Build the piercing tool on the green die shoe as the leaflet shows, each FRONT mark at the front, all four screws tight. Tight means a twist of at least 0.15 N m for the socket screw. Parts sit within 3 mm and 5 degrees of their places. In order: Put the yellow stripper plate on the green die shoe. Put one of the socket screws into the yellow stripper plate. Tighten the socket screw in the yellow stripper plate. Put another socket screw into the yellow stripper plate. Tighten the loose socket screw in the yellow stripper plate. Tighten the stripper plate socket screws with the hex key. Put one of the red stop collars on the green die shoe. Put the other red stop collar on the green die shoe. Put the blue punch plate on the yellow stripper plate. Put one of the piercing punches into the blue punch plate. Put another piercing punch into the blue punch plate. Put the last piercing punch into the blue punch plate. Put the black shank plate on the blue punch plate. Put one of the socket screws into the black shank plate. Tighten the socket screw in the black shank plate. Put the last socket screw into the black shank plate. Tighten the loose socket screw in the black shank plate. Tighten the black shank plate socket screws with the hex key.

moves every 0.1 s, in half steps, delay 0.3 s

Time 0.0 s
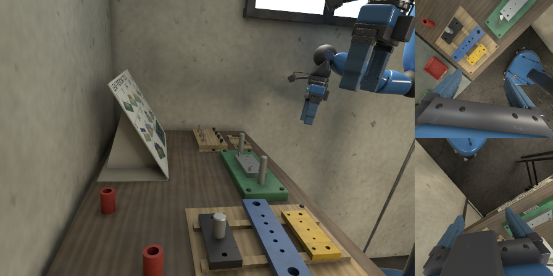C518 R594557488487599492477489403094e680516485 L570512374490599501574507567094e649484383

hold
B501500499
B504501498
L500500500 B509501496
B513501494
B517502492
B521503490
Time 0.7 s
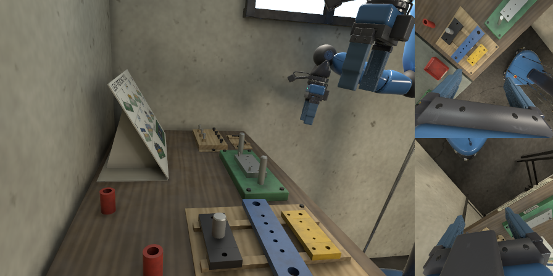C518 R594557488486599492477489403094e679516485 L569512375489599500574508567094e649484383

B525503488
B527503486
B529503485
B532504484
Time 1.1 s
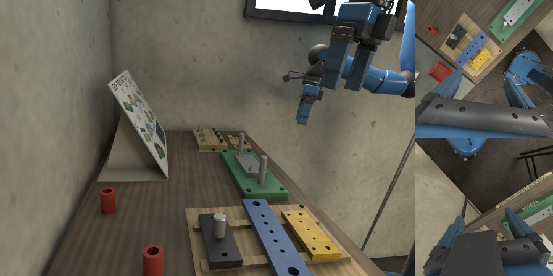C518 R587557486486599492474489404094e672516480 L558512373489599501576507565094e638484379

B534504483
B535504482
B535504482
B536504482
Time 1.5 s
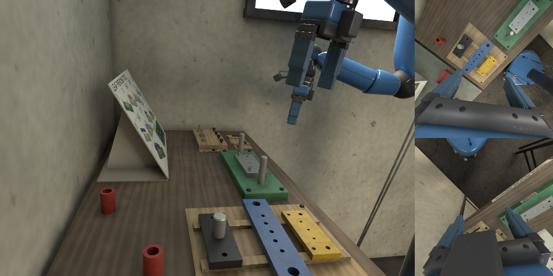C518 R578557485486599493470489405094e665516475 L545512373490599501579507561094e627484376

B535504483
B534504483
B533504483
B531503485
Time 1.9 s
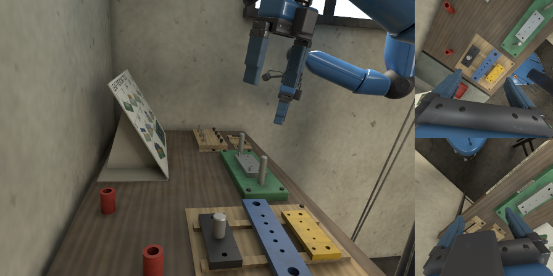C518 R566557483486599494464489407094e650516468 L525512373490599502582507556094e606484371

B529503486
B526503487
B523503489
B519502490
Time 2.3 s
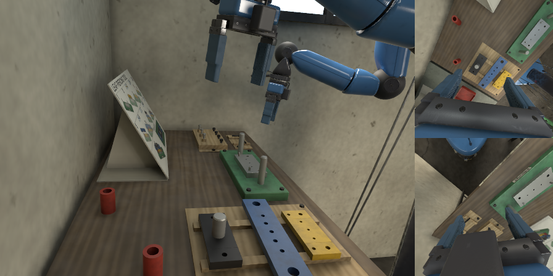C518 R557557482485599495460489409094e642516464 L512512375490599503585507553094e594484369

B515502492
B511501495
B507501497
hold
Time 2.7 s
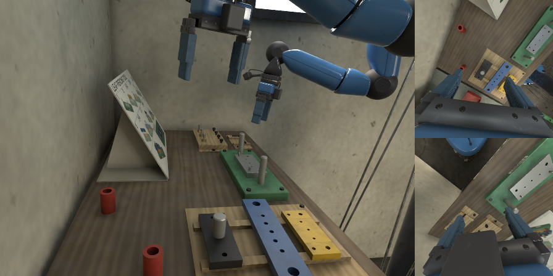C518 R550557482485599495457489410094e634516460 L501512376490599503587507550094e582484367

hold
hold
R496500502498516499460 L514510499502502501475
R488504505495536497460 L525526496505506503500
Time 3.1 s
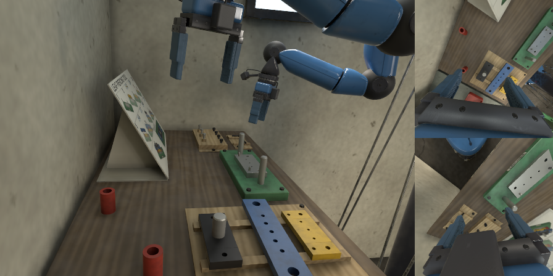C518 R548557481485599495456489411094e631516459 L499512376490599503587507549094e579484366

R482508508494556494460 L539544492508508509500
R477510512492572493460 L552558490512510516500
R474510513491582492460 L562564489513512517500
R473510515491588492473 L567566488513514517500
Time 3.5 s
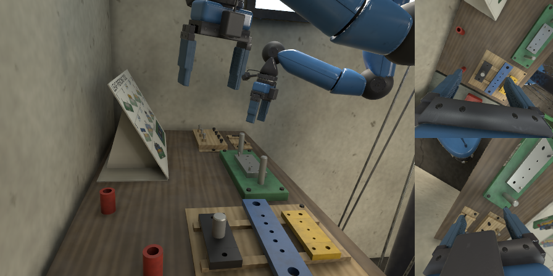C518 R547557482486599495440488421079e630516460 L503516376488599506588508547094e582488366

R473510515492590493500 L569566489511514513500
R471510514492592493500 L568568490512514507500
R470512515492590493500 L568568490511516501500
R470512515494590494500 L569570489509516496500
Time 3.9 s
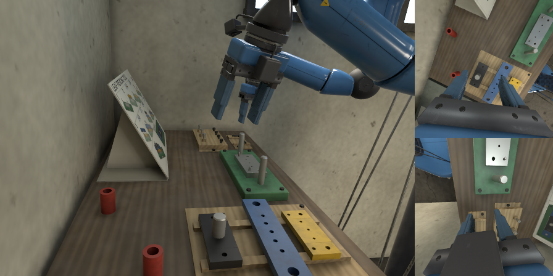C518 R541560485489599497404489474040e622517462 L517531373476596517591516539069e602504361

R471510514495590493500 L571570488510514490500
R471510514495590493500 L573568489511514485500
R471512514497592494500 L573568489511514485500
R471512514499592495500 L573570489510512490500
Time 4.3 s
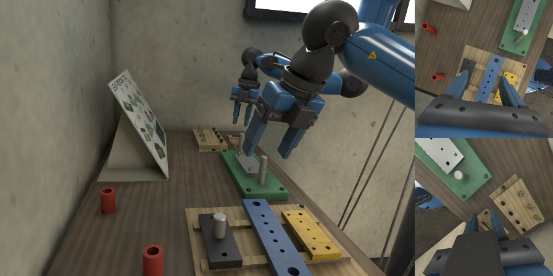C518 R534563489493600498410494543030e615516465 L532546371479594527595513529069e620512358

R471510514498590496500 L569570489511512493500
R474512513498590496500 L561568491511512497500
R478516510500590496500 L543564493507508500500
R481518510500584496500 L526560494503504499500
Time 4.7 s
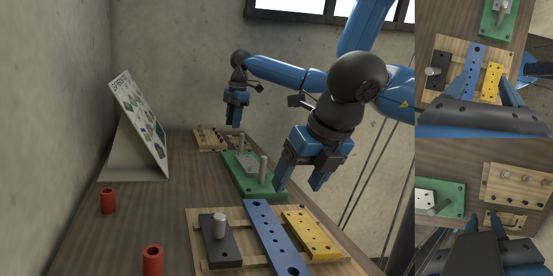C518 R528565492497600499459499591030e606515467 L549562368491592537598502520069e632515357

R481528510499558497500 L513546498
R483538509501530498500 L504530500500500500500
R490534506500512500500 L500514500
R497526501
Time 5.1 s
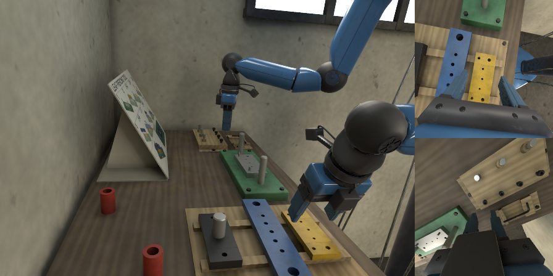C518 R523569494499600500522500598030e600514470 L557576367494591542599500515069e639516357

R500514500
hold
hold
hold
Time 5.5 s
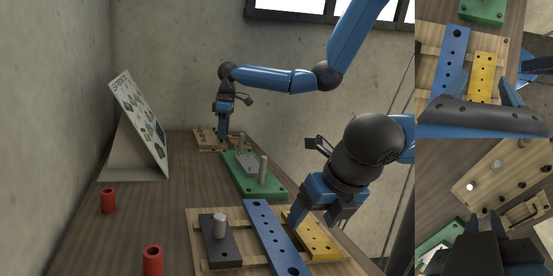C518 R521577495500600500531500595030e597513471 L557578367494591542599500515069e639516357

hold
L497510501
L496520502
L496522502
L497516501
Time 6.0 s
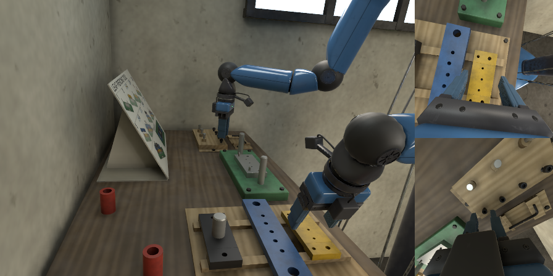C518 R521577495500600500530500595030e597513471 L557578367494591542599500515069e639516357

L500508500
L500502500
hold
L500500500500500500460
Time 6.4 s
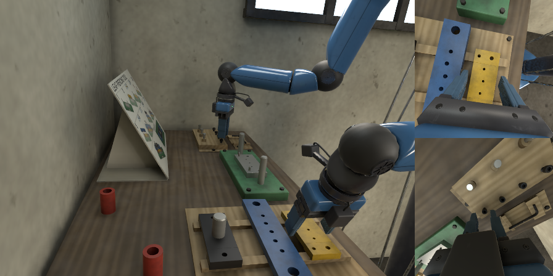C518 R521577495500600500530500595030e597513471 L556583367494591542599500515069e638516357

L500500500500500500460
L500500500500500500460
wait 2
L500500500500500500460
L500500500500500500490
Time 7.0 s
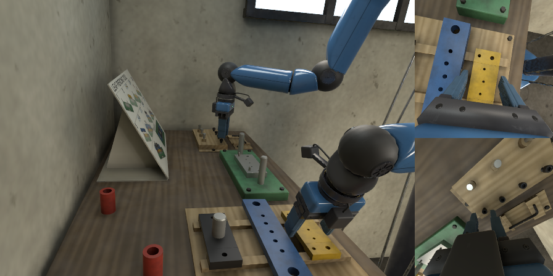C518 R521577495500600500530500595030e597513471 L556583367494591542599500515069e637516357

L500500500500500500490
L500500500500500500490
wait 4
L500488500
L501474503
L498454508
L495436518
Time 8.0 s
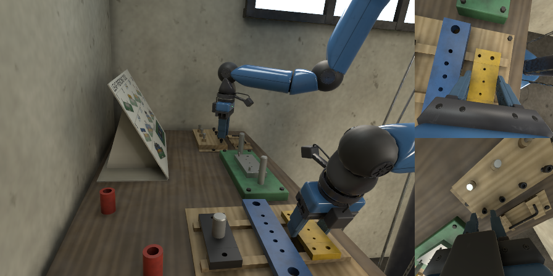C518 R521577495500600500530500595030e597513471 L556583367494591542599500515056e637516357

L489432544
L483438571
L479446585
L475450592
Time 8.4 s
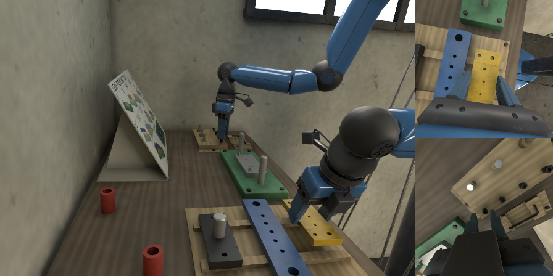C518 R521577495500600500530500595030e597513471 L556575369494591542599500515056e638516357

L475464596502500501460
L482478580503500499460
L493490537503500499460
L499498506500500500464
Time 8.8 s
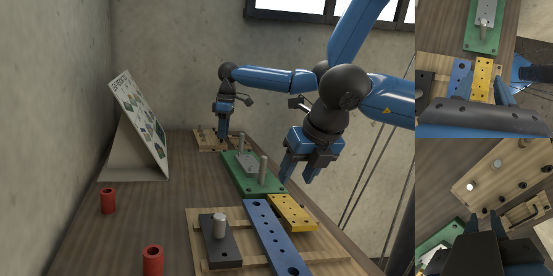C518 R521577495500600500530500595030e597513471 L551562387494591541599500515046e635516360

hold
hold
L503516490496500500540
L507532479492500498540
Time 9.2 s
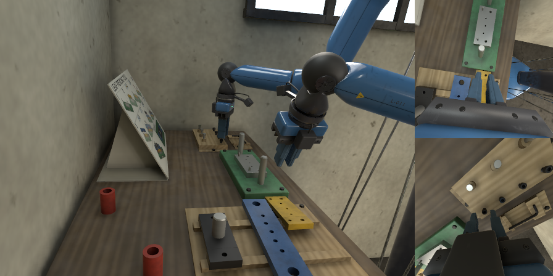C518 R521577495500600500530500595030e597513471 L549559398494591542599500515008e631515361

L508544470492500498540
L508552466489500499540
L510552467488500500540
L510550471489498499536
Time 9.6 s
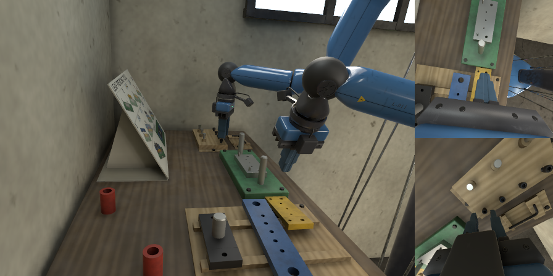C518 R521577495500600500530500595030e597513471 L550564394495592538599500515003e632515361

L506540481
L502528492497500501500
L501516498
hold
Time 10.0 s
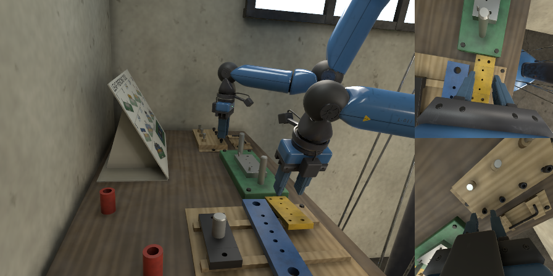C518 R521577495500600500530500595030e597513471 L551574388495595532599500515040e633515361

hold
hold
hold
L499508502
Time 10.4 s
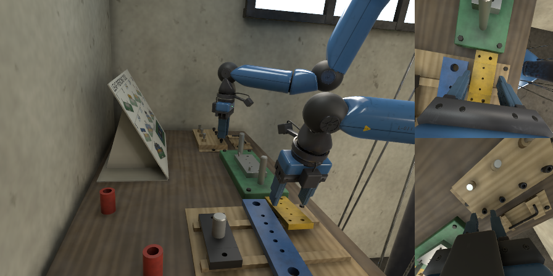C518 R521577495500600500530500595030e597513471 L552578387495595530599500515061e634515361

L501516503
L501518503
L500518500
L500518500
L500514500
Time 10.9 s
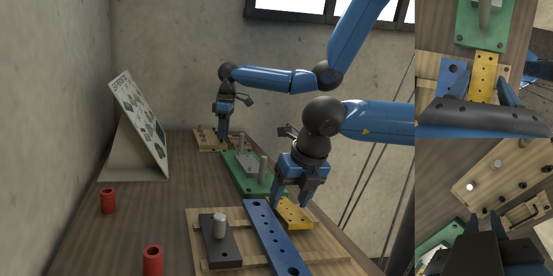C518 R521577495500600500530500595030e597513471 L552581387495595530599500515061e633515361

L500508500
hold
hold
L501498498500500500460
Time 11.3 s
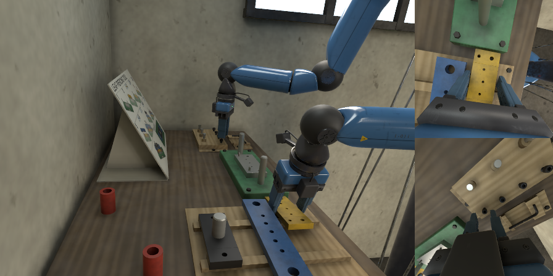C518 R521577495500600500530500595030e597513471 L551584387495595530599500515061e633515361

L501500498500500500460
L500500500500500500460
hold
hold
hold
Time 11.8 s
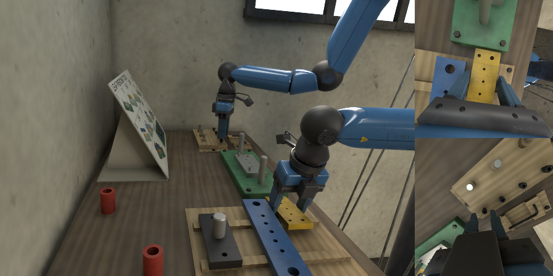C518 R521577495500600500530500595030e597513471 L552585387495595530599500515061e633515361

hold
L502500501500500500490
L502500501500500500490
L502500501500500500490
hold
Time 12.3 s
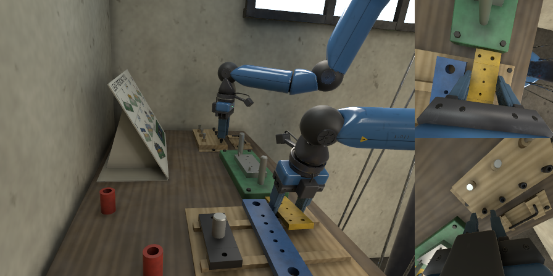C518 R521577495500600500530500595030e597513471 L551585387495595530599500515056e633515361

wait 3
L501490498
L502478497503500499500
L498462496506500501500
L499450497512500502500
L498430503517498503500
L496416516515498502500
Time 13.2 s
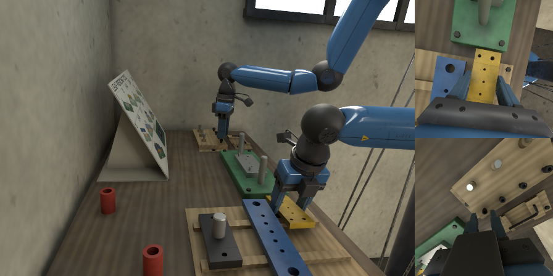C518 R521577495500600500530500595030e597513471 L552583387496595531599500515056e633515361

L489418540508500502500
L483428562503500502500
L480450579
L477470588
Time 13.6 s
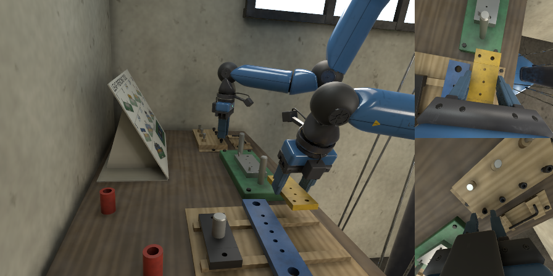C518 R521577495500600500530500595030e597513471 L551569388494591541599499516056e635516360

L474484594
L474492594
L477496593
L477494593
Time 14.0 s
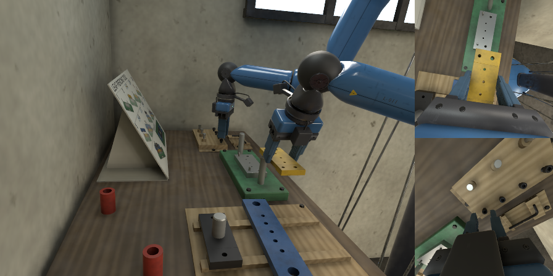C518 R521577495500600500530500595030e597513471 L547558405493591542599500516056e629514363

L477496588
L478502579
L482522559
L490540538
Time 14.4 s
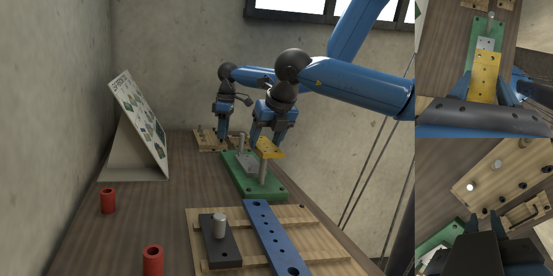C518 R521577495500600500530500595030e597513471 L541558426494591542599500516056e619511371

L495548518
L499546506
L500536500
L499522497
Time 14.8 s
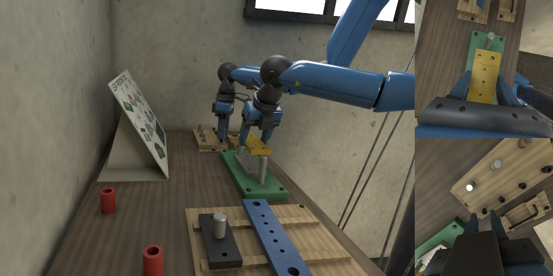C518 R521577495500600500530500595030e597513471 L538565440493591542599500516056e612507378

L499508497
hold
hold
hold
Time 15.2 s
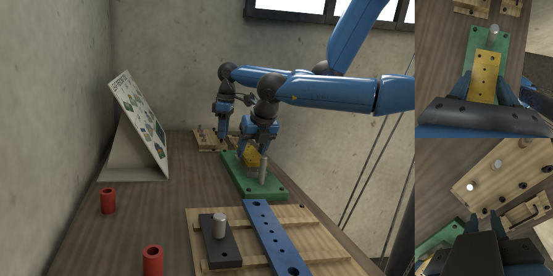C518 R521577495500600500530500595030e597513471 L537572441493591542599500516056e611506379

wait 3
L503500499
L503504499
L502504501
L500504500
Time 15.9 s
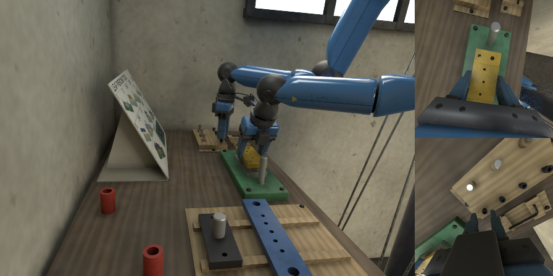C518 R521577495500600500530500595030e597513471 L537573441493591542599500516056e611506379

L501508498
L501506498
L501504498
L501504498
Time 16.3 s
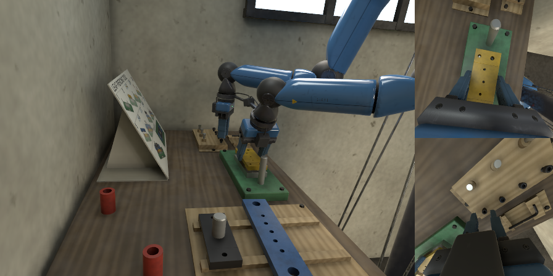C518 R521577495500600500530500595030e597513471 L538575441493591542599500516056e611506379

hold
hold
hold
L500502500500500500518
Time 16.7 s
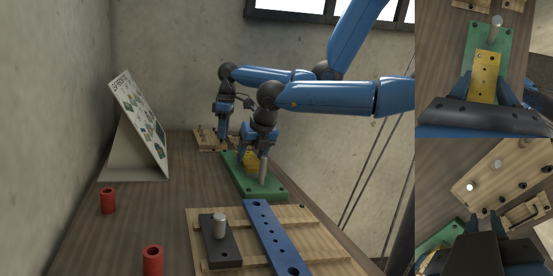C518 R521577495500600500530500595030e597513471 L538577441493591542599500516056e611506379

hold
hold
hold
hold
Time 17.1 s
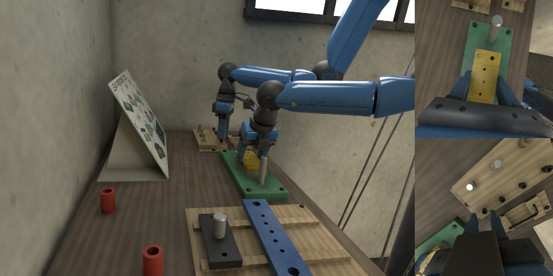C518 R521577495500600500530500595030e597513471 L538577441493591542599500516056e610506379

hold
R500498500 L503496499
R497494501 L501480498
R496490502500502500500 L500462496500496500482
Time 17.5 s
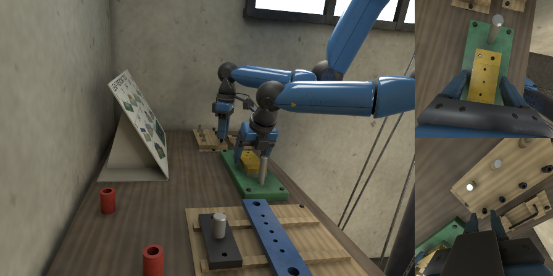C518 R521577495500600500530500595030e597513471 L537577441493591542599500516074e610506379

R496492502 L498442480500484500500
L497430461501472498500
R500498500 L496436435501466498500
L494452414500464500500
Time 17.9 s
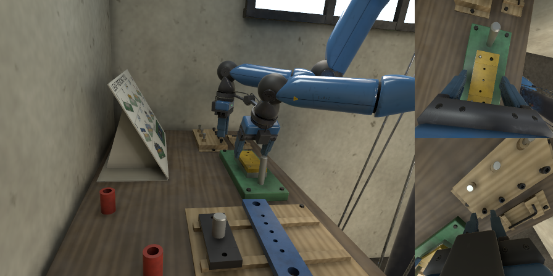C518 R520576495500600500531500595030e596513471 L537571440492591542598500519073e612507379

L495474400500466500500
L493490395500466500500
L492496394498464499500
L493498392498466499500
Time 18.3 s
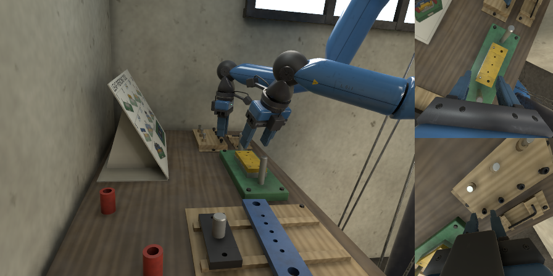C518 R520575496500600500531501595030e596513471 L536558424481590539590500544056e620511372

L494498393500466500500
L494498393500466500500
L494498393498466499500
L496498394498466499500
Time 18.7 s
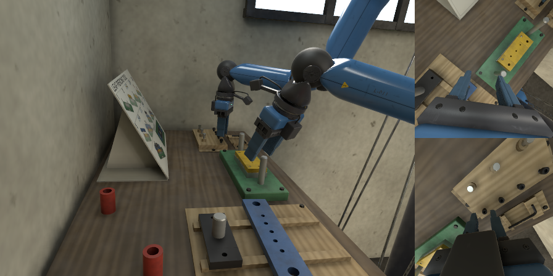C518 R520575496500600500531500595030e596513471 L535557400472590532575500566056e627514364

L494498393500464500500
L495498391500466500500
L494498393498466499500
L496500399498468499500
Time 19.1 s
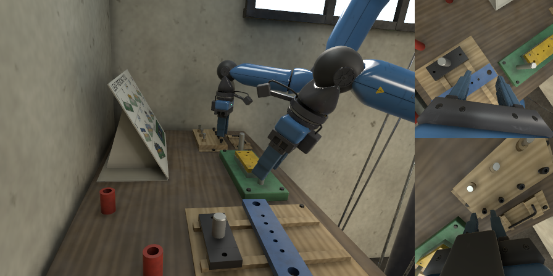C518 R520575496500600500531500595030e596513471 L533557373464590523552499585056e634515359

L496510419497474501500
L496520442497480501500
L499526469500488500500
L500524488500496500500
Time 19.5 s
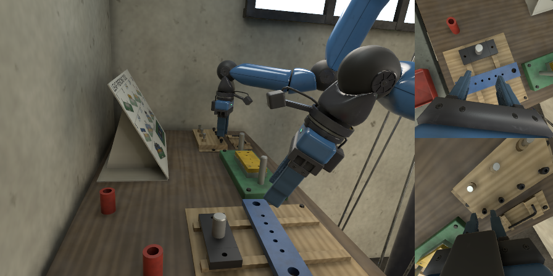C518 R520575496500600500531500595030e596513471 L533557353460591515533499594056e634515357

L499516497
hold
hold
hold
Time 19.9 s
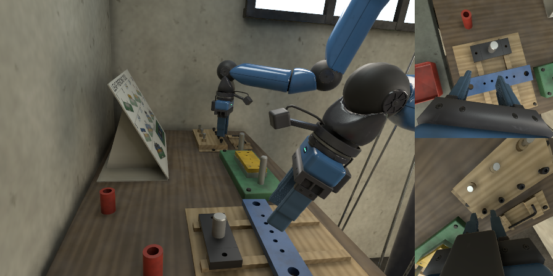C518 R520575496500600500531500595030e596513471 L532562347459591512526499597056e634515356

hold
R502510501
R501520503500502500500
R501520503
R499518502
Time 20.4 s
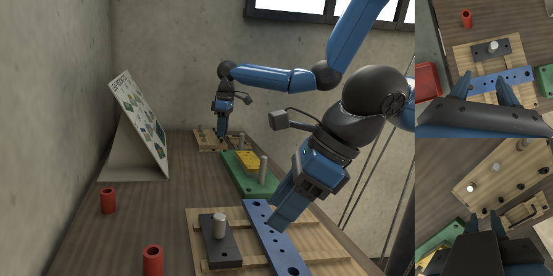C518 R520576496500600500531500595030e596513471 L532562347459591512526499596056e634515356

R499516502
R500512500
R500506500
hold
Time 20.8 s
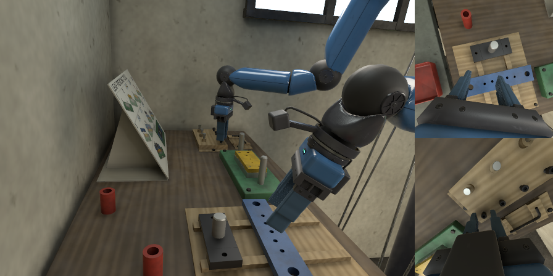C518 R520581496500600500532500595030e595513471 L532562347459591512526499596056e634515356

hold
R503500499501500498470
hold
R500500500
hold
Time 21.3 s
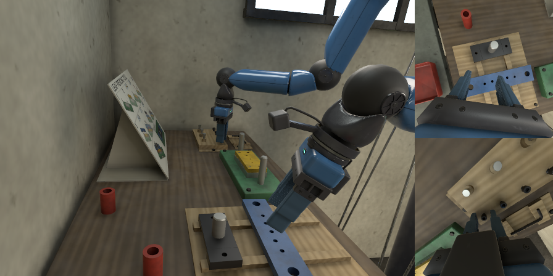C518 R520581496500600500532500595030e595513471 L532562347459591512526499596056e634515356

R500500500
hold
hold
hold
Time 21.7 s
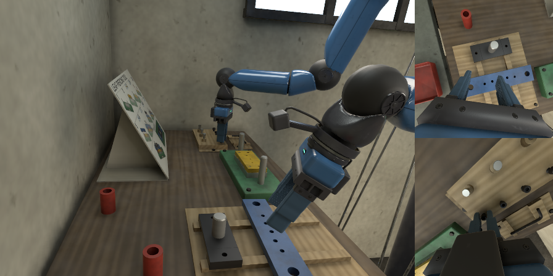C518 R520582496500600500532500595013e595513471 L532562347459591512526499596056e634515356

R500486500
R500470500500498500500
R501462498500486500500
R501462494500470500500
R502466485500452500500
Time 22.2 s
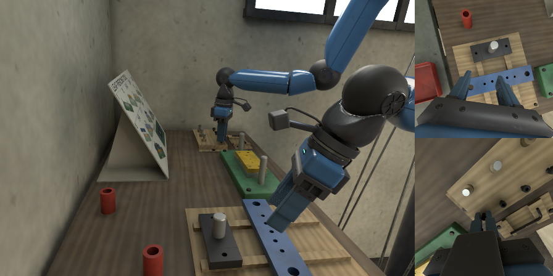C518 R520581496501600500532500595012e595513471 L532562347459591512526499596056e634515356

R501472473500438500500
R503478454500426500500
R506484437500416500500
R508488426498410499500
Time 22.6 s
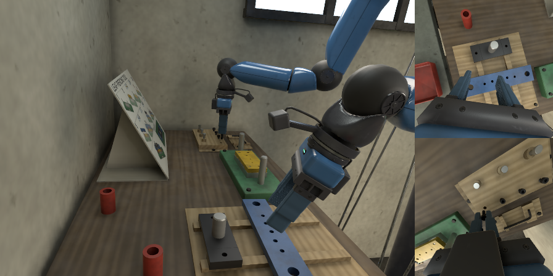C518 R520572494500600500510500599012e597513470 L532562347459591512526499596056e634515356

R506486425498408499500
R506486425500406500500
R509488424500406500500
R510488425498408499500
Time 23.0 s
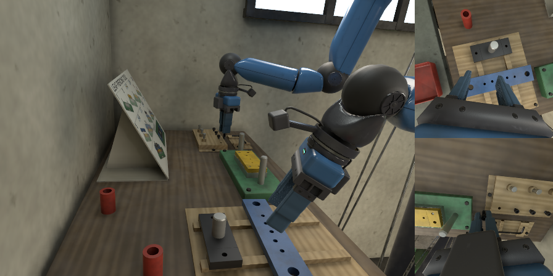C518 R521569481500600500449500586012e600514467 L532562347459591512526499596056e634515356

R514488427498408499500
R524488431498406499500
R533490434500406500500
R538494434500408500500
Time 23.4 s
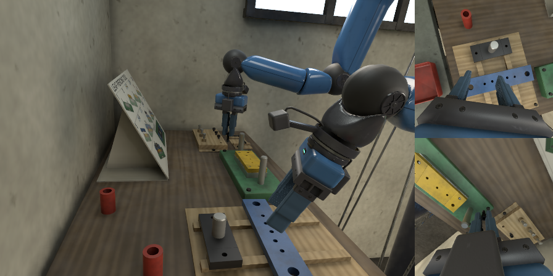C518 R523565462500600500402500522012e603515463 L532562347459591512526499596056e634515356

R539498435498406499500
R539500435498406499500
R538500434498408499500
R536500437498412499500
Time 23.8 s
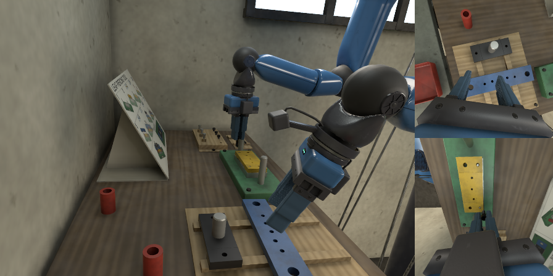C518 R530564449500600501408500460012e608516461 L532562347459591512526499596056e634515356

R533502443498418499500
R527504453498434499500
R520508465500452500500
R510516483500474500500
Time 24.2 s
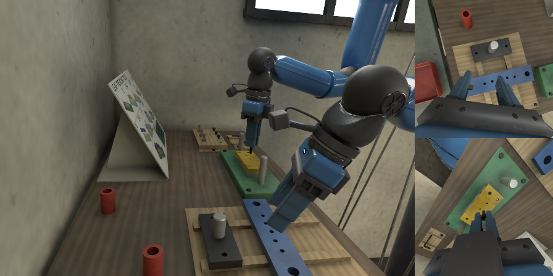C518 R538564435500600501457501410012e613516461 L532562347459591512526499596056e634515356

R503522495
R500516500
hold
hold
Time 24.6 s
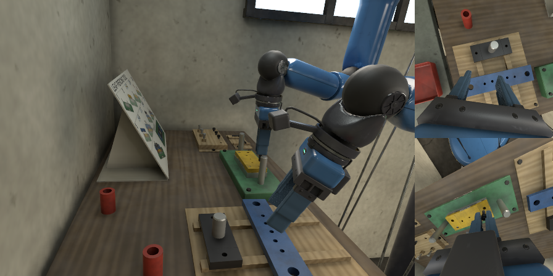C518 R543567427500600501495501400012e614516460 L532562347459591512526499596056e634515356

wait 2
R502502501
R502506501
R502510501499500502500
R500510500
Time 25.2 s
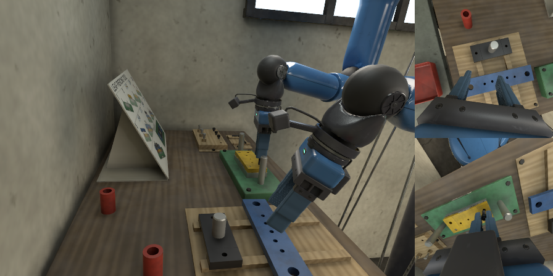C518 R542568427500600500494500400012e614516460 L532562347459591512526499596056e634515356

R500512500
R500510500
R500510500
R500510500
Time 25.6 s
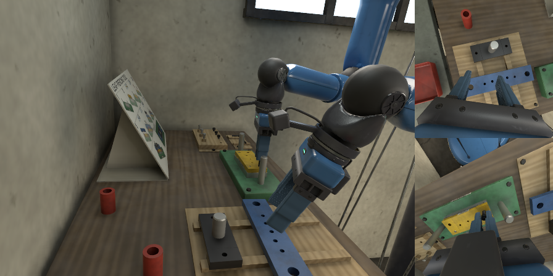C518 R543570427499600500494500400012e615516461 L532562347459591512526499596056e634515356

R500510500
R500510500
R500508500
hold
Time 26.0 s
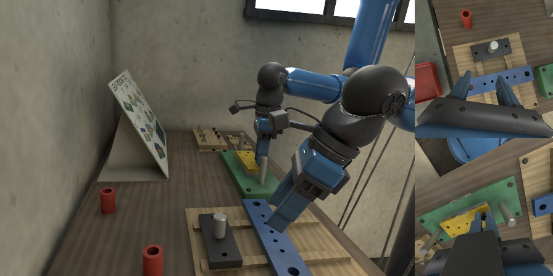C518 R543572427500600500494500400012e615516461 L532562347459591512526499596056e634515356

hold
R501502503500546500500
R499502502498594499500
R500500500500608500500
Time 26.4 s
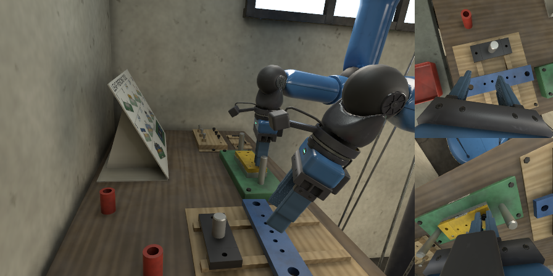C518 R543574427499600500494500400012e615516461 L532562347459591512526499596056e634515356

R502500501500608500500
R501500503498608499500
R501500503499608497500
R501500503501610498500
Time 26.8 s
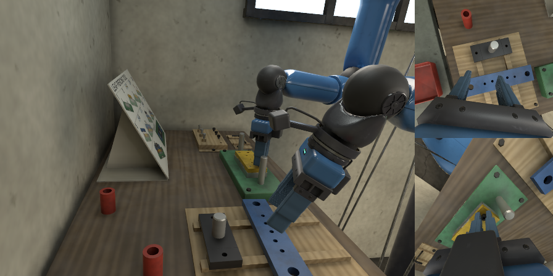C518 R543574427499600500442500418012e615516461 L532562347459591512526499596056e634515356

R501500503500610500500
R502500501500608500500
R502500501501608498500
R502500501501608498500
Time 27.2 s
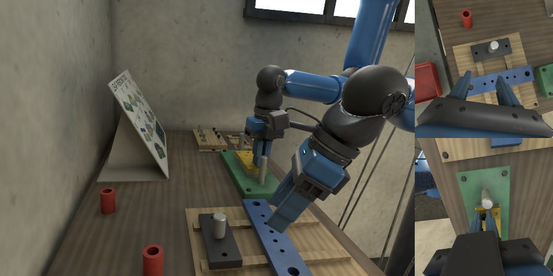C518 R543574427500600499401500488012e615516461 L532562347459591512526499596056e634515356

R502500501500608500500
R502500501500608500500
R502500501498608499500
R502500501498608499500
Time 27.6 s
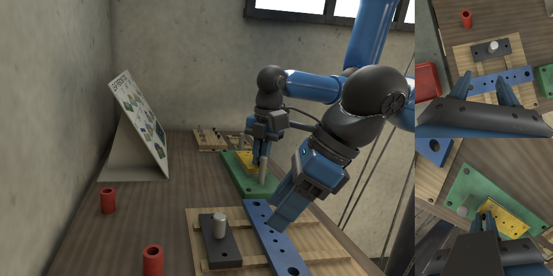C518 R542574427499600500425500566012e615516461 L532562347459591512526499596056e634515356

R502498501498608499500
R502498501498608499500
R502498501500608500500
R502498501500608500500
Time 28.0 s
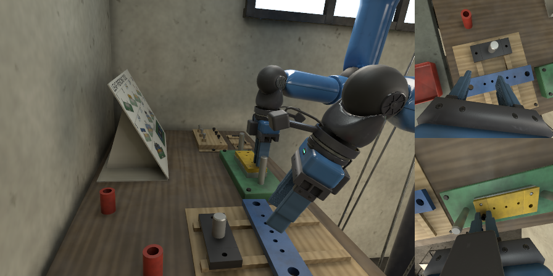C518 R542574427499600500509500600012e615516461 L532562347459591512526499596056e634515356

R502498501498608499500
R502498501498608499500
R502498501500610500500
R502498501500608500500
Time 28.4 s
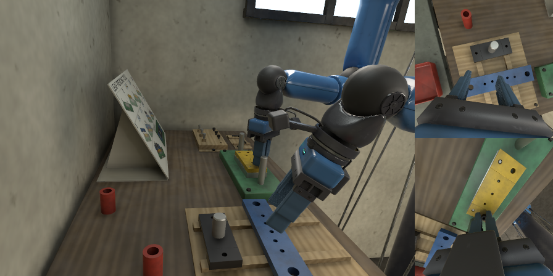C518 R542574427499600500573500568012e615516461 L532562347459591512526499596056e634515356

R502498501500608500500
R502498501500608500500
R502498501500602500510
R502498501500572500509
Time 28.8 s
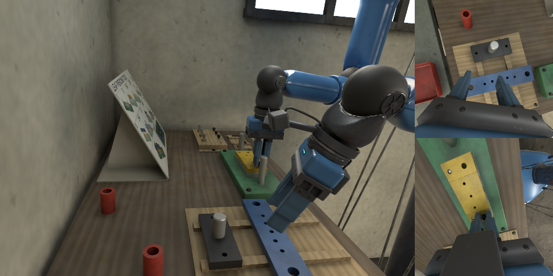C518 R543574427499600500600501491012e615516461 L532562347459591512526499596056e634515356

R502498501500536500500
R502498501500514500500
hold
hold
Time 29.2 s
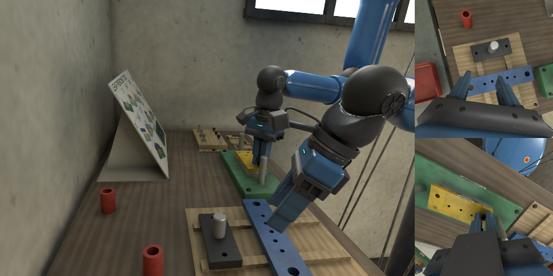C518 R543574427499600500569500428012e615516461 L532562347459591512526499596056e634515356

R498498499
hold
hold
hold
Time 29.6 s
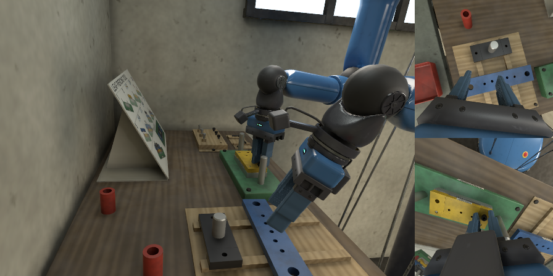C518 R543574427499600500565500424021e615516461 L532562347459591512526499596056e634515356

R500500500500454500500
R502500501500408500500
R502498501500394500500
R500498500500392500500
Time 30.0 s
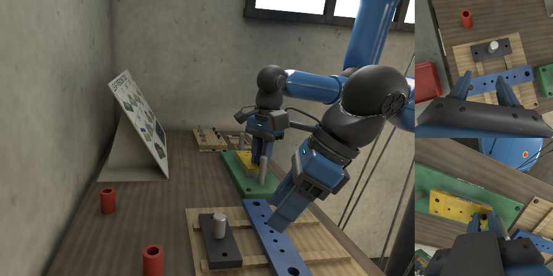C518 R543574427500600500565500424021e615516461 L532562347459591512526499596056e634515356

R500500500500392500500
R500500500500392500500
R500500500500392500500
R500500500500392500500
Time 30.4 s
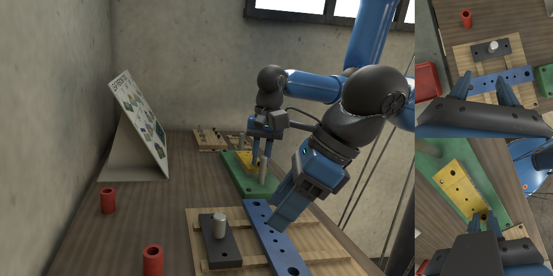C518 R543574427500600500600500500021e615516461 L532562347459591512526499596056e634515356

R500500500500392500500
R500498500500392500500
R500498500500392500500
R500500500502392501500
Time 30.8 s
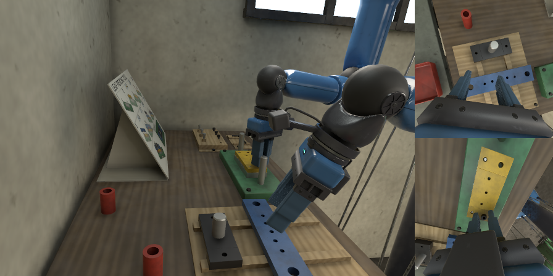C518 R543574427500600500574501567021e615516461 L532562347459591512526499596056e634515356

R500500500502394501500
R500500500500394500500
R500500500500392500500
R500500500500392500500
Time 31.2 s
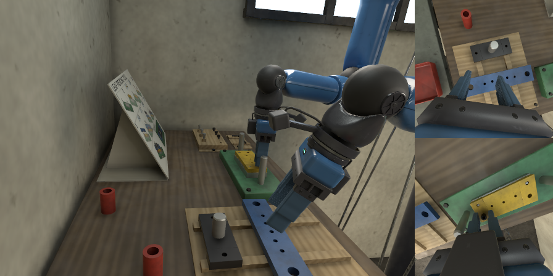C518 R543574427500600500500500600021e615516461 L532562347459591512526499596056e634515356

R502500501500392500500
R502498501500392500500
R500498500502392501500
R500500500502392501500
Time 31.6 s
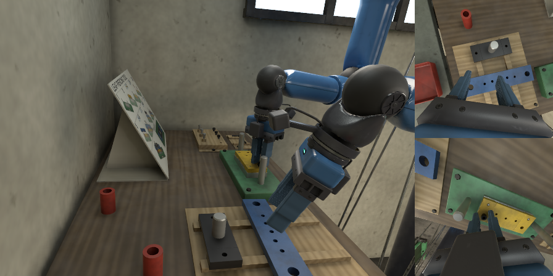C518 R543574427500600500420500560021e615516461 L532562347459591512526499596056e634515356

R500500500500392500500
R500500500500392500500
R500500500500394500500
R500500500500400500479
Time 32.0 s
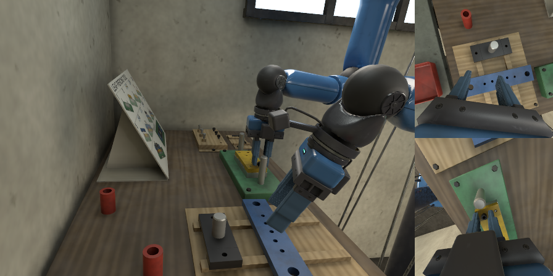C518 R543574427500600500400500491021e615516461 L532562347459591512526499596056e634515356

R500498500500428500500
R500498500500464500500
R500500500500486500500
hold
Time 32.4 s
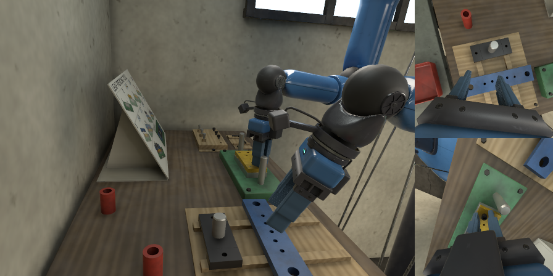C518 R543574427500600500438500422021e615516461 L532562347459591512526499596056e634515356

hold
hold
hold
R502500501500546500500
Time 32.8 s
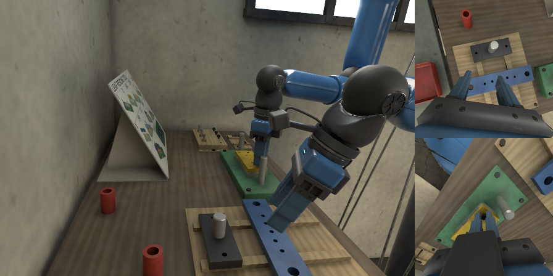C518 R542574427500600500452500412012e615516461 L532562347459591512526499596056e634515356

R502500501500592500500
R502500501500606500500
R502500501500608500500
R502500501500608500500
R502500501500608500500
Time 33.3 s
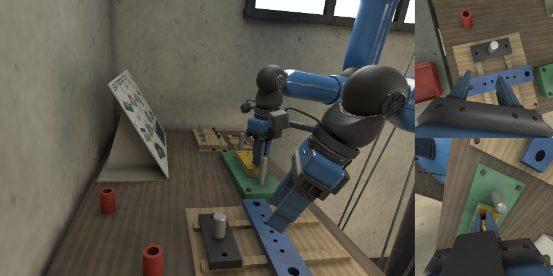C518 R542574427500600500418500442012e615516461 L532562347459591512526499596056e634515356

R500500500500608500500
R500500500500608500500
R500500500500608500500
R500500500500608500500
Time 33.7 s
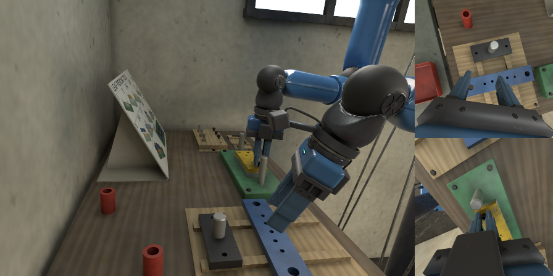C518 R543574427500600500402500522012e615516461 L532562347459591512526499596056e634515356

R500500500500608500500
R500500500500608500500
R500500500500608500500
R499500502500610500500
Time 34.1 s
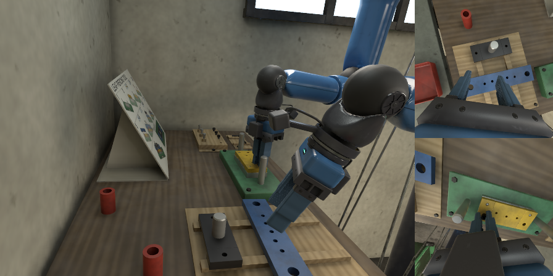C518 R543574427500600500451500587012e615516461 L532562347459591512526499596056e634515356

R499500502500610500500
R499500502500608500500
R499500502500608500500
R499500502500608500500
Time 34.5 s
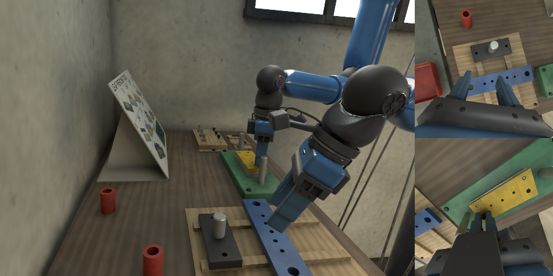C518 R543574427500600500532500595012e615516461 L532562347459591512526499596056e634515356

R501500503500608500500
R501500503500608500500
R501500503500608500500
R501500503502608501500
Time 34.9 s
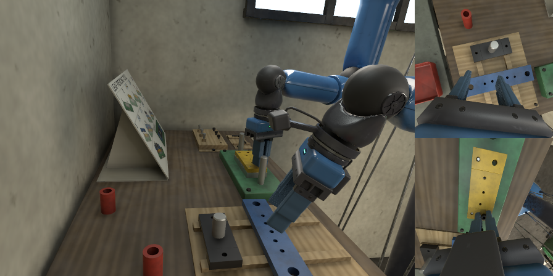C518 R543574427500600500592500540012e615516461 L532562347459591512526499596056e634515356

R501500503500608500500
R501500503500604500510
R501500503500572500509
R501500503500536500500
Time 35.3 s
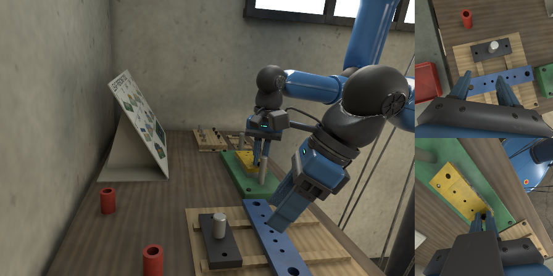C518 R542574427500600500591500459012e615516461 L532562347459591512526499596056e634515356

R501500503503514499500
R501500503503504499500
R500500500500500500500
hold
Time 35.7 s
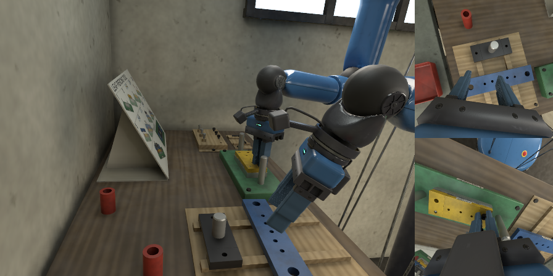C518 R543574427500600499563500423019e615516461 L532562347459591512526499596056e634515356

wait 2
R501498498500454500500
R500498500500406500500
R500500500500392500500
R500500500500392500500
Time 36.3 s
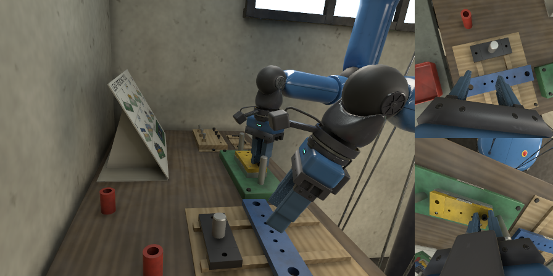C518 R543574427500600500563500422021e615516461 L532562347459591512526499596056e634515356

R500500500500392500500
R500498500500392500500
R500498500500392500500
R500500500500392500500
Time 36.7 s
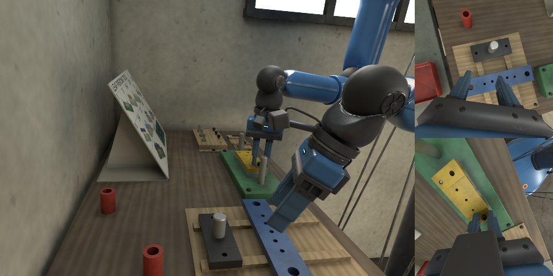C518 R543574427500600500599500488021e615516461 L532562347459591512526499596056e634515356

R500500500500392500500
R500500500500392500500
R500500500500392500500
R502500501500392500500
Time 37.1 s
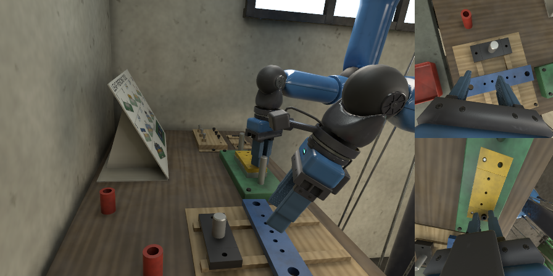C518 R542574427500600500568500573021e615516461 L532562347459591512526499596056e634515356

R502500501500392500500
R500498500500392500500
R500498500500392500500
R500500500500392500500
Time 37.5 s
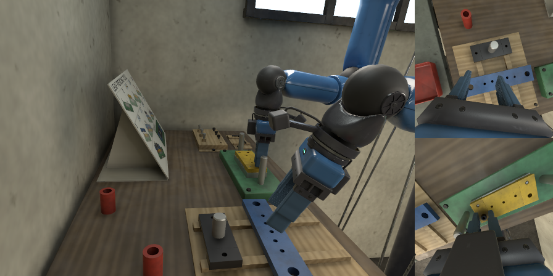C518 R543574427500600500502500600021e615516461 L532562347459591512526499596056e634515356

R500500500502392501500
R500500500502392501500
R500500500500392500500
R500500500500392500500
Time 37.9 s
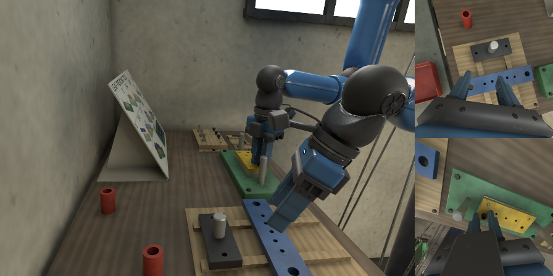C518 R543574427500600499427500568021e615516461 L532562347459591512526499596056e634515356

R500498500500392500500
R500498500500392500500
R500500500500392500500
R500500500500398500479
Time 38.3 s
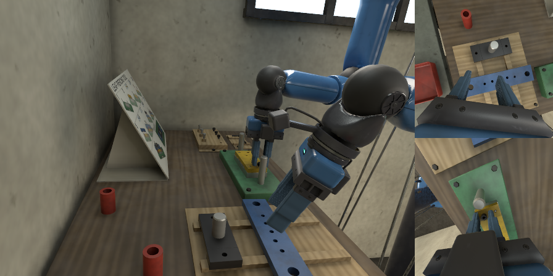C518 R543574427500600500402500482021e615516461 L532562347459591512526499596056e634515356

R500500500500428500500
R500500500500462500500
hold
hold
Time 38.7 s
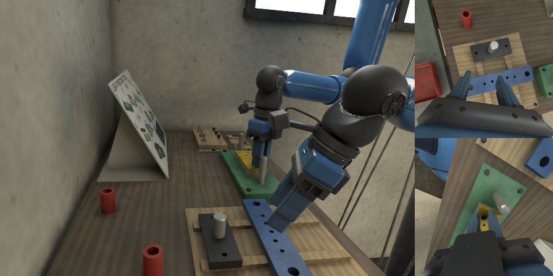C518 R542574427500600500438500422021e615516461 L532562347459591512526499596056e634515356

R502498501499500502500
hold
R502498501500500500500
hold
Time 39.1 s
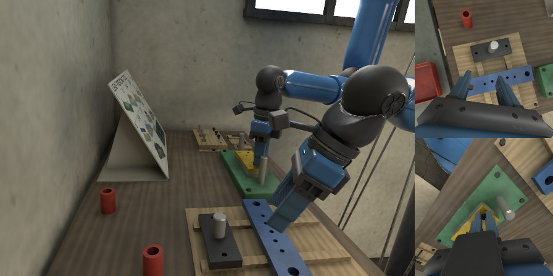C518 R542574427500600500452500412012e615516461 L532562347459591512526499596056e634515356

hold
R502498501500546500500
R502498501500592500500
R502498501501606498500
R502498501500608500500
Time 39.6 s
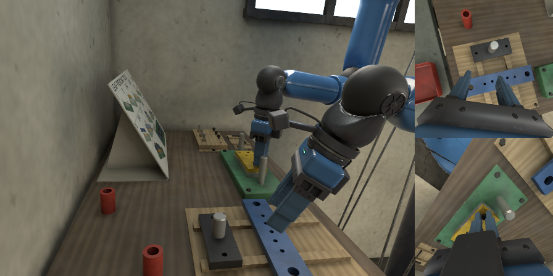C518 R542574427499600500448499415012e615516461 L532562347459591512526499596056e634515356

R502498501500608500500
R500498500498608499500
R500498500498610499500
R500498500500608500500
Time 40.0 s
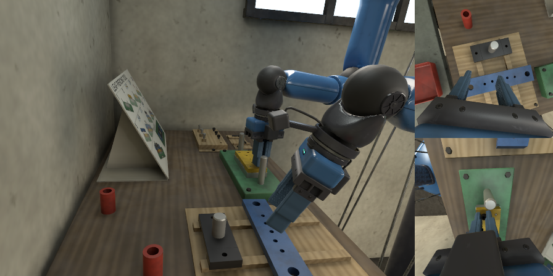C518 R542574427499600500402499480012e615516461 L532562347459591512526499596056e634515356

R500498500500608500500
R500498500500608500500
R500498500500608500500
R500498500500608500500
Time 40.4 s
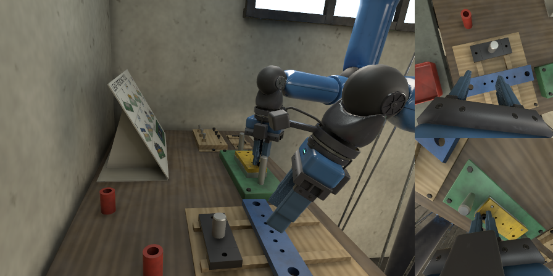C518 R543574427500600500420500559012e615516461 L532562347459591512526499596056e634515356

R500498500498608499500
R499498502498608499500
R499498502500608500500
R499500502500610500500
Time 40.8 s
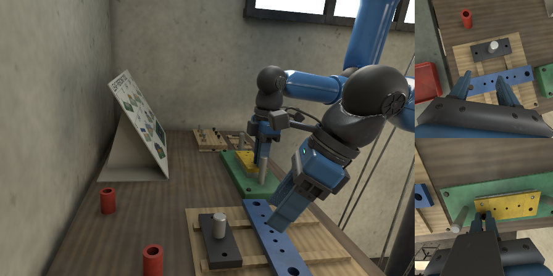C518 R543574427500600500490500600012e615516461 L532562347459591512526499596056e634515356

R499498502500610500500
R499498502500608500500
R499498502500608500500
R501498503500608500500
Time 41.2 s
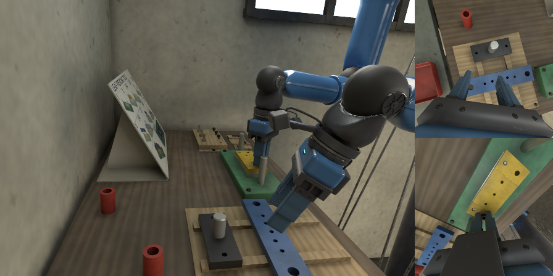C518 R543574427500600499568500574012e615516461 L532562347459591512526499596056e634515356

R501498503500608500500
R501498503500608500500
R501498503500608500500
R501498503501602498510
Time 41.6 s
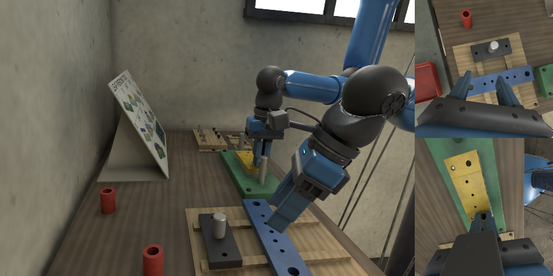C518 R543574427500600499600500500012e615516461 L532562347459591512526499596056e634515356

R501498503501572498509
R501498503500538500500
R501498503502514501500
hold
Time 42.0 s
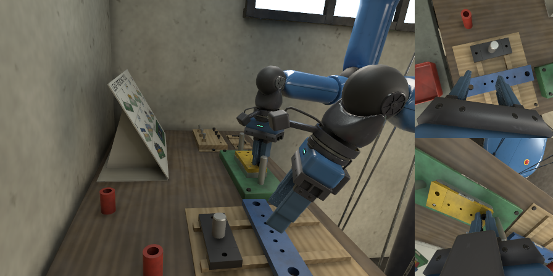C518 R542574427500600499571500430012e615516461 L532562347459591512526499596056e634515356

R502500501500500500500
hold
hold
hold
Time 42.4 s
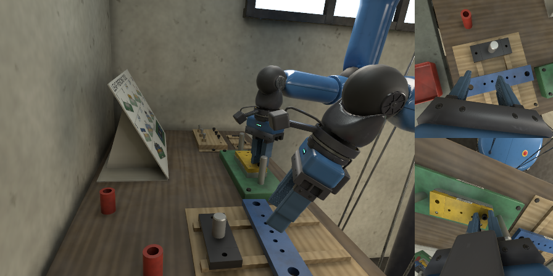C518 R543574427500600500563500422021e615516461 L532562348459591512526499596056e634515356

R501500498500454500500
R500500500500406500500
R500500500500392500500
R500498500500392500500
R500498500500392500500
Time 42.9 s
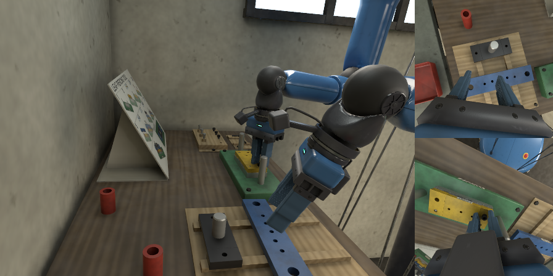C518 R543574427500600500574500432021e615516461 L532562347459591512526499596056e634515356

R500500500500392500500
R500500500500392500500
R500500500500392500500
R500500500500392500500
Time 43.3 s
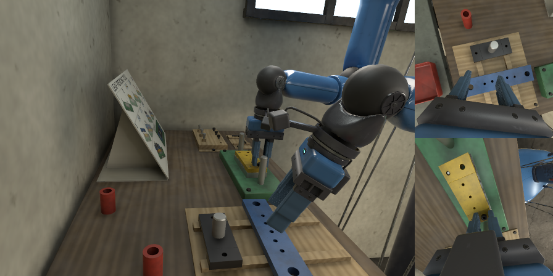C518 R543574427500600500600500509021e615516461 L532562347459591512526499596056e634515356

R500498500500392500500
R500498500500392500500
R500500500500392500500
R502500501500392500500
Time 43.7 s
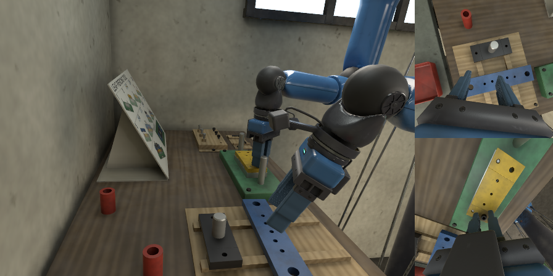C518 R542574427500600500551500586021e615516461 L532562347459591512526499596056e634515356

R502500501500392500500
R500500500500392500500
R500500500499392502500
R500498500499390502500
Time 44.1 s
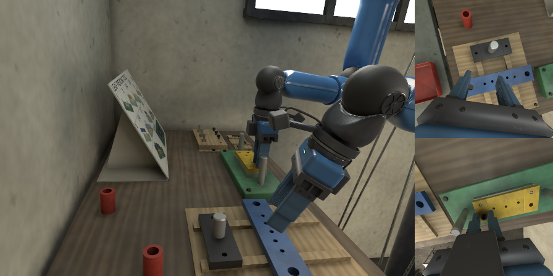C518 R543574427500600500481500598021e615516461 L532562347459591512526499596056e634515356

R500498500502392501500
R500500500502392501500
R500500500500392500500
R500500500500392500500
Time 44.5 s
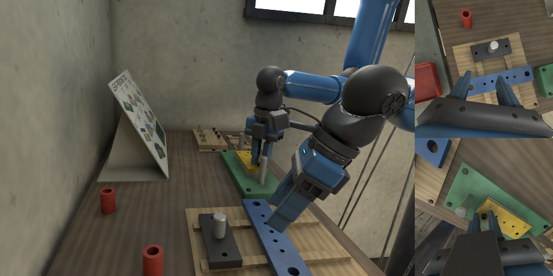C518 R543574427500600499414500551021e615516461 L532562347459591512526499596056e634515356

R500500500500392500500
R502500501500392500500
R500498500500398500479
R500498500500428500500
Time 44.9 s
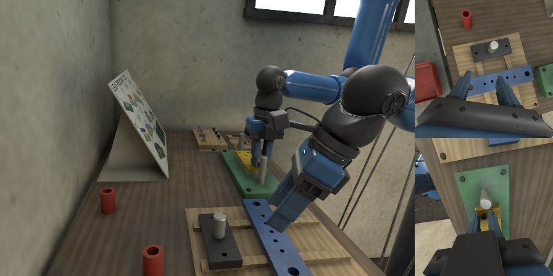C518 R542574427500600500404500471021e615516461 L532562347459591512526499596056e634515356

R500500500500464500500
R500500500499486502500
R502500501
R502500501500500500500
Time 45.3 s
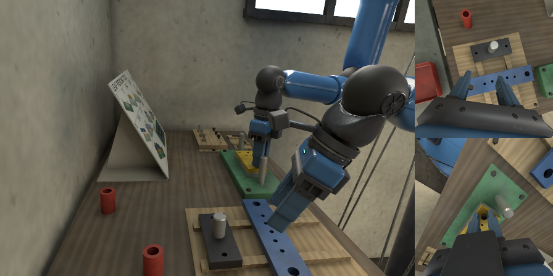C518 R542574427500600500447500415021e615516461 L532562347459591512526499596056e634515356

hold
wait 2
R502500501500546500500
R502500501500594500500
R502500501501608498500
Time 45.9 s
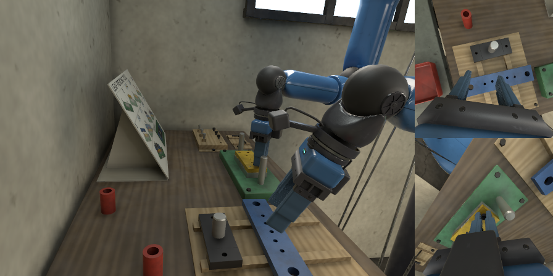C518 R542574427500600499452499412011e615516461 L532562347459591512526499596056e634515356

R502500501501608498500
R502500501500608500500
R502500501500608500500
R500500500500608500500
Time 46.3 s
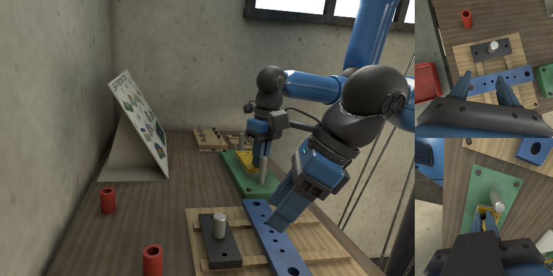C518 R542574427500600500413500451011e615516461 L532562347459591512526499596056e634515356

R500500500500608500500
R500500500498608499500
R500500500498608499500
R500500500500608500500
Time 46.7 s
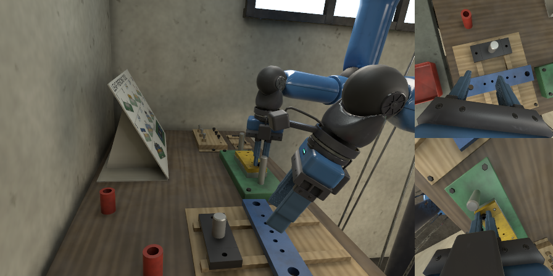C518 R543574427500600500405500532011e615516461 L532562347459591512526499596056e634515356

R500500500500608500500
R500500500500608500500
R499500502500608500500
R499500502500608500500
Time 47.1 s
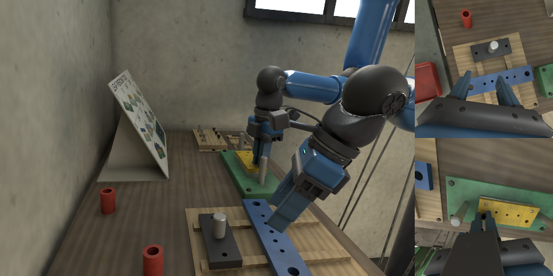C518 R543574427500600500460500592011e615516461 L532562347459591512526499596056e634515356

R499500502500608500500
R499500502500608500500
R499500502500608500500
R501500503500608500500
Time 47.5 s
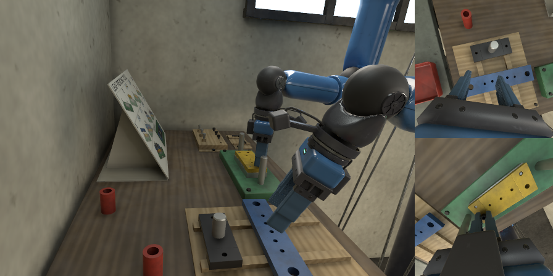C518 R543574427500600500541500591011e615516461 L532562347459591512526499596056e634515356

R501500503500608500500
R501500503500610500500
R501500503500610500500
R501500503500608500500
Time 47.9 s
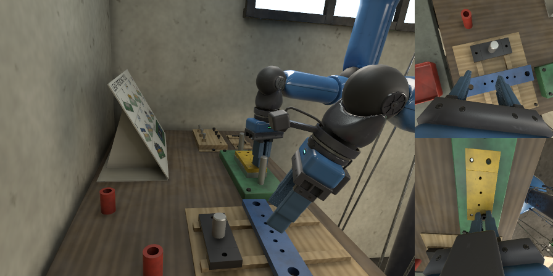C518 R543575427500600500595500531011e615516461 L532562347459591512526499596056e634515356

R501500503500602500510
R501500503500570500500
R501500503501536498500
R502500501501514498500
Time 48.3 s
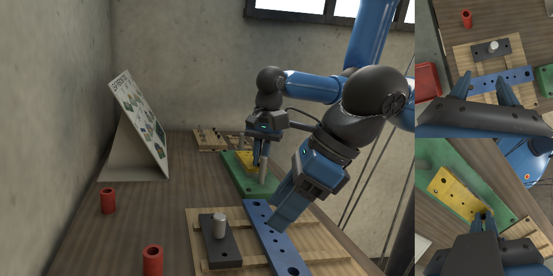C518 R542575427500600499586500449011e615516461 L532562347459591512526499596056e634515356

R500498500500504500500
hold
hold
hold
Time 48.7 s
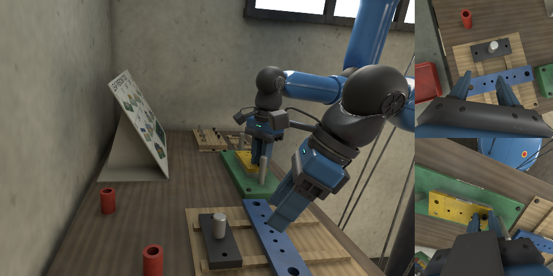C518 R543575427500600500563500423021e615516461 L532562348459591512526499596056e634515356

R500500500
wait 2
R500500500500454500500
R500500500500408500500
R500500500500392500500
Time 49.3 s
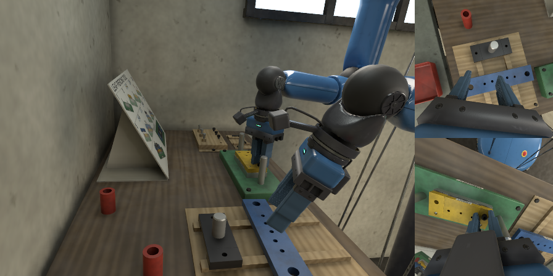C518 R543575427500600500563500422021e615516461 L532562347459591512526499596056e634515356

R500500500500392500500
R500498500499392502500
R500498500499392502500
R502500501500392500500
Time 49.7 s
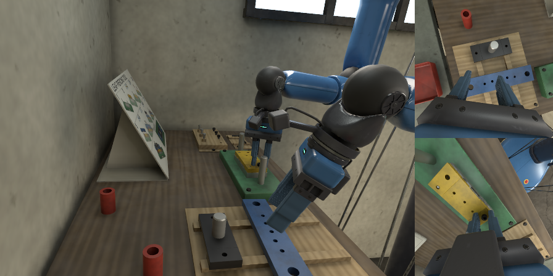C518 R542575427500600500598500478021e615516461 L532562347459591512526499596056e634515356

R502500501502392501500
R500500500500392500500
R501500498500392500500
R500500500500392500500
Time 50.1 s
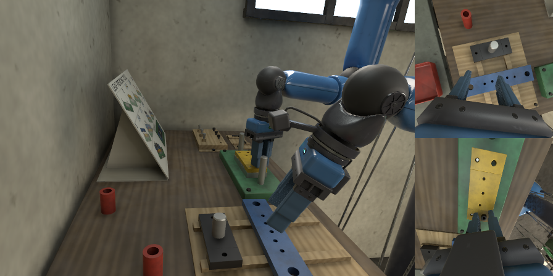C518 R543575427500600500582500558021e615516461 L532562347459591512526499596056e634515356

R500500500500392500500
R500498500500392500500
R500498500502392501500
R500500500502392501500
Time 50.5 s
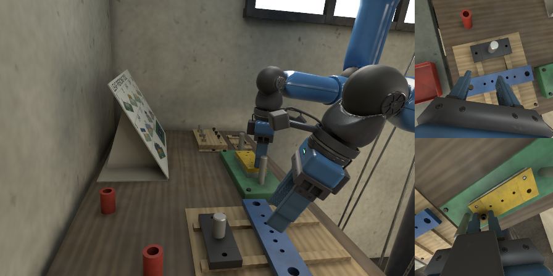C518 R543575427500600499512501599021e615516461 L532562347459591512526499596056e634515356

R500500500500392500500
R500500500500392500500
R500498500500392500500
R500498500500392500500
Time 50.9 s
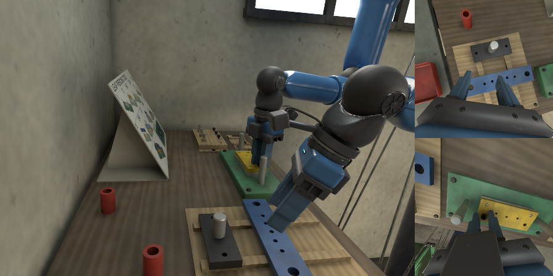C518 R543575427500600500435500576021e615516461 L532562347459591512526499596056e634515356

R500500500500392500500
R500500500500392500500
R500500500500392500500
R502500501500392500500
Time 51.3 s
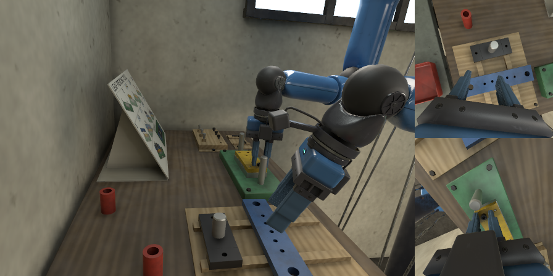C518 R542575427500600500400500502021e615516461 L532562347459591512526499596056e634515356

R502500501499398502478
R500498500499428502500
R500498500500464500500
R500500500500486500500
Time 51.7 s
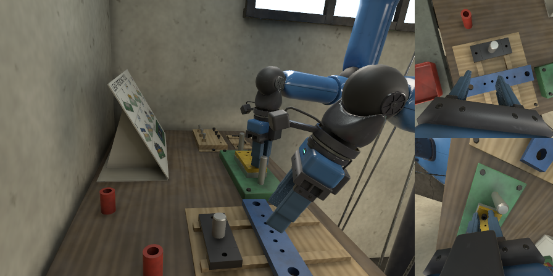C518 R543575427500600500431500428021e615516461 L532562347459591512526499596056e634515356

hold
hold
hold
hold
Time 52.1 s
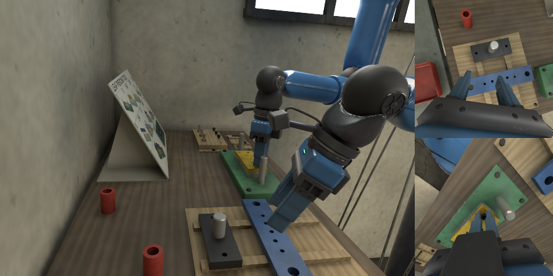C518 R542574427500600499452499412012e615516461 L532562347459591512526499596056e634515356

R502500501500546500500
R502500501500592500500
R502500501501606498500
R502500501501608498500
R502500501500610500500
R502500501500608500500
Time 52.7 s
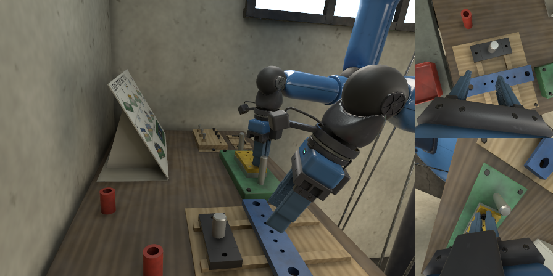C518 R542574427500600499425499434012e615516461 L532562347459591512526499596056e634515356

R500500500501608498500
R500500500501608498500
R500500500500608500500
R500500500500608500500
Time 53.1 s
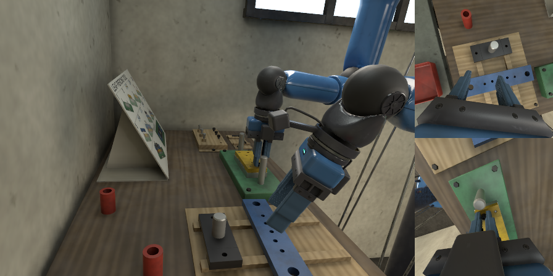C518 R543575427499600500401499512012e615516461 L532562347459591512526499596056e634515356

R500500500500608500500
R500500500499608502500
R500500500499608502500
R499500502498608499500
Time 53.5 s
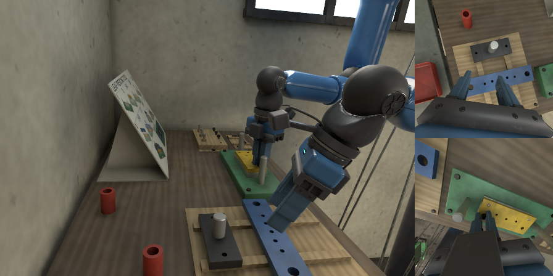C518 R543575427500600500442500581012e615516461 L532562347459591512526499596056e634515356

R499500502498610499500
R499500502500608500500
R499500502500608500500
R499500502500608500500
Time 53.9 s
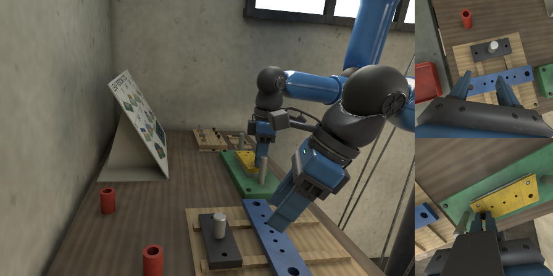C518 R543575427500600500521500598012e615516461 L532562347459591512526499596056e634515356

R501500503500608500500
R501500503500608500500
R501500503500608500500
R501500503500608500500
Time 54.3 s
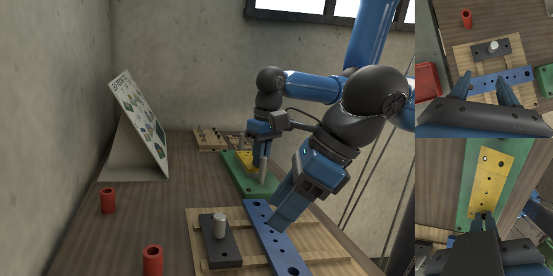C518 R543575427500600499592500540012e615516461 L532562347459591512526499596056e634515356

R501500503501608498500
R501500503501604498510
R502500501500572500509
R500500500500538500500
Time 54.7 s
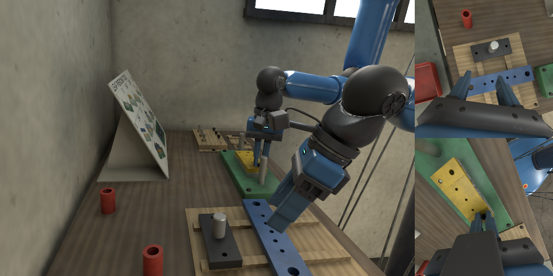C518 R542575427500600499591500459012e615516461 L532562347459591512526499596056e634515356

R498500499500516500500
hold
R500500500
hold
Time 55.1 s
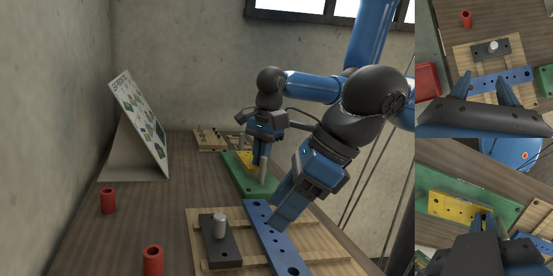C518 R543575427500600499564499423014e615516461 L532562348459591512526499596056e634515356

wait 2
R500482500501494503500
R499466502500488504509
R492464509497478505500
R485468519498466508500
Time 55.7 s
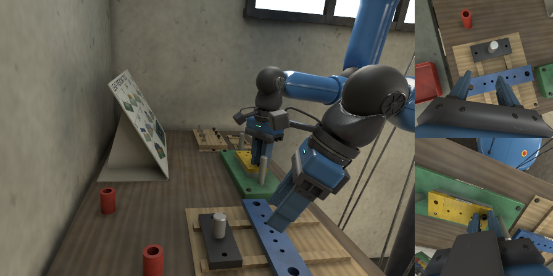C518 R543575427500600499563500422021e615516461 L532562347459591512526499596056e634515356

R471480539498456515500
R457492559501448523500
R449498570504444530500
R446500575509442533500
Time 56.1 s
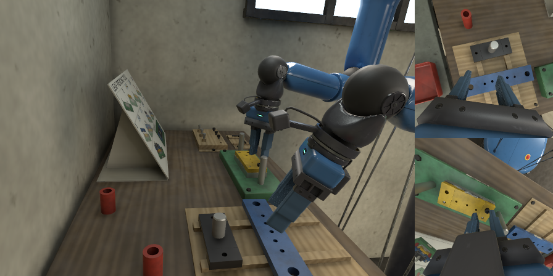C518 R541567429495600498575502434030e617517462 L532562347459591512526499596056e634515356

R444502578516442532500
R445502579522444531500
R453502582527446522500 L501500498
R463502585532446513500
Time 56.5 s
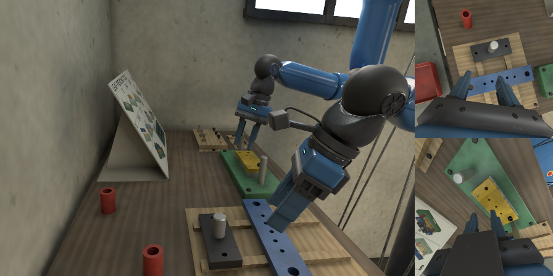C518 R530566444476597494593521471030e622517463 L532562347459591512526499596056e634515356

R475502587533446503500
R487504592533446494500
R493504593529444482500
R499506594525444473500
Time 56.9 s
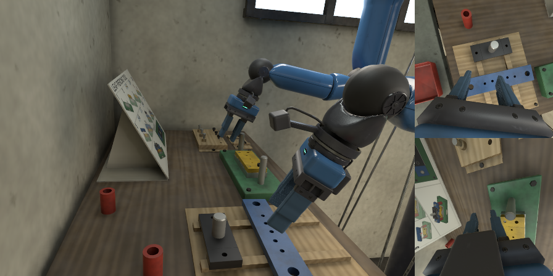C518 R520567462462592499591538518030e622517463 L532562347459591512526499596056e634515356

R502504593518444469500
R501504591511442465500
R500504590505442466500
R501506583502444471500
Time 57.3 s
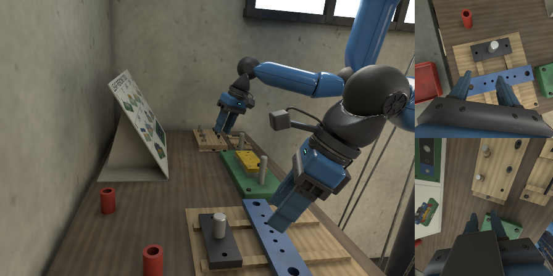C518 R518568485475597504574516565030e609516466 L532562347459591512526499596056e634516356

R502514565499456481500
R500522544498470487500
R501524523499484495500
R500522507
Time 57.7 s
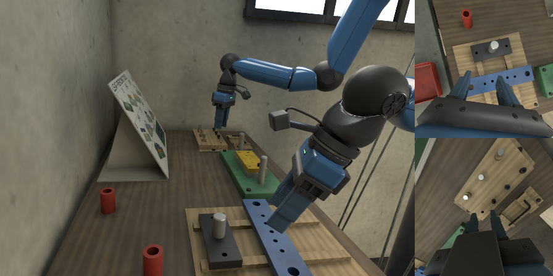C518 R518569502494600502545501589030e596513472 L532562347459591512526499596056e634515356

R502514501
R500504500
hold
hold
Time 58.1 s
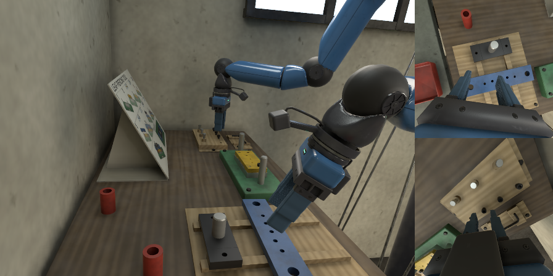C518 R518575508500600500532500595030e591511476 L532562347459591512526499596056e634515356

hold
R501510498
R501520498501500498500
R500522500
R500518500
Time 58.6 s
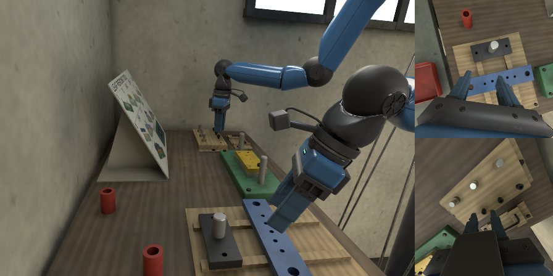C518 R518575508500600500532500595030e591511476 L532562347459591512526499596056e634515356

R500516500
R502512501
R500506500
R500502500
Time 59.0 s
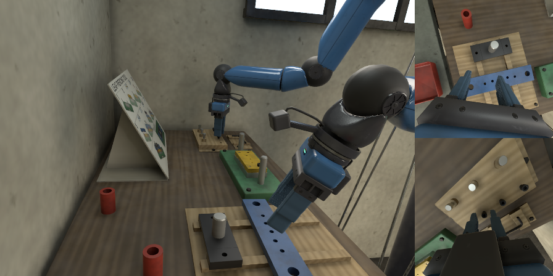C518 R518580508501600500532499595030e590511476 L532562347459591512526499596056e634515356

hold
R500498500500500500470
hold
R500500500
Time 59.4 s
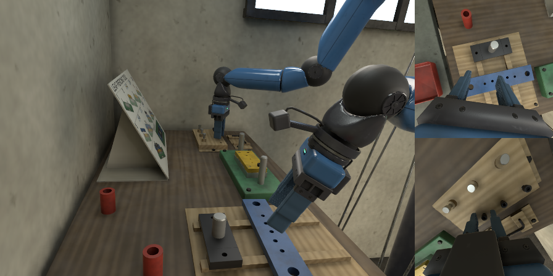C518 R518582508500600500532499595030e590511476 L532562347459591512526499596056e634515356

hold
hold
hold
hold
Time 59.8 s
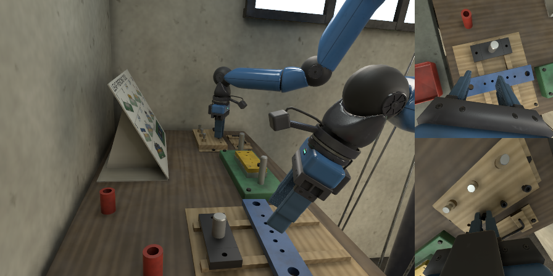C518 R518582508500600500532499595012e590511476 L532562347459591512526499596056e634515356

hold
R500486500
R500472500500498500500
R501464498500486500500
R502464497500472500500
R502466488500456500500
R503470474500442500500
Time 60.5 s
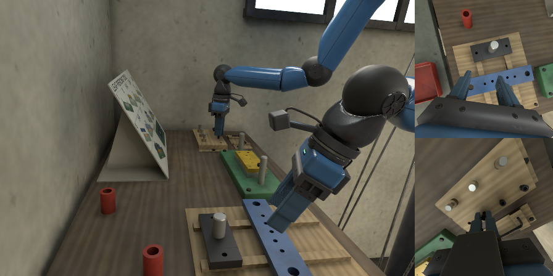C518 R518579508500600500532499595012e591511476 L532562347459591512526499596056e634515356

R504476456498428499500
R505480438498418499500
R507484431500412500500
R507484428500410500500
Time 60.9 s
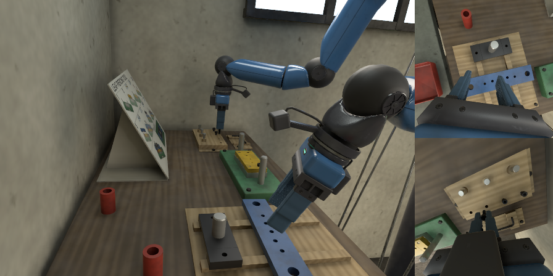C518 R518571505500600501499499600012e593512474 L532562347459591512526499596056e634515356

R507484428498410499500
R508484429498410499500
R508486429500410500500
R507484428500410500500
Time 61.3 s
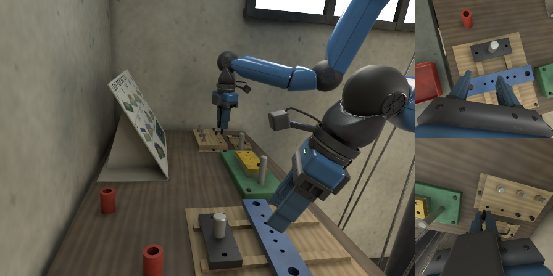C518 R520567490500600501437499578012e597513469 L532562347459591512526499596056e634515356

R507484431498412499500
R507486435498416499500
R508488445500428500500
R511490456500440500500
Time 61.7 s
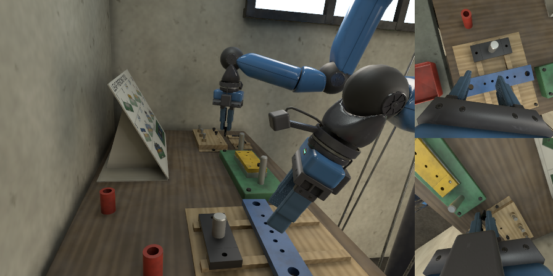C518 R521564474500600501402500519012e600514465 L532562347459591512526499596056e634515356

R526492467498440499500
R542494471498434499500
R551500471500426500500
R555508472500422500500
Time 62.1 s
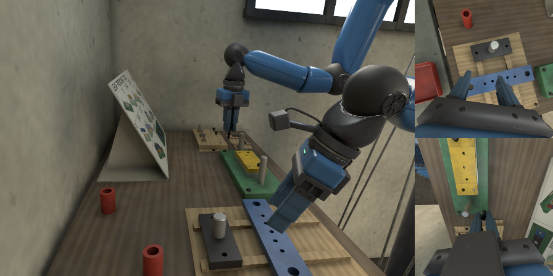C518 R523561462500600501407500463012e602515463 L532562347459591512526499596056e634515356

R545520477498430499500
R530530485498446499500
R517532491500470500500
R506526497
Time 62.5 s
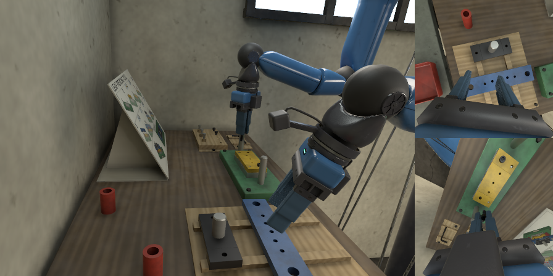C518 R534561455500600501441501419012e612516462 L532562347459591512526499596056e634515356

R503516499
R500504500
hold
hold
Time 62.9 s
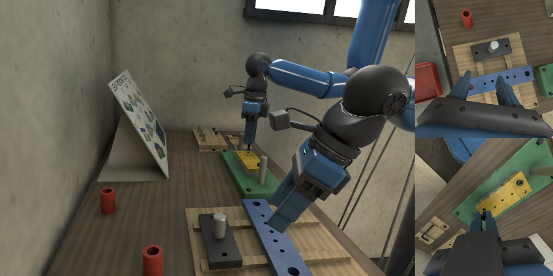C518 R538567453500600501464500407012e617517463 L532562347459591512526499596056e634515356

hold
R500500500
R500504500
R499508502
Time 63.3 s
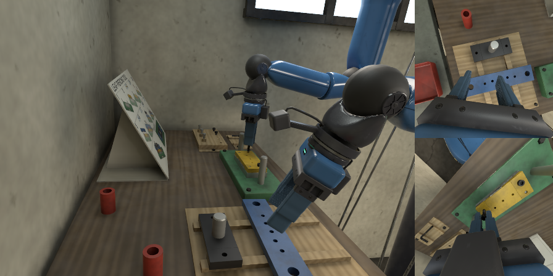C518 R538568453500600500463500407012e617517463 L532562347459591512526499596056e634515356

R499510502
R500510500
R500510500
R500510500
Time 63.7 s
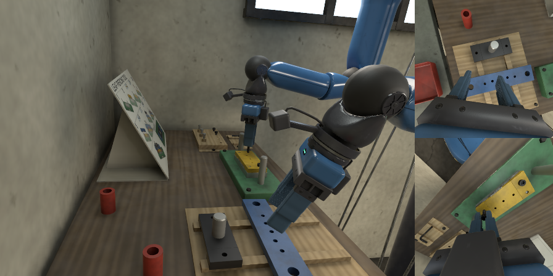C518 R538569453500600500463500407012e617517463 L532562347459591512526499596056e634515356

R500510500
R500510500
R502510501
R502510501
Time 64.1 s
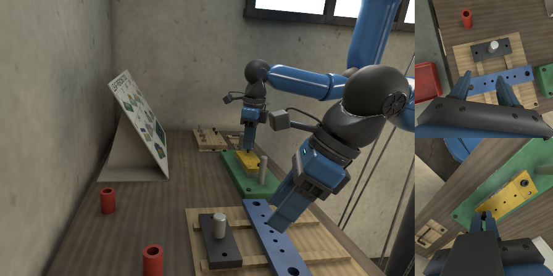C518 R538572453500600500463500407012e617517463 L532562347459591512526499596056e634515356

hold
hold
hold
R500502500498546499500
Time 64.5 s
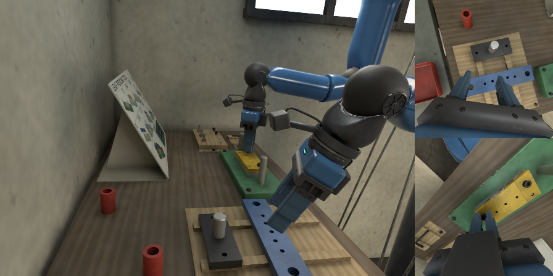C518 R538574453500600500463500407012e618517463 L532562347459591512526499596056e634515356

R500500500500592500500
R500500500500606500500
R500500500500608500500
R500500500500608500500
R500500500500608500500
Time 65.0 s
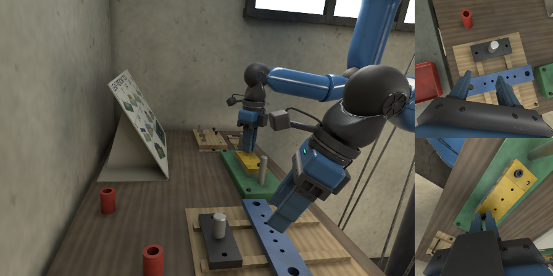C518 R538574453500600500434500425012e617517463 L532562347459591512526499596056e634515356

R500500500500608500500
R499500502500608500500
R499500502500608500500
R499500502500608500500
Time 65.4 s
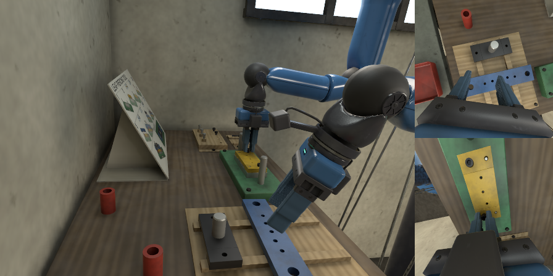C518 R538574453500600500400500499012e618517463 L532562347459591512526499596056e634516356

R499500502500610500500
R499500502500608500500
R499498502501608498500
R499498502501608498500
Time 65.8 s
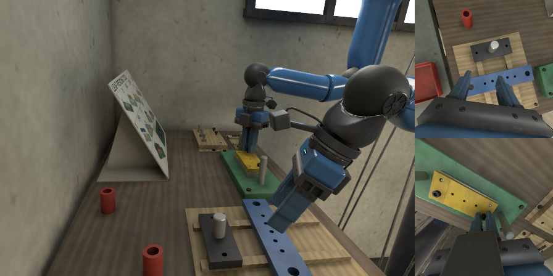C518 R538574453500600500432500573012e618517463 L532562347459591512526499596056e634515356

R499498502502608501500
R499498502502608501500
R499498502502610501500
R499498502502608501500
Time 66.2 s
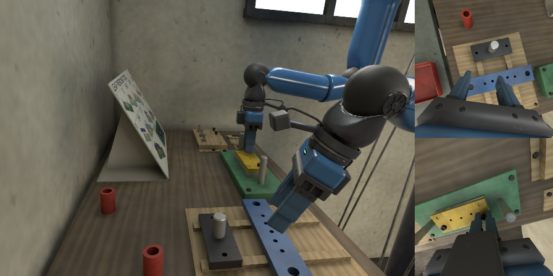C518 R538574453501600500509500600012e617517463 L532562347459591512526499596056e634516356

R499498502502608501500
R499498502500608500500
R499498502500608500500
R499498502502608501500
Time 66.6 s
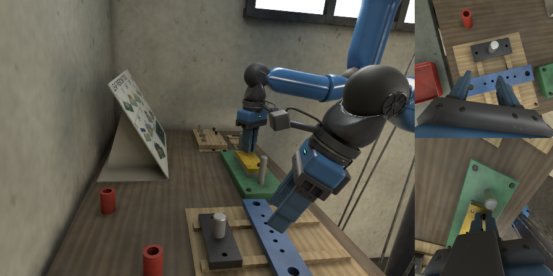C518 R538574453500600500580500560012e618517463 L532562347459591512526499596056e634516356

R499496502503608499500
R499496502500608500500
R499496502502608501500
R499496502502602501510
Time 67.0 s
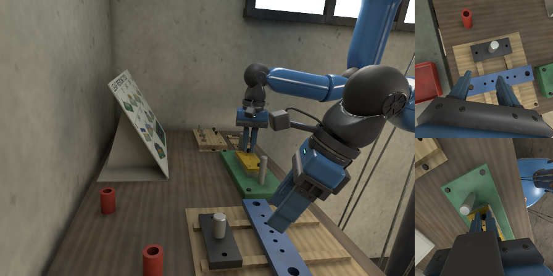C518 R538574453500600500596500471012e617517463 L532562347459591512526499596056e634516356

R499496502500572500509
R499496502500538500500
hold
R502498501
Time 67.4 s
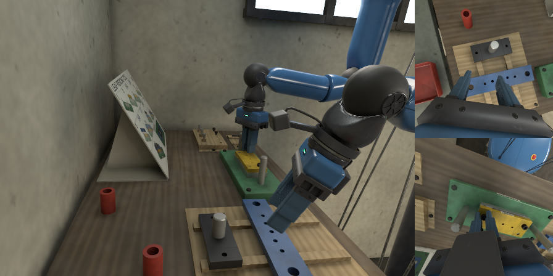C518 R538574453501600500553500415012e617517463 L532562347459591512526499596056e634516356

R502500501500500500500
hold
hold
hold
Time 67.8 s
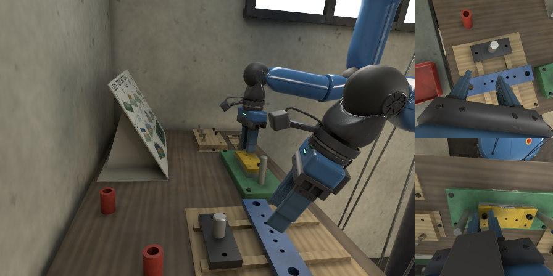C518 R538574453500600500538500408021e617517463 L532562347459591512526499596056e634515356

R501500498500454500500
R500500500500408500500
R500500500500394500500
R500500500500392500500
R500500500500392500500
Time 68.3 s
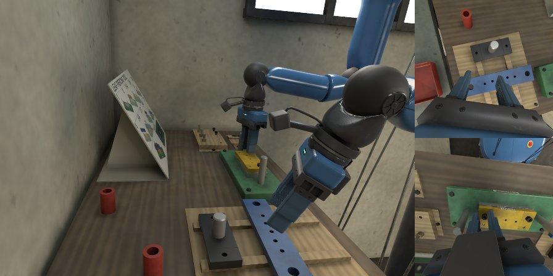C518 R538574453500600500551500414021e617517463 L532562347459591512526499596056e634515356

R502498501500392500500
R502498501498392499500
R500500500498394499500
R500500500500394500500
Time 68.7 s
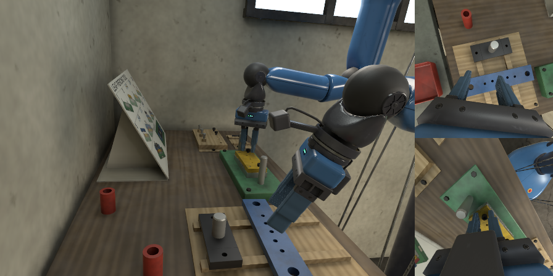C518 R538574453500600500598500479021e617517463 L532562347459591512526499596056e634515356

R500500500500392500500
R500500500500392500500
R500498500500392500500
R500498500500392500500
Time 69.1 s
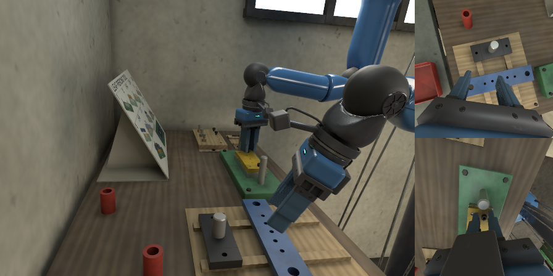C518 R538574453500600500581500558021e617517463 L532562347459591512526499596056e634515356

R500500500498392499500
R500500500498394499500
R500500500500392500500
R500500500500392500500
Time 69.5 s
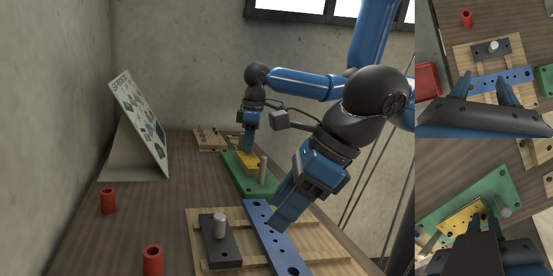C518 R538574453500600500501500600021e617517463 L532562347459591512526499596056e634515356

R503500499500392500500
R500498500500392500500
R500498500500392500500
R500500500500394500500
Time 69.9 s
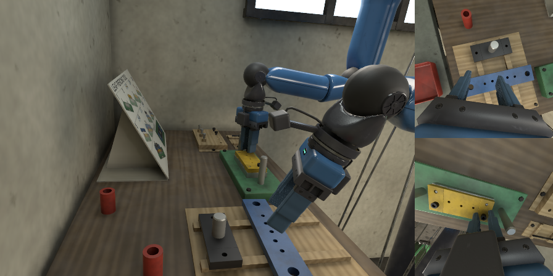C518 R538574453501600500434500575021e617517463 L532562347459591512526499596056e634515356

R500500500500394500500
R500500500500392500500
R500500500500398500479
R502500501498430499500
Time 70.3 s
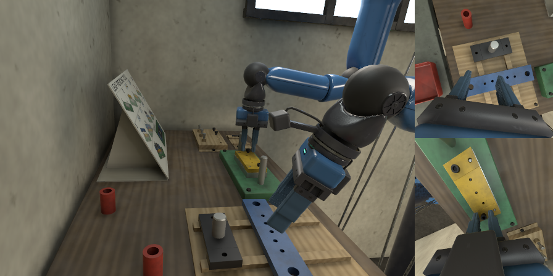C518 R538574453500600500400500502021e617517463 L532562347459591512526499596056e634515356

R502498501498464499500
R500498500500486500500
hold
hold
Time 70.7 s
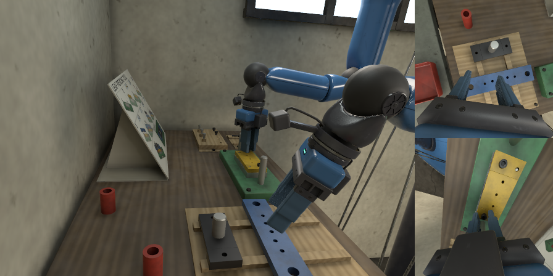C518 R538574453501600500423501437020e617517463 L532562347459591512526499596056e634515356

hold
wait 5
R502498501500546500500
R502498501502592501500
R502498501502606501500
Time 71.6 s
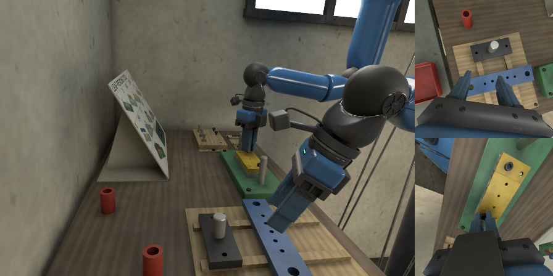C518 R538574453501600500427501432012e617517463 L532562347459591512526499596056e634515356

R500498500500606500500
R500498500500608500500
R500498500500610500500
R500498500500608500500
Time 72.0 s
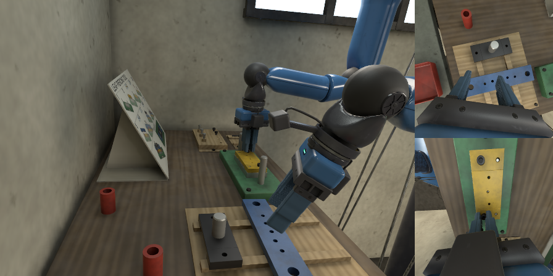C518 R538574453500600500402500481012e618517463 L532562347459591512526499596056e634515356

R500498500500608500500
R500498500502608501500
R499498502502608501500
R499498502500608500500
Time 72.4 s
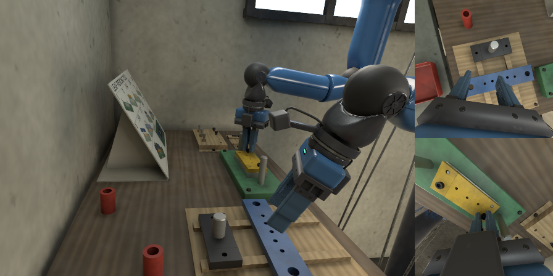C518 R538574453500600500420500560012e618517463 L532562347459591512526499596056e634515356

R499498502500608500500
R499498502502608501500
R499498502502608501500
R499498502500608500500
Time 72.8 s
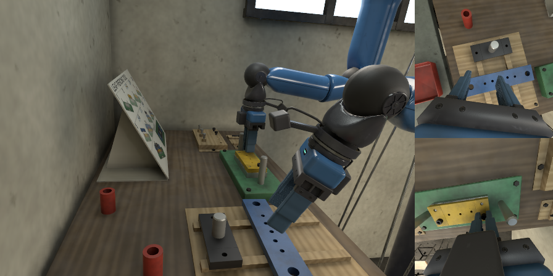C518 R539574453501600500491500600012e618517463 L532562347459591512526499596056e634515356

R499498502500608500500
R498498503502608501500
R498498503502608501500
R500498504502610501500
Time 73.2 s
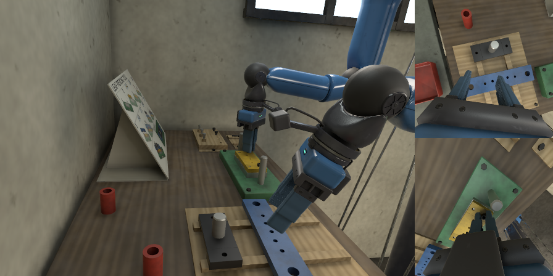C518 R539574453501600500568500574012e618517463 L532562347459591512526499596056e634515356

R500498504502610501500
R500498504503608499500
R501498503501608498500
R501498503502608501500
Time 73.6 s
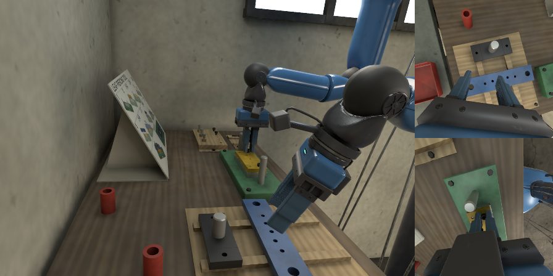C518 R538574453500600500600500499012e618517463 L532562347459591512526499596056e634516356

R501498503502602501510
R501498503500572500509
R501498503500538500500
hold
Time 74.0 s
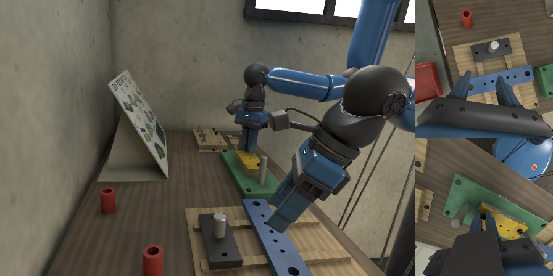C518 R538574453500600500566500425012e617517463 L532562347459591512526499596056e634515356

hold
R502500501501500498500
hold
hold
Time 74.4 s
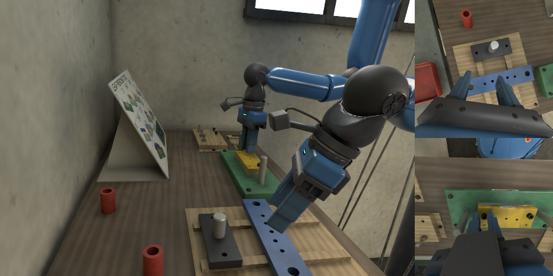C518 R538574453500600500536500407021e618517463 L532562347459591512526499596056e634515356

hold
hold
R502498501500454500500
R502498501500408500500
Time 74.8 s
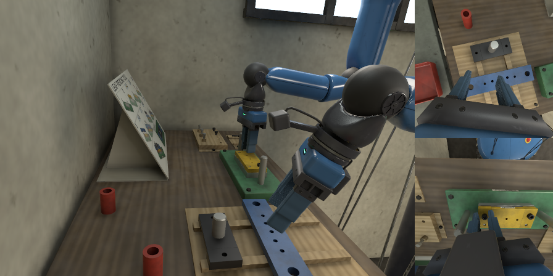C518 R538574453501600500535500406021e617517463 L532562347459591512526499596056e634515356

R500500500500392500500
R500500500500392500500
R500500500498392499500
R500500500498392499500
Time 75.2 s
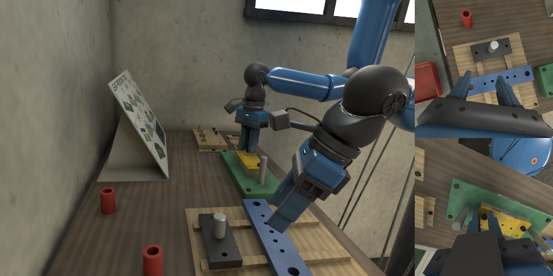C518 R538574453501600501580500440021e617517463 L532562347459591512526499596056e634515356

R500500500500392500500
R500498500500392500500
R500498500498392499500
R500500500498392499500
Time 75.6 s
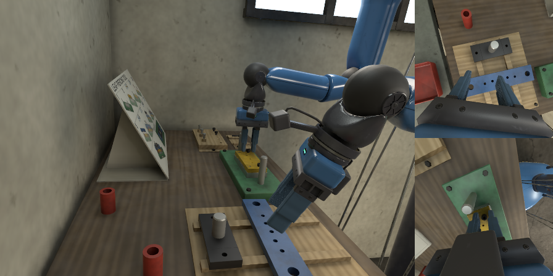C518 R538574453501600500600499508021e617517463 L532562347459591512526499596056e634515356

R500500500500390500500
R500500500500392500500
R500500500500392500500
R500500500500392500500
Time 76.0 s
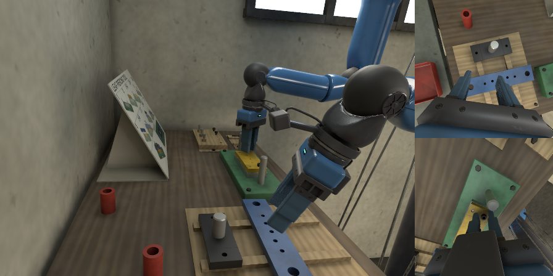C518 R538574453501600500561500580021e617517463 L532562347459591512526499596056e634515356

R500498500498392499500
R500498500498392499500
R500500500500392500500
R502500501500392500500
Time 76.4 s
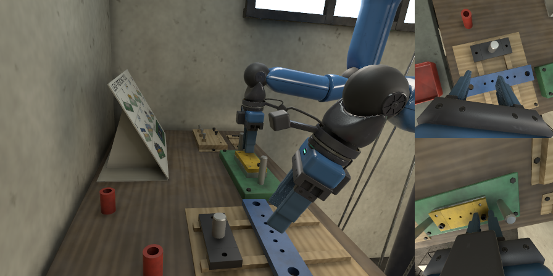C518 R538574453500600500482500598021e617517463 L532562347459591512526499596056e634515356

R502500501500392500500
R500500500500390500500
R501500498500390500500
R500498500500392500500
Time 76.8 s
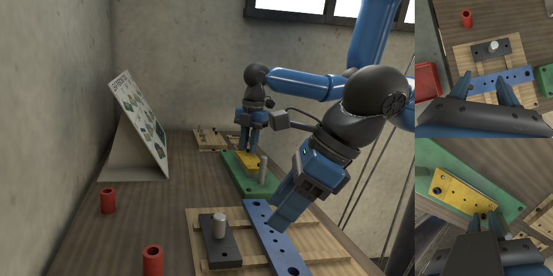C518 R538574453501600500415501552021e617517463 L532562347459591512526499596056e634515356

R500498500500394500500
R500500500498398499479
R500500500498428499500
R500500500500464500500
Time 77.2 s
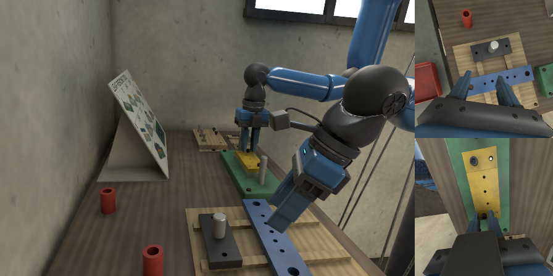C518 R538574453500600500404501471021e617517463 L532562347459591512526499596056e634515356

R500500500500486500500
hold
R502498501
hold
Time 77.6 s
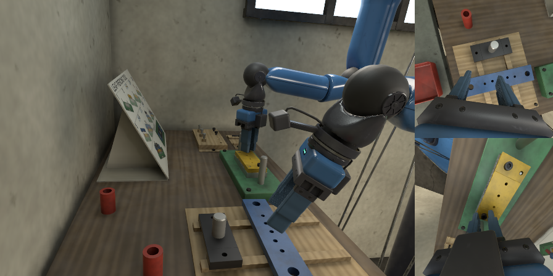C518 R538574453501600500427501432017e617517463 L532562347459591512526499596056e634515356

hold
hold
R502498501502546501500
R502498501502592501500
R500498500500606500500
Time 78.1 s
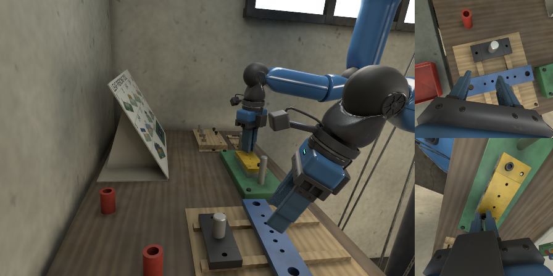C518 R538574453501600500427501432011e617517463 L532562347459591512526499596056e634516356

R500498500500608500500
R500498500502608501500
R500498500502608501500
R500498500500608500500
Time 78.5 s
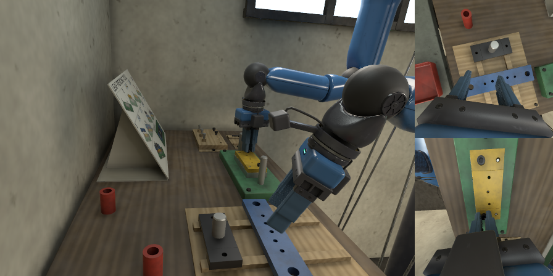C518 R538574453501600500400501491011e617517463 L532562347459591512526499596056e634515356

R500498500500608500500
R500498500502608501500
R499498502502610501500
R499498502500608500500
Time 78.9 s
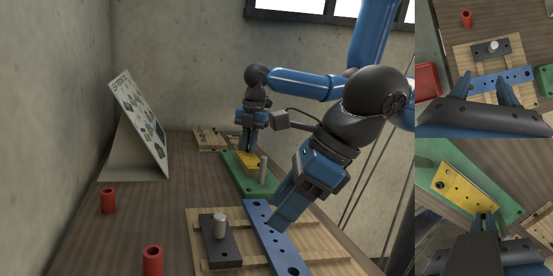C518 R538574453501600500420501560011e617517463 L532562347459591512526499596056e634515356

R499498502502608501500
R499498502502608501500
R499498502502608501500
R499498502502608501500
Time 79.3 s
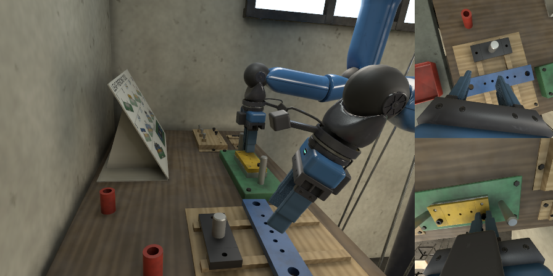C518 R539574453501600500490500600011e617517463 L532562347459591512526499596056e634515356

R499498502502608501500
R498498503502610501500
R498498503502610501500
R498498503502608501500
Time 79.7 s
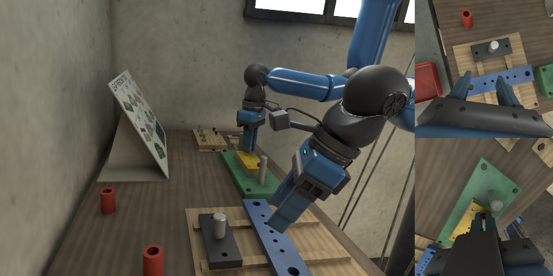C518 R538574453501600500567499574011e617517463 L532562347459591512526499596056e634515356

R500498504502608501500
R501498503502608501500
R501498503502608501500
R501498503502608501500
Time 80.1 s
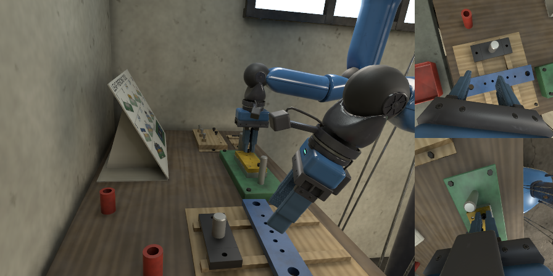C518 R538574453501600500600499499011e617517463 L532562347459591512526499596056e634515356

R501500503500602500510
R501500503501572498500
R501500503501538498500
hold
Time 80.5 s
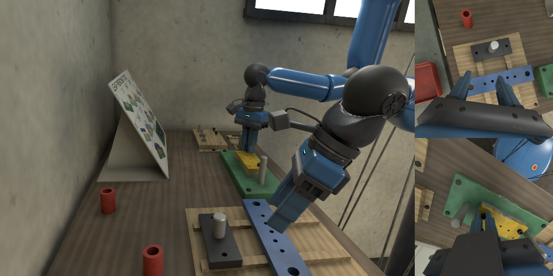C518 R538574453500600500566500425011e618517463 L532562347459591512526499596056e634515356

R502500501500502500500
R502500501
hold
hold
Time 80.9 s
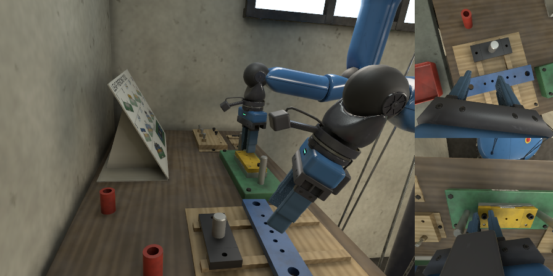C518 R538574453501600500536500407021e617517463 L532562347459591512526499596056e634515356

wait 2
R500500500500454500500
R500500500500408500500
R500500500500394500500
R500498500500392500500
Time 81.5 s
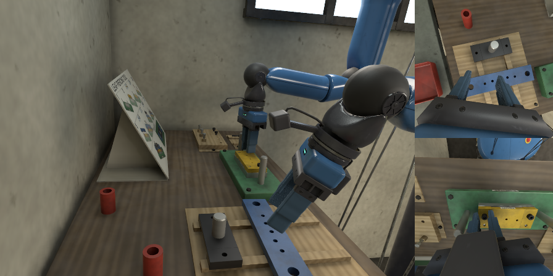C518 R538574453501600500536500407021e617517463 L532562347459591512526499596056e634515356

R500498500500392500500
R500500500500392500500
R500500500498392499500
R500500500498392499500
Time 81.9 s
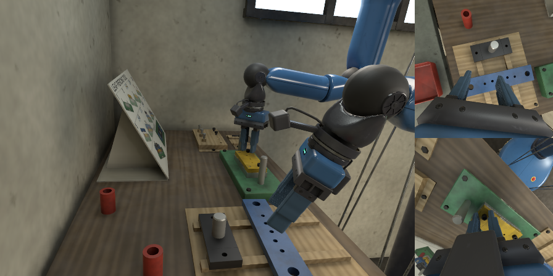C518 R538574453500600500595500467021e617517463 L532562347459591512526499596056e634515356

R500500500500392500500
R502500501500392500500
R500498500500392500500
R500498500500392500500
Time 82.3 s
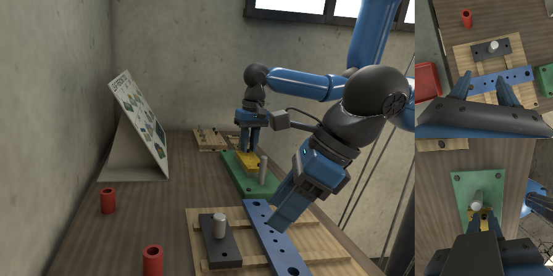C518 R538574453501600500592500539021e617517463 L532562347459591512526499596056e634515356

R500500500498390499500
R500500500498392499500
R500500500500392500500
R500500500500392500500
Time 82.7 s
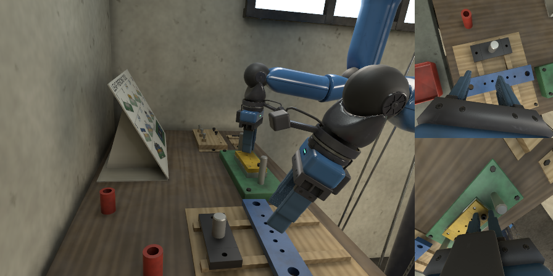C518 R538574453500600500533500594021e617517463 L532562347459591512526499596056e634515356

R500498500500392500500
R500498500500392500500
R503500499500392500500
R502500501500392500500
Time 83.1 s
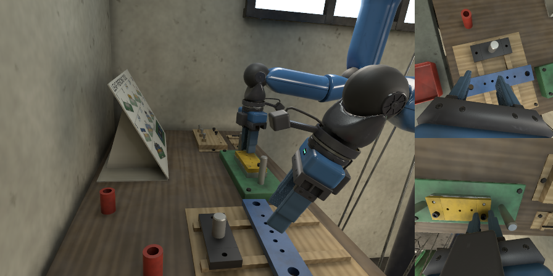C518 R538574453501600500452500588021e617517463 L532562347459591512526499596056e634515356

R500500500500392500500
R500500500500392500500
R500500500500392500500
R500498500498398499479
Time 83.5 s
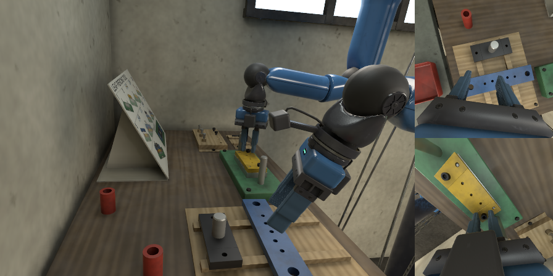C518 R538574453500600500403500523021e618517463 L532562347459591512526499596056e634515356

R500498500498428499500
R500500500500464500500
R500500500500486500500
hold
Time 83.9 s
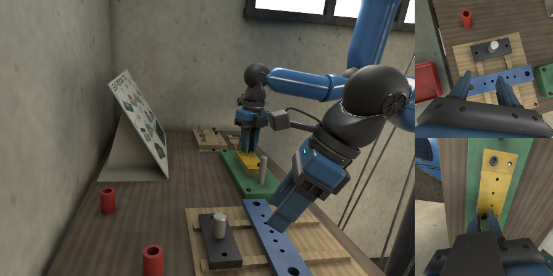C518 R538574453501600500416501445021e617517463 L532562347459591512526499596056e634515356

hold
hold
hold
hold
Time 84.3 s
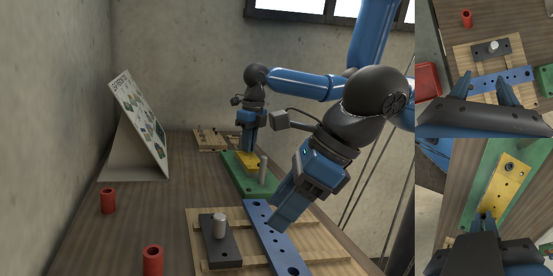C518 R538574453501600500427500432011e617517463 L532562347459591512526499596056e634515356

R502500501502546501500
R502500501502592501500
R502500501500606500500
R500500500500608500500
R500500500500608500500
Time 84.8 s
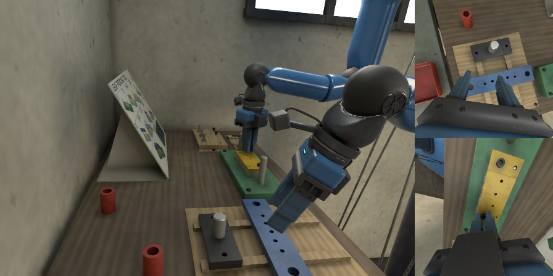C518 R538574453500600500412500452010e617517463 L532562347459591512526499596056e634515356

R500500500500608500500
R500500500500608500500
R500500500500608500500
R500500500500608500500
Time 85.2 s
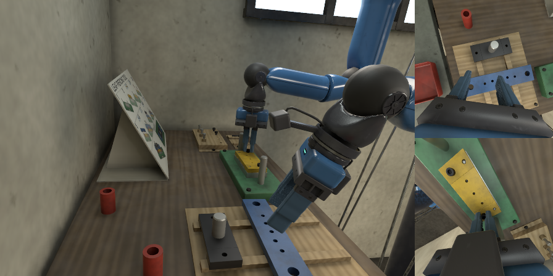C518 R538574453500600500405500532010e618517463 L532562347459591512526499596056e634515356

R499500502500608500500
R499500502501610498500
R499500502503610499500
R499500502502608501500
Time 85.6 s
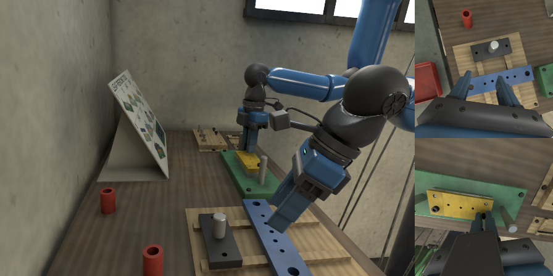C518 R539574453500600500470501595010e618517463 L532562347459591512526499596056e634515356

R499500502502608501500
R499500502502608501500
R499500502502608501500
R498500503500608500500
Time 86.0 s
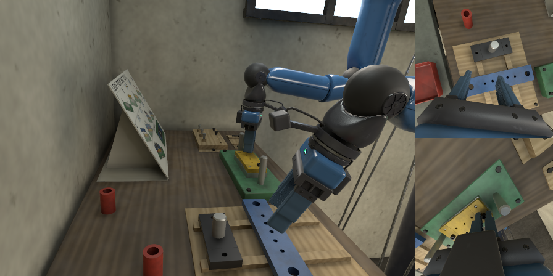C518 R539574453501600500542500591010e618517463 L532562347459591512526499596056e634515356

R498500503500608500500
R500500504502610501500
R500500504502610501500
R500500504503608499500
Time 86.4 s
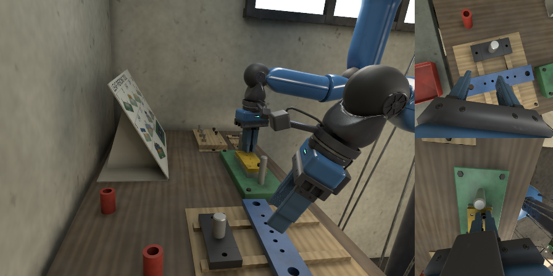C518 R538574453501600499595500530010e617517463 L532562347459591512526499596056e634515356

R501500503503608499500
R501500503503608499500
R501500503502602501510
R501500503502572501500
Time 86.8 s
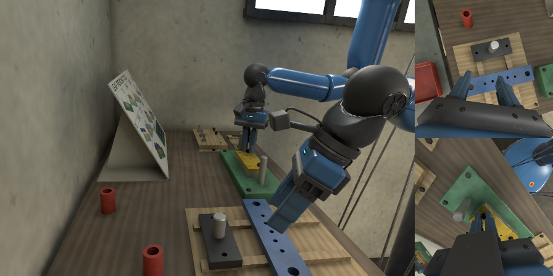C518 R538574453500600500586499449010e617517463 L532562347459591512526499596056e634515356

R501500503501536498500
R501500503500514500500
hold
hold
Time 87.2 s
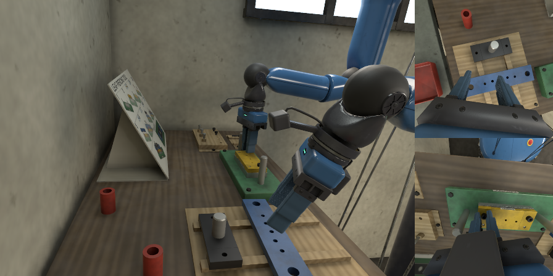C518 R538574453500600500538500408020e617517463 L532562347459591512526499596056e634515356

hold
hold
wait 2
R500500500500454500500
R500500500500408500500
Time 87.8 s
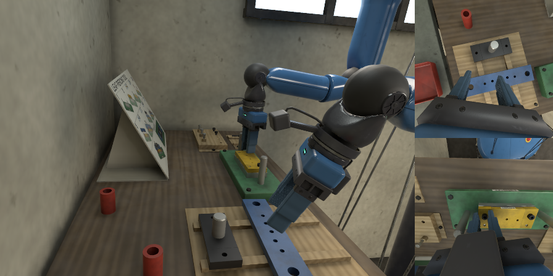C518 R538574453500600500535500406020e618517463 L532562347459591512526499596056e634515356

R500500500500392500500
R500500500500392500500
R501498498500392500500
R503498499500392500500
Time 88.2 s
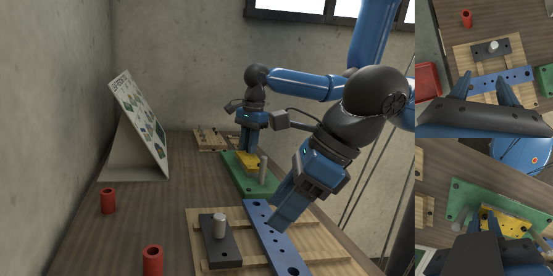C518 R538574453500600500573500431020e618517463 L532562347459591512526499596056e634515356

R502500501500392500500
R499500502498392499500
R500500500499392497500
R500500500500392500500
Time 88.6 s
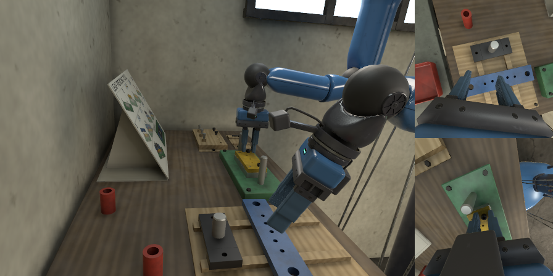C518 R538574453500600500600500508020e618517463 L532562347459591512526499596056e634515356

R500500500500392500500
R500498500500392500500
R500498500500392500500
R500500500500390500500
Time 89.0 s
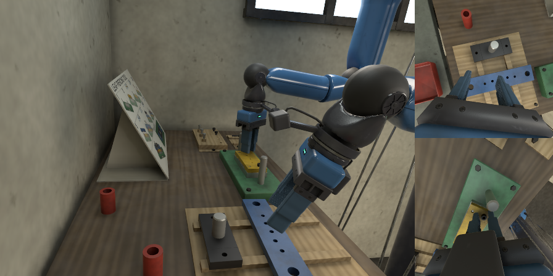C518 R538574453501600500552500585020e617517463 L532562347459591512526499596056e634515356

R500500500500392500500
R500500500500392500500
R500500500498392499500
R502500501498392499500
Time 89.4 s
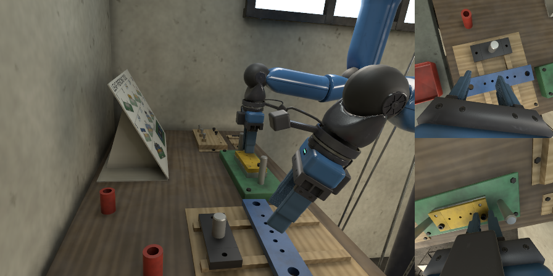C518 R538574453500600500471500596020e617517463 L532562347459591512526499596056e634515356

R500498500500392500500
R500498500500392500500
R500500500500392500500
R500500500500392500500
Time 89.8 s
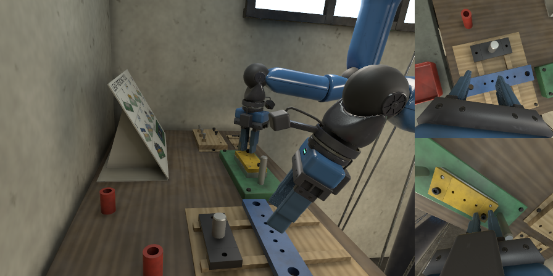C518 R538574453501600500415501552020e617517463 L532562347459591512526499596056e634515356

R500500500500392500500
R500500500500398500479
R502500501500428500500
R502498501500464500500
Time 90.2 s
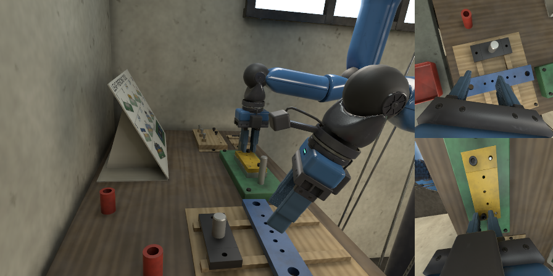C518 R538574453501600500404501472020e617517463 L532562347459591512526499596056e634515356

R500498500500486500500
hold
hold
hold
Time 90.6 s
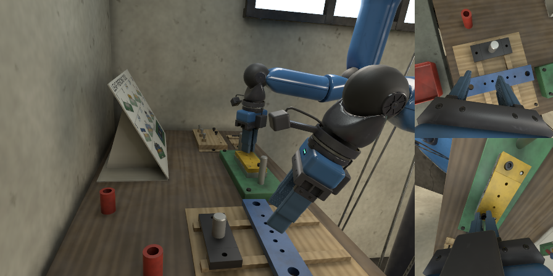C518 R538574453500600500427501432012e617517463 L532562347459591512526499596056e634516356

hold
R502500501500546500500
R502500501500594500500
R502500501500606500500
R500500500500608500500
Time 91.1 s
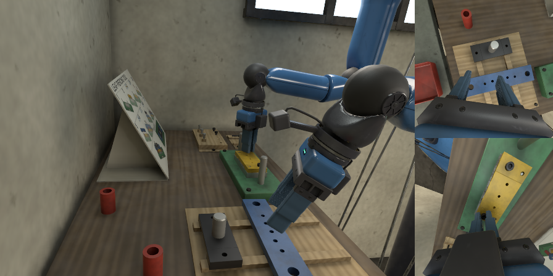C518 R538574453500600500424501436012e617517463 L532562347459591512526499596056e634515356

R500500500500608500500
R500500500502608501500
R500500500502608501500
R500500500500608500500
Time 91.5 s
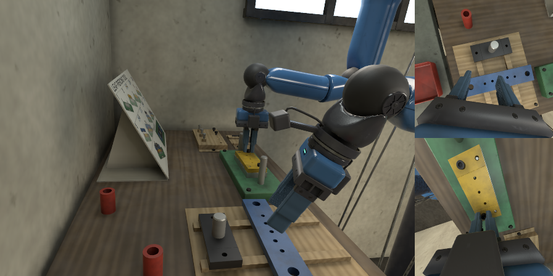C518 R538574453501600500401501512012e617517463 L532562347459591512526499596056e634515356

R500500500500608500500
R497500501500608500500
R497500501500608500500
R497500501502608501500
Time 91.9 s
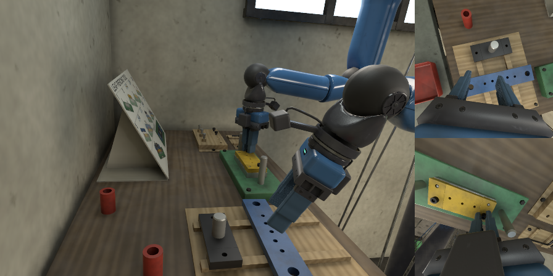C518 R539574453501600500442500582012e618517463 L532562347459591512526499596056e634515356

R499500502502610501500
R499500502502610501500
R499500502502608501500
R498500503502608501500
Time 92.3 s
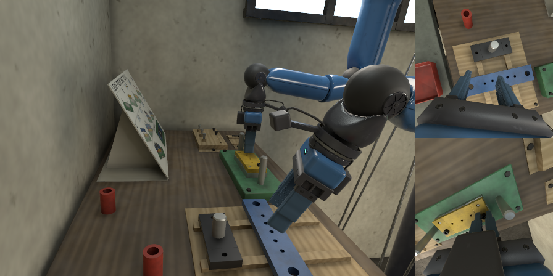C518 R539575453501600500522500598012e617517463 L532562347459591512526499596056e634515356

R498500503500608500500
R498500503500608500500
R498500503503608499500
R500500504503608499500
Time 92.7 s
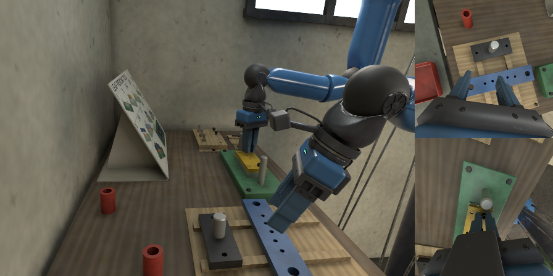C518 R538575453500600500587500549012e618517463 L532562347459591512526499596056e634515356

R500500504502608501500
R501500503502608501500
R501500503502608501500
R501500503502602501510
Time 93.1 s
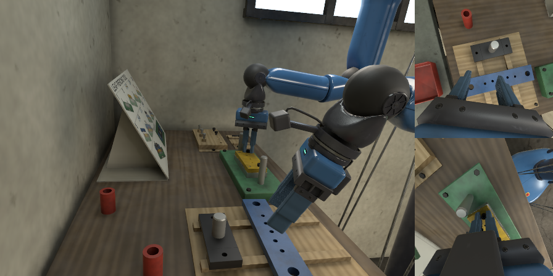C518 R538575453500600500591499458012e617517463 L532562347459591512526499596056e634515356

R501500503501572498509
R501500503500538500500
R499500502502516501500
hold
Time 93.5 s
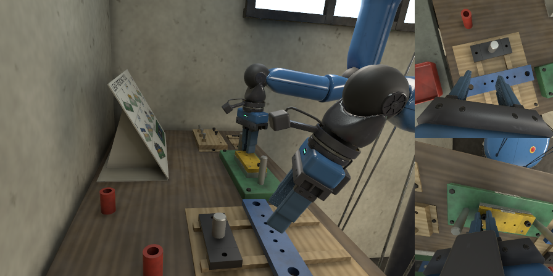C518 R538575453501600500542499409012e617517463 L532562347459591512526499596056e634515356

R500498500500500500500
hold
hold
R500500500
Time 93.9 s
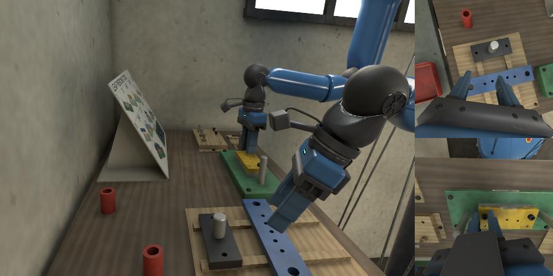C518 R538575453500600500535500406021e617517463 L532562347459591512526499596056e634515356

hold
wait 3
R500482500501496503500
R499462502501490505503
R499444506506480513500
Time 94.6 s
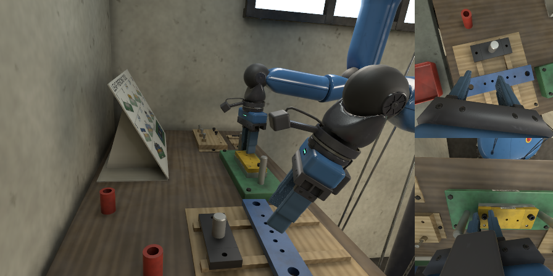C518 R538575453500600500536500407021e617517463 L532562347459591512526499596056e634515356

R498434512511470518500
R499448527513466517500
R498468547517466514500
R502486573523462513500
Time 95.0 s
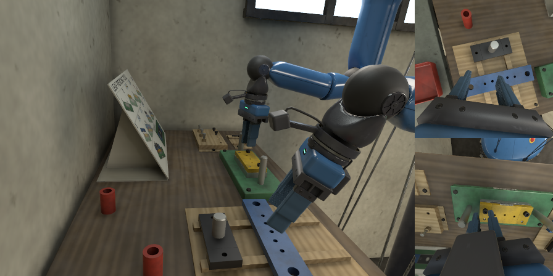C518 R538567454495600502543504410021e620517463 L532562347459591512526499596056e634515356

R503498592528458511500
R505510600531456502500
R510518600533456491500
R511526598530456480500
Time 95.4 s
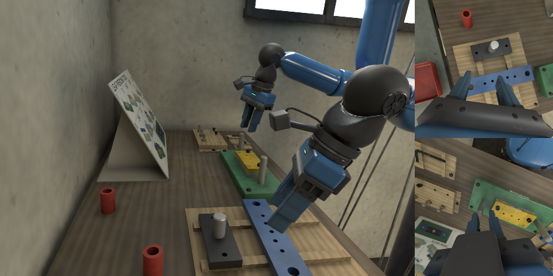C518 R538559467479597514567524430024e630516463 L532562347459591512526499596056e634515356

R512532596529454470500
R513534595526454467500
R511534594523454467500
R511532594521454471500
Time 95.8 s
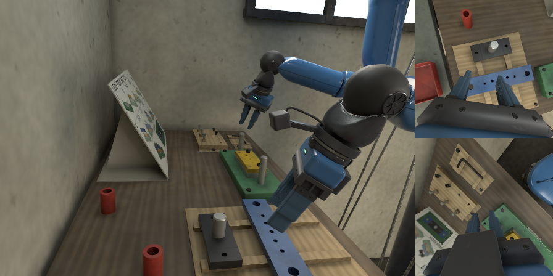C518 R540563489481594528589528464024e629516462 L532562347459591512526499596056e634515356

R509532588519458474500
R507536568516466479500
R505538544512478486500
R503534523507490495500
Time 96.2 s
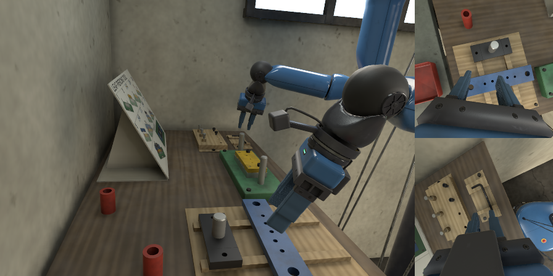C518 R542570507491592538599511497024e624516462 L532562347459591512526499596056e634515356

R500526507503496499500
R499516502
hold
hold
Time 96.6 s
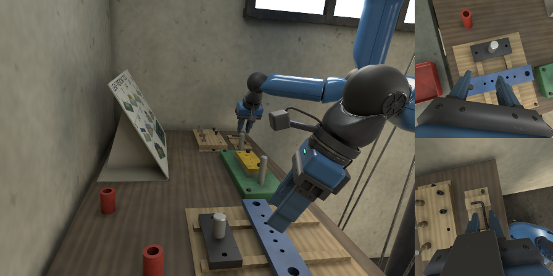C518 R543578518493589545599500516024e621517463 L532562347459591512526499596056e634515356

hold
hold
R501512498
R501524498
R500524500
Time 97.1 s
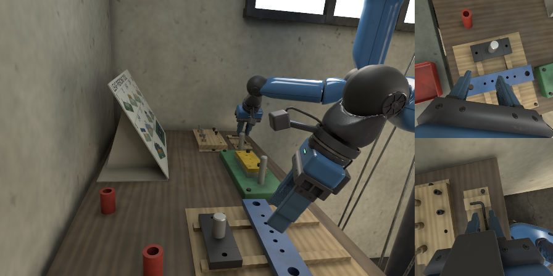C518 R543580518493589545599500516024e621517463 L532562347459591512526499596056e634515356

R498518499
R500510500
hold
hold
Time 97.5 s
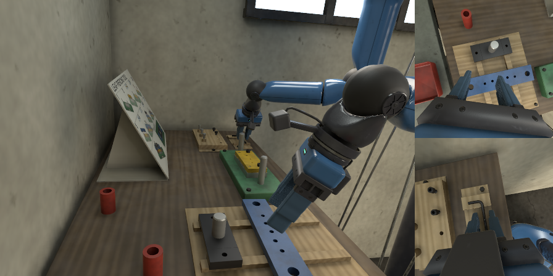C518 R543584518493589545599500516024e620517463 L532562347459591512526499596056e634515356

R500500500500500500476
hold
R500500500
hold
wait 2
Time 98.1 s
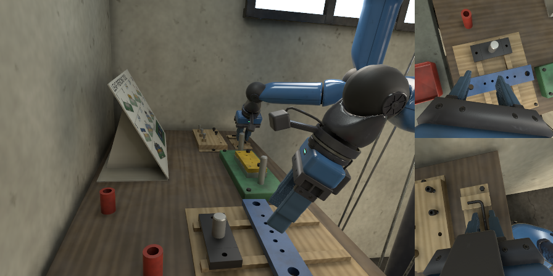C518 R543585518493589545599500516024e620517463 L532562347459591512526499596056e634515356

hold
hold
R500484500
R500468500
R502450497503500499500
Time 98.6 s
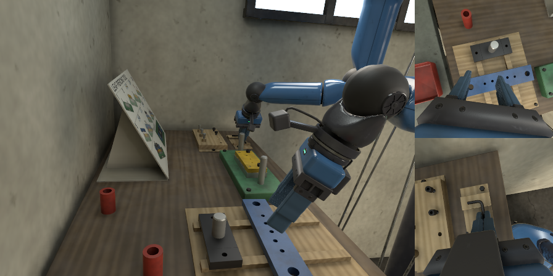C518 R543586518493589545599500516006e620517463 L532562347459591512526499596056e634515356

R502438492506496497500
R503436490521484491500
R503442490538472485500
R502446485545466482500
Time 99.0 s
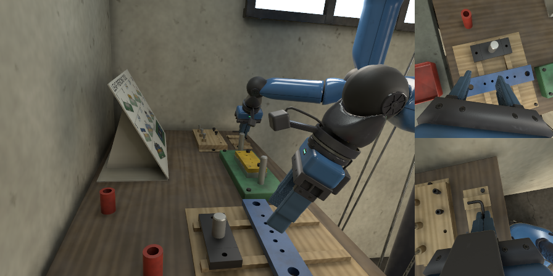C518 R543579518493589545599500516006e621517463 L532562347459591512526499596056e634515356

R503450479545462482500
R501458473545462482500
R502468469546462485500
R502478464543458485500
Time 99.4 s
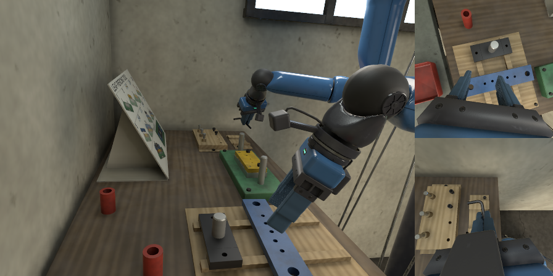C518 R544565515491576564593484532006e627516462 L532562347459591512526499596056e634515356

R503484458542458487500
R502486455542458487500
R502490453540458486500
R503492451540456486500
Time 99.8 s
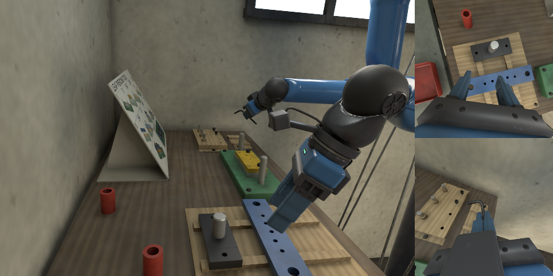C518 R544558508476553581577459549006e637515464 L532562347459591512526499596056e634515356

R503492451539456488500
R503492451538456490500
R501492450539454488500
R499492449539454488500
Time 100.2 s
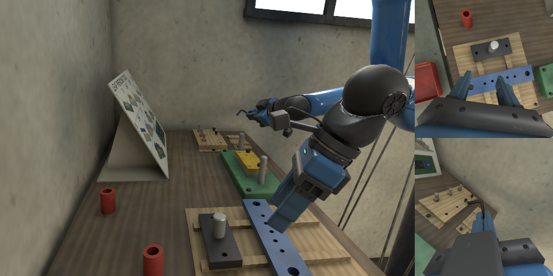C518 R544555497453530583554435554006e645513471 L532562347459591512526499596056e634515356

R502494448538454490500
R503494446538454490500
R503494446538454490500
R504496445537454491500
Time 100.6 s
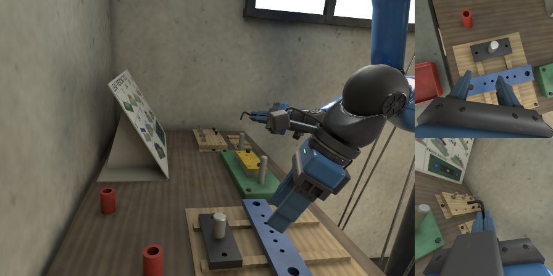C518 R545553486428512568529416546006e650510479 L532562347459591512526499596056e634515356

R506496446537454491500
R504498452536458493500
R501502457531464495500
R498516464523472497500
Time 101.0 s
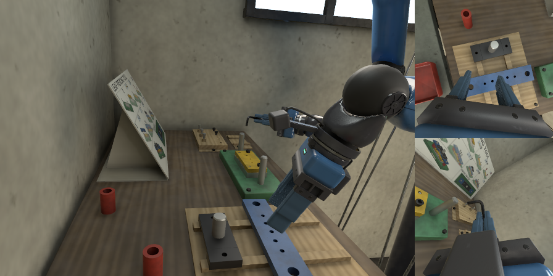C518 R545552473409502541509404525006e654507486 L532562347459591512526499596056e634515356

R494528471515482497500
R488538481508490498500
R483542490
R489536496
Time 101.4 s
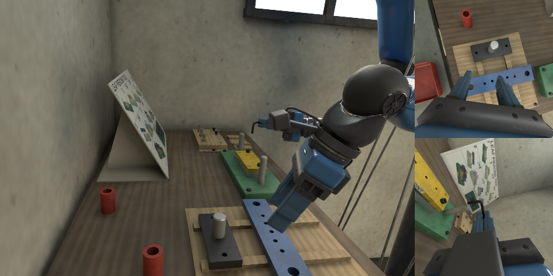C518 R546554464401499515501400503006e660505484 L532562347459591512526499596056e634515356

R494526499
R500514500
R502504501
hold
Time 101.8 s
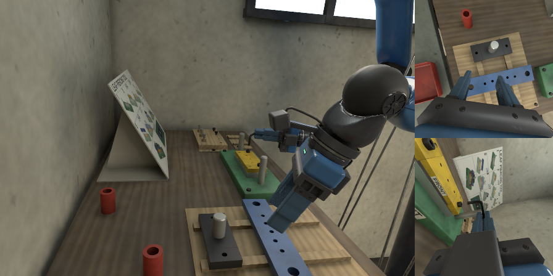C518 R543562460401500510500400499006e655508480 L532562347459591512526499596056e634516356

hold
hold
R500502500
R500504500
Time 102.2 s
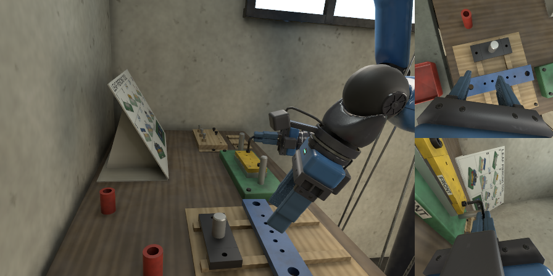C518 R543564461401500510500400500006e654509479 L532562347459591512526499596056e634515356

R500506500
R500506500
R500506500
R500504500498502499500
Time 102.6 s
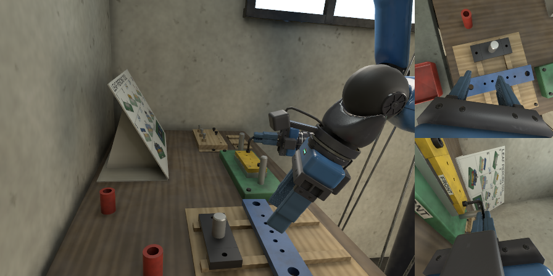C518 R543565461401500510500400500006e653509479 L532562347459591512526499596056e634515356

R500502500497506501500
R503500499500512500500
R502500497500514500500
R504500498500514500500
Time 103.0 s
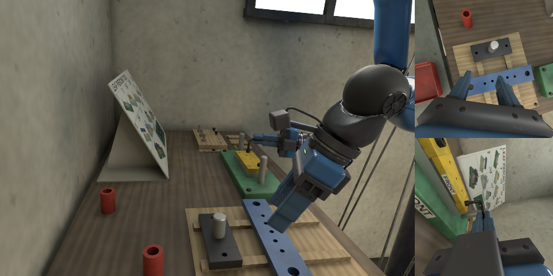C518 R543566461401500512500400500006e652509479 L532562347459591512526499596056e634515356

R502500497500514500500
R502500497500514500500
R501500498
hold
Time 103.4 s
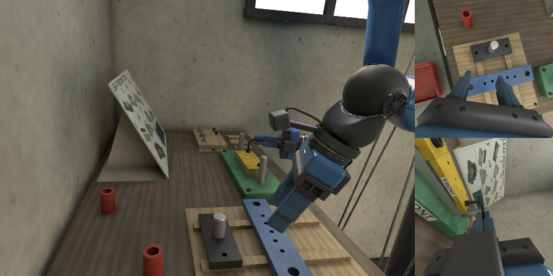C518 R544566460403500523500400500006e644511485 L532562347459591512526499596056e634515356

hold
R501500498500508500500
R502500497500512500500
R503500495500514500500
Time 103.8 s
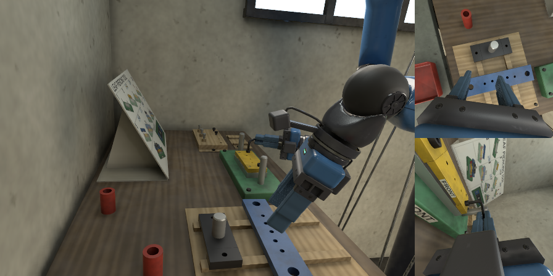C518 R544566460404500526500400500006e642511485 L532562347459591512526499596056e634515356

R506502494500516500500
R507502492500516500500
R505500491498514499500
R504500493498512499500
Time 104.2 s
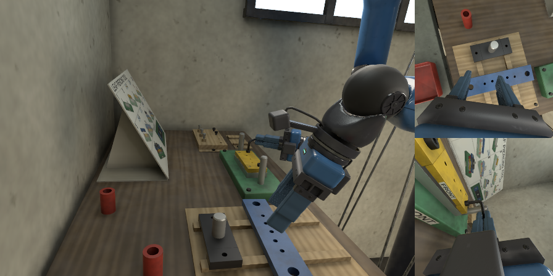C518 R545566459406500535500400500006e638512485 L532562347459591512526499596056e634515356

R504500493500508500500
hold
hold
R502500497
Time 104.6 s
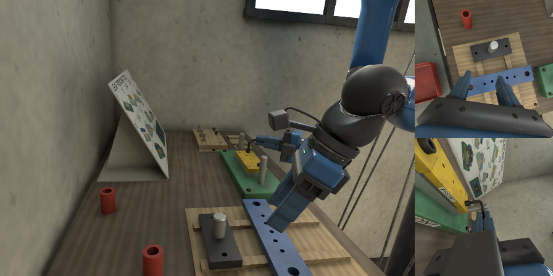C518 R545566459411500545500400500006e633514482 L532562347459591512526499596056e634515356

R501500498501496498500
R498500499501494498500
R498500499498494499500
R500494500
R498488499
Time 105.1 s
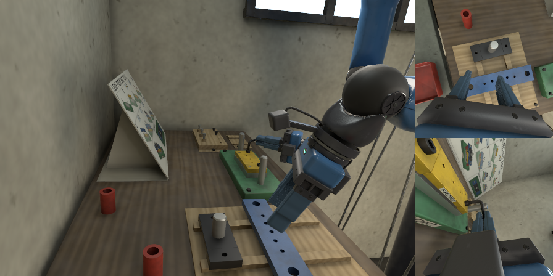C518 R545566459411500545500400500006e633514481 L532562347459591512526499596056e634516356

R499482497502496501500
R500482496501490503500
R500486493499486502500
R499488490500484500500
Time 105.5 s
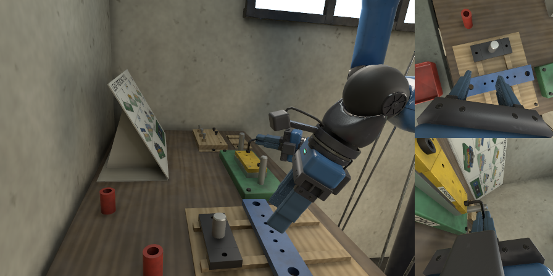C518 R545565459409501542499400500006e635513483 L532562347459591512526499596056e634516356

R500492484500482500500
R499496477500480500500
R497496466500474500500
R497498457499468502500
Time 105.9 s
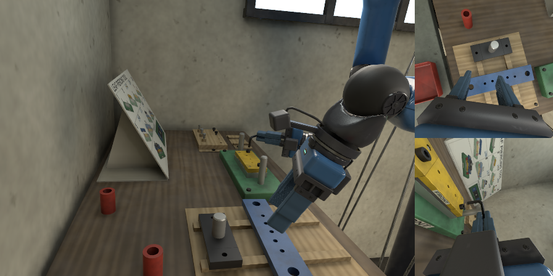C518 R545562457406500534500400500006e638512487 L532562347459591512526499596056e634515356

R500500452499464502500
R501500450500464500500
R500498452500466500500
R500500459500470500500
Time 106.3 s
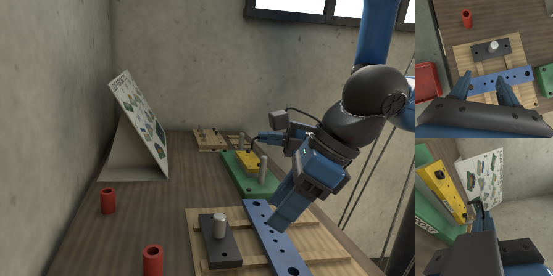C518 R544561450401500515500400501006e641510489 L532562347459591512526499596056e634515356

R502502469500474500500
R502504476500480500500
R502512485500488500500
R500516491
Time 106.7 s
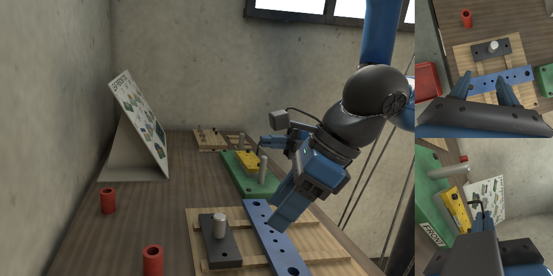C518 R544561439401500489500400501006e645509489 L532562347459591512526499596056e634515356

R500510496
hold
hold
hold
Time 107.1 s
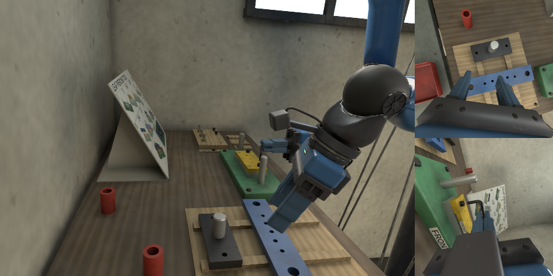C518 R545564436402500480500400501006e646510486 L532562347459591512526499596056e634515356

hold
R499502502503500499500
R499504502
R502506501
R502506501
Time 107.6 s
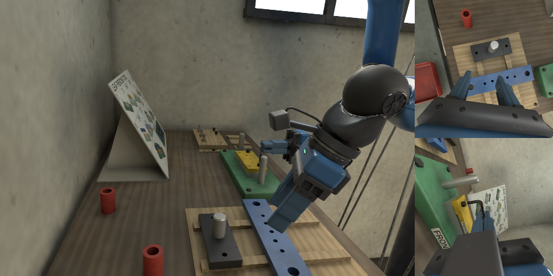C518 R544564435402500480500400500006e646510486 L532562347459591512526499596056e634515356

R500506500
R500506500
R501504498500504500500
R503502499500510500500
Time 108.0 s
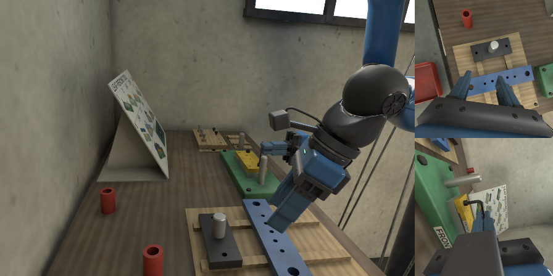C518 R545565436402500480500400500006e646510486 L532562347459591512526499596056e634515356

R503500499500514500500
R504500500500514500500
R504500500500514500500
R504500500500514500500
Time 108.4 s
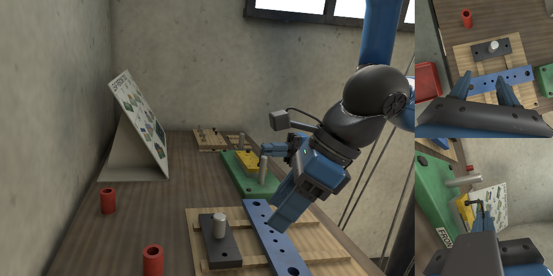C518 R545566435401500485500400500006e643510487 L532562347459591512526499596056e634516356

R503500499
R502500501502502501500
hold
hold
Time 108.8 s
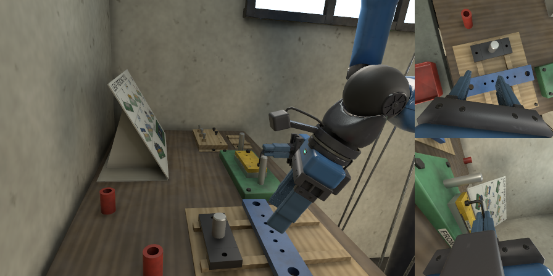C518 R546566435400500495500400500006e636512488 L532562347459591512526499596056e634515356

R503500499501506498500
R504500498501512498500
R505502499500516500500
R506502497500516500500
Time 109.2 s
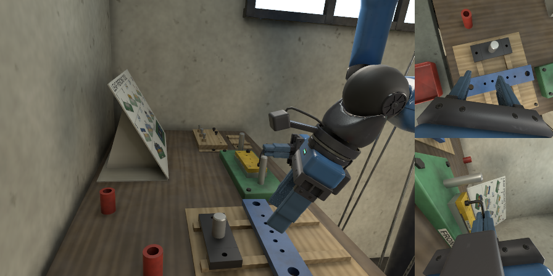C518 R546566435400500497500400499006e634512488 L532562347459591512526499596056e634515356

R507502495500516500500
R509502496498514499500
R507502495499512497500
R506502497501508498500
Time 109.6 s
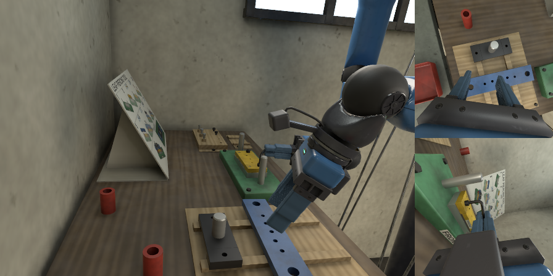C518 R547566435400499507501400499006e630513486 L532562347459591512526499596056e634515356

R506502497500504500500
hold
hold
R503502499499498497500
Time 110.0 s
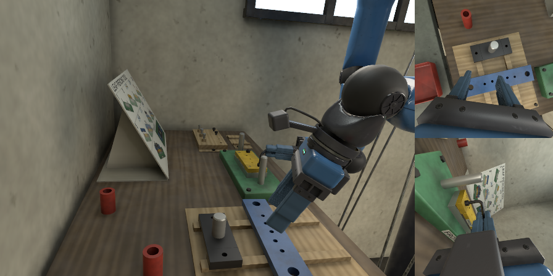C518 R547566434401499515501400499006e627514482 L532562347459591512526499596056e634515356

R500502500499496497500
R500502500501496498500
R499500502501496498500
R499494502
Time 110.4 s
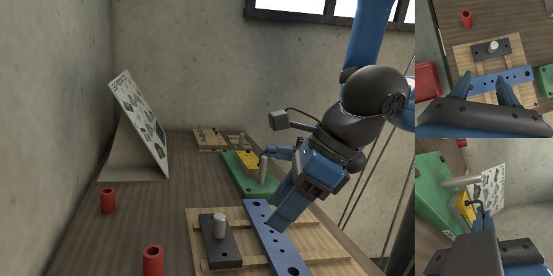C518 R547566434401499514500400500006e627514482 L532562347459591512526499596056e634515356

R499488502500498500500
R501476503499498502500
R502468508499496502500
R508460530500494500500
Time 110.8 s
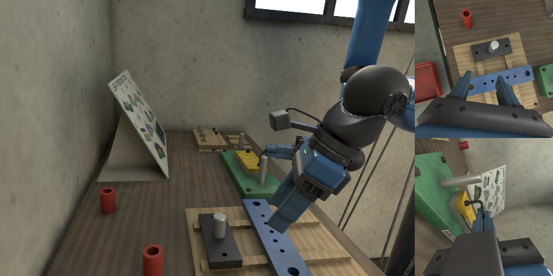C518 R547565434401501512499400499006e628514484 L532562347459591512526499596056e634516356

R511456553498494499500
R508462567492504498500
R504474574483518497500
R498488572473534494500
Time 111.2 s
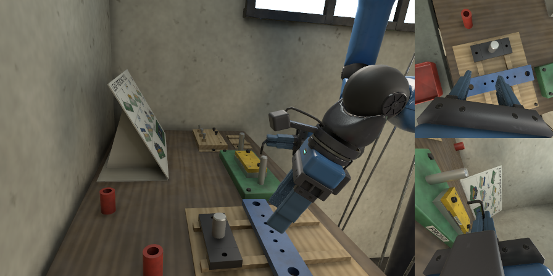C518 R548558439400501509499400500006e632511491 L532562347459591512526499596056e634516356

R493500569468546491500
R492504567466550492500
R495506566465550494500
R495506566464550495500
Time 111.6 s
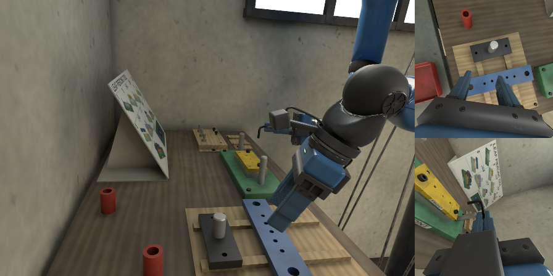C518 R549553456404507526497401516006e641507498 L532562347459591512526499596056e634515356

R495506566463550497500
R497506565462550499500
R497506563462548502500
R495506562463548504500
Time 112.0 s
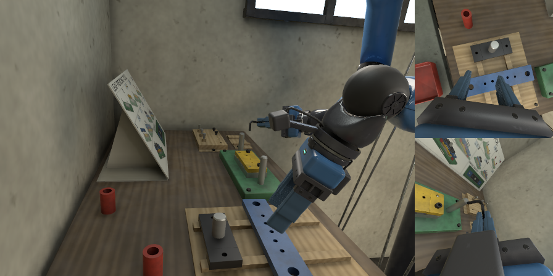C518 R547555472423525558505411546006e647509488 L532562347459591512526499596056e634515356

R495506562463550504500
R495506562462550506500
R496506560463550509500
R497506558465548510500
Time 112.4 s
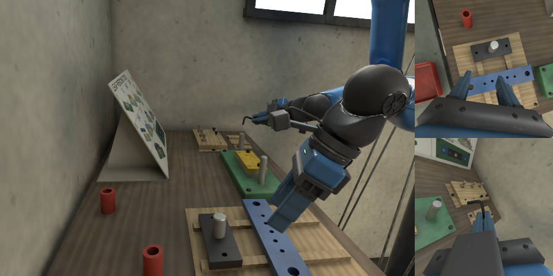C518 R546556485444541572525425562006e648511479 L532562347459591512526499596056e634515356

R495508557465548512500
R492506558464550514500
R493508556466548515500
R494516552468548516500
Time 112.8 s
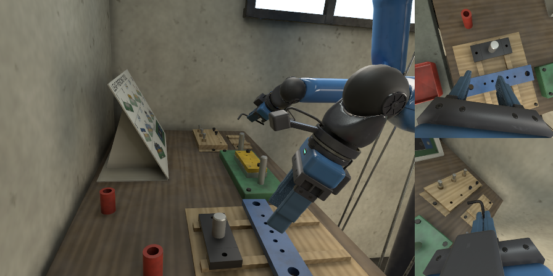C518 R545558498468559574554447566006e644513468 L532562347459591512526499596056e634515356

R495524545467548518500
R495534536468546521500
R497546530469546522500
R496554523469544522500
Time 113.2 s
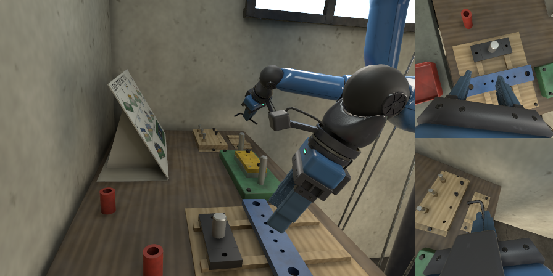C518 R544561510486575565581471551006e633516462 L532562347459591512526499596056e634516356

R497556517474540522500
R499556511486524513500
R499554506
R500542504
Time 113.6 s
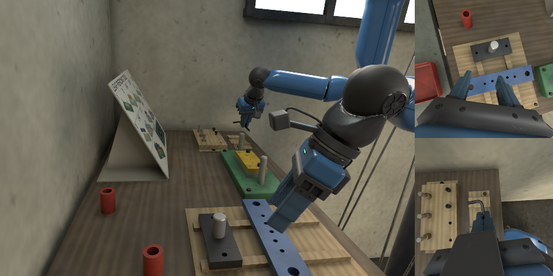C518 R543572517493587548597495523006e623516462 L532562347459591512526499596056e634515356

R499526502
R500516500
R501512498500500500518
R501508498
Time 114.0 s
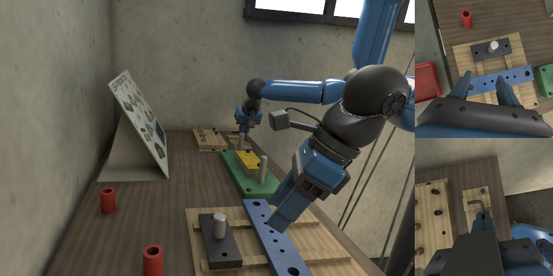C518 R543583518493589546599499516006e620517463 L532562347459591512526499596056e634515356

hold
hold
hold
hold
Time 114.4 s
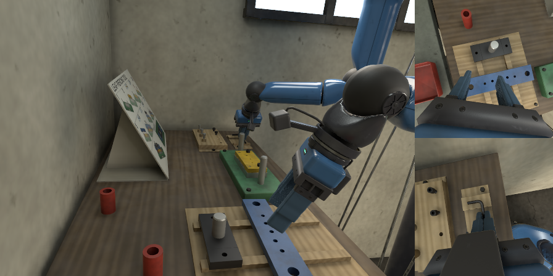C518 R543585518493589546599500516006e620517463 L532562347459591512526499596056e634515356

hold
hold
R500480500499502502500 L489486499
R498458499496506507500 L474470497501500503500
R492438498490522517500 L457452494500500504500
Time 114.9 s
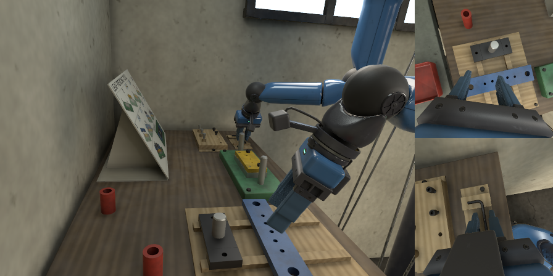C518 R543585518493589546599499516024e620517463 L532562347459591512526499596056e634516356

R481424496484536528500 L447438493501500505500
R469416494478542534500 L439428490501500505500
R460412493477544535500 L437426489501500505500
R456406493475542536500 L434424490501500505500
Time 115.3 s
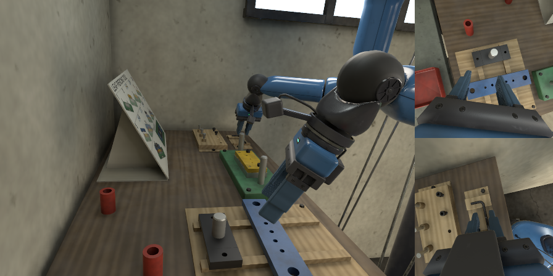C518 R542577518490590543599507508024e621517462 L527556347458590512526500596056e629515355

R452406491473540535500 L434422490501500505500
R452406491472540533500 L436422491501500505500
R454404492470538532500 L436424491501500505500
R454404492471532530500 L434424490503500506500
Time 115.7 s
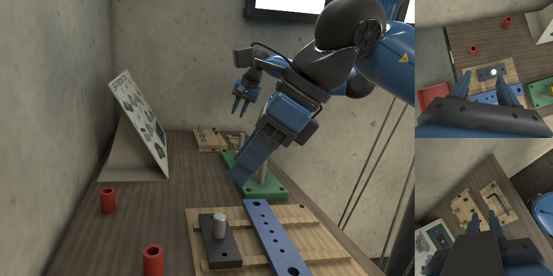C518 R534557516477592532591532473024e618517464 L513540344454588513526500596056e615510352

R454404492471530530500 L435424488502498508500
R454402492470528529500 L439426490500498507500
R455404490469526526500 L442432492501500505500
R457406491471522523500 L449450492501500505500
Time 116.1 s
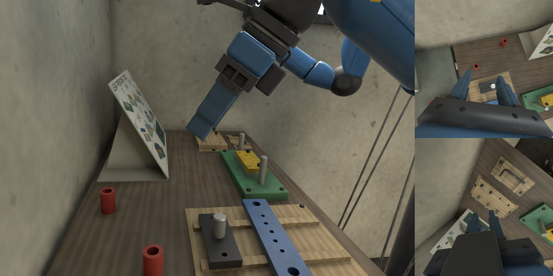C518 R522533514460590519566542438024e607515470 L496520342449585514526499597056e596500348

R458414492475518520500 L460474493
R465432494476516518500 L477498496501500503500
R471454495480512514500 L491514500
R483488497489506507500 L500514500
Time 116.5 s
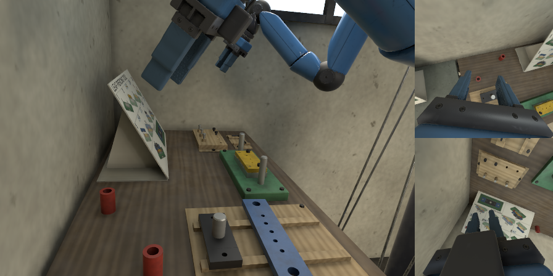C518 R513514512447585509546538420024e599513475 L485508340446583515526499597056e588493346

R494514499
R500516500
hold
hold
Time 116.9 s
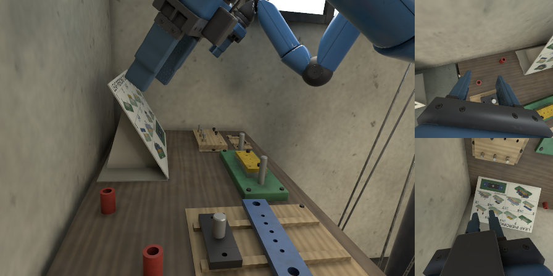C518 R506505511440580503535529411024e593511479 L481510340445582515526499597056e586491346

hold
hold
R500502500 L500502500
R500508500e501510498 L502508501e500508500
R502516501e500520500 L502518501e500520500
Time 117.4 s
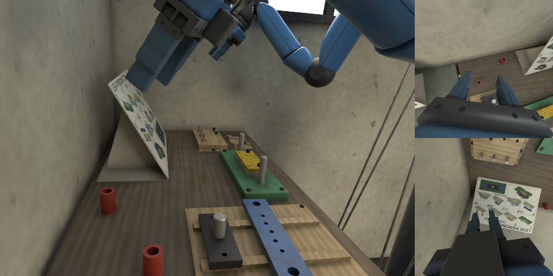C518 R506506511440580503535530411024e594511479 L482510340445582515526499597056e586491346

R502526501e500530500 L500526500e500528500
R500534500e500536500 L500534500e500534500
R498542499e504540498 L500542500e500540500
R500550500e506542497 L500550500e502542501
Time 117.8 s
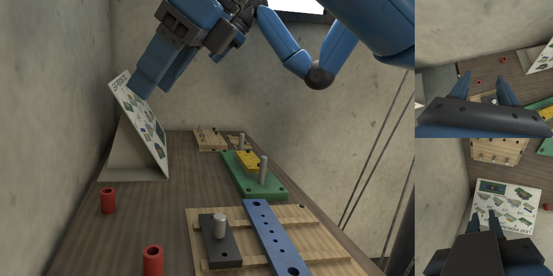C518 R507509511439580503535530411024e594514478 L482513340445582515526499597056e586494346

R500548500e506542497 L500546500e502542501
R503540499e503540499 L501540498e500540500
R503536499e500540500 L501536498e500538500
R500540500e500540500 L500538500e500540500
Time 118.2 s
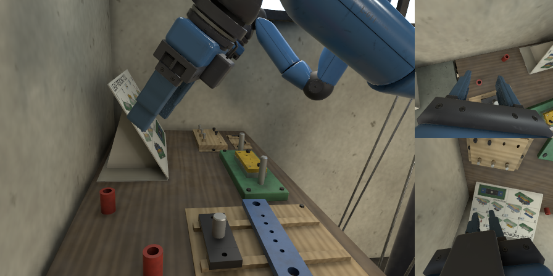C518 R506521511439580503535530411024e595524478 L482524340446583515526499597056e587504346

R500538500e500540500 L500536500e500540500
R500538500e500540500 L500538500e500540500
R500538500e500540500 L500538500e500540500
R500540500e500540500 L500540500e500540500
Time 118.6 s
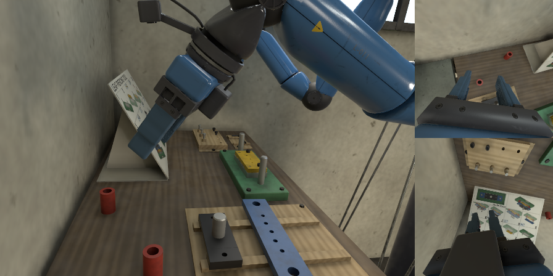C518 R507528511439580503535530411024e595531478 L482532340445582515526499597056e587511346

R500538500e500540500 L500538500e500540500
R502540501e500540500 L502538501e500540500
R502538501e500540500 L502536501e500540500
R500538500e500540500 L500540500e500540500
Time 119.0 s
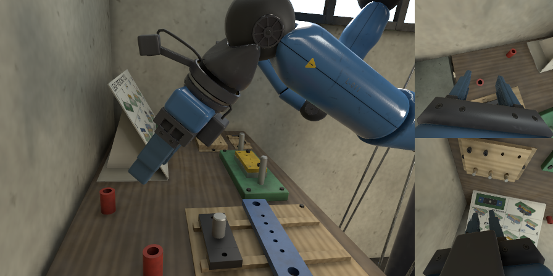C518 R506538511439580503535530411024e595542478 L482542340445582515526499597056e587522346

R500540500e501540498 L500542500e500540500
R500538500e500540500 L500538500e500538500
R500536500e500540500 L500536500e500540500
R500536500e500540500 L500536500e500540500
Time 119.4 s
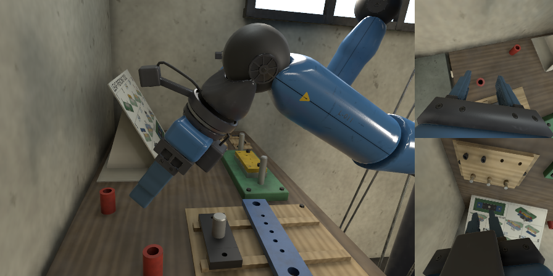C518 R506546511439580503535530411024e595549478 L482550340445582515526499597056e587529346

R501538498e501540498 L500538500e500540500
R501540498e501540498 L500538500e500540500
R502540501e502540501 L500540500e500540500
R502540501e500540500 L503540499e500540500
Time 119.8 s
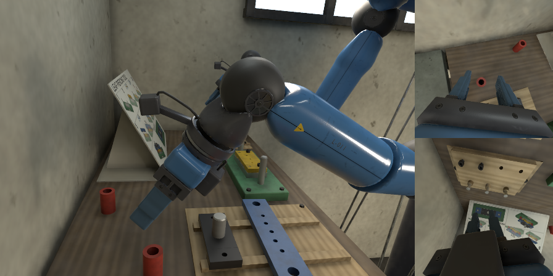C518 R506555511439579503535530411024e595558478 L482559340445582515526499597056e587538346

R500538500e500540500 L503538499e500540500
R500532500e496538502 L500532500e498538499
R500522500e493534505 L500524500e496534500
R500514500e496522502 L500514500e497522501
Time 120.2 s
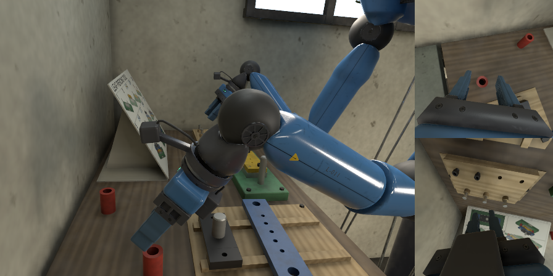C518 R507564511439580503535530411024e595567478 L482568340445582515526499597056e587547346

hold
hold
L502502501
hold
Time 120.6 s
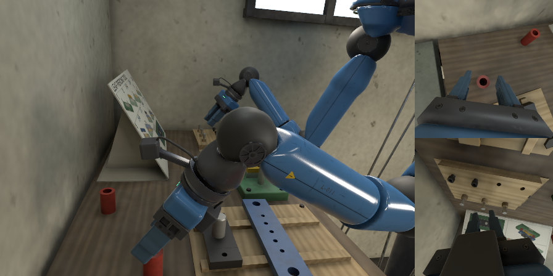C518 R506568511439580503535530411024e594574479 L481572340445582515526499597056e586554346

hold
L500512500
L502524501
L502526501
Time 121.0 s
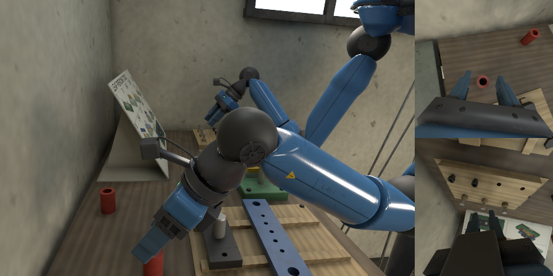C518 R507568511439580503535530411024e594574478 L482572340445582515526499597056e586554346

L500520500499500502500
L500516500
L502514501
L502510501
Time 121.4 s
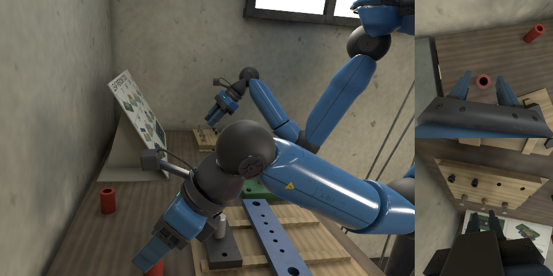C518 R507568511440580503535530411024e594574478 L482577340445582515526499597056e588555346

hold
hold
L500500500500500500460
L500500500500500500460
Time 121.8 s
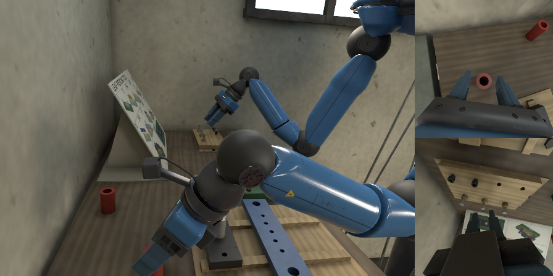C518 R507568511439580503535530411024e594574478 L482580340445582515526500597056e589556347

L500500500500500500460
L500498500500500500460
L500498500500500500465
hold
hold
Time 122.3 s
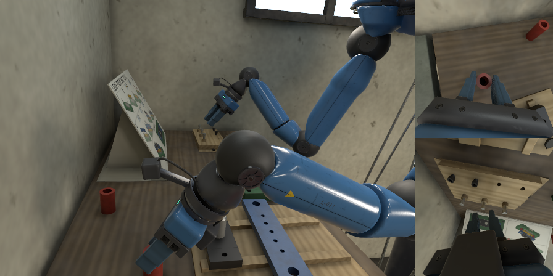C518 R507568511439580503535530411024e594574478 L482580340445582515526500597031e589556347

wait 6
L502496501
hold
hold
hold
R502498501 L501496498
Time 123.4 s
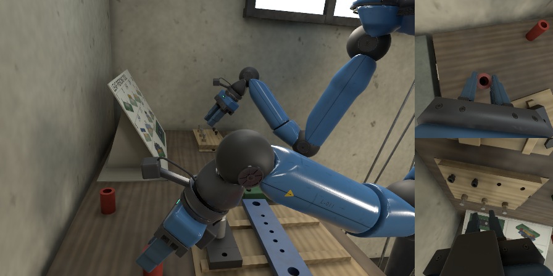C518 R506568511440580503535530411024e594574478 L482579340445582515526500597031e589556347

R502492501e500492500 L501490498e498492499
R500480500e501482498 L500480500e500482500
R500472500e501472498 L502470501e500472500
R502464501e503464499 L502462501e500464500
R502456501e500460500 L502454501e500458500
R500450500e496458502 L502448501e498456499
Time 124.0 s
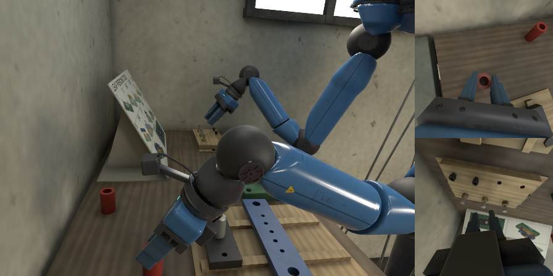C518 R506565511439580503535530411024e594570479 L482576340445582515526500597031e588552347

R501450498e496458502 L503448499e497456498
R503452499e497458501 L500452500e498456499
R502456501e500458500 L500456500e498458499
R500458500e500460500 L500456500e500458500
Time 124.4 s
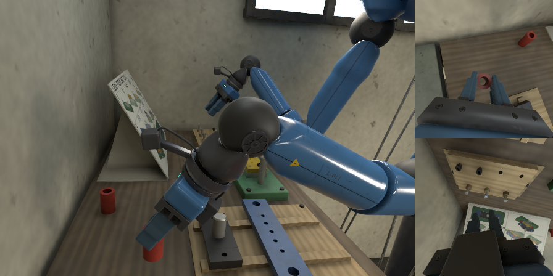C518 R506555511439579503535530411024e593561479 L482566340445582515526500597031e588543347

R500458500e500460500 L502456501e500460500
R502460501e503460499 L502458501e500460500
R502460501e503460499 L500460500e500460500
R500462500e503460499 L501460498e500460500
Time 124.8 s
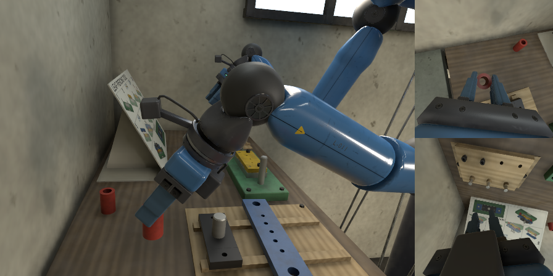C518 R506547511439580503535530411024e593554479 L482558340445582515526500597031e588535347

R500460500e501460498 L503458499e500460500
R502458501e500460500 L502456501e500458500
R502458501e503460499 L500458500e500458500
R500456500e500458500 L500454500e498458499
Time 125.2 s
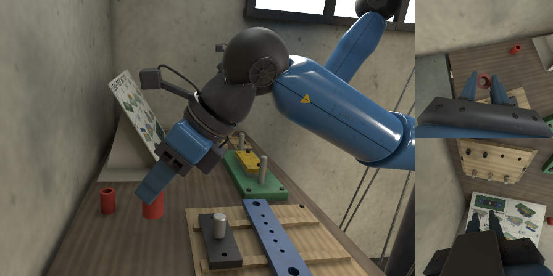C518 R506538511439580503535530411024e593544479 L482549340445582515526500597031e588526347

R501460498e501460498 L502458501e500460500
R503460499e503462499 L502460501e500460500
R502458501e500460500 L502456501e500460500
R500458500e500460500 L501456498e498458499
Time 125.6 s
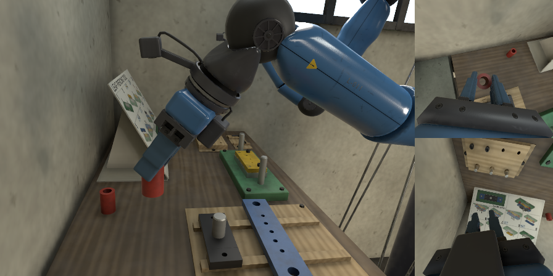C518 R506528511439580503535530411024e593535479 L482539340445582515526500597031e588517347

R500460500e501460498 L501460498e500458500
R502458501e500458500 L502456501e500458500
R502458501e500460500 L502456501e500458500
R500458500e501460498 L502458501e500458500
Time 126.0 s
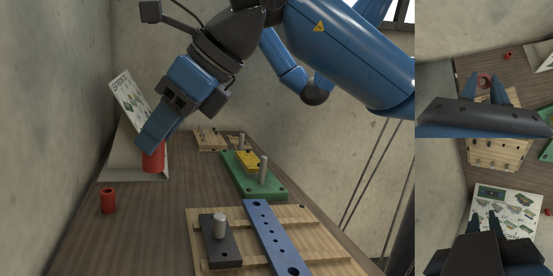C518 R506518511439580503535530411024e593524479 L482529340445582515526500597031e588506347

R500464500e505460496 L500464500e500460500
R502474501e507466495 L500472500e502464501
R502484501e506480497 L503482499e502478501
hold
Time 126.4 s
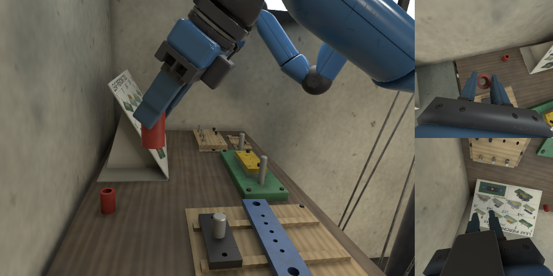C518 R506510511439580503535530411024e593517479 L482521340445582515526500597031e588499347

hold
hold
hold
hold
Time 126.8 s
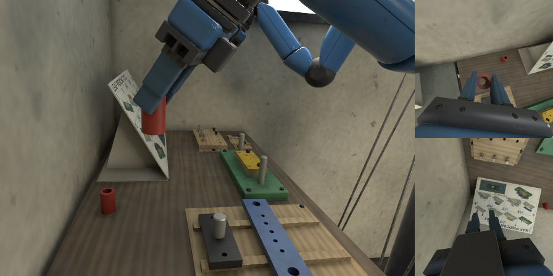C518 R507506511439580503535530411024e594512478 L482517340445582515526500597031e589494347

L513502514500504500500
L524508530500508500500
L538516550500512500500
L549522563500514500500
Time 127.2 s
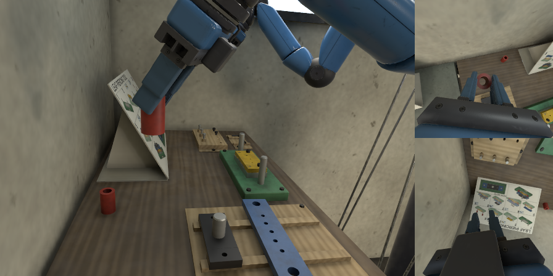C518 R506506511439580503535530411024e594512478 L482517340445582515526500597031e589494347

L555526573500516500500
L560528576500518500500
L560528576500518500500
L560528576500518500500
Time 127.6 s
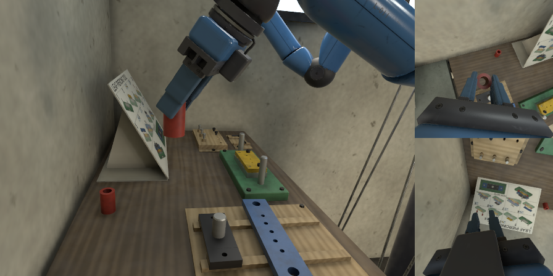C518 R506506511440580503535530411024e594512478 L490521350447582519534500594031e595500351

L560528576500518500500
L560530576500516500500
L559528575500516500500
L559528578503518499500
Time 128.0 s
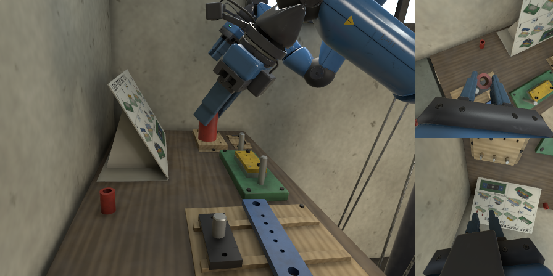C518 R507506511440580503535530411024e594512479 L503528367450582526546501589031e607507357

L560528576503518499500
L560530576500518500500
L559528575500518500500
L560528573500518500500
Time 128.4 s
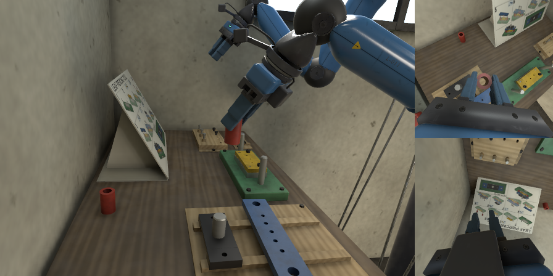C518 R507506511440580503535530411024e594512479 L516535384453582532557500582031e619512361

L560528573500518500500
L556528571500516500500
L549528560503514499500
L537528544503512499500
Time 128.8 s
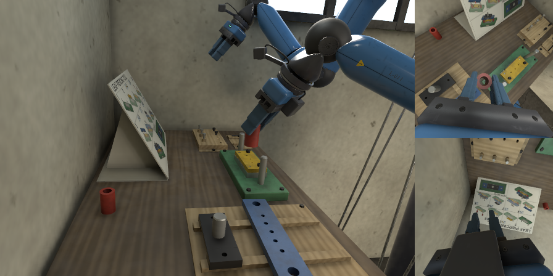C518 R506506511440580503535530411024e594512479 L529541401458583538568501573031e629515363

L521528524
L508524509500502500500
L503512502
L500502500
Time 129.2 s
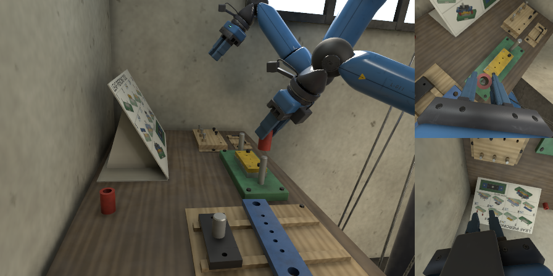C518 R507506511439580503535530411024e594512479 L540548414463582543576500565031e636516363

hold
hold
hold
L500504500
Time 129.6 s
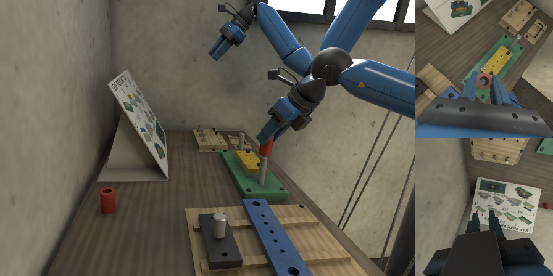C518 R506506511440580503535530411024e594512479 L541552416463582543576500565031e637516363

L498512499
L500516500
L500518500
L501530498
L501544498
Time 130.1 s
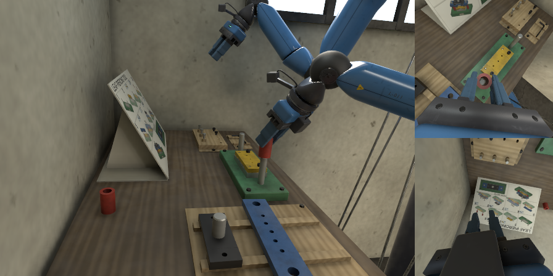C518 R507506511439580503535530411024e594512479 L541554416463582543576500565031e637516363

L500554500
L500554500
L501544498
L500530500
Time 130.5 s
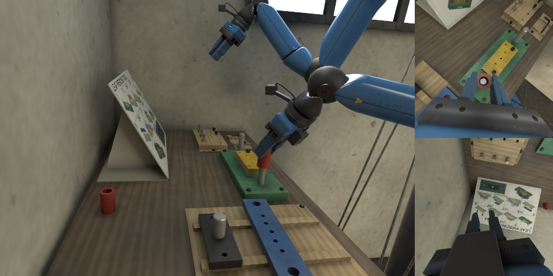C518 R507506511439580503535530411024e594512479 L541562416463582543576500565031e637516363

L500520500
L500514500500500500517
L500508500
hold
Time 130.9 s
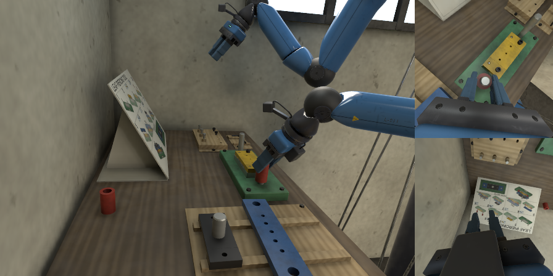C518 R507506511439580503535530411024e594512479 L541572416463582543576500565031e637516363

hold
hold
hold
hold
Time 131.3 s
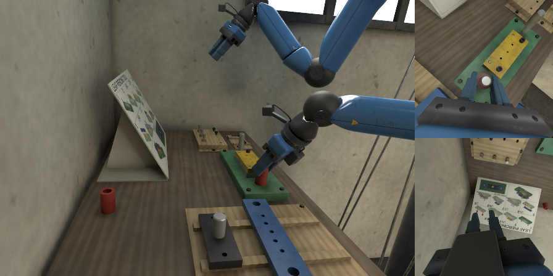C518 R507506511439580503535530411024e594512479 L541573416463582543576500565045e637516363

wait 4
L501502498
hold
hold
L502498501
L502496501
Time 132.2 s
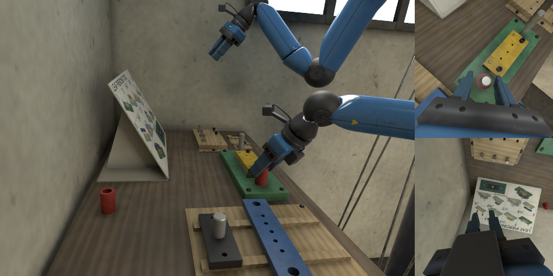C518 R507506511439580503535530411024e594512479 L541573416463582543576500565048e637516363

R502498501499500502500 L500480500
L498460499500500500508
L494438499502498501500
L486422497502494504500
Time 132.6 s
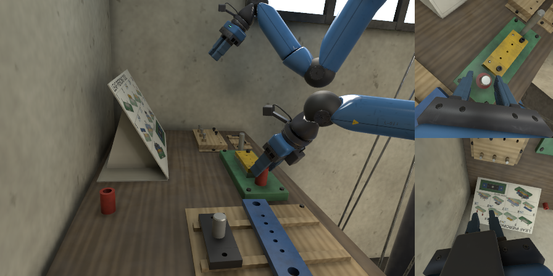C518 R507506511439579503535530411024e594512479 L541573416463582543576500565048e637516363

L460426486502492504500
L432436477502492504500
L418444474504492505500
L415448472504492505500
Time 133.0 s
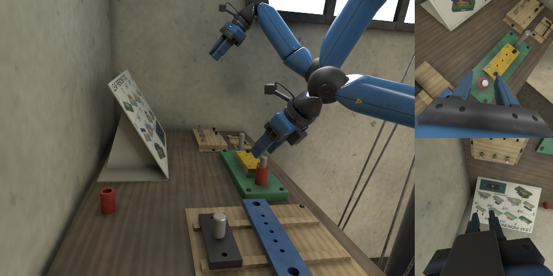C518 R507506511439579502535530411024e594512479 L538558415461581543574500567056e637516363

L414448469504490505500
L414448469504490505500
L417448471503490506500
L416446470503490506500
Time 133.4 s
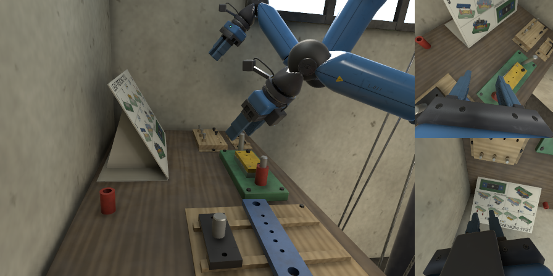C518 R507506511439579502535530411024e594512479 L520545409455578543570501572056e625514365

L416446470504490505500
L416448470504492505500
R500500500 L414448469503492506500
L415448472503490506500
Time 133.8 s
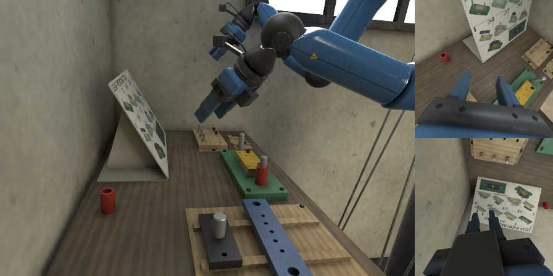C518 R507506511439579502535530411024e594512479 L501534402449575542564501577056e610508365

L416446470505490507500
L417446471505490507500
L416446470504490505500
L417448471504490505500
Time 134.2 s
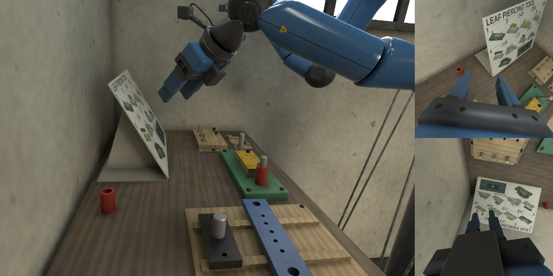C518 R507506511439579502535530411024e594512479 L482522396443572540559501581056e595499365

L420450471503490506500
L426456472503492506500
L438470479502494504500
L453490485502494504500
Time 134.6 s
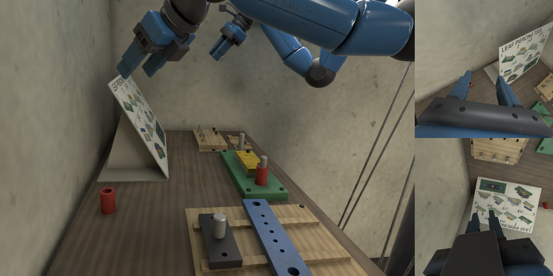C518 R507506511439579502535530411024e594512478 L463511389438568539553500585056e580486363

L474510490
L491520495
L498516499
hold
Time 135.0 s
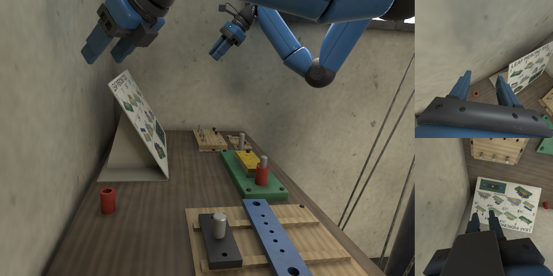C518 R507506511439579502535530411024e594512478 L450506385434565537549500587056e569472361

hold
hold
hold
R500502500 L502502501
R500508500e500508500 L502508501e500508500
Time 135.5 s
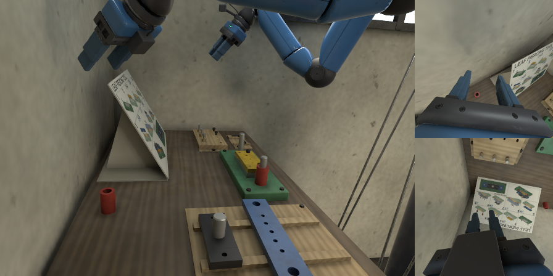C518 R507506511439579502535530411024e594512478 L449509384434565537549500587056e568470361

R503518499e499518502 L500518500e500518500
R503526499e499528502 L500526500e500528500
R500534500e499536502 L500534500e500536500
R499542502e500540500 L500542500e500540500
R500550500e504542498 L500550500e500540500
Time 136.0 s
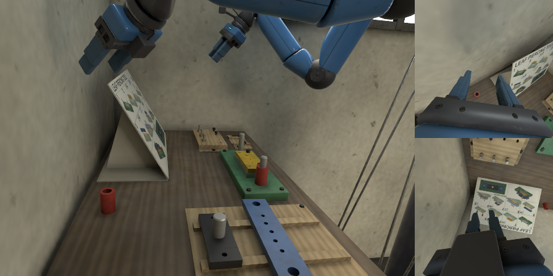C518 R507508511439579502535529411024e595514478 L450511385434565537549500587056e568472361

R500548500e504542498 L500546500e500540500
R501544498e501542498 L501542498e500540500
R501540498e500540500 L501540498e500540500
R500538500e500540500 L500540500e500540500
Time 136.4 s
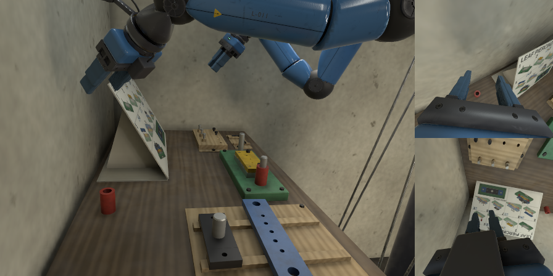C518 R507518511439579502535530411024e595523478 L449521385434565537549500587056e568481361

R502540501e500540500 L500540500e500540500
R502538501e499540502 L500536500e500540500
R500540500e499540502 L500538500e500540500
R500538500e497540501 L500538500e500540500
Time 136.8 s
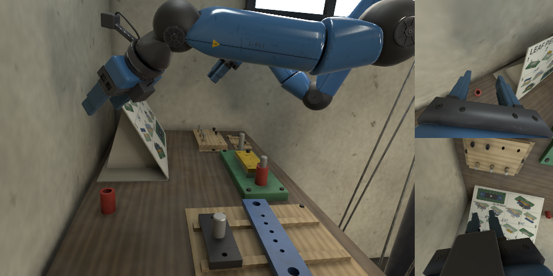C518 R507527511439579502535530411024e595532478 L449531384434565537549500587056e568490361

R501540498e500540500 L502540501e500542500
R500538500e499540502 L502538501e500540500
R500540500e500540500 L500540500e500540500
R502540501e500540500 L500540500e500540500
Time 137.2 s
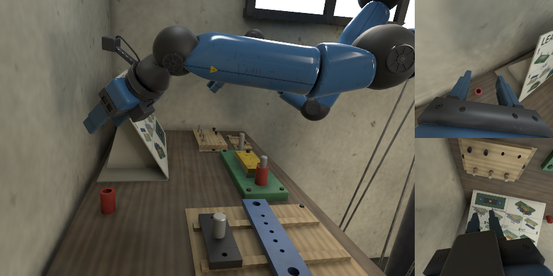C518 R507537511439579502535529411024e595541478 L449539384434565537549500587056e568499361

R502538501e499540502 L501538498e500540500
R500538500e499540502 L501538498e500540500
R501538498e499540502 L500538500e500540500
R501540498e500540500 L500540500e500540500
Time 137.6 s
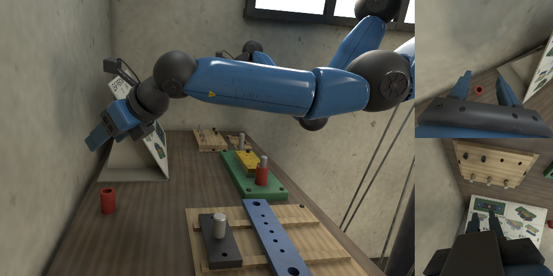C518 R507546511439579502535530411024e595550478 L449549384434565537549500587056e568508361

R500540500e500540500 L500540500e500540500
R500540500e499540502 L502538501e500542500
R500540500e500540500 L502538501e500542500
R502538501e500540500 L500540500e500540500
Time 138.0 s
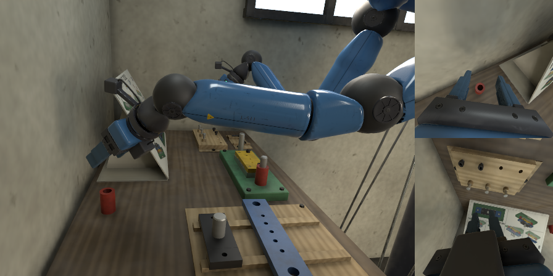C518 R507555511439579502535530411024e595559478 L449558384434565537549500587056e568517361

R502536501e496540502 L500536500e500540500
R500528500e493538505 L500528500e500542500
R500520500e494528503 L500520500e500532500
R500510500e497514501 L501512498e500514500
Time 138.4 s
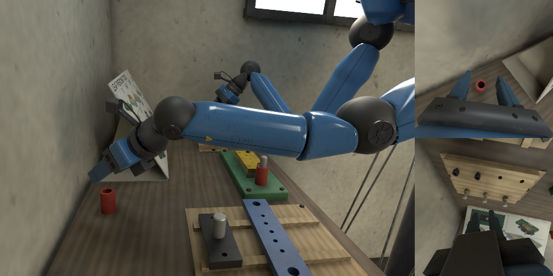C518 R507564511439579502535530411024e595568478 L449567384434565537549500587056e568526361

hold
hold
L502500501
hold
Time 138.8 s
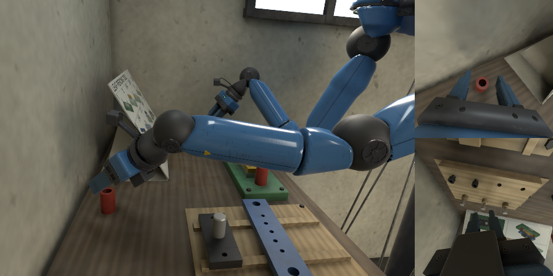C518 R507569511439579502535529411024e594574479 L449571384434565537549500587056e568533361

hold
L500512500
L502524501
L502526501
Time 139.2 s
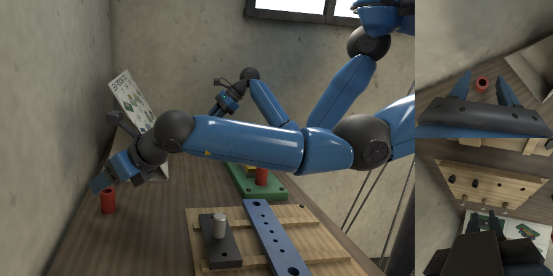C518 R507568511439579502535530411024e594574479 L449571384434565537549500587056e569533361

L500522500
L500518500
L500516500
hold
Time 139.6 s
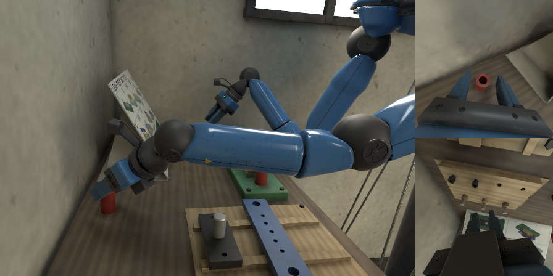C518 R507568511439579502535530411024e594574479 L450576385434565537549500587056e568533361

hold
hold
L502502501500500500460
L500502500500500500460
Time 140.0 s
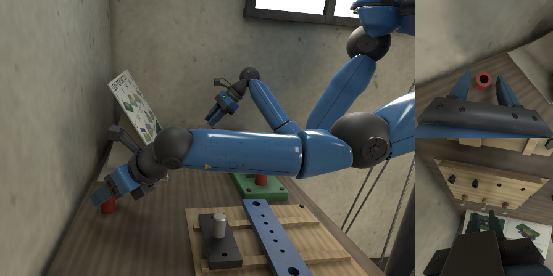C518 R507569511439579502535530411024e594574479 L449579385433565537549500587056e568532361

L500500500500500500460
hold
hold
L501500498500500500460
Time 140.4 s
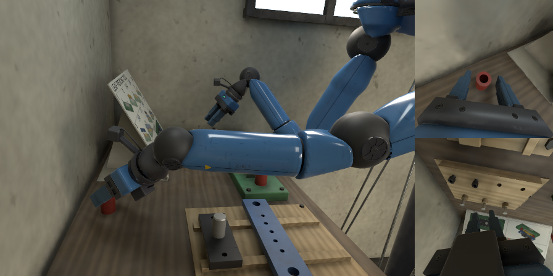C518 R507569511439579502535530411024e594574479 L449579385433565537549500587056e568531361

L500500500500500500468
hold
hold
hold
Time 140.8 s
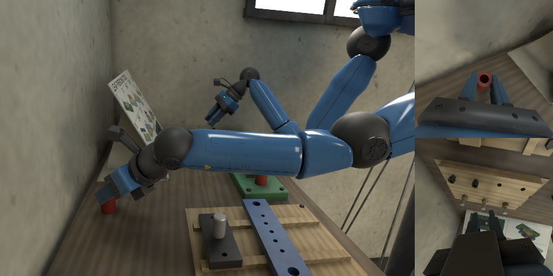C518 R507569511439579502535530411024e594574479 L449579385434565537549500587031e568532361

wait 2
R500498500 L500498500
R500492500e500492500 L500490500e502494501
R500482500e500482500 L500480500e500482500
R503472499e500472500 L500468500e500472500
R503464499e500464500 L503460499e502468501
R503456499e497458501 L503454499e503464499
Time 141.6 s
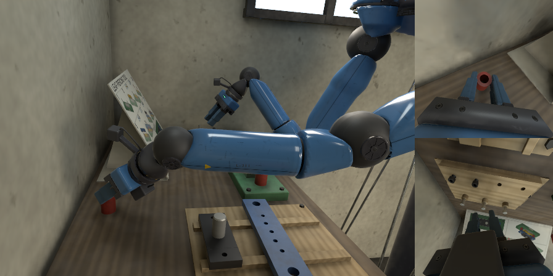C518 R507568511439579502535529411024e594574479 L449578385434565537549500587031e568531361

R500448500e494456503 L503448499e502462501
R500452500e496456502 L500450500e500460500
R502456501e499458502 L500454500e500458500
R502458501e500460500 L500456500e500460500
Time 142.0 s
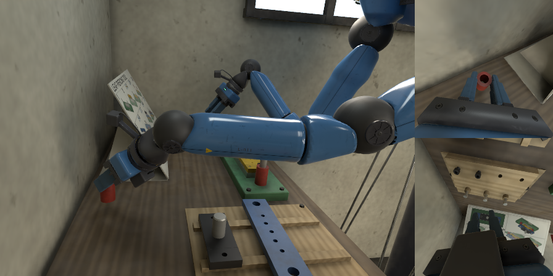C518 R507560511439579502535529411024e594566479 L449570385434565537549500587031e568524361

R500458500e499460502 L501456498e500460500
R501458498e500460500 L500456500e500460500
R503462499e501460498 L502460501e500460500
R502460501e500460500 L502460501e502460501
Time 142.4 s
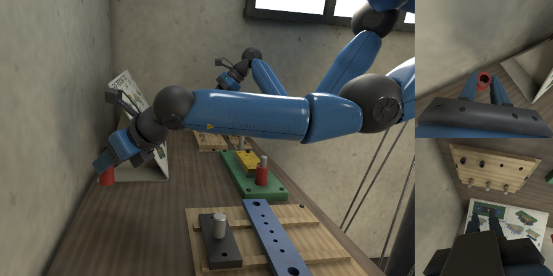C518 R507549511439579502535530411024e593556479 L449560385434565537549500587031e568515361

R502460501e500460500 L503460499e500460500
R500458500e500460500 L500456500e500460500
R500462500e500460500 L500458500e500460500
R501460498e500460500 L500456500e500460500
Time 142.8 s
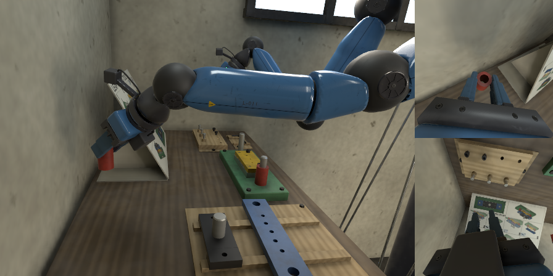C518 R507540511439579502535529411024e593547479 L449551385434565537549500587031e568506361

R503460499e500460500 L503460499e500462500
R502460501e500460500 L503460499e500462500
R502460501e500460500 L503458499e500460500
R500456500e499458502 L500454500e500458500
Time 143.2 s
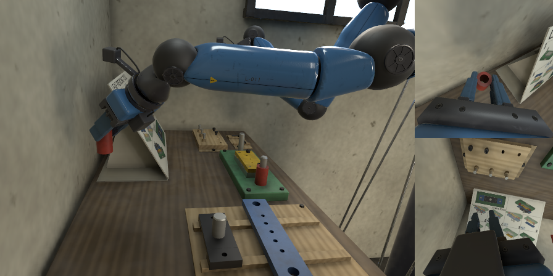C518 R507532511439579502535529411024e593538479 L449542385434565537549500587031e568497361

R500458500e500460500 L500456500e500458500
R503460499e500460500 L500458500e500460500
R503460499e500460500 L502460501e500462500
R500460500e500460500 L502458501e500460500
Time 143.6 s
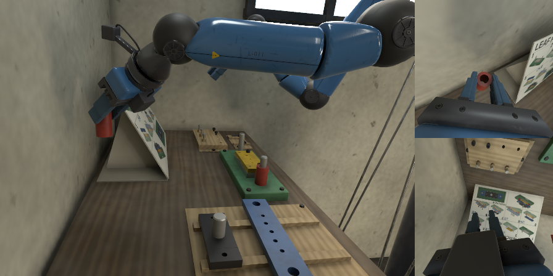C518 R507521511439579502535530411024e593527479 L449532385434565537549500587031e568485361

R500458500e500460500 L503458499e500460500
R502460501e501460498 L501460498e500458500
R502468501e506462497 L501468498e498456499
R503478499e506470497 L500476500e499464502
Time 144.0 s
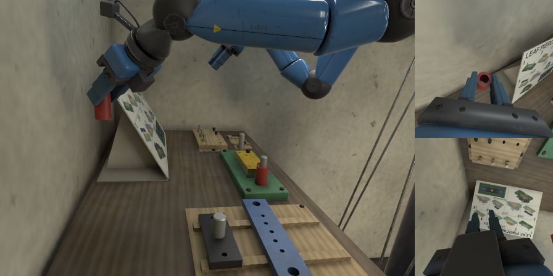C518 R507512511439579502535529411024e593518479 L449523385434565537549500587031e568476361

R501486498e503484499 L502486501e499482502
R500494500
hold
L500496500
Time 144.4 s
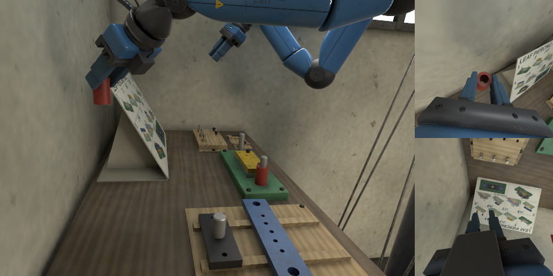C518 R507507511439579502535529411024e595512478 L449517384434565537548500587031e568469361

hold
hold
L515502513500502500500
L532508530500506500500
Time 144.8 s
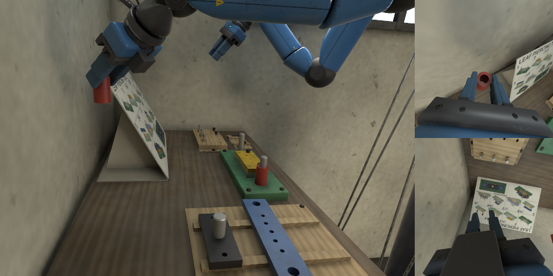C518 R507506511439579502535529411024e595512478 L449517385434565537549500587031e568469361

L549516547500510500500
L562518561500514500500
L570524570500516500500
L574524572502516501500
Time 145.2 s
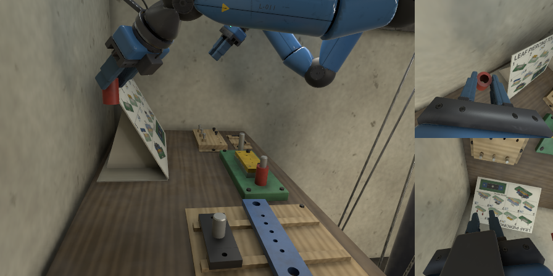C518 R507506511439579502535530411024e594512479 L454518389435565539551500586031e571474362

L576526573502516501500
L576526573500516500500
L576526573500516500500
L575524570502516501500
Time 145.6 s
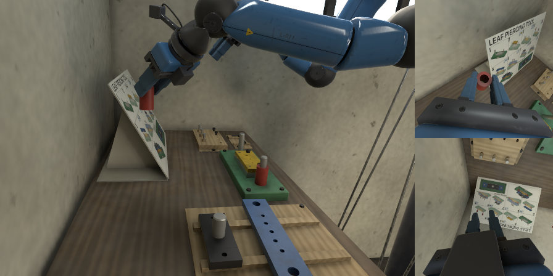C518 R507506511439579502535529411024e594512478 L470524404440565546561500579031e583489367

L575524570502516501500
L574526572500516500500
L576526573500518500500
L577524571500518500500
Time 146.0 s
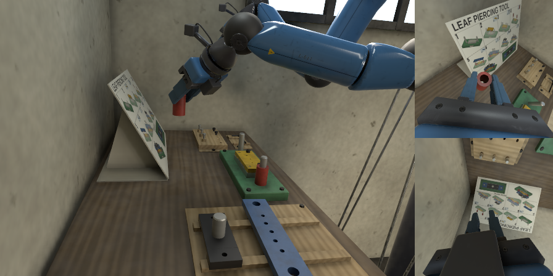C518 R507506511439579502535529411024e594512478 L487530420446565553570500571031e595499371

L575524570500516500500
L574526572500516500500
L577526571503516499500
L577524571503516499500
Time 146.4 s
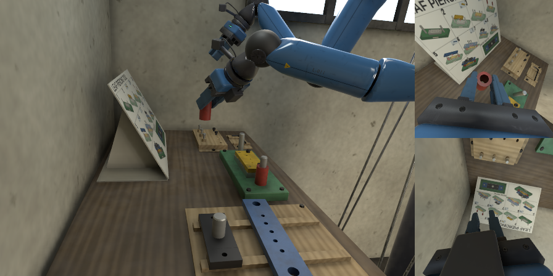C518 R507506511439579502535530411024e594512478 L503536437453565559579501562031e605504374

L575524570500516500500
L572526567500516500500
L562526556500514500500
L549528544500510500500
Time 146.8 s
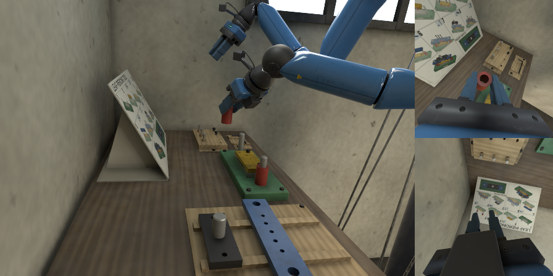C518 R507506511439579502535530411024e594512478 L520542453461565565586500552031e613508377

L527526525502506501500
L513524510
L503514502
hold
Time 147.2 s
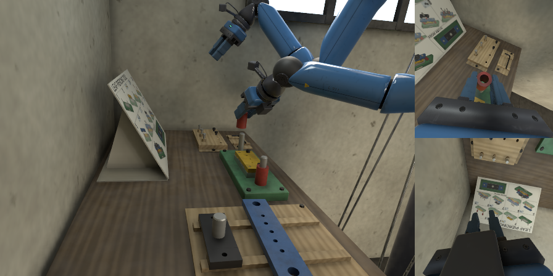C518 R507506511439579502535530411024e594512478 L533548464467565568590500544031e618509379

hold
hold
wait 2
L501504498
L501512498
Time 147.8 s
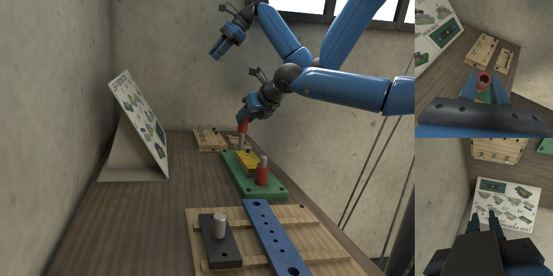C518 R507506511439579502535530411024e594512478 L533551465467565569590500543031e619509379

L501516498
L500518500
L500532500
L501546498
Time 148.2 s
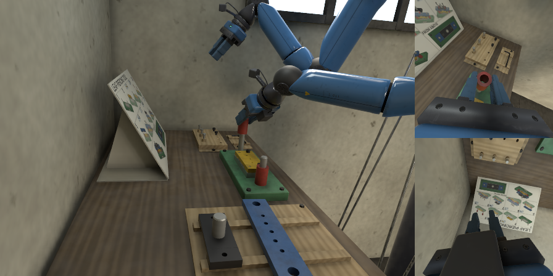C518 R507506511439579502535530411024e594512478 L533553465467565569590500543031e619509379

R500500500 L501552498500500500500
L500554500
L501544498
L501532498
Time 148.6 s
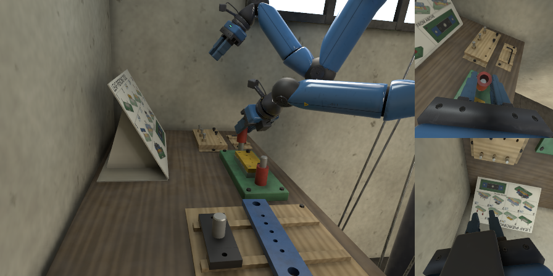C518 R507506511439579502535530411024e594512478 L533562465467565569590500543031e618509380

L500522500
L500514500498500499517
L501506498
hold
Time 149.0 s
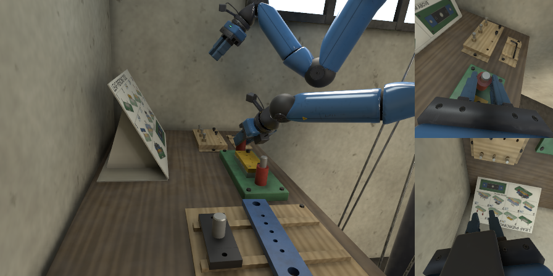C518 R507506511439579502535530411024e594512479 L533571465467565569590500543031e616508381

L500500500
hold
hold
hold
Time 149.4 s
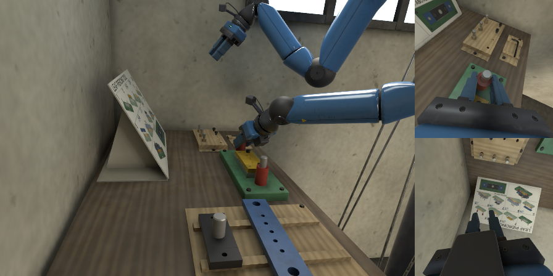C518 R507506511439579502535530411024e594512479 L533572465467565568590500543038e615507382

hold
R501488498503494495500 L501480498
R502480497508486491506 L501460498
R501494494511480485500 L501444498
R499518490512474484500 L501436498498502499528
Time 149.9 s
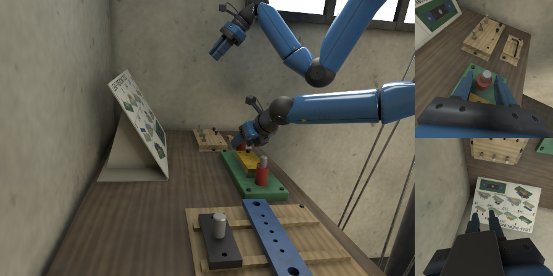C518 R507505511440580502537530412024e593511479 L533571465467565568590500543048e615507382

R496552486515468481500 L501446487497504498500
R495582481519462479500 L502468469494506499500
R494594478519458479500 L501488441492508498500
R493598475520454481500 L501498418490508497500
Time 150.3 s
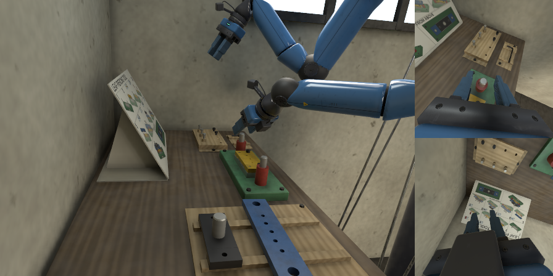C518 R507507510448586499554532422030e589510481 L533559464468566568591500542048e617509380

R492598477523454488500 L504502403489508496500
R491596479526454492500 L506500397489508496500
R494598478522450485500 L505502395489510496500
R497598477517450475500 L504504396489510496500
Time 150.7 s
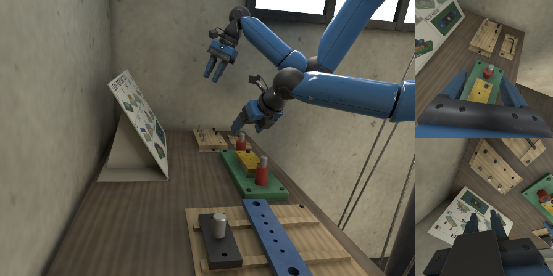C518 R505529505463593498581532450030e591511477 L534557449473571565593501537076e620511375

R496596479512450467500 L502504395489508496500
R498592480507452463500 L502504395488508498500
R500582484503462467500 L502506395488510498500
R501566489499474477500 L502510395489510496500
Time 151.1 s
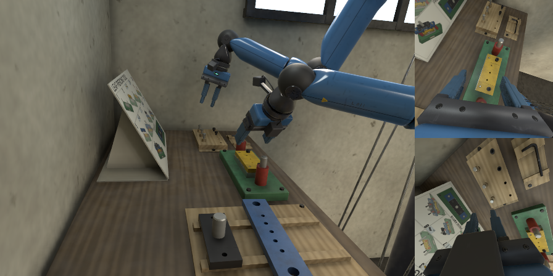C518 R504551500477597501597523489030e592511473 L535557426479577560595501531076e623513367

R503546495500488488500 L502518395489510496500
R503528499500498496500 L504526396489510496500
R500512500500500500500 L504530396488508498500
L503532398486508497500
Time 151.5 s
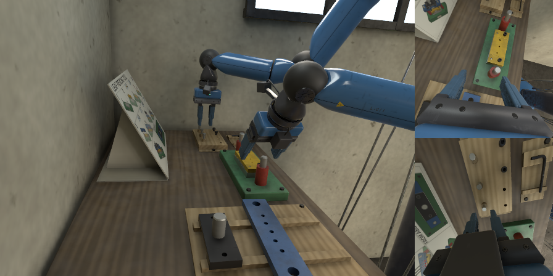C518 R503568497499600499599501515030e581507475 L535559403485583555597501524076e624513362

L504532401486510497500
R500500500 L502534404489508496500
L501540422490506497500
L502540444492506498500
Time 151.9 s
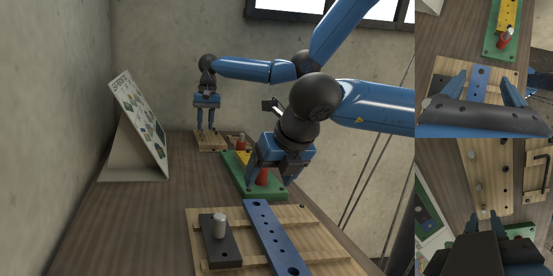C518 R504571497500600499599500515030e580507475 L536565380491588547599501517076e622513358

L502536469
L500528488
L501516498
hold
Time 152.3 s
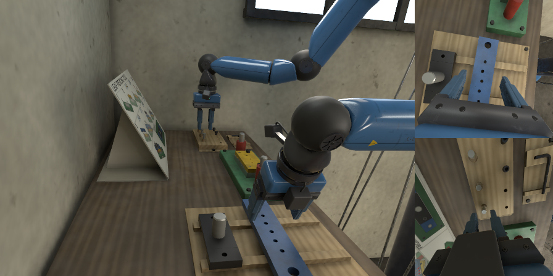C518 R503571497500600500599500515030e580507475 L537574364495590543599499512076e618511354

hold
hold
hold
L502512501
L502526501
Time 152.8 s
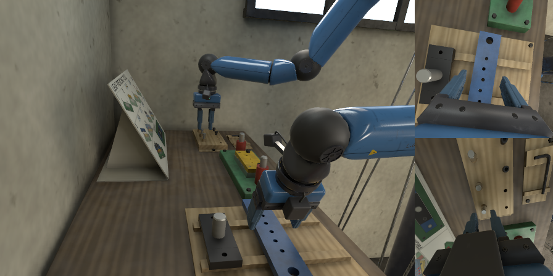C518 R503571497500600499599500515030e580507475 L537577363495591542599500512076e617511353

L500528500
L500524500
L500520500
L500516500
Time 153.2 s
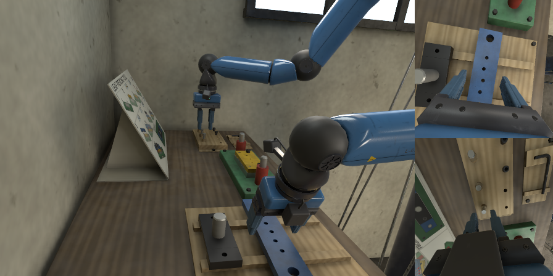C518 R503571497500600499599500515030e580507475 L537581364495591542599499512076e617511353

L500508500499500502500
hold
hold
L500500500500500500460
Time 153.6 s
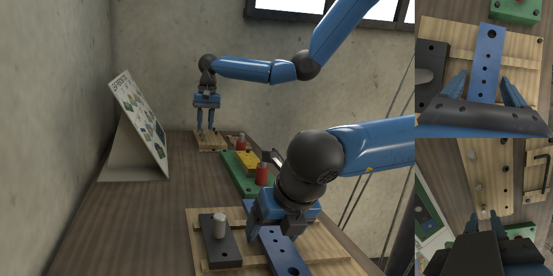C518 R503571497500600499599500515030e580507475 L537585364495591542599500512076e615510353

L500500500500500500460
L500500500500500500460
L500500500500500500460
L500500500500500500460
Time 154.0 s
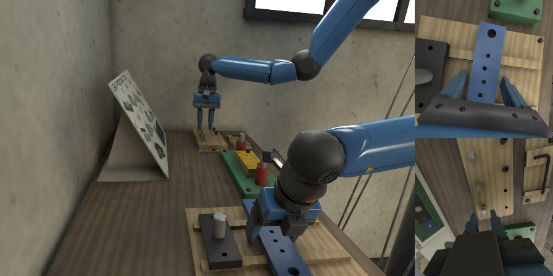C518 R503571497500600499599500515030e580507475 L537585364495591542599500512066e616510353

L500500500500500500490
L500500500500500500490
L500500500500500500490
hold
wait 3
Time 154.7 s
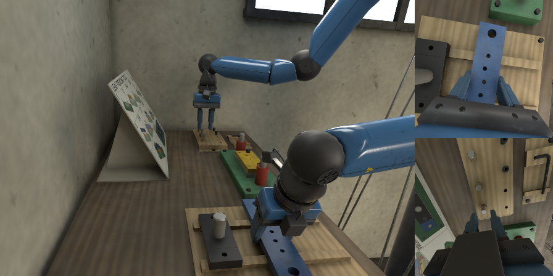C518 R503571497500600499599500515030e580507475 L537585364495591542599500512056e616510353

L500488500
L502476501
L498454503
L499438511
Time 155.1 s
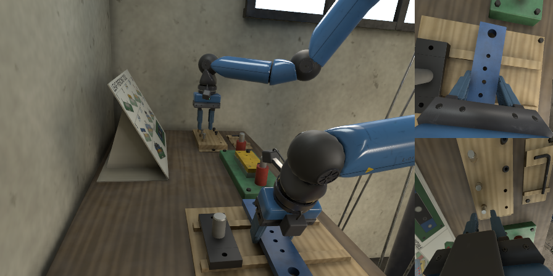C518 R503571497500600499599500515030e580507475 L537585364495591542599500512056e616510353

L501420531502498501500
L502416549
L501424567
R502500501 L502436582500500500500
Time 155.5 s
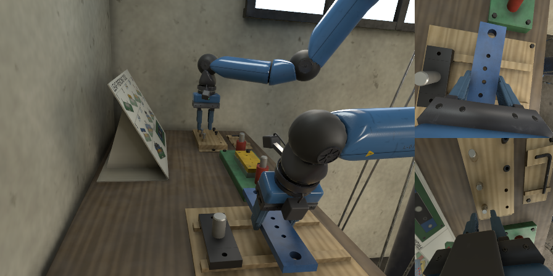C518 R503571497500600500599500515030e580507475 L537577365495591541599500513056e618511354

L500450590
L499466594502500501500
L502478598
L504484599502498501500
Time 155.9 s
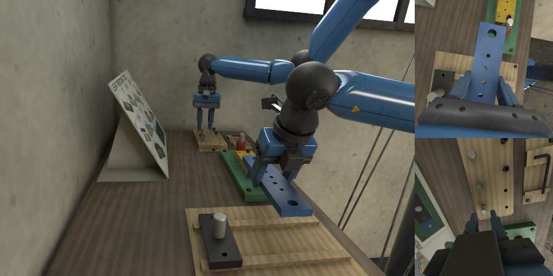C518 R503571497500600500599500515030e580507475 L537562381495591541599500514056e620512358

L504488599
L501488599
L499488598
L500486597
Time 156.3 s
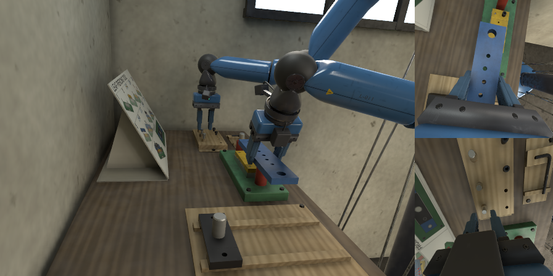C518 R503571497500600500599500515030e580507475 L537560403494591541599500515056e620512364

L503488592
L501488583503498502500
L500492569
L501496551
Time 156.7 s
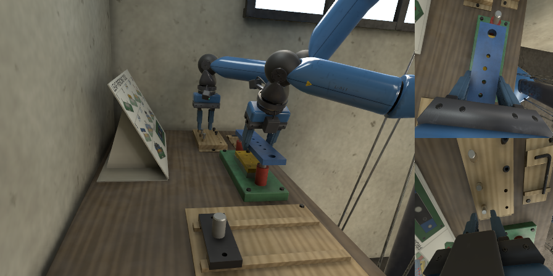C518 R503571497500600500599500515030e580507475 L538560425494591541599500515056e616510371

L502502529
L499506511
L499502502
hold
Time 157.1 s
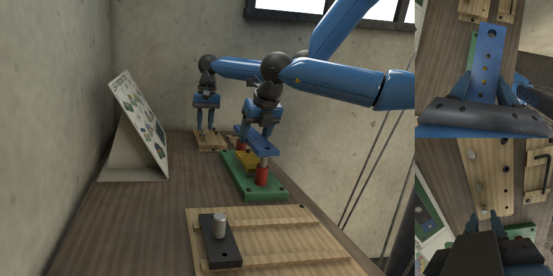C518 R503571497500600499599500515030e580507475 L538561440493591541599500516056e613508377

L501490498
hold
hold
L501494498
L502498497
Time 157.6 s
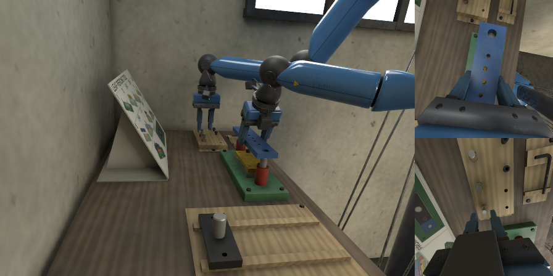C518 R503571497500600499599500515030e580507475 L538563441493591542599500516056e612507378

L502500497
L501502498
L501502498
L501504498
L501502498
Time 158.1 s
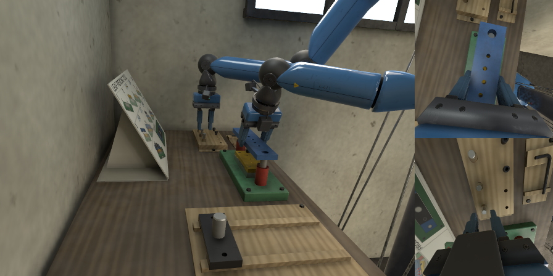C518 R503571497500600499599500515030e580507475 L538564440493591542599500516056e612507378

L501502498
L501502498
L501500498
L501500498
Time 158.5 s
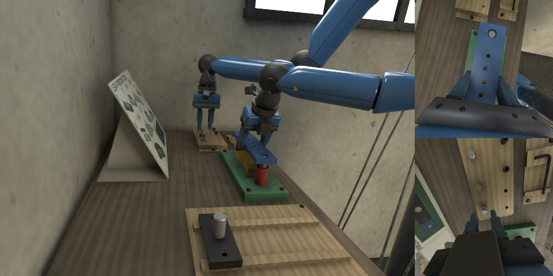C518 R503571497500600499599500515030e580507475 L538566441493591542599500516056e612507378

L501502498
L501502498
L501502498
L501498498
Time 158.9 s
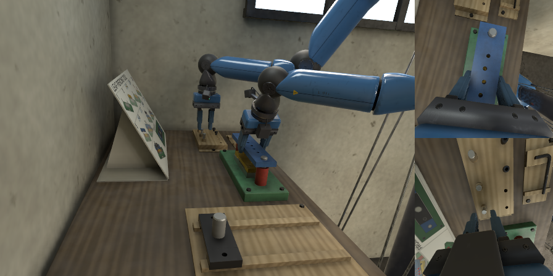C518 R503571497500600499599500515030e580507475 L538569441493591542599500516056e612507378

L502498497
hold
hold
L501492498
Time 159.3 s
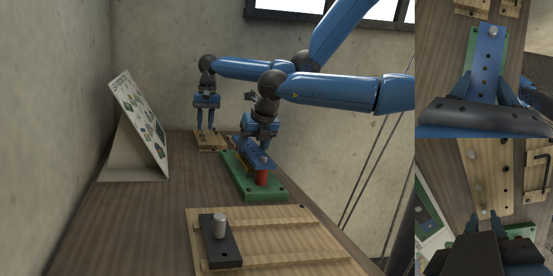C518 R503571497500600499599500515030e580507475 L538570441493591542599500516056e612507379

hold
hold
hold
hold
hold
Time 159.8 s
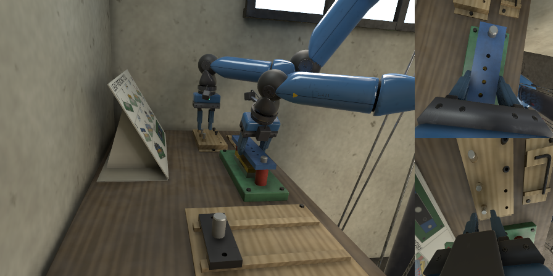C518 R503571497500600499599500515030e580507475 L538570441493591542599500516056e612507378

L502492497
hold
L503498499500500500518
hold
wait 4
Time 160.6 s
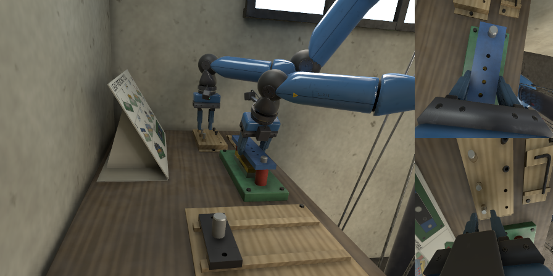C518 R503571497500600499599500515030e580507475 L538570441493591542599500516063e612507379

R500502500 L500498500
R500514500 L501484498
R502524501503498499500 L499466497500498500476
R502526501 L496452491500494500500
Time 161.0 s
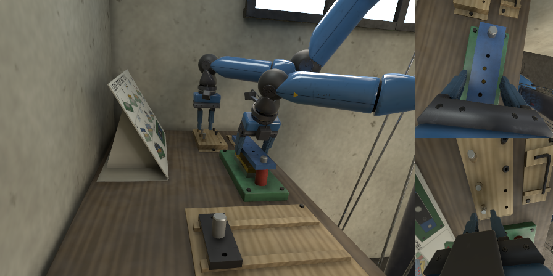C518 R503571497500600499599500515030e580507475 L538570441493591542599500516074e612507378

R500520500500500500470 L492446477500492500500
R500510500 L485464450500488500500
R500502500 L475486426500486500500
L470494411501486498500
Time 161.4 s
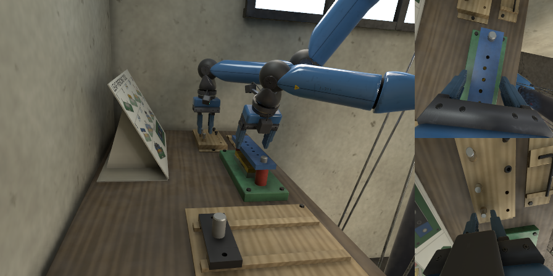C518 R504576497500600501599500516030e579506475 L537563440492591542598500518074e613507378

L468498406501486498500
L467502405500484500500
R500500500 L467502405497484501500
L467504405497486501500
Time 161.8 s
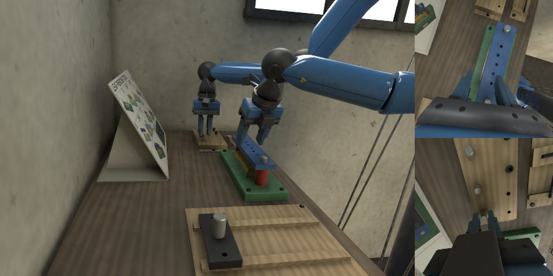C518 R504577497500600500599500516013e579506475 L532558425488590541596500528050e614509372

L467504405500486500500
L468504406500484500500
L467504405498484499500
L467504405498484499500
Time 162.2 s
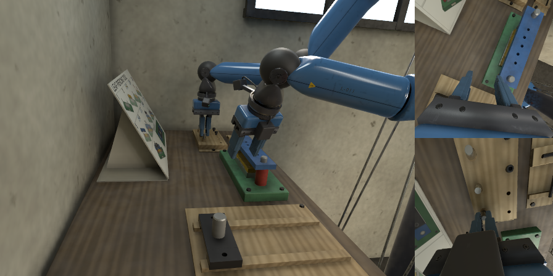C518 R503577497500600500599500516011e579506475 L525559403484591539592500539050e613509366

L468504406500484500500
L468504406499486502500
L470506411497486501500
L474516428498488499500
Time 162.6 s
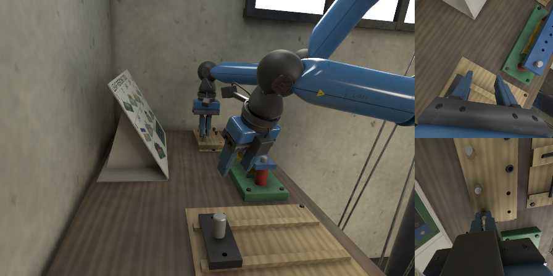C518 R503577497500600500599500516011e579506475 L517560382480591537587499549050e609508359

L483526449500492500500
L491528472499494502500
L499524490
L501512498
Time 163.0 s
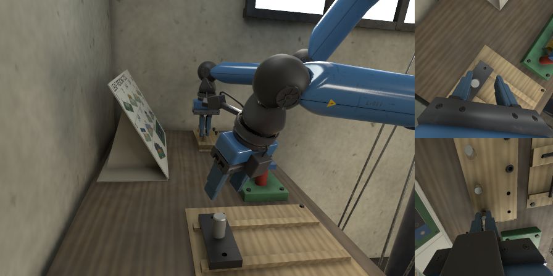C518 R503577497500600500599500516011e579506475 L510563361476591534581499559050e603505352

hold
hold
hold
hold
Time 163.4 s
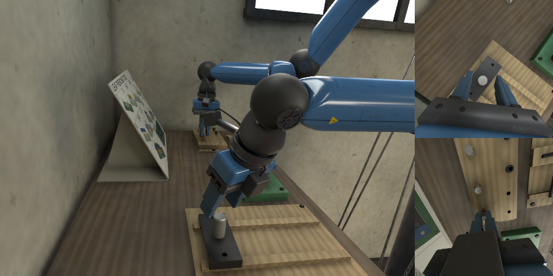C518 R503577497500600500599500516011e579506475 L510567359475591534580500560050e603504352

R500484500
R500470500
R500462500
R501460498
R503456495
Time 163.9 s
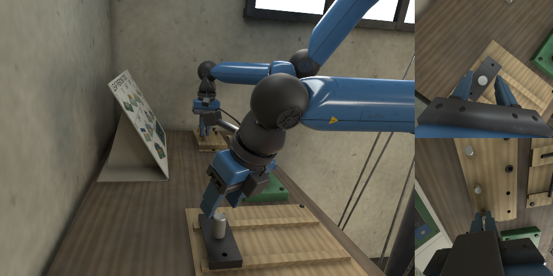C518 R503575497500600500599500516011e580506475 L510567359475591533580500560050e603504352

R507452488 L500500500
R521456464
R534466436
R546472420
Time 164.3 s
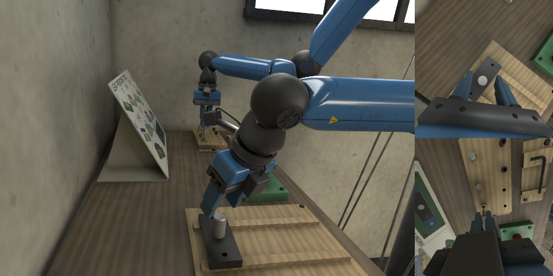C518 R504567497500600500599500516011e580507474 L510567359475591533580500560050e603504352

R550474413
R549476410
R549478410
R549478410
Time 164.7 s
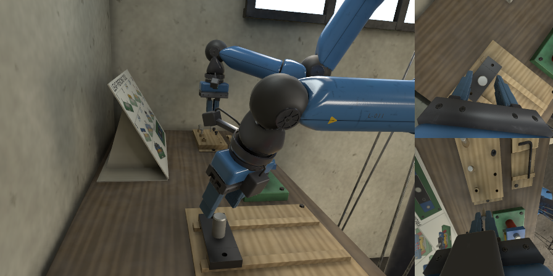C518 R510559484500600501599500516011e588511469 L510567359475591533580500560050e603504352

R549480410
R550484409
R550488409
R549494410
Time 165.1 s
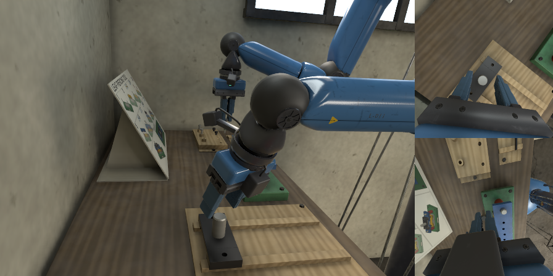C518 R522553462500600501599500516011e601515462 L510567359475591533580500560050e603504352

R546498416
R540504431
R530510448
R516518472
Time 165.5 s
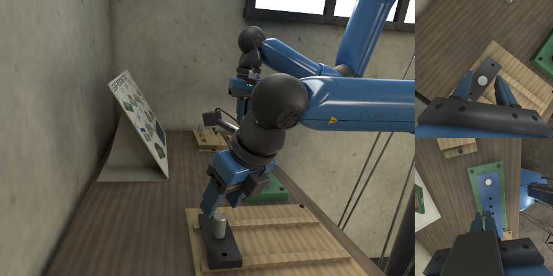C518 R532550444500600501599500516011e607516460 L510567359475591533580500560050e603504352

R503524490
R499516497
hold
R502500501
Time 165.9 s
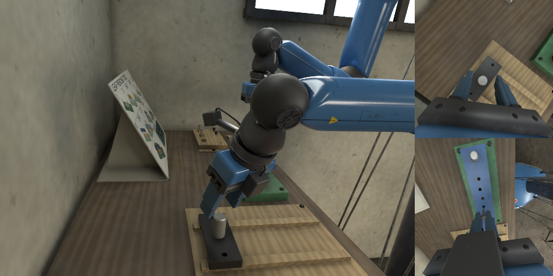C518 R539553433500600501599500516011e610516460 L510567359475591534580500560050e603504352

hold
hold
hold
R500502500
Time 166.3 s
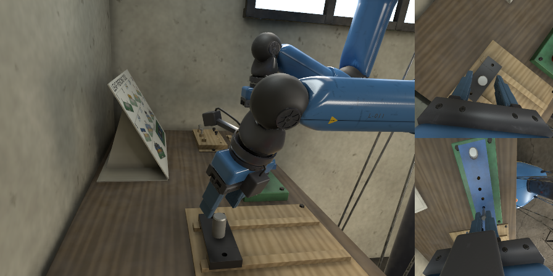C518 R538555433500600500599500516011e611516460 L510567359475591533580500560050e603504352

R498506499
R498510499499500502500
R500510500
R502510501
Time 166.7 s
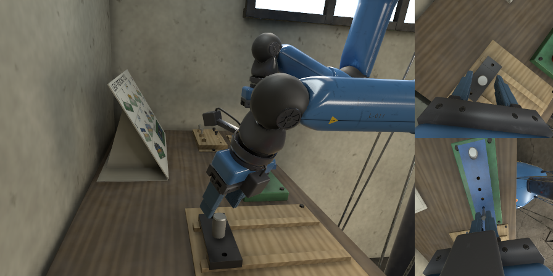C518 R538555433500600500599500516011e611516460 L510567359475591534580500560050e603504352

R500510500
R500510500
R500508500
R500508500
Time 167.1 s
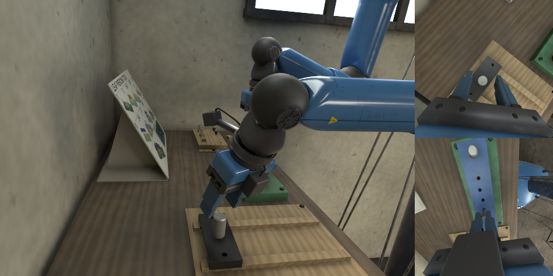C518 R538558433500600500599500516011e612516460 L510567359475591534580500560050e603504352

R500510500
R500510500
R500510500
R500510500
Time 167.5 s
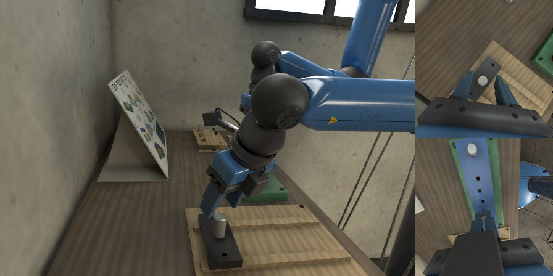C518 R538560433500600500599500516011e612516460 L510567359475591533580500560050e603504352

R500510500
R500510500
R500508500
R500508500
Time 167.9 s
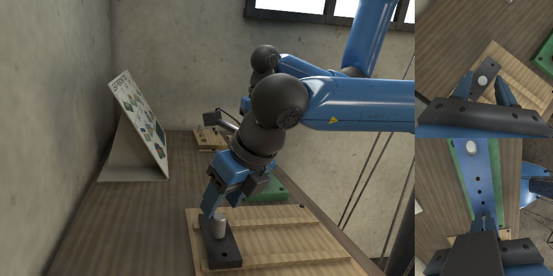C518 R538562433500600500599500516011e612516460 L510567359475591533580500560050e603504352

R500510500
R500510500
R500510500
R500508500
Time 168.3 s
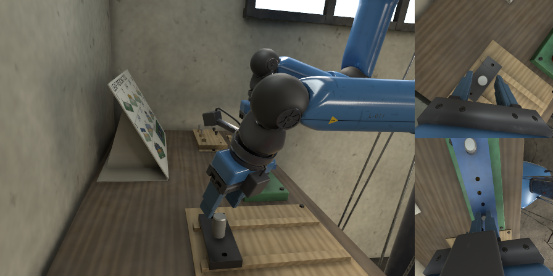C518 R538565433500600500599500516011e613516460 L510567359475591533580500560050e603504352

hold
R500500500
hold
hold
hold
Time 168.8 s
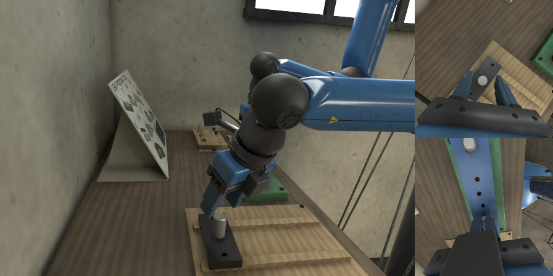C518 R538566433500600500599500516011e613516461 L510567359474591533580500560050e603504352

hold
hold
R500500500500500500513
hold
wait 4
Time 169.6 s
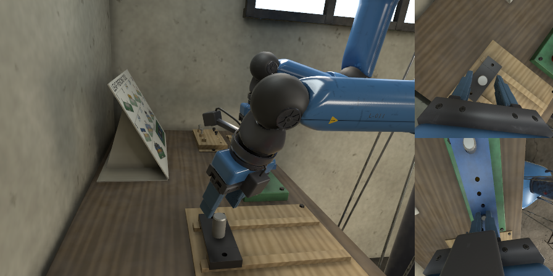C518 R538566433500600500599500516011e613516461 L510567359475591534580500560050e603504352

R500492500
R500476500499500502500
R496464507499500506506
R488462525497500510500
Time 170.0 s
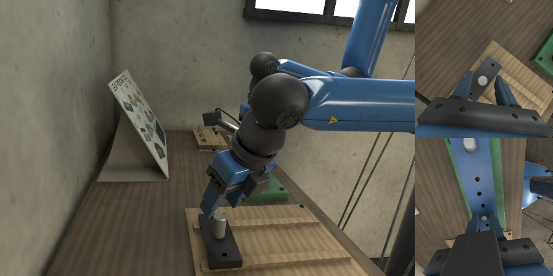C518 R538566433500600500599500516024e613516461 L510567359475591534580500560050e603504352

R474470545497500514500
R461486568498500524500
R453498582498500531500
R451502590502500533500
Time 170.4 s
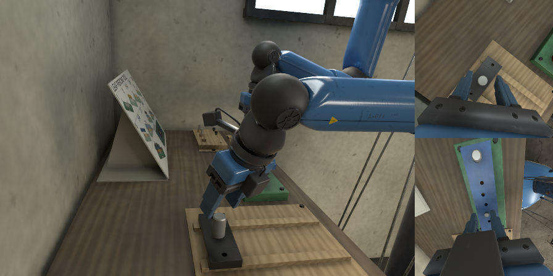C518 R536559436494600498599506516030e614516461 L510567359475591534580500560050e603504352

R450502591504502532500
R453504591507502527500
R455506592511502518500
R456508593511502509500
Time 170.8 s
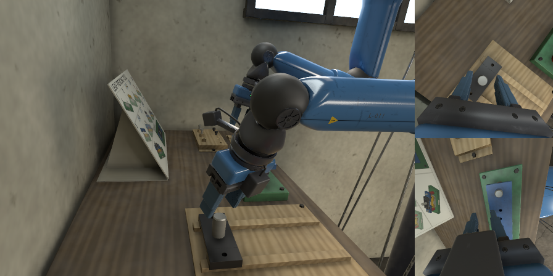C518 R526558455472596497595528516030e620517463 L510567359475591534580500560050e603504352

R457510591510502499500
R462512591506502485500
R464512592503502474500
R465512590502502469500
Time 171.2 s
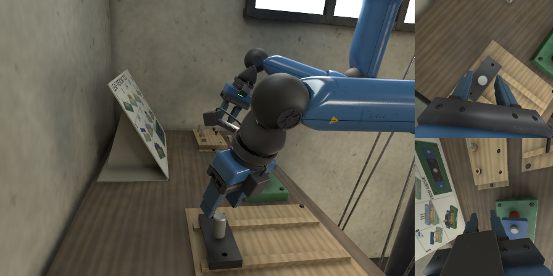C518 R516560475462592504591537517030e618517463 L510567359474591534580500560050e603504352

R467512587498500467500
R468510585493500468500
R470512577493502473500
R478522559495500481500
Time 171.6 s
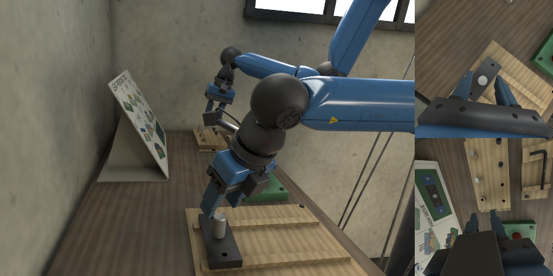C518 R508563495481598506597518516030e599514469 L510567359474591533580500560050e603504352

R486528540497500489500
R494528519
R499522506
hold
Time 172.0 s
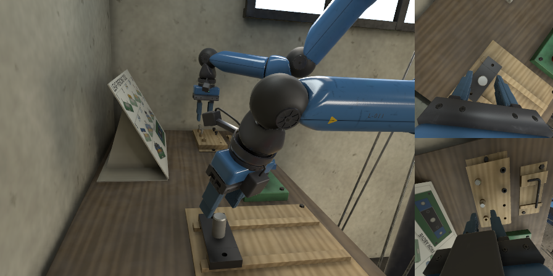C518 R502567510499600500599501516030e578505480 L509567359475591533580500560050e603504352

hold
hold
hold
hold
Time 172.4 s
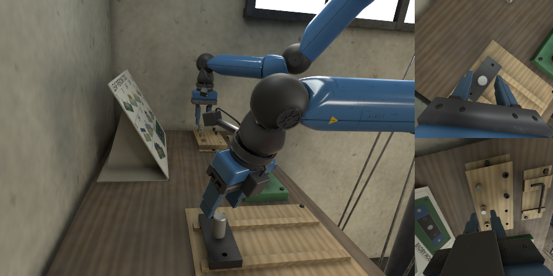C518 R501571512500600500599500516030e575502482 L510567359475591534580500560050e603504352

R498510499
R499520497
R501520498
R500518500501500498500
R499516502
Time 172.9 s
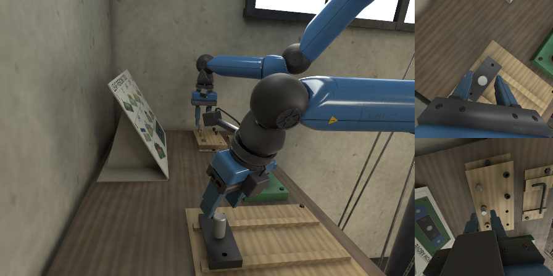C518 R501573512500600500599500516030e575502482 L510567359475591533580500560050e603504352

R500514500
hold
hold
R500498500499500502470
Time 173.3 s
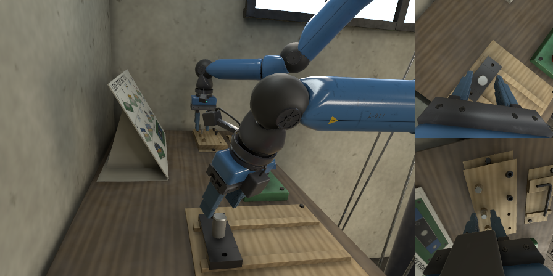C518 R501577512501600501599499516030e573501482 L510567359475591533580500560050e603504352

hold
hold
hold
hold
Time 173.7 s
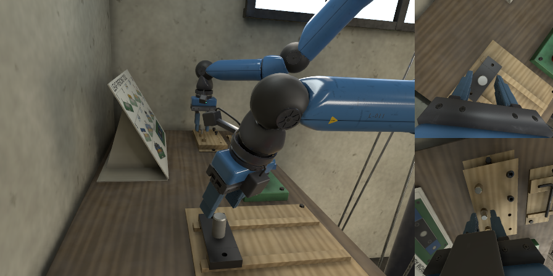C518 R501577512500600500599500516030e573501482 L510567359475591534580500560050e603504352

hold
hold
hold
hold
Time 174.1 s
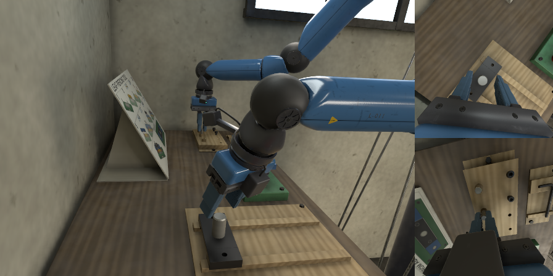C518 R501577512500600500599500516011e573501482 L510567359475591533580500560050e603504352

hold
R500486500
R500470500
R500464500
R501462498
R502458497
R506454490
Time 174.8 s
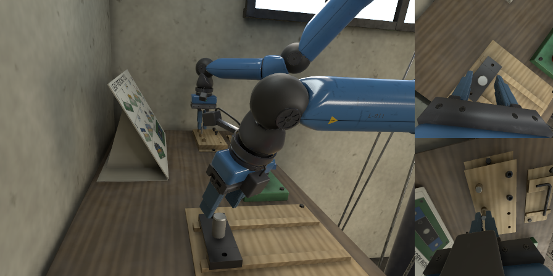C518 R501574512500600500599500516011e574502482 L510567359475591533580500560050e603504352

R519458467
R530466443
R539474423
R545478413
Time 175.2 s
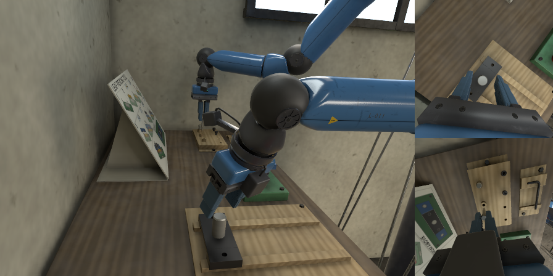C518 R502563510499600500599500515011e578505479 L510567359475591533580500560050e603504352

R547482409
R544482410
R544482410
R546482411
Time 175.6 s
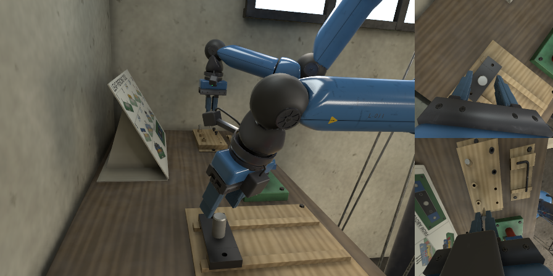C518 R509558495499600501599500516011e586510473 L510567359475591533580500560050e603504352

R546482411
R547482409
R546486407
R545490408
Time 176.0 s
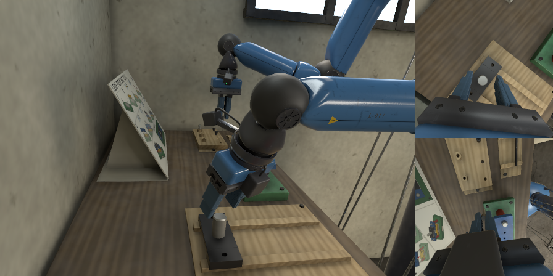C518 R521553473500600501599500516011e600514465 L510567359475591533580500560050e603504352

R545494413
R542500418
R533506434
R526510450
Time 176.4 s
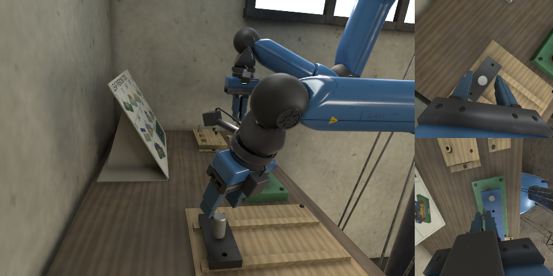C518 R530551455500600501599500516011e606515462 L510567359475591533580500560050e603504352

R514518471
R503524490
R500516500
hold
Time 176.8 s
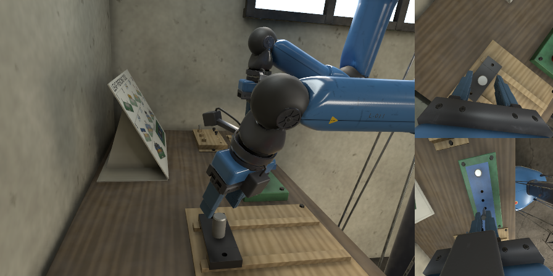C518 R537551440500600501599500516011e611516461 L510567359475591533580500560050e603504352

R500500500
hold
hold
hold
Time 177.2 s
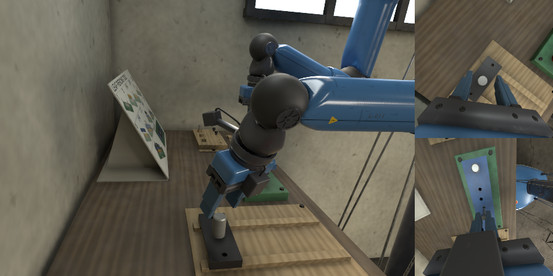C518 R538555439500600500599500516011e612516461 L510567359475591533580500560050e603504352

R500504500
R501508498501498498500
R503510499
R500510500500500500500
R500510500
R500508500
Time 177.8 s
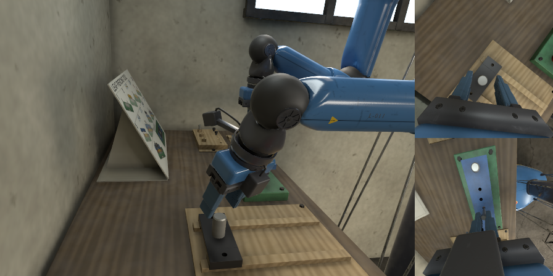C518 R538556439501600501599499516011e612516461 L510567359475591533580500560050e603504352

R502508501
R502510501
R500510500
R500510500
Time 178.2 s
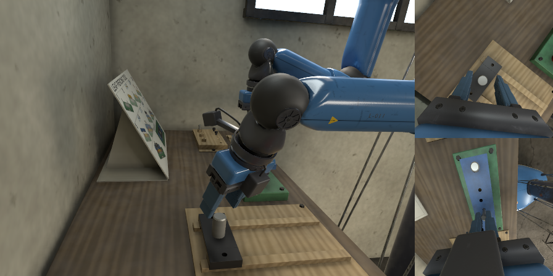C518 R538558439500600500599499516011e613516461 L510567359475591534580500560050e603504352

R500510500
R500510500
R502510501
R502510501
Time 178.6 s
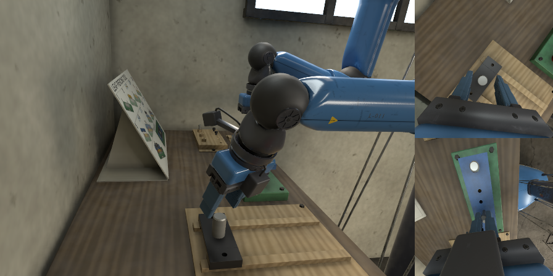C518 R538561439500600500599499516011e613516461 L510567359475591533580500560050e603504352

R500510500
R501510498
R501508498
R502510501
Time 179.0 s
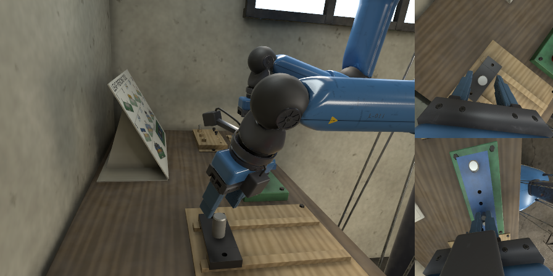C518 R538563439500600500599500516011e614516461 L510567359475591533580500560050e603504352

R502510501
R502508501
R500506500
hold
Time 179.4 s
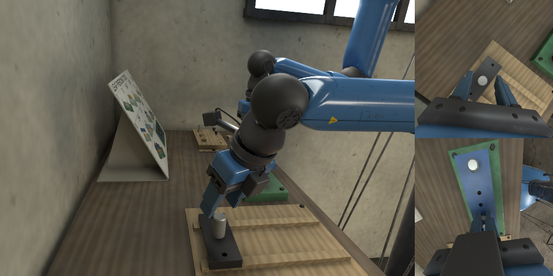C518 R538566439500600500599500516011e614516461 L510567359475591533580500560050e603504352

hold
hold
R500500500
hold
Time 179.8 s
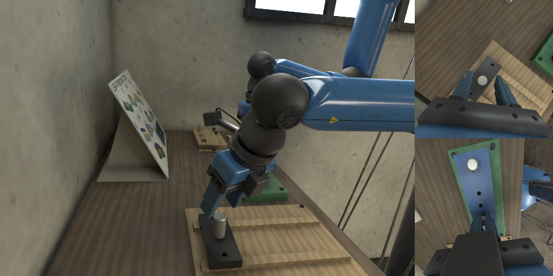C518 R538566439500600500599500516011e614516461 L510567359474591533580500560050e603504352

hold
hold
R500500500500500500513
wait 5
R500498500
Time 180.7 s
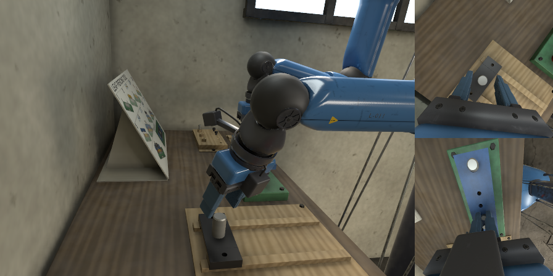C518 R538566439501600500599499516011e614516461 L510567359475591533580500560050e603504352

R500484500499500502500
R499466502498500503506
R492460518498500508500
R479464541497500514500
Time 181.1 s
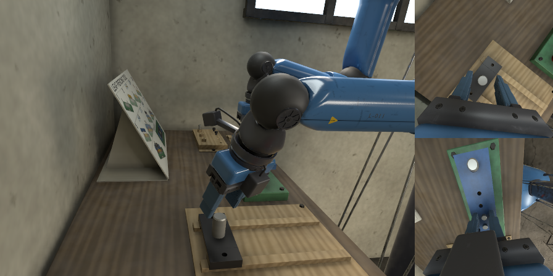C518 R538566439501600500599499516024e614516461 L510567359475591534580500560050e603504352

R465480565498500524500
R452496583500500532500
R448502595503500534500
R448502599507502536500
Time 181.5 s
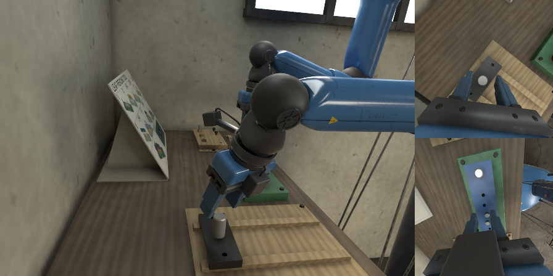C518 R535559443494600498598506516030e615516462 L510567359475591534580500560050e603504352

R451504599509502528500
R453506598512502516500
R454508600512502507500
R454510600511502501500
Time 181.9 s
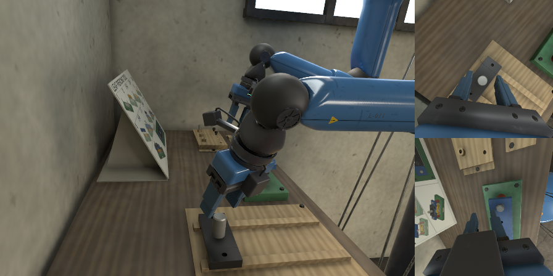C518 R524558464469595500594531516030e621517463 L510567359475591534580500560050e603504352

R455510599508502493500
R460512599506502485500
R462512598501502478500
R464512595496500470500
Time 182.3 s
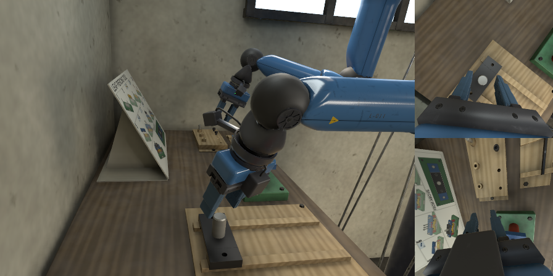C518 R514560485463592507592536518030e614516464 L510567359474591534580500560050e603504352

R465510593492500466500
R466510589491500467500
R471514575492500474500
R477524561492500482500
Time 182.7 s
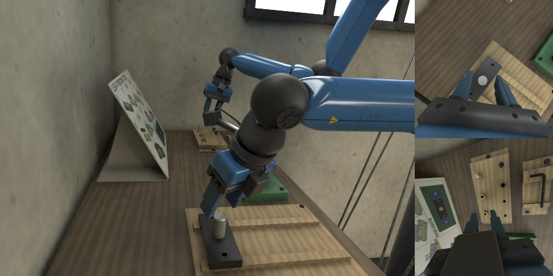C518 R506563507478597508596520517030e593512474 L510567359474591534580500560050e603504352

R488528537496500491500
R497526514499500497500
R501518503
hold
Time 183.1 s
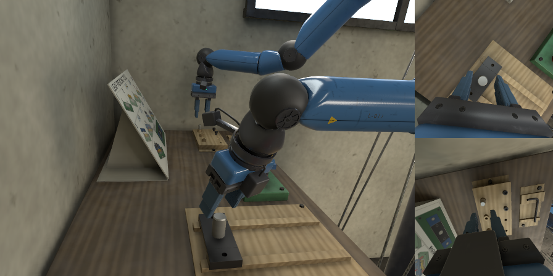C518 R499567525499600500599501517030e570498488 L509567359475591533580500560050e603504352

R501502498
hold
hold
hold
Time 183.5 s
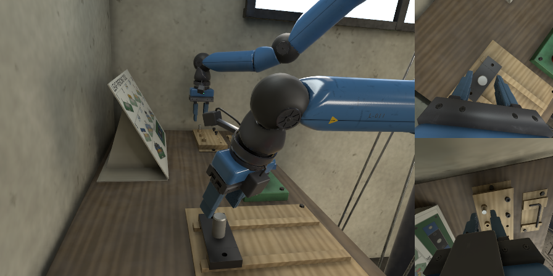C518 R498571527500600500599500517030e567495491 L510567359475591534580500560050e603504352

R502512501500502500500
R503526502
R501526503
R499520502
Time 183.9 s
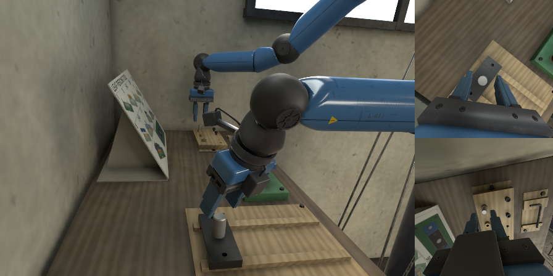C518 R498571526500600500599500517030e568495490 L510567359475591533580500560050e603504352

R500512500
hold
hold
R503498499500500500470
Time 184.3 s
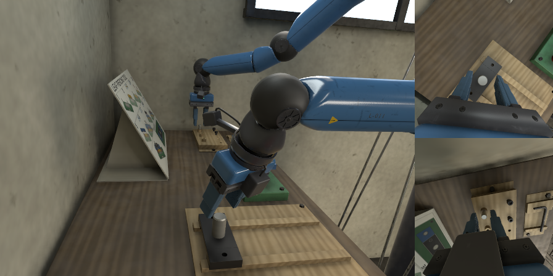C518 R499577527500600500599500516030e566493491 L510567359475591533580500560050e603504352

hold
R500500500
hold
hold
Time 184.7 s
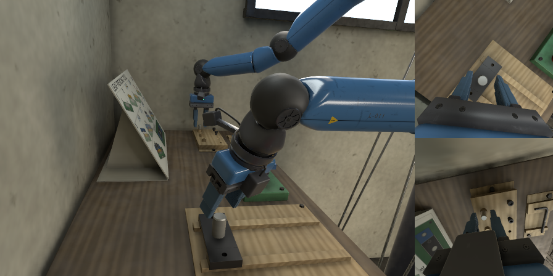C518 R499577527500600500599500516030e566493491 L510567359475591534580500560050e603504352

hold
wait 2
R500486500
R500470500
R500464500
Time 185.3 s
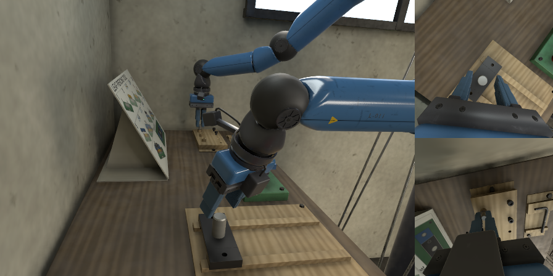C518 R499577527500600500599500516011e566493492 L510567359475591533580500560050e603504352

R500462500
R502460497
R505458491
R514462471
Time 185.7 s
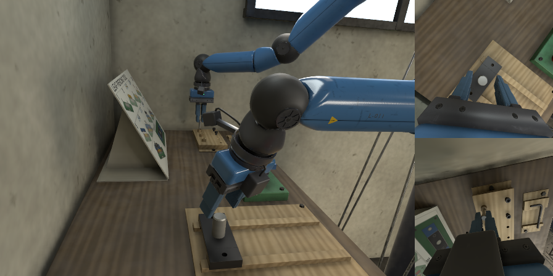C518 R498571527500600500599500516011e567495491 L510567359475591533580500560050e603504352

R525468448
R535476426
R541482413
R543486409
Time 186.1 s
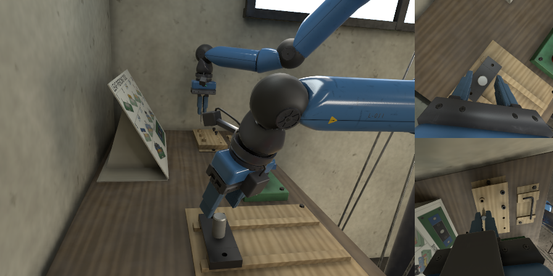C518 R501562522500600500599500516011e571498488 L510567359475591533580500560050e603504352

R541486408
R540486410
R542486411
R542486411
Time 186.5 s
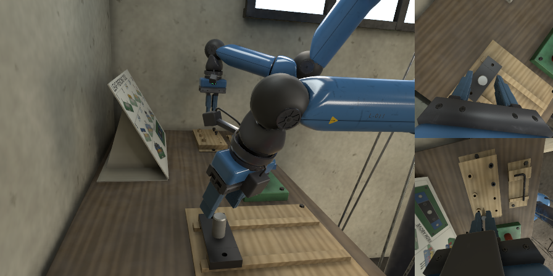C518 R509558503500600501599500516011e583507477 L510567359475591534580500560050e603504352

R543486409
R543484409
R541484408
R540486410
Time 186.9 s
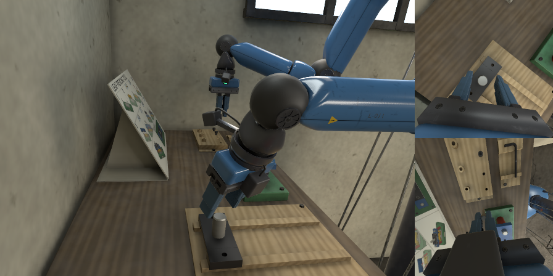C518 R518555484500600501599500516011e594513469 L510567359475591533580500560050e603504352

R542490411
R540494414
R536498421
R529502436
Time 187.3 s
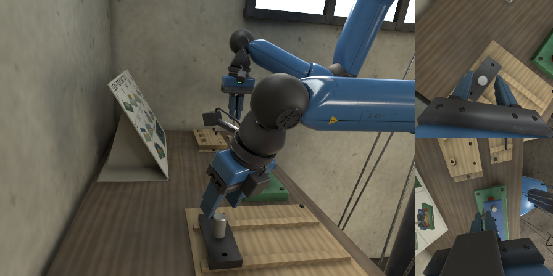C518 R528551463500600501599500516011e603515464 L510567359475591533580500560050e603504352

R523510451
R510518474
R502522492
R500514500
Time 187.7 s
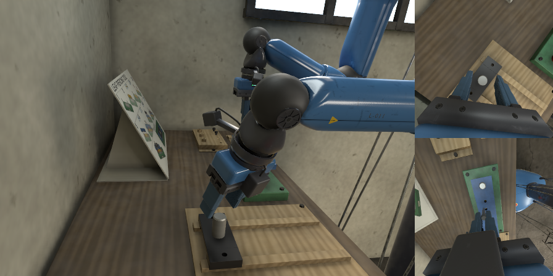C518 R535551448500600501599500516011e610516461 L510567359475591533580500560050e603504352

hold
R500500500
hold
hold
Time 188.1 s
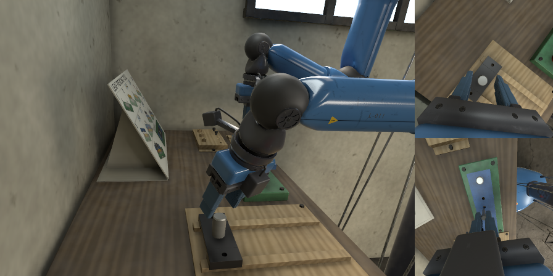C518 R536555446500600500599500516011e611516461 L510567359475591533580500560050e603504352

hold
R502504501
R504508500
R504508500
R502508501
R500510500
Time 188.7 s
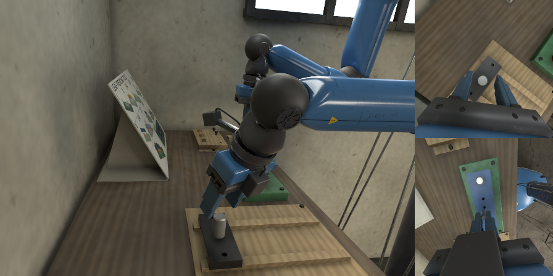C518 R536556446500600500599500516011e612516461 L510567359475591534580500560050e603504352

R500512500
R500510500
R500510500
R500510500
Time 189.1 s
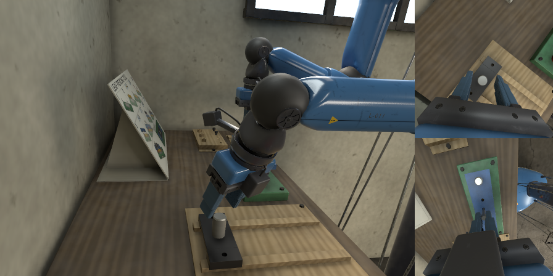C518 R536558446500600500599500516011e612516462 L510567359475591533580500560050e603504352

R500510500
R500510500
R500510500
R500510500
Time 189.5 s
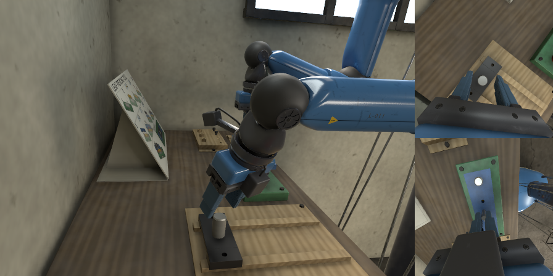C518 R536560446500600500599500516011e613516462 L510567359475591533580500560050e603504352

R500510500
R502510501
R502510501
R500510500
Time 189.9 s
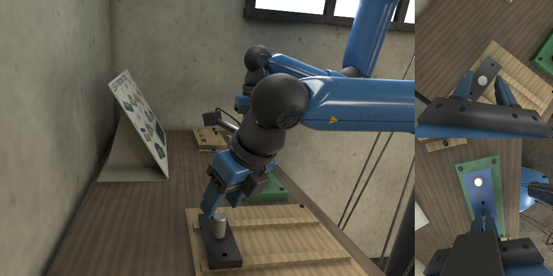C518 R536563446500600500599500516011e613516462 L510567359475591533580500560050e603504352

R500510500
R500510500
R500510500
hold
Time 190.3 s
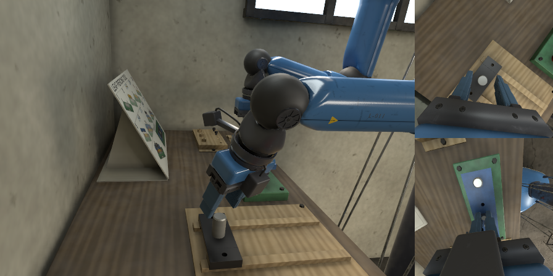C518 R536565446500600500599500516011e614516462 L510567359475591533580500560050e603504352

R500500500
hold
hold
hold
hold
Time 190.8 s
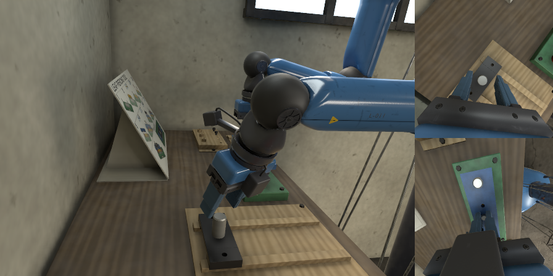C518 R536566446500600500599500516011e614516462 L510567359474591534580500560050e603504352

hold
R500500500500500500513
hold
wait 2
R500496500 L500502500
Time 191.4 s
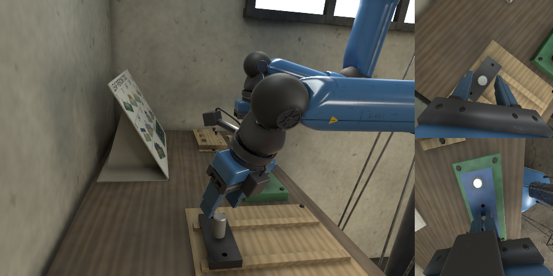C518 R536566446500600500599500516011e614516462 L510567359475591533580500560050e603504352

R500482500501498503500 L500514500
R501466503500492504506 L500528500
R495462520500480509500 L500536500
R485466542501470514500 L500536500
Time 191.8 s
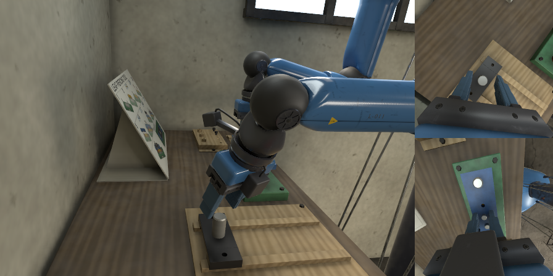C518 R536565446499600500599501516024e614516462 L510569359475591534580500560050e603504352

R476480567503462523500 L499530502500502500500
R469496586506460529500 L501522503500502500460
R468504597513460533500 L502512501500500500460
R467506598521460532500 L500504500500500500460
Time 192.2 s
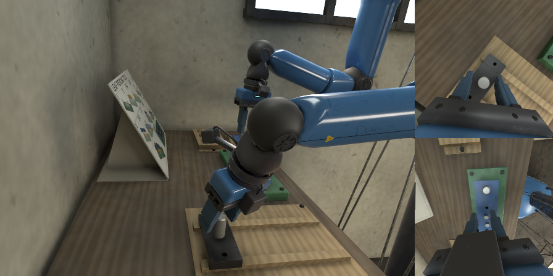C518 R534558452491600500594509533030e616516463 L509576359475591534580500560050e601503352

R469510599525462526500 L498498499500500500460
R471514599526462515500 L500498500500498500467
R474518598524462498500
R477520597520462481500 L500500500500500500500
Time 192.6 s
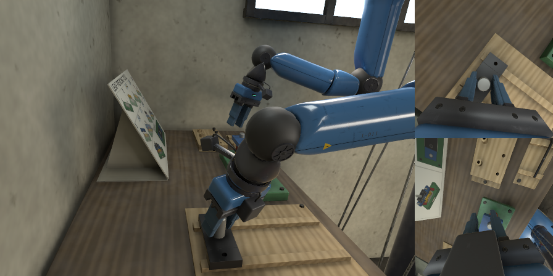C518 R527559474468595504575523562030e624516463 L509578359475591534580500559026e600503351

R480522595513462468500
R482524596507460463500
R481522593499460465500
R483520587496460468500
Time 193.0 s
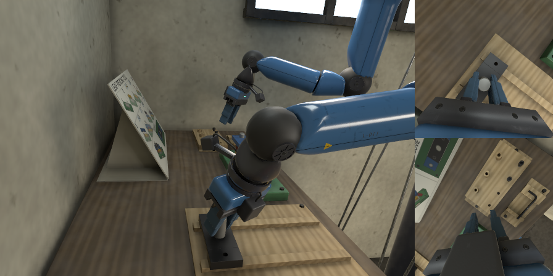C518 R521564498474596508550506586030e611516466 L509578359475591534580500560025e600503351

R487524571495466476500
R491532552495476485500
R495532529498488492500
R499526511
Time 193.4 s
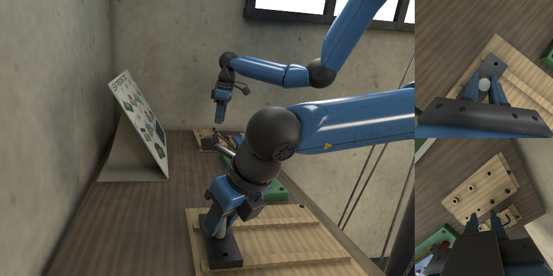C518 R517569517496600502523499597030e590510479 L509578359475591534580500560025e600503351

R499514502
R500504500
hold
hold
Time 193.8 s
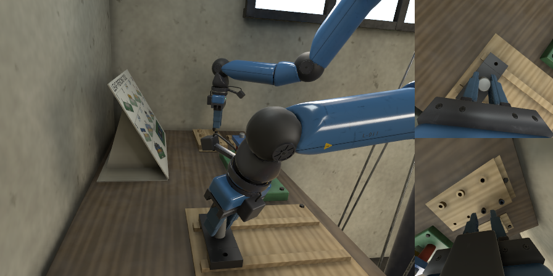C518 R516575521500600500518500598030e586508482 L509578359475591534580500560025e600503351

hold
L500488500
L502474501
L500452507
L507442520
L519440548
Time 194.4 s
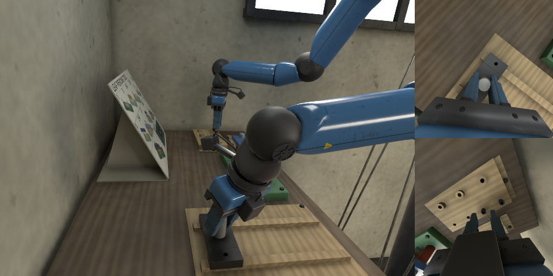C518 R516575521500600500518500598030e586508482 L510578359475591534580500560025e601503352

L526448575
R502500501 L531458591
L532466597
L532470597
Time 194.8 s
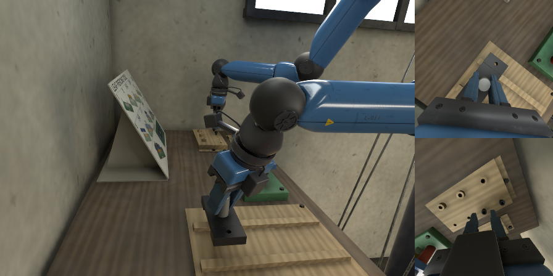C518 R516575521500600501518500598030e586508482 L511567364475591534580500560025e605506354

L532470597
L534468598
L535470596
L535470596
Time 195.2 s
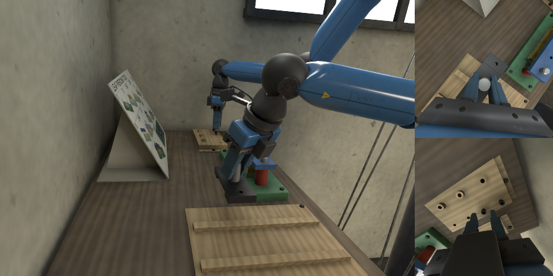C518 R516576521500600500518500598030e586508482 L519559388475591533580500560025e614510363

L534474598
L534482598
L534488598
L533492592
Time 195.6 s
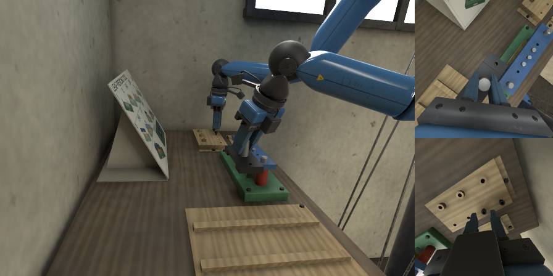C518 R516575521500600500518500598030e586508482 L525554407475591533580500560025e617511367

L529494583
L525498569500502500500
L519502552
L510510527
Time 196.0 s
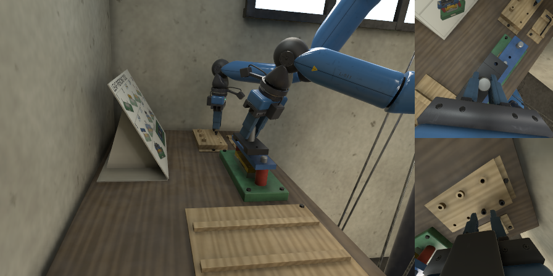C518 R516576521500600500518500598030e586508482 L533553429475591533580500560025e619510374

R501498498500498500500 L504514505
L502510497
hold
hold
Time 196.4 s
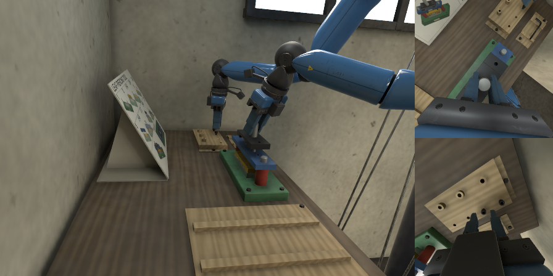C518 R516576521500600500518500598030e586508482 L537555441475591533580500559025e618510378

hold
hold
L503496499
L503500499502500501500
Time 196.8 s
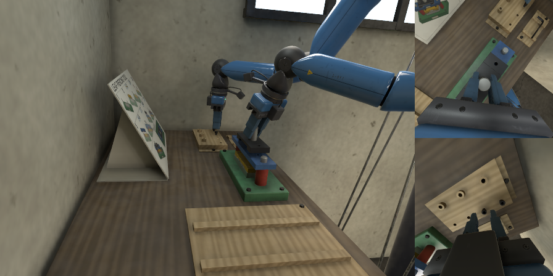C518 R516575521500600500517500598030e586508482 L537557441475591534580500559025e618510378

L503504499
L503504499
L503504499
L503504499
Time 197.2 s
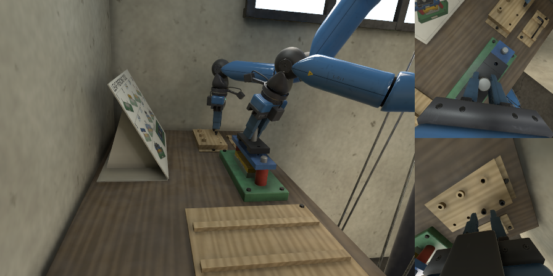C518 R516576521500600500517500598030e586508482 L537558441475591534580500559025e619510378

L501502498
hold
hold
L501494498
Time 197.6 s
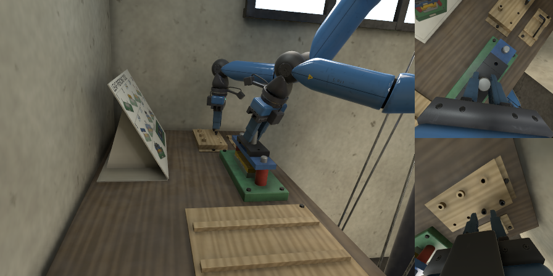C518 R516575521500600500517500598030e586508482 L537559441475591534580500559025e619510378

hold
hold
hold
L502500501500500500520
hold
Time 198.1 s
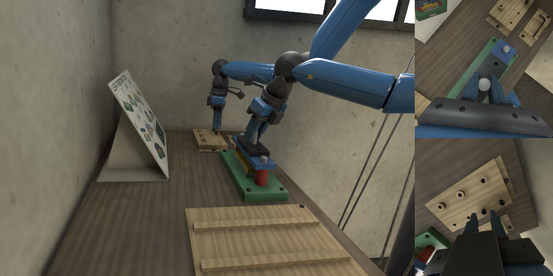C518 R516576521500600500517500598030e586508482 L537559441475591534580500559025e619510377

hold
hold
hold
hold
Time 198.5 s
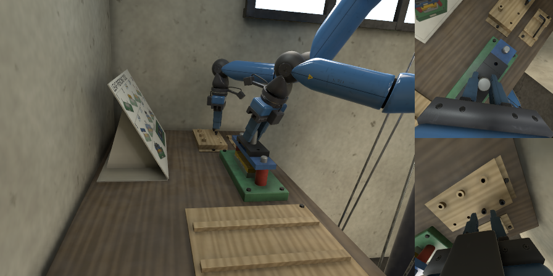C518 R516575521500600500517500598030e586508482 L537559441475591534580500559034e619510378

R500504500 L501494498
R500516500 L501478498
R500526500 L501458498500498500500
R503526499 L501442494500494500500
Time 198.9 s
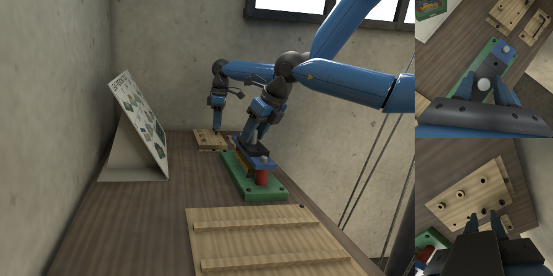C518 R516576521500600500517500598030e586508482 L537559441475591534581500559045e619510378

R503518499498500499470 L502442480500490500540
R500508500 L503464454500488500540
L507484428500486500540
L510496409500484500540
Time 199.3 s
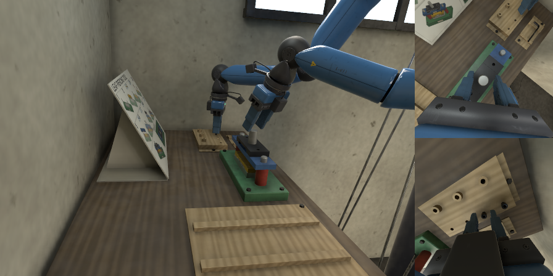C518 R516581521500600500517500598030e585508482 L537549440474590534579500562045e619510378

R501498498 L511504400500482500538
L509506399500482500500
L511504400500482500500
L511504400498482499500
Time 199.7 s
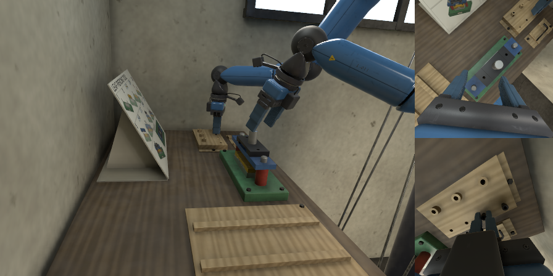C518 R516582521500600500517500598012e585507483 L539546423470590530571500571077e625513371

L511506400498482499500
L511506400500482500500
L511504400500484500500
L510504402498484499500
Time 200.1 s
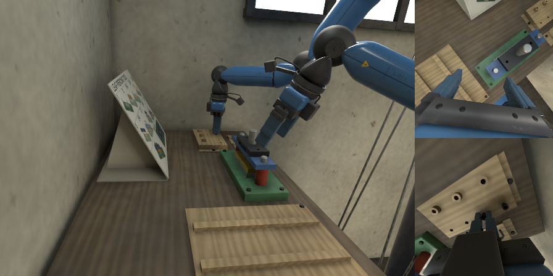C518 R516582521500600500517500598012e585507483 L541547400466590526560500580094e634515364

L508508410498484499500
L507520428500486500500
L505528450499490502500
L502528476
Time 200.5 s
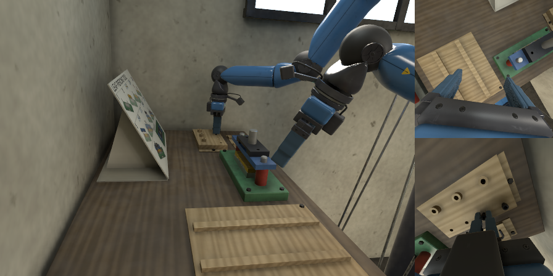C518 R516582521500600500517500598012e585507483 L543548378463591522550499587094e641516360

L502522492
L501512498
hold
hold
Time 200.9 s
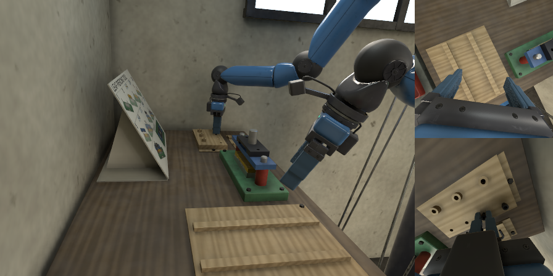C518 R516582521500600500517500598012e585507483 L544554369462590520545499589094e645517359

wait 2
R500484500
R500468500500498500500
R502460497500486500500
R502456488500470500500
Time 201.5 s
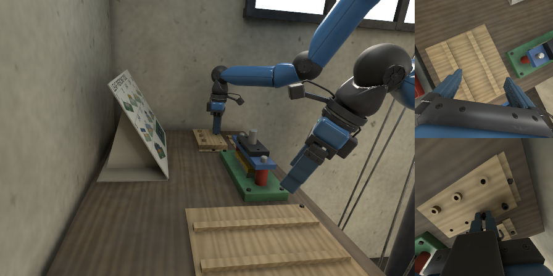C518 R516582521500600500517500598012e585507483 L544555369462590519545500589094e646517359

R504458465500448500500
R505464438500430500500
R509472415500420500500
R509474404500416500500
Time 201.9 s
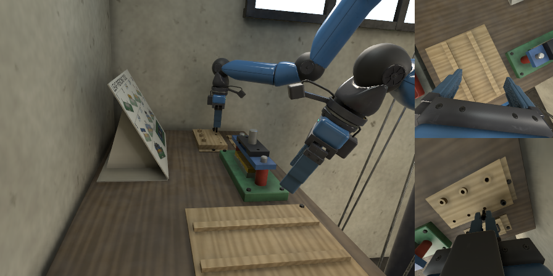C518 R516573519500600500506500600012e587508481 L544555369462590519545500589094e646517359

R511476400500414500500
R511476400498414499500
R511478400498414499500
R509478399498414499500
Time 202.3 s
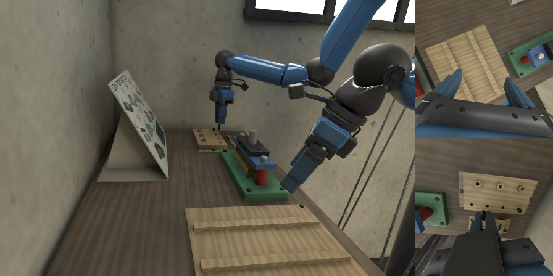C518 R518566502500600500449499586012e593512473 L544555369462590519545500589094e645517359

R510476402498414499500
R508476401500412500500
R509476399500414500500
R512476399498414499500
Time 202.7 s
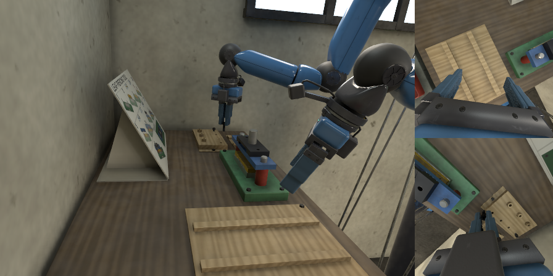C518 R520561480500600500407500536012e598514467 L544555369462590519545500589094e645517359

R511476400498414499500
R510476402498416499500
R510478409498420499500
R518480420498424499500
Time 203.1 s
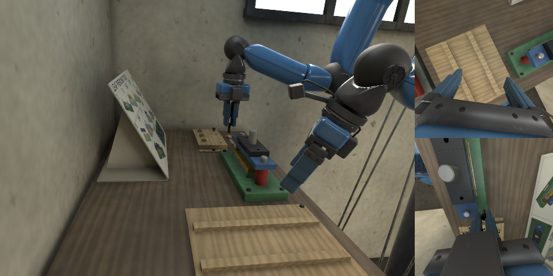C518 R523555457500600501405500469012e601514462 L544555369462590519545500589094e645517359

R539484432497426501500
R561490445497426501500
R564504456500432500500
R554518466500444500500
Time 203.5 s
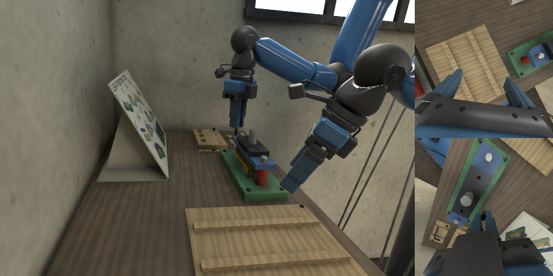C518 R526551437500600500441500419012e600514458 L544555369462590519545500589094e646517359

R531526481498468499500
R508526493 L497500501
R498516499
hold
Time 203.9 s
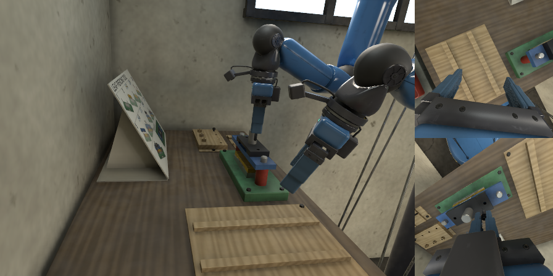C518 R539551427499600500489500401012e609516458 L545555369462590519545500589094e645517359

R500500500
hold
hold
R502500501502500501500
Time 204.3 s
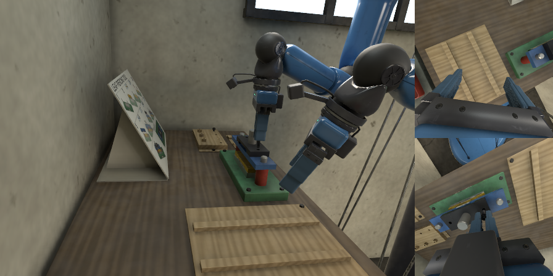C518 R540555426500600499493499400012e610516459 L544555369462590519545500589094e645517359

R502504501
R502508501
R502510501
R500510500
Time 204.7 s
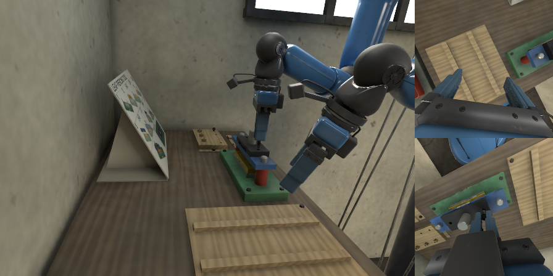C518 R540555426500600500493500400012e610516459 L544555369462590519545500589094e645517359

R500510500
R500510500
R502508501
R500508500
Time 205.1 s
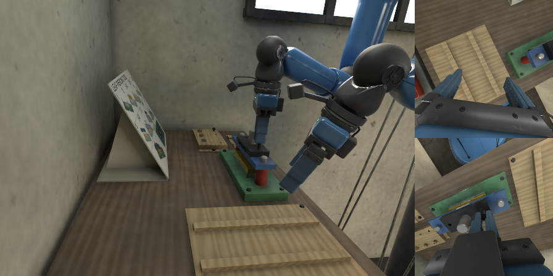C518 R540557426500600500493500400012e611516459 L544555369462590519545500589094e645517359

R500510500
R500510500
R502510501
R502506501
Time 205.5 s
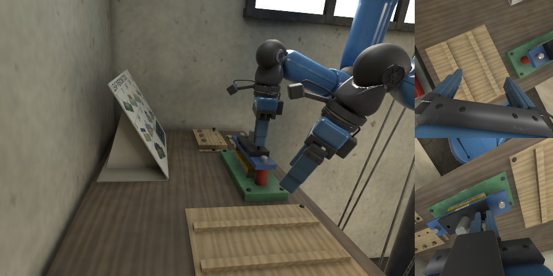C518 R540560426500600500493500400012e611516459 L544555369462590519545500589094e645517359

hold
hold
R502502501501546498500
R502500501501592498500
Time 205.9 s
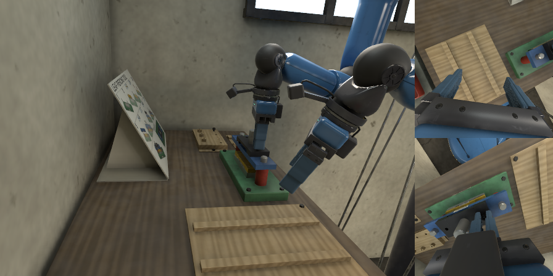C518 R540561426499600500493500400012e612516459 L544555369462590519545500589094e645517359

R502500501500608500500
R502500501500608500500
R502500501500608500500
R500500500500608500500
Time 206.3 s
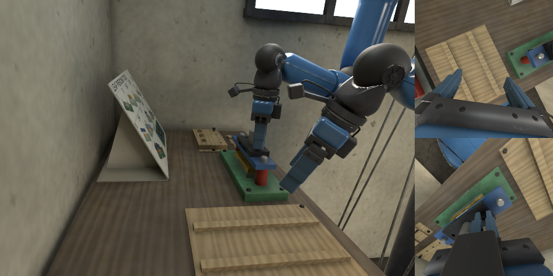C518 R540561426500600500460500409012e611516459 L544555369462590519545500589094e645517359

R500500500500608500500
R500500500500608500500
R500500500500608500500
R500500500502608501500
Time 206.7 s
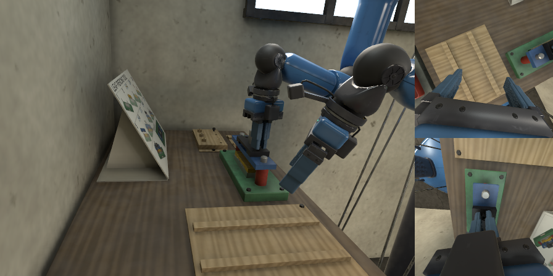C518 R540561426500600500405500469012e612516459 L544555369462590519545500589094e645517359

R500500500502608501500
R500498500499608502500
R500498500499608502500
R500498500500608500500
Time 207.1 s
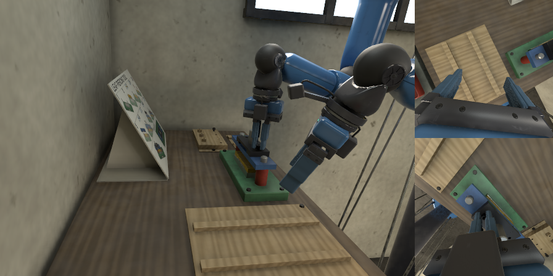C518 R540561426500600501413500550012e612516459 L544555369462590519545500589094e645517359

R500498500500608500500
R500498500499608502500
R499498502501608503500
R499498502500608500500
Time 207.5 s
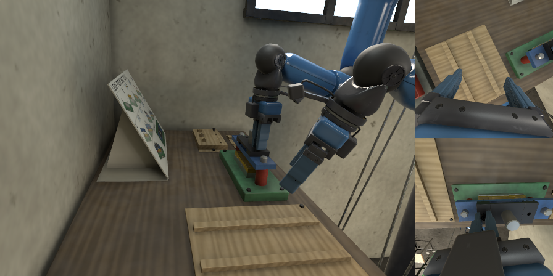C518 R540561426500600501489500599012e611516459 L544555369462590519545500589094e645517359

R499498502500610500500
R499498502502610501500
R499496502501608503500
R499496502499608502500
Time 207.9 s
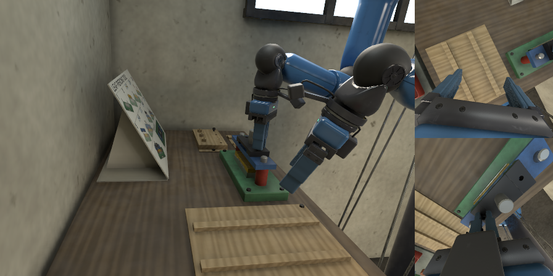C518 R540561426500600500558500582012e612516459 L544555369462590519545500589094e645517359

R499496502500608500500
R501496503502608501500
R501496503502608501500
R501496503502602501510
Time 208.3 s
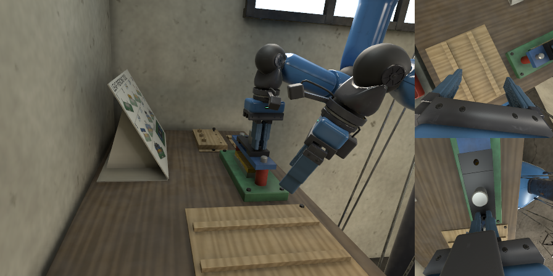C518 R540561426500600500599500511012e612516459 L544555369462590519545500589094e645517359

R501496503502572501509
R502496501500536500500
R502496501500514500500
hold
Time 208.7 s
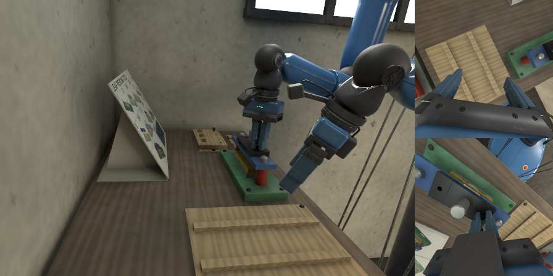C518 R540561426500600500576500435012e611516459 L544555369462590519545500589094e645517359

hold
hold
hold
R500500500
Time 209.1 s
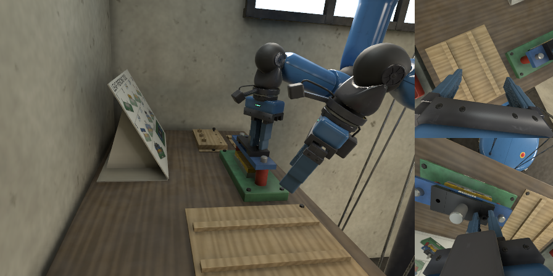C518 R540561426500600500564500423021e611516459 L544555369462590519545500589094e645516359

R500500500500494500500
R500500500500454500500
R500500500500412500500
R500500500500396500500
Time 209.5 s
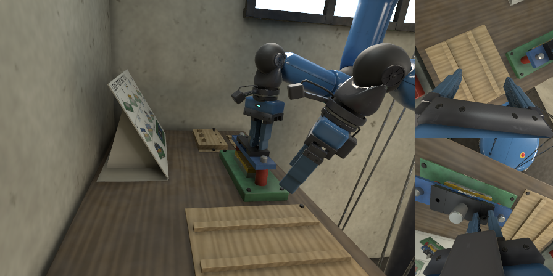C518 R540561426500600501564500423021e611516459 L544555369462590519545500589094e645517359

R500498500500394500500
R502498501500392500500
R502500501500392500500
R500500500501392498500
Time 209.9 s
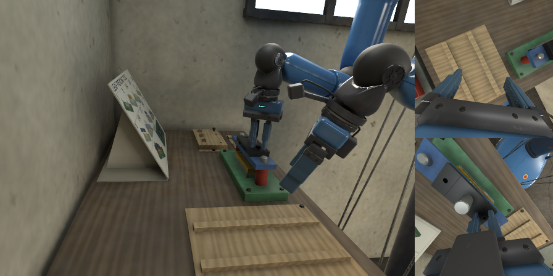C518 R540561426500600501595500469021e611516459 L544555369462590519545500589094e645517359

R500500500501392498500
R500500500500392500500
R500500500500392500500
R500498500501394498500
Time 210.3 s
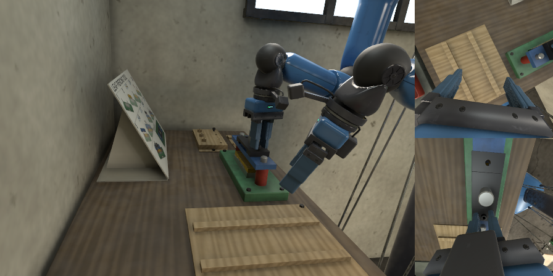C518 R540561426500600501587500549021e612516459 L544555369462590519545500589094e645517359

R500498500501392498500
R500500500500392500500
R500500500500392500500
R500500500501392498500
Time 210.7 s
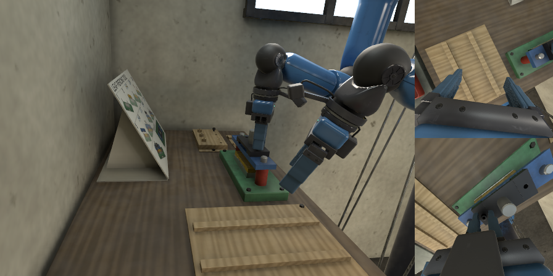C518 R540561426500600501512499599021e611516459 L544555369462590519545500589094e645517359

R500500500501394498500
R500500500500394500500
R500498500500392500500
R502498501501392498500
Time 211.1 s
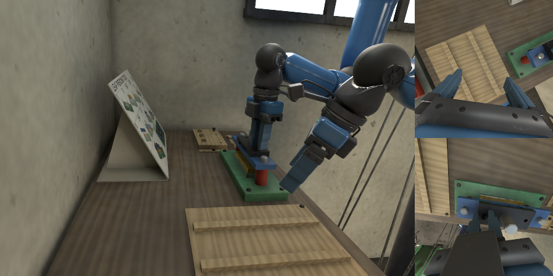C518 R540561426500600501442499582021e611516459 L544555369462590519545500589094e645517359

R502500501501392498500
R500500500500392500500
R500500500500392500500
R500500500500392500500
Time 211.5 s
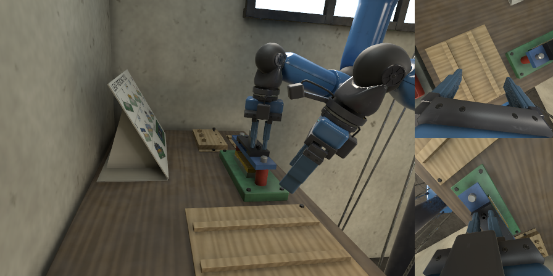C518 R540561426500600501401500513021e611516459 L544555369462590519545500589094e645517359

R500500500500398500479
R500498500500430500500
R500498500500464500500
R500500500500486500500
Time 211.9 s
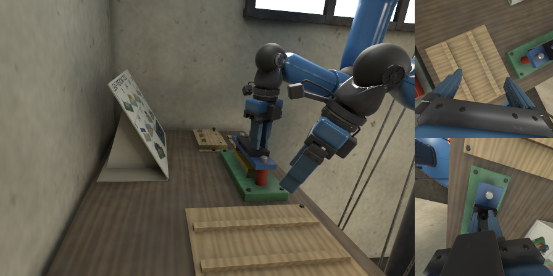C518 R540561426500600501424500435021e612516459 L544555369462590519545500589094e645517359

R500500500500496500500
hold
hold
hold
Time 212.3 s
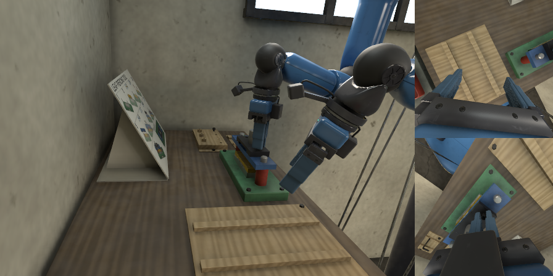C518 R540561426500600501451500413012e612516459 L544555369462590519545500589094e645517359

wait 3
R500502500
hold
hold
R500502500500546500500
R500502500500594500500
R500502500500608500500
R500502500500608500500
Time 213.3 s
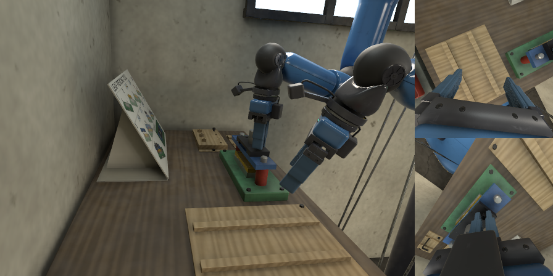C518 R540561426500600501447500415012e612516459 L544555369462590519545500589094e645517359

R500502500500610500500
R500502500499610502500
R500502500499610502500
R500502500500610500500
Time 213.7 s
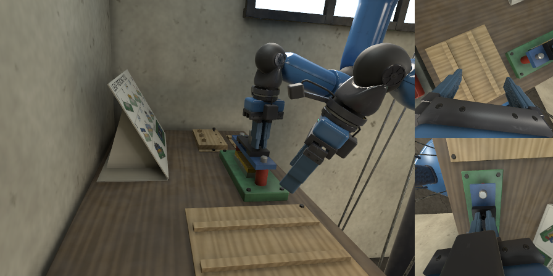C518 R540561426500600501402500480012e611516459 L544555369462590519545500589094e645517359

R500502500500610500500
R500502500500610500500
R498502499500610500500
R498502499500608500500
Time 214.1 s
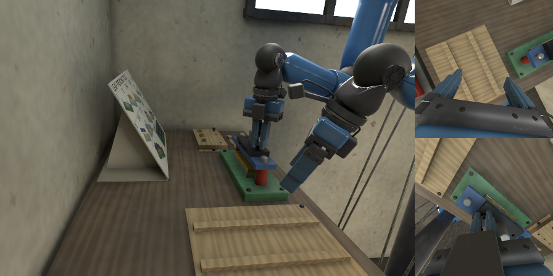C518 R540561426500600501420500560012e611516459 L544555369462590519545500589094e645517359

R498502499501610503500
R500502500501610503500
R500502500499610502500
R499502502500608500500
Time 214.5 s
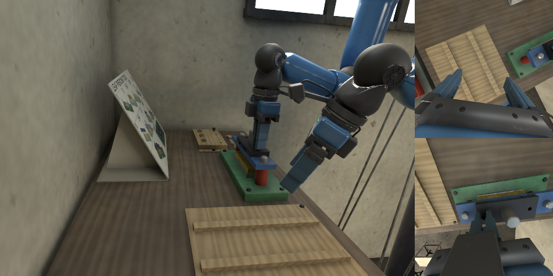C518 R540561426500600501491500600012e611516459 L544555369462590519545500589094e645517359

R499502502500608500500
R499502502499610502500
R499502502499610502500
R499502502500610500500
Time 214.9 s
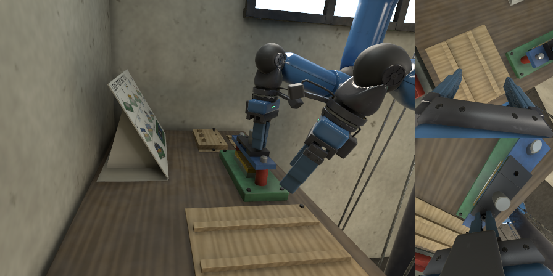C518 R540561426500600501568499574012e611516459 L544555369462590519545500589094e645517359

R499502502500608500500
R499502502502608501500
R500502500502610501500
R500502500499602502510
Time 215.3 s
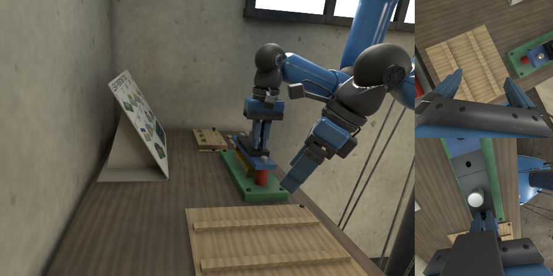C518 R540561426500600500600500499012e611516459 L544555369462590519545500589094e645517359

R500502500499570502509
R499502502502536501500
R500502500502516501500
R500502500500504500500
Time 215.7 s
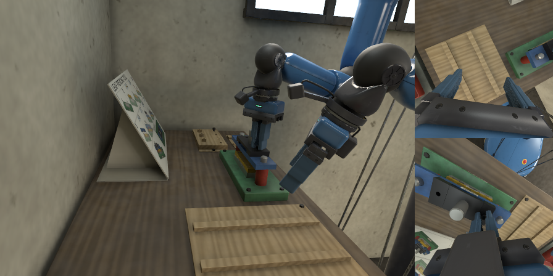C518 R540561426500600500570500429012e611516459 L544555369462590519545500589094e645517359

hold
hold
hold
hold
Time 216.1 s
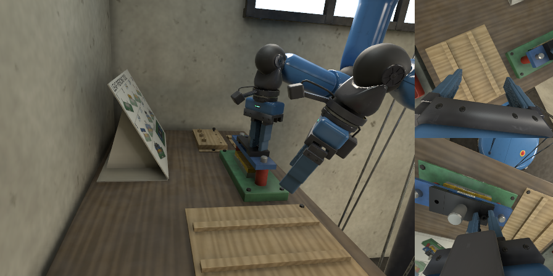C518 R540562426500600501562501422021e612516459 L544555369462590519545500589094e645517359

R500498500500454500500
R500498500500408500500
R500500500500394500500
R500500500501392498500
R502500501501390498500
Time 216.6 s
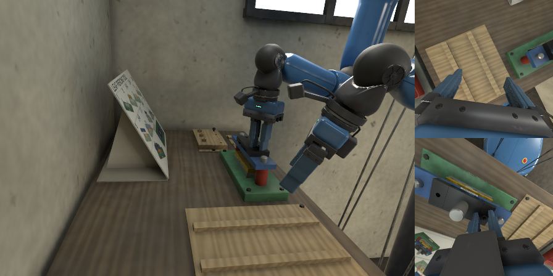C518 R540561426500600501580501440021e611516459 L544555369462590519545500589094e645517359

R500500500500392500500
R500500500500392500500
R500498500501392498500
R502500501501390498500
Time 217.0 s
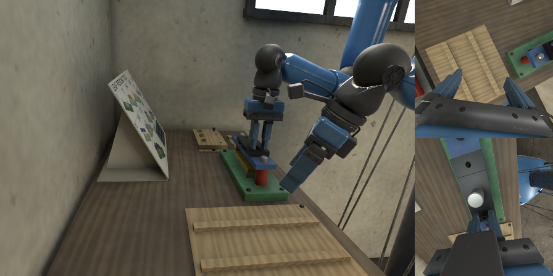C518 R540562426500600501598500519021e611516459 L544555369462590519545500589094e645517359

R500500500498392499500
R500500500498392499500
R500498500500392500500
R500500500500392500500
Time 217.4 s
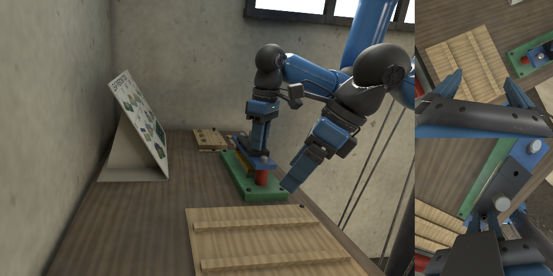C518 R540562426500600500543500590021e612516459 L544555369462590519545500589094e645517359

R500500500501392498500
R500500500501392498500
R500500500500392500500
R500500500500392500500
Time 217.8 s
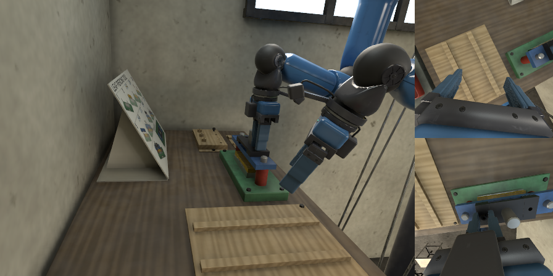C518 R540562426500600500471500596021e612516459 L544555369462590519545500589094e645517359

R502498501500392500500
R502498501500392500500
R500500500500392500500
R500500500500392500500
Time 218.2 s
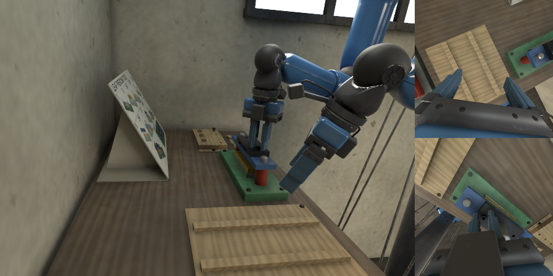C518 R540562426500600500410500543021e611516459 L544555369462590519545500589094e645517359

R500500500500392500500
R500500500500392500500
R500500500500398500479
R500498500500428500500
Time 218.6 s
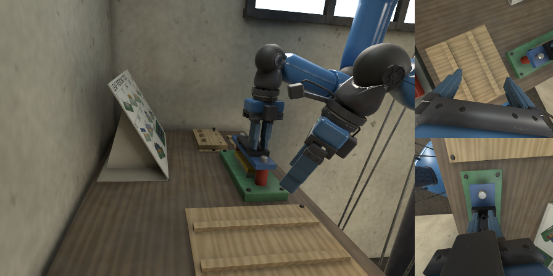C518 R540561426500600500408500462021e612516459 L544555369462590519545500589094e645517359

R500498500500462500500
hold
hold
R500500500500500500500
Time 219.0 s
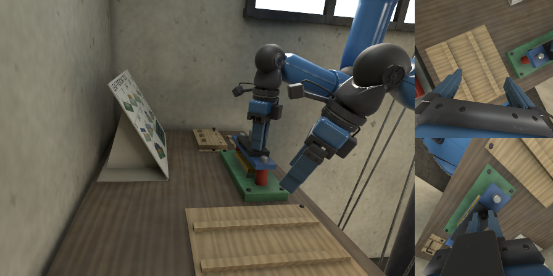C518 R540561426500600500449500414021e612516459 L544555369462590519545500589094e645517359

hold
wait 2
R500500500500546500500
R500500500500592500500
R500500500500608500500
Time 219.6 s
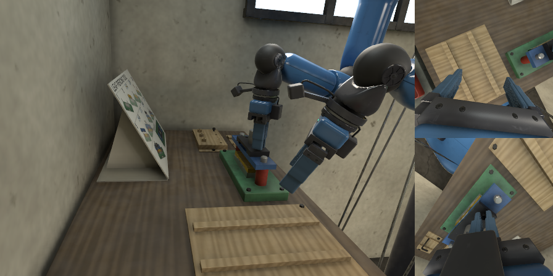C518 R540561426500600500452500412012e611516459 L544555369462590519545500589094e645517359

R500500500500608500500
R500500500502608501500
R500500500502608501500
R500500500499608502500
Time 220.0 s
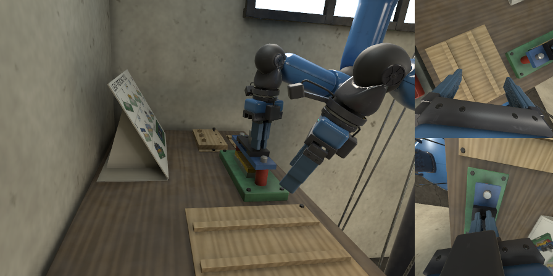C518 R540561426500600500408500461012e611516459 L544555369462590519545500589094e645517359

R498500499499608502500
R498500499500608500500
R498500499499608502500
R498500499499608502500
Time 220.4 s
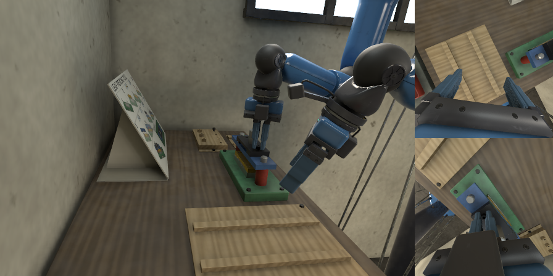C518 R540561426500600501409500542012e612516459 L544555369462590519545500589094e645517359

R498500499500608500500
R498500499500608500500
R498500499501608503500
R497500501501608503500
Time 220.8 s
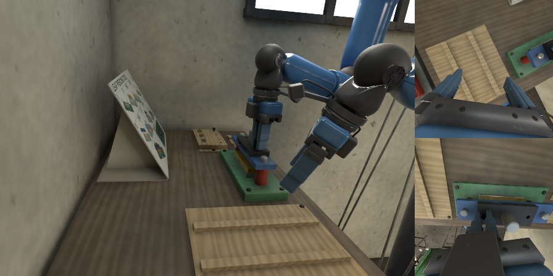C518 R540562426500600500470500596012e612516459 L544555369462590519545500589094e645517359

R497500501499608502500
R497500501499610502500
R499500502500610500500
R499500502500608500500
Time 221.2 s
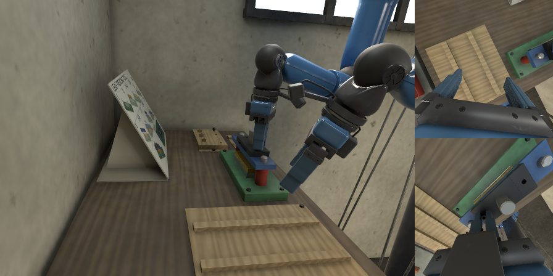C518 R540562426500600500559500580012e611516459 L544555369462590519545500589094e645517359

R499500502501608503500
R499500502501608503500
R499500502500608500500
R499500502500608500500
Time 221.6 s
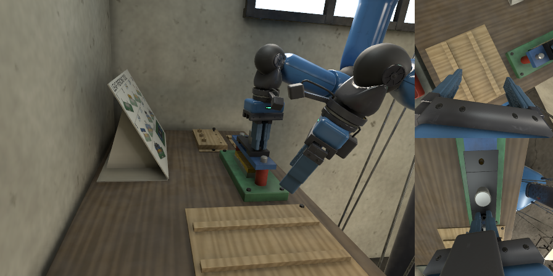C518 R540562426500600500600500509012e611516459 L544555369462590519545500589094e645517359

R499500502502602501510
R499500502502572501509
R500500500500536500500
R500500500500514500500
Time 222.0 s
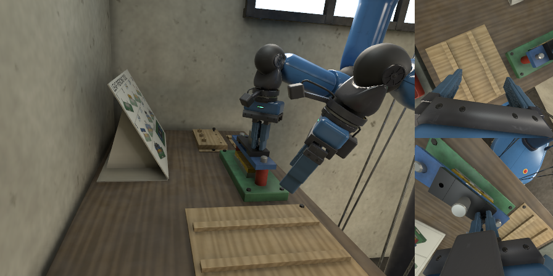C518 R540562426500600500581500441012e611516459 L544555369462590519545500589094e645517359

hold
R502500501
hold
hold
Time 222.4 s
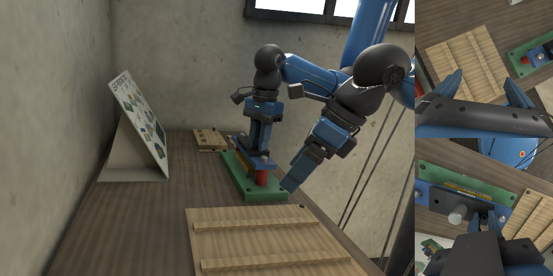C518 R540562426500600501562500422021e611516459 L544555369462590519545500589094e645517359

hold
R500500500500454500500
R500500500500408500500
R500500500500394500500
R500498500500392500500
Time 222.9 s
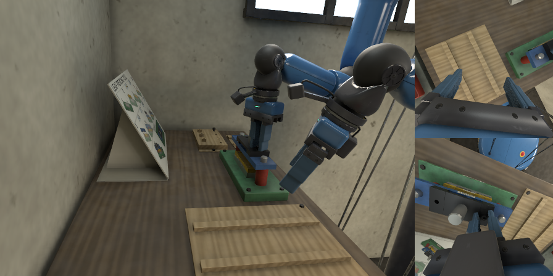C518 R540562426500600501567500425021e611516459 L544555369462590519545500589094e645517359

R500498500500392500500
R500500500500392500500
R500500500501392498500
R502500501501392498500
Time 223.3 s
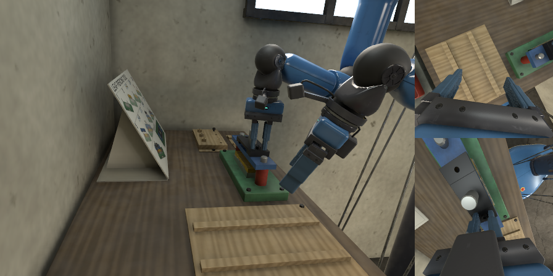C518 R540562426500600501600500498021e612516459 L544555369462590519545500589094e645517359

R500500500500392500500
R500500500500392500500
R500498500501392498500
R500498500501392498500
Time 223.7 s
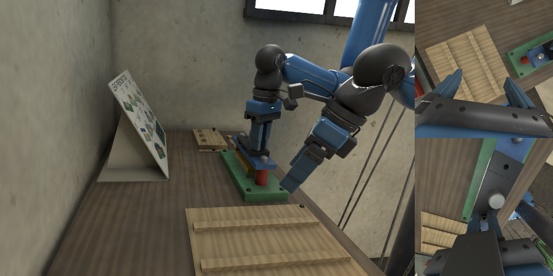C518 R540562426500600501569500573021e612516459 L544555369462590519545500589094e645517359

R500500500500392500500
R500500500500392500500
R502500501501392498500
R500500500501392498500
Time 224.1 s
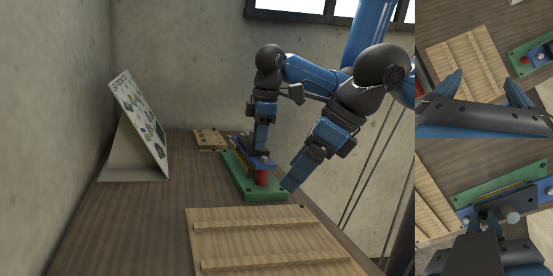C518 R540562426499600501482499598021e612516459 L544555369462590519545500589094e645517359

R500500500500392500500
R500498500500390500500
R500498500501390498500
R500500500501392498500
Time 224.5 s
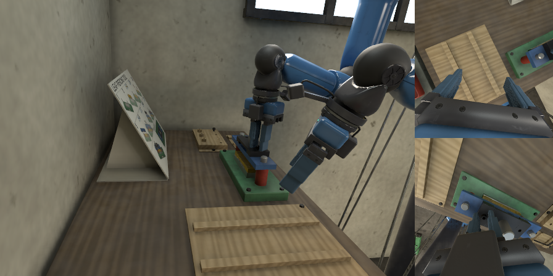C518 R540562426500600501421499561021e611516459 L544555369462590519545500589094e645517359

R500500500500394500500
R500500500500392500500
R502500501500392500500
R502500501500398500479
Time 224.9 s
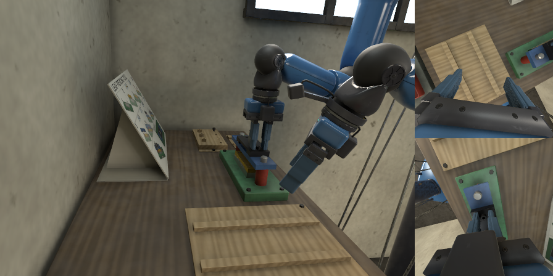C518 R540562426500600501402500482021e611516459 L544555369462590519545500589094e645517359

R500500500500428500500
R500498500500462500500
R500498500500486500500
hold
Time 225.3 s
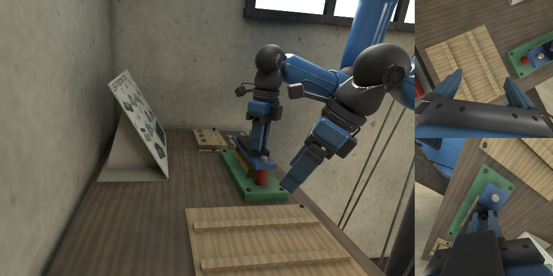C518 R540562426500600501446500416021e612516459 L544555369462590519545500589094e645517359

hold
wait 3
R500500500500546500500
R500500500500592500500
R500500500500606500500
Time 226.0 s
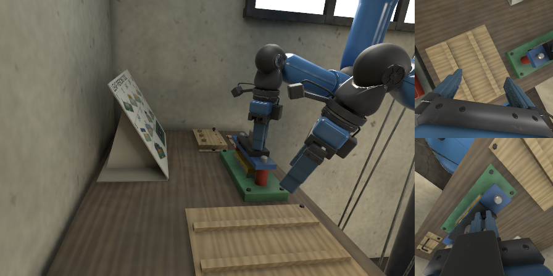C518 R540562426500600500451500413011e612516459 L544555369462590519545500589094e645517359

R500500500500608500500
R500500500500608500500
R500500500500608500500
R500500500499608502500
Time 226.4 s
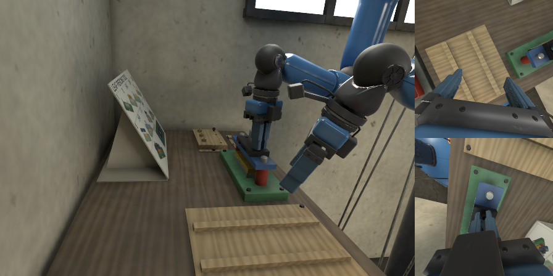C518 R540562426500600501413500451011e612516459 L544555369462590519545500589094e645517359

R500500500499608502500
R498500499500608500500
R498500499500608500500
R498500499502608501500
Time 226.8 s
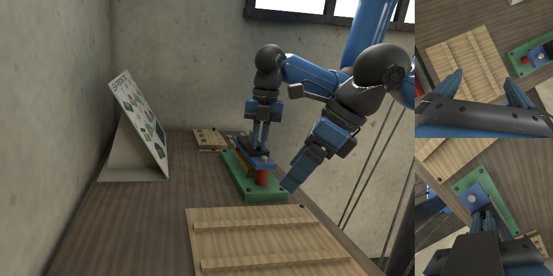C518 R540562426500600500405500532011e612516459 L544555369462590519545500589094e645517359

R498500499501608503500
R498500499499608502500
R498500499499608502500
R498500499499608502500
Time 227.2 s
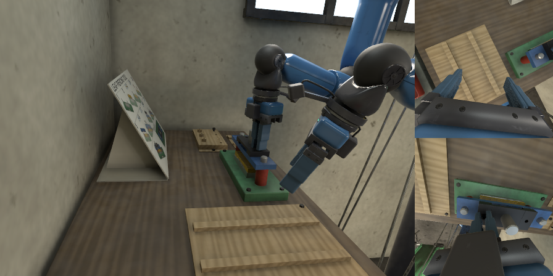C518 R540562426500600501461499592011e611516459 L544555369462590519545500589094e645517359

R499500502499608502500
R499500502500610500500
R499500502500608500500
R499500502501608503500
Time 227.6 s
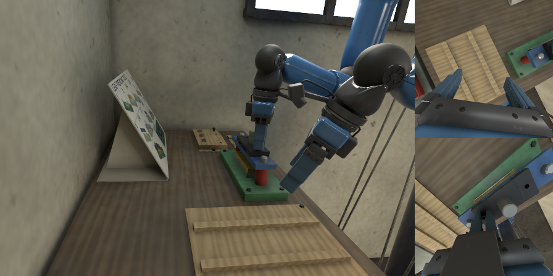C518 R540562426500600501542500591011e612516459 L544555369462590519545500589094e645517359

R499500502501608503500
R499500502500608500500
R499500502500608500500
R499500502502610501500
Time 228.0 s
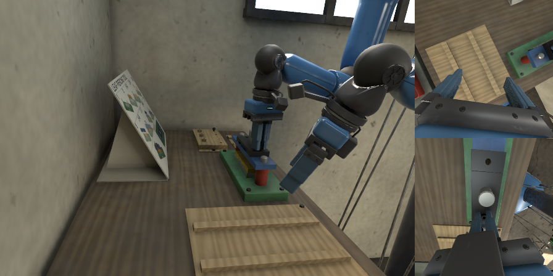C518 R540562426500600500595500530011e612516459 L544555369462590519545500589094e645517359

R499500502502602501510
R499500502501570503500
R500500500499538502500
R500500500500516500500
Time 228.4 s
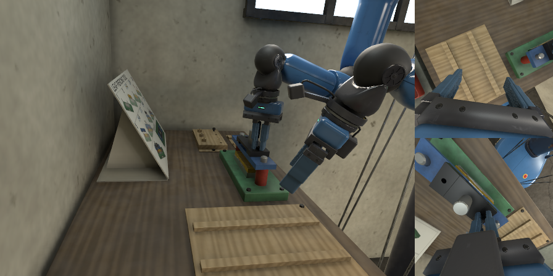C518 R540562426500600500586500449011e611516459 L544555369462590519545500589094e645517359

hold
hold
hold
hold
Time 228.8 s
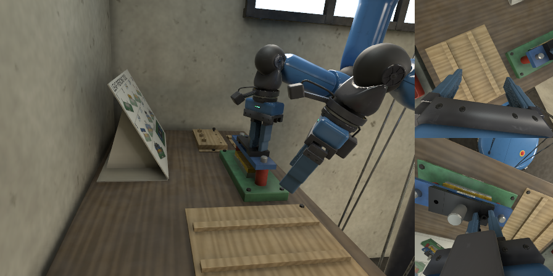C518 R540562426500600500562500422021e611516459 L544555369462590519545500589094e645517359

R502500501500456500500
R502500501500414500500
R500500500500402500500
R500500500500400500500
R500498500500400500500
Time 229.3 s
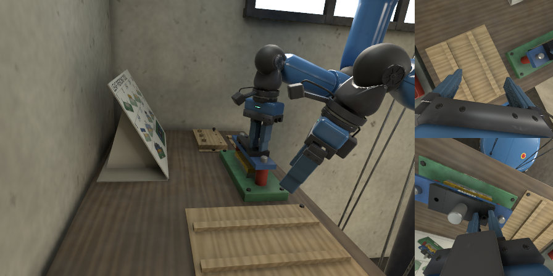C518 R540562426500600500573500431021e612516459 L544555369462590519545500589094e645517359

R500498500501400498500
R500500500501400498500
R500500500500400500500
R500500500500400500500
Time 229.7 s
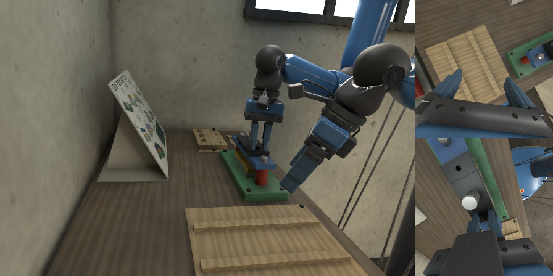C518 R540562426499600500600501501021e612516459 L544555369462590519545500589094e645517359

R500500500500400500500
R500500500501400498500
R502500501501400498500
R500498500500400500500
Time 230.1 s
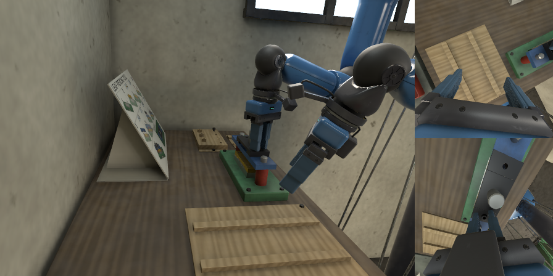C518 R540562426500600501571500571021e612516459 L544555369462590519545500589094e645517359

R500498500500400500500
R500500500501400498500
R500500500501400498500
R500500500500400500500
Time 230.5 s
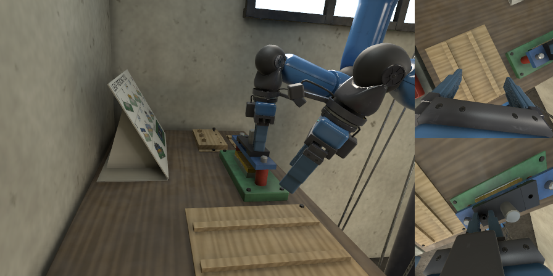C518 R540562426500600501501499600021e612516459 L544555369462590519545500589094e645517359

R500500500500400500500
R502500501500400500500
R502498501501400498500
R500498500501400498500
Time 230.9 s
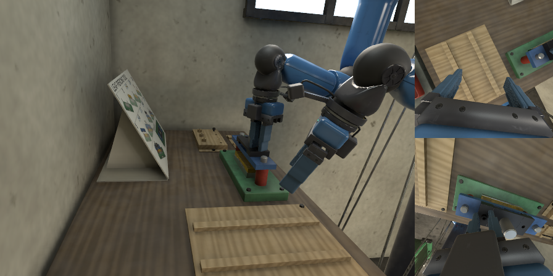C518 R540562426500600501431499572021e612516459 L544555369462590519545500589094e645517359

R498500499500400500500
R500500500500400500500
R502500501500400500500
R500500500500400500500
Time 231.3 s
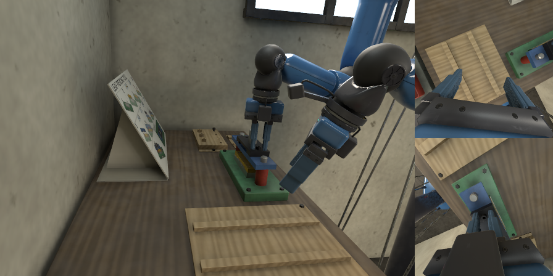C518 R540562426500600501400500503021e611516459 L544555369462590519545500589094e645517359

R500500500500406500478
R500498500500434500500
R500498500500466500500
R500500500500488500500
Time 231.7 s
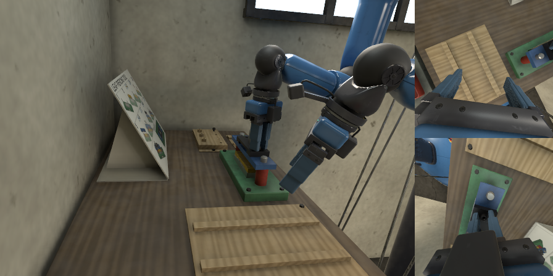C518 R540562426500600501433500426021e612516459 L544555369462590519545500589094e645517359

hold
R500500500500500500500
hold
hold
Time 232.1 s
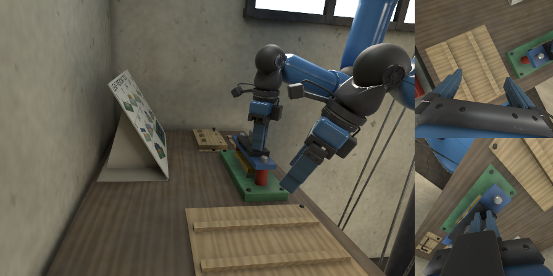C518 R540562426500600501452500412012e612516459 L544555369462590519545500589094e645517359

hold
R500500500500546500500
R500500500500592500500
R500500500500606500500
R500500500500608500500
R500500500499608502500
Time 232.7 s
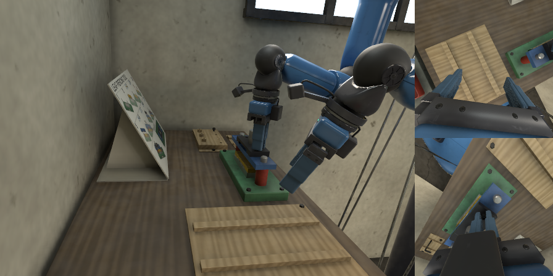C518 R540562426500600501440500420011e612516459 L544555369462590519545500589094e645517359

R500500500499608502500
R500500500500610500500
R500500500500610500500
R498500499500608500500
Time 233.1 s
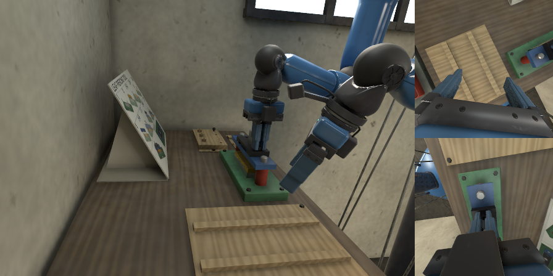C518 R540562426500600501400500490011e612516459 L544555369462590519545500589094e645517359

R498500499500608500500
R498500499501608503500
R498500499501608503500
R498500499499608502500
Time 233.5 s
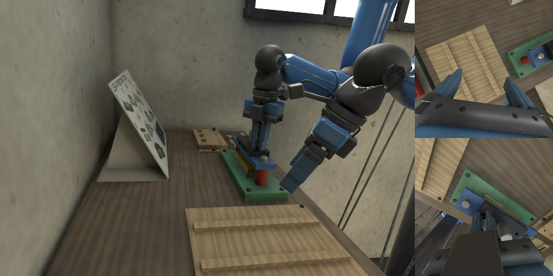C518 R540562426500600501426500568011e611516459 L544555369462590519545500589094e645517359

R498500499499608502500
R497500501500608500500
R497500501500608500500
R499500502501608503500
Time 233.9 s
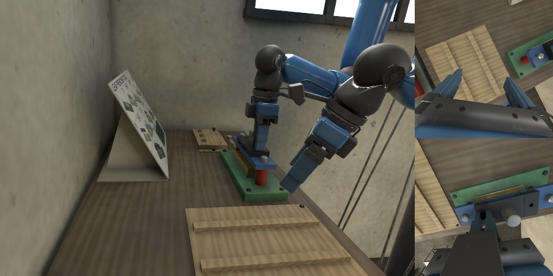C518 R540562426500600501511499599011e612516459 L544555369462590519545500589094e645517359

R499500502501608503500
R499500502500608500500
R499500502499610502500
R499500502501610503500
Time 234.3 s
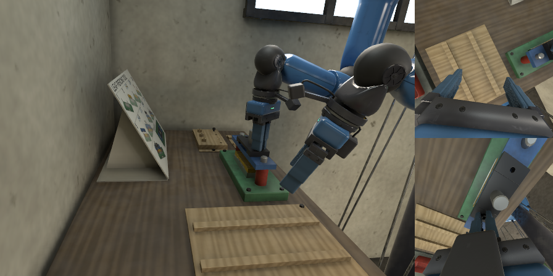C518 R540562426500600501581500558011e612516459 L544555369462590519545500589094e645517359

R499500502502608501500
R499500502500608500500
R499500502500602500510
R500500500502570501500
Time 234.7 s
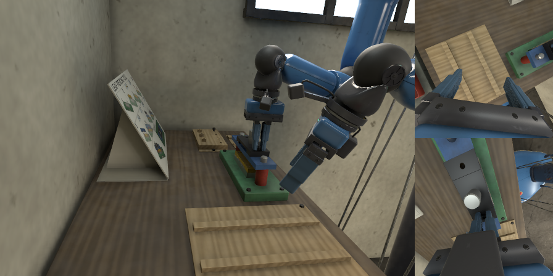C518 R540562426500600500599500489011e612516459 L544555369462590519545500589094e645517359

R500500500501538503500
R500500500499516502500
R500500500500504500500
hold
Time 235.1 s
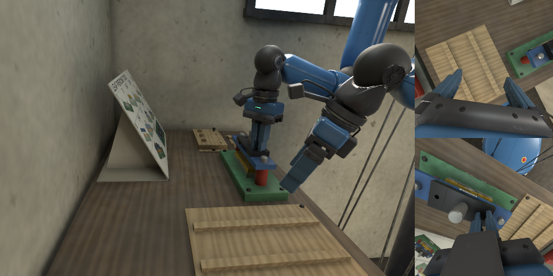C518 R540562426500600501568500427012e611516459 L544555369462590519545500589094e645517359

hold
hold
hold
R500480500499496502500
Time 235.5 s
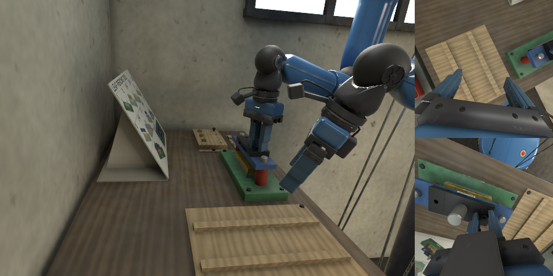C518 R540562426500600501563501422021e612516459 L544555369462590519545500589094e645517359

R499458502498488503508
R494442510497476510500
R491438525496464519500
R484458548498458524500
R475482571500456528500
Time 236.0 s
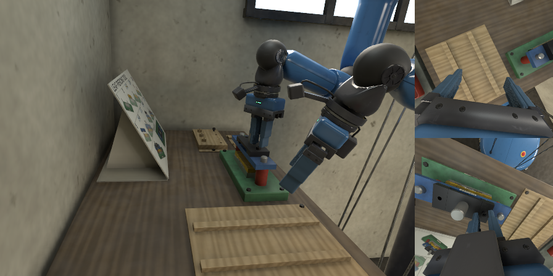C518 R540558426498600500566501425021e612516459 L544555369462590519545500589094e645517359

R470496589506454533500
R469502599514452536500
R469510602523450529500
R471516603528452520500
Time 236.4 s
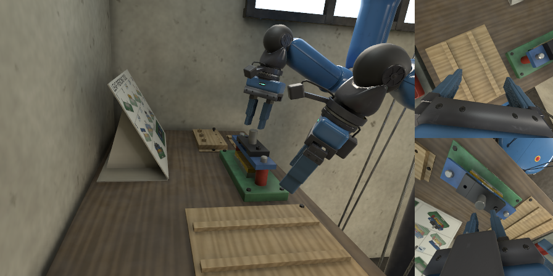C518 R536548436482598495585513448029e619517463 L544555369462590519545500589094e645517359

R472520601531454511500
R474524602533454503500
R475526603533452498500
R475526603532452496500
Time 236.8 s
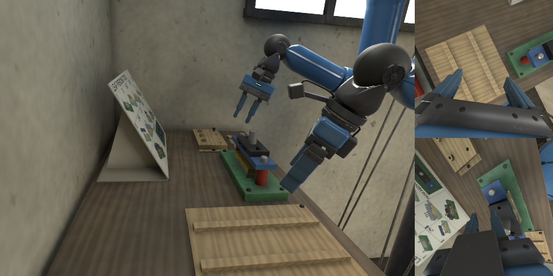C518 R529550459463593498592537486029e628516464 L544555369462590519545500589094e645517359

R475526603532454496500
R476526602532454493500
R479526601525452484500
R479526601520452477500
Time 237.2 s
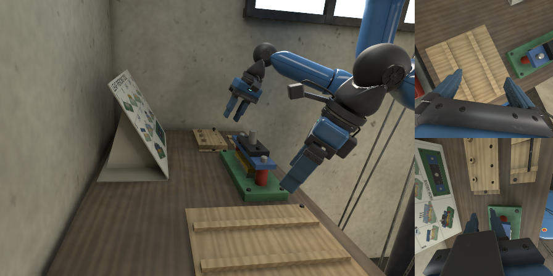C518 R524556481462592506589535529029e623516462 L544555369462590519545500589094e645517359

R482526600513452468500
R484528597506450462500
R482526596500448463500
R485524591496450468500
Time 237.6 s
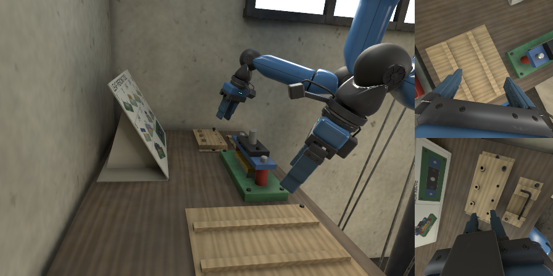C518 R519561504469594511574517565029e610516467 L544555369462590519545500589094e645517359

R490528575493460475500
R493534553494470483500
R496532528498482492500
R499526511
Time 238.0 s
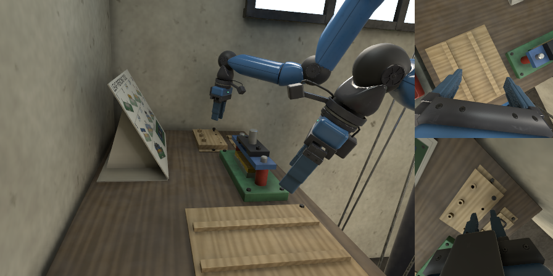C518 R515568525492600503545500589029e588509482 L544555369462590519545500589094e645517359

R500516500
hold
R500500500
hold
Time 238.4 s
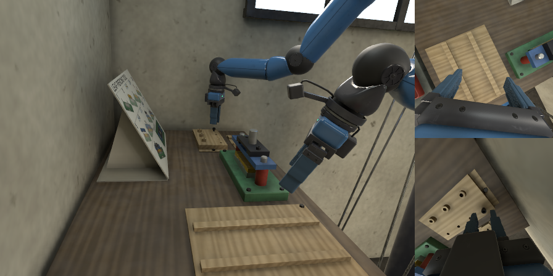C518 R514576533500600500532500595029e580503490 L544555369462590519545500589094e645517359

hold
hold
R500512500
R500524500
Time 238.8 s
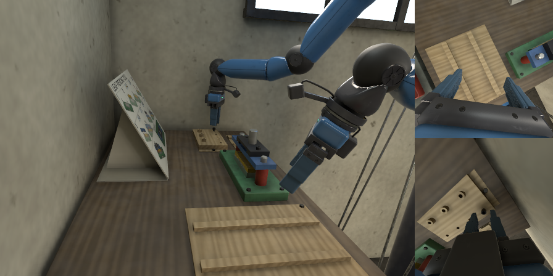C518 R514576533500600500532500595029e580503490 L544555369462590519545500589094e645517359

R500524500
R500518500
R501510498
R501504498
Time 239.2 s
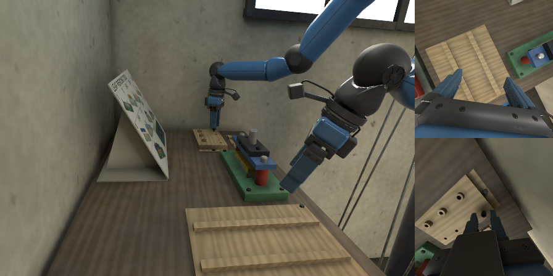C518 R514579533500600500532500595029e579502490 L544555369462590519545500589094e645517359

hold
R500498500500500500470
hold
R500500500
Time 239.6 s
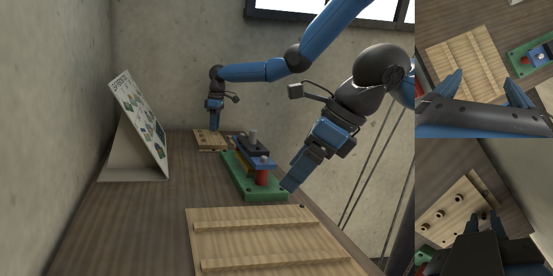C518 R514581533500600500532500595029e579502490 L544555369462590519545500589094e645517359

hold
hold
hold
R500500500
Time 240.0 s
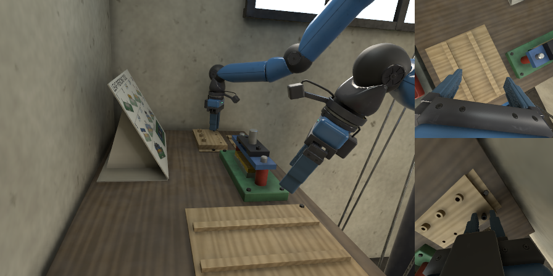C518 R514581533500600500532500595020e579502490 L544555369462590519545500589094e645517359

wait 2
R500484500
R500470500500498500500
R501462498500486500500
R502458492500470500500
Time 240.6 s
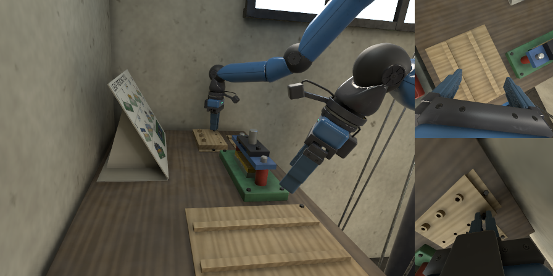C518 R514581533500600500532500595012e579502490 L544555369462590519545500589094e645517359

R508460474498450499500
R513466452498432499500
R518470432500418500500
R523472416500410500500
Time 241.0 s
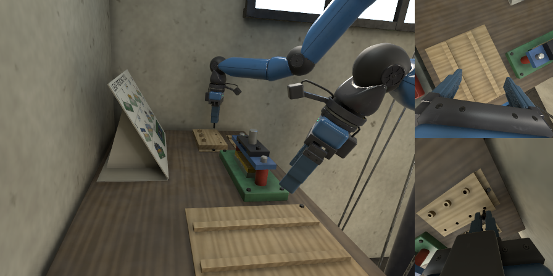C518 R514572532500600500516500599012e581504489 L544555369462590519545500589094e645517359

R524474410500408500500
R525476408500406500500
R526478411498406499500
R526478411498406499500
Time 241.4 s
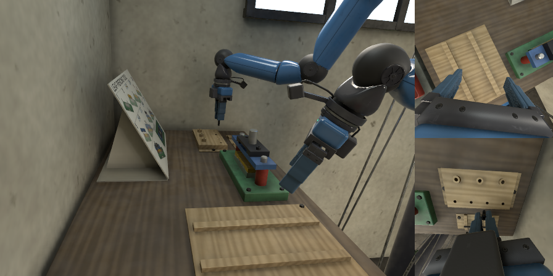C518 R519566516500600500453500588012e589509480 L544555369462590519545500589094e645517359

R524476410498406499500
R524476410500408500500
R524476410500406500500
R525476408498406499500
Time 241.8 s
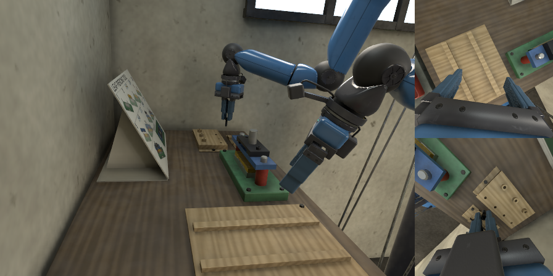C518 R524560496500600500406500535012e598514471 L544555369462590519545500589094e645517359

R524476410498406499500
R523476412498408499500
R522480413498412499500
R521486420498418499500
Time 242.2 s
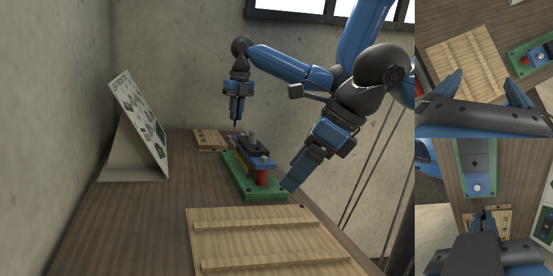C518 R530554473500600500410500456012e607516464 L544555369462590519545500589094e645517359

R517496434500432500500
R514506451500450500500
R508516474498474499500
R501522494
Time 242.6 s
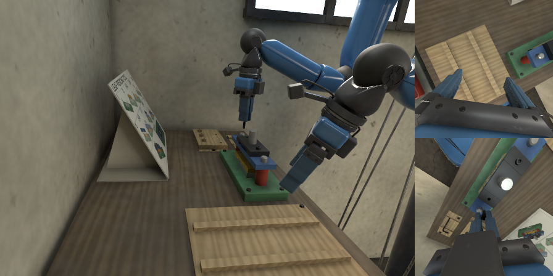C518 R534551457500600500448500415012e610516463 L544555369462590519545500589094e645517359

R498516499
hold
hold
hold
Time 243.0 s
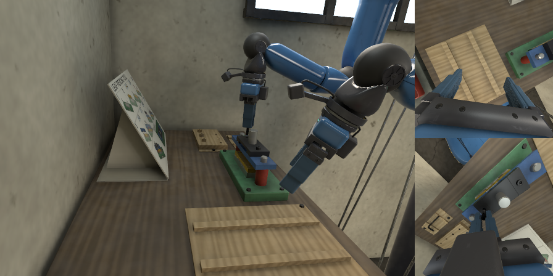C518 R536554452501600500464500407012e612516462 L544555369462590519545500589094e645517359

hold
R502502501
R502506501
R502508501501500503500
R500508500
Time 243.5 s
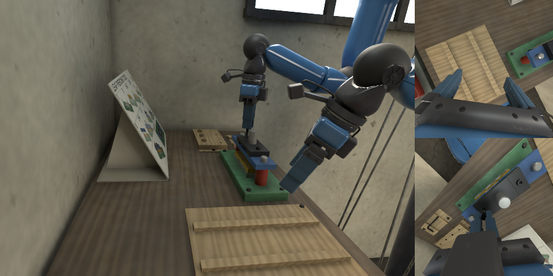C518 R536555452500600500463500407012e612516462 L544555369462590519545500589094e645517359

R500510500500500500500
R500510500
R500510500
R502510501
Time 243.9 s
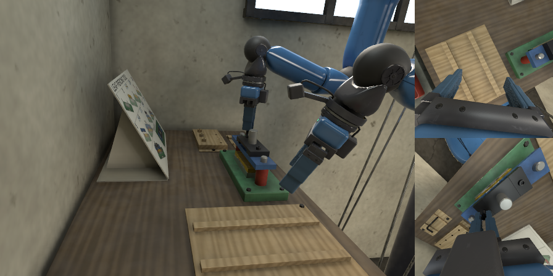C518 R536556452499600500463500407012e613516462 L544555369462590519545500589094e645517359

R502510501
R500508500
R500508500
R500508500
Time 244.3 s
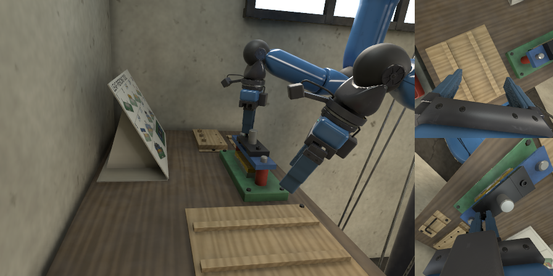C518 R536559452500600500463500407012e614516462 L544555369462590519545500589094e645517359

R500508500
hold
hold
R500502500500546500500
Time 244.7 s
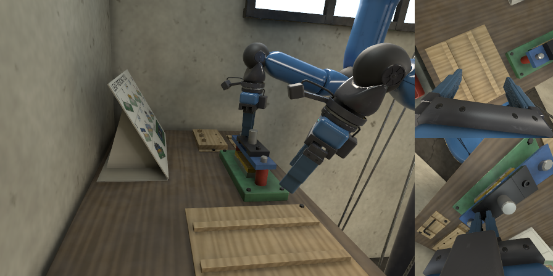C518 R536561452500600500463500407012e614516462 L544555369462590519545500589094e645517359

R500502500500592500500
R500502500500608500500
R500502500500610500500
R500502500500610500500
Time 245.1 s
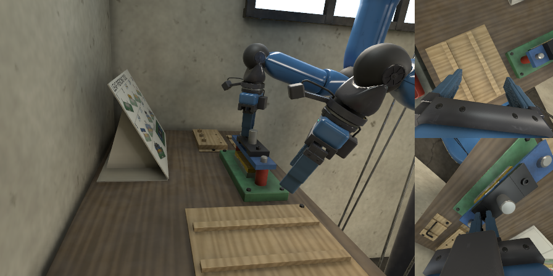C518 R536561452500600500450500413012e614516462 L544555369462590519545500589094e645517359

R500502500499610502500
R500502500499610502500
R500502500500608500500
R500502500500610500500
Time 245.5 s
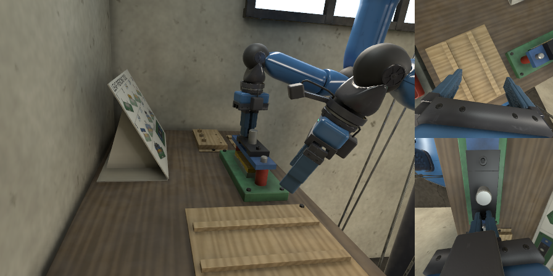C518 R536561452500600500402500478012e614516462 L544555369462590519545500589094e645517359

R500502500500610500500
R500502500500610500500
R500502500499610502500
R500500500499608502500
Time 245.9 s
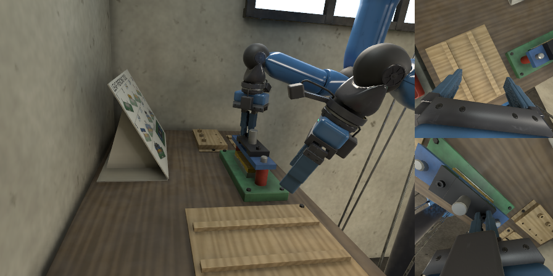C518 R536561452500600500418499558012e614516462 L544555369462590519545500589094e645517359

R500500500500610500500
R500500500498610499500
R500500500499608502500
R500500500500608500500
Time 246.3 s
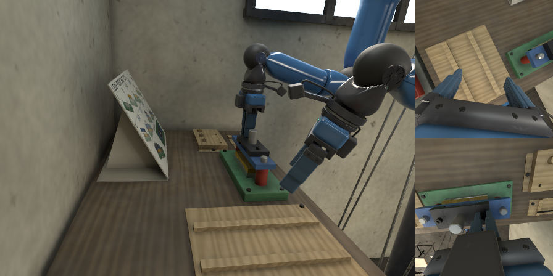C518 R536561452499600500488500599012e614516462 L544555369462590519545500589094e645517359

R500500500500608500500
R500500500499608502500
R500500500499608502500
R500500500500608500500
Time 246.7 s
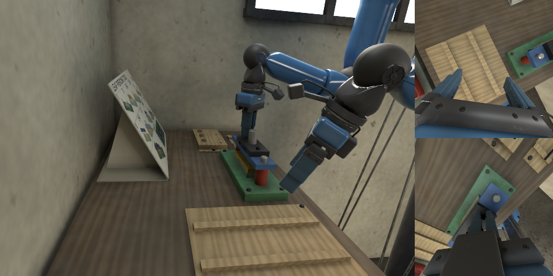C518 R536561452500600500566500575012e614516462 L544555369462590519545500589094e645517359

R500500500500608500500
R500500500499608502500
R500500500499608502500
R500498500500608500500
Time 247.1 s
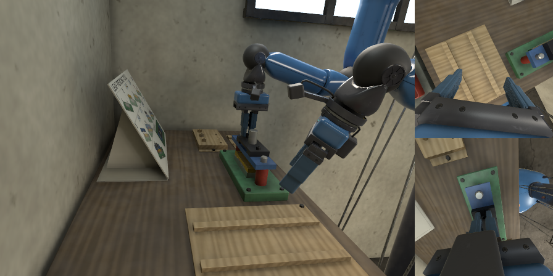C518 R536561452500600500600500501012e614516462 L544555369462590519545500589094e645517359

R500498500500602500510
R500498500500572500509
R500498500500538500500
R502500501500514500500
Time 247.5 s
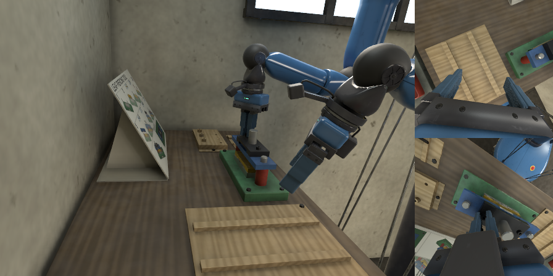C518 R536561452500600500568500427012e614516462 L544555369462590519545500589094e645517359

hold
R500500500500500500500
hold
hold
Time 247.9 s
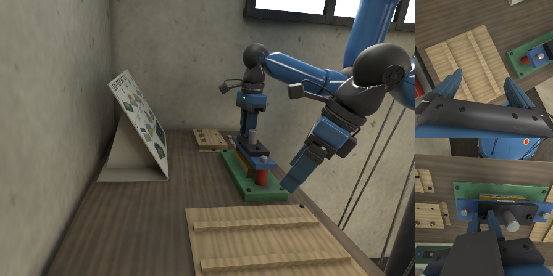C518 R536561452500600500538500408021e614516462 L544555369462590519545500589094e645517359

hold
R500498500500454500500
R500498500500408500500
R500500500500394500500
R500500500500392500500
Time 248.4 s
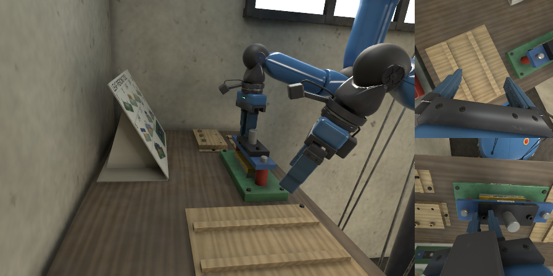C518 R536561452500600500543500410021e614516462 L544555369462590519545500589094e645517359

R502500501500392500500
R502500501500392500500
R500500500500392500500
R500500500500392500500
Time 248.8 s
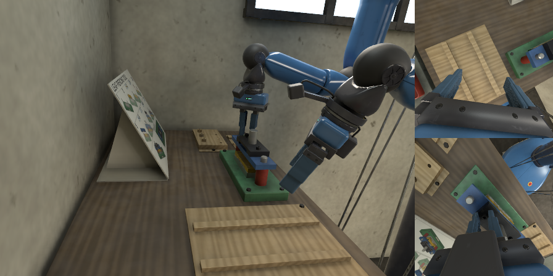C518 R536561452500600500595500469021e614516462 L544555369462590519545500589094e645517359

R500500500500392500500
R500500500500392500500
R500498500500392500500
R500498500500392500500
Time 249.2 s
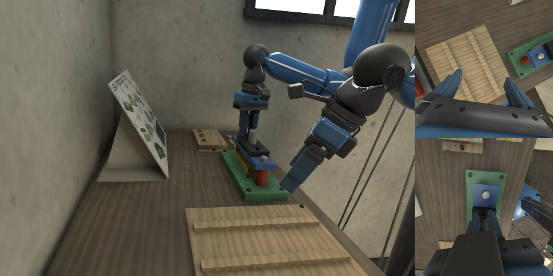C518 R536561452500600500587500550021e614516462 L544555369462590519545500589094e645517359

R500500500500394500500
R500500500502394501500
R500500500502392501500
R500500500501392498500
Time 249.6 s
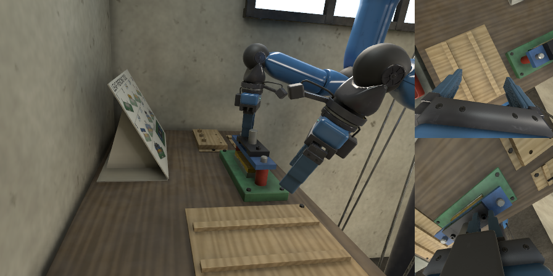C518 R536561452500600500521500598021e614516462 L544555369462590519545500589094e645517359

R500500500501392498500
R500498500500392500500
R502498501500392500500
R502500501500392500500
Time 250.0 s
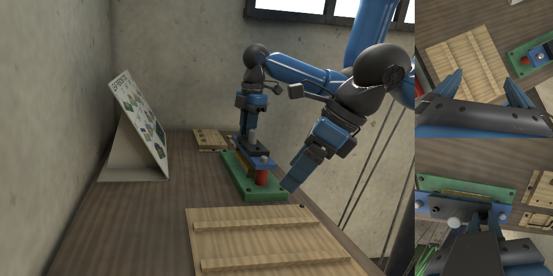C518 R536561452500600500442500582021e614516462 L544555369462590519545500589094e645517359

R500500500500392500500
R500500500500392500500
R500500500502392501500
R500500500502398501479
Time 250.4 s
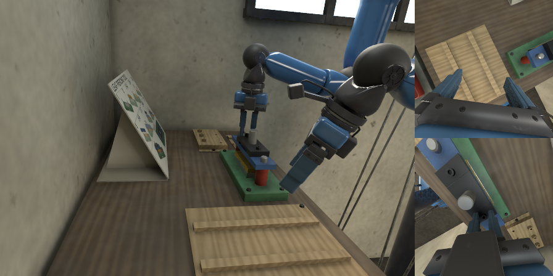C518 R536561453500600500401500512021e614516462 L544555369462590519545500589094e645517359

R501498498500430500500
R500498500500464500500
R500500500500486500500
R500500500500496500500
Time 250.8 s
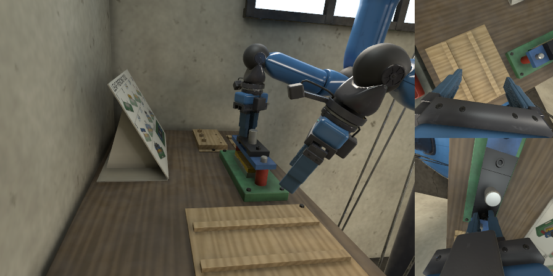C518 R536561452500600500421500439021e614516462 L544555369462590519545500589094e645517359

hold
hold
hold
hold
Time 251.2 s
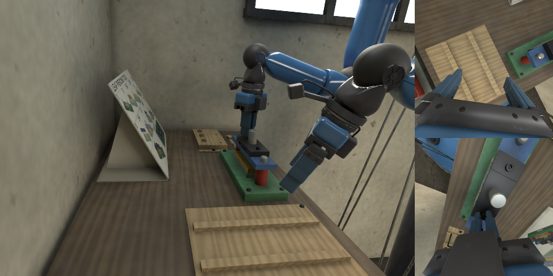C518 R536561452500600500428500431012e614516462 L544555369462590519545500589094e645517359

R500500500500546500500
R500500500500594500500
R500500500500608500500
R500500500500608500500
R500500500499608502500
R500500500499608502500
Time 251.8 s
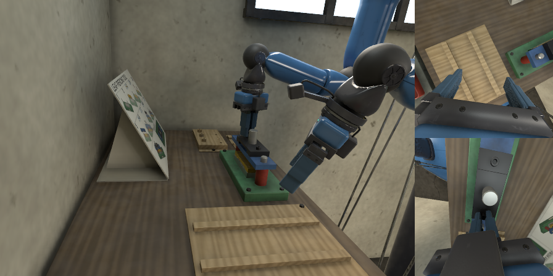C518 R536561452500600500408500461012e614516462 L544555369462590519545500589094e645517359

R500500500500608500500
R500500500500608500500
R500500500499608502500
R500500500499608502500
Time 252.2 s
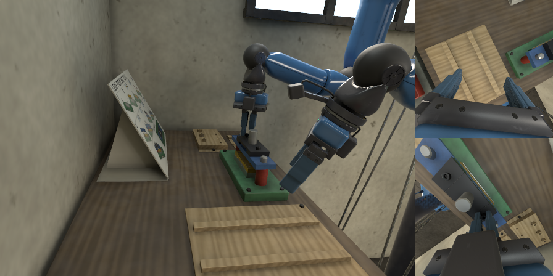C518 R536561452500600500414500551012e614516462 L544555369462590519545500589094e645517359

R500500500500608500500
R500500500500608500500
R500500500500608500500
R500500500499608502500
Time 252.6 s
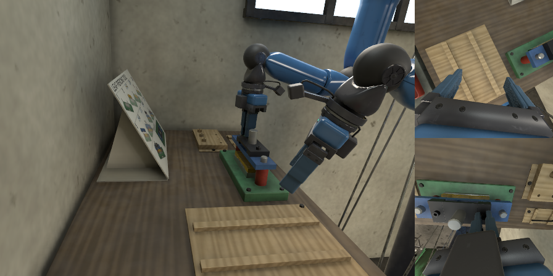C518 R536561452499600500470500595012e614516462 L544555369462590519545500589094e645517359

R500500500499608502500
R499500502500608500500
R499500502500608500500
R499500502499610502500
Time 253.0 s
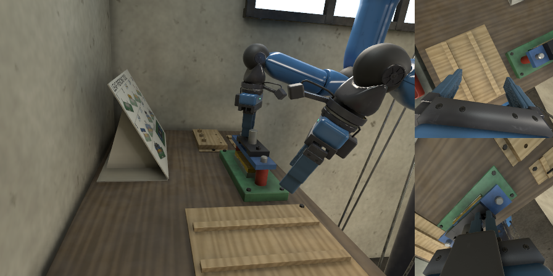C518 R536561452500600500550500586012e614516462 L544555369462590519545500589094e645517359

R499500502499610502500
R500500500500608500500
R500500500500606500500
R500500500499608502500
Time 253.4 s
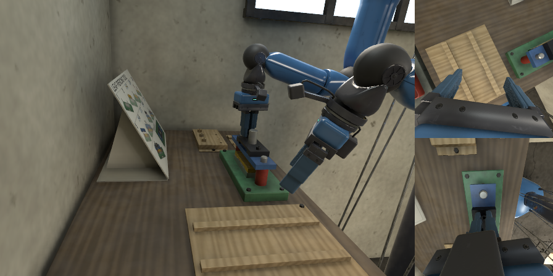C518 R536561452500600500598500520012e614516462 L544555369462590519545500589094e645517359

R500500500499610502500
R502500501500602500510
R502500501500570500509
R502500501500536500500
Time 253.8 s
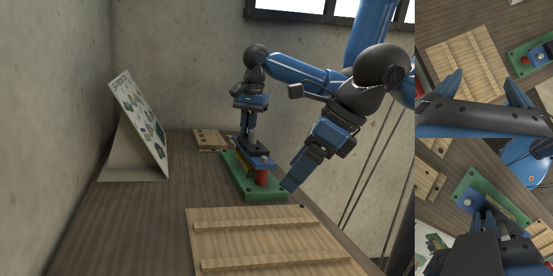C518 R536561452500600500581500441012e614516462 L544555369462590519545500589094e645517359

R500500500500514500500
R500500500500504500500
hold
hold
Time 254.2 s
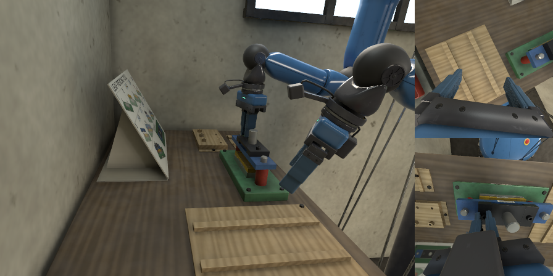C518 R536561452500600500538500407012e614516462 L544555369462590519545500589094e645517359

hold
hold
hold
R502500501500454500500
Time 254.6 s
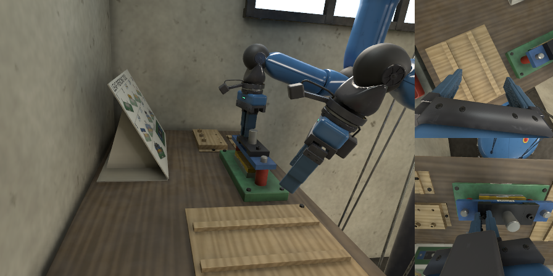C518 R536561452500600500536500407020e614516462 L544555369462590519545500589094e645517359

R502500501500408500500
R500498500500394500500
R500498500500392500500
R500500500500390500500
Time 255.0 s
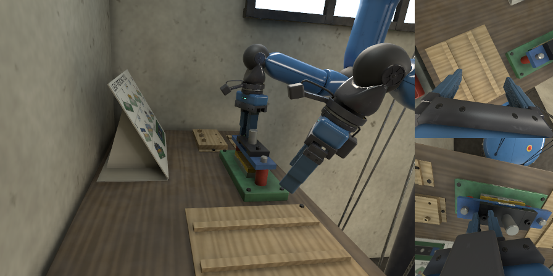C518 R536562452500600500566500425021e614516462 L544555369462590519545500589094e645517359

R500500500502392501500
R500500500502392501500
R500500500501392498500
R500500500501392498500
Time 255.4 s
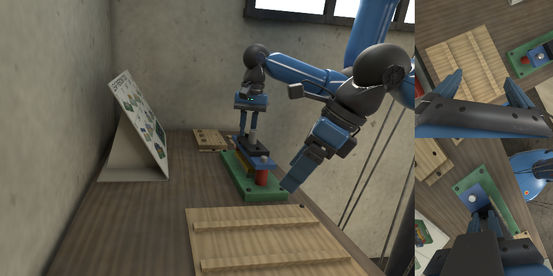C518 R536561452499600500600501498021e614516462 L544555369462590519545500589094e645517359

R500498500500392500500
R500498500500392500500
R500500500500392500500
R500500500500392500500
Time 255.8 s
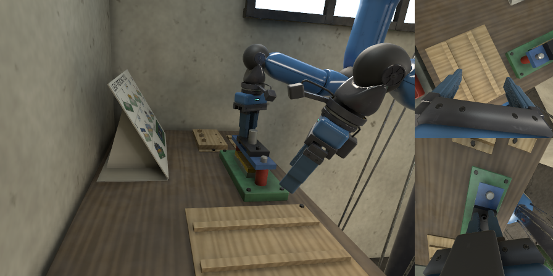C518 R536561452500600500568500573021e614516462 L544555369462590519545500589094e645517359

R500500500501392498500
R500500500501392498500
R500500500500390500500
R502498501500392500500
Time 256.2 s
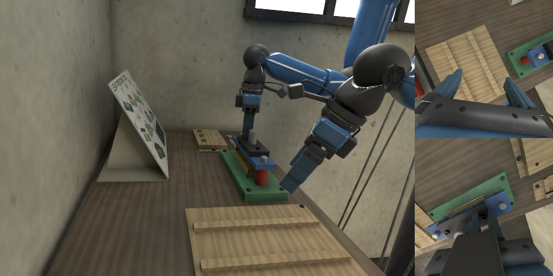C518 R536561452499600500502500600021e614516462 L544555369462590519545500589094e645517359

R502498501500392500500
R500500500500392500500
R500500500500392500500
R500500500500392500500
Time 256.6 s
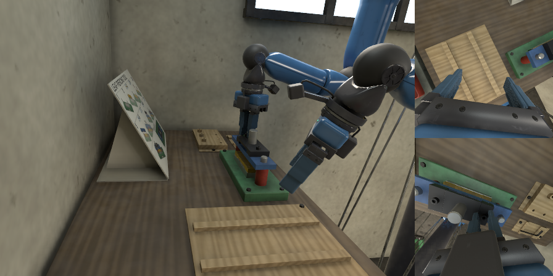C518 R536561452500600500427500568021e614516462 L544555369462590519545500589094e645517359

R500500500502392501500
R500500500502392501500
R500498500500398500479
R500498500500428500500
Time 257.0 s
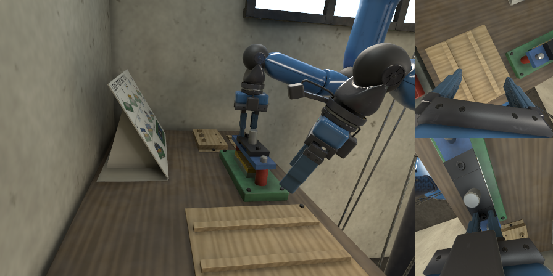C518 R536561453500600500400500492021e614516462 L544555369462590519545500589094e645517359

R500500500500464500500
R500500500500486500500
R500500500500496500500
hold
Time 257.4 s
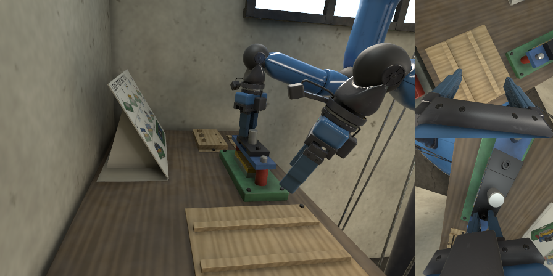C518 R536561452500600500425500434021e614516462 L544555369462590519545500589094e645517359

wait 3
R500500500500546500500
R500500500500594500500
R500500500500606500500
R500500500500606500500
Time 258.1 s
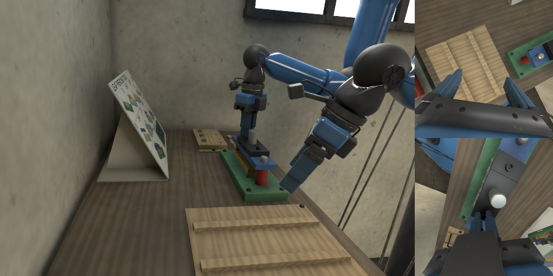C518 R536561452500600500428500431011e614516462 L544555369462590519545500589094e645517359

R500500500500608500500
R500500500499608502500
R500500500499608502500
R500500500500608500500
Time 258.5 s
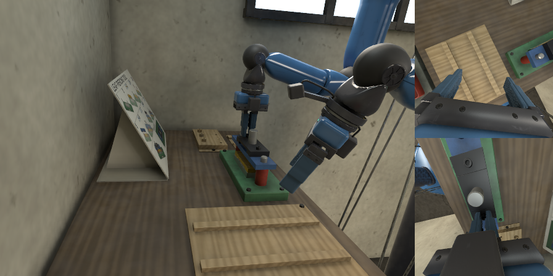C518 R536561452500600500400500501011e614516462 L544555369462590519545500589094e645517359

R500500500500608500500
R500500500500608500500
R500500500500608500500
R500500500499610502500
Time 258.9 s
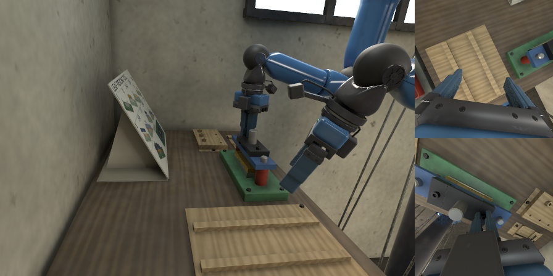C518 R536561452500600500433500575011e614516462 L544555369462590519545500589094e645517359

R500500500499608502500
R500500500500608500500
R500500500500608500500
R499500502499608502500
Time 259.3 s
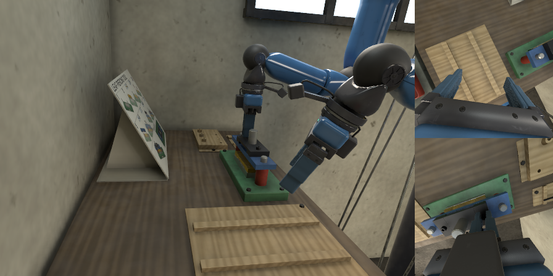C518 R536562452500600500511500599011e614516462 L544555369462590519545500589094e645517359

R499500502499608502500
R499500502500608500500
R499500502500608500500
R499500502500608500500
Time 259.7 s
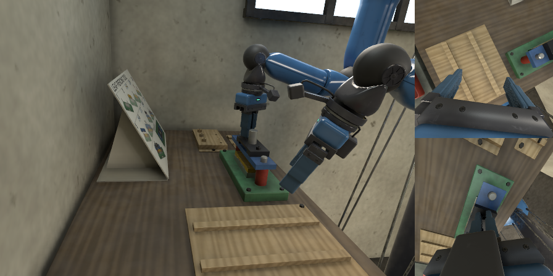C518 R536562452500600500581500558011e614516462 L544555369462590519545500589094e645517359

R500500500500608500500
R500500500499608502500
R502500501499608502500
R502500501500602500510
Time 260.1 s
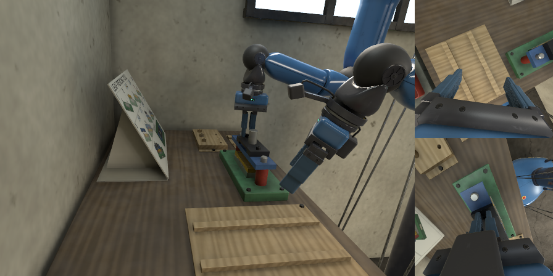C518 R536562452500600500595500469011e614516462 L544555369462590519545500589094e645517359

R502500501500572500500
R502500501500538500500
hold
hold
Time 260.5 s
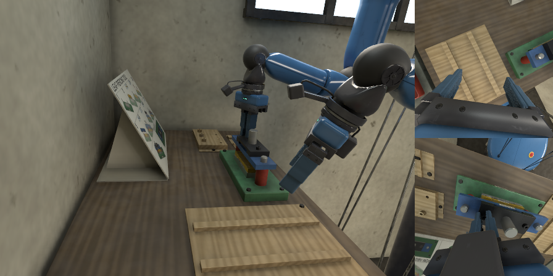C518 R536562452500600500552500414011e614516462 L544555369462590519545500589094e645517359

R498498499500500500500
hold
R500500500
hold
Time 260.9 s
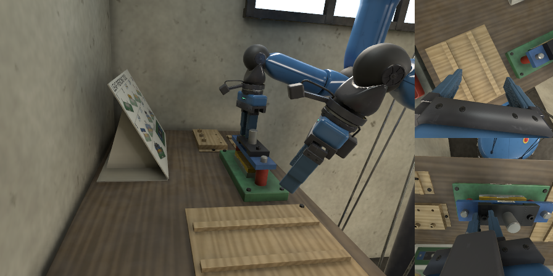C518 R536562453500600500536500407021e614516462 L544555369462590519545500589094e645517359

hold
hold
R500500500500454500500
R500500500500408500500
R500498500500392500500
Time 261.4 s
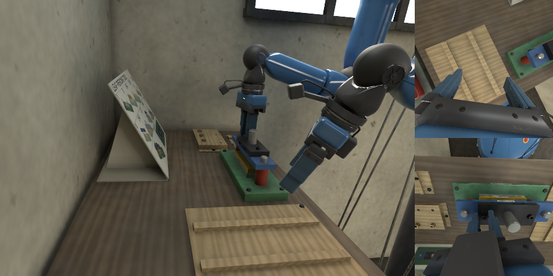C518 R536562452500600500536500407021e614516462 L544555369462590519545500589094e645517359

R500498500502392501500
R500500500502392501500
R500500500501392498500
R500500500501392498500
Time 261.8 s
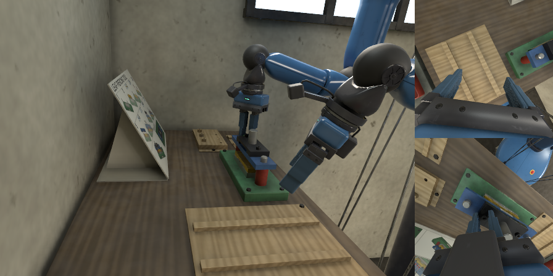C518 R536562452500600500586500449021e614516462 L544555369462590519545500589094e645517359

R500500500500392500500
R502500501500392500500
R500498500500392500500
R500498500500392500500
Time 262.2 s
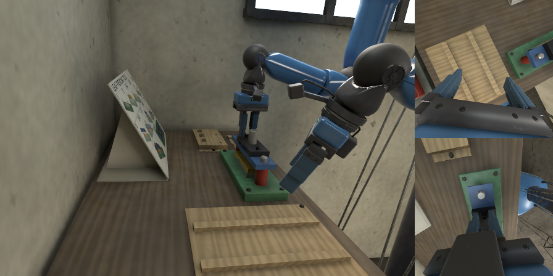C518 R536562452500600500596500529021e614516462 L544555369462590519545500589094e645517359

R500500500500392500500
R500500500501392498500
R500500500501392498500
R500500500500390500500
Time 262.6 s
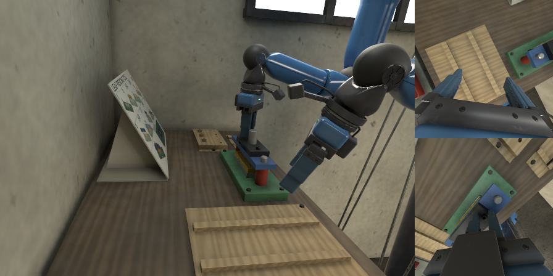C518 R536562452499600500543500590021e614516462 L544555369462590519545500589094e645517359

R502500501500392500500
R502498501500392500500
R500498500500392500500
R500500500502392501500
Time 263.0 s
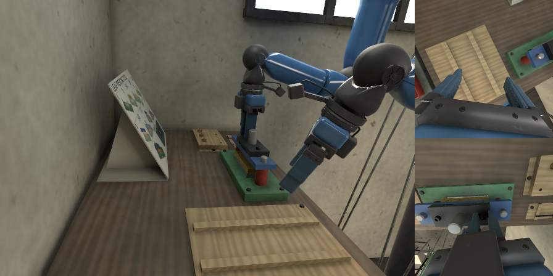C518 R536562452500600500461500592021e614516462 L544555369462590519545500589094e645517359

R500500500502392501500
R501500498500392500500
R500500500500392500500
R500500500500392500500
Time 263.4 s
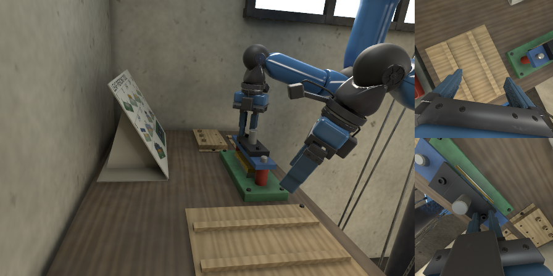C518 R536562453499600500406499533021e614516462 L544555369462590519545500589094e645517359

R500498500500398500478
R500498500500428500500
R500500500500464500500
R500500500500486500500
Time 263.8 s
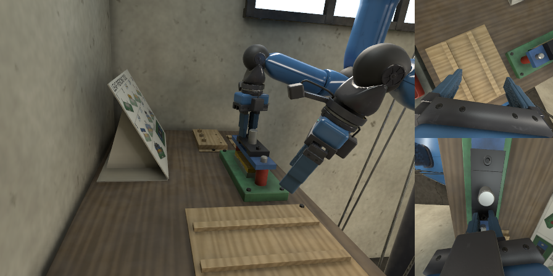C518 R536562452500600500412500452021e614516462 L544555369462590519545500589094e645517359

hold
hold
hold
hold
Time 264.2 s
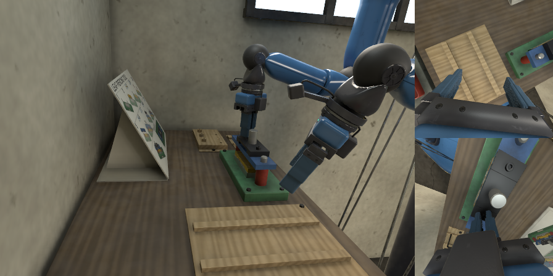C518 R536562452500600500427500431011e614516462 L544555369462590519545500589094e645517359

R500500500500546500500
R500500500500592500500
R500500500500606500500
R500500500500608500500
R500500500500610500500
R500500500500608500500
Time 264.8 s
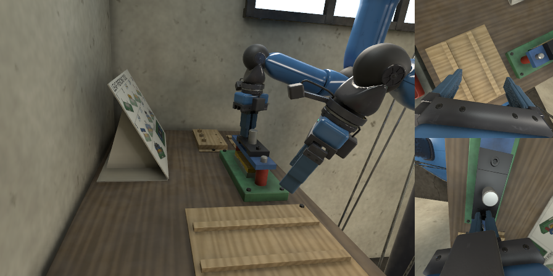C518 R536562452500600500408500460011e614516462 L544555369462590519545500589094e645517359

R500500500500608500500
R500500500500608500500
R500500500500608500500
R500500500500608500500
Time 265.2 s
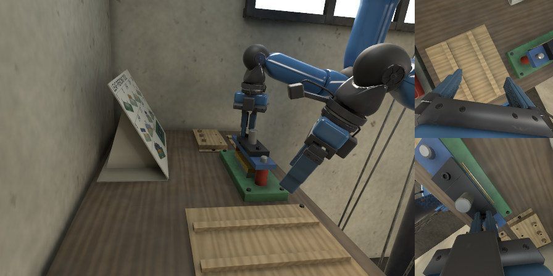C518 R536562452500600500409500541011e614516462 L544555369462590519545500589094e645517359

R500500500500608500500
R500500500499608502500
R500500500499608502500
R500500500500608500500
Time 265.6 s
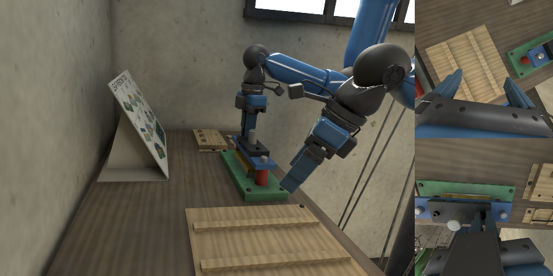C518 R536562452500600500470500595011e614516462 L544555369462590519545500589094e645517359

R500500500500608500500
R500500500499608502500
R499500502500610500500
R499500502500610500500
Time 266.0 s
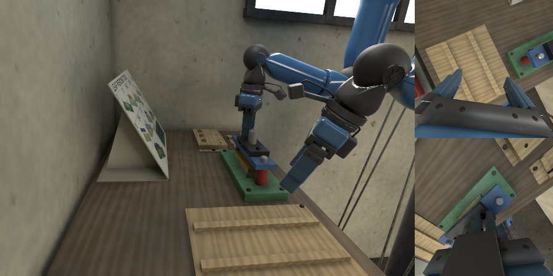C518 R536562452500600500551500586011e614516462 L544555369462590519545500589094e645517359

R499500502499608502500
R499500502499608502500
R499500502500608500500
R500500500500608500500
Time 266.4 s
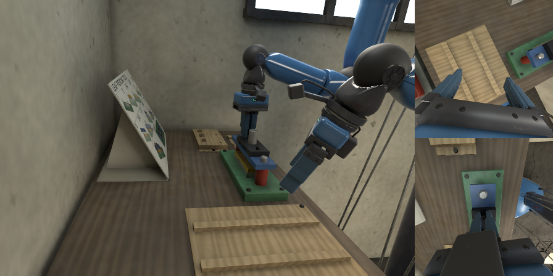C518 R536562452500600500598500520011e614516462 L544555369462590519545500589094e645517359

R500500500500608500500
R502500501500602500510
R502500501500572500500
R502500501500538500500
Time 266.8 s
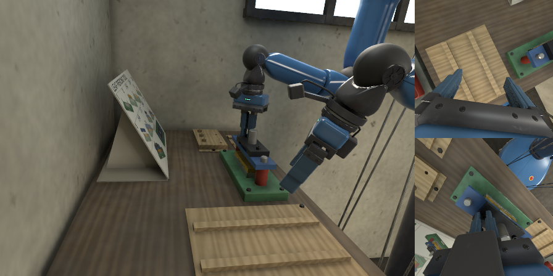C518 R536562452500600500581500441011e614516462 L544555369462590519545500589094e645517359

R500500500
hold
R500500500500500500500
hold
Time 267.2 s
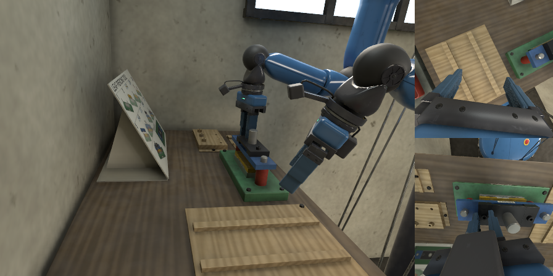C518 R536562452500600500537500407021e614516462 L544555369462590519545500589094e645517359

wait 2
R500498500500454500500
R500498500500408500500
R500500500502392501500
R500500500500392500500
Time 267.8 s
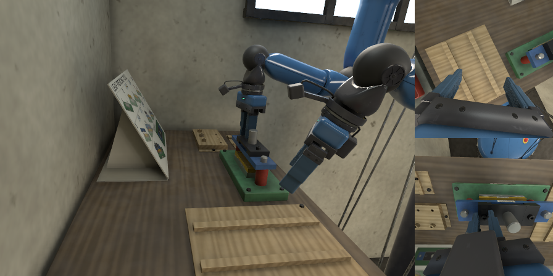C518 R536562452500600500536500407021e614516462 L544555369462590519545500589094e645517359

R500500500500392500500
R500500500500392500500
R502500501500392500500
R500498500500392500500
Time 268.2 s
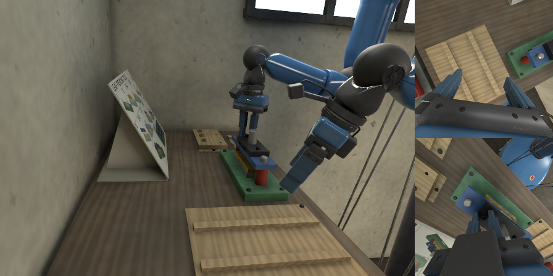C518 R536562452500600500591500458021e614516462 L544555369462590519545500589094e645517359

R500498500500392500500
R500500500500392500500
R500500500501390498500
R500500500503390499500
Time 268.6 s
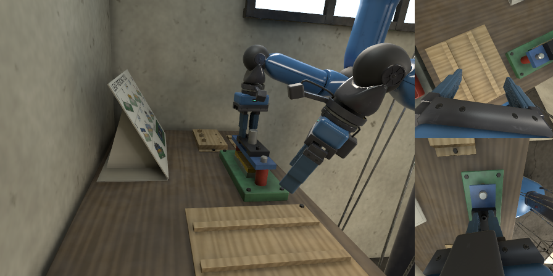C518 R536562452499600500588501548021e614516462 L544555369462590519545500589094e645517359

R500500500500392500500
R502500501500392500500
R500498500500392500500
R501498498500392500500
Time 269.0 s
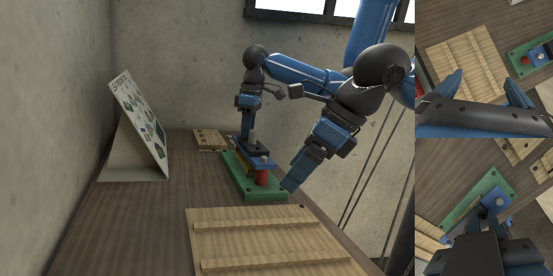C518 R536562452500600500532500595021e614516462 L544555369462590519545500589094e645517359

R500500500500392500500
R500500500500392500500
R500500500500392500500
R500500500502392501500
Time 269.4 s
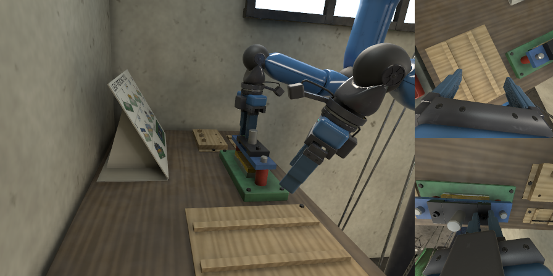C518 R536562452500600500451500587021e614516462 L544555369462590519545500589094e645517359

R500500500502392501500
R500498500500392500500
R500498500500392500500
R500500500500398500478
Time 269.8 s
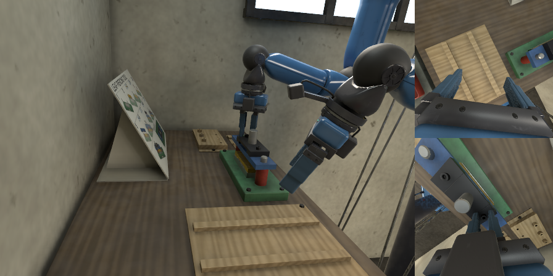C518 R536562452500600500403499523021e614516462 L544555369462590519545500589094e645517359

R502500501500430500500
R502500501500464500500
R500500500500484500500
hold
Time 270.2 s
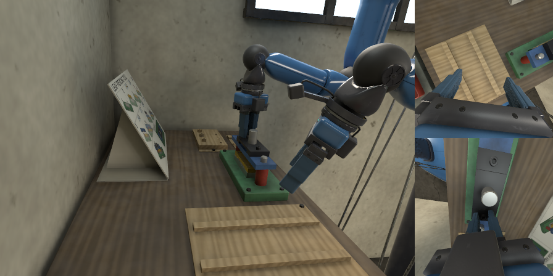C518 R536562452500600500417500444021e614516462 L544555369462590519545500589094e645517359

hold
hold
hold
R500500500500548500500
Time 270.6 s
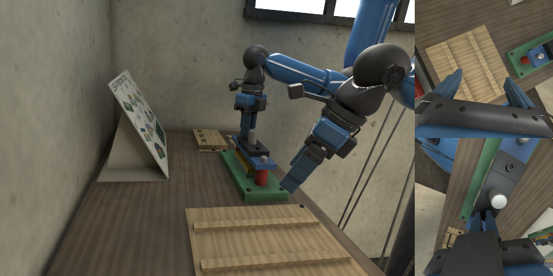C518 R536562452500600500428500431012e614516462 L544555369462590519545500589094e645517359

R500500500500594500500
R500500500500606500500
R500500500500606500500
R500500500500608500500
R500500500500608500500
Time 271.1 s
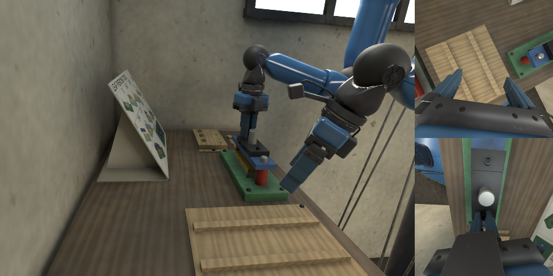C518 R536562452500600500405500470012e614516462 L544555369462590519545500589094e645517359

R500500500500608500500
R500500500500608500500
R500500500500608500500
R500500500500608500500
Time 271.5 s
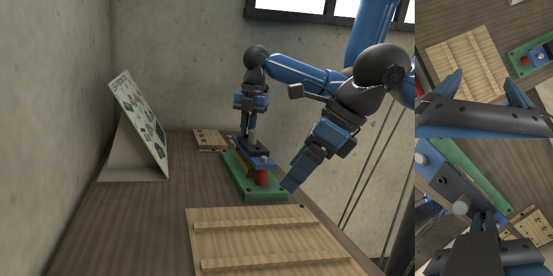C518 R536562452500600500414500551012e614516462 L544555369462590519545500589094e645517359

R500500500500608500500
R500500500499608502500
R500500500499610502500
R500500500500608500500
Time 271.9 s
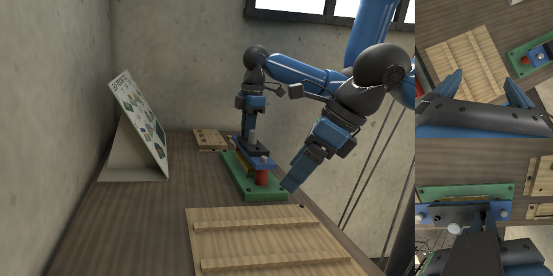C518 R536562452500600500480500598012e614516462 L544555369462590519545500589094e645517359

R500500500500608500500
R500500500499608502500
R500500500499608502500
R500500500500608500500
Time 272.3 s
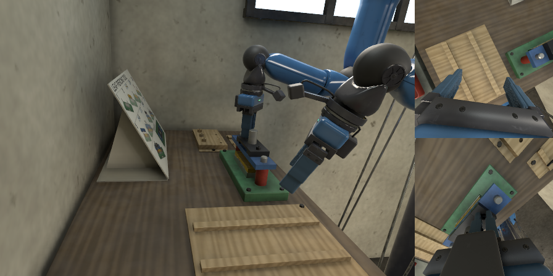C518 R536562452500600501567500574012e614516462 L544555369462590519545500589094e645517359

R499500502500608500500
R500500500499608502500
R500500500499608502500
R500500500500608500500
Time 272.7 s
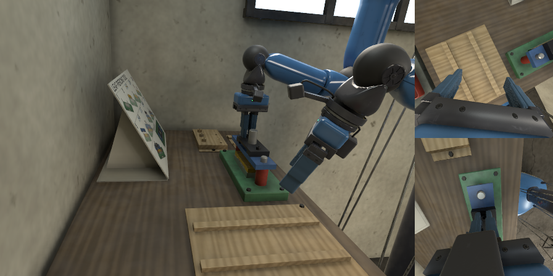C518 R536562452500600501599500510012e614516462 L544555369462590519545500589094e645517359

R500500500500608500500
R500500500500602500510
R500500500500572500509
R500500500500538500500
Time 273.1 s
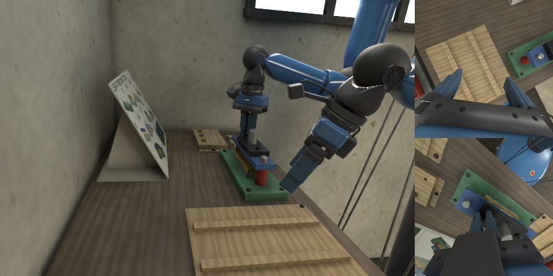C518 R536562452500600500574500433012e614516462 L544555369462590519545500589094e645517359

R502500501500516500500
hold
R500498500
hold
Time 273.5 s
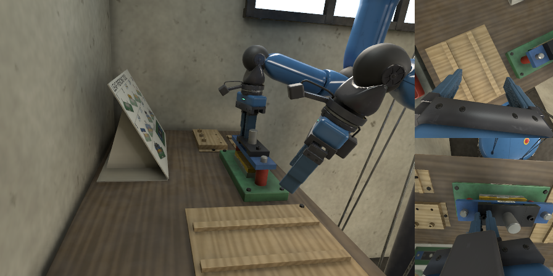C518 R536562452500600500536500407021e614516462 L544555369462590519545500589094e645517359

hold
R500500500
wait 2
R499480502502496504500
R500462504503488506503
R501464519506478510500
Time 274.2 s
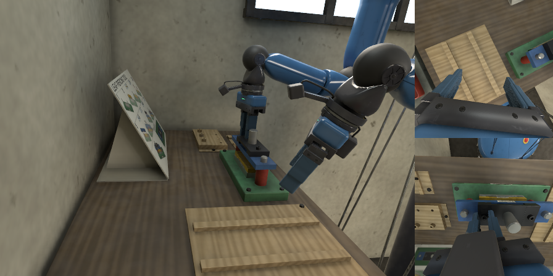C518 R536562452500600500536500407021e614516462 L544555369462590519545500589094e645517359

R502476538511470513500
R503496564518462517500
R505516588524456518500
R507526601530452512500
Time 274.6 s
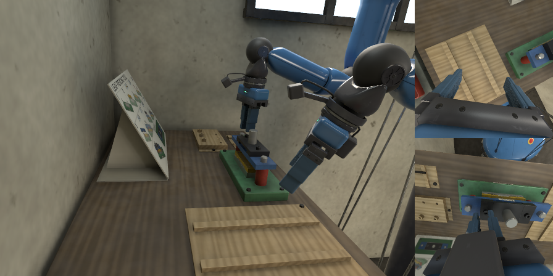C518 R536556455493600504547506412021e617517463 L544555369462590519545500589094e645517359

R508530606534450505500
R511534605535448490500
R515536603533448478500
R513536602529448470500
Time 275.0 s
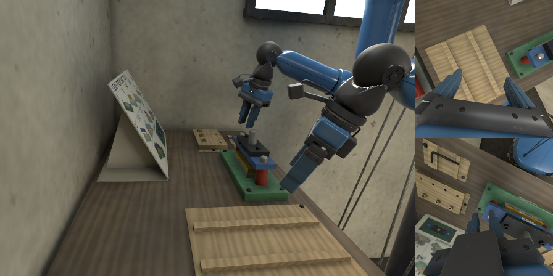C518 R537558472481597515569525432024e626516463 L544555369462590519545500589094e645517359

R515536603527448465500
R514534600526450467500
R513532595523452472500
R510534575520460477500
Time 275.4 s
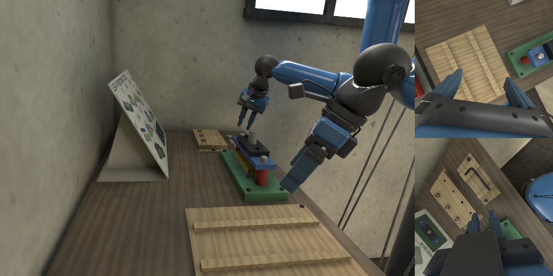C518 R539566495484594530593525472024e627516462 L544555369462590519545500589094e645517359

R508538551514472483500
R504536525507486492500
R501528510
R499516502502498501500
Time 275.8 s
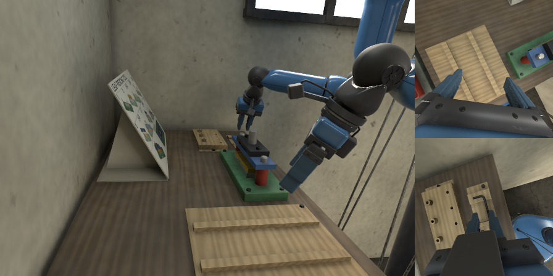C518 R542574515492590542599505509024e622517462 L544555369462590519545500589094e645517359

hold
hold
R502500501
hold
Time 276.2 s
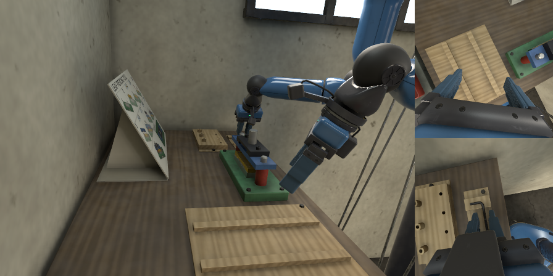C518 R543580519492589545599501516024e621517463 L544555369462590519545500589094e645517359

R500500500
hold
hold
R500512500501502498500
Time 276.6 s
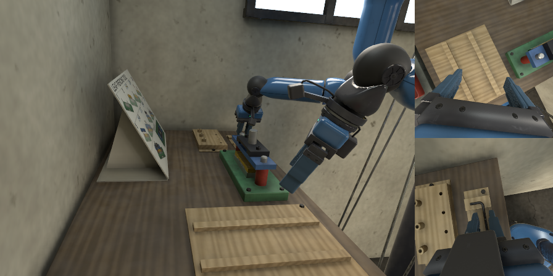C518 R543580519492589545599501516024e621517463 L544555369462590519545500589094e645517359

R500522500
R500522500
R500520500
hold
hold
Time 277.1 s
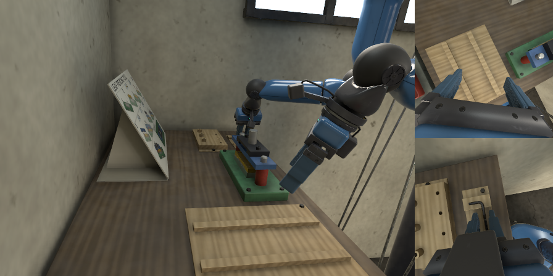C518 R543584519493589545599500516024e620517463 L544555369462590519545500589094e645517359

hold
R500500500498500499476
R500502500
hold
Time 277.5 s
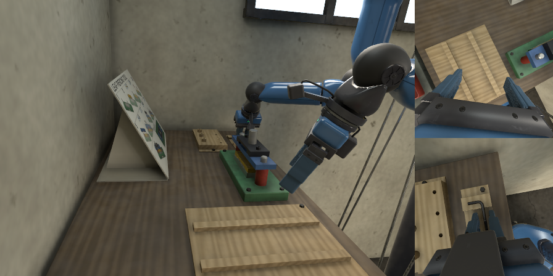C518 R543585519493589545599500516024e620517463 L544555369462590519545500589094e645517359

hold
hold
hold
hold
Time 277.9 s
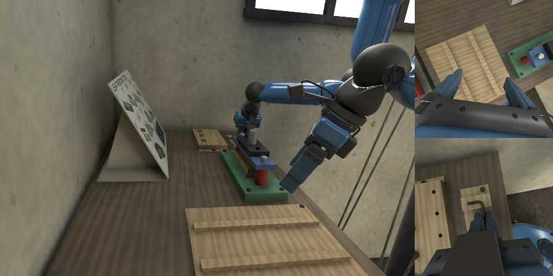C518 R543586519493589545599500516008e619517463 L544555369462590519545500589094e645517359

hold
R500484500
R500466500
R502448497503498499500
R502436492509494496500
R501434489524482491500
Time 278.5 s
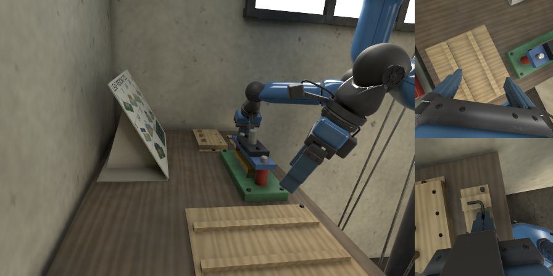C518 R543584519493589545599500516006e620517463 L544555369462590519545500589094e645517359

R502440488538470485500
R502446485547464483500
R501450478548462484500
R501458470547460486500
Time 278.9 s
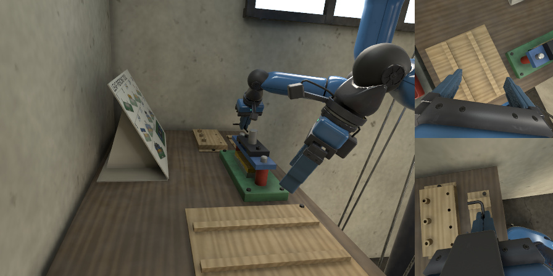C518 R543571517493585552597495522006e623516462 L544555369462590519545500589094e645517359

R499466465545458486500
R499474461543458485500
R500480456543458485500
R500484452542456487500
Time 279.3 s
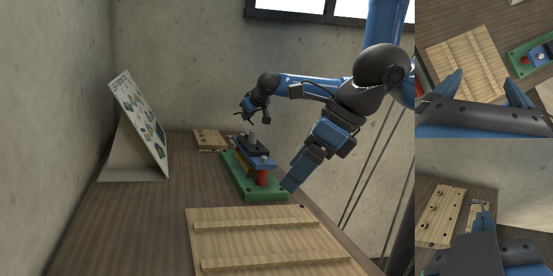C518 R543560512483563575586471543006e633516462 L544555369462590519545500589094e645517359

R498486451541456489500
R499488449541456489500
R499488449541456489500
R499488449542454487500
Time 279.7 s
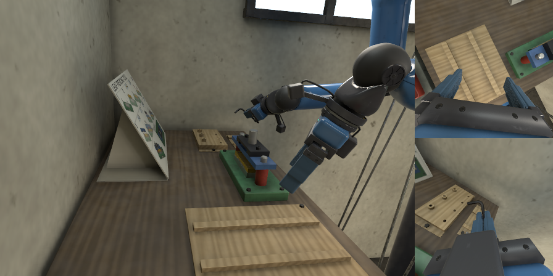C518 R543555502462539584565446554006e642514467 L544555369462590519545500589094e645517359

R498488446539454488500
R499488444539454488500
R499488444541454489500
R499490444540454491500
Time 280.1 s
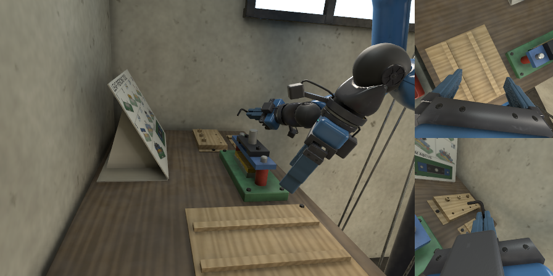C518 R543552490437518575540424551006e648511475 L544555369462590519545500589094e645517359

R502492444538454490500
R502492444540454491500
R501492445539456492500
R502494453533462494500
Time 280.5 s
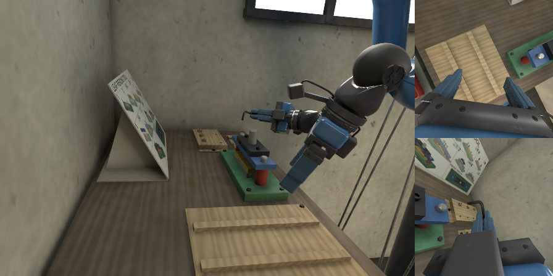C518 R543550478415505552516408535006e653508483 L544555369462590519545500589094e645517359

R502496460526468494500
R493500468519478495500
R482506476511486497500
R481514485
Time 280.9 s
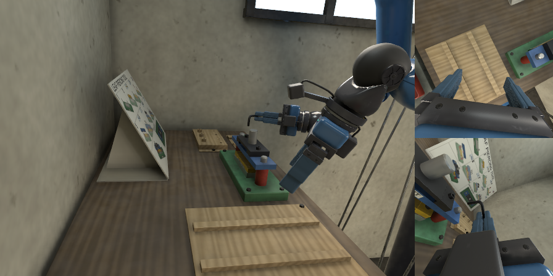C518 R543548466403500523503401510006e659505485 L544555369462590519545500589094e645517359

R488518493
R494510499500500500500
hold
R502500501
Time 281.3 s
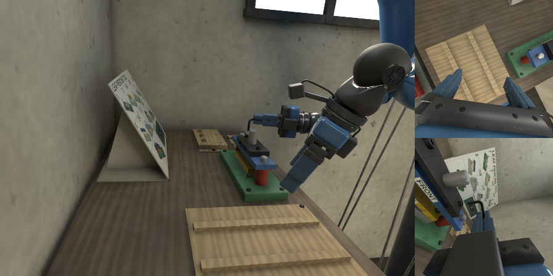C518 R541550460401501511499400500006e660505481 L544555369462590519545500589094e645517359

hold
hold
hold
R500502500
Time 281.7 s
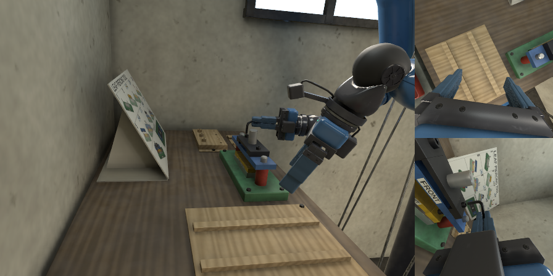C518 R540551460401501511499400500006e659506480 L544555369462590519545500589094e645517359

R503504499502498501500
R503504499
R502506501
R500506500
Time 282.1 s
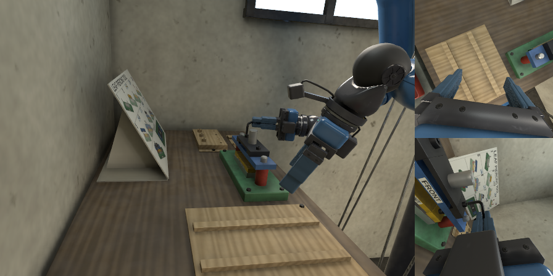C518 R540552460401500510500400500006e659506480 L544555369462590519545500589094e645517359

R500506500500502500500
R501502498499506502500
R504500498499512502500
R504500498500514500500
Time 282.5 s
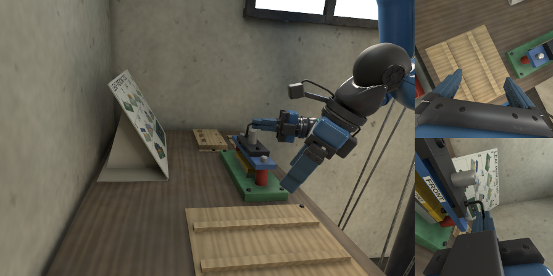C518 R540553460401500510500400499006e658506480 L544555369462590519545500589094e645517359

R504500498501514498500
R504500498500514500500
R504500498500512500500
R503502499498508499500
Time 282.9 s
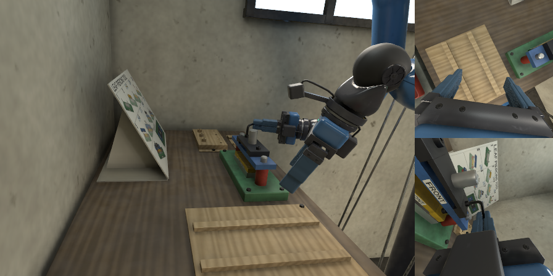C518 R541553460402499519500400499006e653507485 L544555369462590519545500589094e645517359

hold
hold
R502500497500506500500
R505500496500512500500
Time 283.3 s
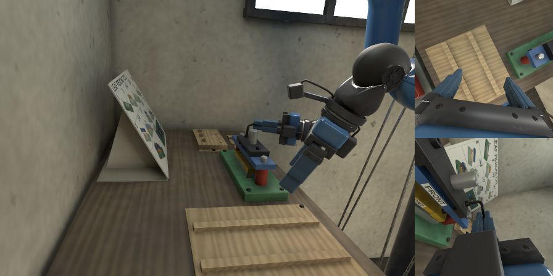C518 R541553459403500526500400500006e648509488 L544555369462590519545500589094e645516359

R503500495500516500500
R506502494500516500500
R507502492500516500500
R505502491499514497500
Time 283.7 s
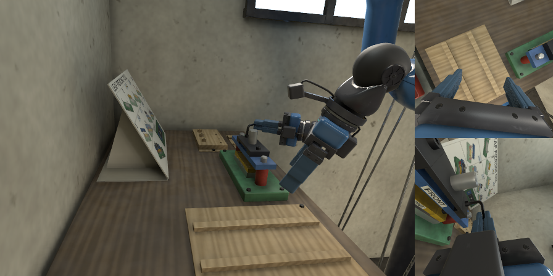C518 R542553459406499534501400499006e643510488 L544555369462590519545500589094e645517359

R505500491499510497500
R504502493500508500500
R504502493
hold
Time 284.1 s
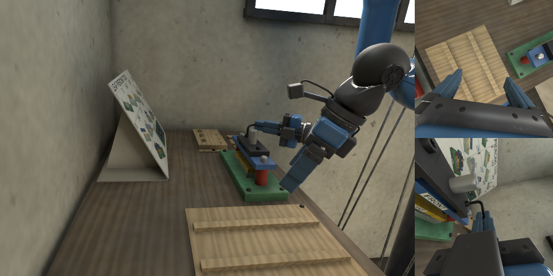C518 R543553458410500543500400500006e638512486 L544555369462590519545500589094e645516359

hold
R502500497499496497500
R501500498
R501502498500494500500
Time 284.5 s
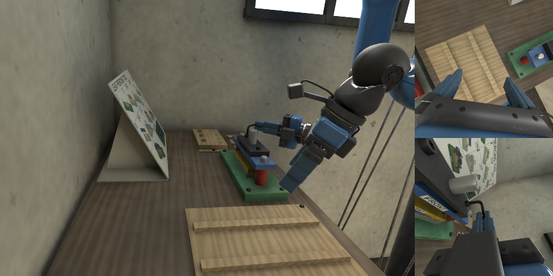C518 R543553458411499546501400499006e637512485 L544555369462590519545500589094e645517359

R498500499500494500500
R498494499
R499488497
R502480497499494502500
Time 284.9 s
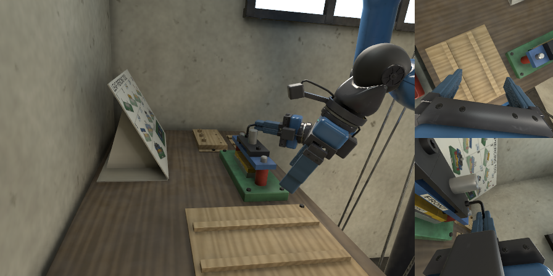C518 R543553458410499543501400499006e638512486 L544555369462590519545500589094e645517359

R503476495499490502500
R513484489500488500500
R522488478502482501500
R531494467501476503500
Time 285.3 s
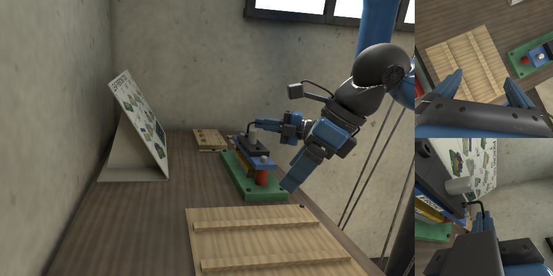C518 R543551458408500540500400500006e639511488 L544555369462590519545500589094e645517359

R534498460499474502500
R523500456500474500500 L500500500
R505500455500476500500
R485500450500474500500
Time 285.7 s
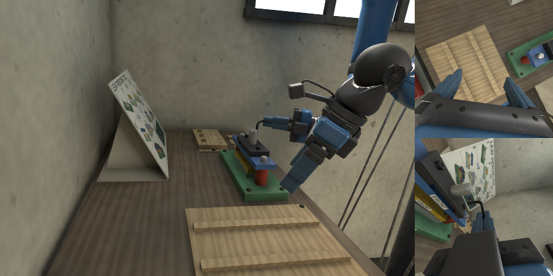C518 R548549452403499526500400500006e639508495 L544555369462590519545500589094e645517359

R472500447500472500500
R473502455500476500500
R479506465501482498500
R484512479501488498500
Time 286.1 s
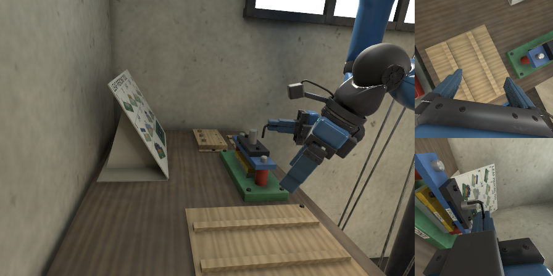C518 R548549441400500507500400500006e637508499 L544555369462590519545500589094e645517359

R492516491
hold
hold
R500500500
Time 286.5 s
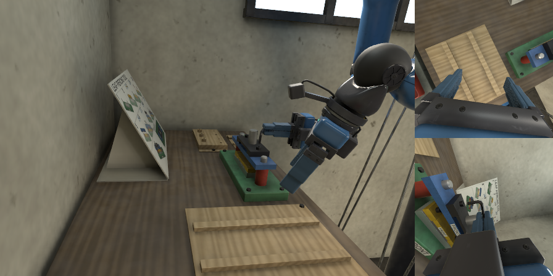C518 R543551435400500495500400499006e641509494 L544555369462590519545500589094e645517359

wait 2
R500500500
R500502500497500501500
R500506500
R500506500
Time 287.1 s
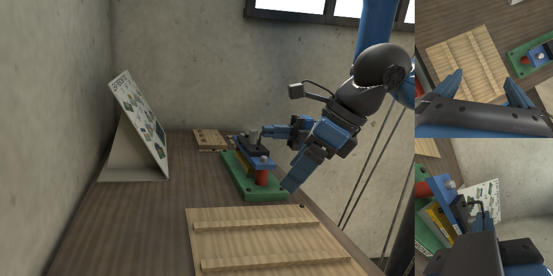C518 R543552434400500495500400499006e641509493 L544555369462590519545500589094e645517359

R502506501
R502506501500502500500
R502506501501506498500
R503504499501512498500
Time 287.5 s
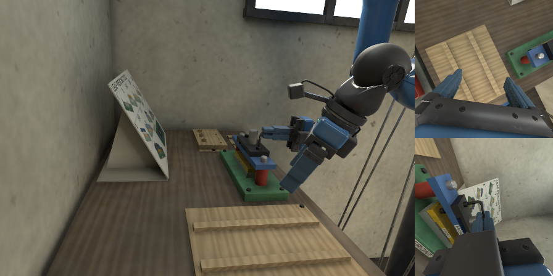C518 R543553434400500495500400501006e640509492 L544555369462590519545500589094e645517359

R504504498501514498500
R504502498501514498500
R504500498500514500500
R504498498500512500500
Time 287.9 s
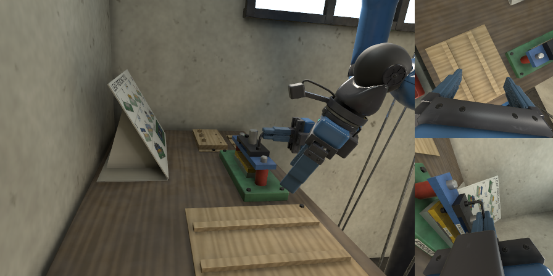C518 R544553434400499500501400501006e637510492 L544555369462590519545500589094e645517359

R503498499500508500500
hold
hold
R501500498500506500500
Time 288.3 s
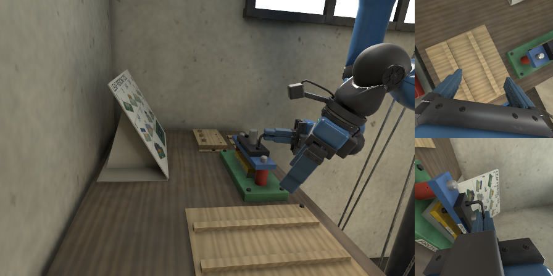C518 R545553434401500511500400500006e632512489 L544555369462590519545500589094e645517359

R505500496500512500500
R506500494499514502500
R506500494499516502500
R507500492500516500500
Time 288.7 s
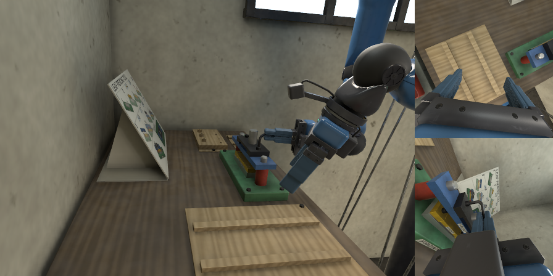C518 R545553434401500513500400500006e631512488 L544555369462590519545500589094e645517359

R507500492500514500500
R506500494498510499500
R506500494498508499500
R506500494
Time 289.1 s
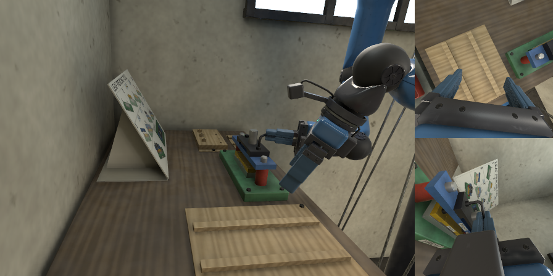C518 R546553433403500525500400500006e628514483 L544555369462590519545500589094e645517359

hold
hold
R502500497500498500500
R501500498500496500500
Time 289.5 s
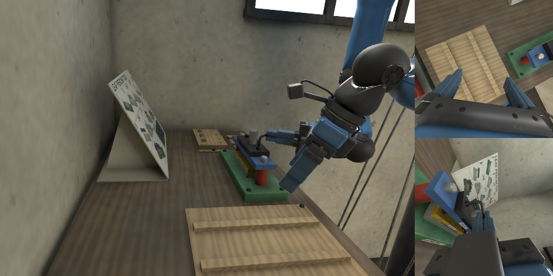C518 R546553433405500531500400500006e626515480 L544555369462590519545500589094e645517359

R501500498500496500500
R500498500500496500500
R500494500498496499500
R500486500
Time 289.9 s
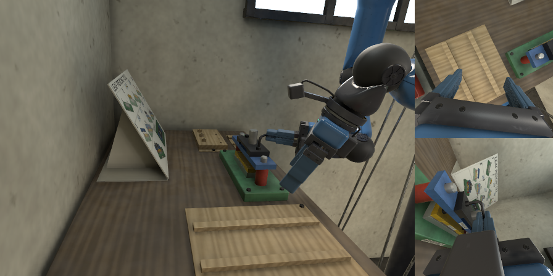C518 R546553433404500530500400500006e626515481 L544555369462590519545500589094e645517359

R503474502499498502500
R507470511501496503500
R515478538501492503500
R522488563498494499500
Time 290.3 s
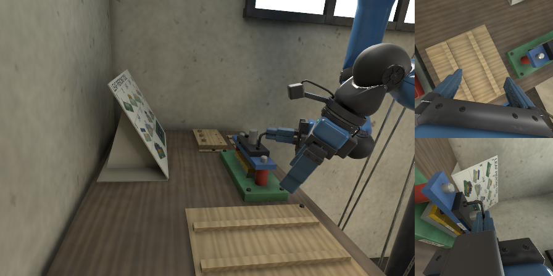C518 R546551433404501528500400500006e627514483 L544555369462590519545500589094e645517359

R520498578489508496500
R510504584477524492500
R500510581469538489500
R494512575463548488500
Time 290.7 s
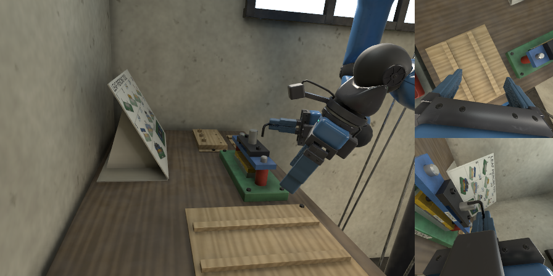C518 R549547443403501525499400502006e631511493 L544555369462590519545500589094e645517359

R492514574460550489500
R493514572461550492500
R493514572461550496500
R493514572460550498500
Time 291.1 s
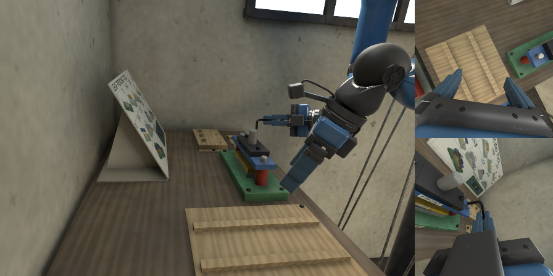C518 R549550461415518550496404528006e639509494 L544555369462590519545500589094e645517359

R494514570461550501500
R495512569460552505500
R495512566461552508500
R493512565463550509500
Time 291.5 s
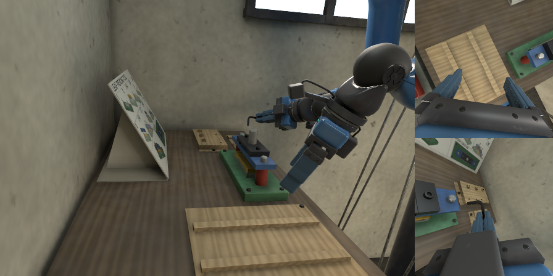C518 R548553477439539569509417555006e646510484 L544555369462590519545500589094e645517359

R491512564464550511500
R491512564463552513500
R491512564463552516500
R490512561467550518500
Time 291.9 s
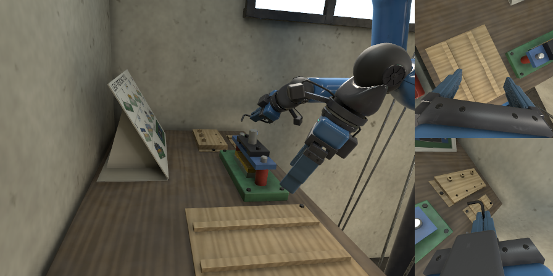C518 R547556492464558573538437568006e645513471 L544555369462590519545500589094e645517359

R491518557469550519500
R491524552468552521500
R493536544468552523500
R495546536472550525500
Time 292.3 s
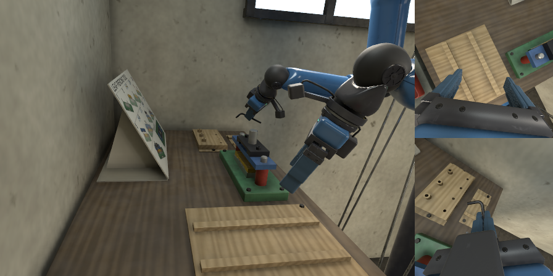C518 R545559506483574565570462560006e636515463 L544555369462590519545500589094e645517359

R496552528474550525500
R495556520477546524500
R498560512486528517500
R500558509494510506500
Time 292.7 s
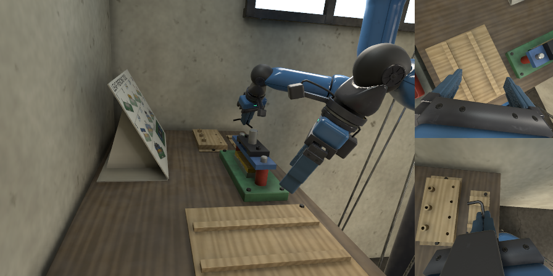C518 R543568516492585551594489533006e625516462 L544555369462590519545500589094e645517359

R500544504
R500528500
R501518498
R500514500500500500518
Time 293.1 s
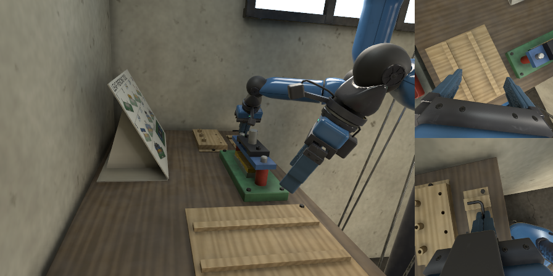C518 R543581519493589545599500516006e621517463 L544555369462590519545500589094e645517359

R500508500
hold
hold
hold
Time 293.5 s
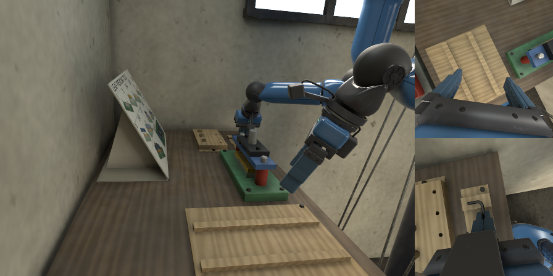C518 R543585519493589544599500516006e620517463 L544555369462590519545500589094e645517359

hold
hold
hold
hold
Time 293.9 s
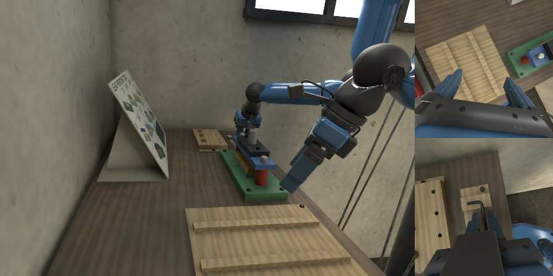C518 R543586518493589545599500516024e620517463 L544555369462590519545500589094e645517359

R500484500
R500470500498504503500
R498470499497512510500
R499476497494522515500
R498478496492526518500
R498478496492528518540
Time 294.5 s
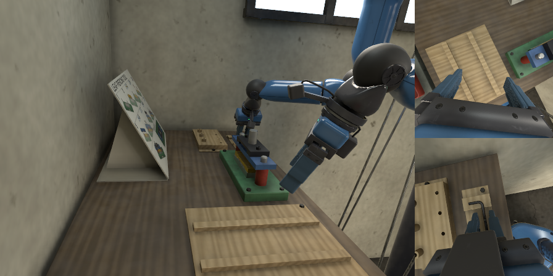C518 R543582518492590544599502513024e621517463 L544555369462590519545500589094e645517359

R497480494490528517540
R496480491490528517540
R497480489490528517540
R497480489489528519540
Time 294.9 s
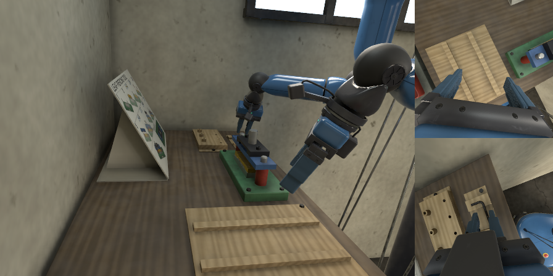C518 R542577518488591540598516492024e622517462 L544555369462590519545500589094e645517359

R495480488489528519539
R495480485490528517500
R496480484488528516500
R496480484488528516500
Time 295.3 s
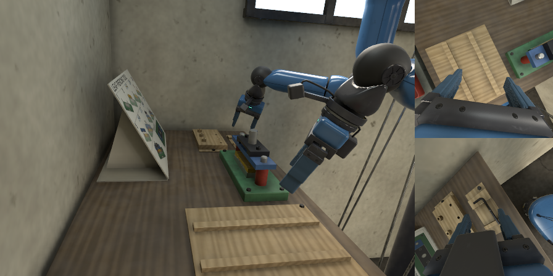C518 R541573515484592537592527472069e624516461 L544555369462590519545500589094e645517359

R495480485488528516500
R495480485488528516500
R495480485487528515500
R496480484486528517500
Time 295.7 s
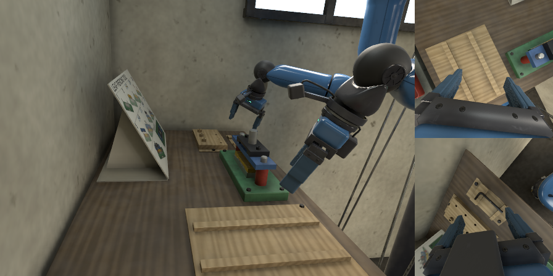C518 R540568512480592533580535451094e626516461 L544555369462590519545500589094e645517359

R496480484486528517500
R496480484485528514500
R494480483485528514500
R493480484485526514500
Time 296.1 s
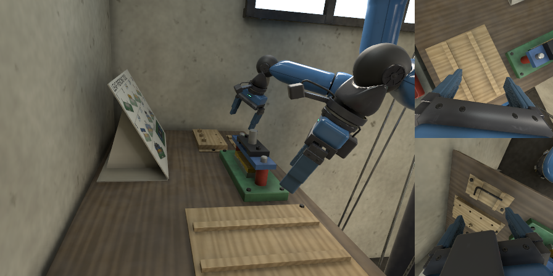C518 R539564508474592528561538431094e627516460 L544555369462590519545500589094e645517359

R495480485485526514500
R496480484485528514500
R494478483483528513500
R494480483483526513500
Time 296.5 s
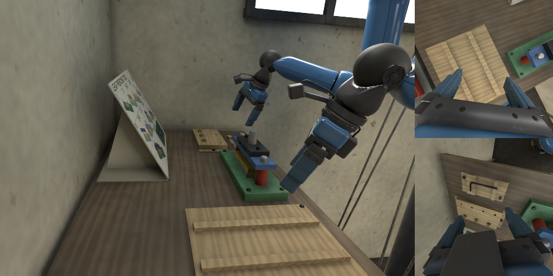C518 R538559505469592524541535416094e629516459 L544555369462590519545500589094e645517359

R496482486484522512500
R497486489488518509500
R497488494492514507500
R499492495494508503500
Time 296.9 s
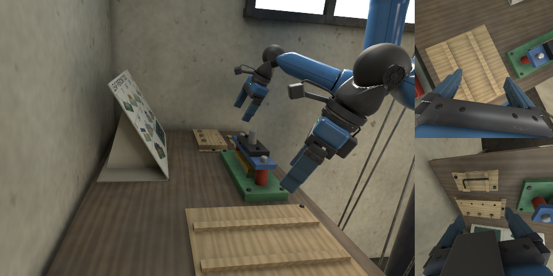C518 R536554501463591519515526405094e630516459 L544555369462590519545500589094e645517359

hold
R498500499
hold
hold
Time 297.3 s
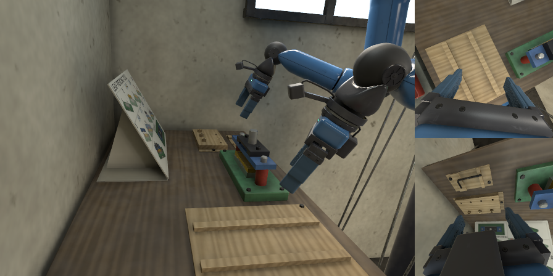C518 R536552499461591516506520402094e631516458 L544555369462590519545500589094e645517359

hold
hold
hold
hold
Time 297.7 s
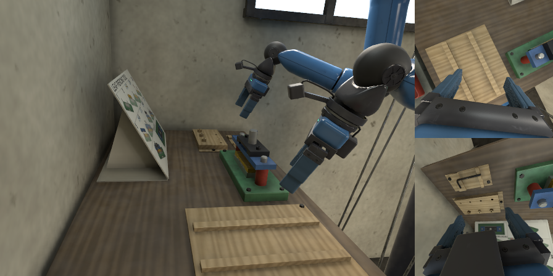C518 R536552499461591516506520402094e630516459 L544555369462590519545500589094e645517359

hold
hold
hold
hold
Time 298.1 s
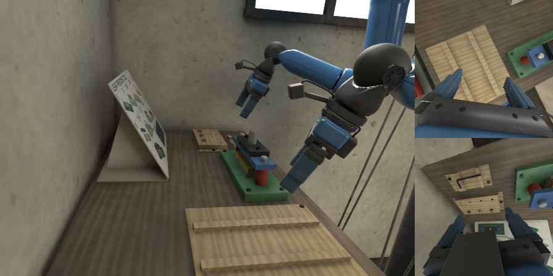C518 R536552499461591516506520402094e630516459 L544555369462590519545500589094e645517359

hold
hold
hold
hold
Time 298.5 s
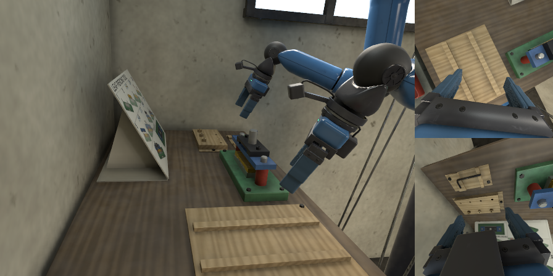C518 R536552499461591516506520402094e630516459 L544555369462590519545500589094e645517359

done
